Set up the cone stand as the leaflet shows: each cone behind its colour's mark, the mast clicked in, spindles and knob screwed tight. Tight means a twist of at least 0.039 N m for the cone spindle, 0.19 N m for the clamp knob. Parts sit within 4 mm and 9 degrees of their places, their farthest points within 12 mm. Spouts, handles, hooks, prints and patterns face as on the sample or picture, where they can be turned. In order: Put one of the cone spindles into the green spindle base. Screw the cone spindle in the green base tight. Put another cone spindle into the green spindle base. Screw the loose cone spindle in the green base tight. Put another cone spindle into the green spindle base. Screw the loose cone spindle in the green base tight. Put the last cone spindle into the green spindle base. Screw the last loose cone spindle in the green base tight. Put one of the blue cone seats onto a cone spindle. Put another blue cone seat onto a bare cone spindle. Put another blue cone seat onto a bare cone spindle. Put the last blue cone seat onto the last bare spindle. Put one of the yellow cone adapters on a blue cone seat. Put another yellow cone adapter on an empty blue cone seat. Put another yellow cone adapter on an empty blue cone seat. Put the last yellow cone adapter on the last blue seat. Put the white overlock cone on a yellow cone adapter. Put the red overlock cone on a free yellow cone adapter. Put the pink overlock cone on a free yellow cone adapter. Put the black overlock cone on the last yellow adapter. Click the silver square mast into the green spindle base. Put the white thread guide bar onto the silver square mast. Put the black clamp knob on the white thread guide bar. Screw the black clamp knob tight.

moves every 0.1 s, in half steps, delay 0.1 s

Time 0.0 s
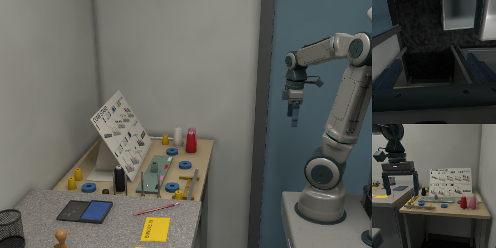C520 R601639632500600499491499400110e632557554

hold
B500500497
B500500491
B500500480
B500500469
B500500460
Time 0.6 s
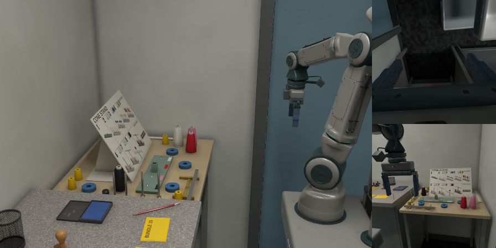C520 R602639633500600499489499401110e632557554

B500500452
R501500501 B500500444
B500500437
B500500431
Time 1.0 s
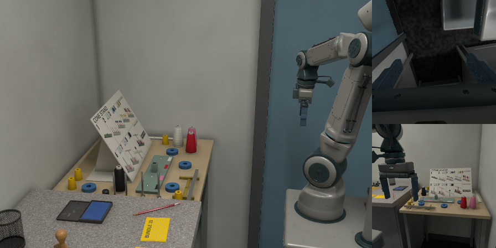C520 R613639636500600499476499403110e632557553

B500500425
B500500421
B500500418
R501500498 B500500416
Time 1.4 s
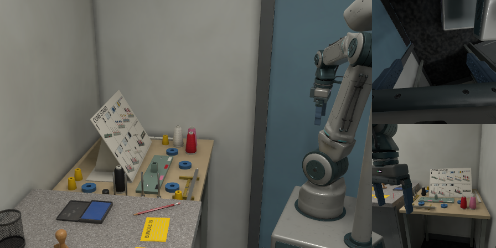C520 R631639637499600499456499410110e631557552

B500500414
B500500415
B500500417
B500500420
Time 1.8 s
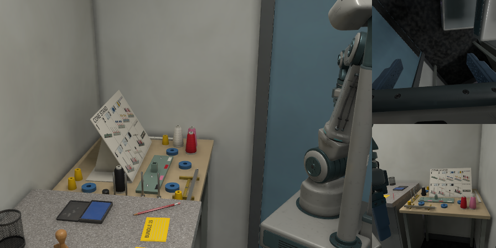C520 R651639633499600499435499424110e630557551

B500500424
B500500429
B500500435
B500500442
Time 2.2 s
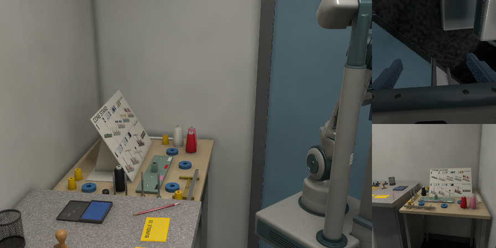C520 R667639626499600500420499440110e629557550

B500500451
B500500460
R498500502 B500500469
B500500478
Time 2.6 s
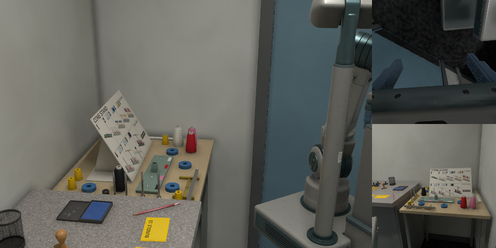C520 R677639619499600500412499453110e629557550

B500500488
B502500497
B510500504
B522500510
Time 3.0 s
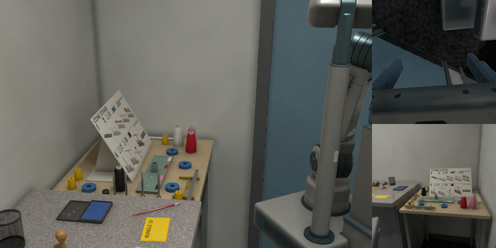C520 R680639617499600500410499457110e628557550

B535501516
B546501521
R498500502 B555501523
B561501524
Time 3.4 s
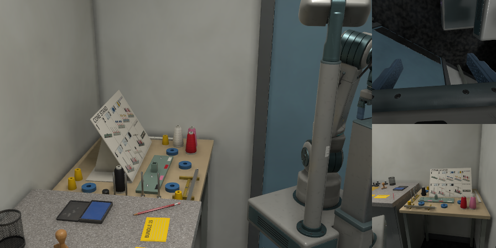C520 R672639631499600500412499453110e623557562

R498500502 B565502527
B566502529
B566502528
B562502525
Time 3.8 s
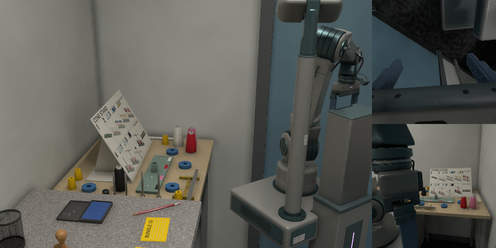C520 R653639658499600500416499446110e610557585

B556501523
B548501519
B539501515
B527501511
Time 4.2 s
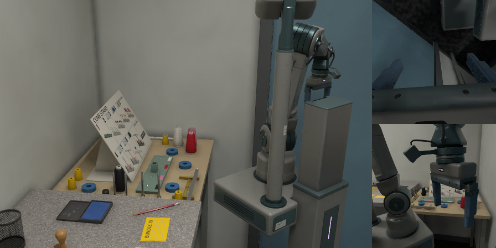C520 R634639681499600499419499441110e596557606

B515500505
hold
hold
hold
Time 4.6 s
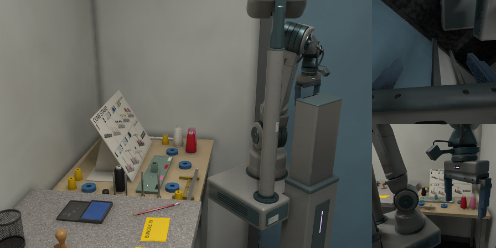C520 R628639688499600499421499439110e592557612

R500500500
hold
hold
E502500
E517503
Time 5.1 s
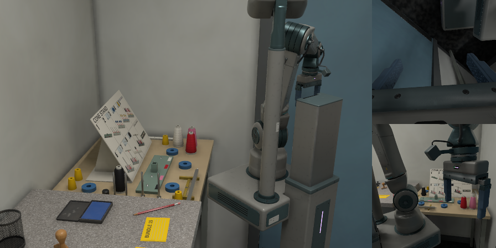C520 R628639688499600500421499439110e592557612

E545507
E580513
E612518
E633522
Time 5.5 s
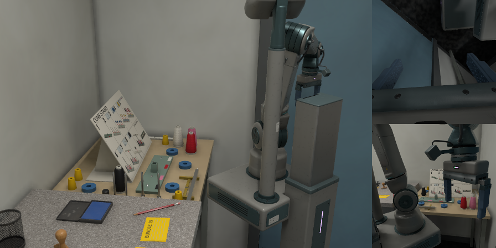C520 R628639688499600500421499439110e592557612

E641523
E635522
E614519
E581513
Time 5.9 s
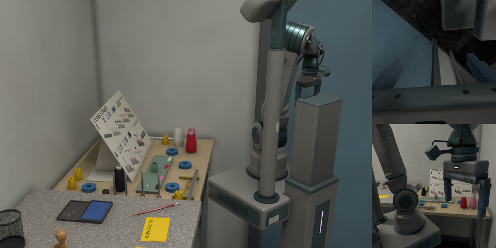C520 R628639688499600500421499439110e592557612

hold
hold
hold
hold
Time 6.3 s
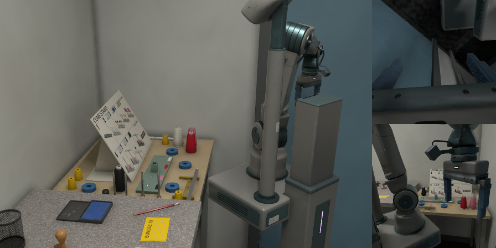C520 R628639688499600500421499439110e592557612

hold
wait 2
R481476489500478500500
R455456475500456500500
R424466454500450500500
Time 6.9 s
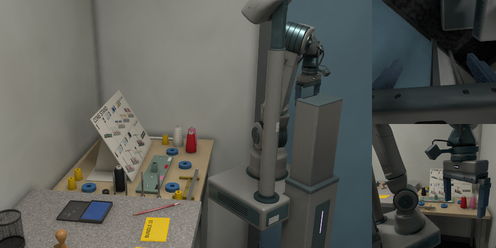C520 R627638687499600499424499435110e593558609

R407492446500454500500
R434502465500472500500e495520446
R474502486e463498488
Re448486512
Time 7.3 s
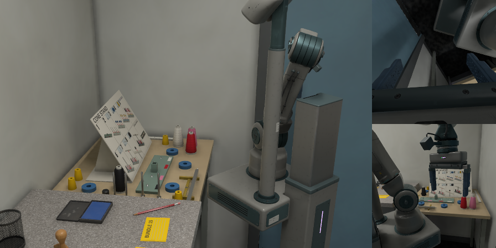C520 R612634678500600500448500415110e596564592

R501502502498500501500e451488516
R501500497e453490516
R500498500500500500500e455492515
Re456492517
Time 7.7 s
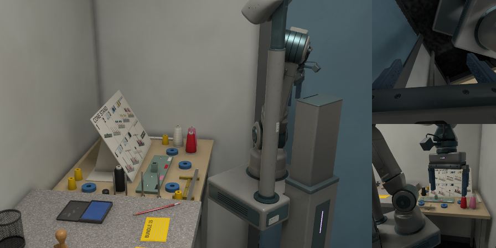C520 R611634678499600499448499414110e586561595

R500500500e458494516
Re459494517
Re462496518
Re463496520
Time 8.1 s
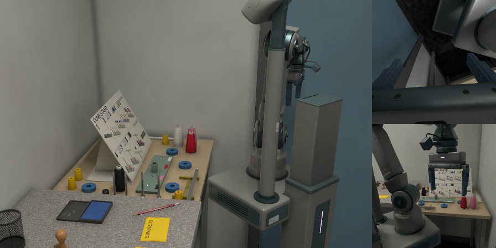C520 R611634678499600499448499414110e577560599

Re464498519
Re464498519
Re465498520
Re465498520
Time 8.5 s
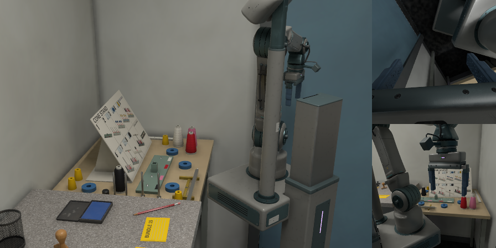C520 R611634678499600500448499414110e569559602

R476506485500490500460e462508494
R430518460500472500460e449526448
R396526439500460500460e435544416
R385528434499454498460e433558405
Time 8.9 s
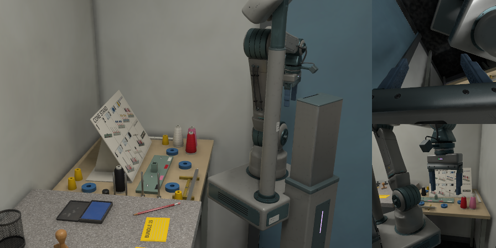C520 R605636675499600500456499410074e560561600

R389528437500454500460e441566403
R414522449498464501488e459556424
R455512472498482501500e482530462
hold
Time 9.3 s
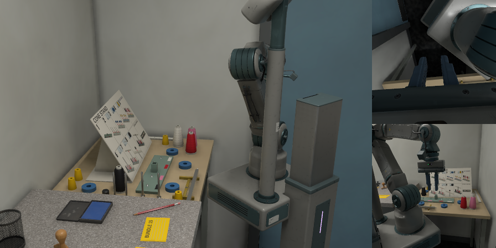C520 R583641661501600500485500401024e548574581

hold
R500498500501500502500
hold
hold
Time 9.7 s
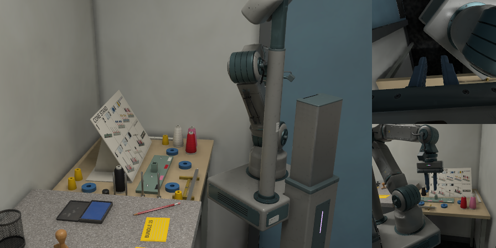C520 R581642661500600499488499401024e548575580

R501500502
R502500503499502498500
R504500507499502496500
R508500512499504491500
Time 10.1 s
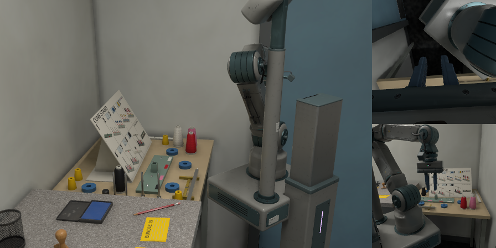C520 R582642661501600499487499401024e548575580

R511500517497506488500
R514500524497508485500e505482523
R514498532499510484500e509480525
R515498538501510480500e510480529
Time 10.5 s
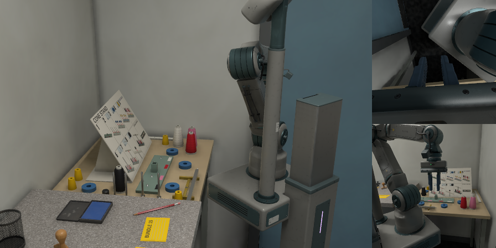C520 R584642665510599497482499402024e548572584

R514498546502508477500e509478535
R509498557503506476500e513476542
R497498569508504476500e521474543
R480500578511496481500e535472542
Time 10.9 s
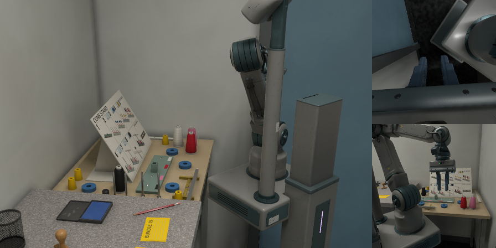C520 R586641676526597498477504403024e550568592

R457500576514488488500e546472537
R444500561512482500500e550478525
R436500542508478504500e548484514
R435500526504476507500e545488511
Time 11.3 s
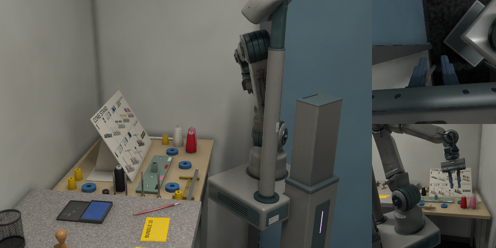C520 R577641690532594508486513402024e559562600

R432500516501476509500e545488511
R430500510499476510500e545488514
R428500507499474510500e541490516
R426500503499474510500e539490520
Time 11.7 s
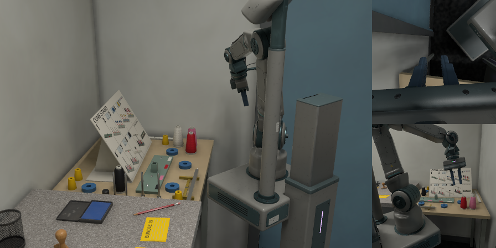C520 R562641693524596514503514401024e568559602

R421502497498474511500e537490524
R416502493498474511500e533492529
R416504488497474509500e531492532
R414504482496472508500e526492536
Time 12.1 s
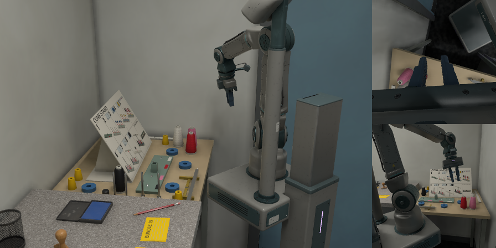C520 R546642692515598516521513403024e576557607

R413506476496472508500e520494537
R413506469494472509500e514494536
R413506462493472507500e507494536
R415508455494474506500e503496537
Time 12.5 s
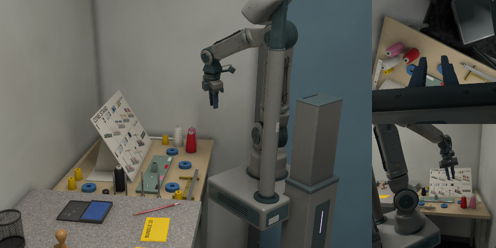C520 R527643686506599515539511409024e580556615

R417510450494474506500e498496537
R420510445493474504500e491498534
R423510441493472504500e485498532
R426512434493474504500e483500528
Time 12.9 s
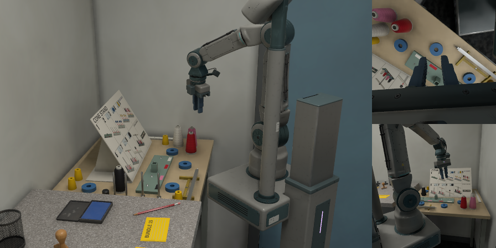C520 R510645675501599511556509418024e580555623

R431512428494474502500e479500526
R436514425494476502500
R439514422494476502500
R447514420494476502500
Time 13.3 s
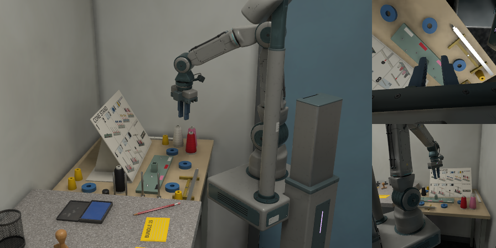C520 R496647660498600507570506429024e575555629

R452514419496478501500
R457514420496478501500
R463514419496478498500e469504501
R469514420496480498500e470504494
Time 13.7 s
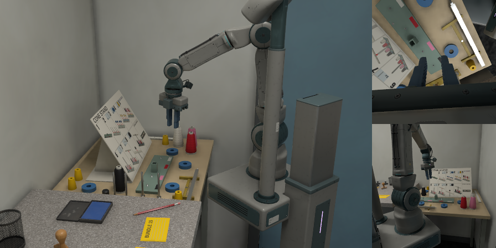C520 R486651643497600503581504441024e569556631

R471514416497480499500
R477514422497482499500
R484512429497484499500
R488512434497484499500
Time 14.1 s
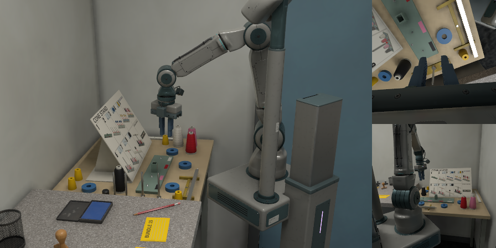C520 R481653627498600501588502453024e563557630

R490512437499486498500e480504484
R493512442499488498500e482504480
R496510447499488498500
R498508456500490500500
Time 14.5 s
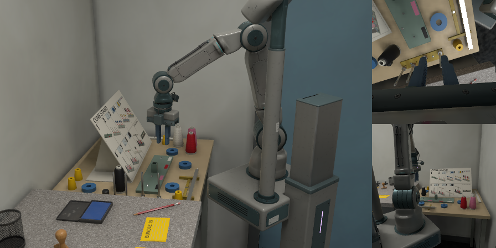C520 R479656614499600500592501462024e558558627

R497506463500492500500
R498506468500492500500
R501504476
R501504483499496498500
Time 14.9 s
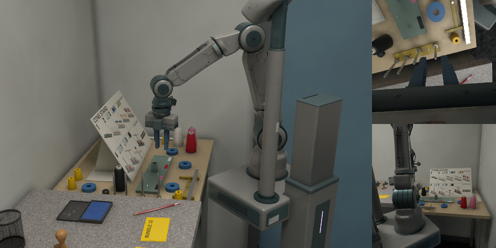C520 R479657606500600501595500468024e555558625

R501502490
R499502496
hold
hold
R493528486498492501500e482506488
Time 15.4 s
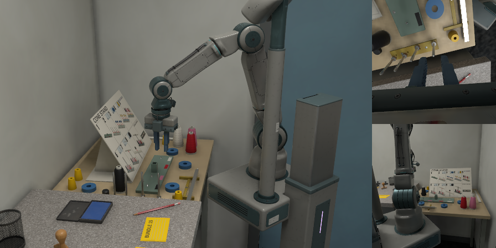C520 R479658604501600500595500469024e554559625

R487556473498484501500
R486568471499476498500
R488560479499474498500
R495536489500482500500
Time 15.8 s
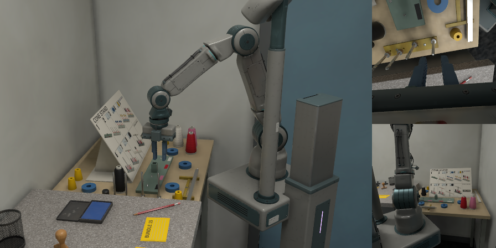C520 R477667600501600499598499478024e548561622

hold
R500500500
hold
R500506500
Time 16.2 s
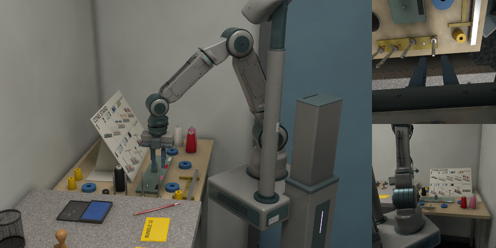C520 R476672598501600500599499486024e544562622

R500530500
R500554500
R498560501
R500548500
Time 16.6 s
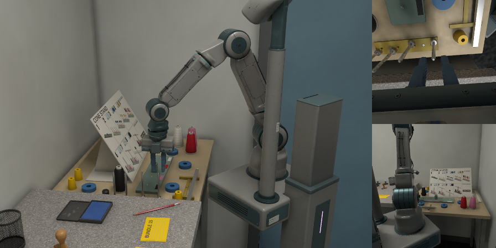C520 R476678599501600499599499486024e541564621

R500524500
R500508500
hold
R501498502500500500477
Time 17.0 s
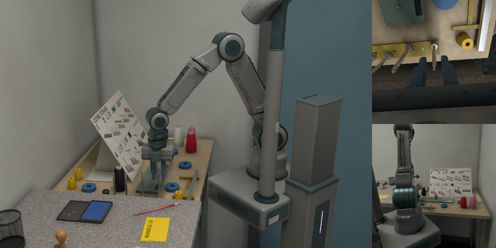C520 R476684598501600500599499486024e537566621

hold
R500500500
hold
hold
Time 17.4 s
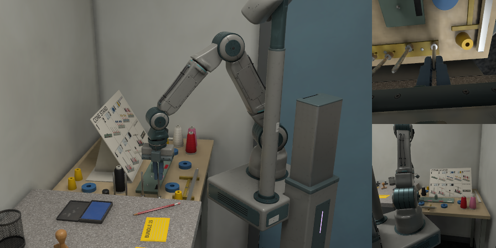C520 R476684599501600500599499486007e537566621

hold
R499470503500490500500
R498444511500478500500
R489444548498450501500
R480464590500428500500
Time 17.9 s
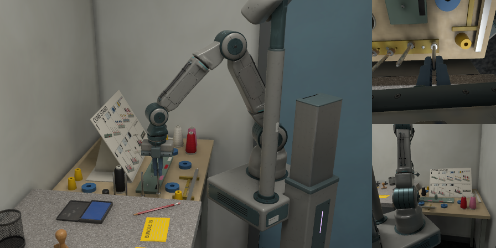C520 R476678599501600500600499494007e540564622

R471486617499426498500
R470496625500434500500
R469504628500440500500
R472510621502442499500e479512545
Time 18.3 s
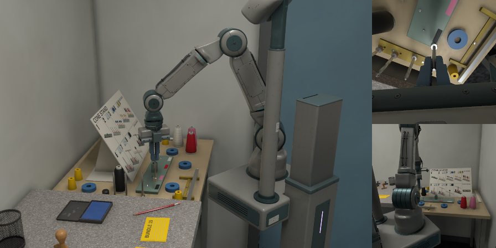C520 R470674621501600498591500542007e541564632

R478514594503442501500
R485516558501446502500
R494512528501464502500
R498506508500486500500
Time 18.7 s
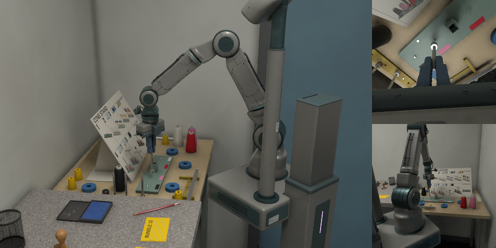C520 R465677641501600499566500575007e537566641

hold
hold
R500512500
R500524500
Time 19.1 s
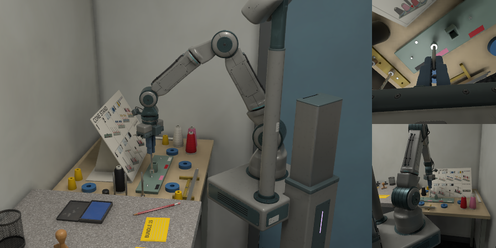C520 R465677642501600499561500579007e536567642

R499526498
R500520500
hold
hold
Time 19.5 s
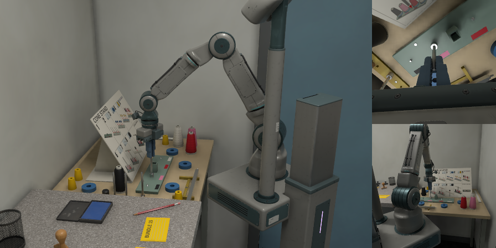C520 R465682642501600499562500579007e533568643

hold
R502504499500518500500
R502504499500542500500
R502504499500574500500
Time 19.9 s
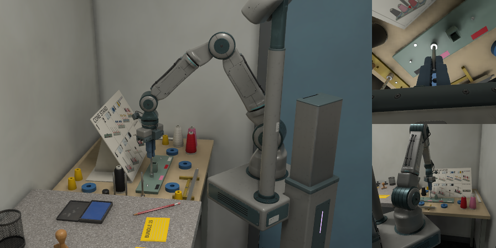C520 R465682642501600499565500576007e533568642

R502504499500598500500
R501504497500612500500
R499504498500616500500e494500466
R499504498500616500500
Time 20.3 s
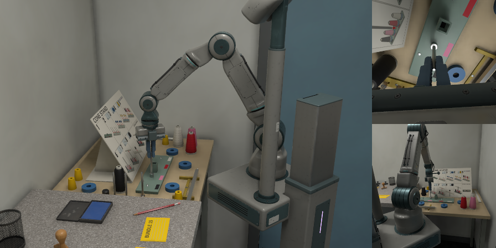C520 R465682642501600499598499522007e533568638

R499504498500614500500
R501504497500614500500
R499502498500616500500
R499502498500616500500
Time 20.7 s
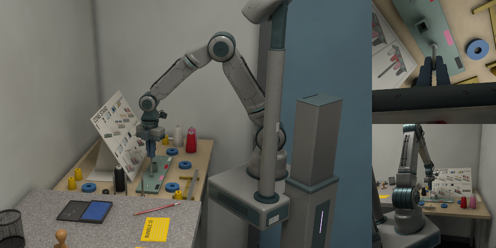C520 R465682642501600499582499443007e532568632

R499502498500616500500
R499502498500614500500e492504467
R499502498500614500500
R499502498500616500500
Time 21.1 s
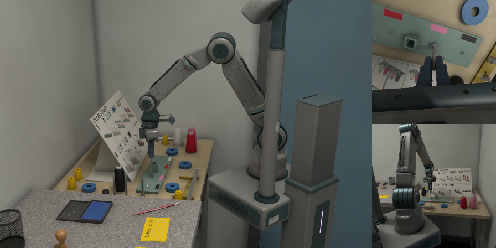C520 R465682642501600499513499401007e532568627

R497502499500616500500
R498502501500616500500
R498502501500616500500
R498502501500616500500e492510462
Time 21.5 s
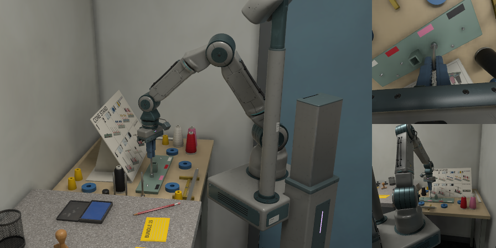C520 R465682642501600499436500423007e531569621

R498502501500616500500
R498502501500616500500
R500502500500616500500
R500502500500614500500
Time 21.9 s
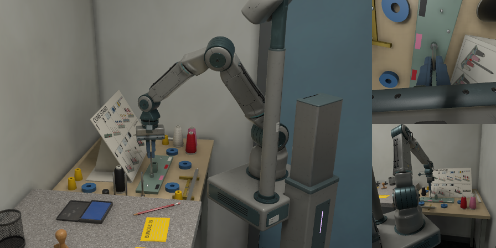C520 R465682642501600499400501496007e529571614

R501502502500614500500e490518459
R501502502500616500500
R501502502500616500500
R501502502500616500500
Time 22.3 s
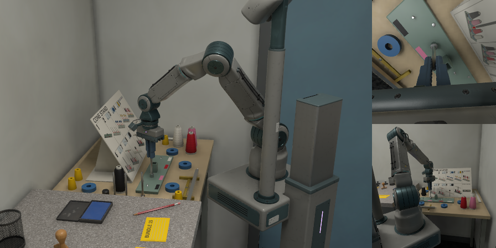C520 R465682642501600499429501570007e527574606

R501502502500616500500
R501502502500616500500e487528451
R502502499500610500500
R502502499500588500500
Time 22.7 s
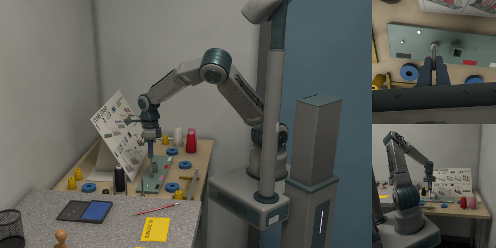C520 R465682642501600499504501600007e525579597

R502502499500560500510
R502502499500530500500
hold
R500498500502502499500
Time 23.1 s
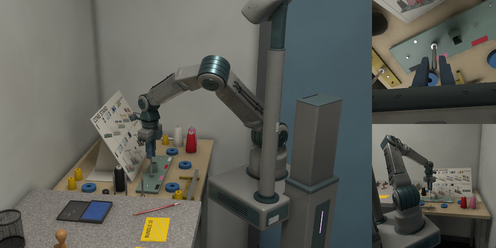C520 R465683642500600499549501587017e524583592

hold
R500500500
hold
hold
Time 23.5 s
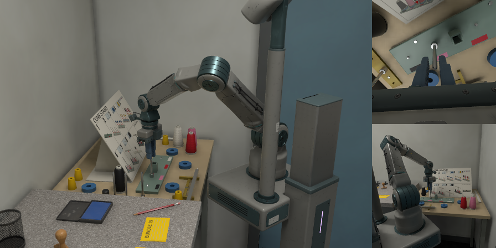C520 R465682642501600499549500587017e523583591

hold
R500500500498482501500
R501500502498458501500
R501500502498428501500
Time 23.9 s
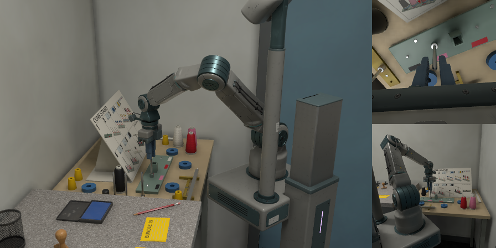C520 R465683642501600499541501591017e524583592

R500498500500402500500
R500498500501388502500e511474538
R500498500500386500500
R500500500500386500500
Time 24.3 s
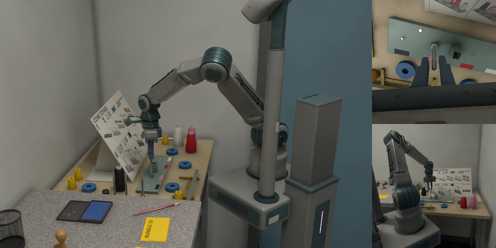C520 R465682642500600499472501596017e526577599

R498500501500386500500
R501500502500386500500
R500498500500386500500
R500498500499386498500e508488533
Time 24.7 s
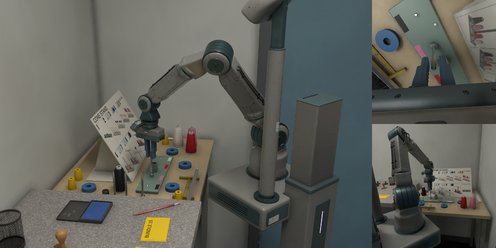C520 R465683642501600499410501544017e528573608

R500500500499386498500
R502500499500386500500
R501500502498386501500
R501498502500386500500
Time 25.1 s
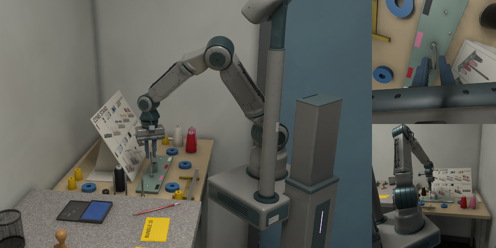C520 R465682642501600499407501463017e529570616

R500500500500386500500e505496526
R501500497500386500500
R500500500500386500500
R501500502500388500500
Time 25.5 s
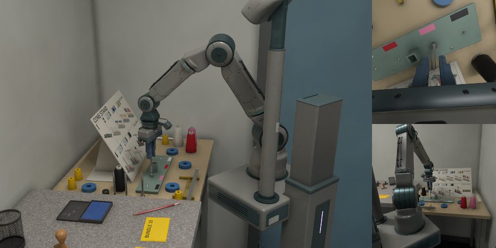C520 R465682642501600499465500406017e531569622

R500500500500388500500
R500498500500386500500
R500498500500386500500
R501500502500386500500e502498521
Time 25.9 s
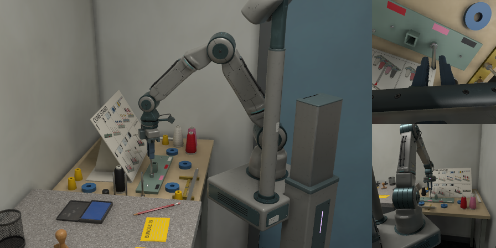C520 R465682642501600499545499411017e532568629

R500500500500386500500
R500500500500386500500
R501500502500386500500
R501500502500386500500
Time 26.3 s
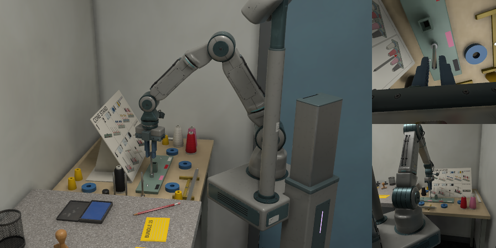C520 R465682642501600499596499473017e533568634

R500500500500386500500
R500500500500386500500
R500500500500386500500e504502521
R500500500500386500500
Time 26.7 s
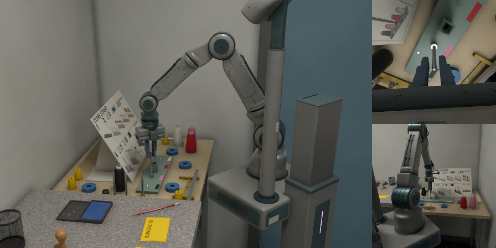C520 R465682642501600499585500553017e533568640

R499500498500390500500
R500500500500414500500
R500500500500442500500
R500500500500470500500
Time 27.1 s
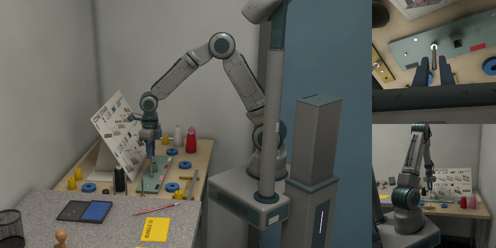C520 R465682642501600499531501595017e534569645

hold
hold
R502500499500502500484
hold
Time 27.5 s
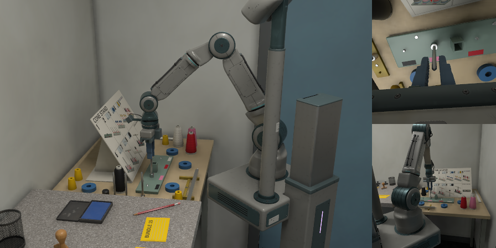C520 R465682642501600499522501597017e534569646

hold
hold
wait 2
R500498500498518501500
R500500500498542501500
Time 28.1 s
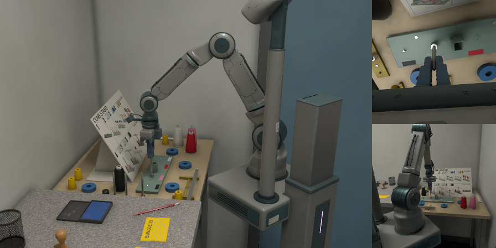C520 R465682642501600499524501597007e534569646

R499500498500574500500
R499500498500598500500
R500500500500610500500e498494468
R500500500501614502500
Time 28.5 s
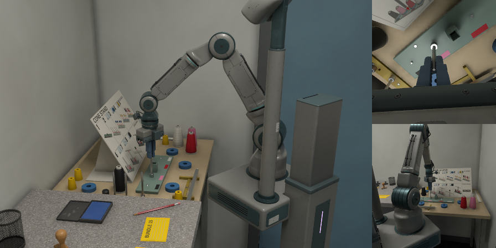C520 R465682642501600499573500568007e533568643

R500500500501614502500
R500500500500614500500
R500500500500614500500
R499500498501614502500
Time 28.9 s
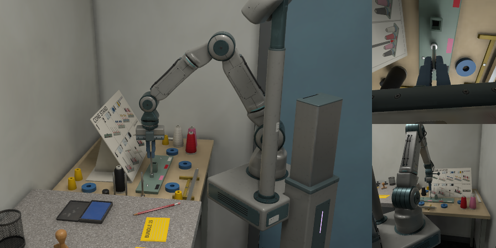C520 R465682642501600499600499492007e533568636

R499500498500614500500
R499500498500614500500e495502467
R499500498500614500500
R499500498500614500500
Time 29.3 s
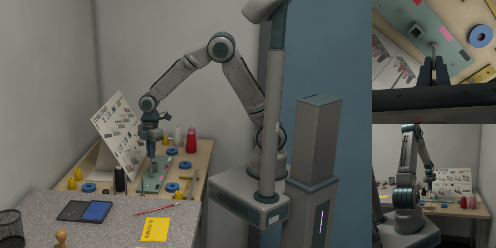C520 R465682642501600499561499421007e532568631

R500500500500616500500
R498500501500616500500
R498500501500614500500
R498500501500614500500e494506466
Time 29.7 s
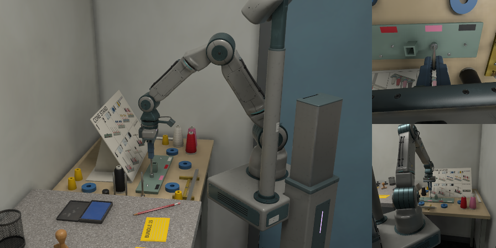C520 R465682642501600499482499402007e531568625

R498500501500614500500
R498500501500614500500
R498500501500614500500
R498500501500614500500
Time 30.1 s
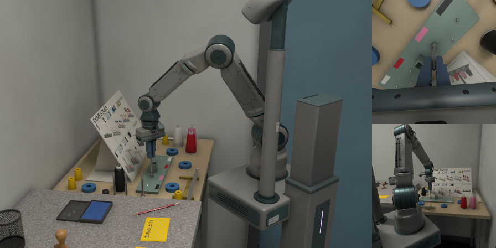C520 R465683642501600499415500447007e530570619

R498500501500614500500
R500500500500614500500e491512461
R500500500500614500500
R501500502500614500500
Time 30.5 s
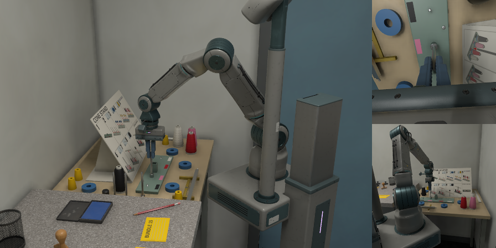C520 R465683642501600499404501527007e529572612

R501500502500614500500
R501500502500614500500
R501500502500614500500e489524454
R501500502500614500500
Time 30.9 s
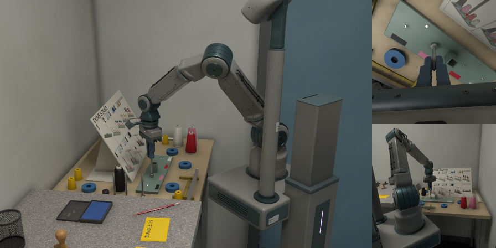C520 R465683642500600499455501589007e527575604

R500500500500614500500
R500500500500610500500
R500500500500588500500
R502500499500560500510
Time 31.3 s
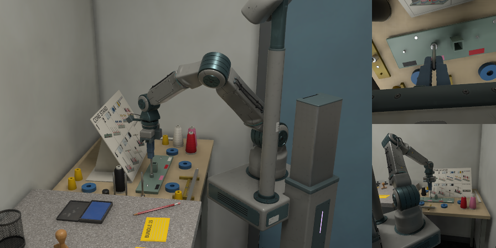C520 R464683642500600499533501594007e524581595

R502498499500530500500
hold
hold
hold
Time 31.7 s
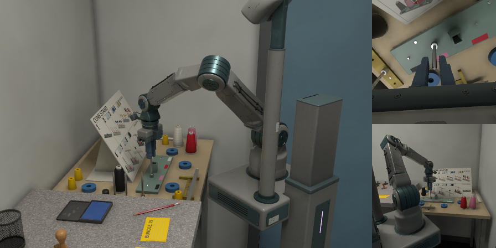C520 R465682642500600499551501586017e524583592

hold
R501500502500480500500
R501500502502456499500
R500500500500426500500
R500500500500402500500e509478532
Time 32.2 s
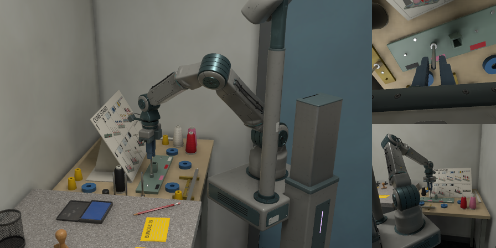C520 R465683642501600499532500595017e524581593

R501500502500390500500
R500500500500386500500
R500498500500386500500
R500498500500386500500
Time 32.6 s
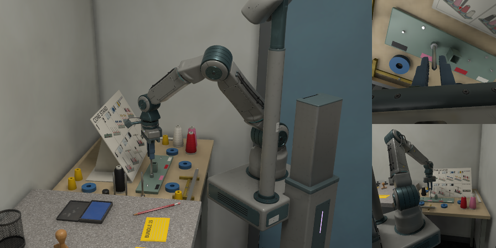C520 R465683642501600499454501589017e526576601

R500500500500386500500
R498500501500386500500e507486536
R500500500500386500500
R500500500500386500500
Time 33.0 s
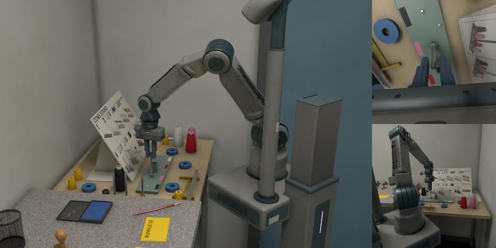C520 R465683642500600500403500526017e528572610

R501500502499386498500
R500500500499386498500
R500500500500386500500e506492527
R502500499500386500500
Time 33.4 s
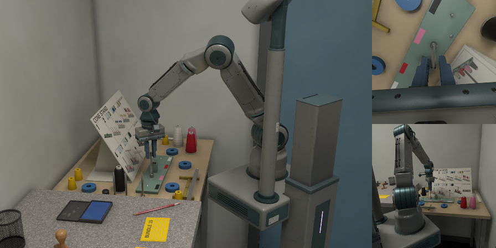C520 R465683642501600499416500446017e530570618

R502498499500386500500
R501498502500386500500
R501500502500386500500
R500500500500386500500
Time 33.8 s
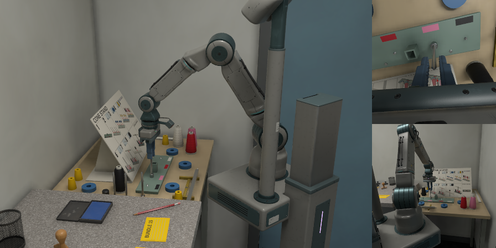C520 R465683642501600499484499401017e531569624

R500500500500386500500e503498522
R500500500500386500500
R500500500500386500500
R500500500500386500500
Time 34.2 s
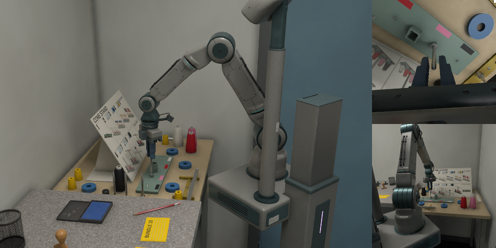C520 R465683642501600499562499422017e532568629

R501500502500386500500
R500500500500386500500
R500500500500386500500
R500500500502386499500e502502521
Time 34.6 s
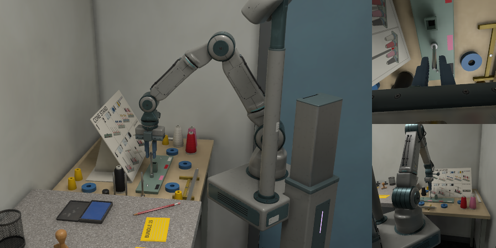C520 R465683642501600499600499493017e533568636

R500500500502386499500
R500500500500386500500
R501500502498386501500
R501500502500390500500
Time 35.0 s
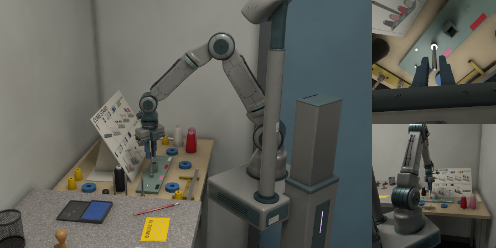C520 R465683642501600499572500569017e533568641

R500500500500412500500e501502516
R499500498500440500500
R500500500500470500500
R500500500500490500500
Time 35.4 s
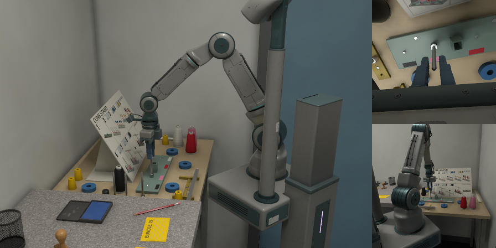C520 R465683642501600500524500597017e533569645

hold
R500500500500500500483
hold
hold
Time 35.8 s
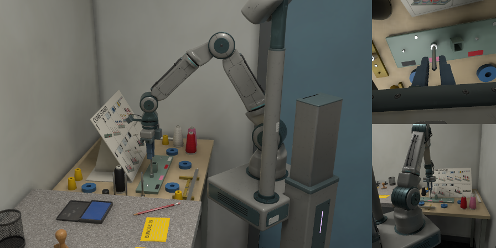C520 R465683642501600500522500598007e533569645

hold
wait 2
R500500500500528500500
R500500500498560501500
R502500499500588500500
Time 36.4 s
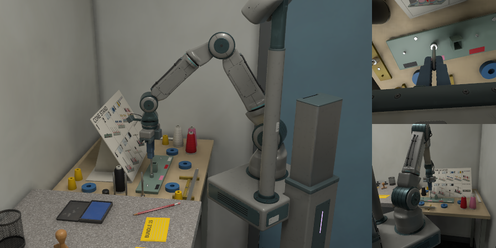C520 R465683642501600499535500594007e533569645

R502500499500604500500
R500500500498612501500
R500500500498614501500
R499500498500614500500e497498466
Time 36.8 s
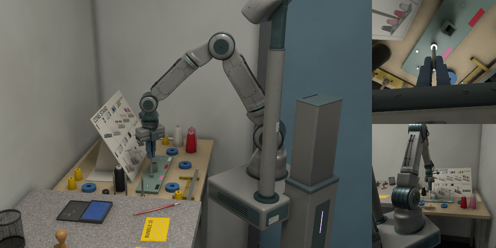C520 R465683642501600499590500544007e533568641

R499500498500614500500
R499500498500614500500
R499500498498614501500
R499500498501614502500
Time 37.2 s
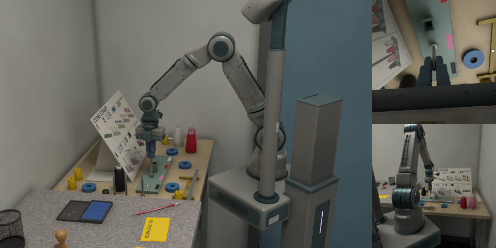C520 R465683642501600499593499464007e532568634

R499500498501614502500
R499500498501614502500e496502469
R497500499500614500500
R497500499501614502500
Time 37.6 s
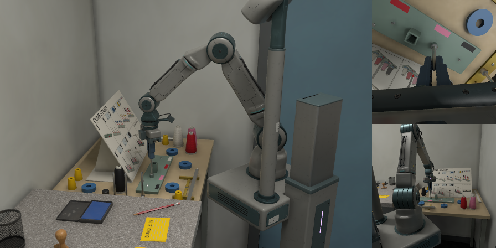C520 R465683642501600499536499407007e532568629

R497500499501614502500
R497500499501614502500e494504466
R498500501501614502500
R498500501501616502500
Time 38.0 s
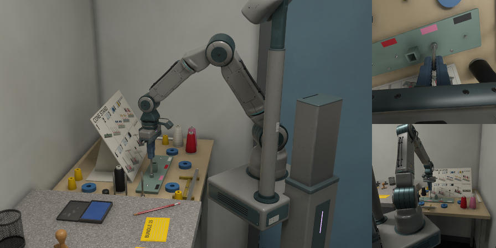C520 R465683642501600499455500411007e531569623

R498500501500616500500
R500500500500616500500
R500500500500616500500e492512462
R502500499500616500500
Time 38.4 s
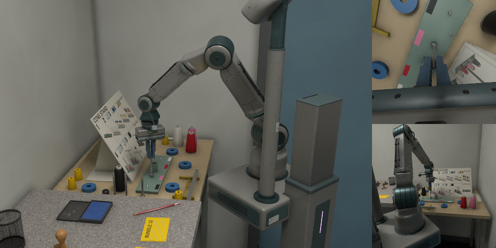C520 R465683642501600499404501473007e529570617

R500500500500616500500
R500500500500616500500
R500500500500616500500
R500500500500616500500e488520456
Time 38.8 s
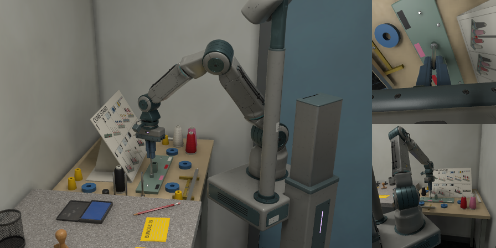C520 R465683642501600499415501553007e528573609

R500502500500616500500
R500502500502616499500
R500502500500612500500
R500502500500598500500
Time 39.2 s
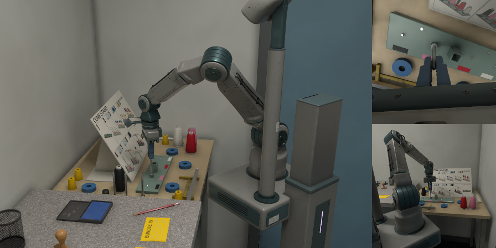C520 R465683642500600499482501598007e526577600

R501502502500578500500
R500502500500546500500
hold
hold
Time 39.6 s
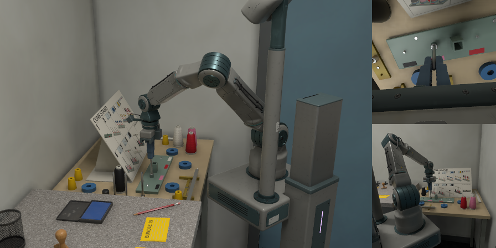C520 R464683642500600499528501596007e524581594

hold
R500502500499500498516
hold
hold
hold
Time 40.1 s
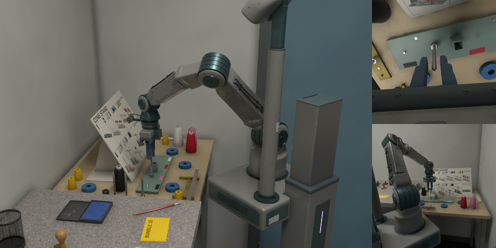C520 R464683642500600499528501596022e524581594

R503482501
R503450501500498500500
R501440497500472500500
R500456493500432500500e529472522
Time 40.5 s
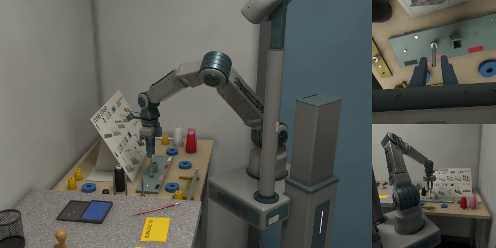C520 R465679642501600499527501596023e526579595

R496476483500402500500e525472527
R497484473500392500500e526474528
R498486461500390500500e525476524
R495488448500390500500
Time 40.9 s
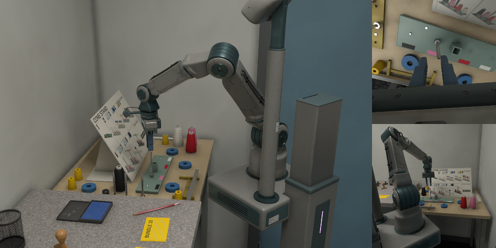C520 R464672639501600499466501594023e532573600

R492492436500390500500
R491494425500392500500
R491496417500392500500
R492500415500392500500
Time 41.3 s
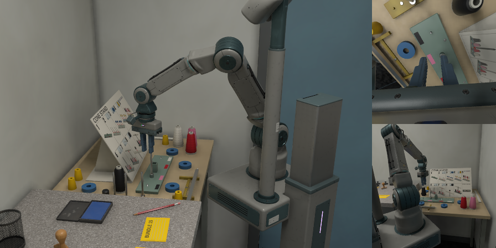C520 R463670626501600500409501541023e537569603

R491502417500390500500
R493504423500390500500e498502494
R493506435500392500500
R494508451500394500500
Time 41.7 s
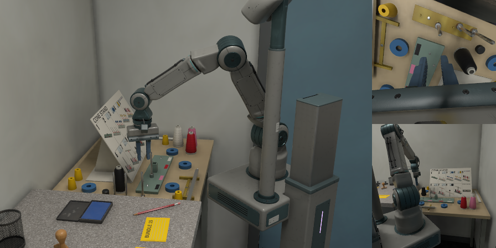C520 R461670609501600500407501463023e538569603

R495508470500404500500
R498508487500422500500
R501506494500450500500
R502502499499478498500
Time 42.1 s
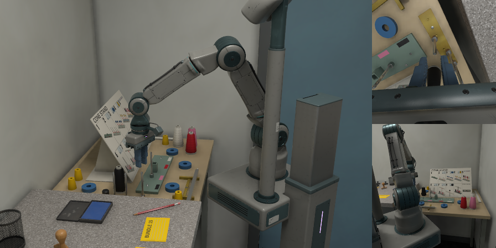C520 R460672601500600500452500413023e536569605

R502500499499494498500
hold
hold
R500500500
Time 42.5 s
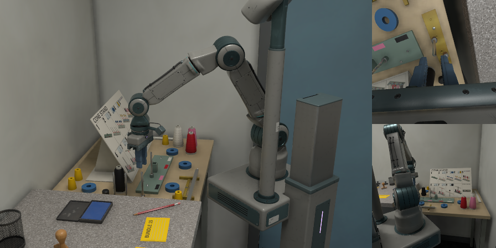C520 R461672601501600500461500408023e536569606

R500506500
R500530500
R500556500
R498560501
R498546501
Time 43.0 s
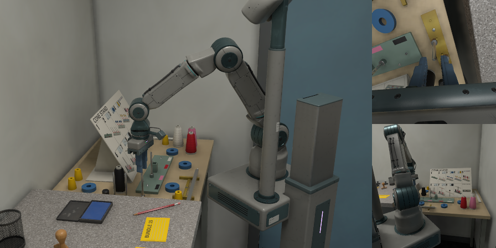C520 R461678601501600500461500408023e533571605

R501524502
R503508501
R500500500
R500498500498500501478
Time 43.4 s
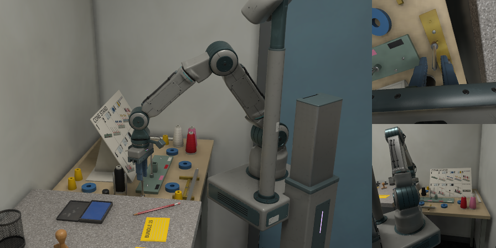C520 R461685601501600500461500408023e530573604

hold
R500500500500500500500
hold
hold
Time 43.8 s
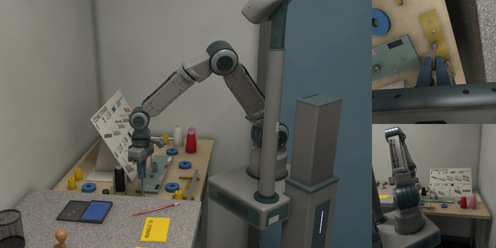C520 R460685601501600499461500408007e530572604

hold
R500474500500490500500e513492501
R501450502500476500500e523484509
R502452503500442500500e519482521
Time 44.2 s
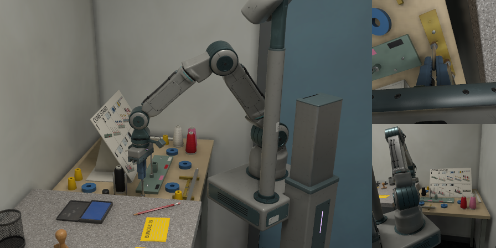C520 R460683601501600500463500407007e531572604

R503472508500408500500e508488531
R500484514500392500500e503490534
R500486519500390500500
R504490524500388500500
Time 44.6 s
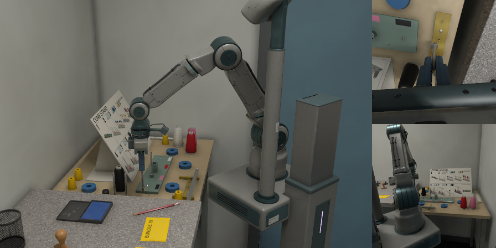C520 R461676602501600499520499402007e534569610

R504494528500388500500
R504496536500388500500
R505498540502390499500
R504502546500390500500
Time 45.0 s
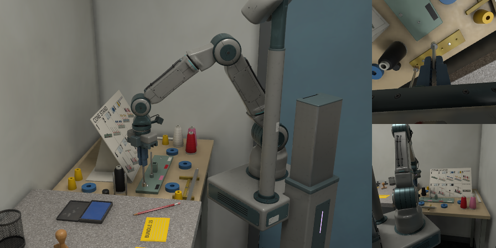C520 R461674608501600499585499447007e534567618

R505504547500388500500e502496532
R506504546500388500500
R505506537500388500500
R503510529500388500500
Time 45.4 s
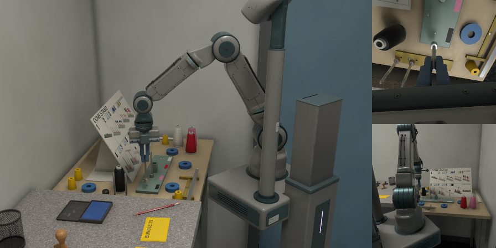C520 R462675618501600499597499525007e534567625

R503510522500392500500
R500508512501410502500
R501506504501432502500
R501504502500462500500
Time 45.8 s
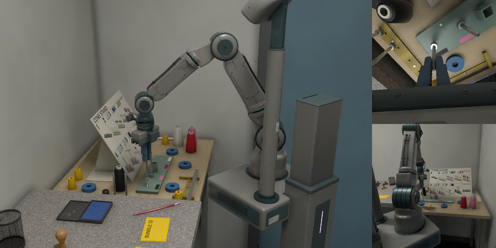C520 R463677622501600499554500584007e534567632

hold
hold
R500500500
R500502500
R500514500
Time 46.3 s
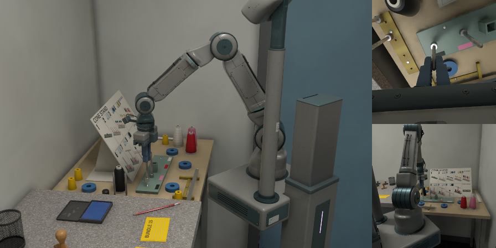C520 R463677623501600499539500592007e533567633

R500526500499500498500
R500528500e485510495
R498520501
R502510499
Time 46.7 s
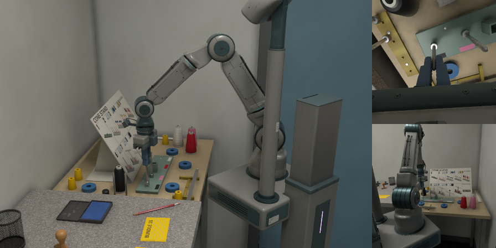C520 R462682623502600499539500592007e531569633

hold
hold
R500504500500526500500
R500504500500556500500
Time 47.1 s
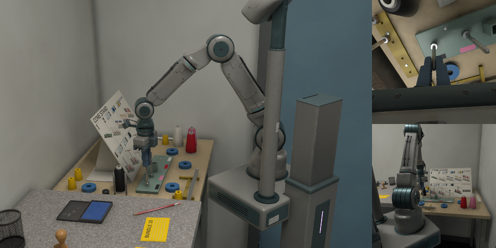C520 R462682623501600499539500592007e530569633

R500504500500584500500
R500504500500604500500
R500504500502614499500
R500504500502616499500e499500465
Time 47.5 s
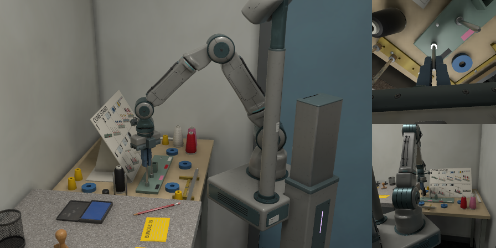C520 R462682623501600499582500558007e531569630

R501504502500616500500
R500504500500616500500
R500504500502616499500
R500504500502616499500
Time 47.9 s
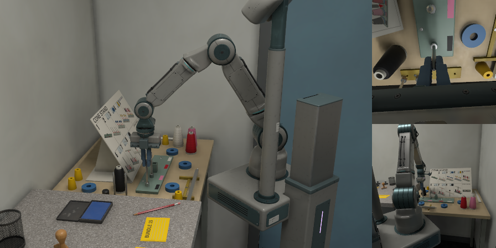C520 R462683623501600499598499479007e531569624

R503504501500616500500e499504465
R501504502500614500500
R502504499502614499500
R500504500500616500500
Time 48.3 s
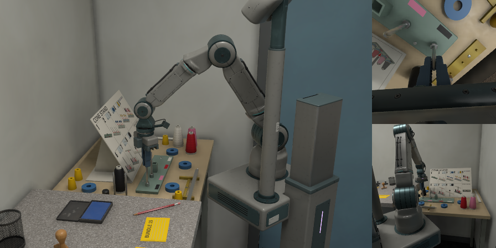C520 R462683623500600499550499414007e531569617

R501504502500616500500
R500504500500616500500e497510463
R500504500500616500500
R502504499500616500500
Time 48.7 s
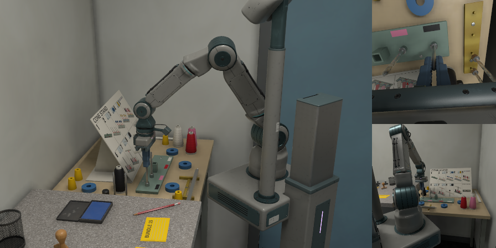C520 R462683623500600499470499405007e531570611

R500504500500616500500
R500504500500616500500e494516458
R502506499500616500500
R502506499500616500500
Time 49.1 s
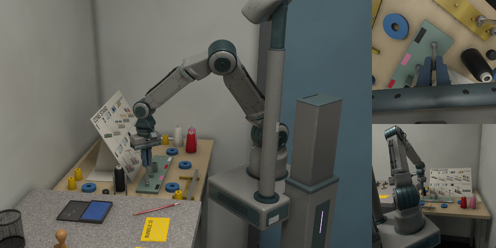C520 R462683623501600499409500458007e531572603

R500506500500616500500
R500506500500616500500e494524454
R503506501500616500500
R503506501500616500500
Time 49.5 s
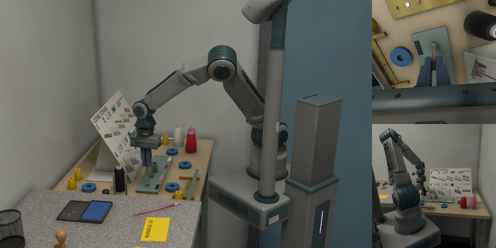C520 R462683623501600499408501539007e530576595

R503506501500616500500
R503506501500616500500e493534452
R503506501500616500500
R503506501500612500500
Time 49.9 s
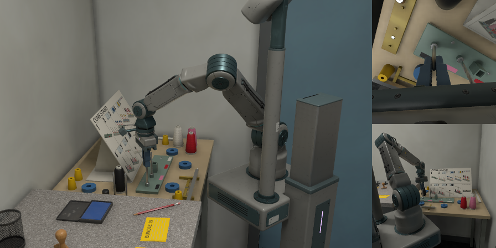C520 R462683623501600499467501594007e529582586

R503504501500596500500
R501506502502574499510
R501506502502542499500
R500504500500516500500
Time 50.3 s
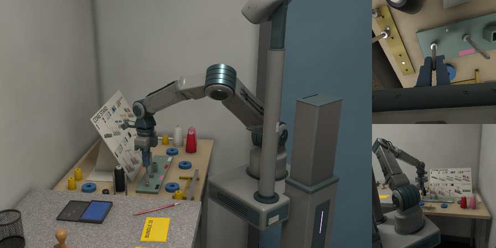C520 R462683623501600499534501594017e528588579

hold
hold
hold
R500498500501482502500
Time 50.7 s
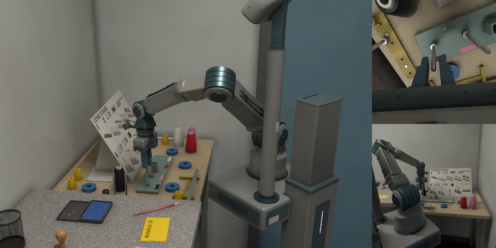C520 R462684623501600499541501591017e528588578

R500498500501458502500e505490508
R500498500500426500500
R500500500500400500500
R500500500500388500500
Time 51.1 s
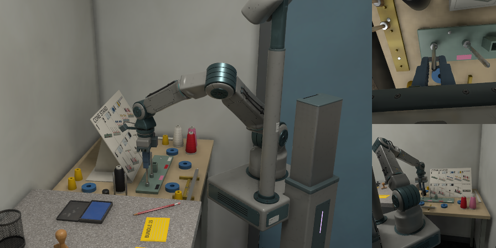C520 R462683623501600499503501600017e529586580

R501498502500386500500e506470542
R500498500500386500500
R500500500500386500500
R500500500500386500500
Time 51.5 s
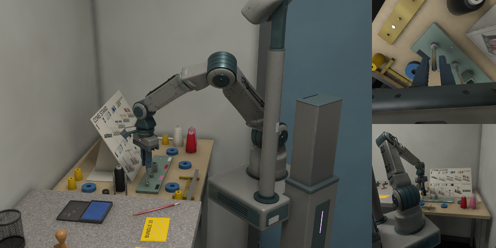C520 R462683623500600500428501569017e530579589

R500498500499386498500e502480539
R500498500499386498500
R500500500500386500500
R501498502500386500500
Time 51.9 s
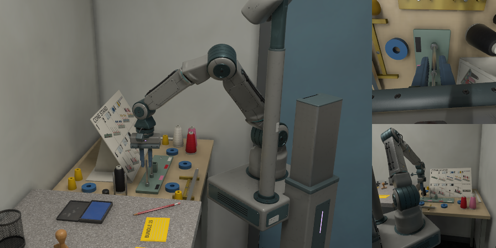C520 R462683623501600499400501493017e530575598

R503498501500386500500
R500500500500386500500e500490533
R500500500499386498500
R500498500499386498500
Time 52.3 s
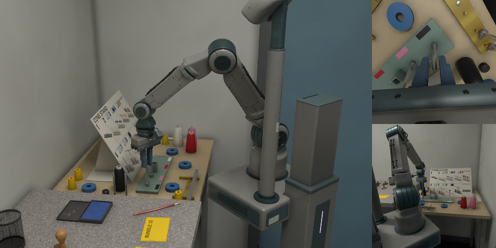C520 R462683623501600500438500422017e531572607

R500498500500386500500
R500498500500386500500e500494526
R500500500500386500500
R500500500500386500500
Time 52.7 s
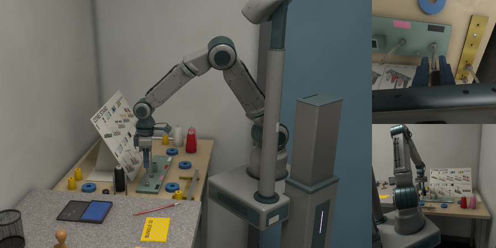C520 R462683623501600500516499401017e531570614

R501500502500386500500
R501498502499386498500
R500500500499386498500e499498524
R500500500500386500500
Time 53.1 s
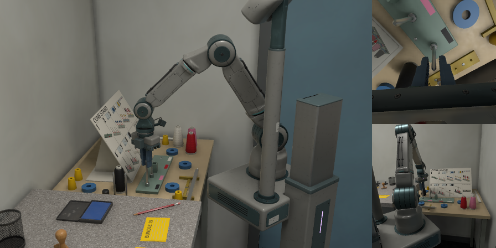C520 R462683623502600499584498446017e531569620

R502500499500386500500
R500498500500386500500
R500498500500386500500
R500498500500386500500e501498523
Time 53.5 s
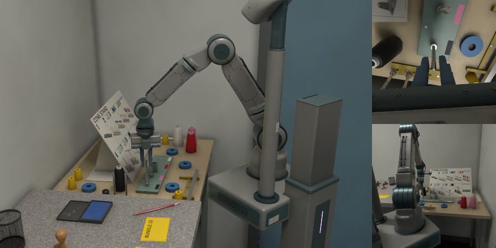C520 R462683623501600500597499525017e531569626

R500500500500386500500
R500500500500386500500
R500500500500390500500
R501500502500414500500
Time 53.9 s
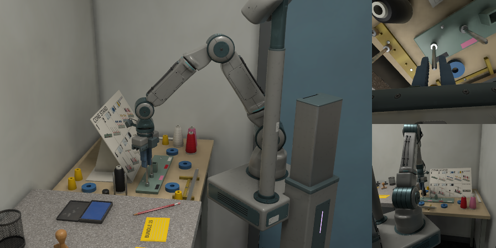C520 R462682623501600500546499589017e531569631

R500500500499442498500e499502510
R500500500499470498500
hold
hold
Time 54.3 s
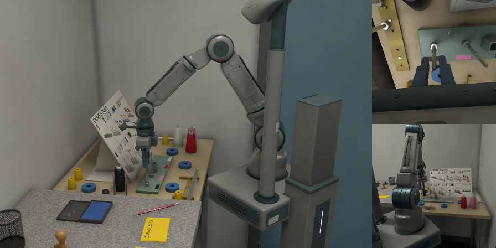C520 R462682623501600500511500599017e530569634

R500500500500500500483
R500500500
hold
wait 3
R500500500498520501500
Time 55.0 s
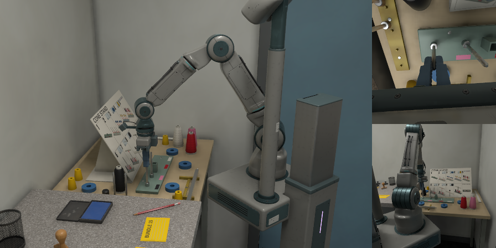C520 R462682623501600500511500599007e530569634

R500500500498544501500
R500500500499574503500
R500500500501598502500
R500500500501610502500
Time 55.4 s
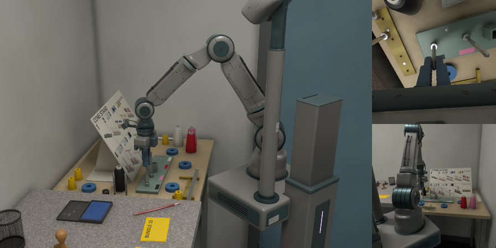C520 R462682623501600499540500592007e531569633

R500500500501614502500e502498467
R500500500501614502500
R500500500501614502500
R500500500501614502500
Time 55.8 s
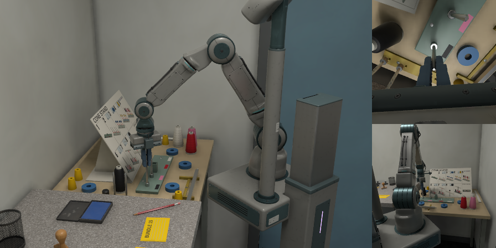C520 R462682623501600499594499533007e531569627

R500500500501614502500
R500500500500614500500e501502466
R500500500502614499500
R500500500502614499500
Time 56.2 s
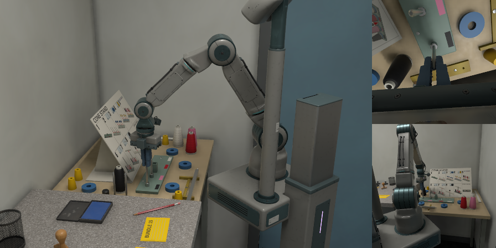C520 R462682623501600499588499453007e531569621

R501500502500614500500
R500500500502614499500
R500500500502614499500e499506465
R503500501502614499500
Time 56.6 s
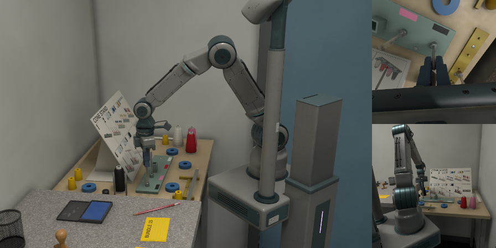C520 R462683623501600499525499403007e531570615

R502500499502614499500
R501500502500616500500
R501500502499614498500e496512462
R500500500499614498500
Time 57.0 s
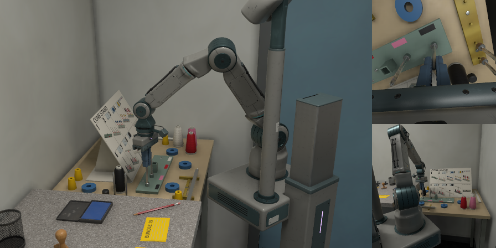C520 R462683623501600499445500417007e531571609

R502500499500614500500
R502500499500614500500
R502500499499614498500
R502500499499614498500e494520458
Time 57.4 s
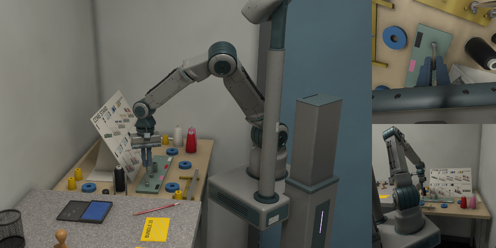C520 R462683623501600499401501485007e531573601

R502500499500614500500
R502500499500614500500
R501500502500614500500
R503500501500614500500e495528456
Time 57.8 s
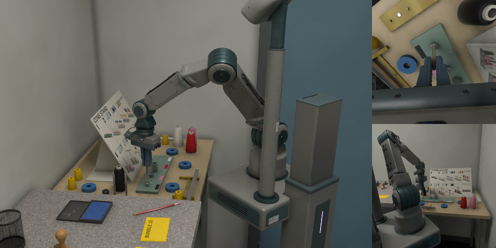C520 R462683623501600499422501563007e530578592

R502500499500614500500
R502500499500614500500
R503500501500610500500
R501500502500588500500
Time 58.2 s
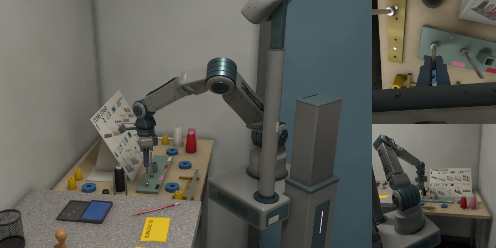C520 R462683623500600499494501600007e529584583

R501500502500560500510e495524474
R502500499500530500500
hold
R501500502
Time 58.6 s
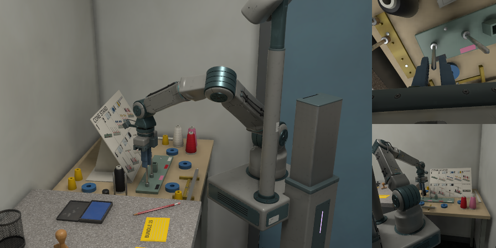C520 R462683623500600499541501591017e528588577

hold
hold
hold
R500500500500468500500
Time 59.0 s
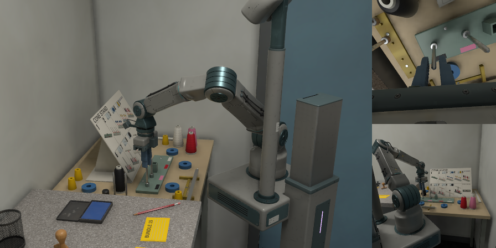C520 R462683623500600499541501591017e528588577

R500500500502434499500
R501500502502408499500
R501500502500394500500
R500498500498386501500e506468542
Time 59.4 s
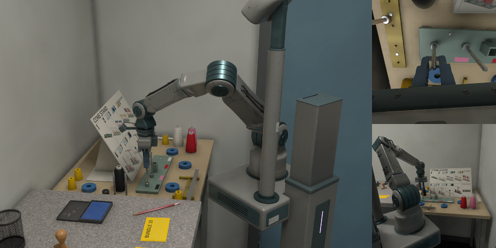C520 R462683623501600500491500600017e529585582

R500498500500386500500
R500500500500386500500
R500500500500386500500
R498500501500386500500
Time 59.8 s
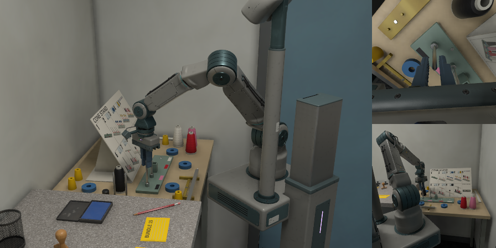C520 R462683623501600499420501561017e530578591

R499500498500386500500e502482539
R500498500499386498500
R501498502499386498500
R501500502500386500500
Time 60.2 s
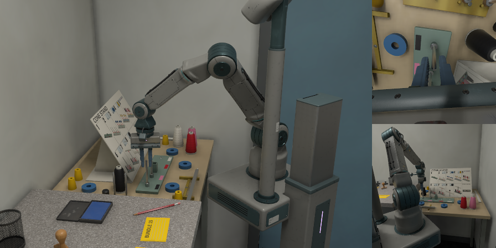C520 R462683623501600499402501482017e531574600

R500500500498386501500e502488532
R502500499500386500500
R500500500500386500500
R500500500500386500500
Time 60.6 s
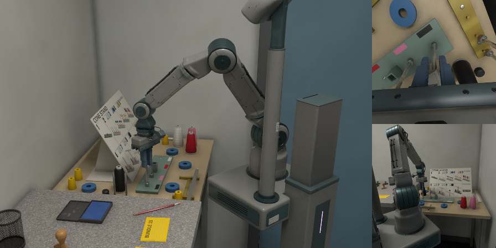C520 R462683623501600499447500415017e531571607

R500498500500386500500
R502500499500386500500
R501500502500386500500e499498527
R499500503500386500500
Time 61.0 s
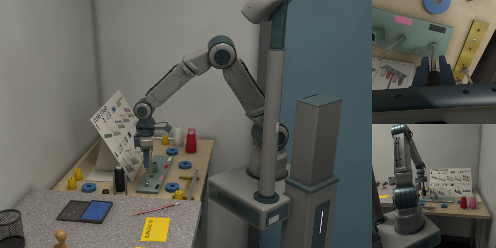C520 R462683622501600499527499404017e531569615

R500500500500386500500
R500500500500386500500
R500500500500386500500
R500500500500386500500e498500523
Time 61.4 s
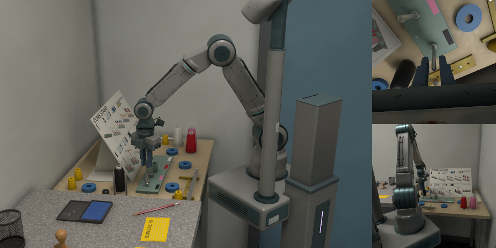C520 R462683623501600499590499456017e531569621

R500500500500386500500
R500500500500386500500
R500498500500386500500
R500500500500386500500
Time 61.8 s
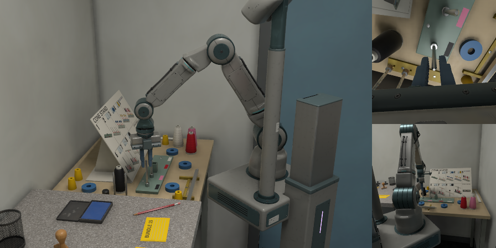C520 R462683623501600499593499536017e531569627

R500500500500388500500e498500523
R500500500500400500500
R500500500500418500500
R501500502500450500500
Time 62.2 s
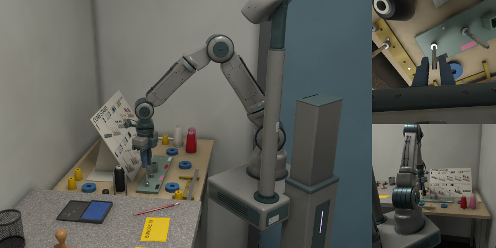C520 R462683623501600500542500591017e530569632

hold
hold
R500500500500502500483
R500500500
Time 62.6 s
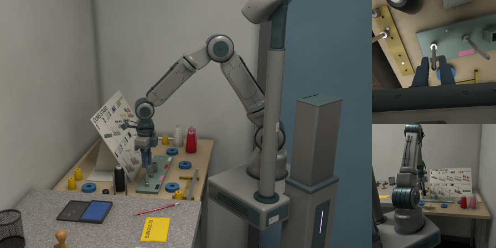C520 R462683623501600500528500596017e530569634

hold
hold
hold
hold
hold
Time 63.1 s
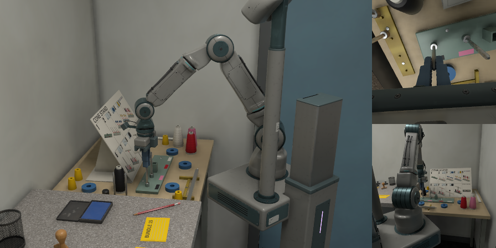C520 R462683623501600500529500596007e530569633

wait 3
R500500500498518501500
R500500500498542501500
R500500500500572500500
R500500500500598500500
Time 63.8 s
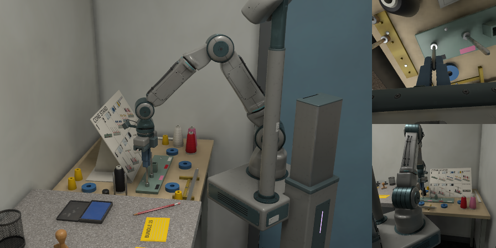C520 R462683623501600499542500591007e530569633

R500500500500612500500e502498467
R500500500500614500500
R500500500500614500500
R500500500500614500500
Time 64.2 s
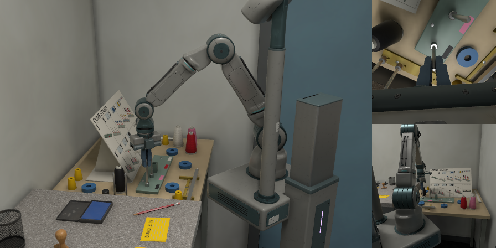C520 R462683623501600499593499537007e531569627

R500500500500614500500
R500500500500614500500e502502467
R500500500501614502500
R500500500501614502500
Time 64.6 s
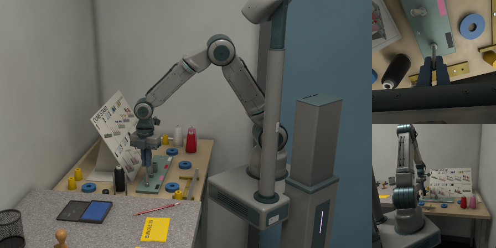C520 R462683623501600499590499456007e531569621

R500500500500614500500
R500500500500614500500
R500500500501614502500e500506464
R500500500500614500500
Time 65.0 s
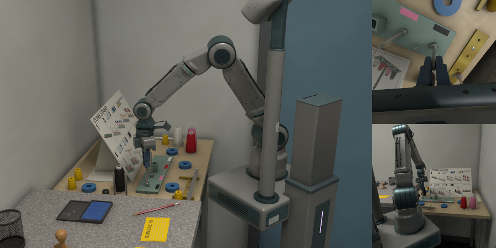C520 R462683623501600499528499404007e531570616

R500500500500614500500
R500500500500614500500
R500500500500614500500e498510461
R500500500502616499500
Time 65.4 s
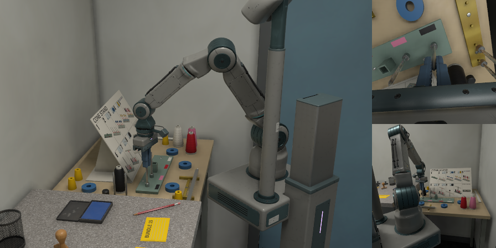C520 R462683623501600499448500414007e531571609

R501500502502616499500
R500502500500612500500
R500502500500588500500
R502502499502560499500
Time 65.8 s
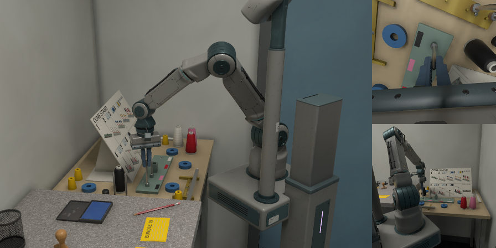C520 R462683623501600499402501480007e530574601

R500502500502532499500
hold
hold
R500502500502500499515
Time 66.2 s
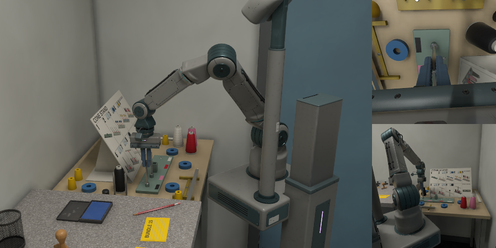C520 R462683623501600499400501507007e530575599

hold
hold
hold
R501494502
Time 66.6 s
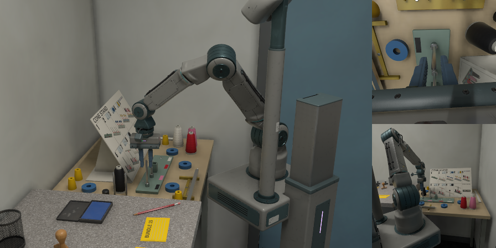C520 R462683623502600500400502507022e530575598

R501466502
R500440500498492501500
R497442492498456501500e527478516
R489460483500416500500
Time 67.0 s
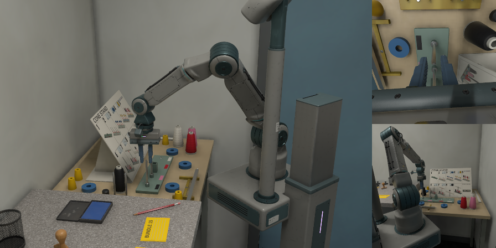C520 R462677623501600499400501505022e533572600

R474476464502396499500
R464484449500394500503
R452490431500394500500
R445498419500394500500e468524488
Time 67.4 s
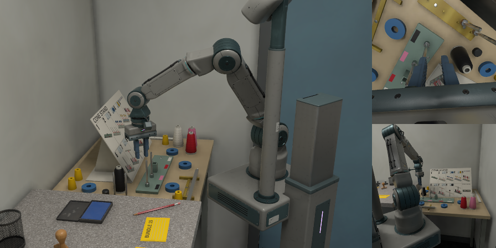C520 R458671616501600500419501442025e534571603

R448506421500394500500e465528487
R458510436500398500500e469524496
R474510464498416501500e477514505
R487510484498438501500
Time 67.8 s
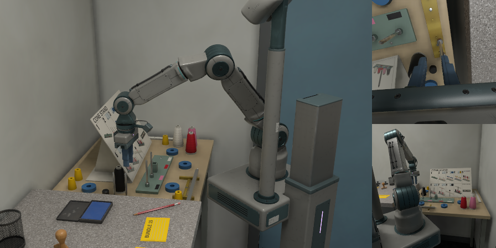C520 R447671600501600500482500402025e527576601

R497506495498466501500
R500502500500488500500
hold
R502500499500500500500
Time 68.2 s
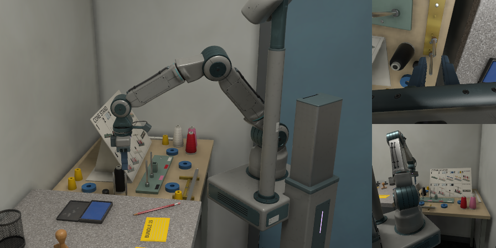C520 R446673598501600499512499401025e525577603

R502504499
R500528500
R500554500
R500560500
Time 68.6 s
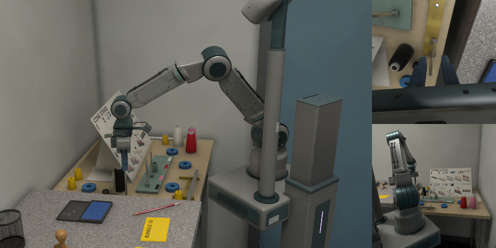C520 R446675598501600499512499401025e524577602

R502546499
R500524500
hold
hold
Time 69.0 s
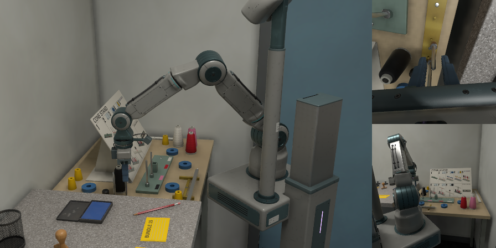C520 R446685598501600500512499401025e521580601

R501498502500500500475
hold
hold
hold
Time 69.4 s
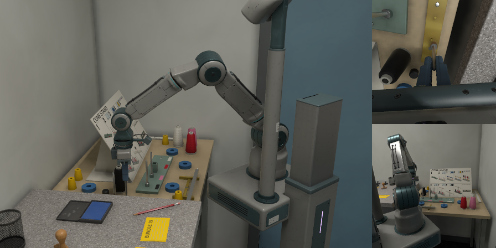C520 R446685598501600500512499401007e521581601

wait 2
R500468500500492500500
R502436506500478500500
R509420532498444501500
R517428563499416498500e531462554
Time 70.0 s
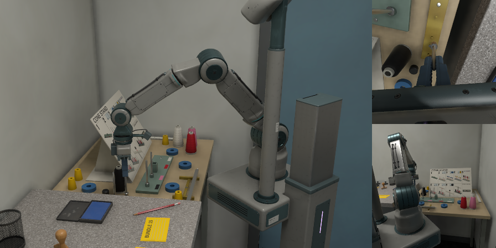C520 R446678598501600500519499402007e523578603

R525452596499410498500e528466561
R530476614500420500500
R532492622500430500500
R532498622500436500500
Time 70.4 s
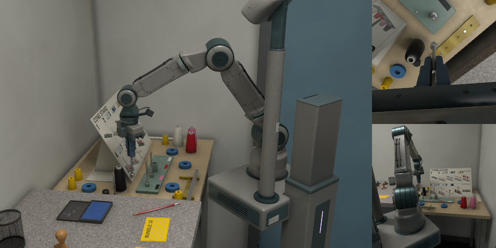C520 R450668616501600499571498430007e529571616

R534502621502436499500
R539502621502430499500
R540502620500422500500
R543504616500412500500
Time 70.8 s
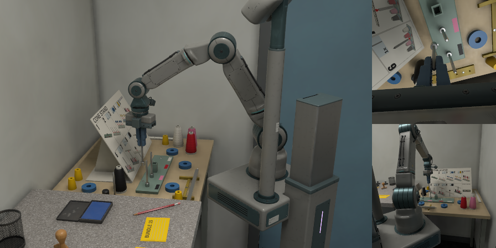C520 R457668642501600499596498471007e533567628

R544510607500402500500e516494547
R545520590502400499500
R531540558502418499500
R517552530500442500500
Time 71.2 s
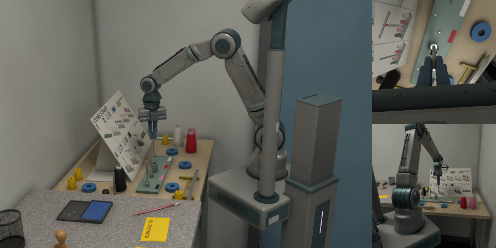C520 R466670664501600499593499537007e537566639

R504538509500468500500
hold
hold
hold
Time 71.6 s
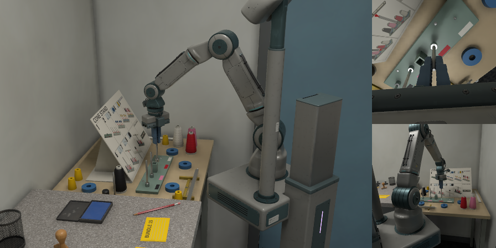C520 R468678668501600499579499561007e535568643

R500514500498502501500
R501524502
R501526502
R500520500
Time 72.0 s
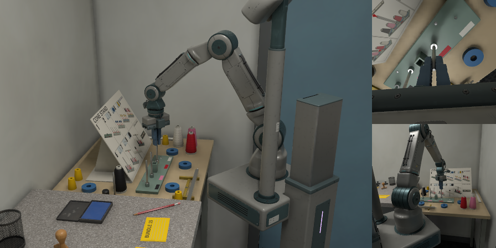C520 R469680668501600499580500560007e534568643

hold
R500504500
hold
hold
R500502500500526500500
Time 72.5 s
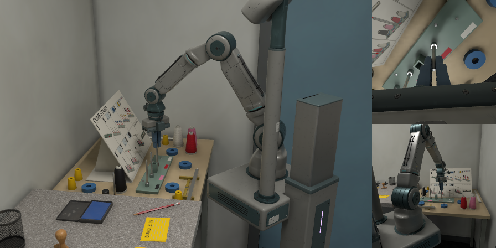C520 R468682668501600499580500560007e533569644

R500502500500554500500
R500502500500582500500e489502476
R500502500500602500500
R500502500500614500500
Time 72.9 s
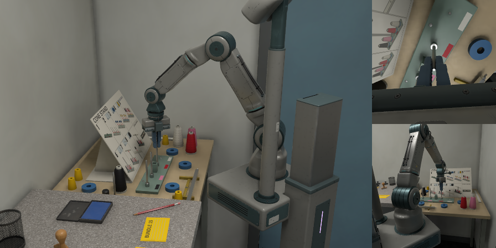C520 R468682668501600499595500530007e532569642

R500502500500616500500
R500502500500616500500
R500502500500616500500e486506468
R500502500500616500500
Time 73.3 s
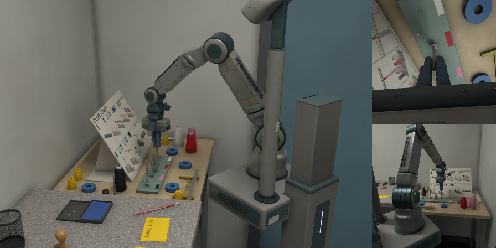C520 R468683668501600499587499450007e530570636

R500502500500614500500
R500502500500614500500
R500502500500616500500e484512465
R500502500500616500500
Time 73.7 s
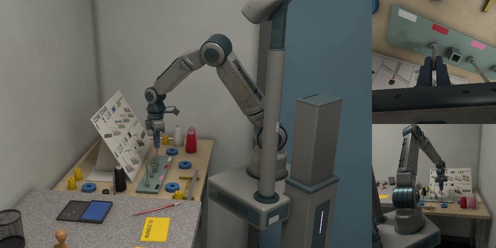C520 R468683668500600499522499402007e527571630

R500502500500616500500
R500502500500616500500e481514464
R500502500500616500500
R500502500500616500500
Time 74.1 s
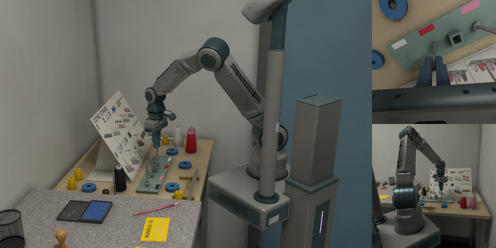C520 R468683668500600499442499419007e524573623

R500502500500614500500e478522459
R500502500500614500500
R500502500500616500500
R500502500500616500500
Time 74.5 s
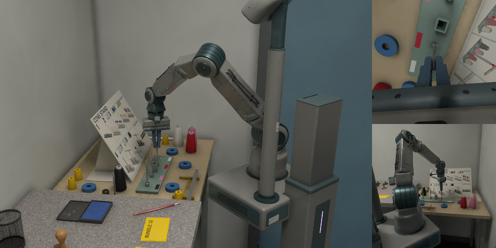C520 R468683668500600499401500488007e520577615

R500502500500616500500e477534458
R500502500500616500500
R500502500502614499500
R502502499500614500500
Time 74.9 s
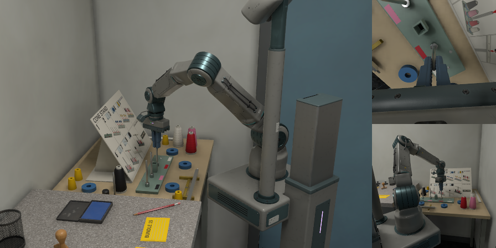C520 R468683668500600499425501566007e516584607

R503502501500616500500e475540462
R500502500502616499500
R502502499502614499500
R503502501500614500500
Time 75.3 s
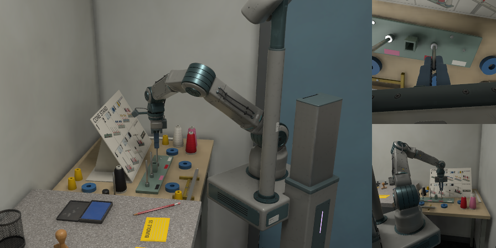C520 R468683668500600499498501600007e511591599

R503502501500612500500e478546474
R502502499502594499500
R502502499501570497510
R503502501499540498500
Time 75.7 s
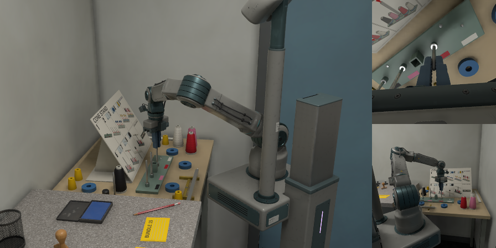C520 R468683669500600499568501573007e507599594

R501502502
hold
R500500500
hold
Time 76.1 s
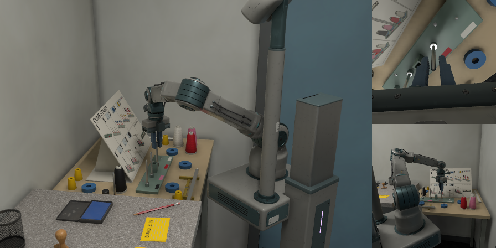C520 R468683669500600498580501560017e506601594

hold
hold
R500500500503482501500
R500500500503458501500
R500500500500426500500e512474511
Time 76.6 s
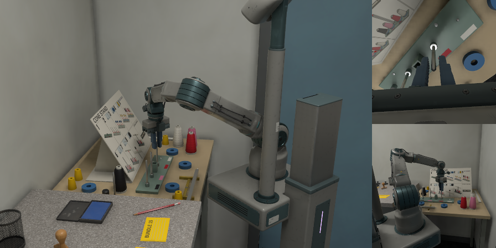C520 R468683669500600500575500567017e506601593

R501500502500402500500
R500500500500390500500
R500498500500386500500e520460527
R500498500498386501500
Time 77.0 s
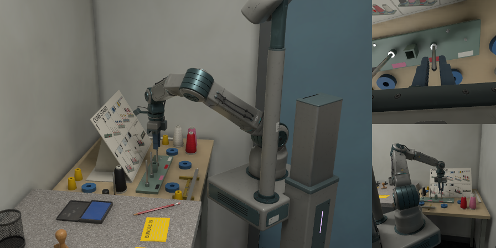C520 R468683668500600500513500599017e510594597

R500500500498386501500
R500498500500386500500e520464535
R500498500500386500500
R500500500500386500500
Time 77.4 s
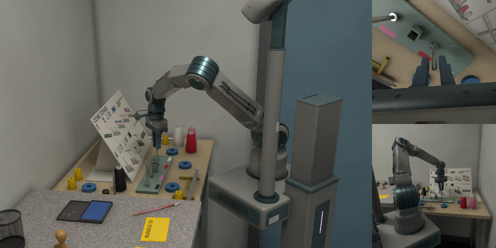C520 R468683668500600499436500577017e514586604

R500500500500386500500e520472537
R502498499500386500500
R502500499500386500500
R501500502500386500500e517478537
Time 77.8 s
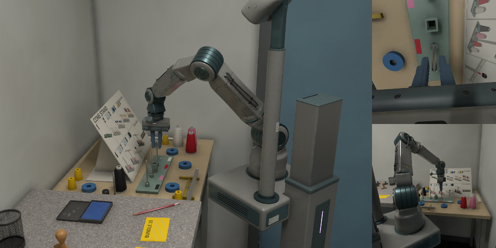C520 R468683668500600499400500504017e519579612

R501500502500386500500
R499498498500386500500
R500498500499388498500
R501500502500388500500e513490530
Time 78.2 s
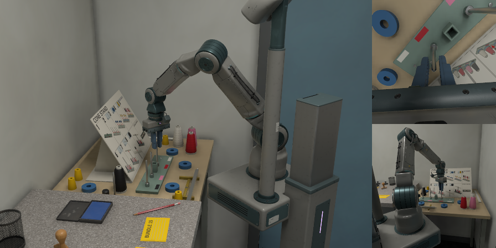C520 R468683668500600499430499429017e523574620

R500500500500386500500
R502500499500386500500
R500498500500386500500
R500500500500386500500
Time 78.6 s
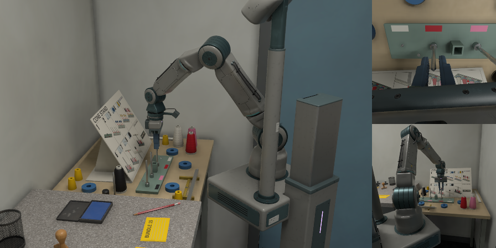C520 R468683668501600499505499400017e526572627

R500500500500386500500e509494525
R501500502500386500500
R500500500500386500500
R500500500500388500500
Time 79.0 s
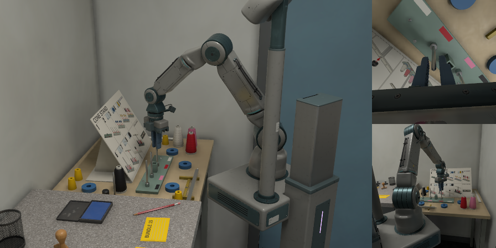C520 R468683668501600499577499437017e528570633

R500498500500388500500
R500498500500386500500e510496522
R500500500500386500500
R500502500500386500500
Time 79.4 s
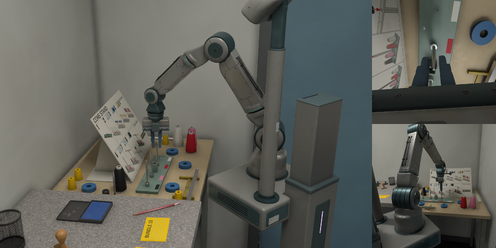C520 R468683668501600500599499514017e531569639

R500500500500390500500
R500498500500414500500
R500500500500442500500
R500500500500470500500
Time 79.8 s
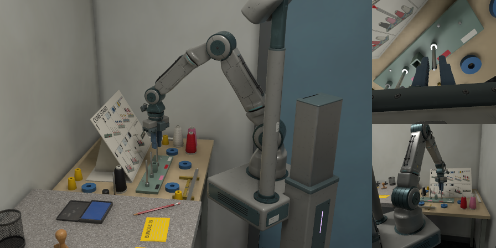C520 R468683668501600500567500574017e533569645

hold
hold
R500500500500502500484
hold
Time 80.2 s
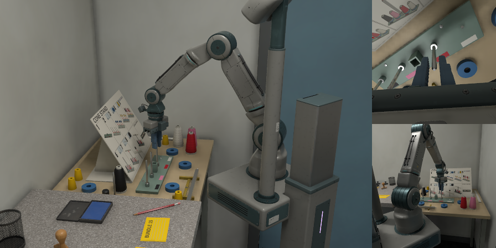C520 R468683668501600500560500580016e533569646

hold
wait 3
R502500499498518501500e496500491
R502500499497542499500
R501500497497572499500
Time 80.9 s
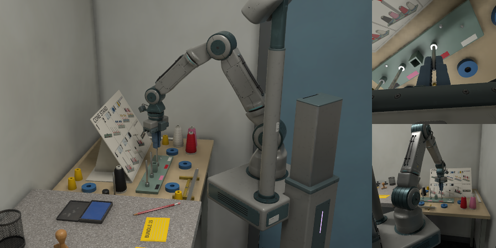C520 R468683668500600499564500577007e533569645

R502500499497598499500
R501500497497612499500
R501500497497614499500e489504472
R502500499497614499500
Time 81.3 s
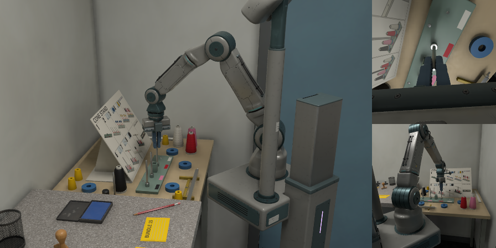C520 R468683668500600499598500522007e532569641

R502500499498614501500
R502500499498614501500
R500500500498614501500
R502500499498614501500e486506468
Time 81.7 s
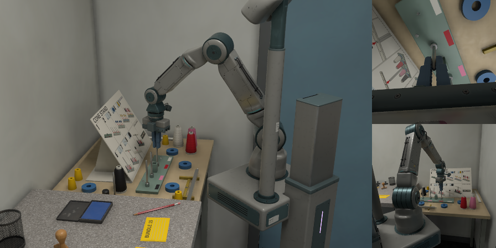C520 R468683668501600499582499443007e529570635

R502500499498614501500
R502500499499614503500
R500500500501614502500
R500500500501614502500e485512467
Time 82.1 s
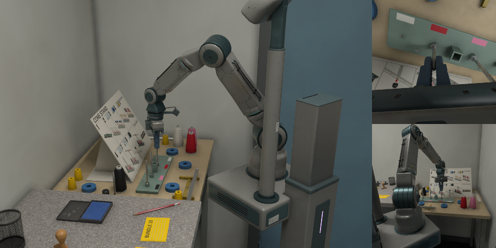C520 R468683668501600499513499401007e526571629

R500500500501614502500
R500500500501614502500
R502500499501614502500e484516461
R502500499503614501500
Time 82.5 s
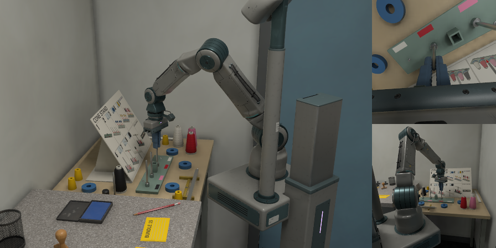C520 R468683668501600499436500423007e523574622

R502500499503614501500
R502500499502614499500
R502500499502612499500e479528457
R502500499502612499500
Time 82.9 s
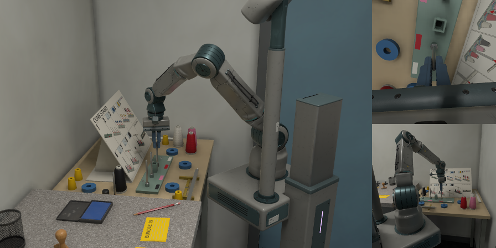C520 R468683668500600499400500496007e519578614

R502500499502614499500
R502500499502614499500e475536459
R502500499501614497500
R502500499501614497500
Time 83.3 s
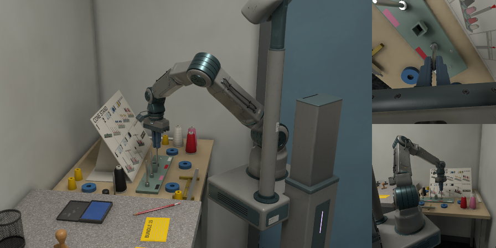C520 R468683668500600499429501571007e515584606

R502500499501614497500
R502500499501614497500e475544466
R502500499501614497500
R502500499501614497500
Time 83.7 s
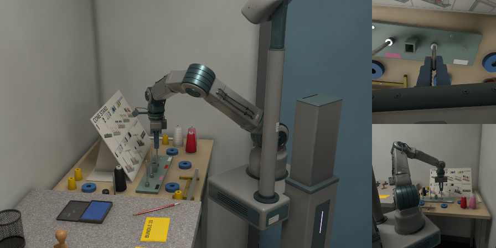C520 R468683668500600499505501600007e510592599

R502500499499610498500e479544475
R502500499499586498500
R502500499499558498510
R502500499499530498500
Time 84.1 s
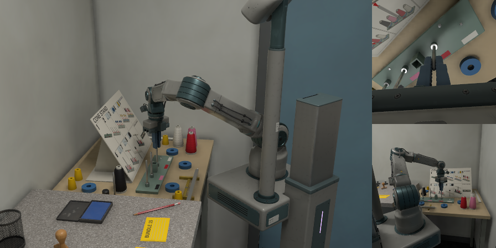C520 R468683669500600499572501570007e507600593

hold
hold
hold
R501500502
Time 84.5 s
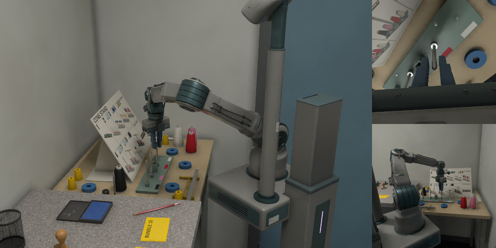C520 R468683668500600499580501559017e506602593

hold
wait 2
R501500502500468500500
R501500502500432500500
R501500502500406500500e514468517
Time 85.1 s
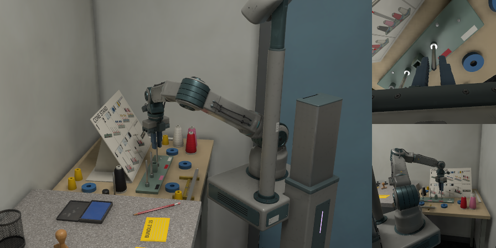C520 R468683669500600499570501571017e506601593

R500500500500394500500
R500500500500388500500
R500498500500386500500e520462527
R502498499500386500500
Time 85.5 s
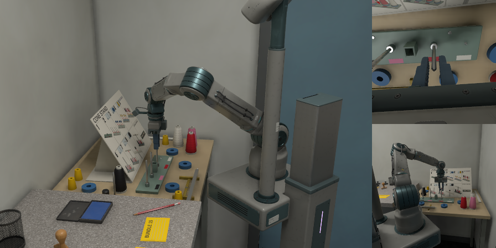C520 R468683669501600499501501600017e510593598

R502500499500386500500
R501500502500386500500e520464535
R501498502500384500500
R500498500500384500500
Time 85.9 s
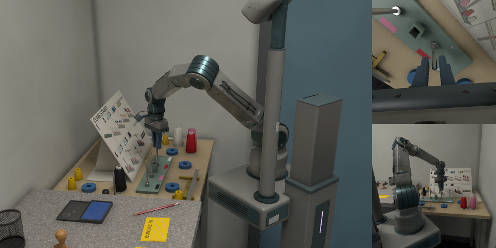C520 R468683669500600500427500568017e514585605

R500500500499386498500e520472537
R500500500499386498500
R499500498500386500500
R501498502498386501500e520478537
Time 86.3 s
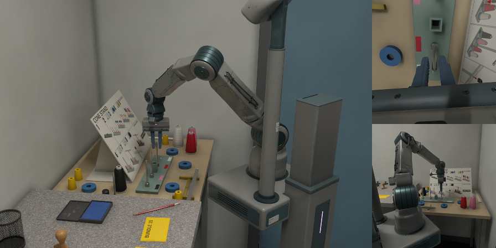C520 R468683668501600500400501491017e519579613

R501500502500386500500
R498500501500386500500
R500500500500386500500
R501498502500386500500e514488532
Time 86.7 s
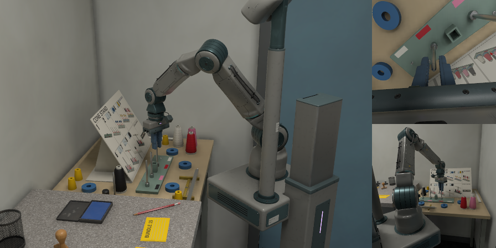C520 R468683668500600499440500420017e523574621

R500500500500386500500
R499500498500386500500
R500500500500388500500
R500500500500400500500
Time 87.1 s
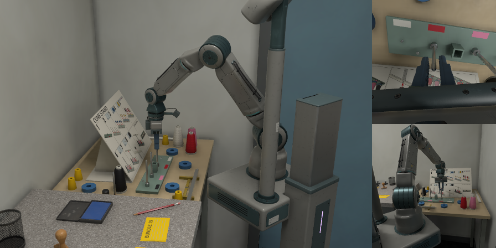C520 R468683668500600499519499402017e526572628

R500500500500418500500e507496517
R502498499500450500500
R502500499
hold
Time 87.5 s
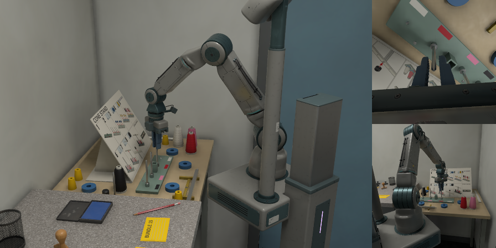C520 R468683668500600499563499423017e528570632

R500500500500500500484
hold
hold
hold
hold
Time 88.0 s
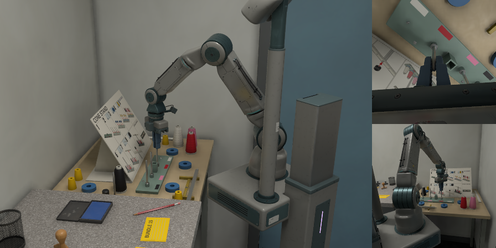C520 R468683668500600499563499423007e528570633

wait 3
R502498499
hold
hold
R502498499499522498500
R502498499499546498500
R502498499499576498500
R502498499499600498500
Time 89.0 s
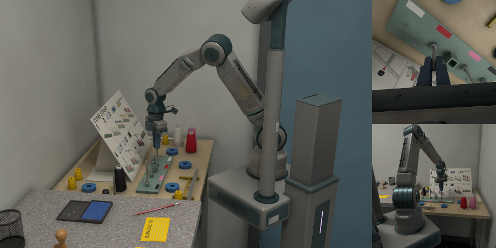C520 R468683668500600499550499414007e528571632

R502498499499612498500e485510467
R502498499499614498500
R502498499499614498500
R502498499499614498500e483514463
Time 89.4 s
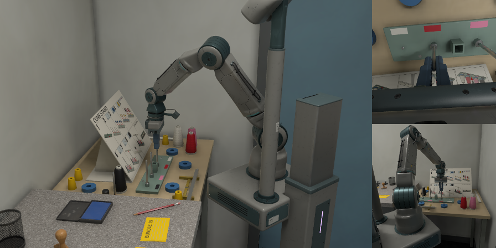C520 R468683668500600499476499403007e525573625

R502498499500614500500
R502498499500614500500
R503498501499614498500
R502498499500614500500e479524461
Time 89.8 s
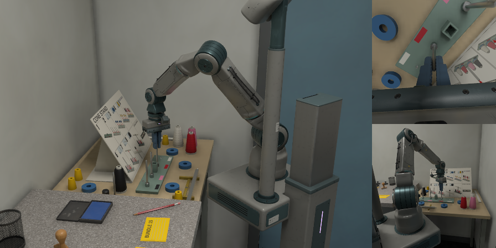C520 R468683668500600499412499452007e522576618

R502498499500614500500
R503498501500614500500
R503498501500614500500e478532459
R503498501500614500500
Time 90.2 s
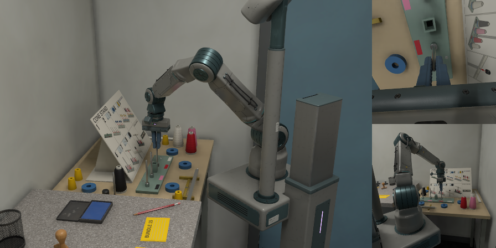C520 R468683668500600499406500533007e518581610

R503498501500616500500
R503498501500616500500e478538462
R503498501500614500500
R503498501500616500500
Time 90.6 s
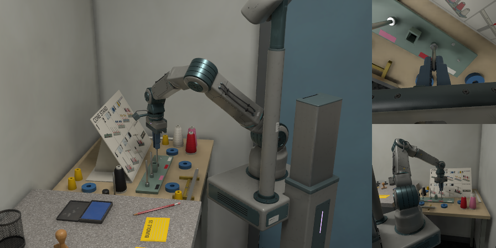C520 R468683668500600499461501592007e513588602

R503500501500616500500
R504500499502612499500e479544468
R503500501502590499500
R503500501502564499500
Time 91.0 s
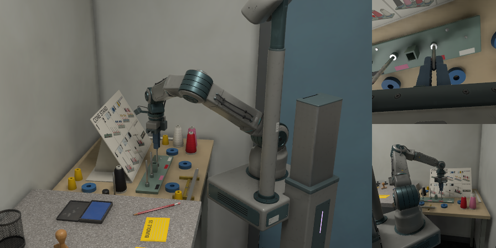C520 R468683669500600499540501592007e508596596

R503500501500534500500
R501500502500514500500
hold
hold
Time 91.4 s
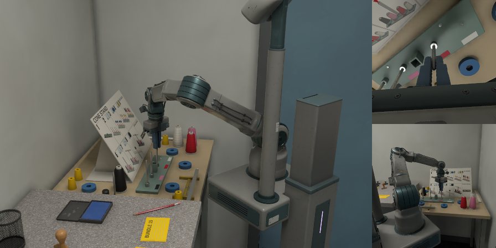C520 R468683668500600499565501576007e507599594

R501500502503500501515
hold
hold
hold
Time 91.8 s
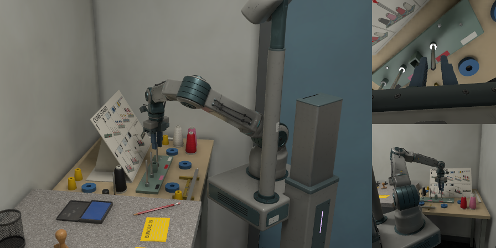C520 R468683669500600500565500576022e507599594

R500494500
R500466500500498500500
R498438497500490500500
R493440486500452500500e529464500
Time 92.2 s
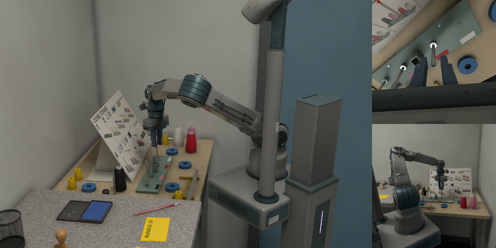C520 R468679669500600500564500577022e508598594

R485460467499414498500e533460500
R468476437499396498500e538462489
R456482412500394500503e540468481
R449490397500396500500e536476479
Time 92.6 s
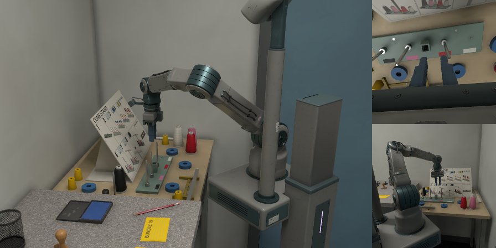C520 R463671659500600500509500600022e515590593

R446496396500398500500e530482483
R449500400498396501500e521486488
R450500401498394501500
R451500403500392500500
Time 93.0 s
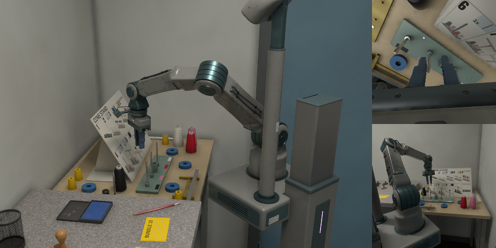C520 R453670637500600500438500578025e521586589

R451500403500392500500
R451500400497396499500e496506498
R450500399497400499500e488514493
R451504400500400500500e482520495
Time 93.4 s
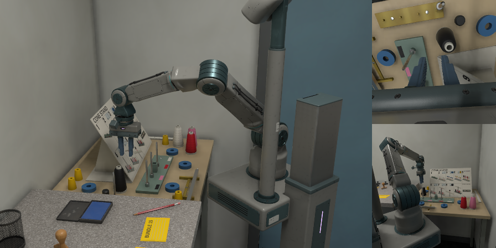C520 R442670616501600499401501512025e522586589

R455508410500400500500e480520499
R470510440498416501500e483514504
R484512472498436501500
R495508492498464501500
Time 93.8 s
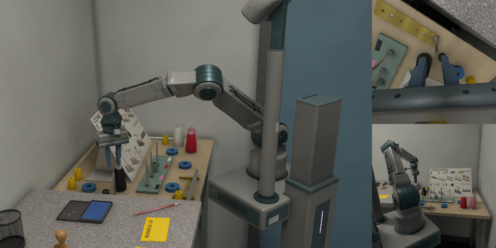C520 R435672600501600499414500449025e519589588

hold
hold
hold
R502528499502500499500
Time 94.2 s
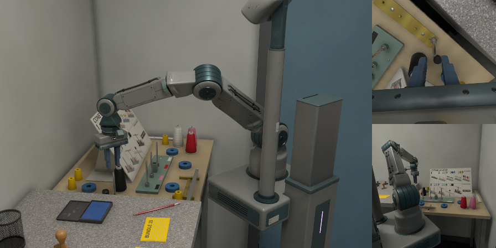C520 R434673600501600498420499440025e518590589

R502556499
R502562499
R501546502
R501524502
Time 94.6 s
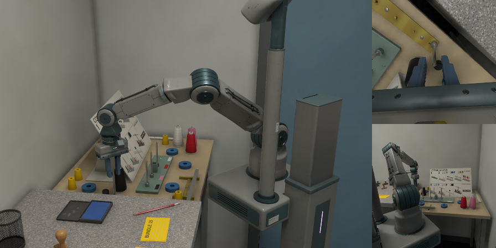C520 R434683600501600499420501440025e516593588

hold
hold
R501500502500500500475
hold
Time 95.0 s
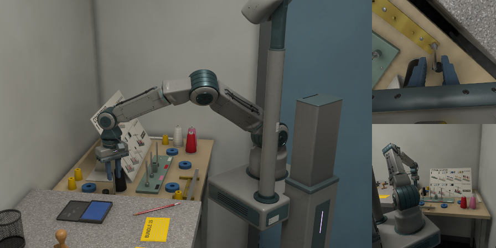C520 R434685600501600499420500440025e515594588

R500500500
hold
hold
hold
R500464500500492500500
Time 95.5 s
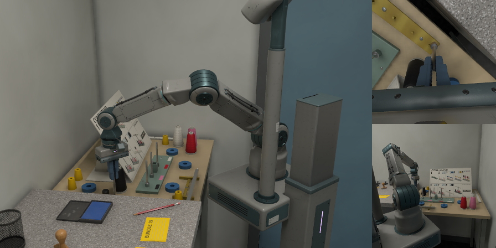C520 R434685600501600499420500440007e515594588

R501424502500480500500
R504390509500450500500e526456526
R509382521500420500500e528450539
R515396545500400500500e528446553
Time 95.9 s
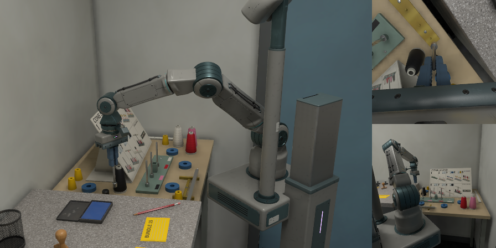C520 R435668601501600499438500421007e518588591

R526424572500394500500e529446562
R536462598500398500500e527452566
R541492614500406500500
R544512622499418498500
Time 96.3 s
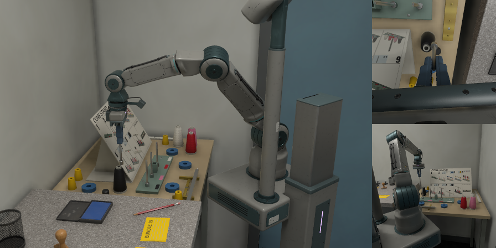C520 R441655617500600499507499400007e525577603

R544520622502428499500
R545526619502430499500
R546526618500426500500e510484556
R547528620500422500500e507488555
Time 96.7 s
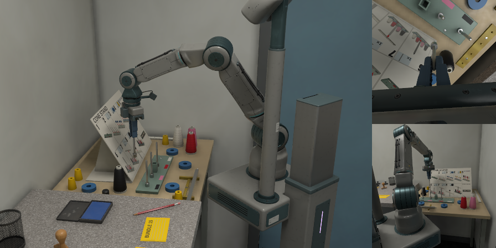C520 R450660642501600499558499418007e528571617

R549532618500418500500e507492558
R551534615500412500500
R553536614500406500500
R554538608500402500500
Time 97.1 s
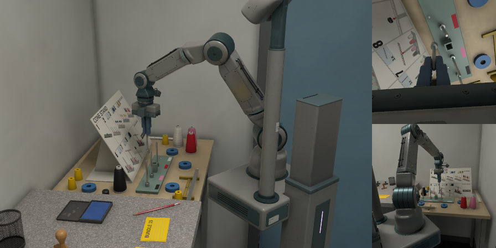C520 R460666667501600498594499466007e530569630

R553542599502404499500
R543544577501418502500
R529540551501440502500e498508533
R515524523500466500500e494506513
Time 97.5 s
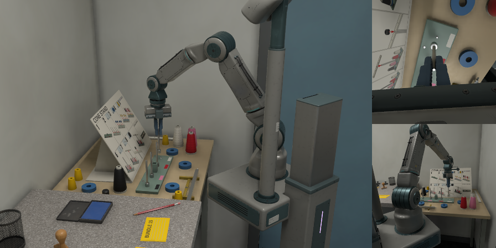C520 R470675686500600498596500528007e531570643

hold
R500500500
hold
hold
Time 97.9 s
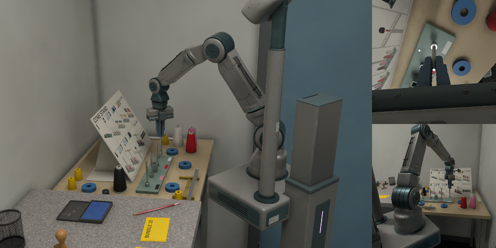C520 R471677688501600499593500538007e530570645

hold
R500512500
R501524502
R501528502
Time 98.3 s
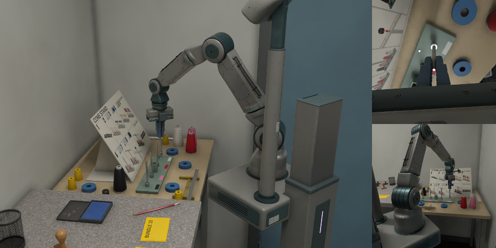C520 R471679688501600499593500537007e530571645

R500520500
R500510500
hold
hold
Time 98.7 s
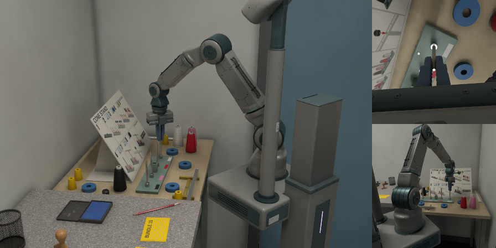C520 R471682688501600499593500537007e528572646

R500502500503520501500
R500502500503546501500
R500502500503576501500
R500502500503600501500e483508470
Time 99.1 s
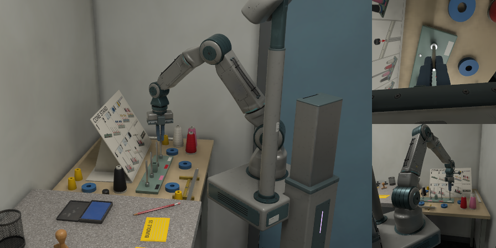C520 R471682688500600499599500516007e528572645

R500502500502614499500
R500502500502616499500
R500502500502616499500e477510465
R500502500502614499500
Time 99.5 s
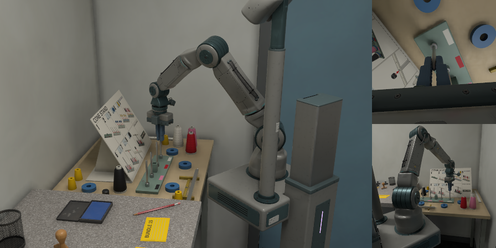C520 R471683688500600499580499440007e525574640

R500502500502614499500
R500502500502616499500e474518464
R500502500501616497500
R500502500501616497500
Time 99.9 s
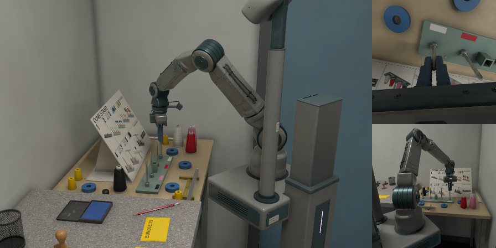C520 R471683688500600499510499400007e520576633

R500502500501616497500e472524465
R500502500499616498500
R500502500499616498500e470530465
R500502500499616498500
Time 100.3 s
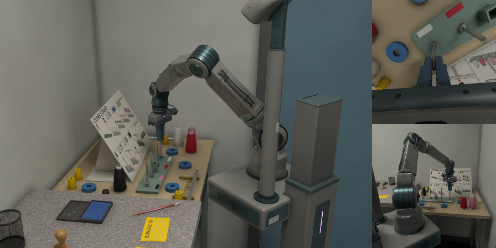C520 R471683688500600499433499426007e516580626

R500502500499614498500
R500502500499614498500e472534468
R500502500499616498500
R500502500498616501500
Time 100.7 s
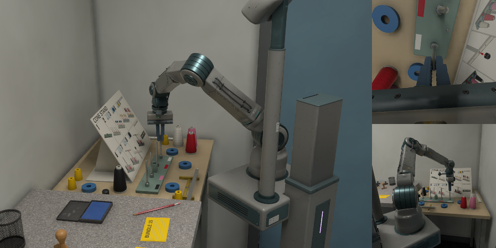C520 R471683688500600499400500499007e510586619

R500502500498616501500e472538473
R500502500498616501500
R500502500498616501500
R500502500498614501500e477540477
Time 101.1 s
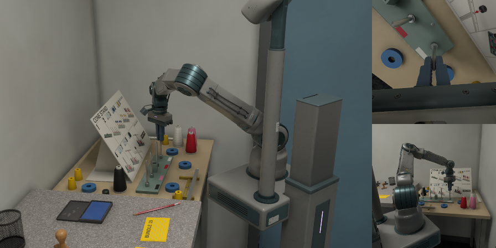C520 R471683688500600499433500574007e505594613

R500500500500614500500
R500500500501616502500
R501500502501616502500e481540482
R501500502501614502500
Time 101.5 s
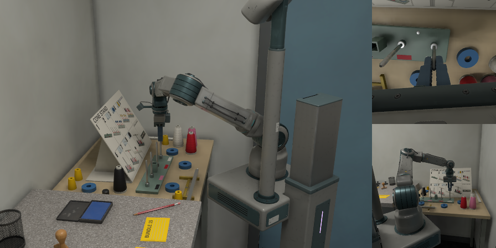C520 R471683688500600499510501600007e501601609

R500500500501614502500
R501500502501610502500e483538485
R500500500503590501500
R500500500503564501510
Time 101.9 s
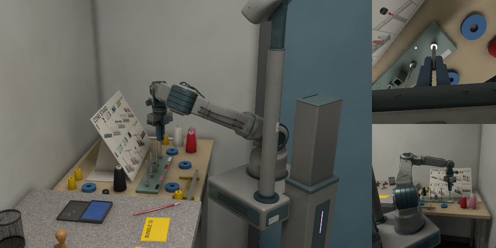C520 R471683688500600499578501562007e497609606

R501500502503532501500
R501500502502510499500
hold
R500500500500500500500
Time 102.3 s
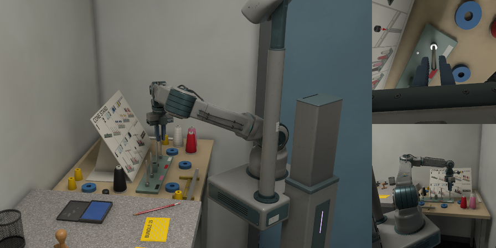C520 R471683688500600500590500544017e496612605

hold
R500500500
hold
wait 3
R500500500500466500500
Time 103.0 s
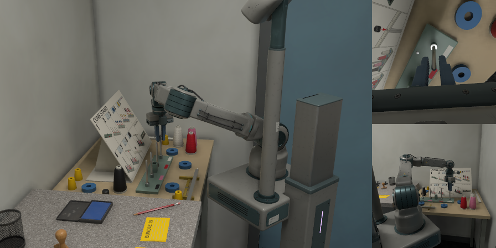C520 R471683688500600500590500544017e496612605

R500500500500428500500e509480506
R502500499498404501500
R502500499499392498500e513468513
R500498500500386500500
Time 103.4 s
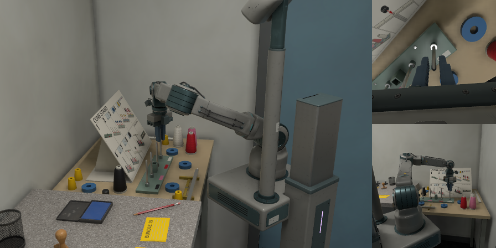C520 R471683688499600499563501578017e497608606

R500500500500386500500e516464513
R500500500500386500500
R500500500500386500500e519464518
R500498500500386500500
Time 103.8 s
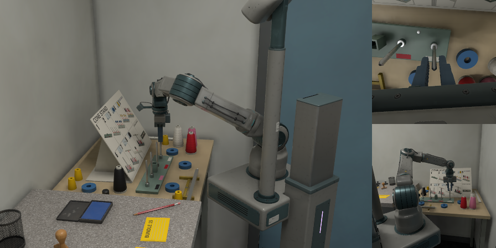C520 R471683688500600499485501599017e501600609

R500498500500386500500e521464522
R500498500500386500500
R501500502500386500500e522466526
R503500501500386500500
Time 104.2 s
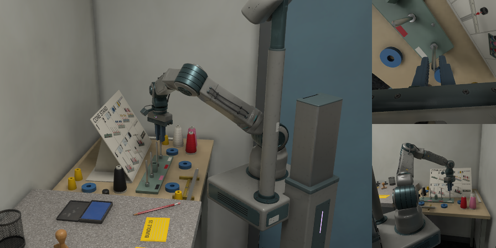C520 R471683688500600499417500556017e506592614

R502500499500386500500
R500500500500386500500e524470530
R500500500500386500500
R500500500499386498500
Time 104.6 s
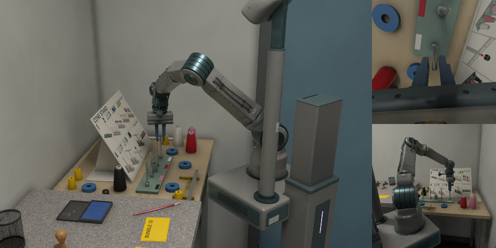C520 R471683688500600499403499476017e511585620

R500498500500386500500e523474531
R501498502500386500500
R500500500500386500500
R500500500500386500500e523482531
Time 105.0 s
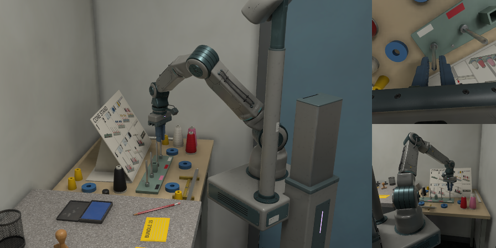C520 R471683688500600499452499412017e516580627

R500500500500386500500
R502500499500386500500
R500498500500386500500e520484530
R500500500500386500500
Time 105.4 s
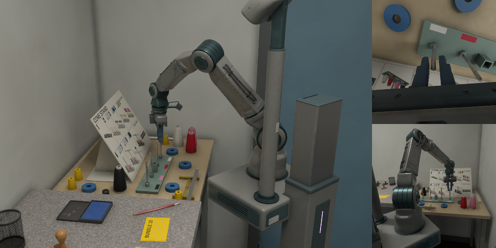C520 R471683688500600499533499406017e521576634

R499500498500386500500
R501500502500386500500e518492527
R501498502500386500500
R500500500500386500500
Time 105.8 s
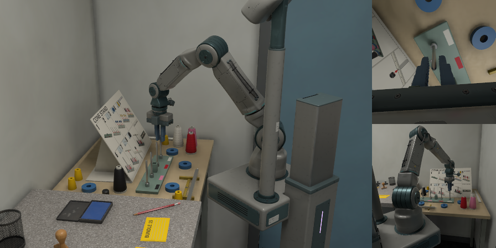C520 R471683688501600499592499461017e525573640

R500500500500388500500
R500500500500398500500e514496522
R502500499500414500500
R500500500498448501500
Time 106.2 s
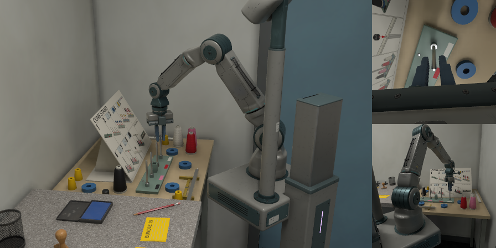C520 R471683688501600499592500539017e528572646

hold
R500500500500498500500
R501500497500500500484
hold
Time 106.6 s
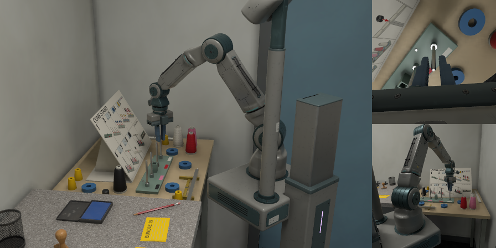C520 R471683688500600499581500559017e529572648

hold
hold
hold
hold
R500500500500534500500
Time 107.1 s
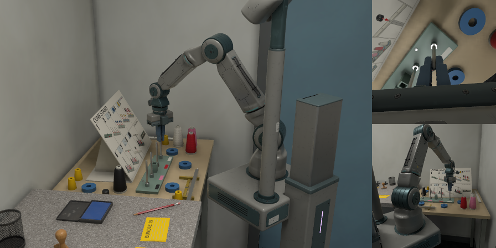C520 R471683688500600499581501559007e529572648

R500500500500572500500e486504478
R500500500502596499500
R500500500502608499500
R501500502500614500500
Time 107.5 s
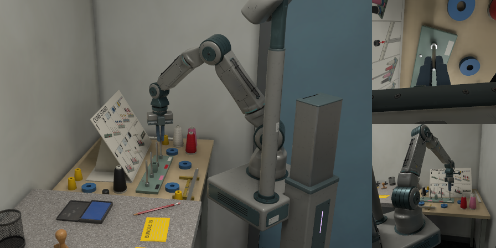C520 R471683687500600499599500510007e527573644

R501500502500614500500e480508470
R501500502502614499500
R501500502500614500500
R501500502500614500500e479514468
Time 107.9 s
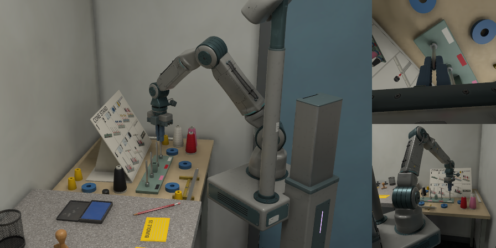C520 R471683688500600499574499433007e524574638

R503500501502614499500
R503500501500614500500
R503500501500614500500e476518468
R502500499500614500500
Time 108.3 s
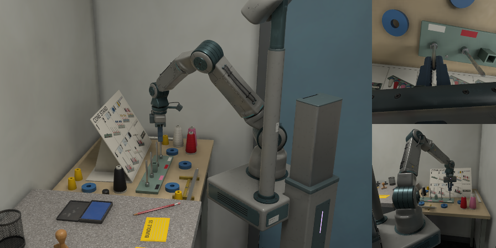C520 R471683688500600499500499400007e520577632

R502500499500614500500
R502500499500614500500e475524466
R502500499500614500500
R502500499500614500500
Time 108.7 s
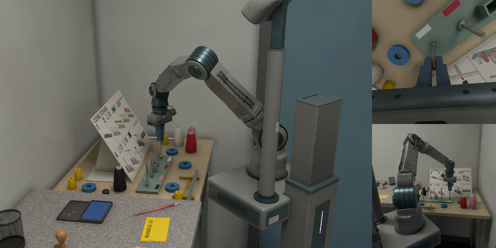C520 R471683688500600499426499432007e514581625

R501500497500614500500e472530465
R501500497500614500500
R501500497500614500500
R501500497500614500500e475538469
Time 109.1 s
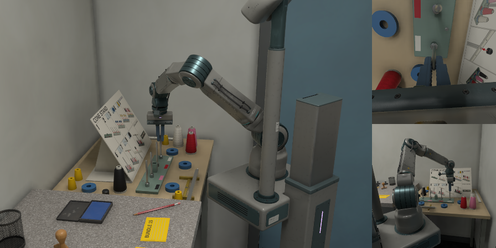C520 R471683688500600499400500509007e509587618

R499500498500614500500
R499500498500614500500
R499500498500614500500e476538475
R499500498500614500500
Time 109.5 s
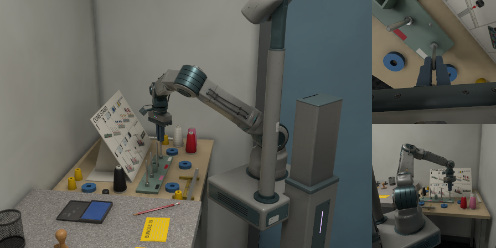C520 R471683688500600499440501580007e504595613

R499500498500614500500e478540478
R499500498500614500500
R499500498500614500500e482540483
R499500498500614500500
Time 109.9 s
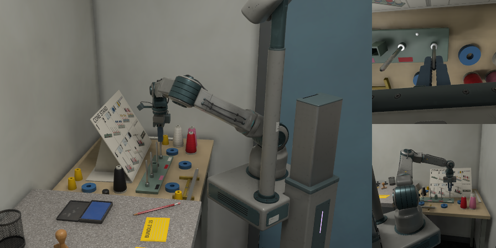C520 R471683688500600499518501598007e500603608

R500500500500612500500e484540487
R500500500500602500500
R500500500502586499510
R500500500500552500500
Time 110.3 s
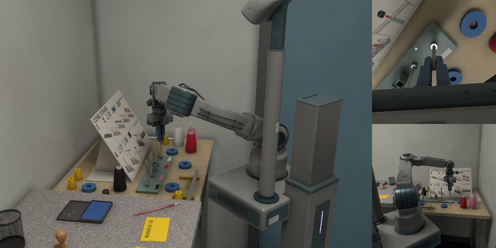C520 R471683688500600499582501558008e496611605

R501500502500520500500
hold
hold
hold
hold
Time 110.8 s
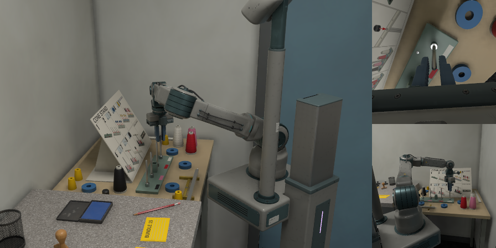C520 R471683688500600499590501545017e496612605

hold
R500500500500480500500
R500500500500454500500e503492501
R501500502500424500500
R500500500500400500500
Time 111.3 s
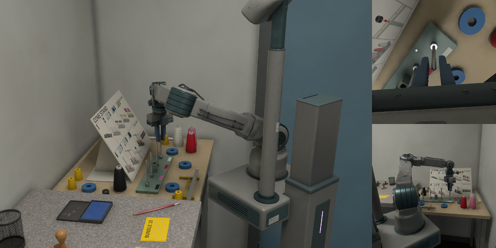C520 R471683688500600499578500563017e496611605

R500500500500388500500e517464511
R500498500500386500500
R500500500500386500500e517464515
R500498500500386500500
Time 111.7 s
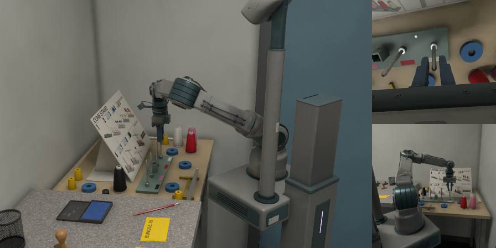C520 R471683688500600499508501600017e499604608

R500500500500386500500e519464518
R500500500500386500500
R500500500500386500500e520464523
R500498500500386500500
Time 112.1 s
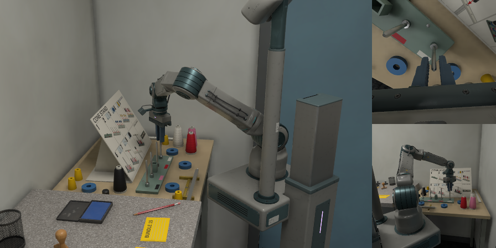C520 R471683688500600499432500573017e503596612

R500498500500386500500e522464526
R500500500500386500500
R501500502499386498500e523470531
R503498501499386498500
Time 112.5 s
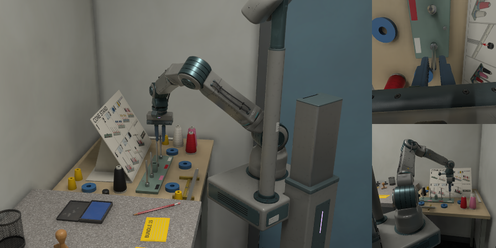C520 R471683688500600499400500499017e508588617

R500498500500386500500e524472530
R500498500500386500500
R500500500500386500500
R501500502500386500500e524476532
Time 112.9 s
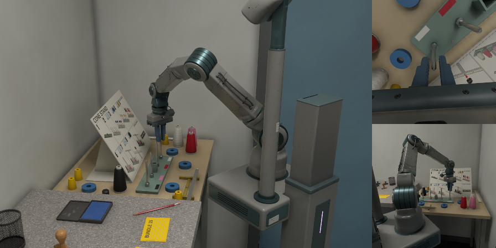C520 R471683688500600499433499425017e513582624

R503500501500386500500
R502500499500386500500
R500498500500386500500e520484530
R500498500500390500500
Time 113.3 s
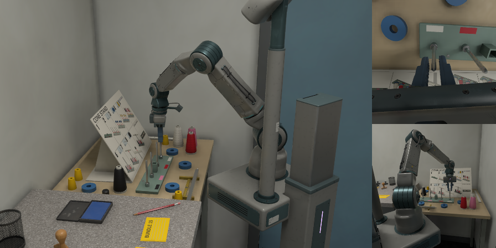C520 R471683688500600499510499401017e519577631

R499500498500412500500
R500500500500438500500
R501500502500468500500
hold
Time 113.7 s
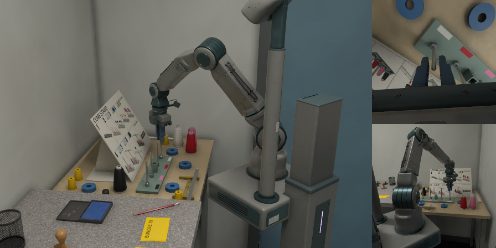C520 R471683688500600499563499422017e522575636

hold
R500500500500500500483
hold
hold
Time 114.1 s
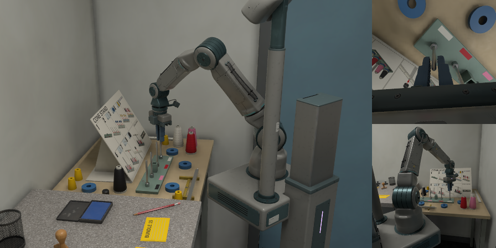C520 R471683688500600499564499424007e522575637

hold
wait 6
R500502500500532500500e490506488
R500502500500566500500
R500502500500592500500
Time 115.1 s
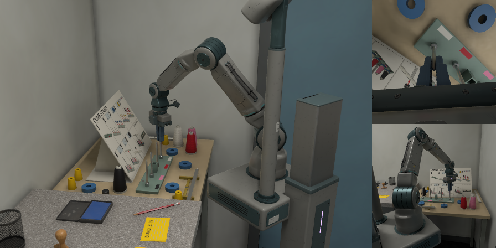C520 R471683688500600499558499418007e522575636

R500502500500606500500e480516470
R498502501500614500500
R498502501501616502500e474522464
R498502501501616502500
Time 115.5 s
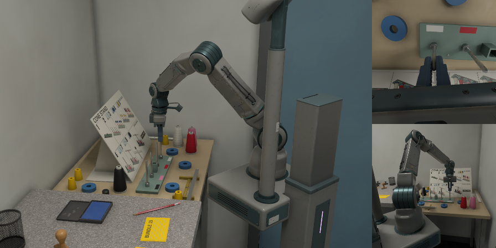C520 R471683688500600499489499401007e518578630

R498502501500616500500
R499502503501616502500e474528464
R499502503503614501500
R499502503502614499500
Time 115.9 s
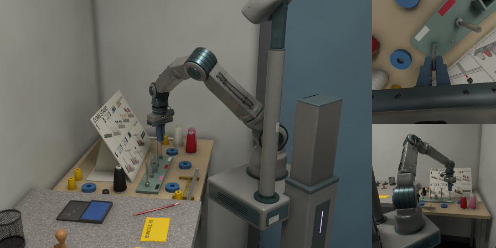C520 R471683688500600498419499442007e513583623

R499502503500616500500e474534467
R501502502502616499500
R501502502502616499500
R501502502502616499500e473540470
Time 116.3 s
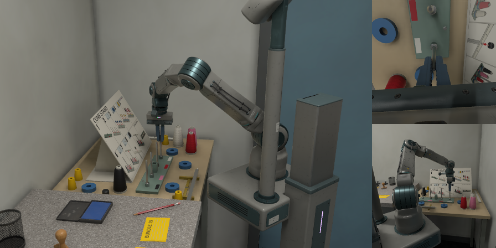C520 R471683688500600499402500521007e507590617

R501502502502614499500
R501502502502614499500e475544473
R501502502502614499500
R501502502502614499500
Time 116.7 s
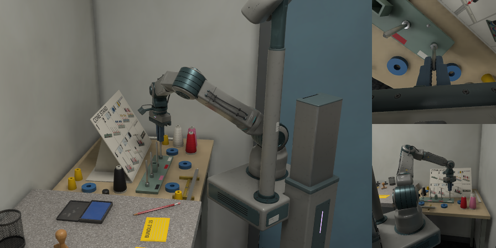C520 R471683688499600499450501586007e502597611

R501502502502616499500e478544481
R501502502500616500500
R498502501500614500500
R499502503500602500500e484536487
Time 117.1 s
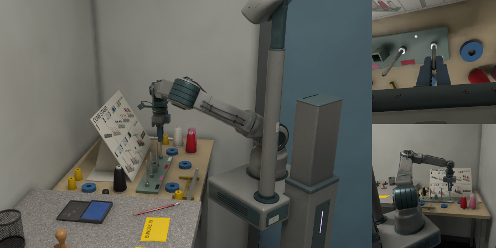C520 R471683688500600499529501596007e498605607

R501502502502584499500
R501502502502550499500
hold
R501502502501504502500
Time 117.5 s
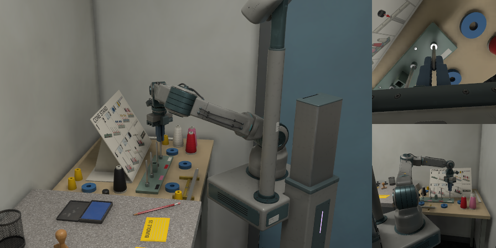C520 R471683688500600499577501564007e496611606

hold
hold
R501502502500500500515
hold
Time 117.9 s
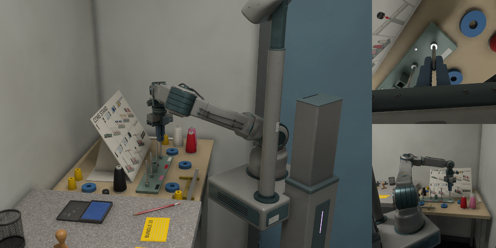C520 R471683688500600499578501563007e496611606

hold
hold
R499494498
R499468498
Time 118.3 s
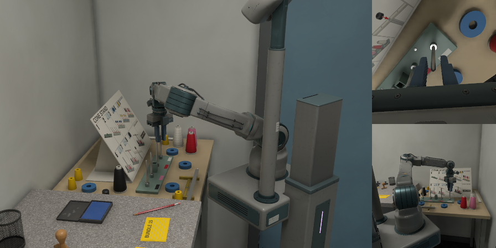C520 R471684688500600499578501563022e496611606

R500442500501492502500
R499448503505462504500e518468495
R501474504506432506500e518470498
R500492507504416507500e519466507
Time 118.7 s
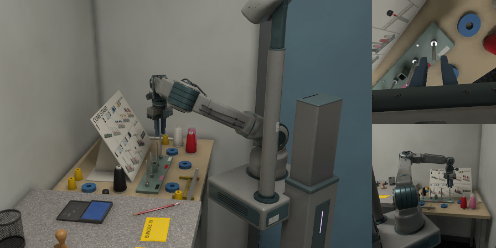C520 R470675688498600500570501571022e499606605

R502498511503414508540
R504502514504414509540
R504508517502414511540e518460534
R505512518499414510515e514466546
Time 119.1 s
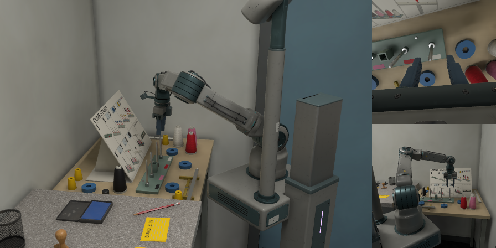C520 R471674690492600501516501599058e503598608

R507516522497414509500e512470554
R510520522497414509500e508478564
R512524526497414509500e505486569
R514530529494414509500e499496575
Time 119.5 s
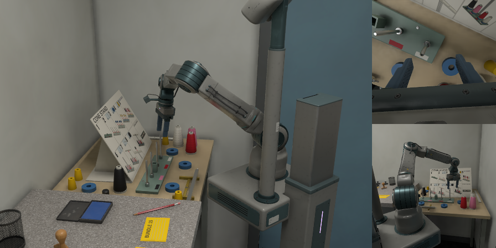C520 R472677694486599492455501589073e505592619

R516534532493414507500e495506580
R518538534492414505500e491518580
R518540534491414504500e488526577
R519540533489414502500e488532573
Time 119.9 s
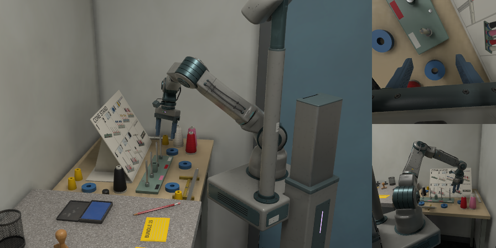C520 R475684701489597479411500546073e505593636

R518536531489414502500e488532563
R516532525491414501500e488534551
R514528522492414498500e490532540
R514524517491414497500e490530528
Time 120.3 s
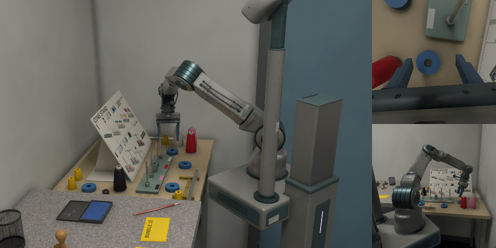C520 R479692707504595470401500485073e502599649

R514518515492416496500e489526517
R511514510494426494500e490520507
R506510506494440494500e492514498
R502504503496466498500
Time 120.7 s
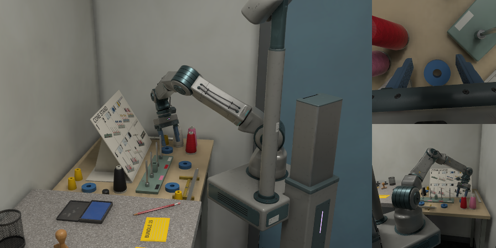C520 R482697710524593473427499432073e500605653

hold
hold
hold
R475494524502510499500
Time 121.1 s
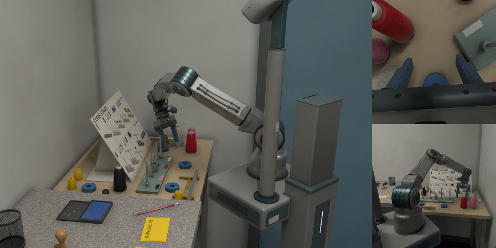C520 R482697711529592475438499422073e499606653

R450492545502522499500
R444500549500534500500
R455506537500538500500
R474504522501526502500
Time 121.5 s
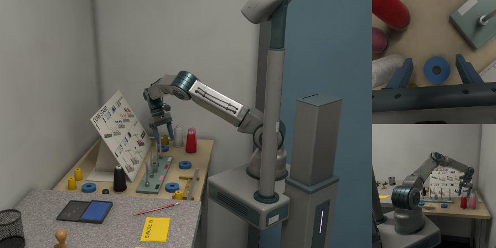C520 R474696718526592472428500431073e499612661

hold
hold
R502498499500500500500
R500504500
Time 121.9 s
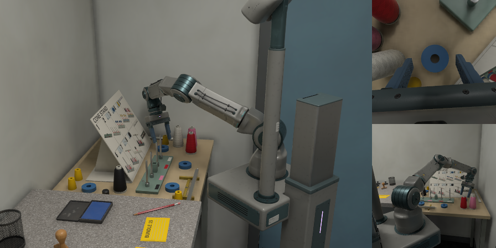C520 R471697720523592469420499440073e499616666

R500524500
R499546498
R500550500e489530502
R500538500
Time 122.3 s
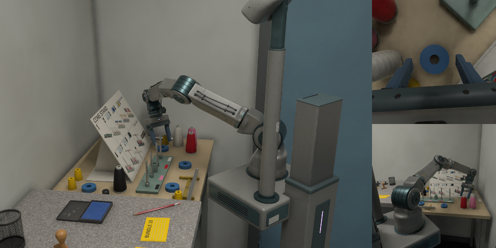C520 R470702720523592469420500440073e499618666

R500520500
hold
hold
R500498500500502500481
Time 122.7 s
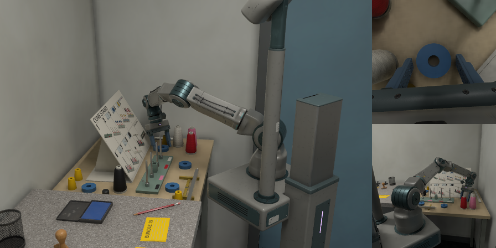C520 R471707720523592469420500440073e497621666

hold
hold
hold
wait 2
R500464500
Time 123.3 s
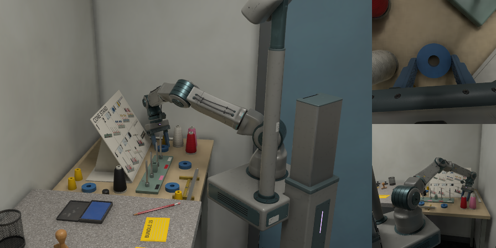C520 R470707720523592469420500440056e497621666

R500424500
R500388493
R501378483500498500500e518436473
R499382455e516430451
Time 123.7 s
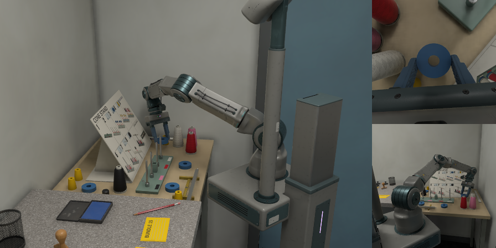C520 R470693720522592469420500440056e500614665

R501400425e516426430
R501430396498500501500e517426410
R500462383
R500490395
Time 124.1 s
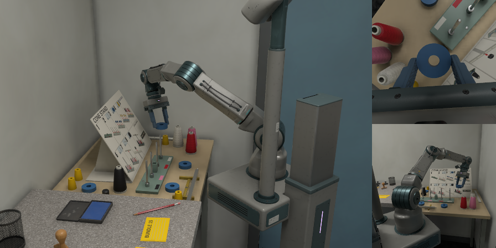C520 R470672705522593469420499440056e503598651

R501506421
R501508458
hold
hold
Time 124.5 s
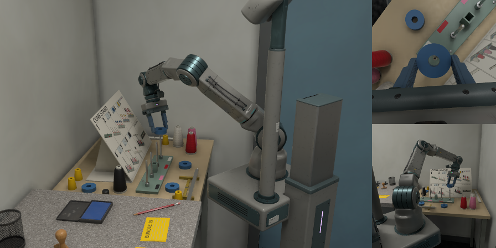C520 R470672688522593469420499440056e506591638

hold
R500522500
R499544498
R499570498e476530499
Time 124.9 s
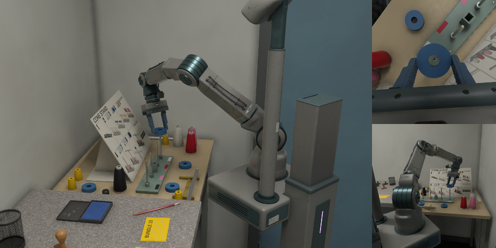C520 R470673688522592469420499440056e506591638

R500584500e471538500
R500594500
R501590502
R501568502
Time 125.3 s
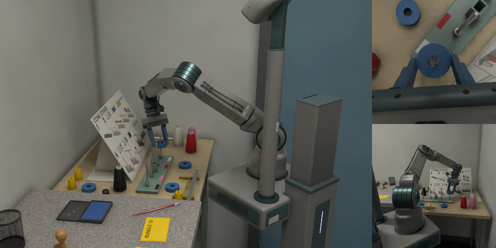C520 R470690688522592469420499440056e500599639

R500544500
R500530500
R500526500
R500516500
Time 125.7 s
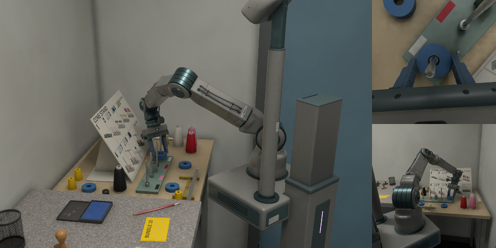C520 R470701688522592469420499440056e498604641

hold
hold
R500500500500500500505
hold
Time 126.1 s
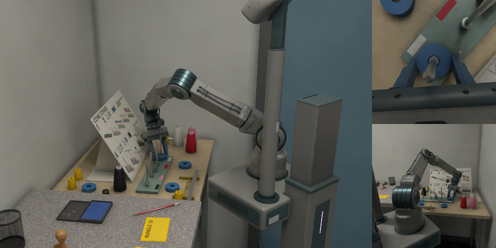C520 R471703688522592469420499440056e497605641

hold
hold
R500484500
R500454500e510480489
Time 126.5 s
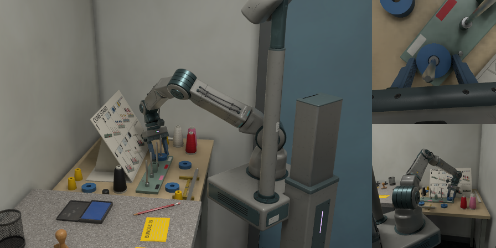C520 R470703688522592469420499440061e497605641

R500422500e519466485
R502400499e527454487
R503392501500496500500e531450489
R504396499500488500500e531456489
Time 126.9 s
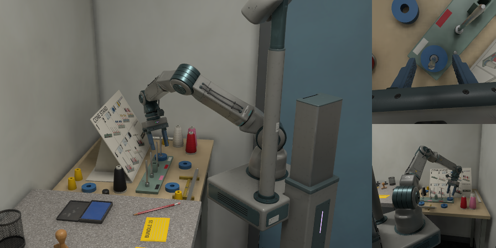C520 R470689688522592469420499440061e501598639

R518432491500472500500
R548486478500450500500
R570532464499442498512
R578556458501448497500
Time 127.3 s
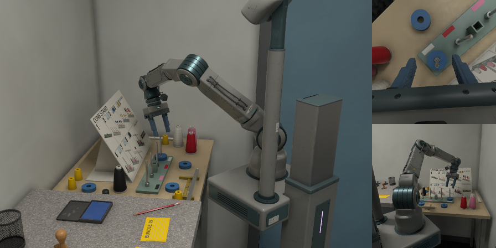C520 R475675686527593474434499425061e507589634

R578568458502456499500e519478456
R576572459500458500500e514484460
R565566464500458500500
R545554478500458500500
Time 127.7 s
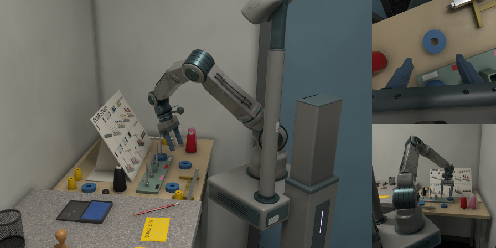C520 R491689677535593486464499407073e512584626

R524534489500468500500
R509514496502484499500
hold
R500500500500500500500
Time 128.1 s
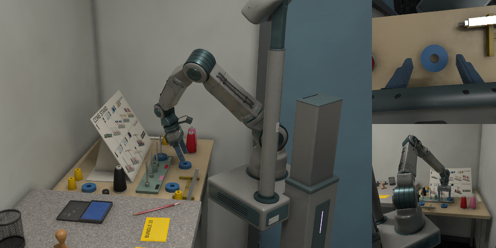C520 R498697674537593494486499401073e513583623

hold
hold
R500524500
R498548501
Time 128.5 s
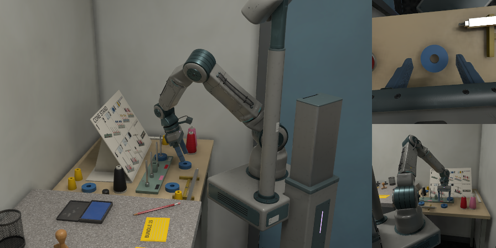C520 R498697674537593494486499401073e512583623

R499552503
R501538502
R502520499
hold
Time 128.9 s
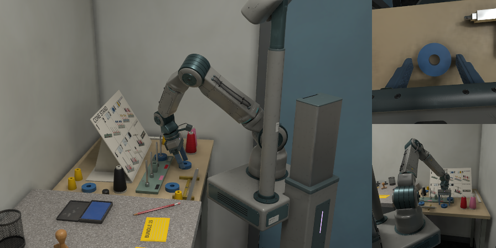C520 R498706674537593494486499401073e508588625

hold
R500498500500500500480
hold
hold
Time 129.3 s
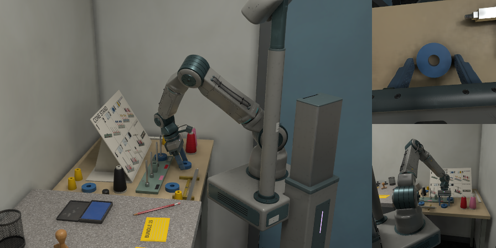C520 R498707674537593494486499401054e507589625

hold
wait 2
R501470502500496500500e512486490
R501438502500490500500e531466482
R498408501500468500500e554446476
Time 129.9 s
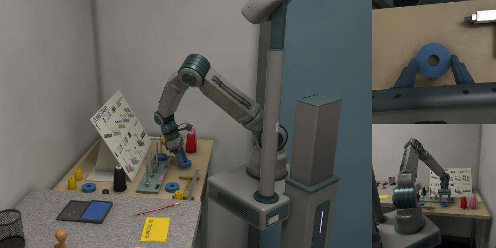C520 R498703674537593495487500401055e508588624

R492396503500446500500e570438475
R478394500500432500500e574440475
R463402495500424500500e568450479
R442420488499422498500
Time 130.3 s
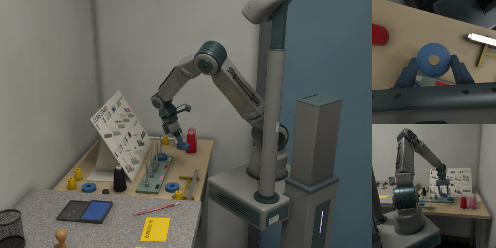C520 R495682674536593509527499404055e522576619

R421442482501424497500
R404466477502430499500
R399486473500438500500
R419502479500446500500e481514489
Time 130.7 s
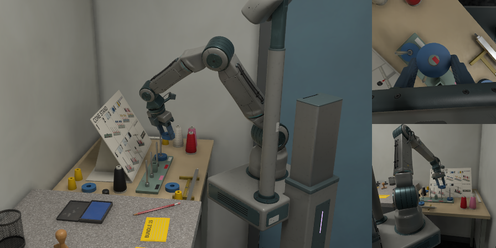C520 R478671670526593526573499431055e528571616

R449510488500454500500e489508490
R477508494500472500500
hold
hold
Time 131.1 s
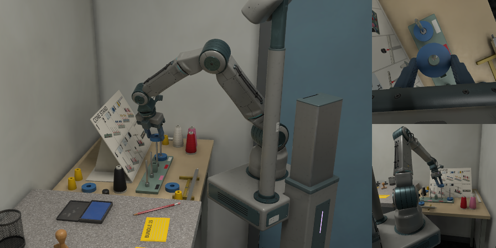C520 R468672668519593532588498453055e526573615

hold
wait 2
R500520500
R500546500
R500572500
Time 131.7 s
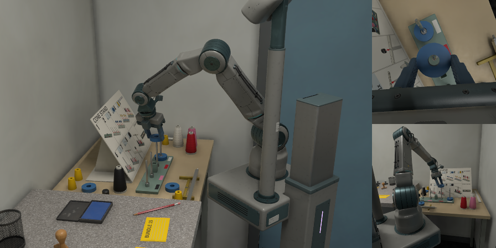C520 R468673668519593532588499453055e525574615

R500584500499500503500
R500590500e457540493
R500588500
R500568500500500500500
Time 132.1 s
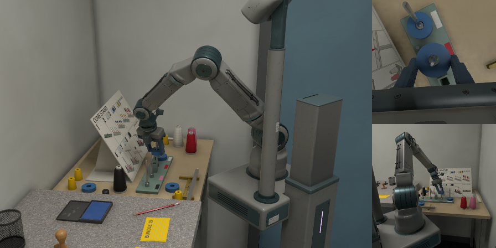C520 R468690668518593532588499453055e517580614

R500544500
R502530499
R502526499
hold
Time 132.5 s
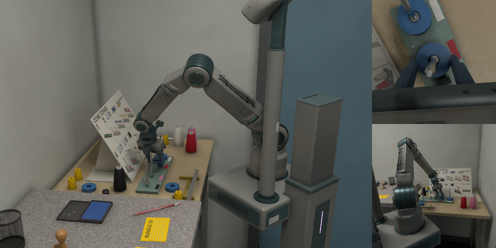C520 R468702668518593532588499453055e511586614

R500504500
hold
hold
R500500500500500500506
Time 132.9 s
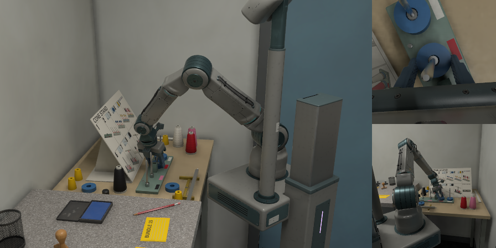C520 R469704668518593532588499453055e510587614

hold
hold
hold
R501494502
R500466500
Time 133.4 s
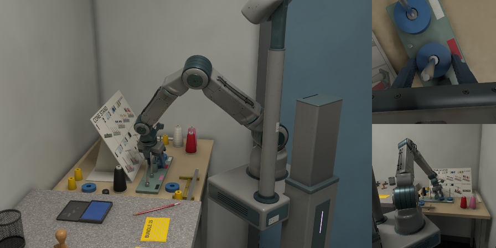C520 R469704668518593532588499453061e510587614

R500432500
R500400500e549452499
R499386498500498500500e557450499
R487396487500486500500e554456498
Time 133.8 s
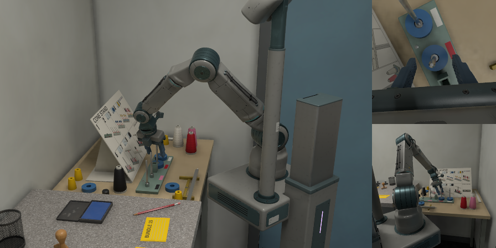C520 R468688668518593532588499453061e517580614

R474414474500472500500
R456442452502454499500
R440462434502442499500
R432472422500434500500
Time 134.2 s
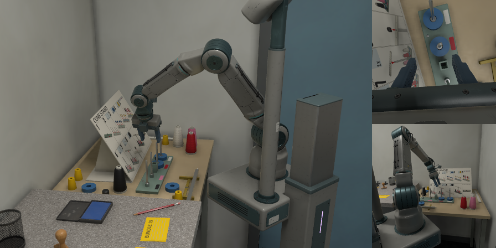C520 R462672660509593536597499477061e527573613

R432474422500438500500
R439476422500470500500e491512475
R442480423500506500500e470530462
R437494426500518500500e454544463
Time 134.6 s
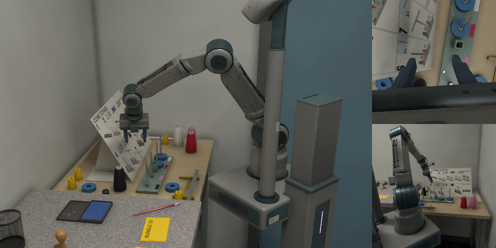C520 R448666644498593537600499507061e528572610

R433508431500514500512e446552469
R429522436500510500500e441560472
R425530437498506501500e437568474
R424536442498506501500
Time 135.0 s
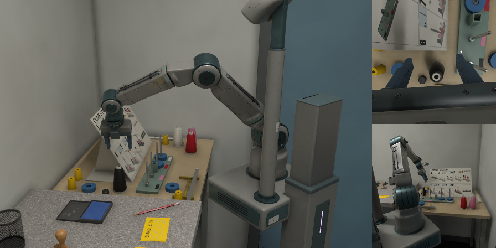C520 R434669629502593537600499498073e517583603

R425540448
R428552459500496500500
R428564471500484500500
R432574492500464500500
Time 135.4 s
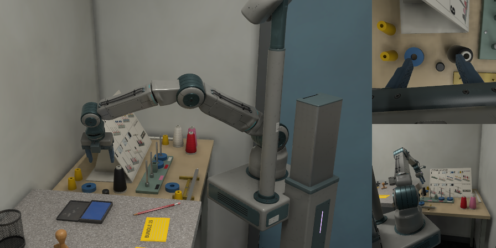C520 R418678619502593537600498498073e504600600

R438580505499448503500
R452574515499448503500
R466560518499458503500
R482534512500474500500
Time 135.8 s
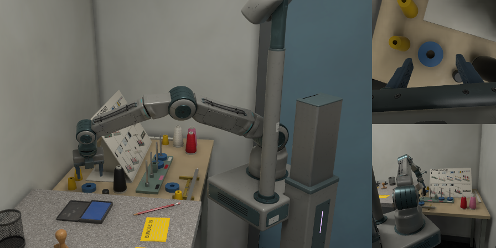C520 R406694620490593535595499530073e497612603

R493510504
R500500500
hold
R501504502
R501524502
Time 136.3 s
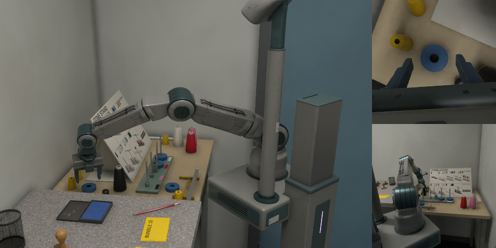C520 R405697621487593534593499537073e495613604

R500546500
R500550500
R500538500
R501520502
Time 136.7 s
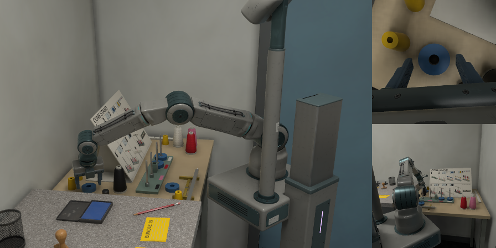C520 R405705621488593534593499537073e494617604

R500506500e503504491
Re503500493
R502498499498500501481
hold
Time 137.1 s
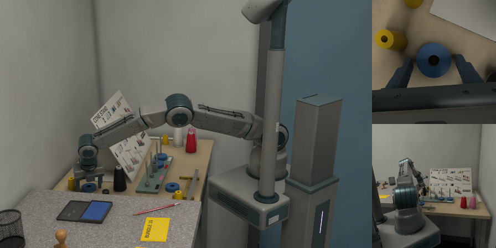C520 R405707621487593534593499537073e494618603

hold
hold
hold
R500500500500500500497
hold
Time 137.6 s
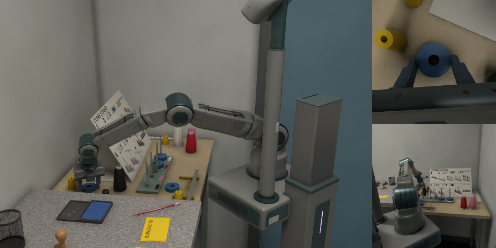C520 R405707621487593533593500537056e494618603

R500500500
hold
R500494500
R502468499
R507436496500502500500
R532416479500506500500
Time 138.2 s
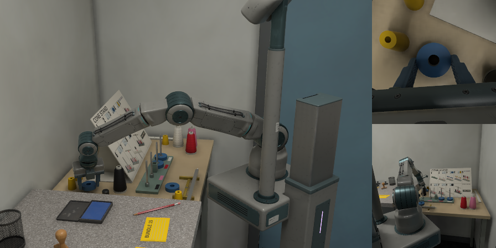C520 R405703621487593533593500537056e494617603

R557414463500510500500
R574418449502510499500
R580422450502510499500e569420459
R586424460502512499500
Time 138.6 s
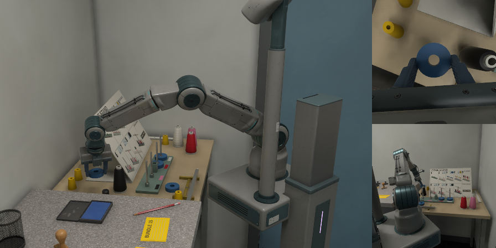C520 R417686613489593535595499531056e504601599

R591424471500512500500
R593422489500512500500
R594422508502512499500
R590424524501512497500
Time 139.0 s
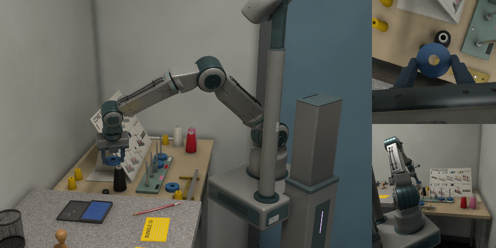C520 R436669608491593536597500523056e520584595

R590428539501512497500
R590440553500514500500e581442535
R589462559500516500500e572452534
R567520547502516499500
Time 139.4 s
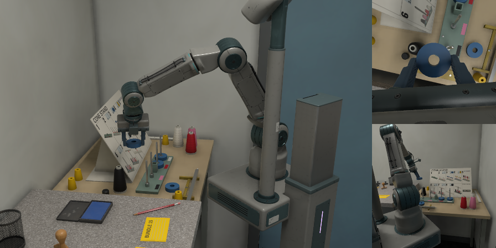C520 R455656617495593536599500514056e537570601

R541574530501514497500
R518592512501512497500
R506572506
R503538501500504500500
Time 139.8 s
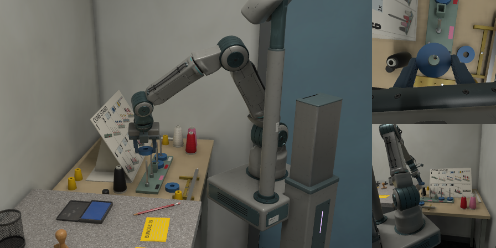C520 R462669622499593537600499505056e539568602

R500512500
hold
hold
R500520500
R502546499
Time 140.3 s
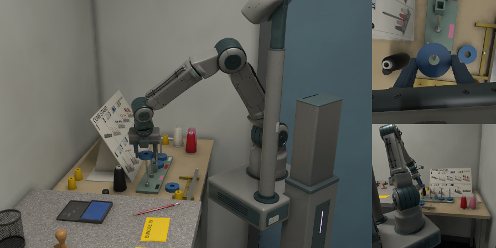C520 R462672622500593537600499504056e537570601

R500572500e470526477
R500584500e462534472
R500592500e458540473
R503588501e459540477
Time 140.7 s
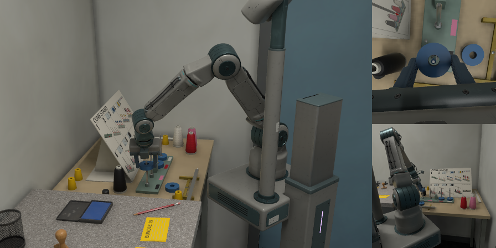C520 R462685622500593537600499504056e531575597

R501568502
R500544500
R500530500
R502524499
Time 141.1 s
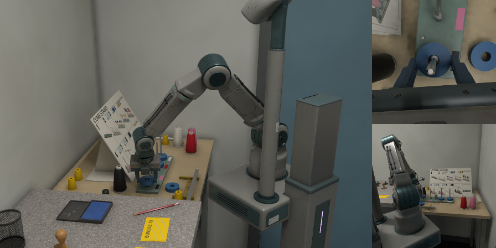C520 R463700622500593537600499504056e524582593

R500514500
hold
R501500502
hold
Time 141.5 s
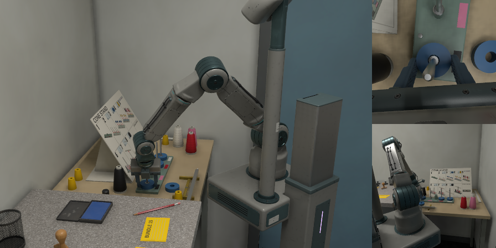C520 R463704622500593537600499504056e522584592

R500500500500500500506
hold
hold
hold
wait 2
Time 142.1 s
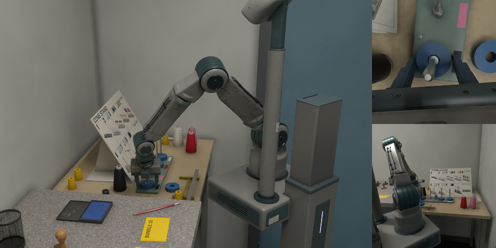C520 R463704622500593537600499503062e522584592

R501494502
R500462500
R500426500
R500392500
R503380501500496500500e564444528
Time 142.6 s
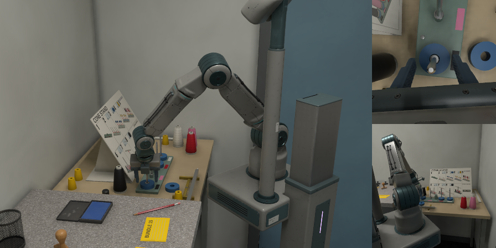C520 R463696622500593537600499504062e526580595

R508396502500478500500
R520434501500456500500
R550496503500440500500
R579548503500432500511
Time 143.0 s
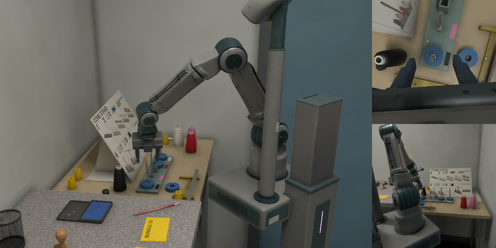C520 R464676622493593536598499520062e539568602

R592578502500436500500
R589586501500442500500
R568576501500446500500
R544558498500450500500
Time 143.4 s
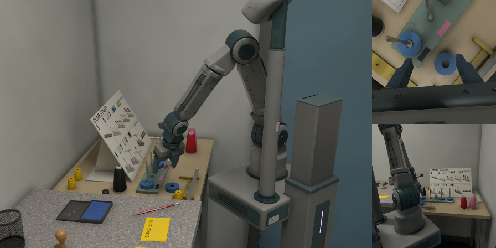C520 R482689624477593529579500561073e548564606

R521532498500468500500
R507510500500488500500
hold
hold
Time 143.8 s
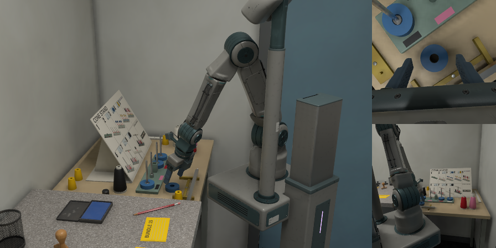C520 R488697623471593523562500579073e547565602

hold
hold
R500524500
R500548500
R499552498
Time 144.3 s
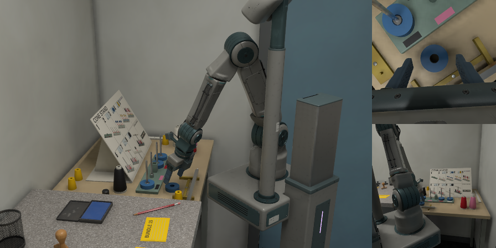C520 R488698624471593523562500578073e545566601

R500538500500498500500
R501520502
hold
hold
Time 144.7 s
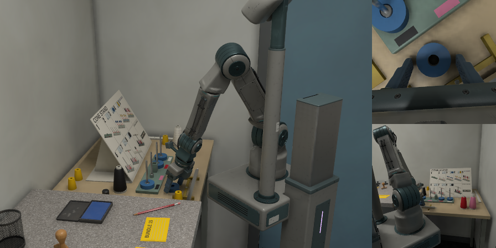C520 R488707624471593523562500579073e538573592

R500498500500500500480
R500500500
hold
hold
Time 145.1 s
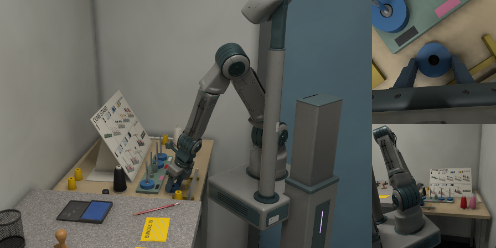C520 R487707623471593523562500579056e538573592

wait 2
R501474502500508500500
R501448502500522500500
R502444506500548500500e536466544
R501458509499574498500e518486517
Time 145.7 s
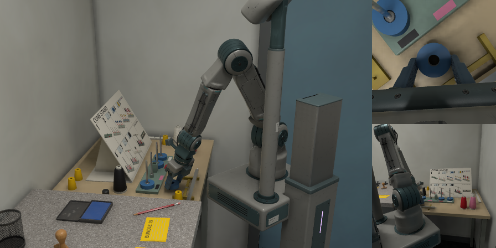C520 R488701624472593525567500574056e542568597

R499466510499586498500
R499464513500588500500
R497464517502588499500
R494464516502588499500
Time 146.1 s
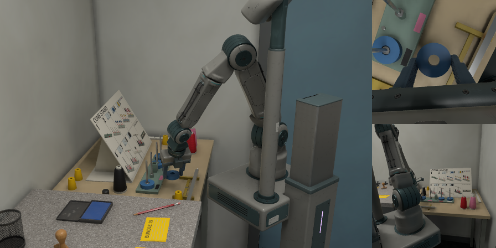C520 R488693626491593536597500525056e544567599

R488464518500588500500
R487462520500588500500e471516495
R484462523499588498500e463520495
R478462521500586500500
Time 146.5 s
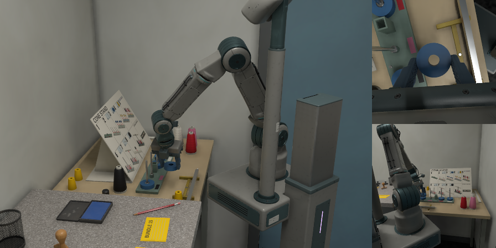C520 R486685629515593534592499462056e539569599

R474462526500586500500
R472462530500588500500
R470464527500588500500e454524514
R470466524500588500500e457526514
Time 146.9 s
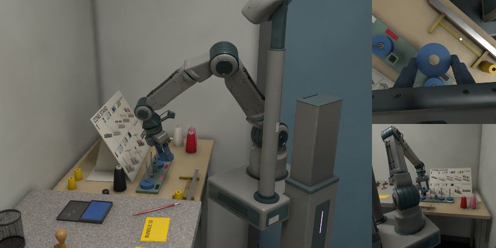C520 R480677634533593518551499414056e531573601

R469468523500588500500e460524519
R469472525500588500500e462522525
R471478521500586500500e466518525
R473484518498586501500e472516523
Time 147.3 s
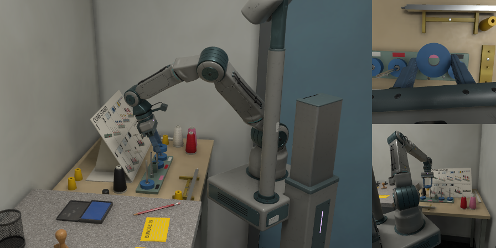C520 R473670639537593495489499401056e522579604

R476490514498588501500e479512519
R476500511500588500500
R479508509500588500500
R484514505500586500500
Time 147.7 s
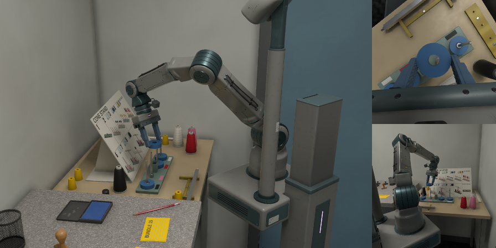C520 R467668642527592473432499427056e517581608

R489516502501576502500e501500494
R493516500501560502500e502502489
R496512498500536500500
R498504501
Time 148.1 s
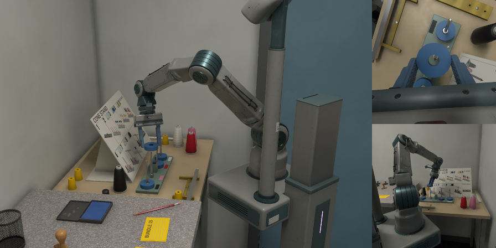C520 R465671642510593463404500474056e517581608

hold
hold
R500520500
R500546500500498500500
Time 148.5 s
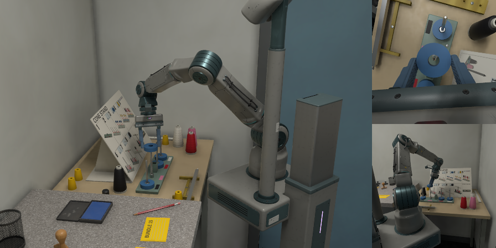C520 R464672643508592463402500480056e517582608

R500572500
R500584500e462538496
R501592502e459546496
R500588500
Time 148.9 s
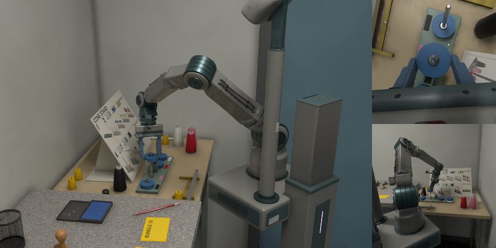C520 R464685643508592462402500479056e511587608

R502568499
R503544501
R501530502
R500524500
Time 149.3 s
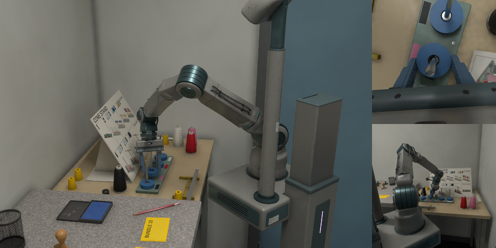C520 R465700643508592463402500479056e505594609

R500514500
hold
hold
R500500500500500500510
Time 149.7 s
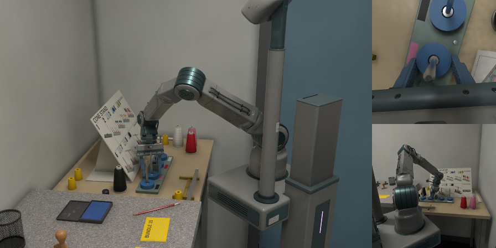C520 R465703643508592463402500479056e504596609

R500500500500500500506
hold
hold
R500482500
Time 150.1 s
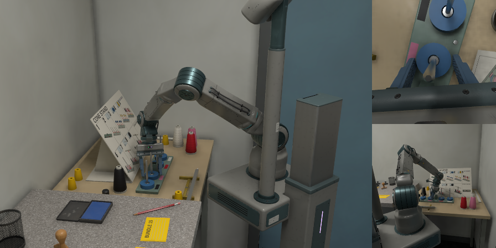C520 R465703643508592462402500479062e504596609

R500450500e519476492
R500416500e534460490
R500390500e546448494
R503386498503492501500e552446495
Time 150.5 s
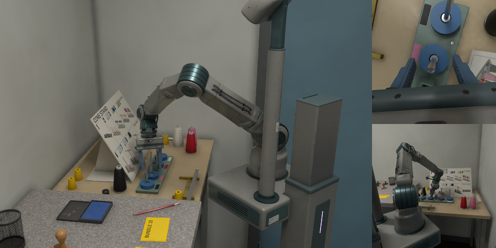C520 R464694643508592463402500479062e508591608

R508400495508480502500e552450488
R522436471512466504500e555456471
R541480439516454506500e568458451
R544504435515460505500e566464462
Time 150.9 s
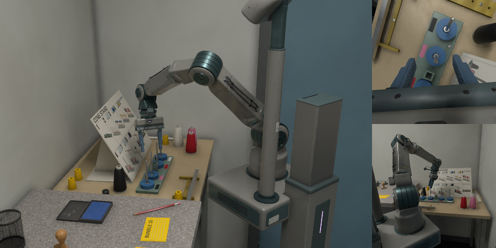C520 R466674640511594469406499466062e519581605

R526506464508478502500e543470500
Re521476532
Re512478540
R501500497501500502485e512478540
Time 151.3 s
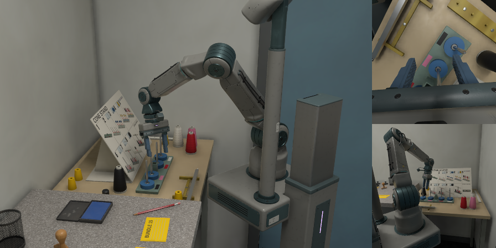C520 R472675632514597478414500449062e529574603

R519512466505486504500e533472524
R543528431510470508500e554470495
R560536406512456511500e565474474
R564538401513452513500
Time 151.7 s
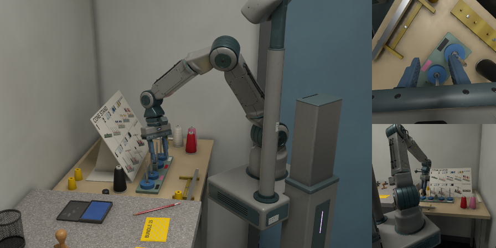C520 R477677625513598482420500441047e535569608

R562540404513454513500
R558542407512458514500
R546540424509460513500
R529534450507462514500
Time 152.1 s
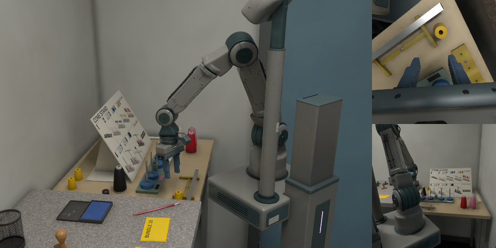C520 R490686605507600496444500417047e548565602

R513522477504474509500
R504508492502488503500
R500500500
hold
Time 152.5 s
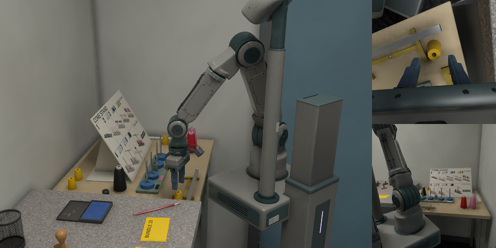C520 R494691598500600500461500408047e550564599

R500502500
R500522500
R502546499499500498500e469520478
R502552499e463524476
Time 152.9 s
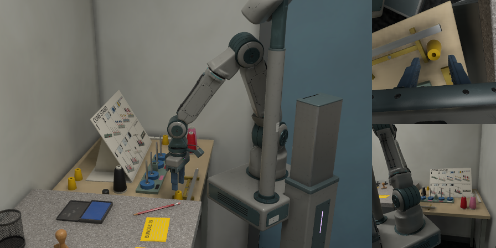C520 R494692598500600500461500408047e549565599

R503542501e467518483
R501524502e481510493
Re493504497
hold
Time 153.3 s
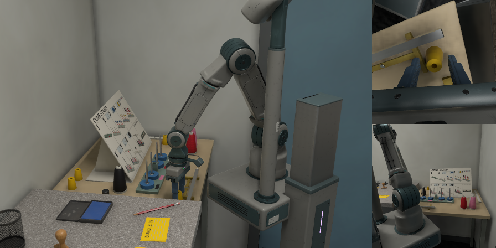C520 R494701598501600500461500408047e543569595

R502498499500500500478
hold
R500500500
hold
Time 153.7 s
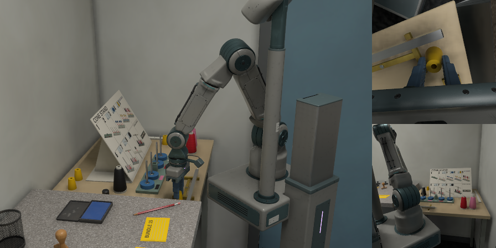C520 R494701598501600500461500408027e543569595

hold
hold
R500464500
R498424504
R489396519
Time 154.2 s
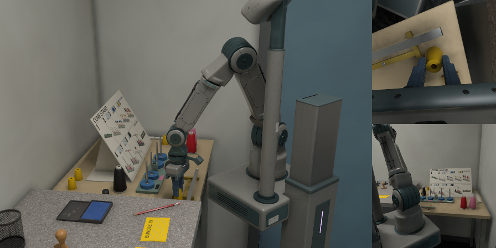C520 R494697598501600500461500408027e545568595

R474390541
R456404567500500500500
R444426589
R436448602e473504518
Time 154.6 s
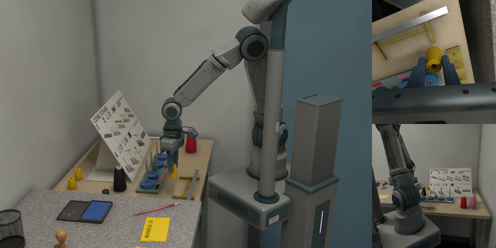C520 R487675608501600499461500408027e555561607

R430464608e456512505
R430472608e441518505
R432476607e437522510
R442486591e441524512
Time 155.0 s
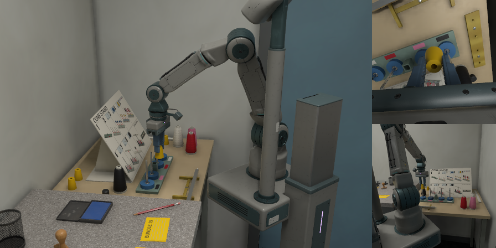C520 R473668630501600499461499408027e547563610

R457498566e452522510
R477502534e472512504
R492500513
hold
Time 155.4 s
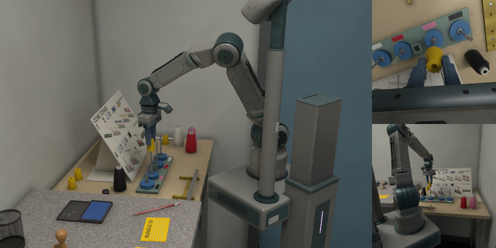C520 R465667642501600499461499408027e536567612

hold
R502520499
R501542497
R499566498
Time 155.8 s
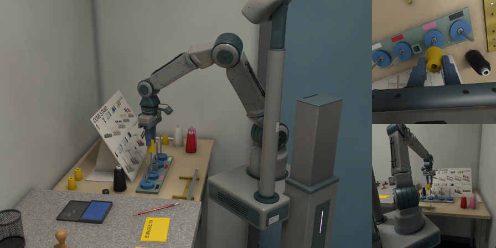C520 R465670642501600499461499408027e536567612

R500582500
R501588502
R500584500e455532494
R500564500e464528493
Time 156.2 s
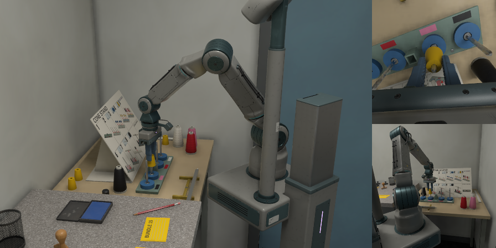C520 R465686642501600499461499408027e528572611

R500542500
R502520499
hold
hold
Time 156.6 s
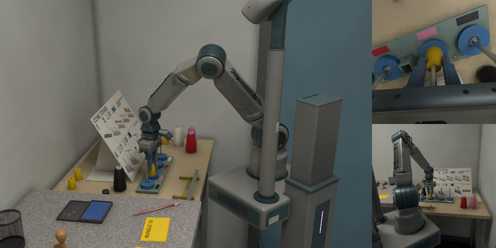C520 R465694642501600499461499408027e522577610

R500502500500500500510
hold
hold
hold
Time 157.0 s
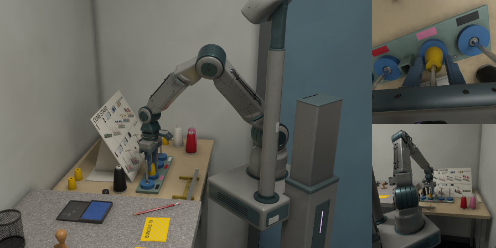C520 R465695642501600499461499408037e522577610

R501480502
R500446500
R496412498501500502500
R491388494502500506500
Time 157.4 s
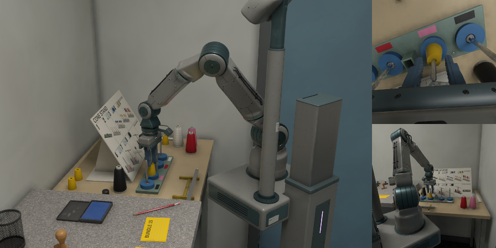C520 R465687642500600499461499408037e525575610

R471394481504500509500
R440420460506500513500e523492477
R411460441507500514500e486518461
R397500431506500513500e457538456
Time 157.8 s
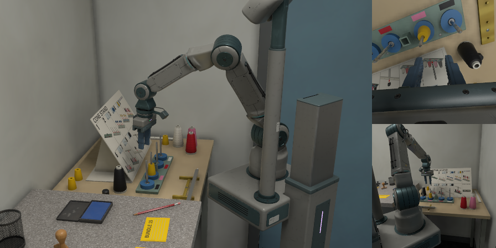C520 R456668636493600502461499408037e535569609

R395526435505500511510e439552459
R389536441505500511500e433562463
R384538452503500512500e428570471
R382540463503500512500e425578480
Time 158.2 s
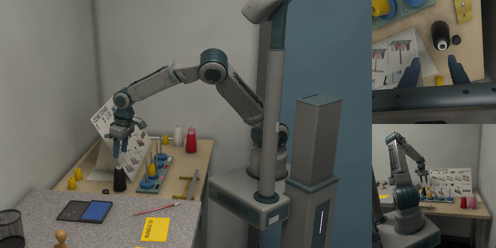C520 R433673623485599506461500408047e523579601

R380542481504500514500e422586491
R377544495504500514500e421592504
R377546509504500514500
R378546522503500512500
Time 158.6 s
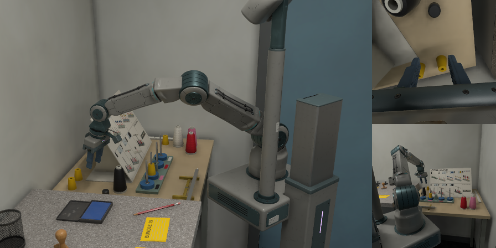C520 R408681619477597510461500408047e507597598

R394546529503500512500
R419544527502500511500
R452532517503500508500
R479516509
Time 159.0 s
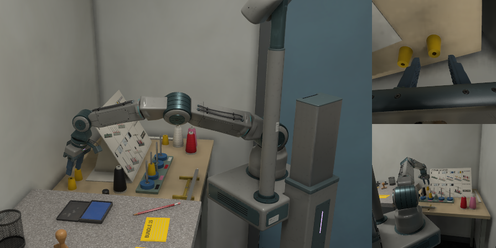C520 R388691624471595512461499408047e493618606

hold
hold
R498500501
hold
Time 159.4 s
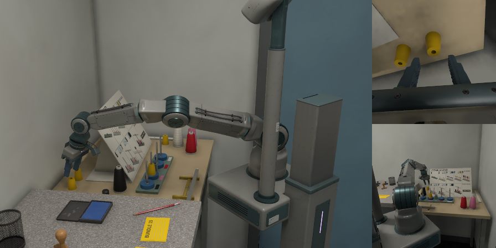C520 R387692624469594512461499408047e491621608

R501514502
R501538502
R500552500500498500500
R498548501
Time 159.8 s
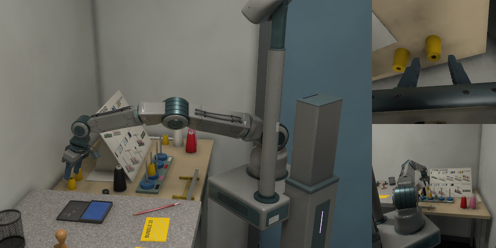C520 R387697624469594512461499408047e491623607

R501530502
hold
hold
hold
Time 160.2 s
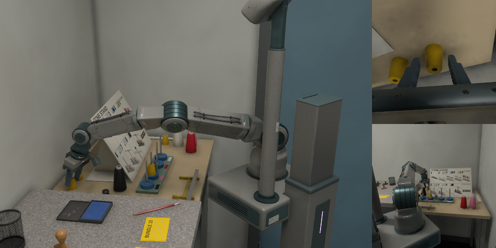C520 R387702624469594512461499408047e490626607

R500500500500500500478
hold
hold
hold
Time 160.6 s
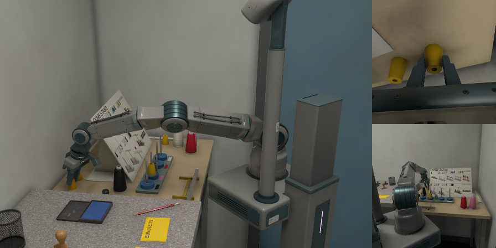C520 R387702624469594512461499408028e490626607

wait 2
R503466498
R513432494
R546416475
R581428456e567392434
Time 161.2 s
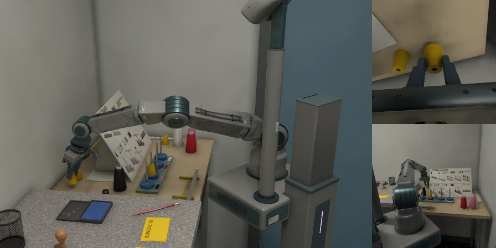C520 R389693624469594512461499408028e492621607

R601438443e583388426
R609446447e591396438
R615450460
R618450475
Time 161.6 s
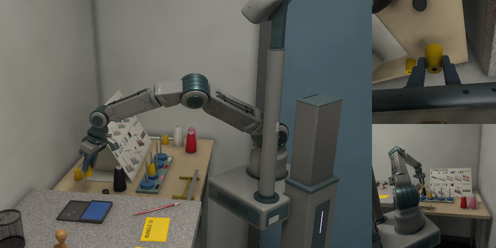C520 R410681613469594512462499408028e508598594

R619448491
R620450505
R620450522
R618452535e604428527
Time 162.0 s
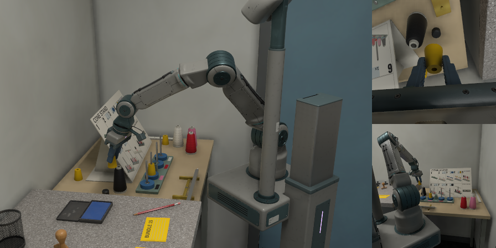C520 R435670611469594512462499408028e529579591

R616458546
R608472548
R582504542
R552532528
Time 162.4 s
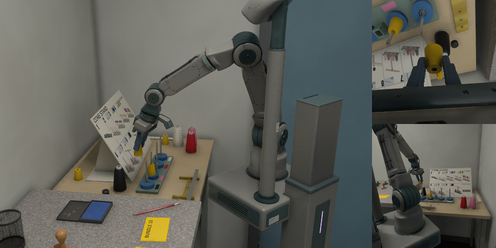C520 R458662620468594512462499408028e550565600

R522530512502502499500
hold
R502498499
hold
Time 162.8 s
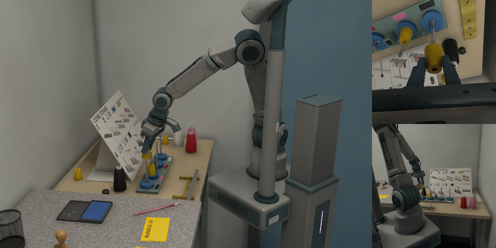C520 R462667623469594513461500408028e553563602

R500504500
R500520500
R500542500
R498566501
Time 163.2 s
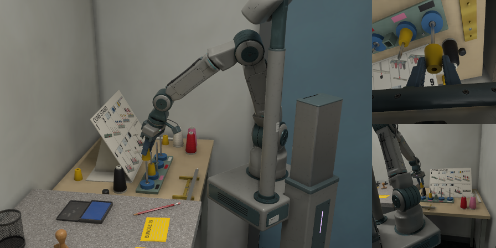C520 R462670623469594513461500408028e552563602

R501582502
R501586502
R501584502
R500564500
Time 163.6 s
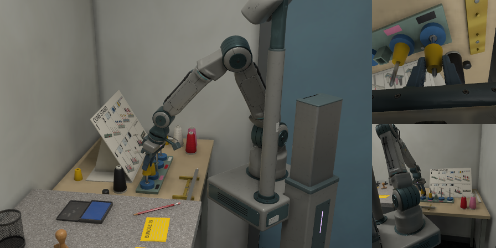C520 R462687623469594513460500408028e542568599

R500542500
R500518500
hold
R500500500
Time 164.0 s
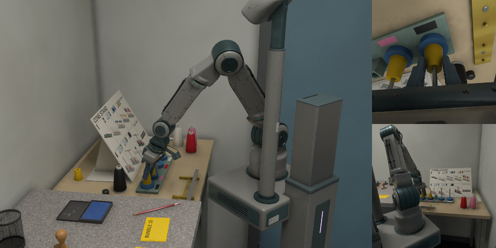C520 R462694623469594513461500408028e535571600

hold
R500500500500500500510
hold
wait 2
R501494502
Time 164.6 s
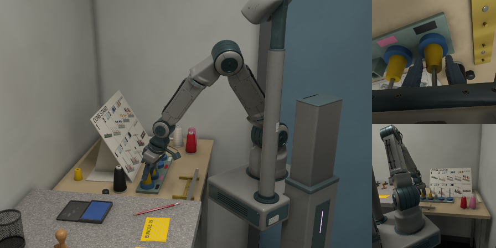C520 R462695623469594513461500408038e535571600

R500468500
R497438499e542480491
R483420504501502502500e540482488
R462426511502508503500e522494486
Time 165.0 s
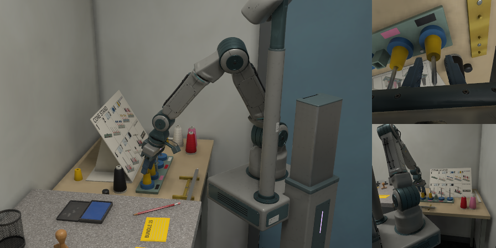C520 R462686623469594513461500408038e539569599

R431452507503516508500e487518470
R410480502504522509509
R400494497505522508500
R398500498505522508500
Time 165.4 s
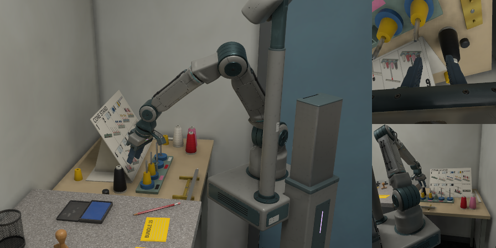C520 R446677624466592519450500414047e538572593

R398502498507522510500
R400502497508524512500
R400502497508526512500
R402502500509526511500
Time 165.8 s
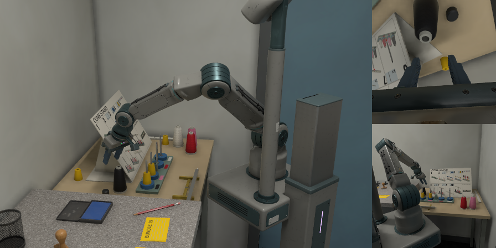C520 R425678623465589530435500424047e524587583

R402506507509526511500
R404512518509526511500
R412522534508520509500
R421532547505510504500
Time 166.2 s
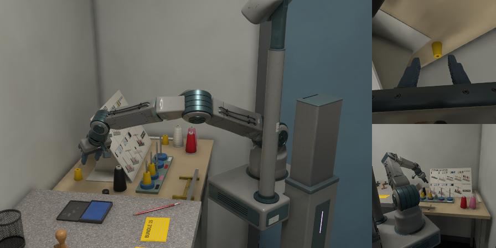C520 R404680626466584543422500437047e510607580

R434538563e440566558
R446542571499500503500
R459540565
R470532553
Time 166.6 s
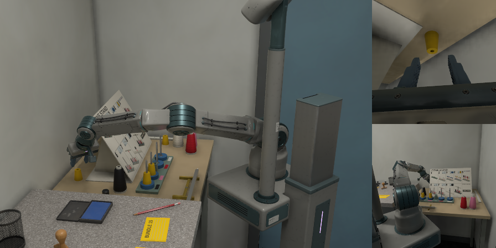C520 R391689639467583545420500440047e497623591

R485518532
R495504511
R501498497
hold
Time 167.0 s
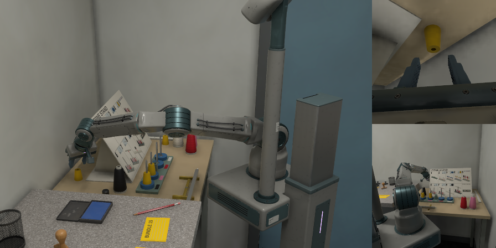C520 R388692644466583545420500440047e493627598

R500504500
R500524500
R499548503
R499552503
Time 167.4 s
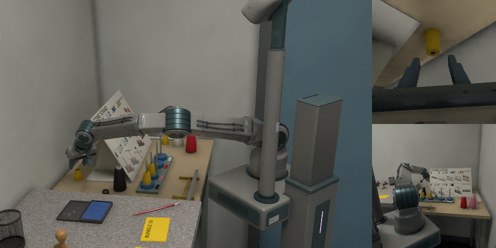C520 R388695644466583545420500440047e492628598

R501540502
R503520501
hold
R500500500
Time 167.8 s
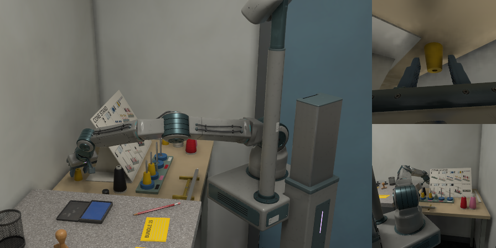C520 R388702644466583545420500440047e491632598

R500500500500500500479
hold
hold
hold
hold
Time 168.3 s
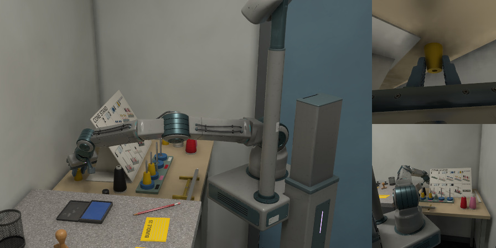C520 R388702644466583545420500440028e491632598

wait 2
Re497494507
Re498482516
Re497478521
R502490499e502472518
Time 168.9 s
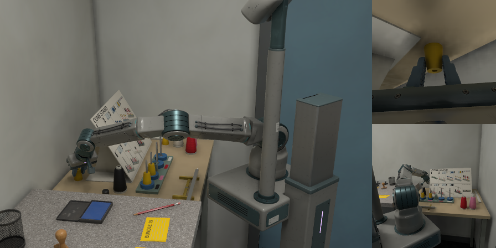C520 R388702644466583545420500440028e491631599

R501458494e506464513
R505432478e517454496
R518422443
R531426413
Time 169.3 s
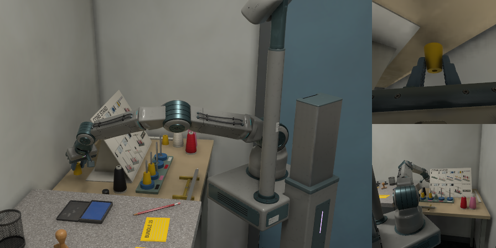C520 R389693641466583545420500440028e493623601

R548430402
R563434413502502499500
R587442436502510499500
R607452459500518500500
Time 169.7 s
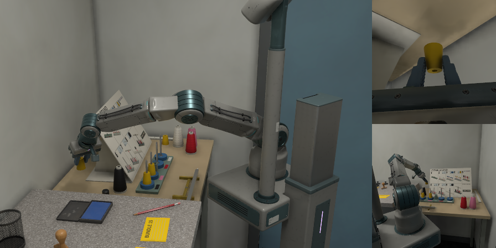C520 R400679622466582545420500440028e503610588

R620460479500520500500
R625466494500520500500
R629472506499520498500
R626472520501522497500
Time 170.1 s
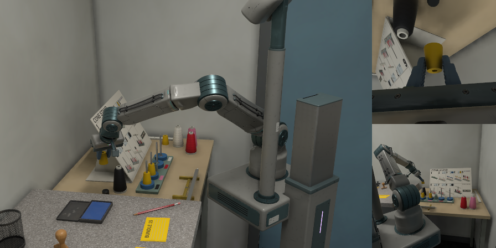C520 R425670618472582550412500452028e522595577

R620474544502522499500e577452486
R609480565502522499500e563458497
R595484586500522500500e542462513
R578488604500522500500
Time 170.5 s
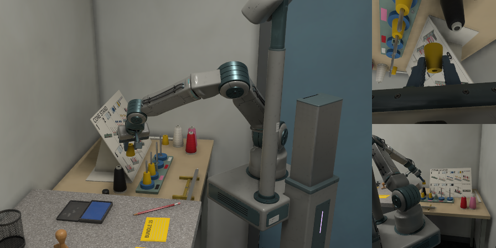C520 R449665628480582553406500465028e538584574

R562494617500520500500
R551496622502518499500
R547498622501516497500
R543504613499514498500
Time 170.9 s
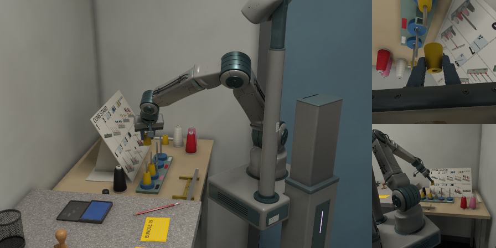C520 R462664652488582556402500479028e540578581

R534514588500514500500
R522520559503512501500
R510514527502508499500
hold
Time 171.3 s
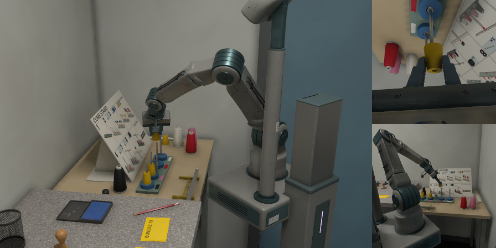C520 R468667668493582557401501488028e535577588

hold
hold
R500520500
R501542502
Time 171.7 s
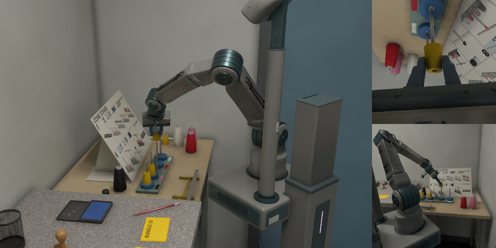C520 R468667669494582557401501488028e534577588

R501566502
R500580500
R500588500
R500584500
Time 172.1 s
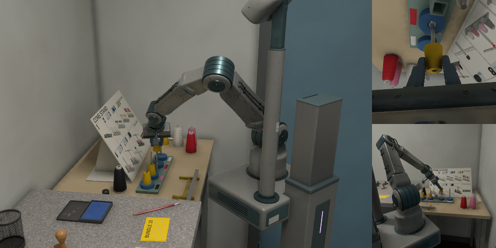C520 R469682669494582557401501489028e527582587

R502566499
R502542499498498501500
R500520500
hold
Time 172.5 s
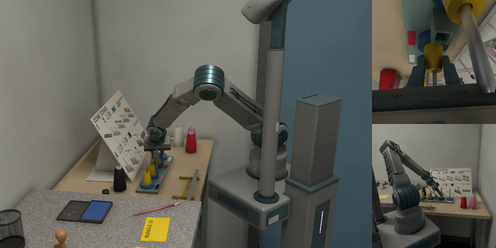C520 R469694669494582557401501488028e520589587

hold
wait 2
R500498500500500500510
hold
hold
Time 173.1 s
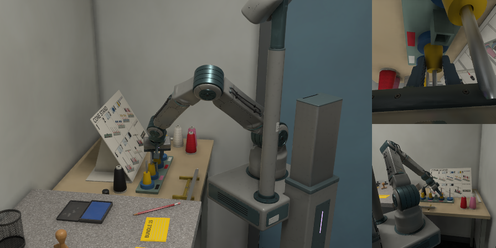C520 R469694669494582556401501488029e519589587

hold
R502496499
R502468499
R501438502
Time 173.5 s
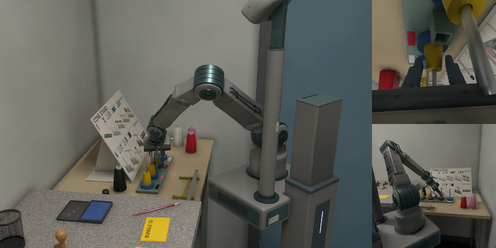C520 R469694669494582556401501488038e519589587

R500412512493494500500
R501404528484486498500
R503426563478482495500
R507456594477480494509
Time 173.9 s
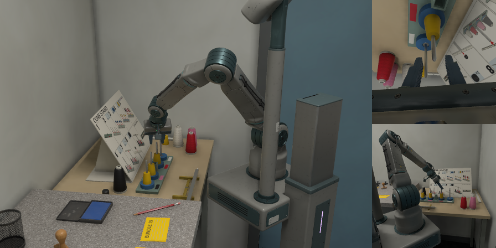C520 R469676672491586549402500481038e529577594

R504482612480482494500
R506496615481482496500
R508504614481484493500
R508506614481484493500
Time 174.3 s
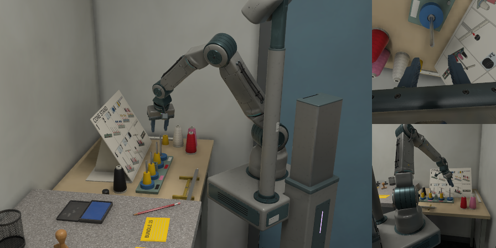C520 R470672695489593534405500468047e530569622

R508508614481482493500e474526603
R509508616481482493500
R509512616480482492500
R510520613482482490500
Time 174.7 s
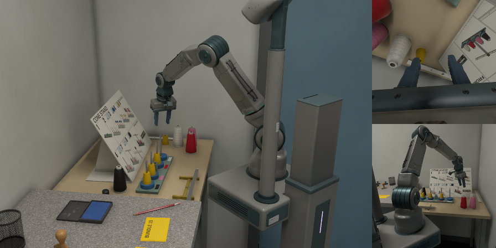C520 R471674719490598519410500456047e525574644

R512544598481480489500
R509568576480478487500
R506576546483482489500
R504564521488488493500
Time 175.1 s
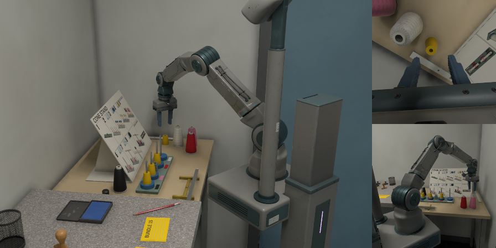C520 R472685738497600503418499443047e519588666

R502536503493494497500
hold
hold
hold
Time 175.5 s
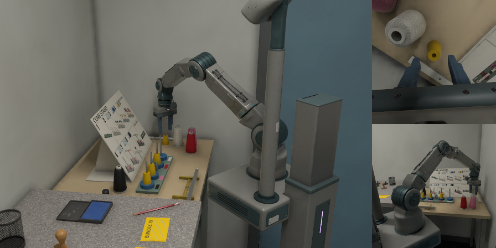C520 R473691739499600498420498440047e517595673

hold
R498526501
R498550501502498499500
R499556503
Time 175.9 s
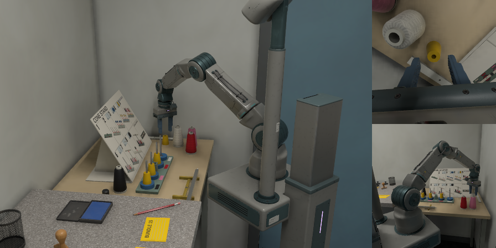C520 R473695739499600499420499440047e516595673

R501540502500500500500
R503520501
R500506500
hold
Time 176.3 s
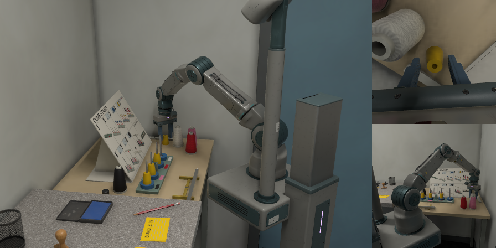C520 R473702739500600499420499440047e514599675

R499500498500500500479
hold
R500500500
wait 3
R500464500500498500500
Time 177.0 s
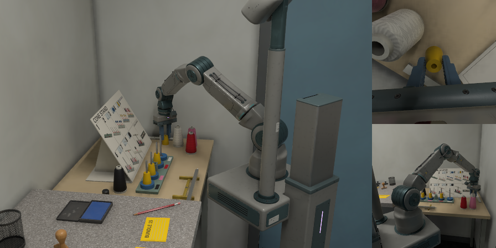C520 R473702739500600499420499440028e514600675

R499426496500496500500
R500396478500492500500e519448464
R499390455500486500500
R495402424500484500500
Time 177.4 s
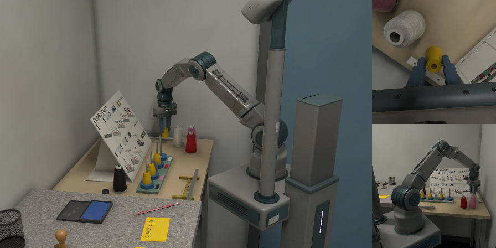C520 R473689737499600499422499437028e517593671

R497424401499484498500
R495446383499486498500
R495460376499486498500
R496468373500488500500
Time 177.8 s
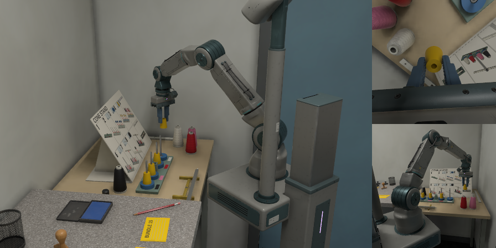C520 R472672718500600499430499429028e524579656

R496474378500490500500
R497486397499488498500
R497498423499488498500
R497504459
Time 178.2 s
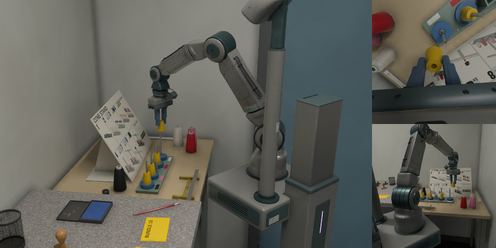C520 R471666693500600499436500423028e532569643

R500502486
hold
hold
hold
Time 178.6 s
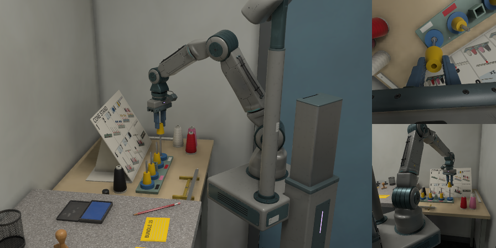C520 R471667688501600499438500421028e533568641

hold
R498520501
R498542501
R498566501
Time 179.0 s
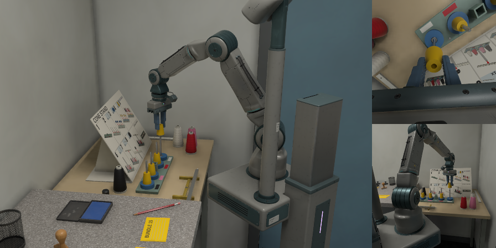C520 R471670688501600499438499421028e533569641

R500580500e464524507
R501588497e459530510
R499586498e461530514
R500566500e470524513
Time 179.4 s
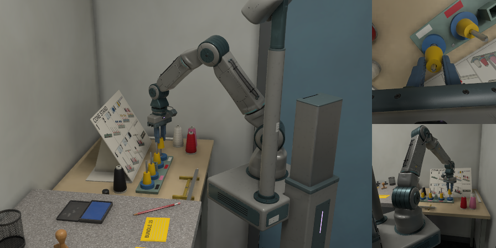C520 R471686688501600499438500421028e526574643

R501542502e481516508
R500518500
hold
R500500500
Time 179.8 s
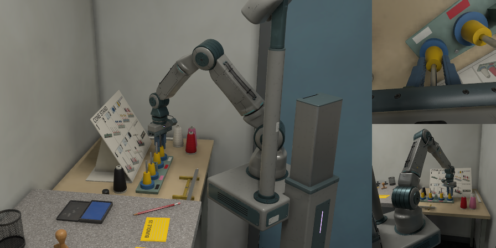C520 R471694688501600499438500421028e521577645

hold
R500500500500498500510
hold
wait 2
R500494500
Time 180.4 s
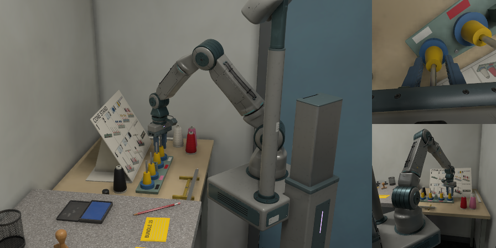C520 R471694688501600499439500421038e521577645

R500466500
R499434503
R493414519
R490416543
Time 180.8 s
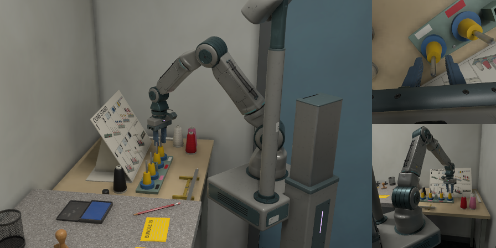C520 R470685688500600499439499421038e524575644

R506448578
R528480604498500501522
R549496614
R557500613
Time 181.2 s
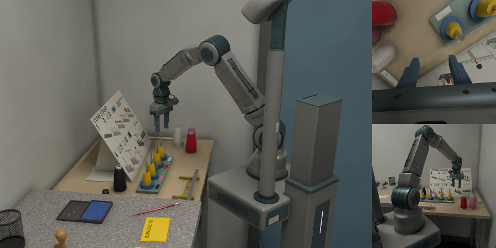C520 R473676706500600498439499421060e527574649

R561500608e505516552
R561502604
R550510584
R536514562
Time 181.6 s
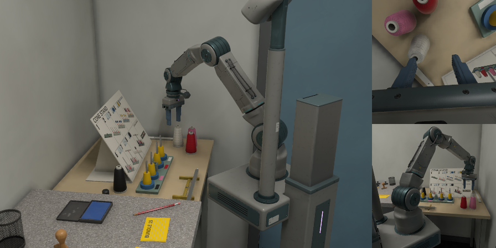C520 R485676728500600498439498421060e528577661

R518512531
hold
hold
R500500500
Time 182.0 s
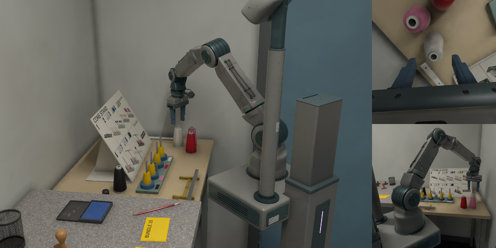C520 R489678734499600498439498421060e529580667

hold
R501500502
hold
R501500502
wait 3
R500534500
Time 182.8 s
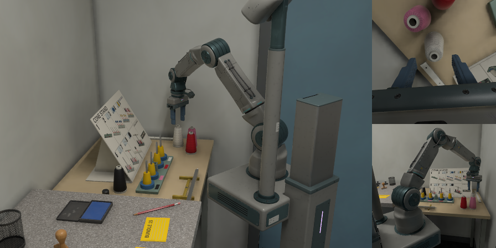C520 R489678734499600498439498421060e529580667

R500566500
R500572500500502500500
R500554500
R502528499
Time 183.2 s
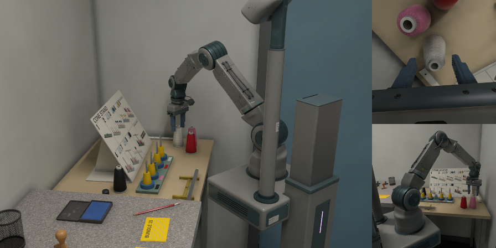C520 R489688734500600498439498421060e526583669

R500510500
hold
R500498500502500499478
hold
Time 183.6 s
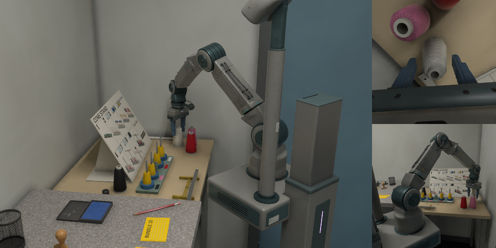C520 R489692734499600498438498421060e525585671

R500500500
hold
R500500500
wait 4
R499500498
hold
hold
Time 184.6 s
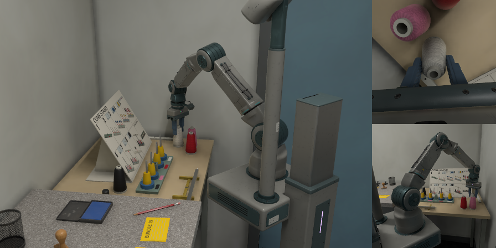C520 R489692734500600499438499421041e525585670

hold
R498466497
R495432489
R485412459
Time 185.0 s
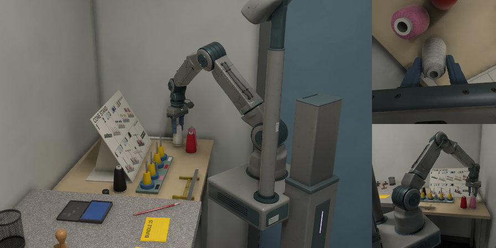C520 R488688733500600499438499421041e525584669

R473414429
R464418409498498501500
R462424403
R462428403e521466434
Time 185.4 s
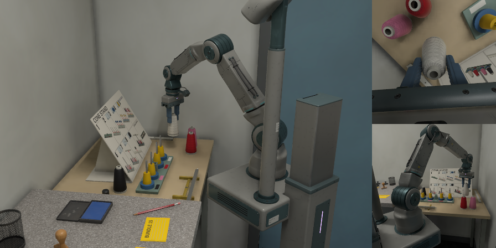C520 R482670718499600499439499421041e531574658

R461432401
R460436399
R462446403
R470480422
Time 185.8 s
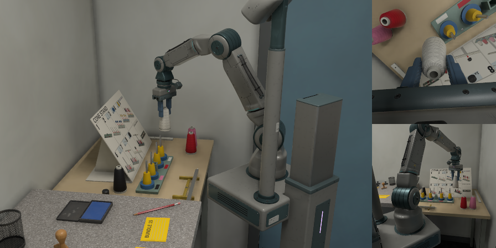C520 R474656697500600499439499421041e536567645

R479516447
R489522476
hold
R500500500
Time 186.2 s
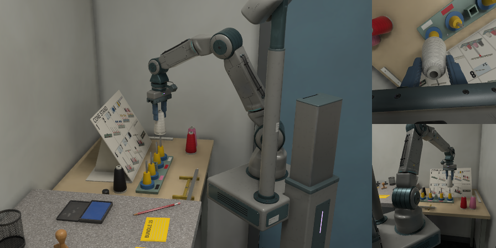C520 R470657688500600499439499421041e537566640

hold
R501504502
R501520502
R501540502
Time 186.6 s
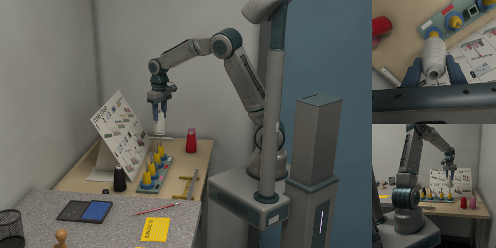C520 R471658688500600499439499421041e537566640

R500564500
R500580500
R502588499
R500584500
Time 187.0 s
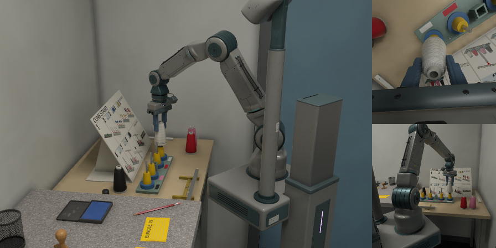C520 R471672688500600499439499421041e533569642

R500566500500502500500
R501542502
R500518500
hold
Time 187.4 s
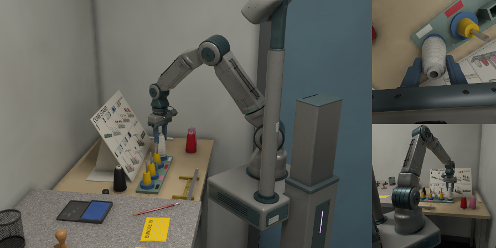C520 R471685688500600499438499421041e526573644

hold
R500500500500500500510
hold
hold
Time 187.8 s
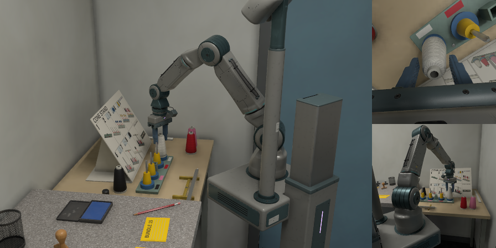C520 R471685688500600499438499421051e526573644

hold
R500480500
R500446500
R515422509
R543418529
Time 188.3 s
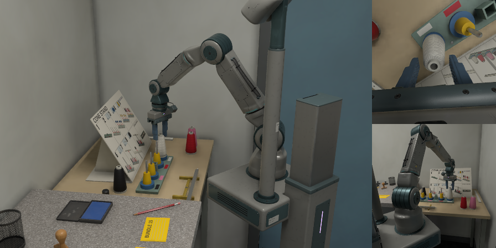C520 R471677688500600499438499421051e528572643

R570444552e549472501
R592484567
R600518573501498497509
R604534575
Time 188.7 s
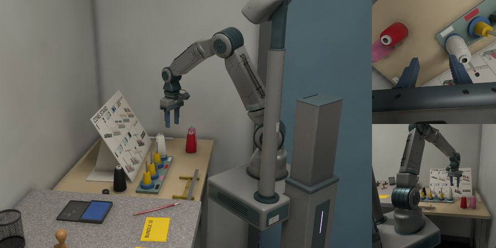C520 R486669699500600499438499421051e538566644

R592540564500500500500
R571540549
R543530532
R519514514
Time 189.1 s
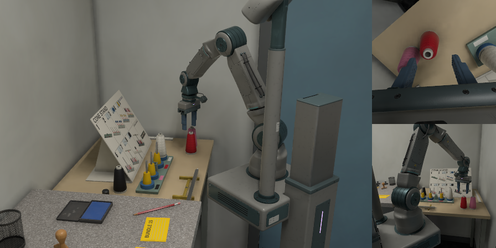C520 R504677712500600499439499421060e542566651

R503502501
hold
hold
R501500502
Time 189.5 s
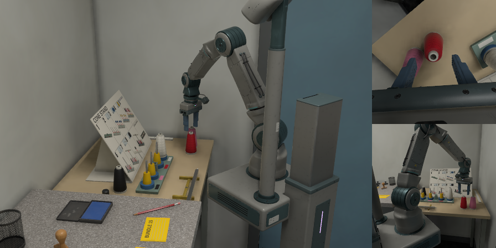C520 R504678712500600499439499421060e542566653

R501506502
R501534502
R501562502
R501568502
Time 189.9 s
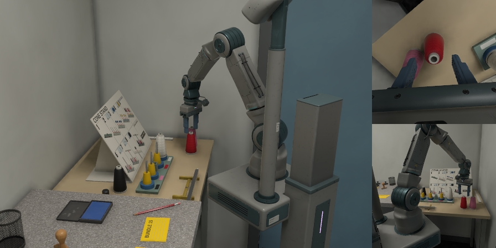C520 R505682712500600499439499421060e540567654

R500556500
R499530498
R500510500
hold
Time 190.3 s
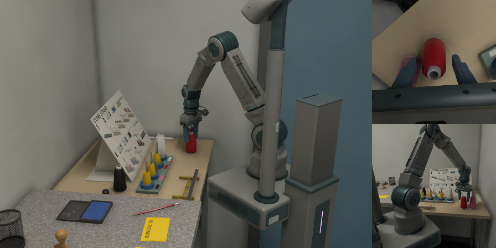C520 R505692713500600499439499421060e535571658

R500500500500500500478
R500500500
hold
hold
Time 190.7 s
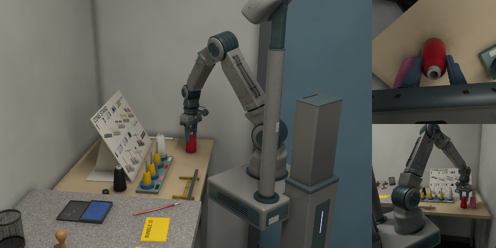C520 R505692713500600499439499421040e535572658

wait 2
R501466497
R498432489
R490416456
R484422422
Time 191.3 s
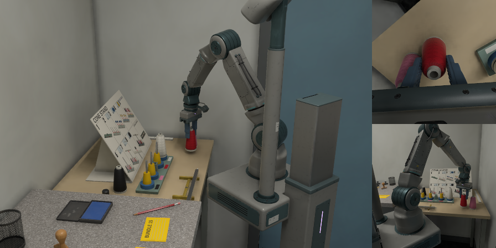C520 R504685712500600499439499421040e539569655

R476430401
R468436397
R455440403
R441440410
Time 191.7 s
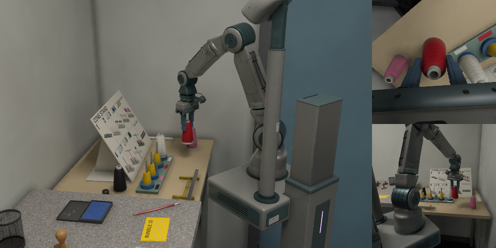C520 R500670693500600499439499421040e550561642

R425440422
R413442433
R403450444e461512480
R402462452
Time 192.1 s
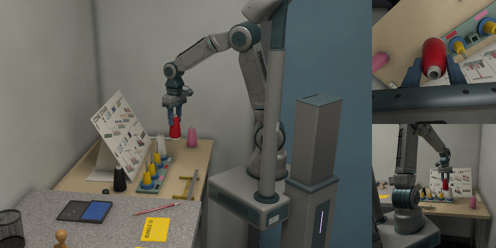C520 R485657676501600499439500421040e552559636

R422496465
R452526481
R480528492
hold
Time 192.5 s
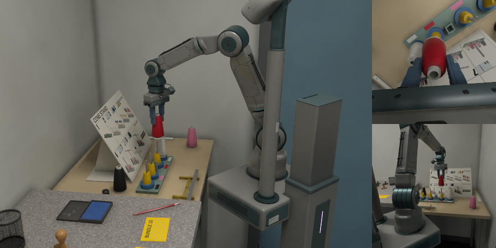C520 R469656669501600499439500421040e542563634

hold
hold
R501500502500502500500
hold
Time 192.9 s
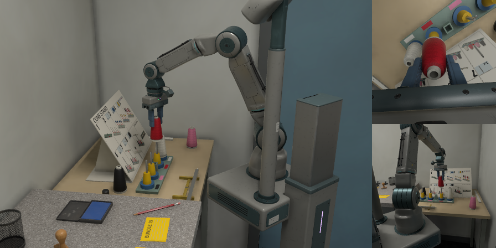C520 R468657668501600499439499421040e541564634

R501510502500500500500
R499530503
R498554501
R498574501
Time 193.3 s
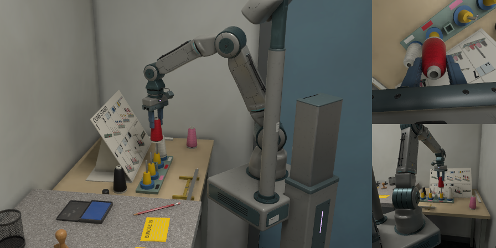C520 R468660668501600499438499421040e540564634

R500586500
R500588500
R502574499
R502552499
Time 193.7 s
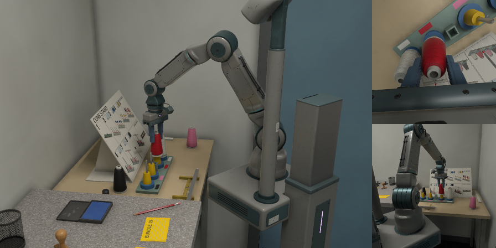C520 R468677669501600499438500421040e532568635

R501530502
R501512502
hold
hold
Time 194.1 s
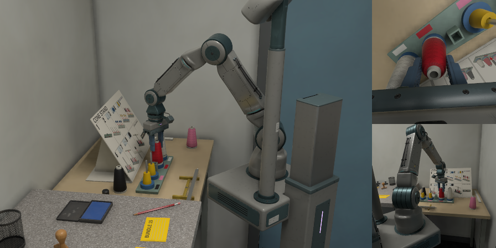C520 R468685669501600499438499421040e528571636

R500500500500500500510
hold
hold
hold
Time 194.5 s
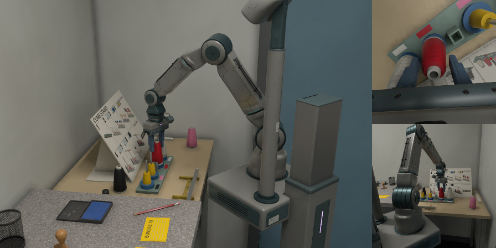C520 R468685669501600499438499421050e528571636

R500482500
R500452500
R504422507
R509402521
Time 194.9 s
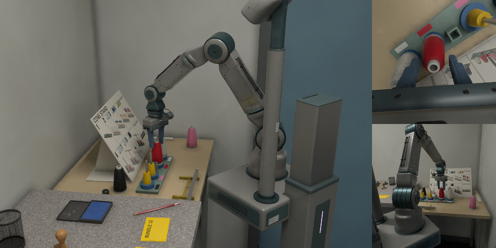C520 R468678669501600499438500421050e531569636

R521424546
R536476577
R550514599500500500510e498504530
R559524605
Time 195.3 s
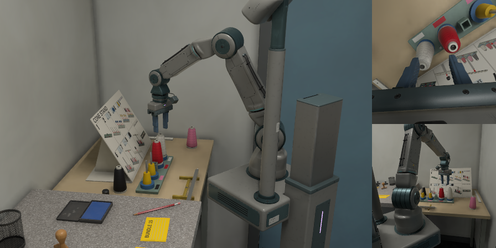C520 R474667680500600499438499421052e538565638

R564520601
R566518600
R566516600
R566514600
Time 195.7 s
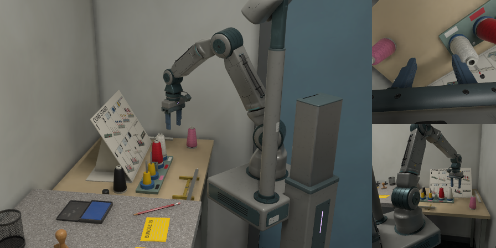C520 R487672702500600499438499421060e538567646

R566514600
R566516598
R559518586
R546522566
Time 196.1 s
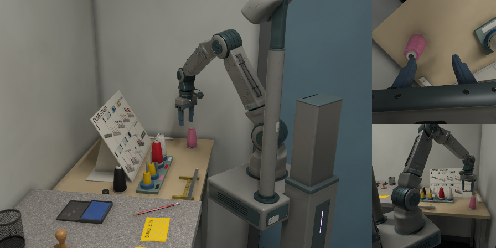C520 R500675723500600499438499421060e539569657

R529520541
R512510518
hold
hold
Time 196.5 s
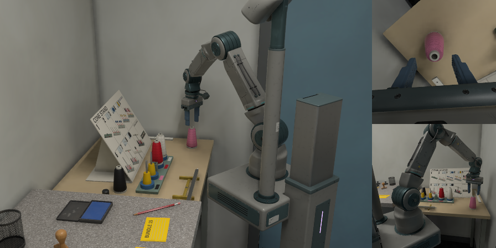C520 R506678730499600499438499421060e539572664

hold
hold
R500534500
R500566500e472524519
R500572500
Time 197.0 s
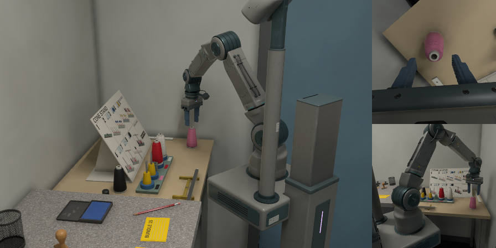C520 R506680730499600499438499421060e538573664

R500554500
R502530499
hold
hold
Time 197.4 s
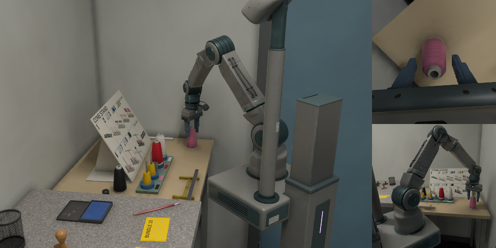C520 R506692730500600499438499421060e533577668

R500498500500500500478
hold
hold
hold
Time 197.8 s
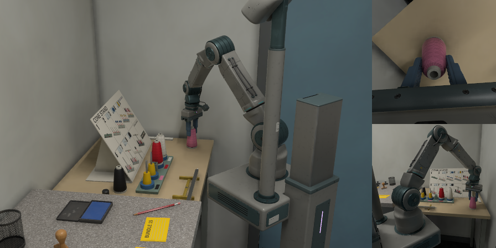C520 R506692730500600499438499421039e533577668

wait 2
R501470497
R498438489
R492426455
R487436418
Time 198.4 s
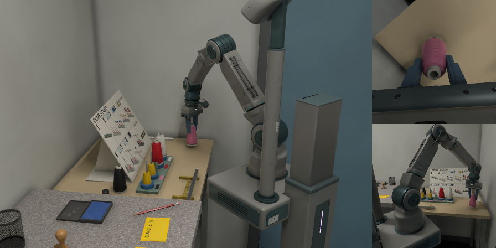C520 R505686729499600499438499421039e535575665

R483448394
R481456388
R477462388
R471464390
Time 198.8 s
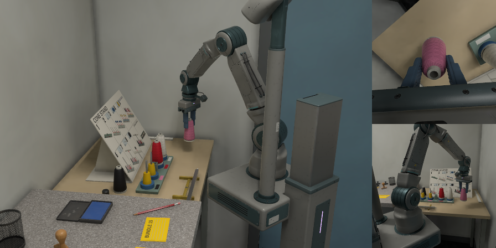C520 R502674709500600499438499421039e544565650

R466464390
R463462393
R455462395
R449462397
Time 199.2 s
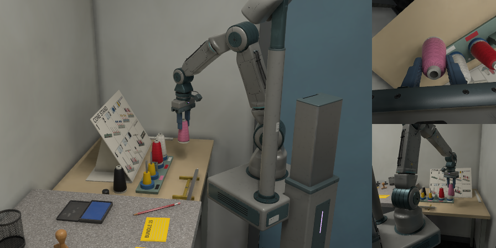C520 R495666686500600499438500421039e552560639

R444462400499498498500
R439460404
R434462407
R429464410
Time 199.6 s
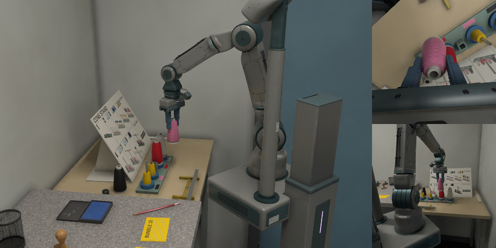C520 R484658665501600500439500421039e555558633

R426470412
R427482419
R444510441e457516478
R468534466
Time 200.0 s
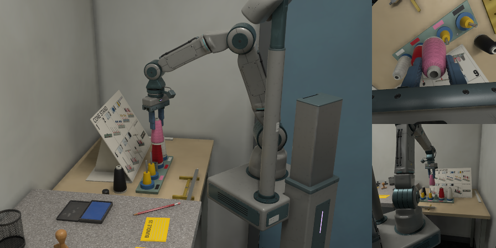C520 R469652647501600500439501421039e548560629

R487530487
hold
hold
hold
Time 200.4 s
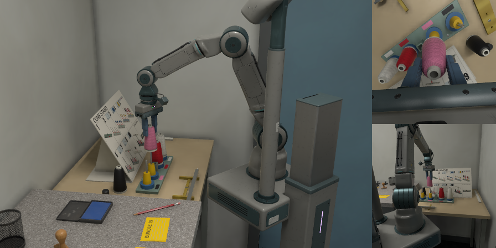C520 R465657642501600499439500421039e543562627

R500520500
R500542500
R500566500
R500580500
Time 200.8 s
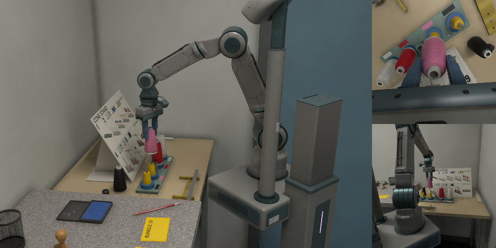C520 R465661642501600499439500421039e541563627

R500588500
R501586502
R503566501
R502540499499502503500
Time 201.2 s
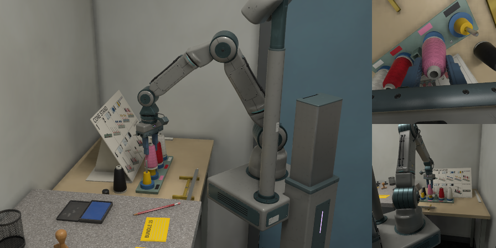C520 R465679642502600499439500421039e533567627

R502518499
R500506500500500500500
hold
hold
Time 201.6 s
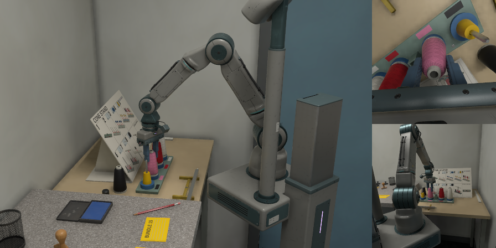C520 R465685642501600499438500421039e530569627

hold
R500500500500500500510
hold
hold
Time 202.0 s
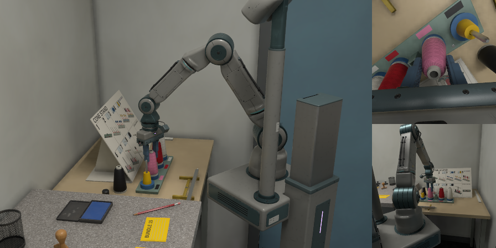C520 R465685642501600499438500421050e530569627

hold
R501494502
R501464502
R496432498500498500500
R476412482500490500500
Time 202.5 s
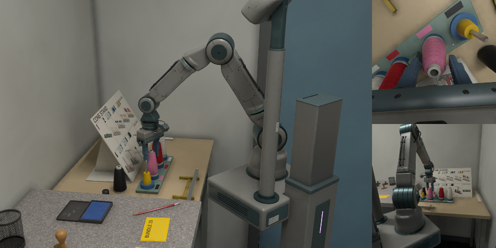C520 R465682642501600499438500421049e532568627

R453418464500482500500
R425450444500480500500
R408488429500482500510
R400520424500482500500e421552468
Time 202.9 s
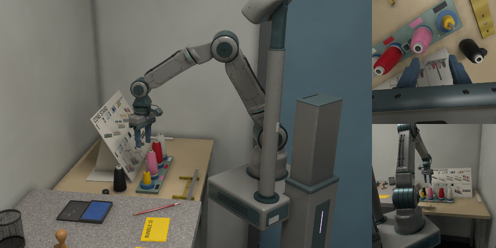C520 R456666635501600499447500415049e533567626

R406540430500484500500
R434552450498484501500
R462556472498486501500
R486538490
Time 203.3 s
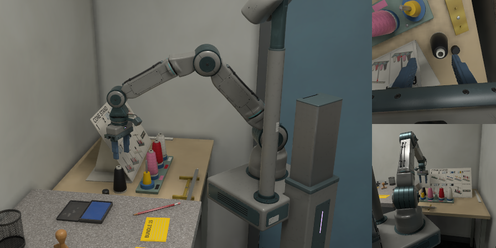C520 R437673621501600499458500409059e518579620

hold
hold
hold
R500534500
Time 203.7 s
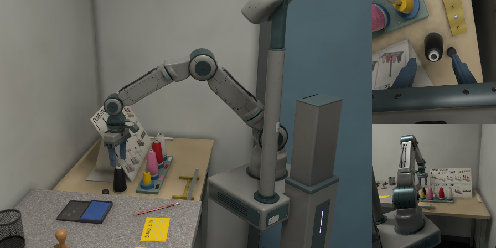C520 R436678620501600499461499408059e515581620

R500566500
R500574500500498500500
R501554502
R503530501
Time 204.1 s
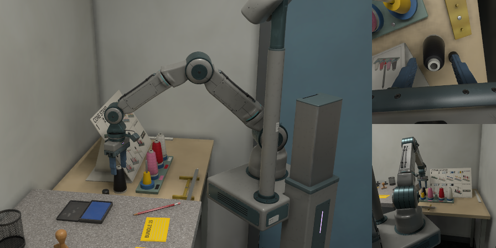C520 R436688620501600499461499408059e511585620

hold
hold
R500498500500500500479
hold
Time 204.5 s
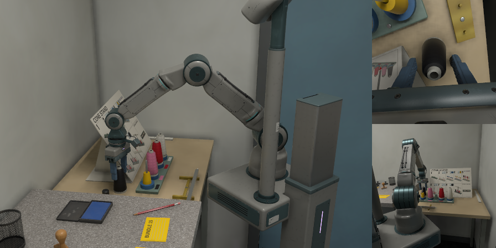C520 R436692620501600499461499408059e510586620

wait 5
R501500502500500500497
hold
hold
R500466500
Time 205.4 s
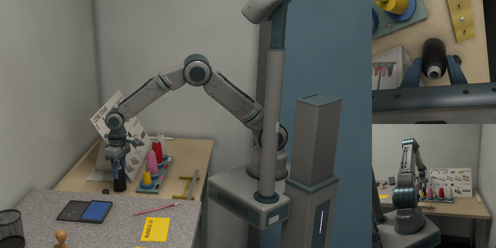C520 R436692620501600499461499408041e510586620

R500430500
R504396499
R513384501
R531382504502502499500
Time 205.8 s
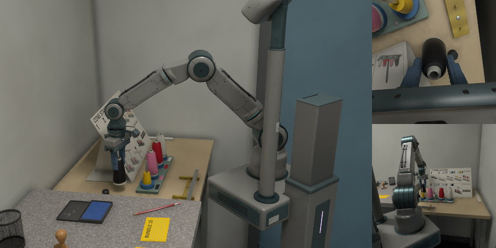C520 R436680620501600499461499408041e515581620

R555394507
R585424509
R605456510
R595484510
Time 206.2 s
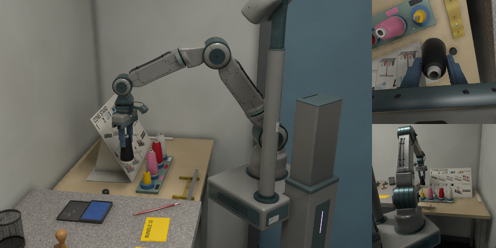C520 R447658621501600499461500408041e530570622

R571502506500500500500
R538510504
hold
hold
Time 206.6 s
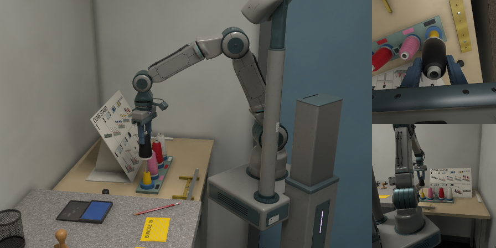C520 R462657623501600499461500408041e543563623

hold
R500520500
R500542500
R500566500e472514490
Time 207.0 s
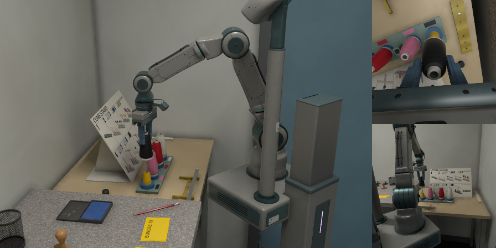C520 R462658623501600500461500408041e542563623

R500580500e465518487
R500588500
R500584500
R500566500
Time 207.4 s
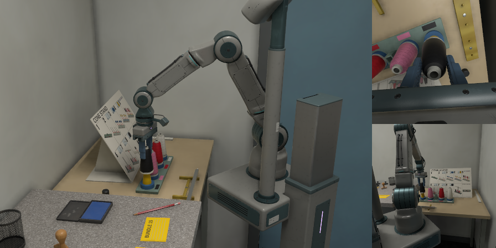C520 R462674623501600500461500408041e535566621

R502542499
R502518499
hold
R500500500
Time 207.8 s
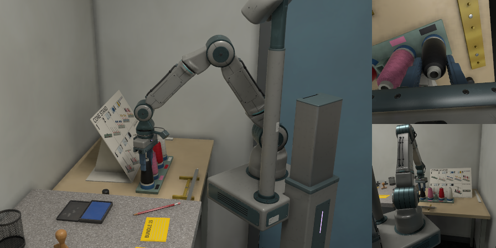C520 R462685622501600500461500408041e530569621

hold
R500500500500498500510
hold
R501500502500500500500
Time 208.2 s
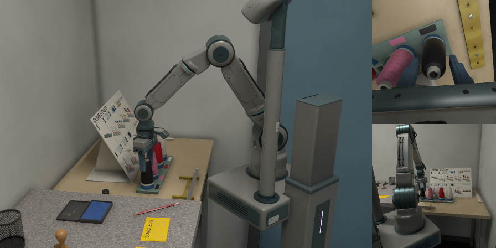C520 R462685622501600500461500408051e530569621

hold
R500494500
R500468500
R503442501499504498500
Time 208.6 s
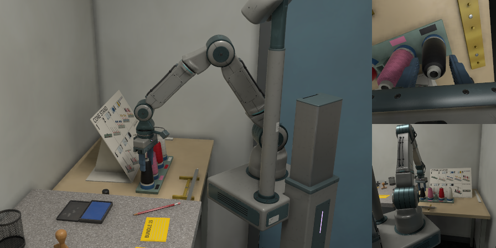C520 R462684622501600500461500408051e530569621

R512438500493518490500
R526454500490536481500
R549480501484548475500
R578500502480554473481
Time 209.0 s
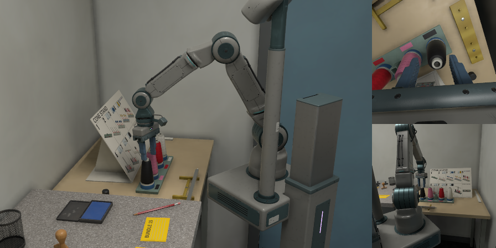C520 R466673622510599493446500416051e535567622

R601518505476554475500
R610528507476552478500
R608536508472554480500
R599538509469556482500
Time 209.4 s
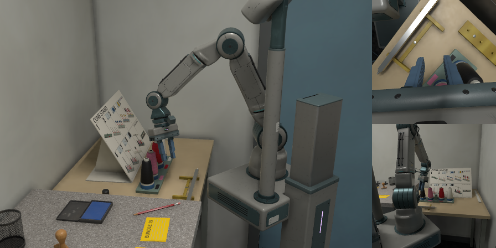C520 R487677623520594471418500443032e540564627

R583540513468556485500
R568540515466554489500
R553546523467554493500e470518546
R540552529468552495500
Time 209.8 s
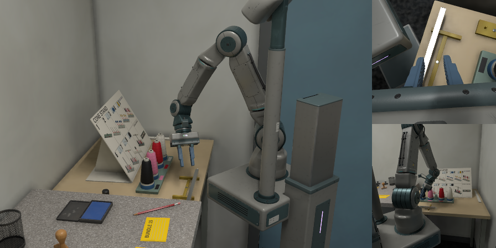C520 R503685626510581443402499481032e541563635

R524548522473546499500
R513540516477538501500
R505524508487522502500
hold
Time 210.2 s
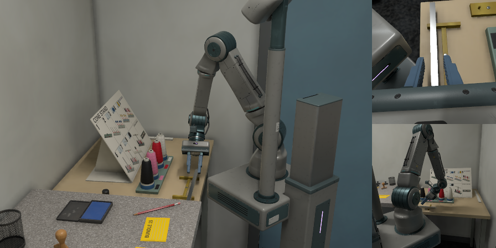C520 R508694631490569428401500513032e532570647

hold
hold
R498518479
R497536459
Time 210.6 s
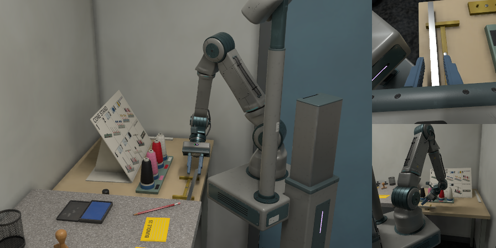C520 R508695631489569428401499514032e531571649

R496540457501500497500
R497530471
R499516484500500500500
hold
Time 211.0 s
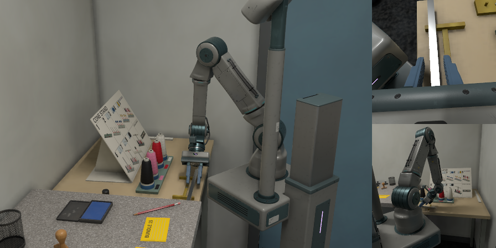C520 R507702623490569428401501514032e525575649

hold
R501498502500500500468
hold
hold
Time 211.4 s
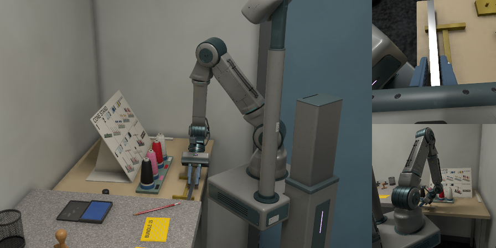C520 R507702622490569428401500514013e524576649

R500500500
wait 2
R504478524504500499500
R507456551512500500500
R510440570527500497500
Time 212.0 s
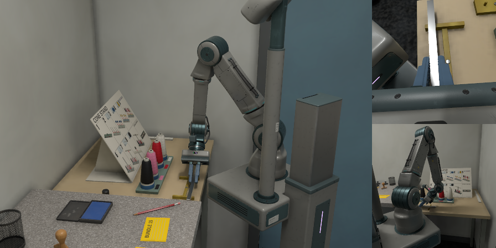C520 R507700626490571430401500514013e526574649

R510438577542500494500
R507436579551500493500
R505436576551500493500
R496440570549500491500
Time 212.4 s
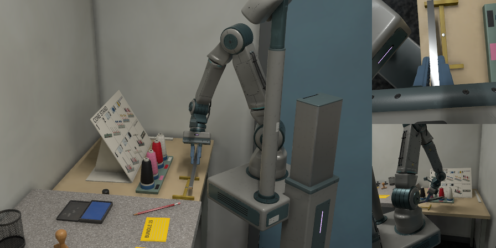C520 R509687642494588454401500514013e546562639

R483442561552500492500
R468442550552500492500
R459442539551500493500
R445446526551498493500
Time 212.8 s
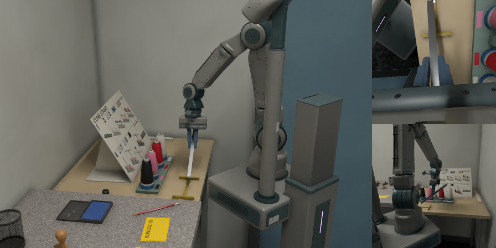C520 R506675653500599488401501514013e563557633

R434448517551498493500
R423448507552500495500
R416450500552500495500
R410450494552500495500
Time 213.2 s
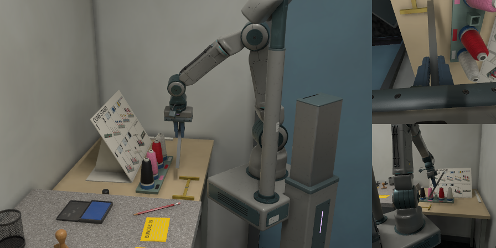C520 R492664657505597525401501513013e562557629

R407450494551500493500e422526451
R415460494551500493500
R425476495549500494500
R446504497536500496500
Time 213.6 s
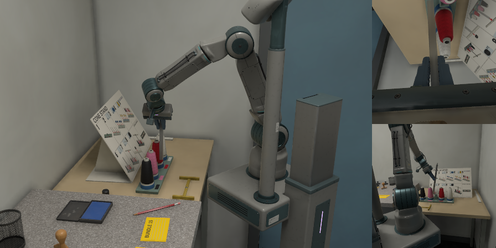C520 R473655655509581558401502514013e546562619

R466524499521500498500
R486522500
hold
R501500502500500500500
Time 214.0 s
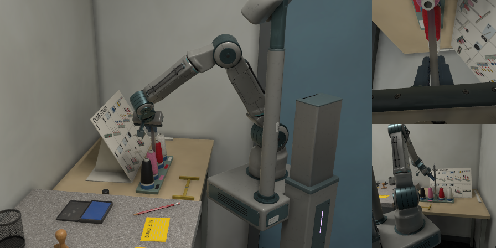C520 R467658655510572569401501514013e535568612

hold
R500502500
R502510499
R503518501
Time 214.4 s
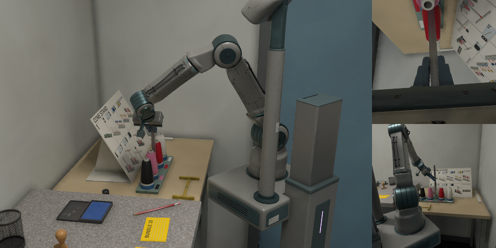C520 R467658655510572569401501514013e535568612

R503518501
R500514500
R500512500
R500510500
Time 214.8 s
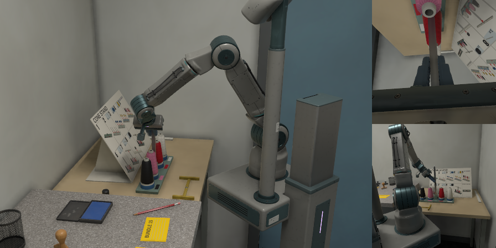C520 R467662655510572569401501514013e533569612

R500506500
hold
hold
hold
R503516501
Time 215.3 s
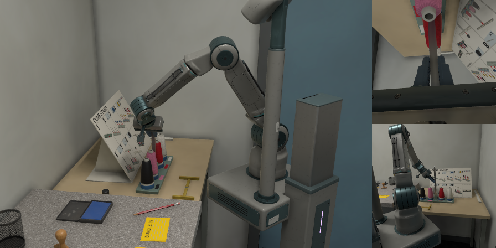C520 R467663655511572569401501514013e532570611

R503534501
R500538500
R500528500
R500520500
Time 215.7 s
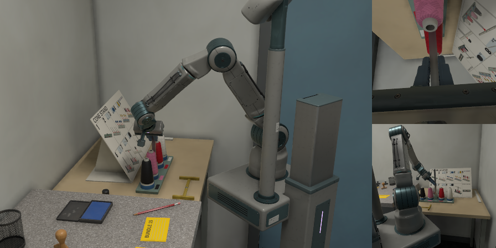C520 R467669655511572569401501514013e530571610

R500516500
R500514500
R501514502
R501516502
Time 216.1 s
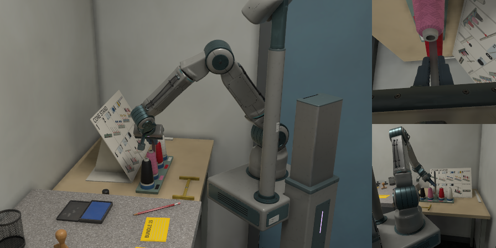C520 R467671655511572569401501514013e528573610

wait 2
R501510502
R501506502
R501500502
R501496502
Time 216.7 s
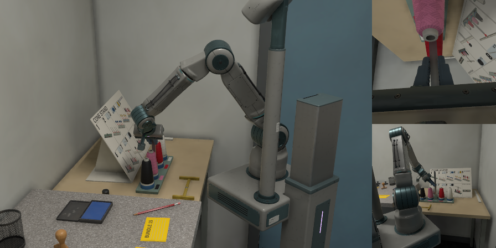C520 R467671655511572569401501514013e528573610

hold
hold
R501496502500500500510
hold
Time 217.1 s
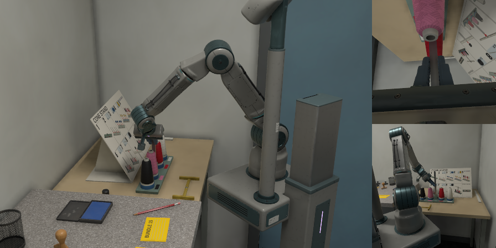C520 R467671655510572569401501514013e529572610

hold
R499500498
R497486485
R495462463
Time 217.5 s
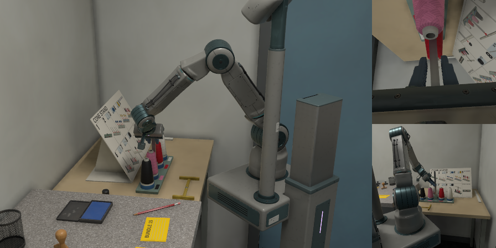C520 R467671655511572569401501514023e529572610

R505452449494490499500
R522462450484472501500
R540482466476454499500
R552500485469442496500
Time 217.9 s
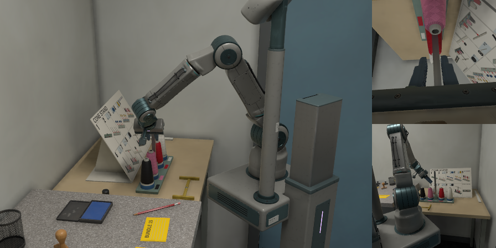C520 R468663646504575565400501505023e537567611

R552510499467436493500
R550512508465434490500
R546512527470438486500
R541512552476448485500
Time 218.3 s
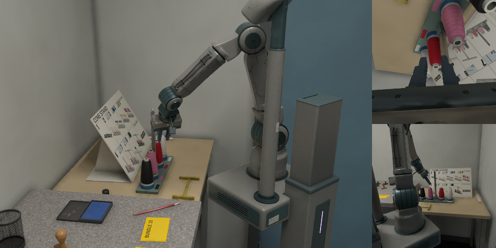C520 R479664645483589543408501461023e558558623

R539512570478454485540
R533512583481456486540
R524510594485458484540
R517512602486458483539
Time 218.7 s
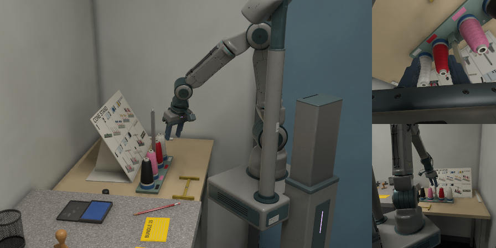C520 R487667658481596520428500431062e566556630

R514514608487454480500
R514516615487450477500
R507524620488448474500
R496532622492452477500
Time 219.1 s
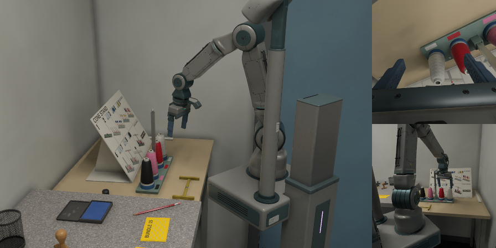C520 R490669681490599505453500412101e554559637

R485538622496470486500
R473542619
R462548613e426562570
R454554609
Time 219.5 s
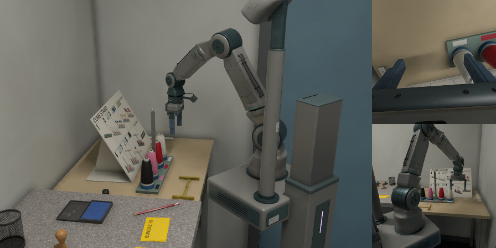C520 R487677706500600498474498403101e536569653

R449558605
R446558603
R444558601
R449556593
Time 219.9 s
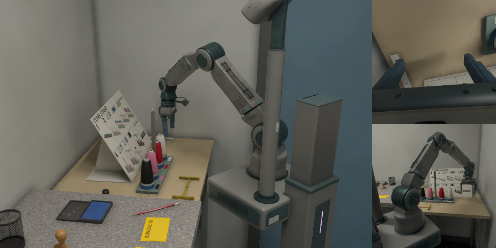C520 R477689729500600498474498403101e522586669

R466550575
R484538551
R492520524
hold
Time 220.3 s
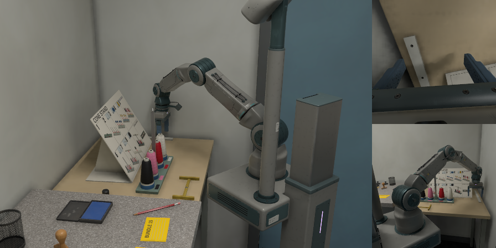C520 R470699745500600498474498403101e517603682

hold
hold
hold
R500518500
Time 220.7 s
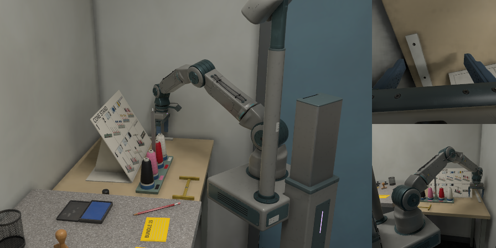C520 R469700746500600499474499403101e516604682

R500538500500498500500
R500542500
R500530500
R500514500
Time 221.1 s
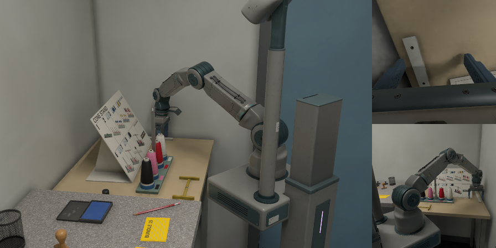C520 R469706746500600499475499403101e515607683

R500504500
hold
R500500500500500500460
R500500500500500500460
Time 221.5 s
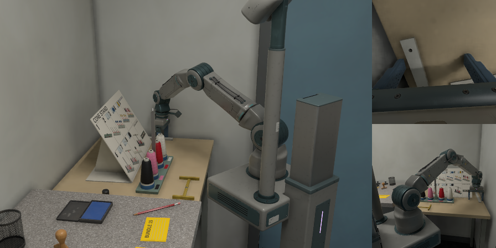C520 R469708746500600499475499403101e515608684

R500500500500500500460
R500500500500500500460
R500500500500500500460
R500500500500500500488
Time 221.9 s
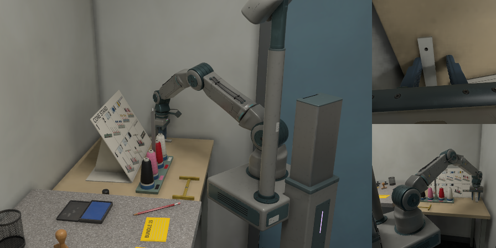C520 R469708746500600499475499403026e515608684

hold
hold
R530500483500508500492
R560500468500518500500e514448474
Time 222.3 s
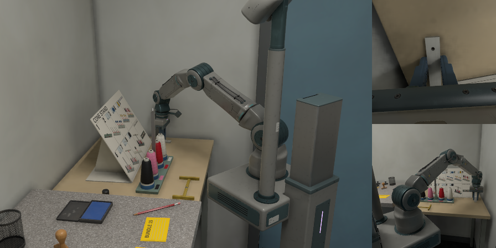C520 R469708746500600499474499403021e515608684

R579500456498522501500e522438469
R581500456498522501500
R585500454500518500500
R585500454500514500500
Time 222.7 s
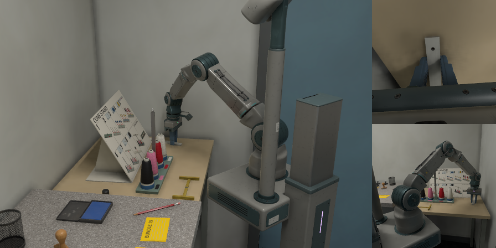C520 R485708737499600499460498409021e519596678

R575500458499510498500
R563500465499508498500
R537500480
R514500493
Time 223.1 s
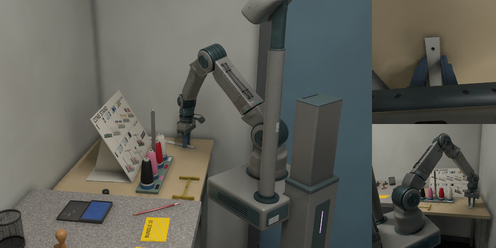C520 R500708729500600499453499412021e526586674

hold
hold
R498500501500500500513
hold
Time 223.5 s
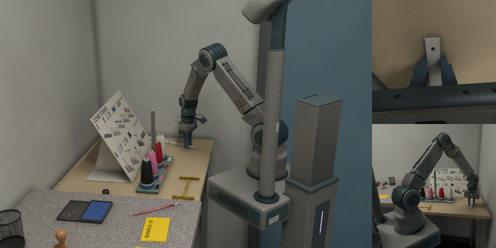C520 R501708728500600499453499412021e527585674

hold
hold
R497486502498500497500
R487464506496500491500
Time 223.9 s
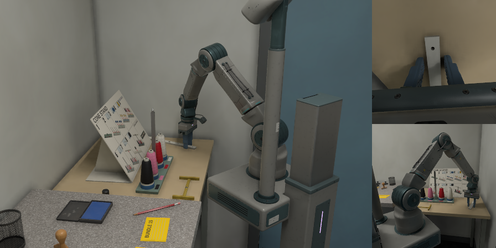C520 R501708728500600498453499412034e527586674

R466452518493500486500
R440456532491500482500
R420468543491500482500
R411476547493500486500
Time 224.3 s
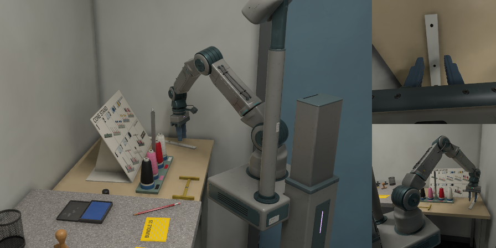C520 R491699733510599493453499412034e522589673

R422484542493500486500
R442498531493500486500
R467506519494500487500
R487506509
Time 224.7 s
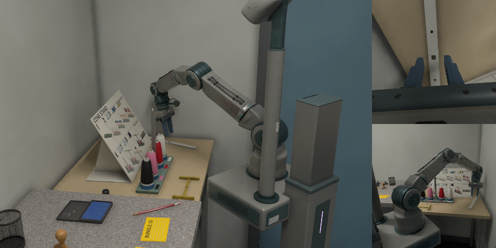C520 R477697741521597488453499412034e513606680

hold
hold
R502526499498502501500
R504552499
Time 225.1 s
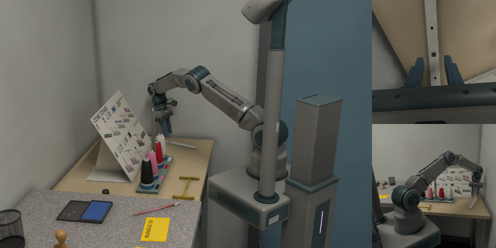C520 R476697742523597487453499412034e512611682

R504556502500502500500e488526503
R501538502
R499520498
hold
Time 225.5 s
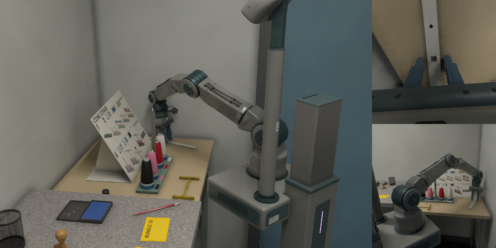C520 R477707742523596486452499412034e510616683

hold
R500498500500500500480
hold
hold
hold
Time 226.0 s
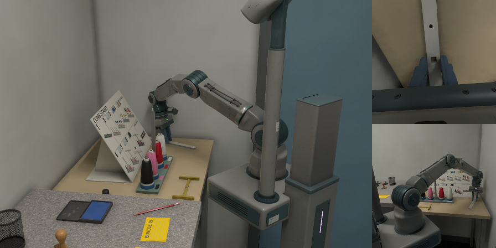C520 R477707742522596486452499412021e510616683

hold
R500500500500500500492
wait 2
R494468502500506500500
R489434498500512500500
R494410468500522500500
R502408434500528500500
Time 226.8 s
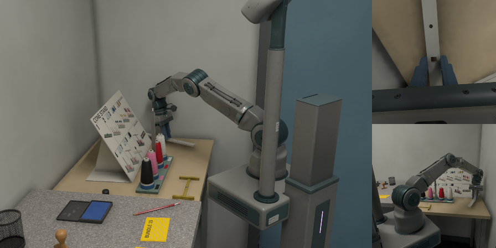C520 R475701742522596485448499414021e511614683

R510410410500528500500
R514416405500526500500
R516420404498526501500
R513420403497528499500
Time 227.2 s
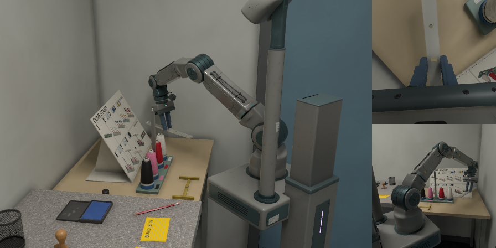C520 R477683725518597482433499426021e515594670

R510418402499530498500
R504418404499530498500e540436426
R500416405500530500500e542444429
R496414407500530500500
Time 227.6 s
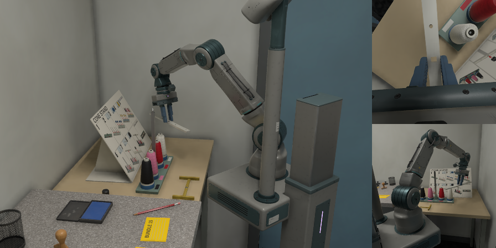C520 R479665705514597478419499442021e524578655

R494412411499532498500
R490412411497532499500
R483412413498530501500
R478410416500530500500
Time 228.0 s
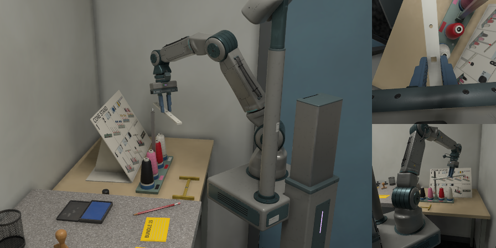C520 R477647686510596475408499462021e534568642

R472408418500532500500
R469412420499534498500
R465432418498540501500
R463464419498546501500
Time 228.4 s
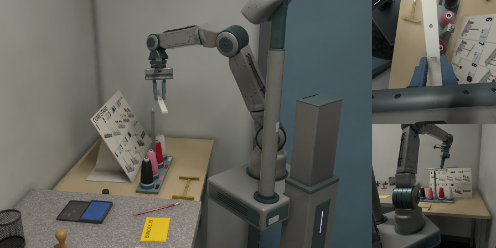C520 R472628668504596474401500484021e543563635

R473510444500540500500
R486544476500528500500
R497538495498514501500
hold
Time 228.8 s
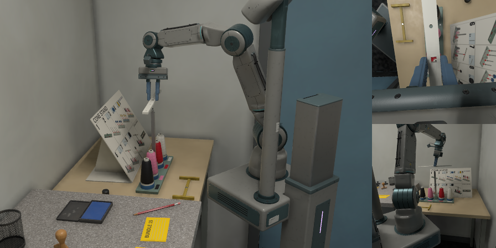C520 R466628656498597474401501511021e546561631

R501500502
hold
hold
hold
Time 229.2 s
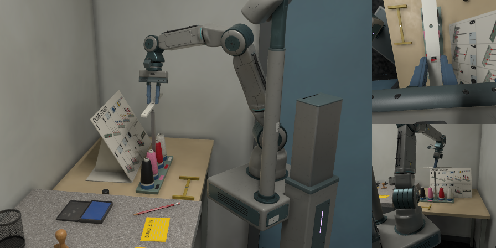C520 R466630656496596473401500513021e546561631

R502510499
R501522497
R499526498
R500520500
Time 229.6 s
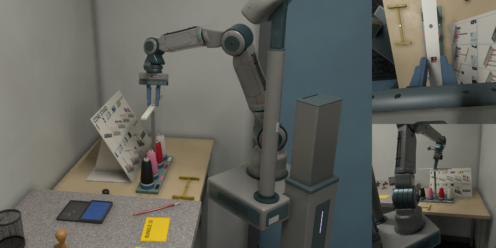C520 R466633656497596473401500513021e546561631

R501516502
R500512500
R500506500
hold
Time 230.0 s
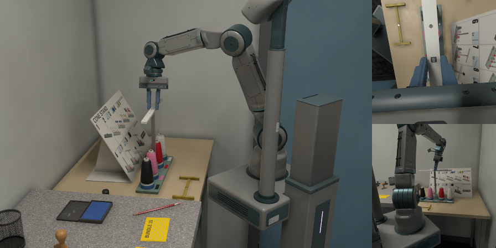C520 R466636656497596473401500513021e545562631

hold
R500498500
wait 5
R500506500
R500510500
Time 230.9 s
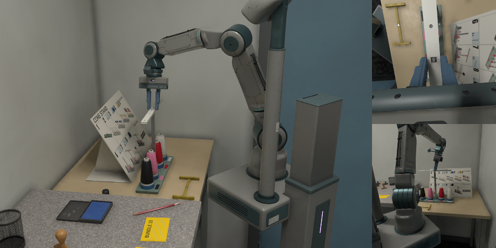C520 R466636656496596473401500513021e545562631

R500508500
hold
hold
R501502502500500500510
R501502502502500499509
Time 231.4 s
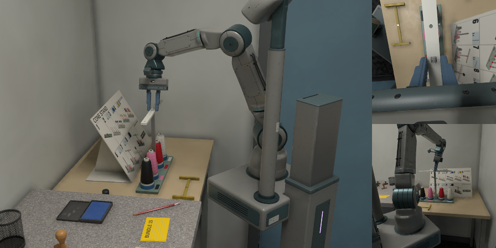C520 R466637656496596473401500513021e545562631

hold
R502500499500500500500
R501482497500498500500
R499450498504494499500
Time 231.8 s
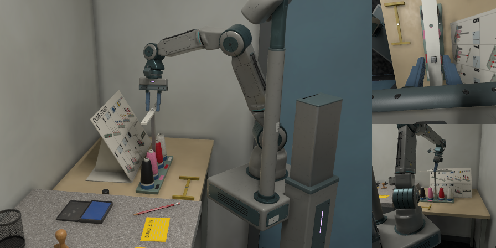C520 R466638656497596474401500513030e545562631

R481438482509486499500e495502484
R453454450516476499500
R429488425519472500513
R418520412516474499500
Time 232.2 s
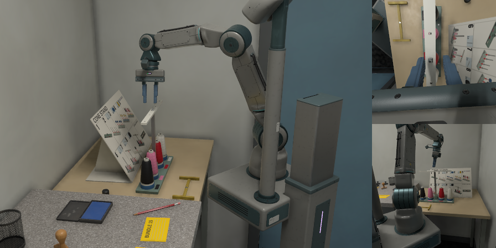C520 R462628651499598480400500503030e543562628

R421538416514478500500
R419546417516478502500
R422548417514478503500
R422548417514478503500
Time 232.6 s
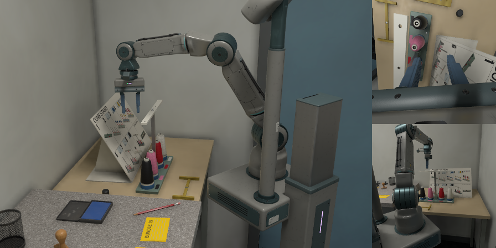C520 R445634633502600492401501486043e530569621

R424556421515478505500
R428568427515478505500
R443586442514476507500e456550452
R459604463514474507500
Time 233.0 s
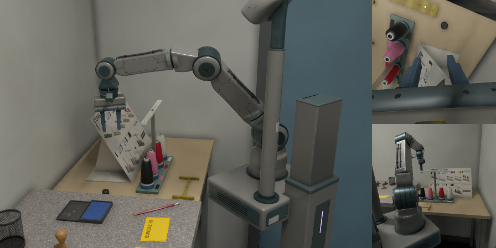C520 R430646617501600503405502470043e517581612

R478616481514476507500
R489622495514478507500
R497624502513478508500
R499624503513478508500
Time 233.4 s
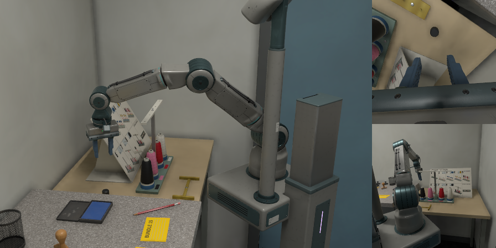C520 R423670611495599513411501454043e512588604

R499612503510480508500
R498590501509484506500
R499556503506490506500
R501524502
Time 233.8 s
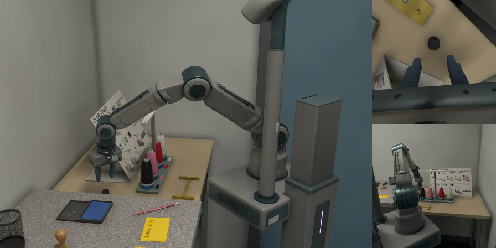C520 R423694612487597519419501442043e508594600

hold
R500500500
hold
R500514500
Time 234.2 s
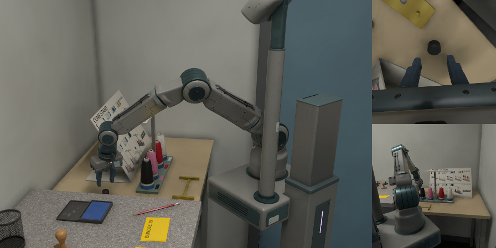C520 R423697612486597520420500440043e508595599

R500536500500498500500
R500550500
R499546498
R500530500
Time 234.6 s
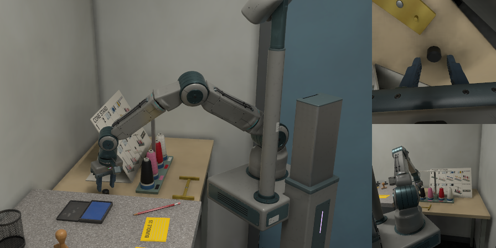C520 R423703612485597520420501440043e506598599

hold
R501502502
R501500502500500500478
hold
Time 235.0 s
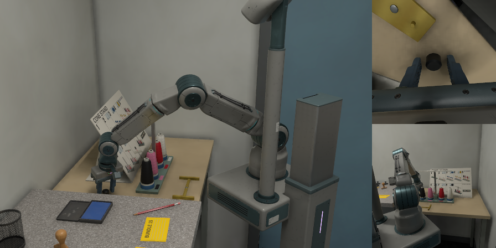C520 R423707612485597520420501440043e505600598

hold
hold
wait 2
R500462500
R500422500
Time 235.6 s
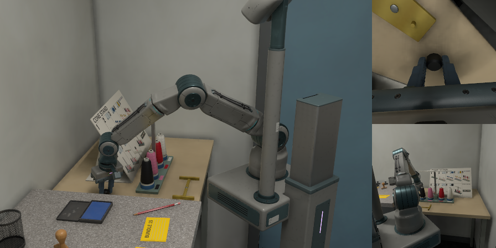C520 R423707612485597520420501440026e504600598

R500388500
R503374501
R507368507
R518370517
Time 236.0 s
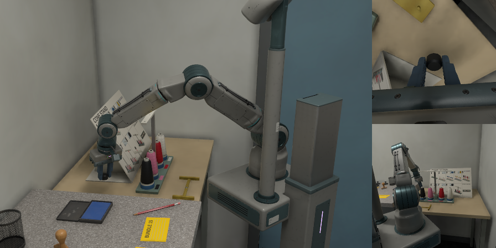C520 R423687612485597520420500440026e511591601

R533376531e554442520
R546384544
R560398559
R569410569
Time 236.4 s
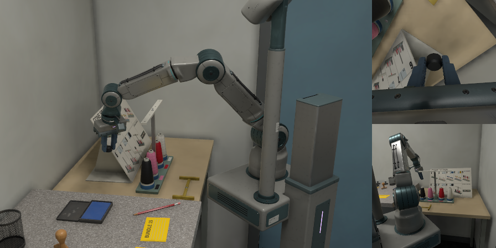C520 R429660618485597520420500439026e522578605

R575420575
R578424578
R579426577
R579426577
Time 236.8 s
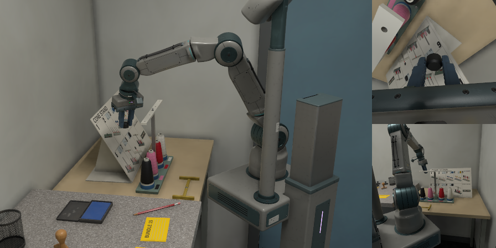C520 R444642633485597520421500439026e539566615

R580428579
R578440575
R562476562
R543512544
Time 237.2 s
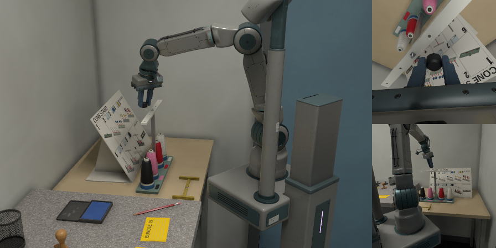C520 R461628649485597520421500439026e556558624

R520520520
R506508506
hold
hold
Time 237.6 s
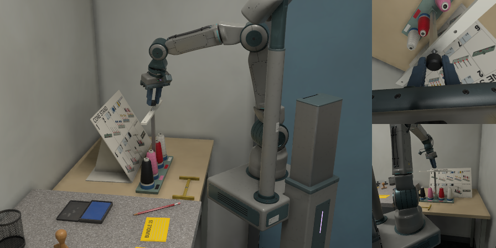C520 R467630655485597520421500439026e561557626

R500512500
R500524500
R499526498
R499520498
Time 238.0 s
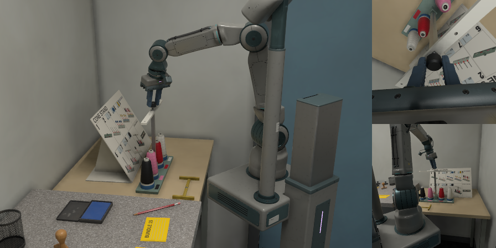C520 R467632655485597520421500439026e560557626

R500510500
hold
hold
hold
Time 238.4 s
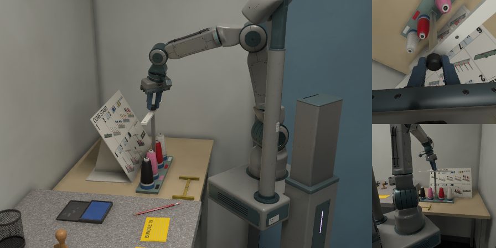C520 R467634655485597520420500439026e559557626

R500504500500516500500
R500504500500532500500
R500504500499546498500
R500504500499554498500
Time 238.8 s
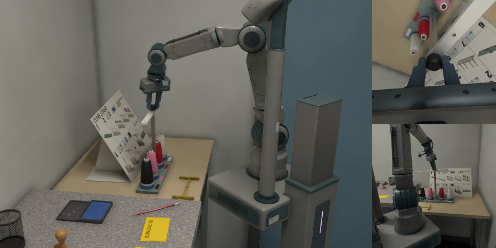C520 R467634655488597522412500452026e558558625

R500504500500558500500e469508478
R500504500500556500500
R499504498500550500500
R500504500500542500516
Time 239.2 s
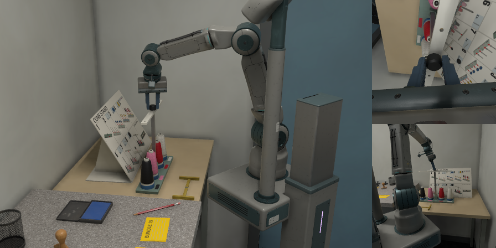C520 R466634655498597525401501490026e553559622

R500504500500524500500
R500502500500510500500
hold
hold
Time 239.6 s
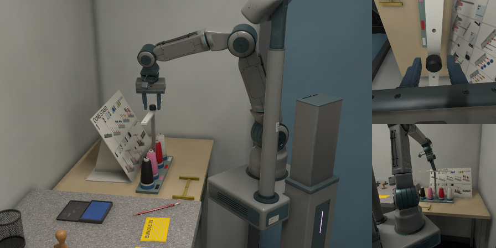C520 R466635655502597525400501505042e549560620

hold
R498498501486482500500
R498496501472462497500
R499492503463444495500
R500494500464430493500
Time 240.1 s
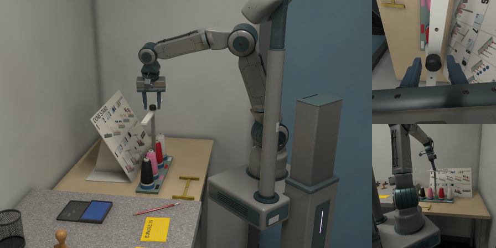C520 R466634655500599516400501492042e550560623

R500496500478412493500
R500500500492398496500
R502500499499392498500
R502500499500392500500
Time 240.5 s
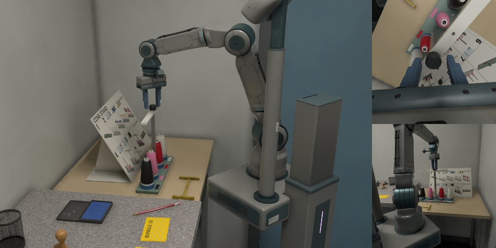C520 R466633655501600499423500436042e548560627

R501500502500392500500
R501500502500390500500
R500500500500390500500e499500503
R500502500500392500500
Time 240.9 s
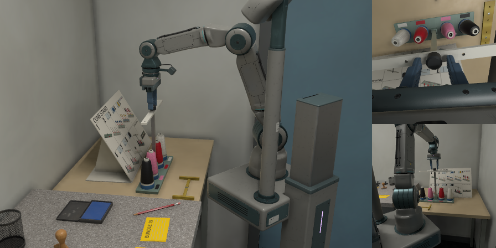C520 R466633655501600499491499400042e549560630

R499502498500392500500
R501500502500392500500
R501500502500392500500
R500500500500392500500
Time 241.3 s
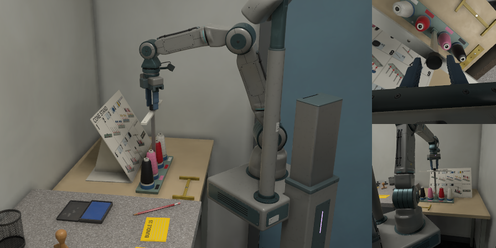C520 R466634655501600499564499424042e549560631

R500500500500390500500
R498500501500390500500
R500500500500392500500
R500502500500392500500
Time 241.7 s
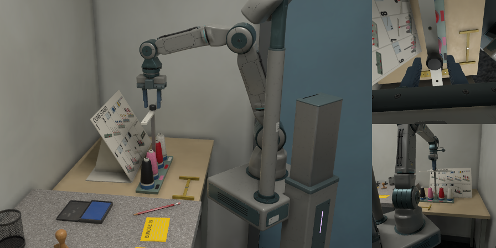C520 R466634655501600499600499493042e550560633

R500502500500392500500
R500500500500396500500e502500499
R500500500500412500500
R500500500500432500475
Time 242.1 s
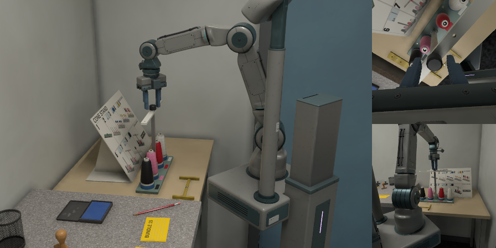C520 R466634655501600499576500564042e550560634

R501500502498462501500
hold
hold
R500500500500500500500
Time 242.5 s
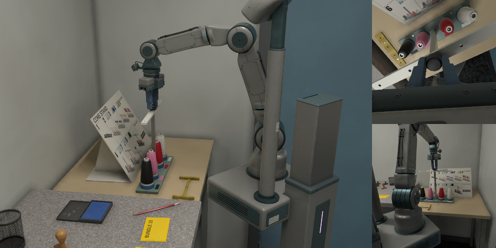C520 R466634655500600499552501585026e550560634

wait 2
R500500500500530500500
R500500500500560500500
R500500500500588500500
R500500500500604500500
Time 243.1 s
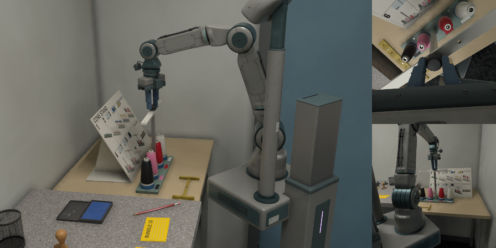C520 R466634655501600499569500573026e550560634

R499500498500612500500
R499500498500614500500
R499500498500616500500
R499500498501614502500
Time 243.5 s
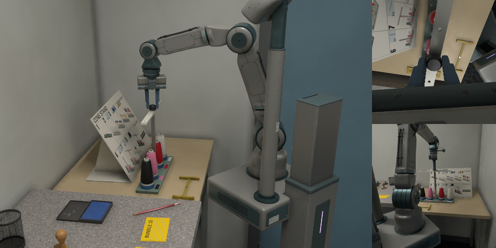C520 R466634655501600499600499503026e550560633

R499500498501614502500e496500486
R499500498500614500500
R497500499500614500500
R497500499500614500500
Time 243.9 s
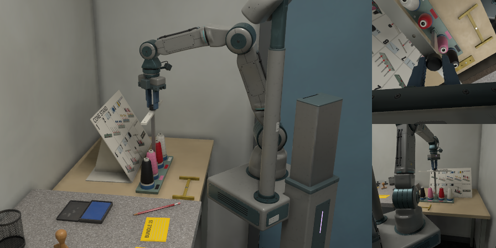C520 R466634655501600499569499428026e549560631

R497500499501614502500
R497500499501616502500
R497500499500616500500
R497500499500614500500
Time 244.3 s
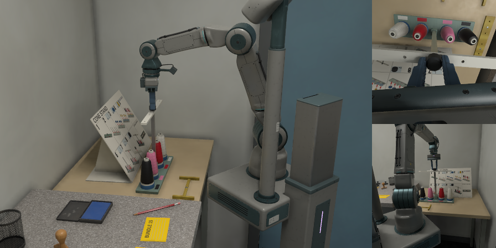C520 R467634655501600499493499400026e549560629

R498500501500614500500e495504484
R498500501500614500500
R498500501502614499500
R498500501500614500500
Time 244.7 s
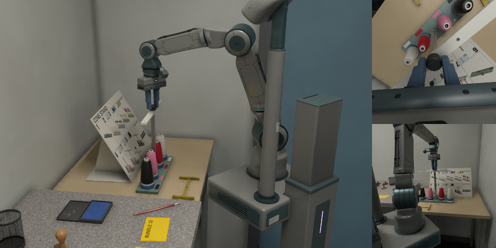C520 R466634655501600498422500438026e548561627

R498500501500616500500
R498500501502616499500
R499500503500614500500
R499500503500614500500e492504481
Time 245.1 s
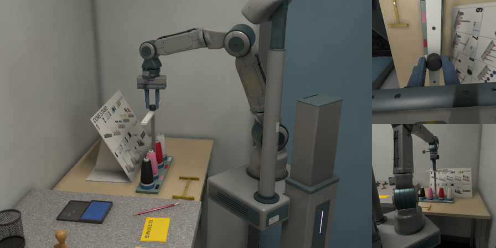C520 R466634655500600499401501517026e547561625

R501500502499614498500
R500500500499616498500
R501500502499616498500
R500500500499612498500
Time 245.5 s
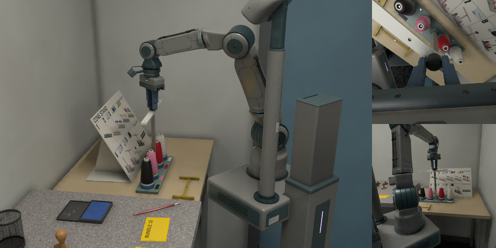C520 R466634655500600499446501584026e546562621

R500500500500596500500
R500500500500576500511e492504481
R500500500500544500500
R500500500500516500500
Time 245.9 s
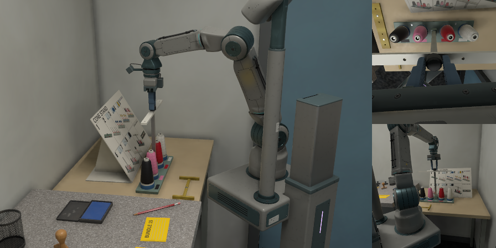C520 R466634655500600499513501599037e545563618

hold
hold
hold
R501500497499470498500
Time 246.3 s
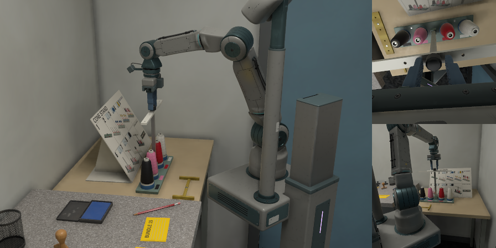C520 R466634655500600499520501598037e544563617

R502500499499438498500
R500500500500412500500
R500500500500396500500
R501500502500388500500
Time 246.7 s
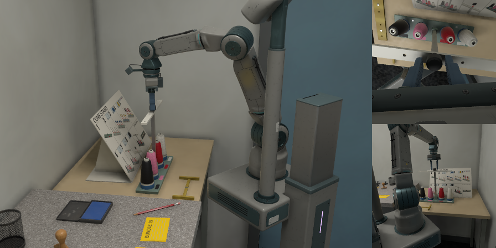C520 R466634655501600499482501598037e545562619

R501500502500386500500
R500500500499386498500
R500500500499386498500
R500500500500386500500e504498509
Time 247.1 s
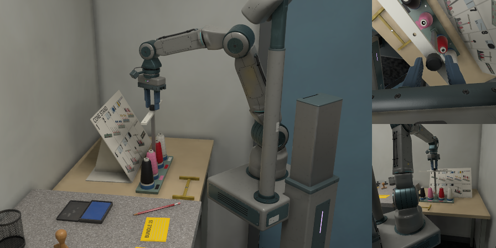C520 R466634655501600499416501554037e546561623

R503498501500386500500
R502498499500386500500
R498500501500386500500
R499502503500386500500
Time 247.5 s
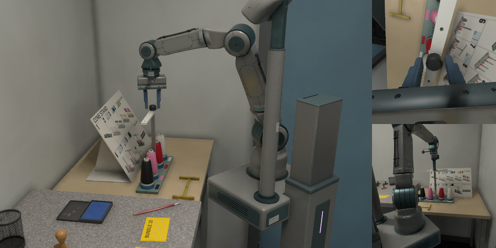C520 R466634655501600499404501474037e548561626

R500500500500386500500
R502498499500386500500
R500500500500384500500
R500500500499384498500
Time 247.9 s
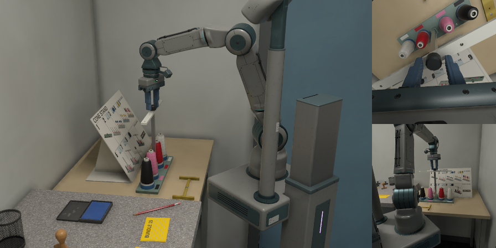C520 R466634655500600500454500411037e549560628

R500500500499386498500e499500503
R501500502500386500500
R502500499500386500500
R501500502500386500500
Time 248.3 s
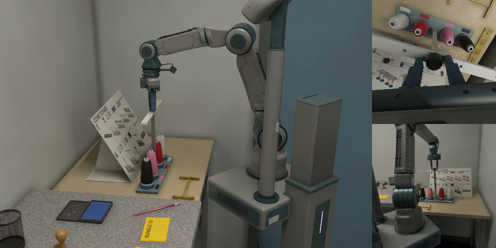C520 R466634655501600499536499407037e549560630

R500500500500386500500
R500500500500386500500
R500500500500386500500
R500500500500386500500
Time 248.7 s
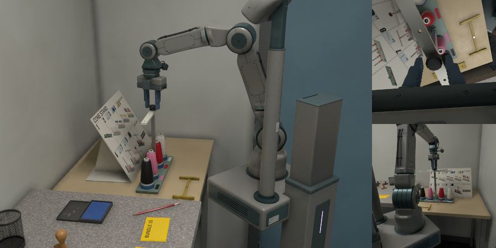C520 R466634655501600499593499463037e550560632

R500500500500386500500
R502498499498384501500
R500498500498388501500e503500501
R500500500500404500500
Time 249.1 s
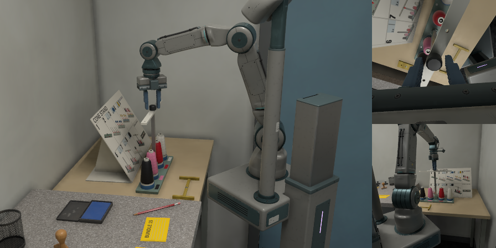C520 R466634655501600498590500544037e550560634

R499500498500424500500
R500500500500456500500
R501500502500484500500
hold
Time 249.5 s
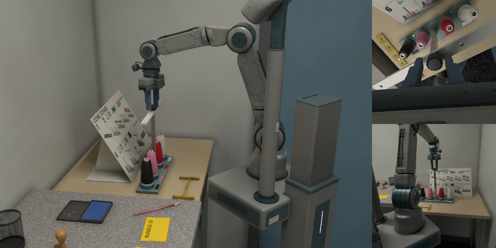C520 R466634655501600498553501585037e550560634

R500500500500500500481
hold
hold
hold
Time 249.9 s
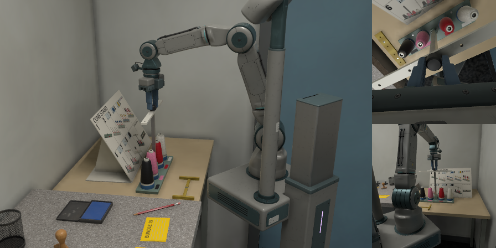C520 R466634655501600498552501585027e550560634

hold
hold
R500500500501530502500
R500500500501562502500
R500500500501590502500
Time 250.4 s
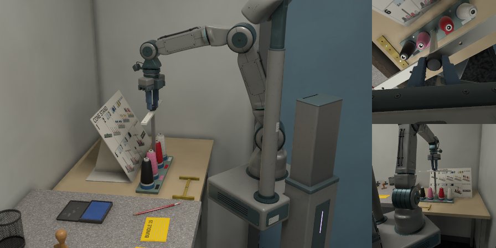C520 R466634655501600498564501577027e550560634

R500500500502604499500
R500500500502612499500
R500500500502614499500
R500500500502614499500
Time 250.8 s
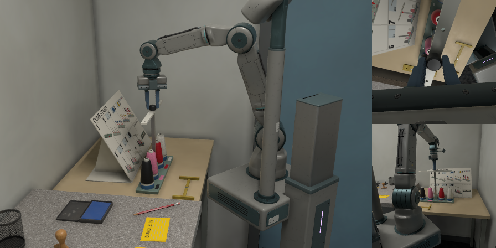C520 R466634655500600499599500512027e550560633

R500500500502614499500
R500500500502616499500e496500486
R500500500502616499500
R502500499500614500500
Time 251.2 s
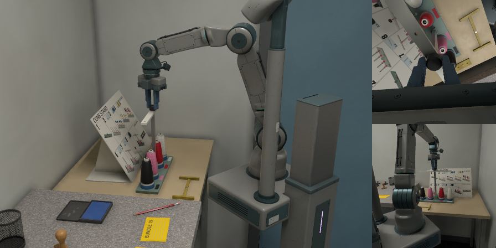C520 R466634655500600499576499435027e550560631

R500500500499614498500
R500500500499614498500
R502500499500614500500
R502500499500614500500e496502486
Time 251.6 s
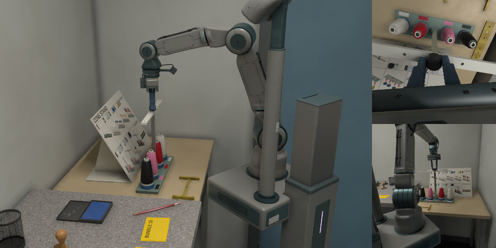C520 R466635655501600499503499400027e549560630

R500500500500616500500
R500500500500616500500
R500500500498614501500
R500500500498614501500
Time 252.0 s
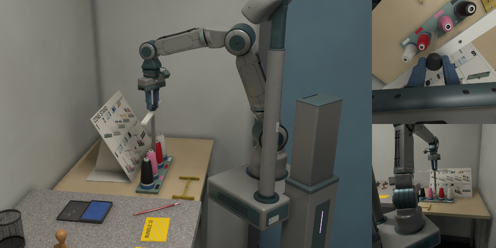C520 R466635655501600499428500431027e548560627

R500500500500614500500
R500500500500614500500
R500500500500614500500e496502483
R500500500500616500500
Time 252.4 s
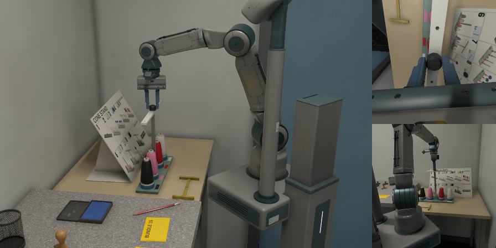C520 R466635655501600499400501506027e547561626

R500500500500616500500
R500500500501614502500
R502500499501614502500
R500500500500614500500e493504478
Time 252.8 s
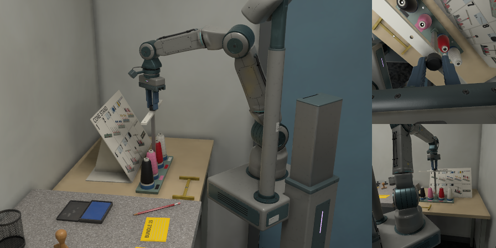C520 R466635655501600499438502578027e546561622

R500500500500612500500
R500500500500598500500
R500500500500578500510
R500500500500546500500
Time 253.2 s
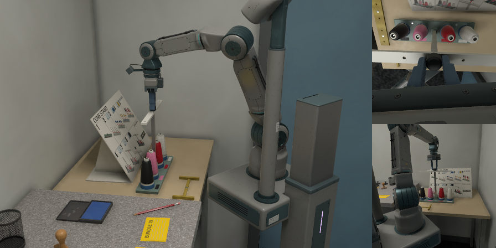C520 R466635655500600498508502600032e545562619

hold
hold
hold
hold
R502500499502470499500
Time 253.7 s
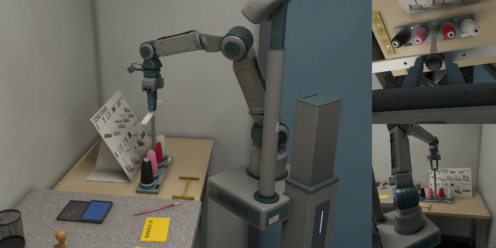C520 R466635655500600498521501598037e544562618

R501500502503438501500
R501500502501410502500
R501500502500396500500
R500500500500388500500
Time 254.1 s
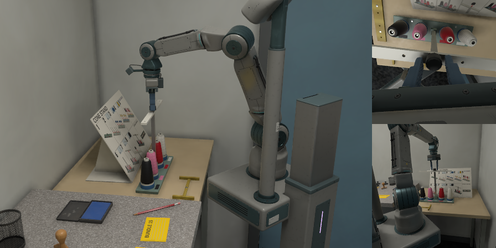C520 R466635655500600499483501598037e546562620

R499500498500386500500
R500500500500386500500e504500509
R500498500500386500500
R502500499500384500500
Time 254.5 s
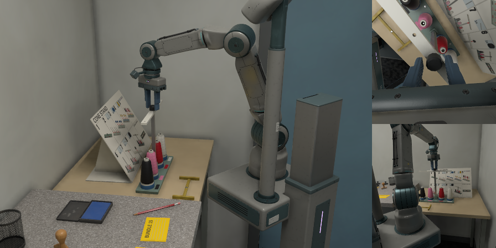C520 R466635655500600499416500554037e547561623

R501500502500384500500
R501500502500386500500
R499500498500386500500
R502500499500386500500
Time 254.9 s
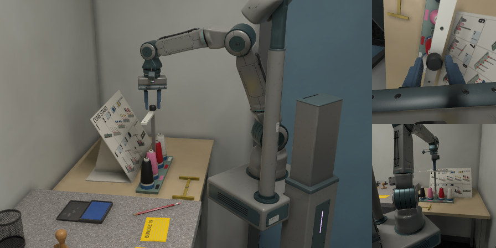C520 R466635655500600499403500474037e548561626

R501498502500386500500
R500500500500386500500
R499500498500386500500
R500500500502386499500e499500503
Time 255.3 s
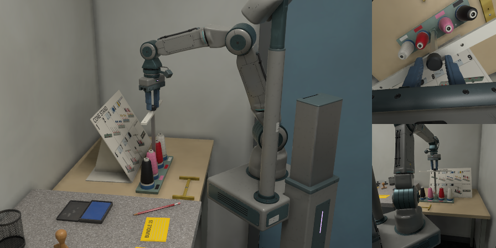C520 R466635655500600498454498411037e549560629

R501500502502386499500
R500500500500386500500
R500500500500386500500
R501500502500384500500
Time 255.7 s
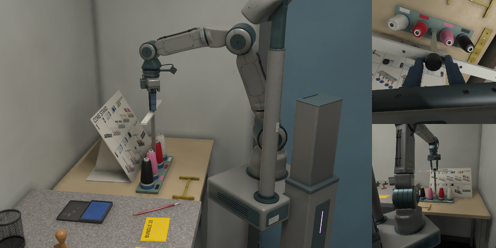C520 R466635655501600499534498406037e549560630

R500500500500384500500
R500500500500386500500
R500498500500386500500
R501500502500386500500
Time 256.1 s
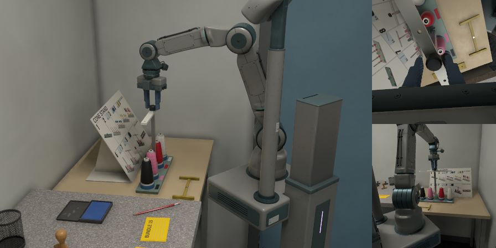C520 R466635655501600499593499463037e549560632

R500500500500386500500e501500502
R500500500500386500500
R499498498500388500500
R501500502500402500500
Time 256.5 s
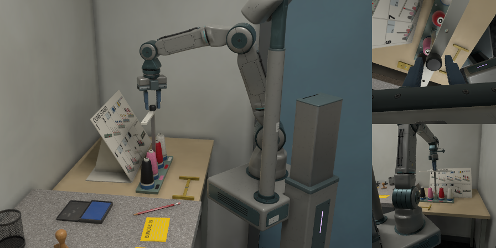C520 R466635655501600499590499544037e550560633

R501500502500422500500
R500500500500454500500
hold
hold
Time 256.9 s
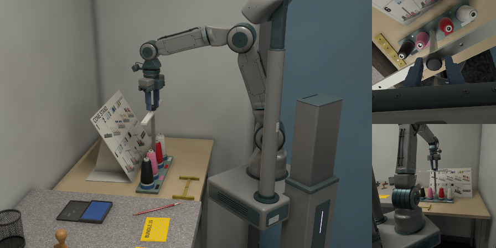C520 R466635655501600499553500585037e550560634

R501500502500502500481
hold
R500500500500500500500
hold
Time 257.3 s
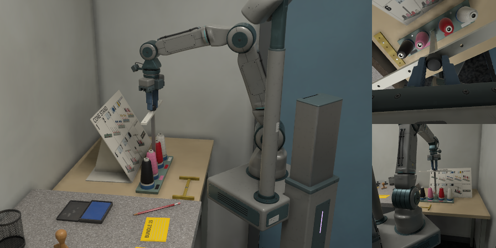C520 R466635655501600499552500585026e550560634

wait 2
R500500500498530501500
R500500500498562501500
R500500500498588501500
R500500500498604501500
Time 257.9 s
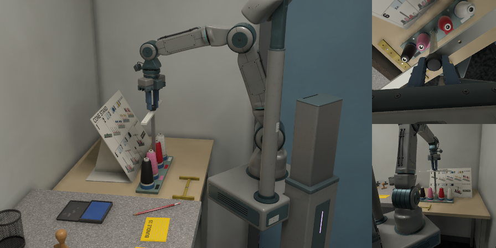C520 R466635655501600499569500572026e550560634

R500500500498612501500
R500500500498614501500e498500487
R500500500501614502500
R500500500501614502500
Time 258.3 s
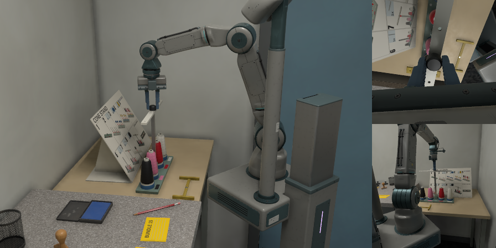C520 R466635655501600499600499502026e550560633

R500500500501616502500
R500500500501616502500
R500500500501614502500
R500500500501614502500
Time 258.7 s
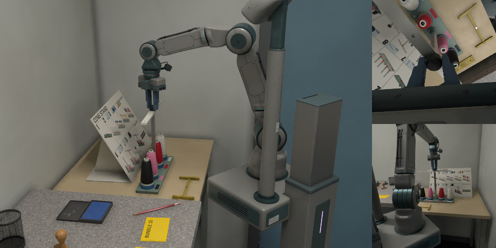C520 R466635655501600499569498427026e549560631

R500500500501614502500
R500500500501614502500
R500500500500614500500e496500483
R500500500502614499500
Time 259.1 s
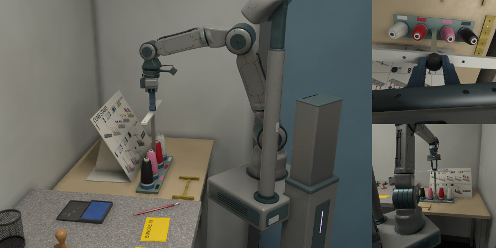C520 R466635655501600499493499400026e549560630

R502500499502614499500
R501500502500616500500
R500500500502616499500
R502500499502614499500
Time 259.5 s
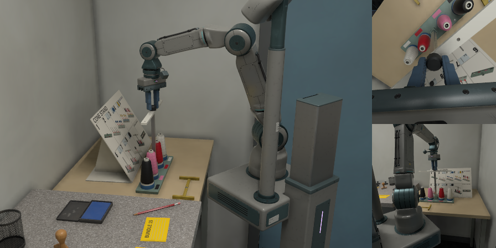C520 R466635655501600498421499438026e548560627

R503500501500614500500
R502500499499614498500
R502500499501614497500e491504482
R502500499499614498500
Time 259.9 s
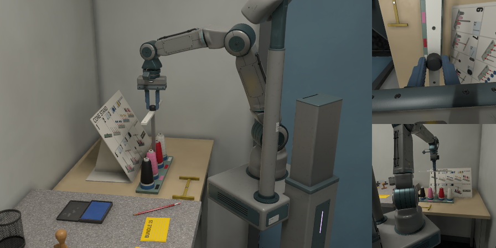C520 R466635655500600499401500516026e548561625

R502500499499616498500
R502500499499616498500
R502500499499614498500e491506479
R502500499499612498500
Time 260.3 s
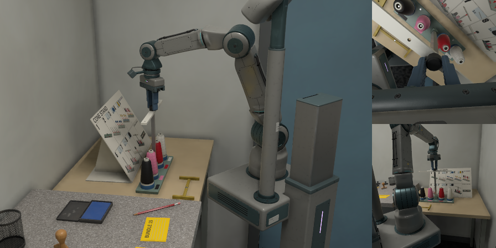C520 R466635655500600499446501584026e546561622

R502500499499598498500
R502500499499578498511
R502500499500544500500
R502500499500516500500
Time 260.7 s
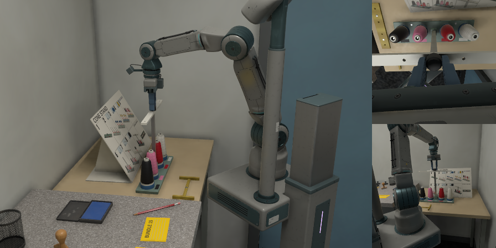C520 R466635655500600499514501599028e545562618

R501500502
hold
hold
hold
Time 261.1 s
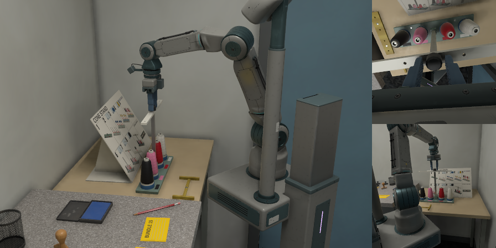C520 R466635655500600499521501598037e545562618

R500500500499470498500
R500500500499438498500
R500500500498410501500
R500498500498394501500
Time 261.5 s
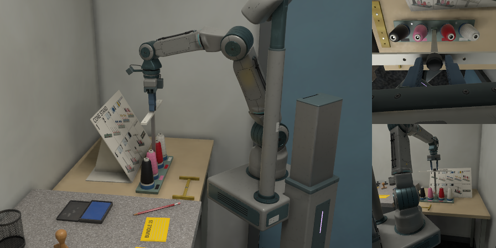C520 R466635655501600499499501600037e545562619

R501498502500388500500
R500500500500386500500
R500500500500386500500e504498509
R501500502500386500500
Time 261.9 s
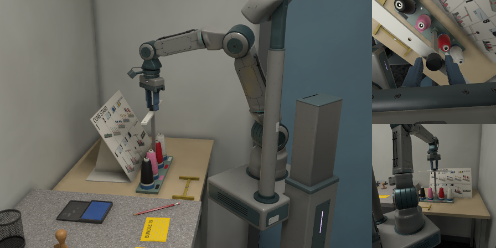C520 R466635655501600499428502570037e546561623

R500500500500386500500
R500498500500386500500
R500498500500386500500
R500500500500386500500
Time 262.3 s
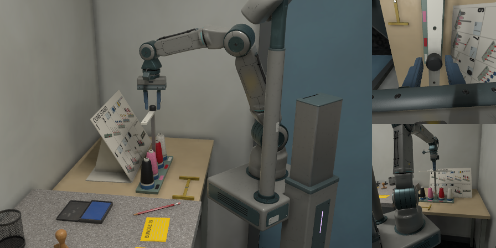C520 R466635655501600499400501494037e547561625

R501500502500386500500
R501500502500386500500
R500500500500386500500
R500500500500386500500e499500503
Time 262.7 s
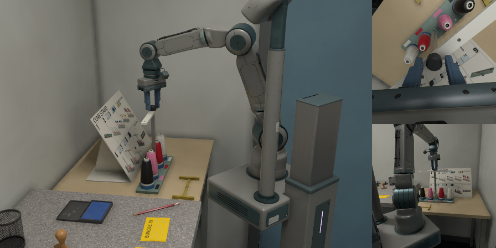C520 R467635655501600499437500422037e549560628

R500500500500384500500
R502500499500384500500
R500500500500386500500
R500500500500386500500
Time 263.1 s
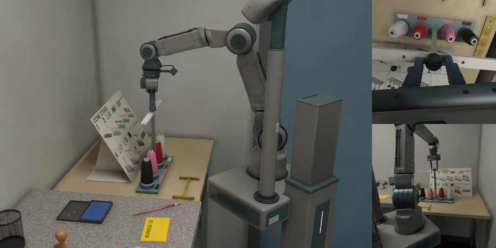C520 R466635655500600499516499401037e549560629

R500498500500386500500
R500498500502386499500
R500500500500386500500
R500500500500386500500
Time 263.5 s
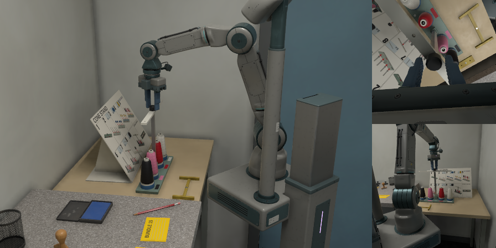C520 R466635655500600499583499445037e550560632

R501500502500386500500
R500498500500388500500
R500500500500402500500
R500500500500422500500
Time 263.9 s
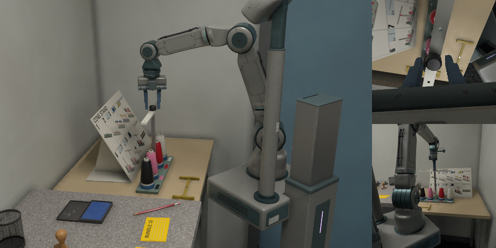C520 R466635655501600499597500524037e550560634

R500500500500454500500
hold
hold
R501500502500500500481
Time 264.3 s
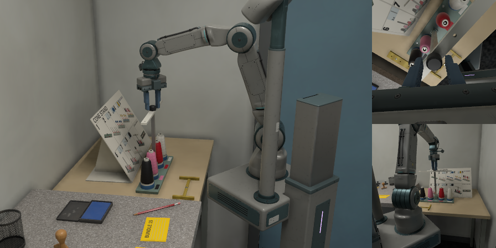C520 R466635655501600499582500558037e550560634

hold
hold
hold
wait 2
R500500500500520500500e499500491
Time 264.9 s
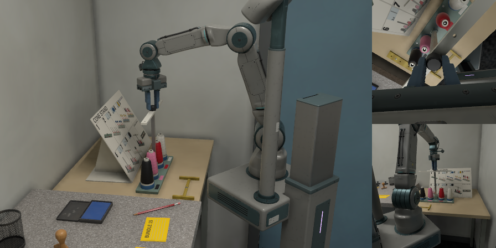C520 R466635655501600498581500558026e550560634

R500500500501542502500
R500500500501572502500
R500500500500598500500
R500500500500612500500
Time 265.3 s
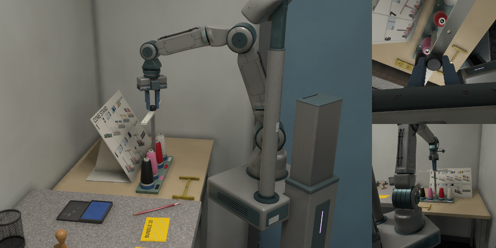C520 R466635655500600499595500532026e550560633

R500500500500614500500
R500500500500614500500
R500500500500614500500
R500500500500614500500
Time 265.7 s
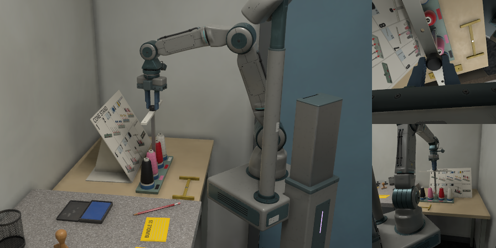C520 R466635655501600499588499453026e550560632

R500500500500614500500e496500486
R500500500500614500500
R500500500502614499500
R500500500500614500500
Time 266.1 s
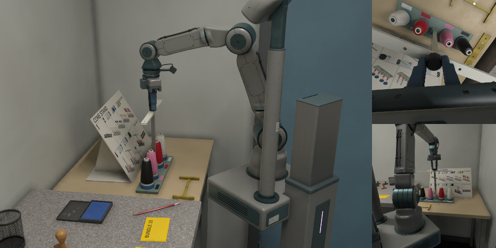C520 R466635655501600499525499403026e549560630

R502500499500614500500
R502500499500614500500
R500500500500614500500
R500500500500614500500e493504486
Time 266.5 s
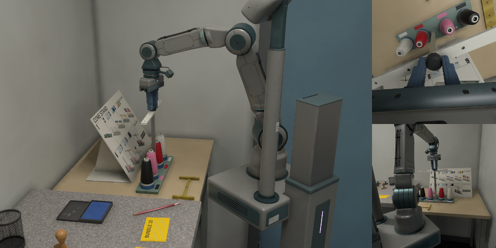C520 R466635655501600499445500416026e548560628

R502500499500614500500
R502500499500614500500
R500500500500614500500
R500500500500614500500
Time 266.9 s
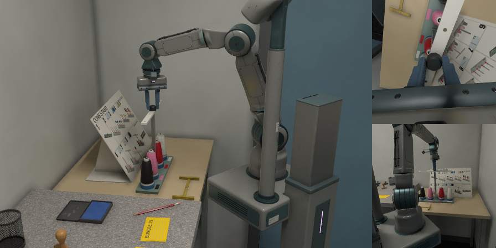C520 R466635655501600499401500484026e548561626

R500500500500614500500
R502500499500614500500e492504481
R502500499500614500500
R502500499500614500500
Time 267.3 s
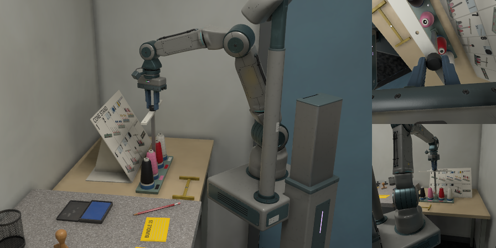C520 R466635655501600499421501562026e547561623

R500500500500610500500
R500500500500586500500
R500500500500558500500
R500500500500530500500
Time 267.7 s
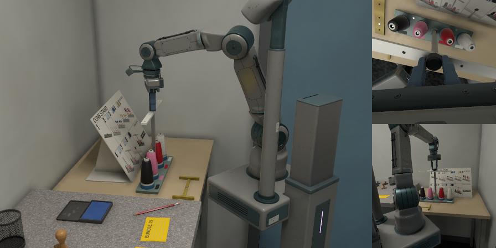C520 R466635655501600499485501599026e545562620

hold
hold
R502500499500500500511
hold
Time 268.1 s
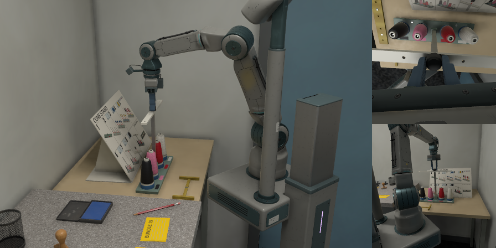C520 R466635655501600499498501600026e545562619

hold
hold
R501500502500496500500
R500500500500474500500
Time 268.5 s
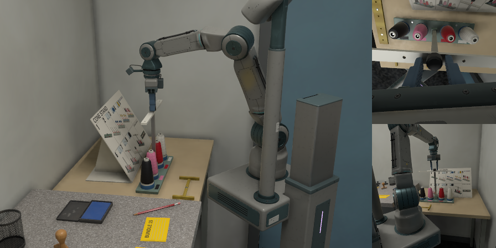C520 R466635655501600499498501600037e545562619

R500500500500446500500
R500500500500418500500
R501500502500398500500
R501500502500388500500
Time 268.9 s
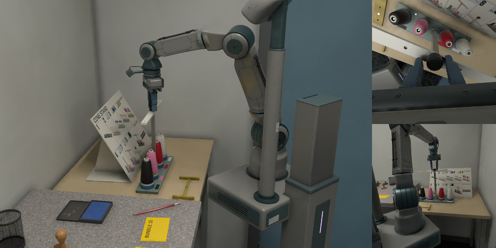C520 R466635655501600499455501589037e546562621

R501500502500386500500e501498509
R500498500499386498500
R499500498499384498500
R498500501500384500500
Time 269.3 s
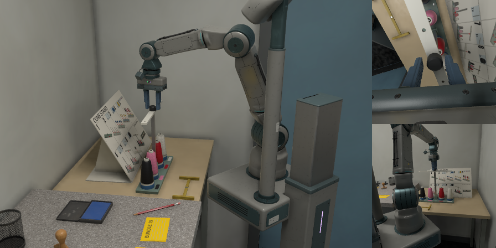C520 R466635655501600499404502527037e547561624

R501500502498386501500
R502498499500386500500
R500500500500386500500
R500500500500386500500
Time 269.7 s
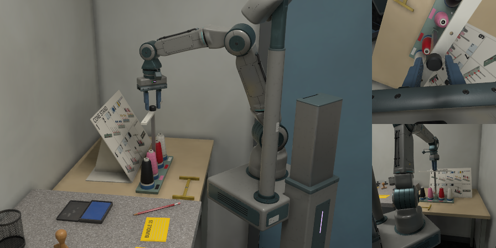C520 R467635655501600499416501446037e548561627

R500500500500390500500
R500500500500406500500
R500500500500428500500
R501500502500460500500
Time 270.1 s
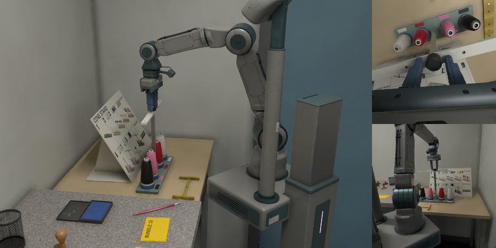C520 R466635655501600499473500404037e549560629

R501500502500484500500
hold
R500500500500502500481
R500500500500502500500
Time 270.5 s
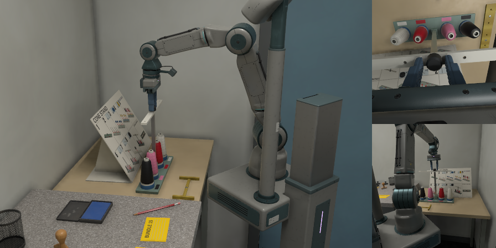C520 R466635655501600499485499401032e549560630

hold
hold
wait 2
R500500500500526500500
R500500500500556500500e495502489
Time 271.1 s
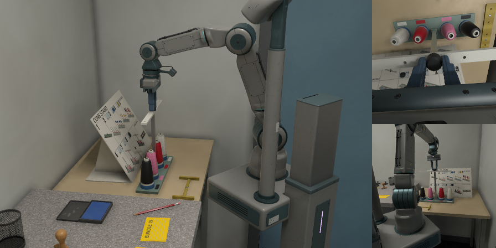C520 R466635655501600499483499401026e549560630

R500500500498584501500
R500500500500602500500
R500500500498612501500
R500500500498614501500
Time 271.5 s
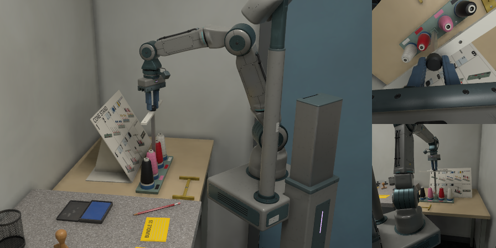C520 R466635655501600499428500431026e548561628

R500500500500614500500
R500500500500614500500
R500500500500614500500e496502483
R500500500501616502500
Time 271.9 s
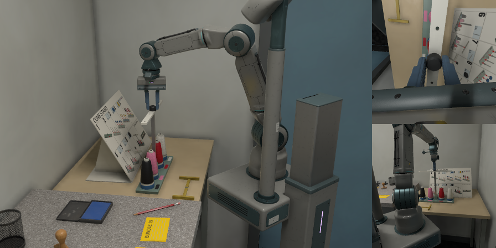C520 R466635655501600499400501506026e547561626

R500500500501618502500
R501500502500618500500
R501500502500620500500
R503500501500616500500e493504478
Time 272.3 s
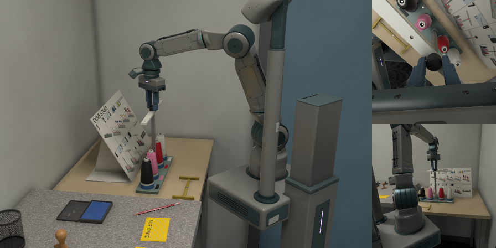C520 R466635655501600499436501577027e546561623

R503500501500600500500
R500500500500578500500
R500500500500548500500
R500500500500524500500
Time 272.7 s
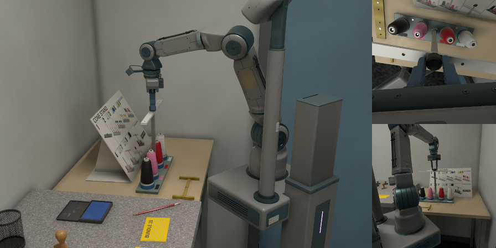C520 R466635655500600499492501600027e545562619

hold
hold
R500500500500504500520
hold
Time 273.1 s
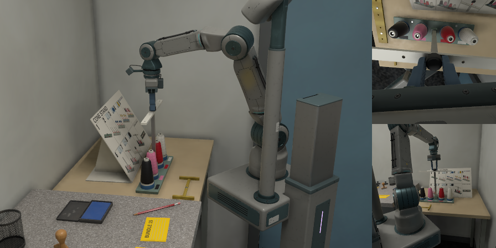C520 R466635655500600499496501600031e545562619

hold
hold
R502496499500498500540
R502474499500480500540
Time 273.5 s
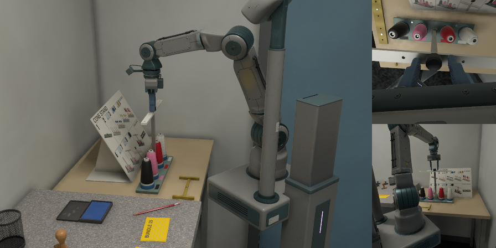C520 R466635655501600499497501600061e545562619

R502448499500458500534
R511430498500442500500
R523426492500432500500
R543432486500428500500
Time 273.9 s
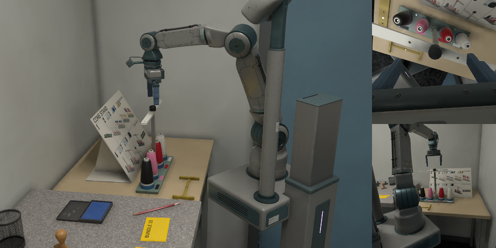C520 R468624654501600499466501594110e548561621

R557444482500430500500
R556456483500440500500
R546468486500454500500
R526482492499476498500
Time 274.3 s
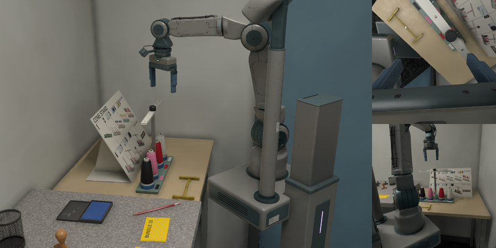C520 R479613651500600499426500568110e562557627

R508494497499492498500
hold
hold
R503500501
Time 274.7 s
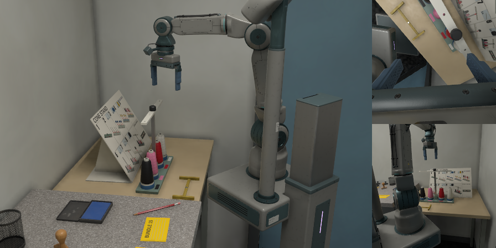C520 R480611650501600499422501562110e565556628

hold
R500500500
hold
hold
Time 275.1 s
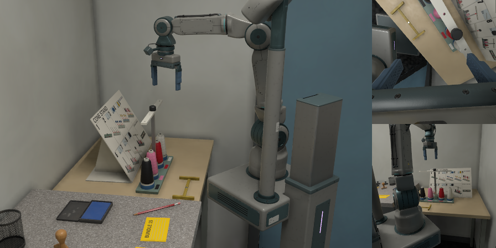C520 R481611650501600499422501562110e565556628

hold
hold
hold
hold
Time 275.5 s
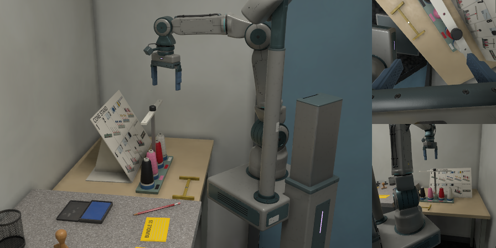C520 R481611650501600499422501562110e565556628

done
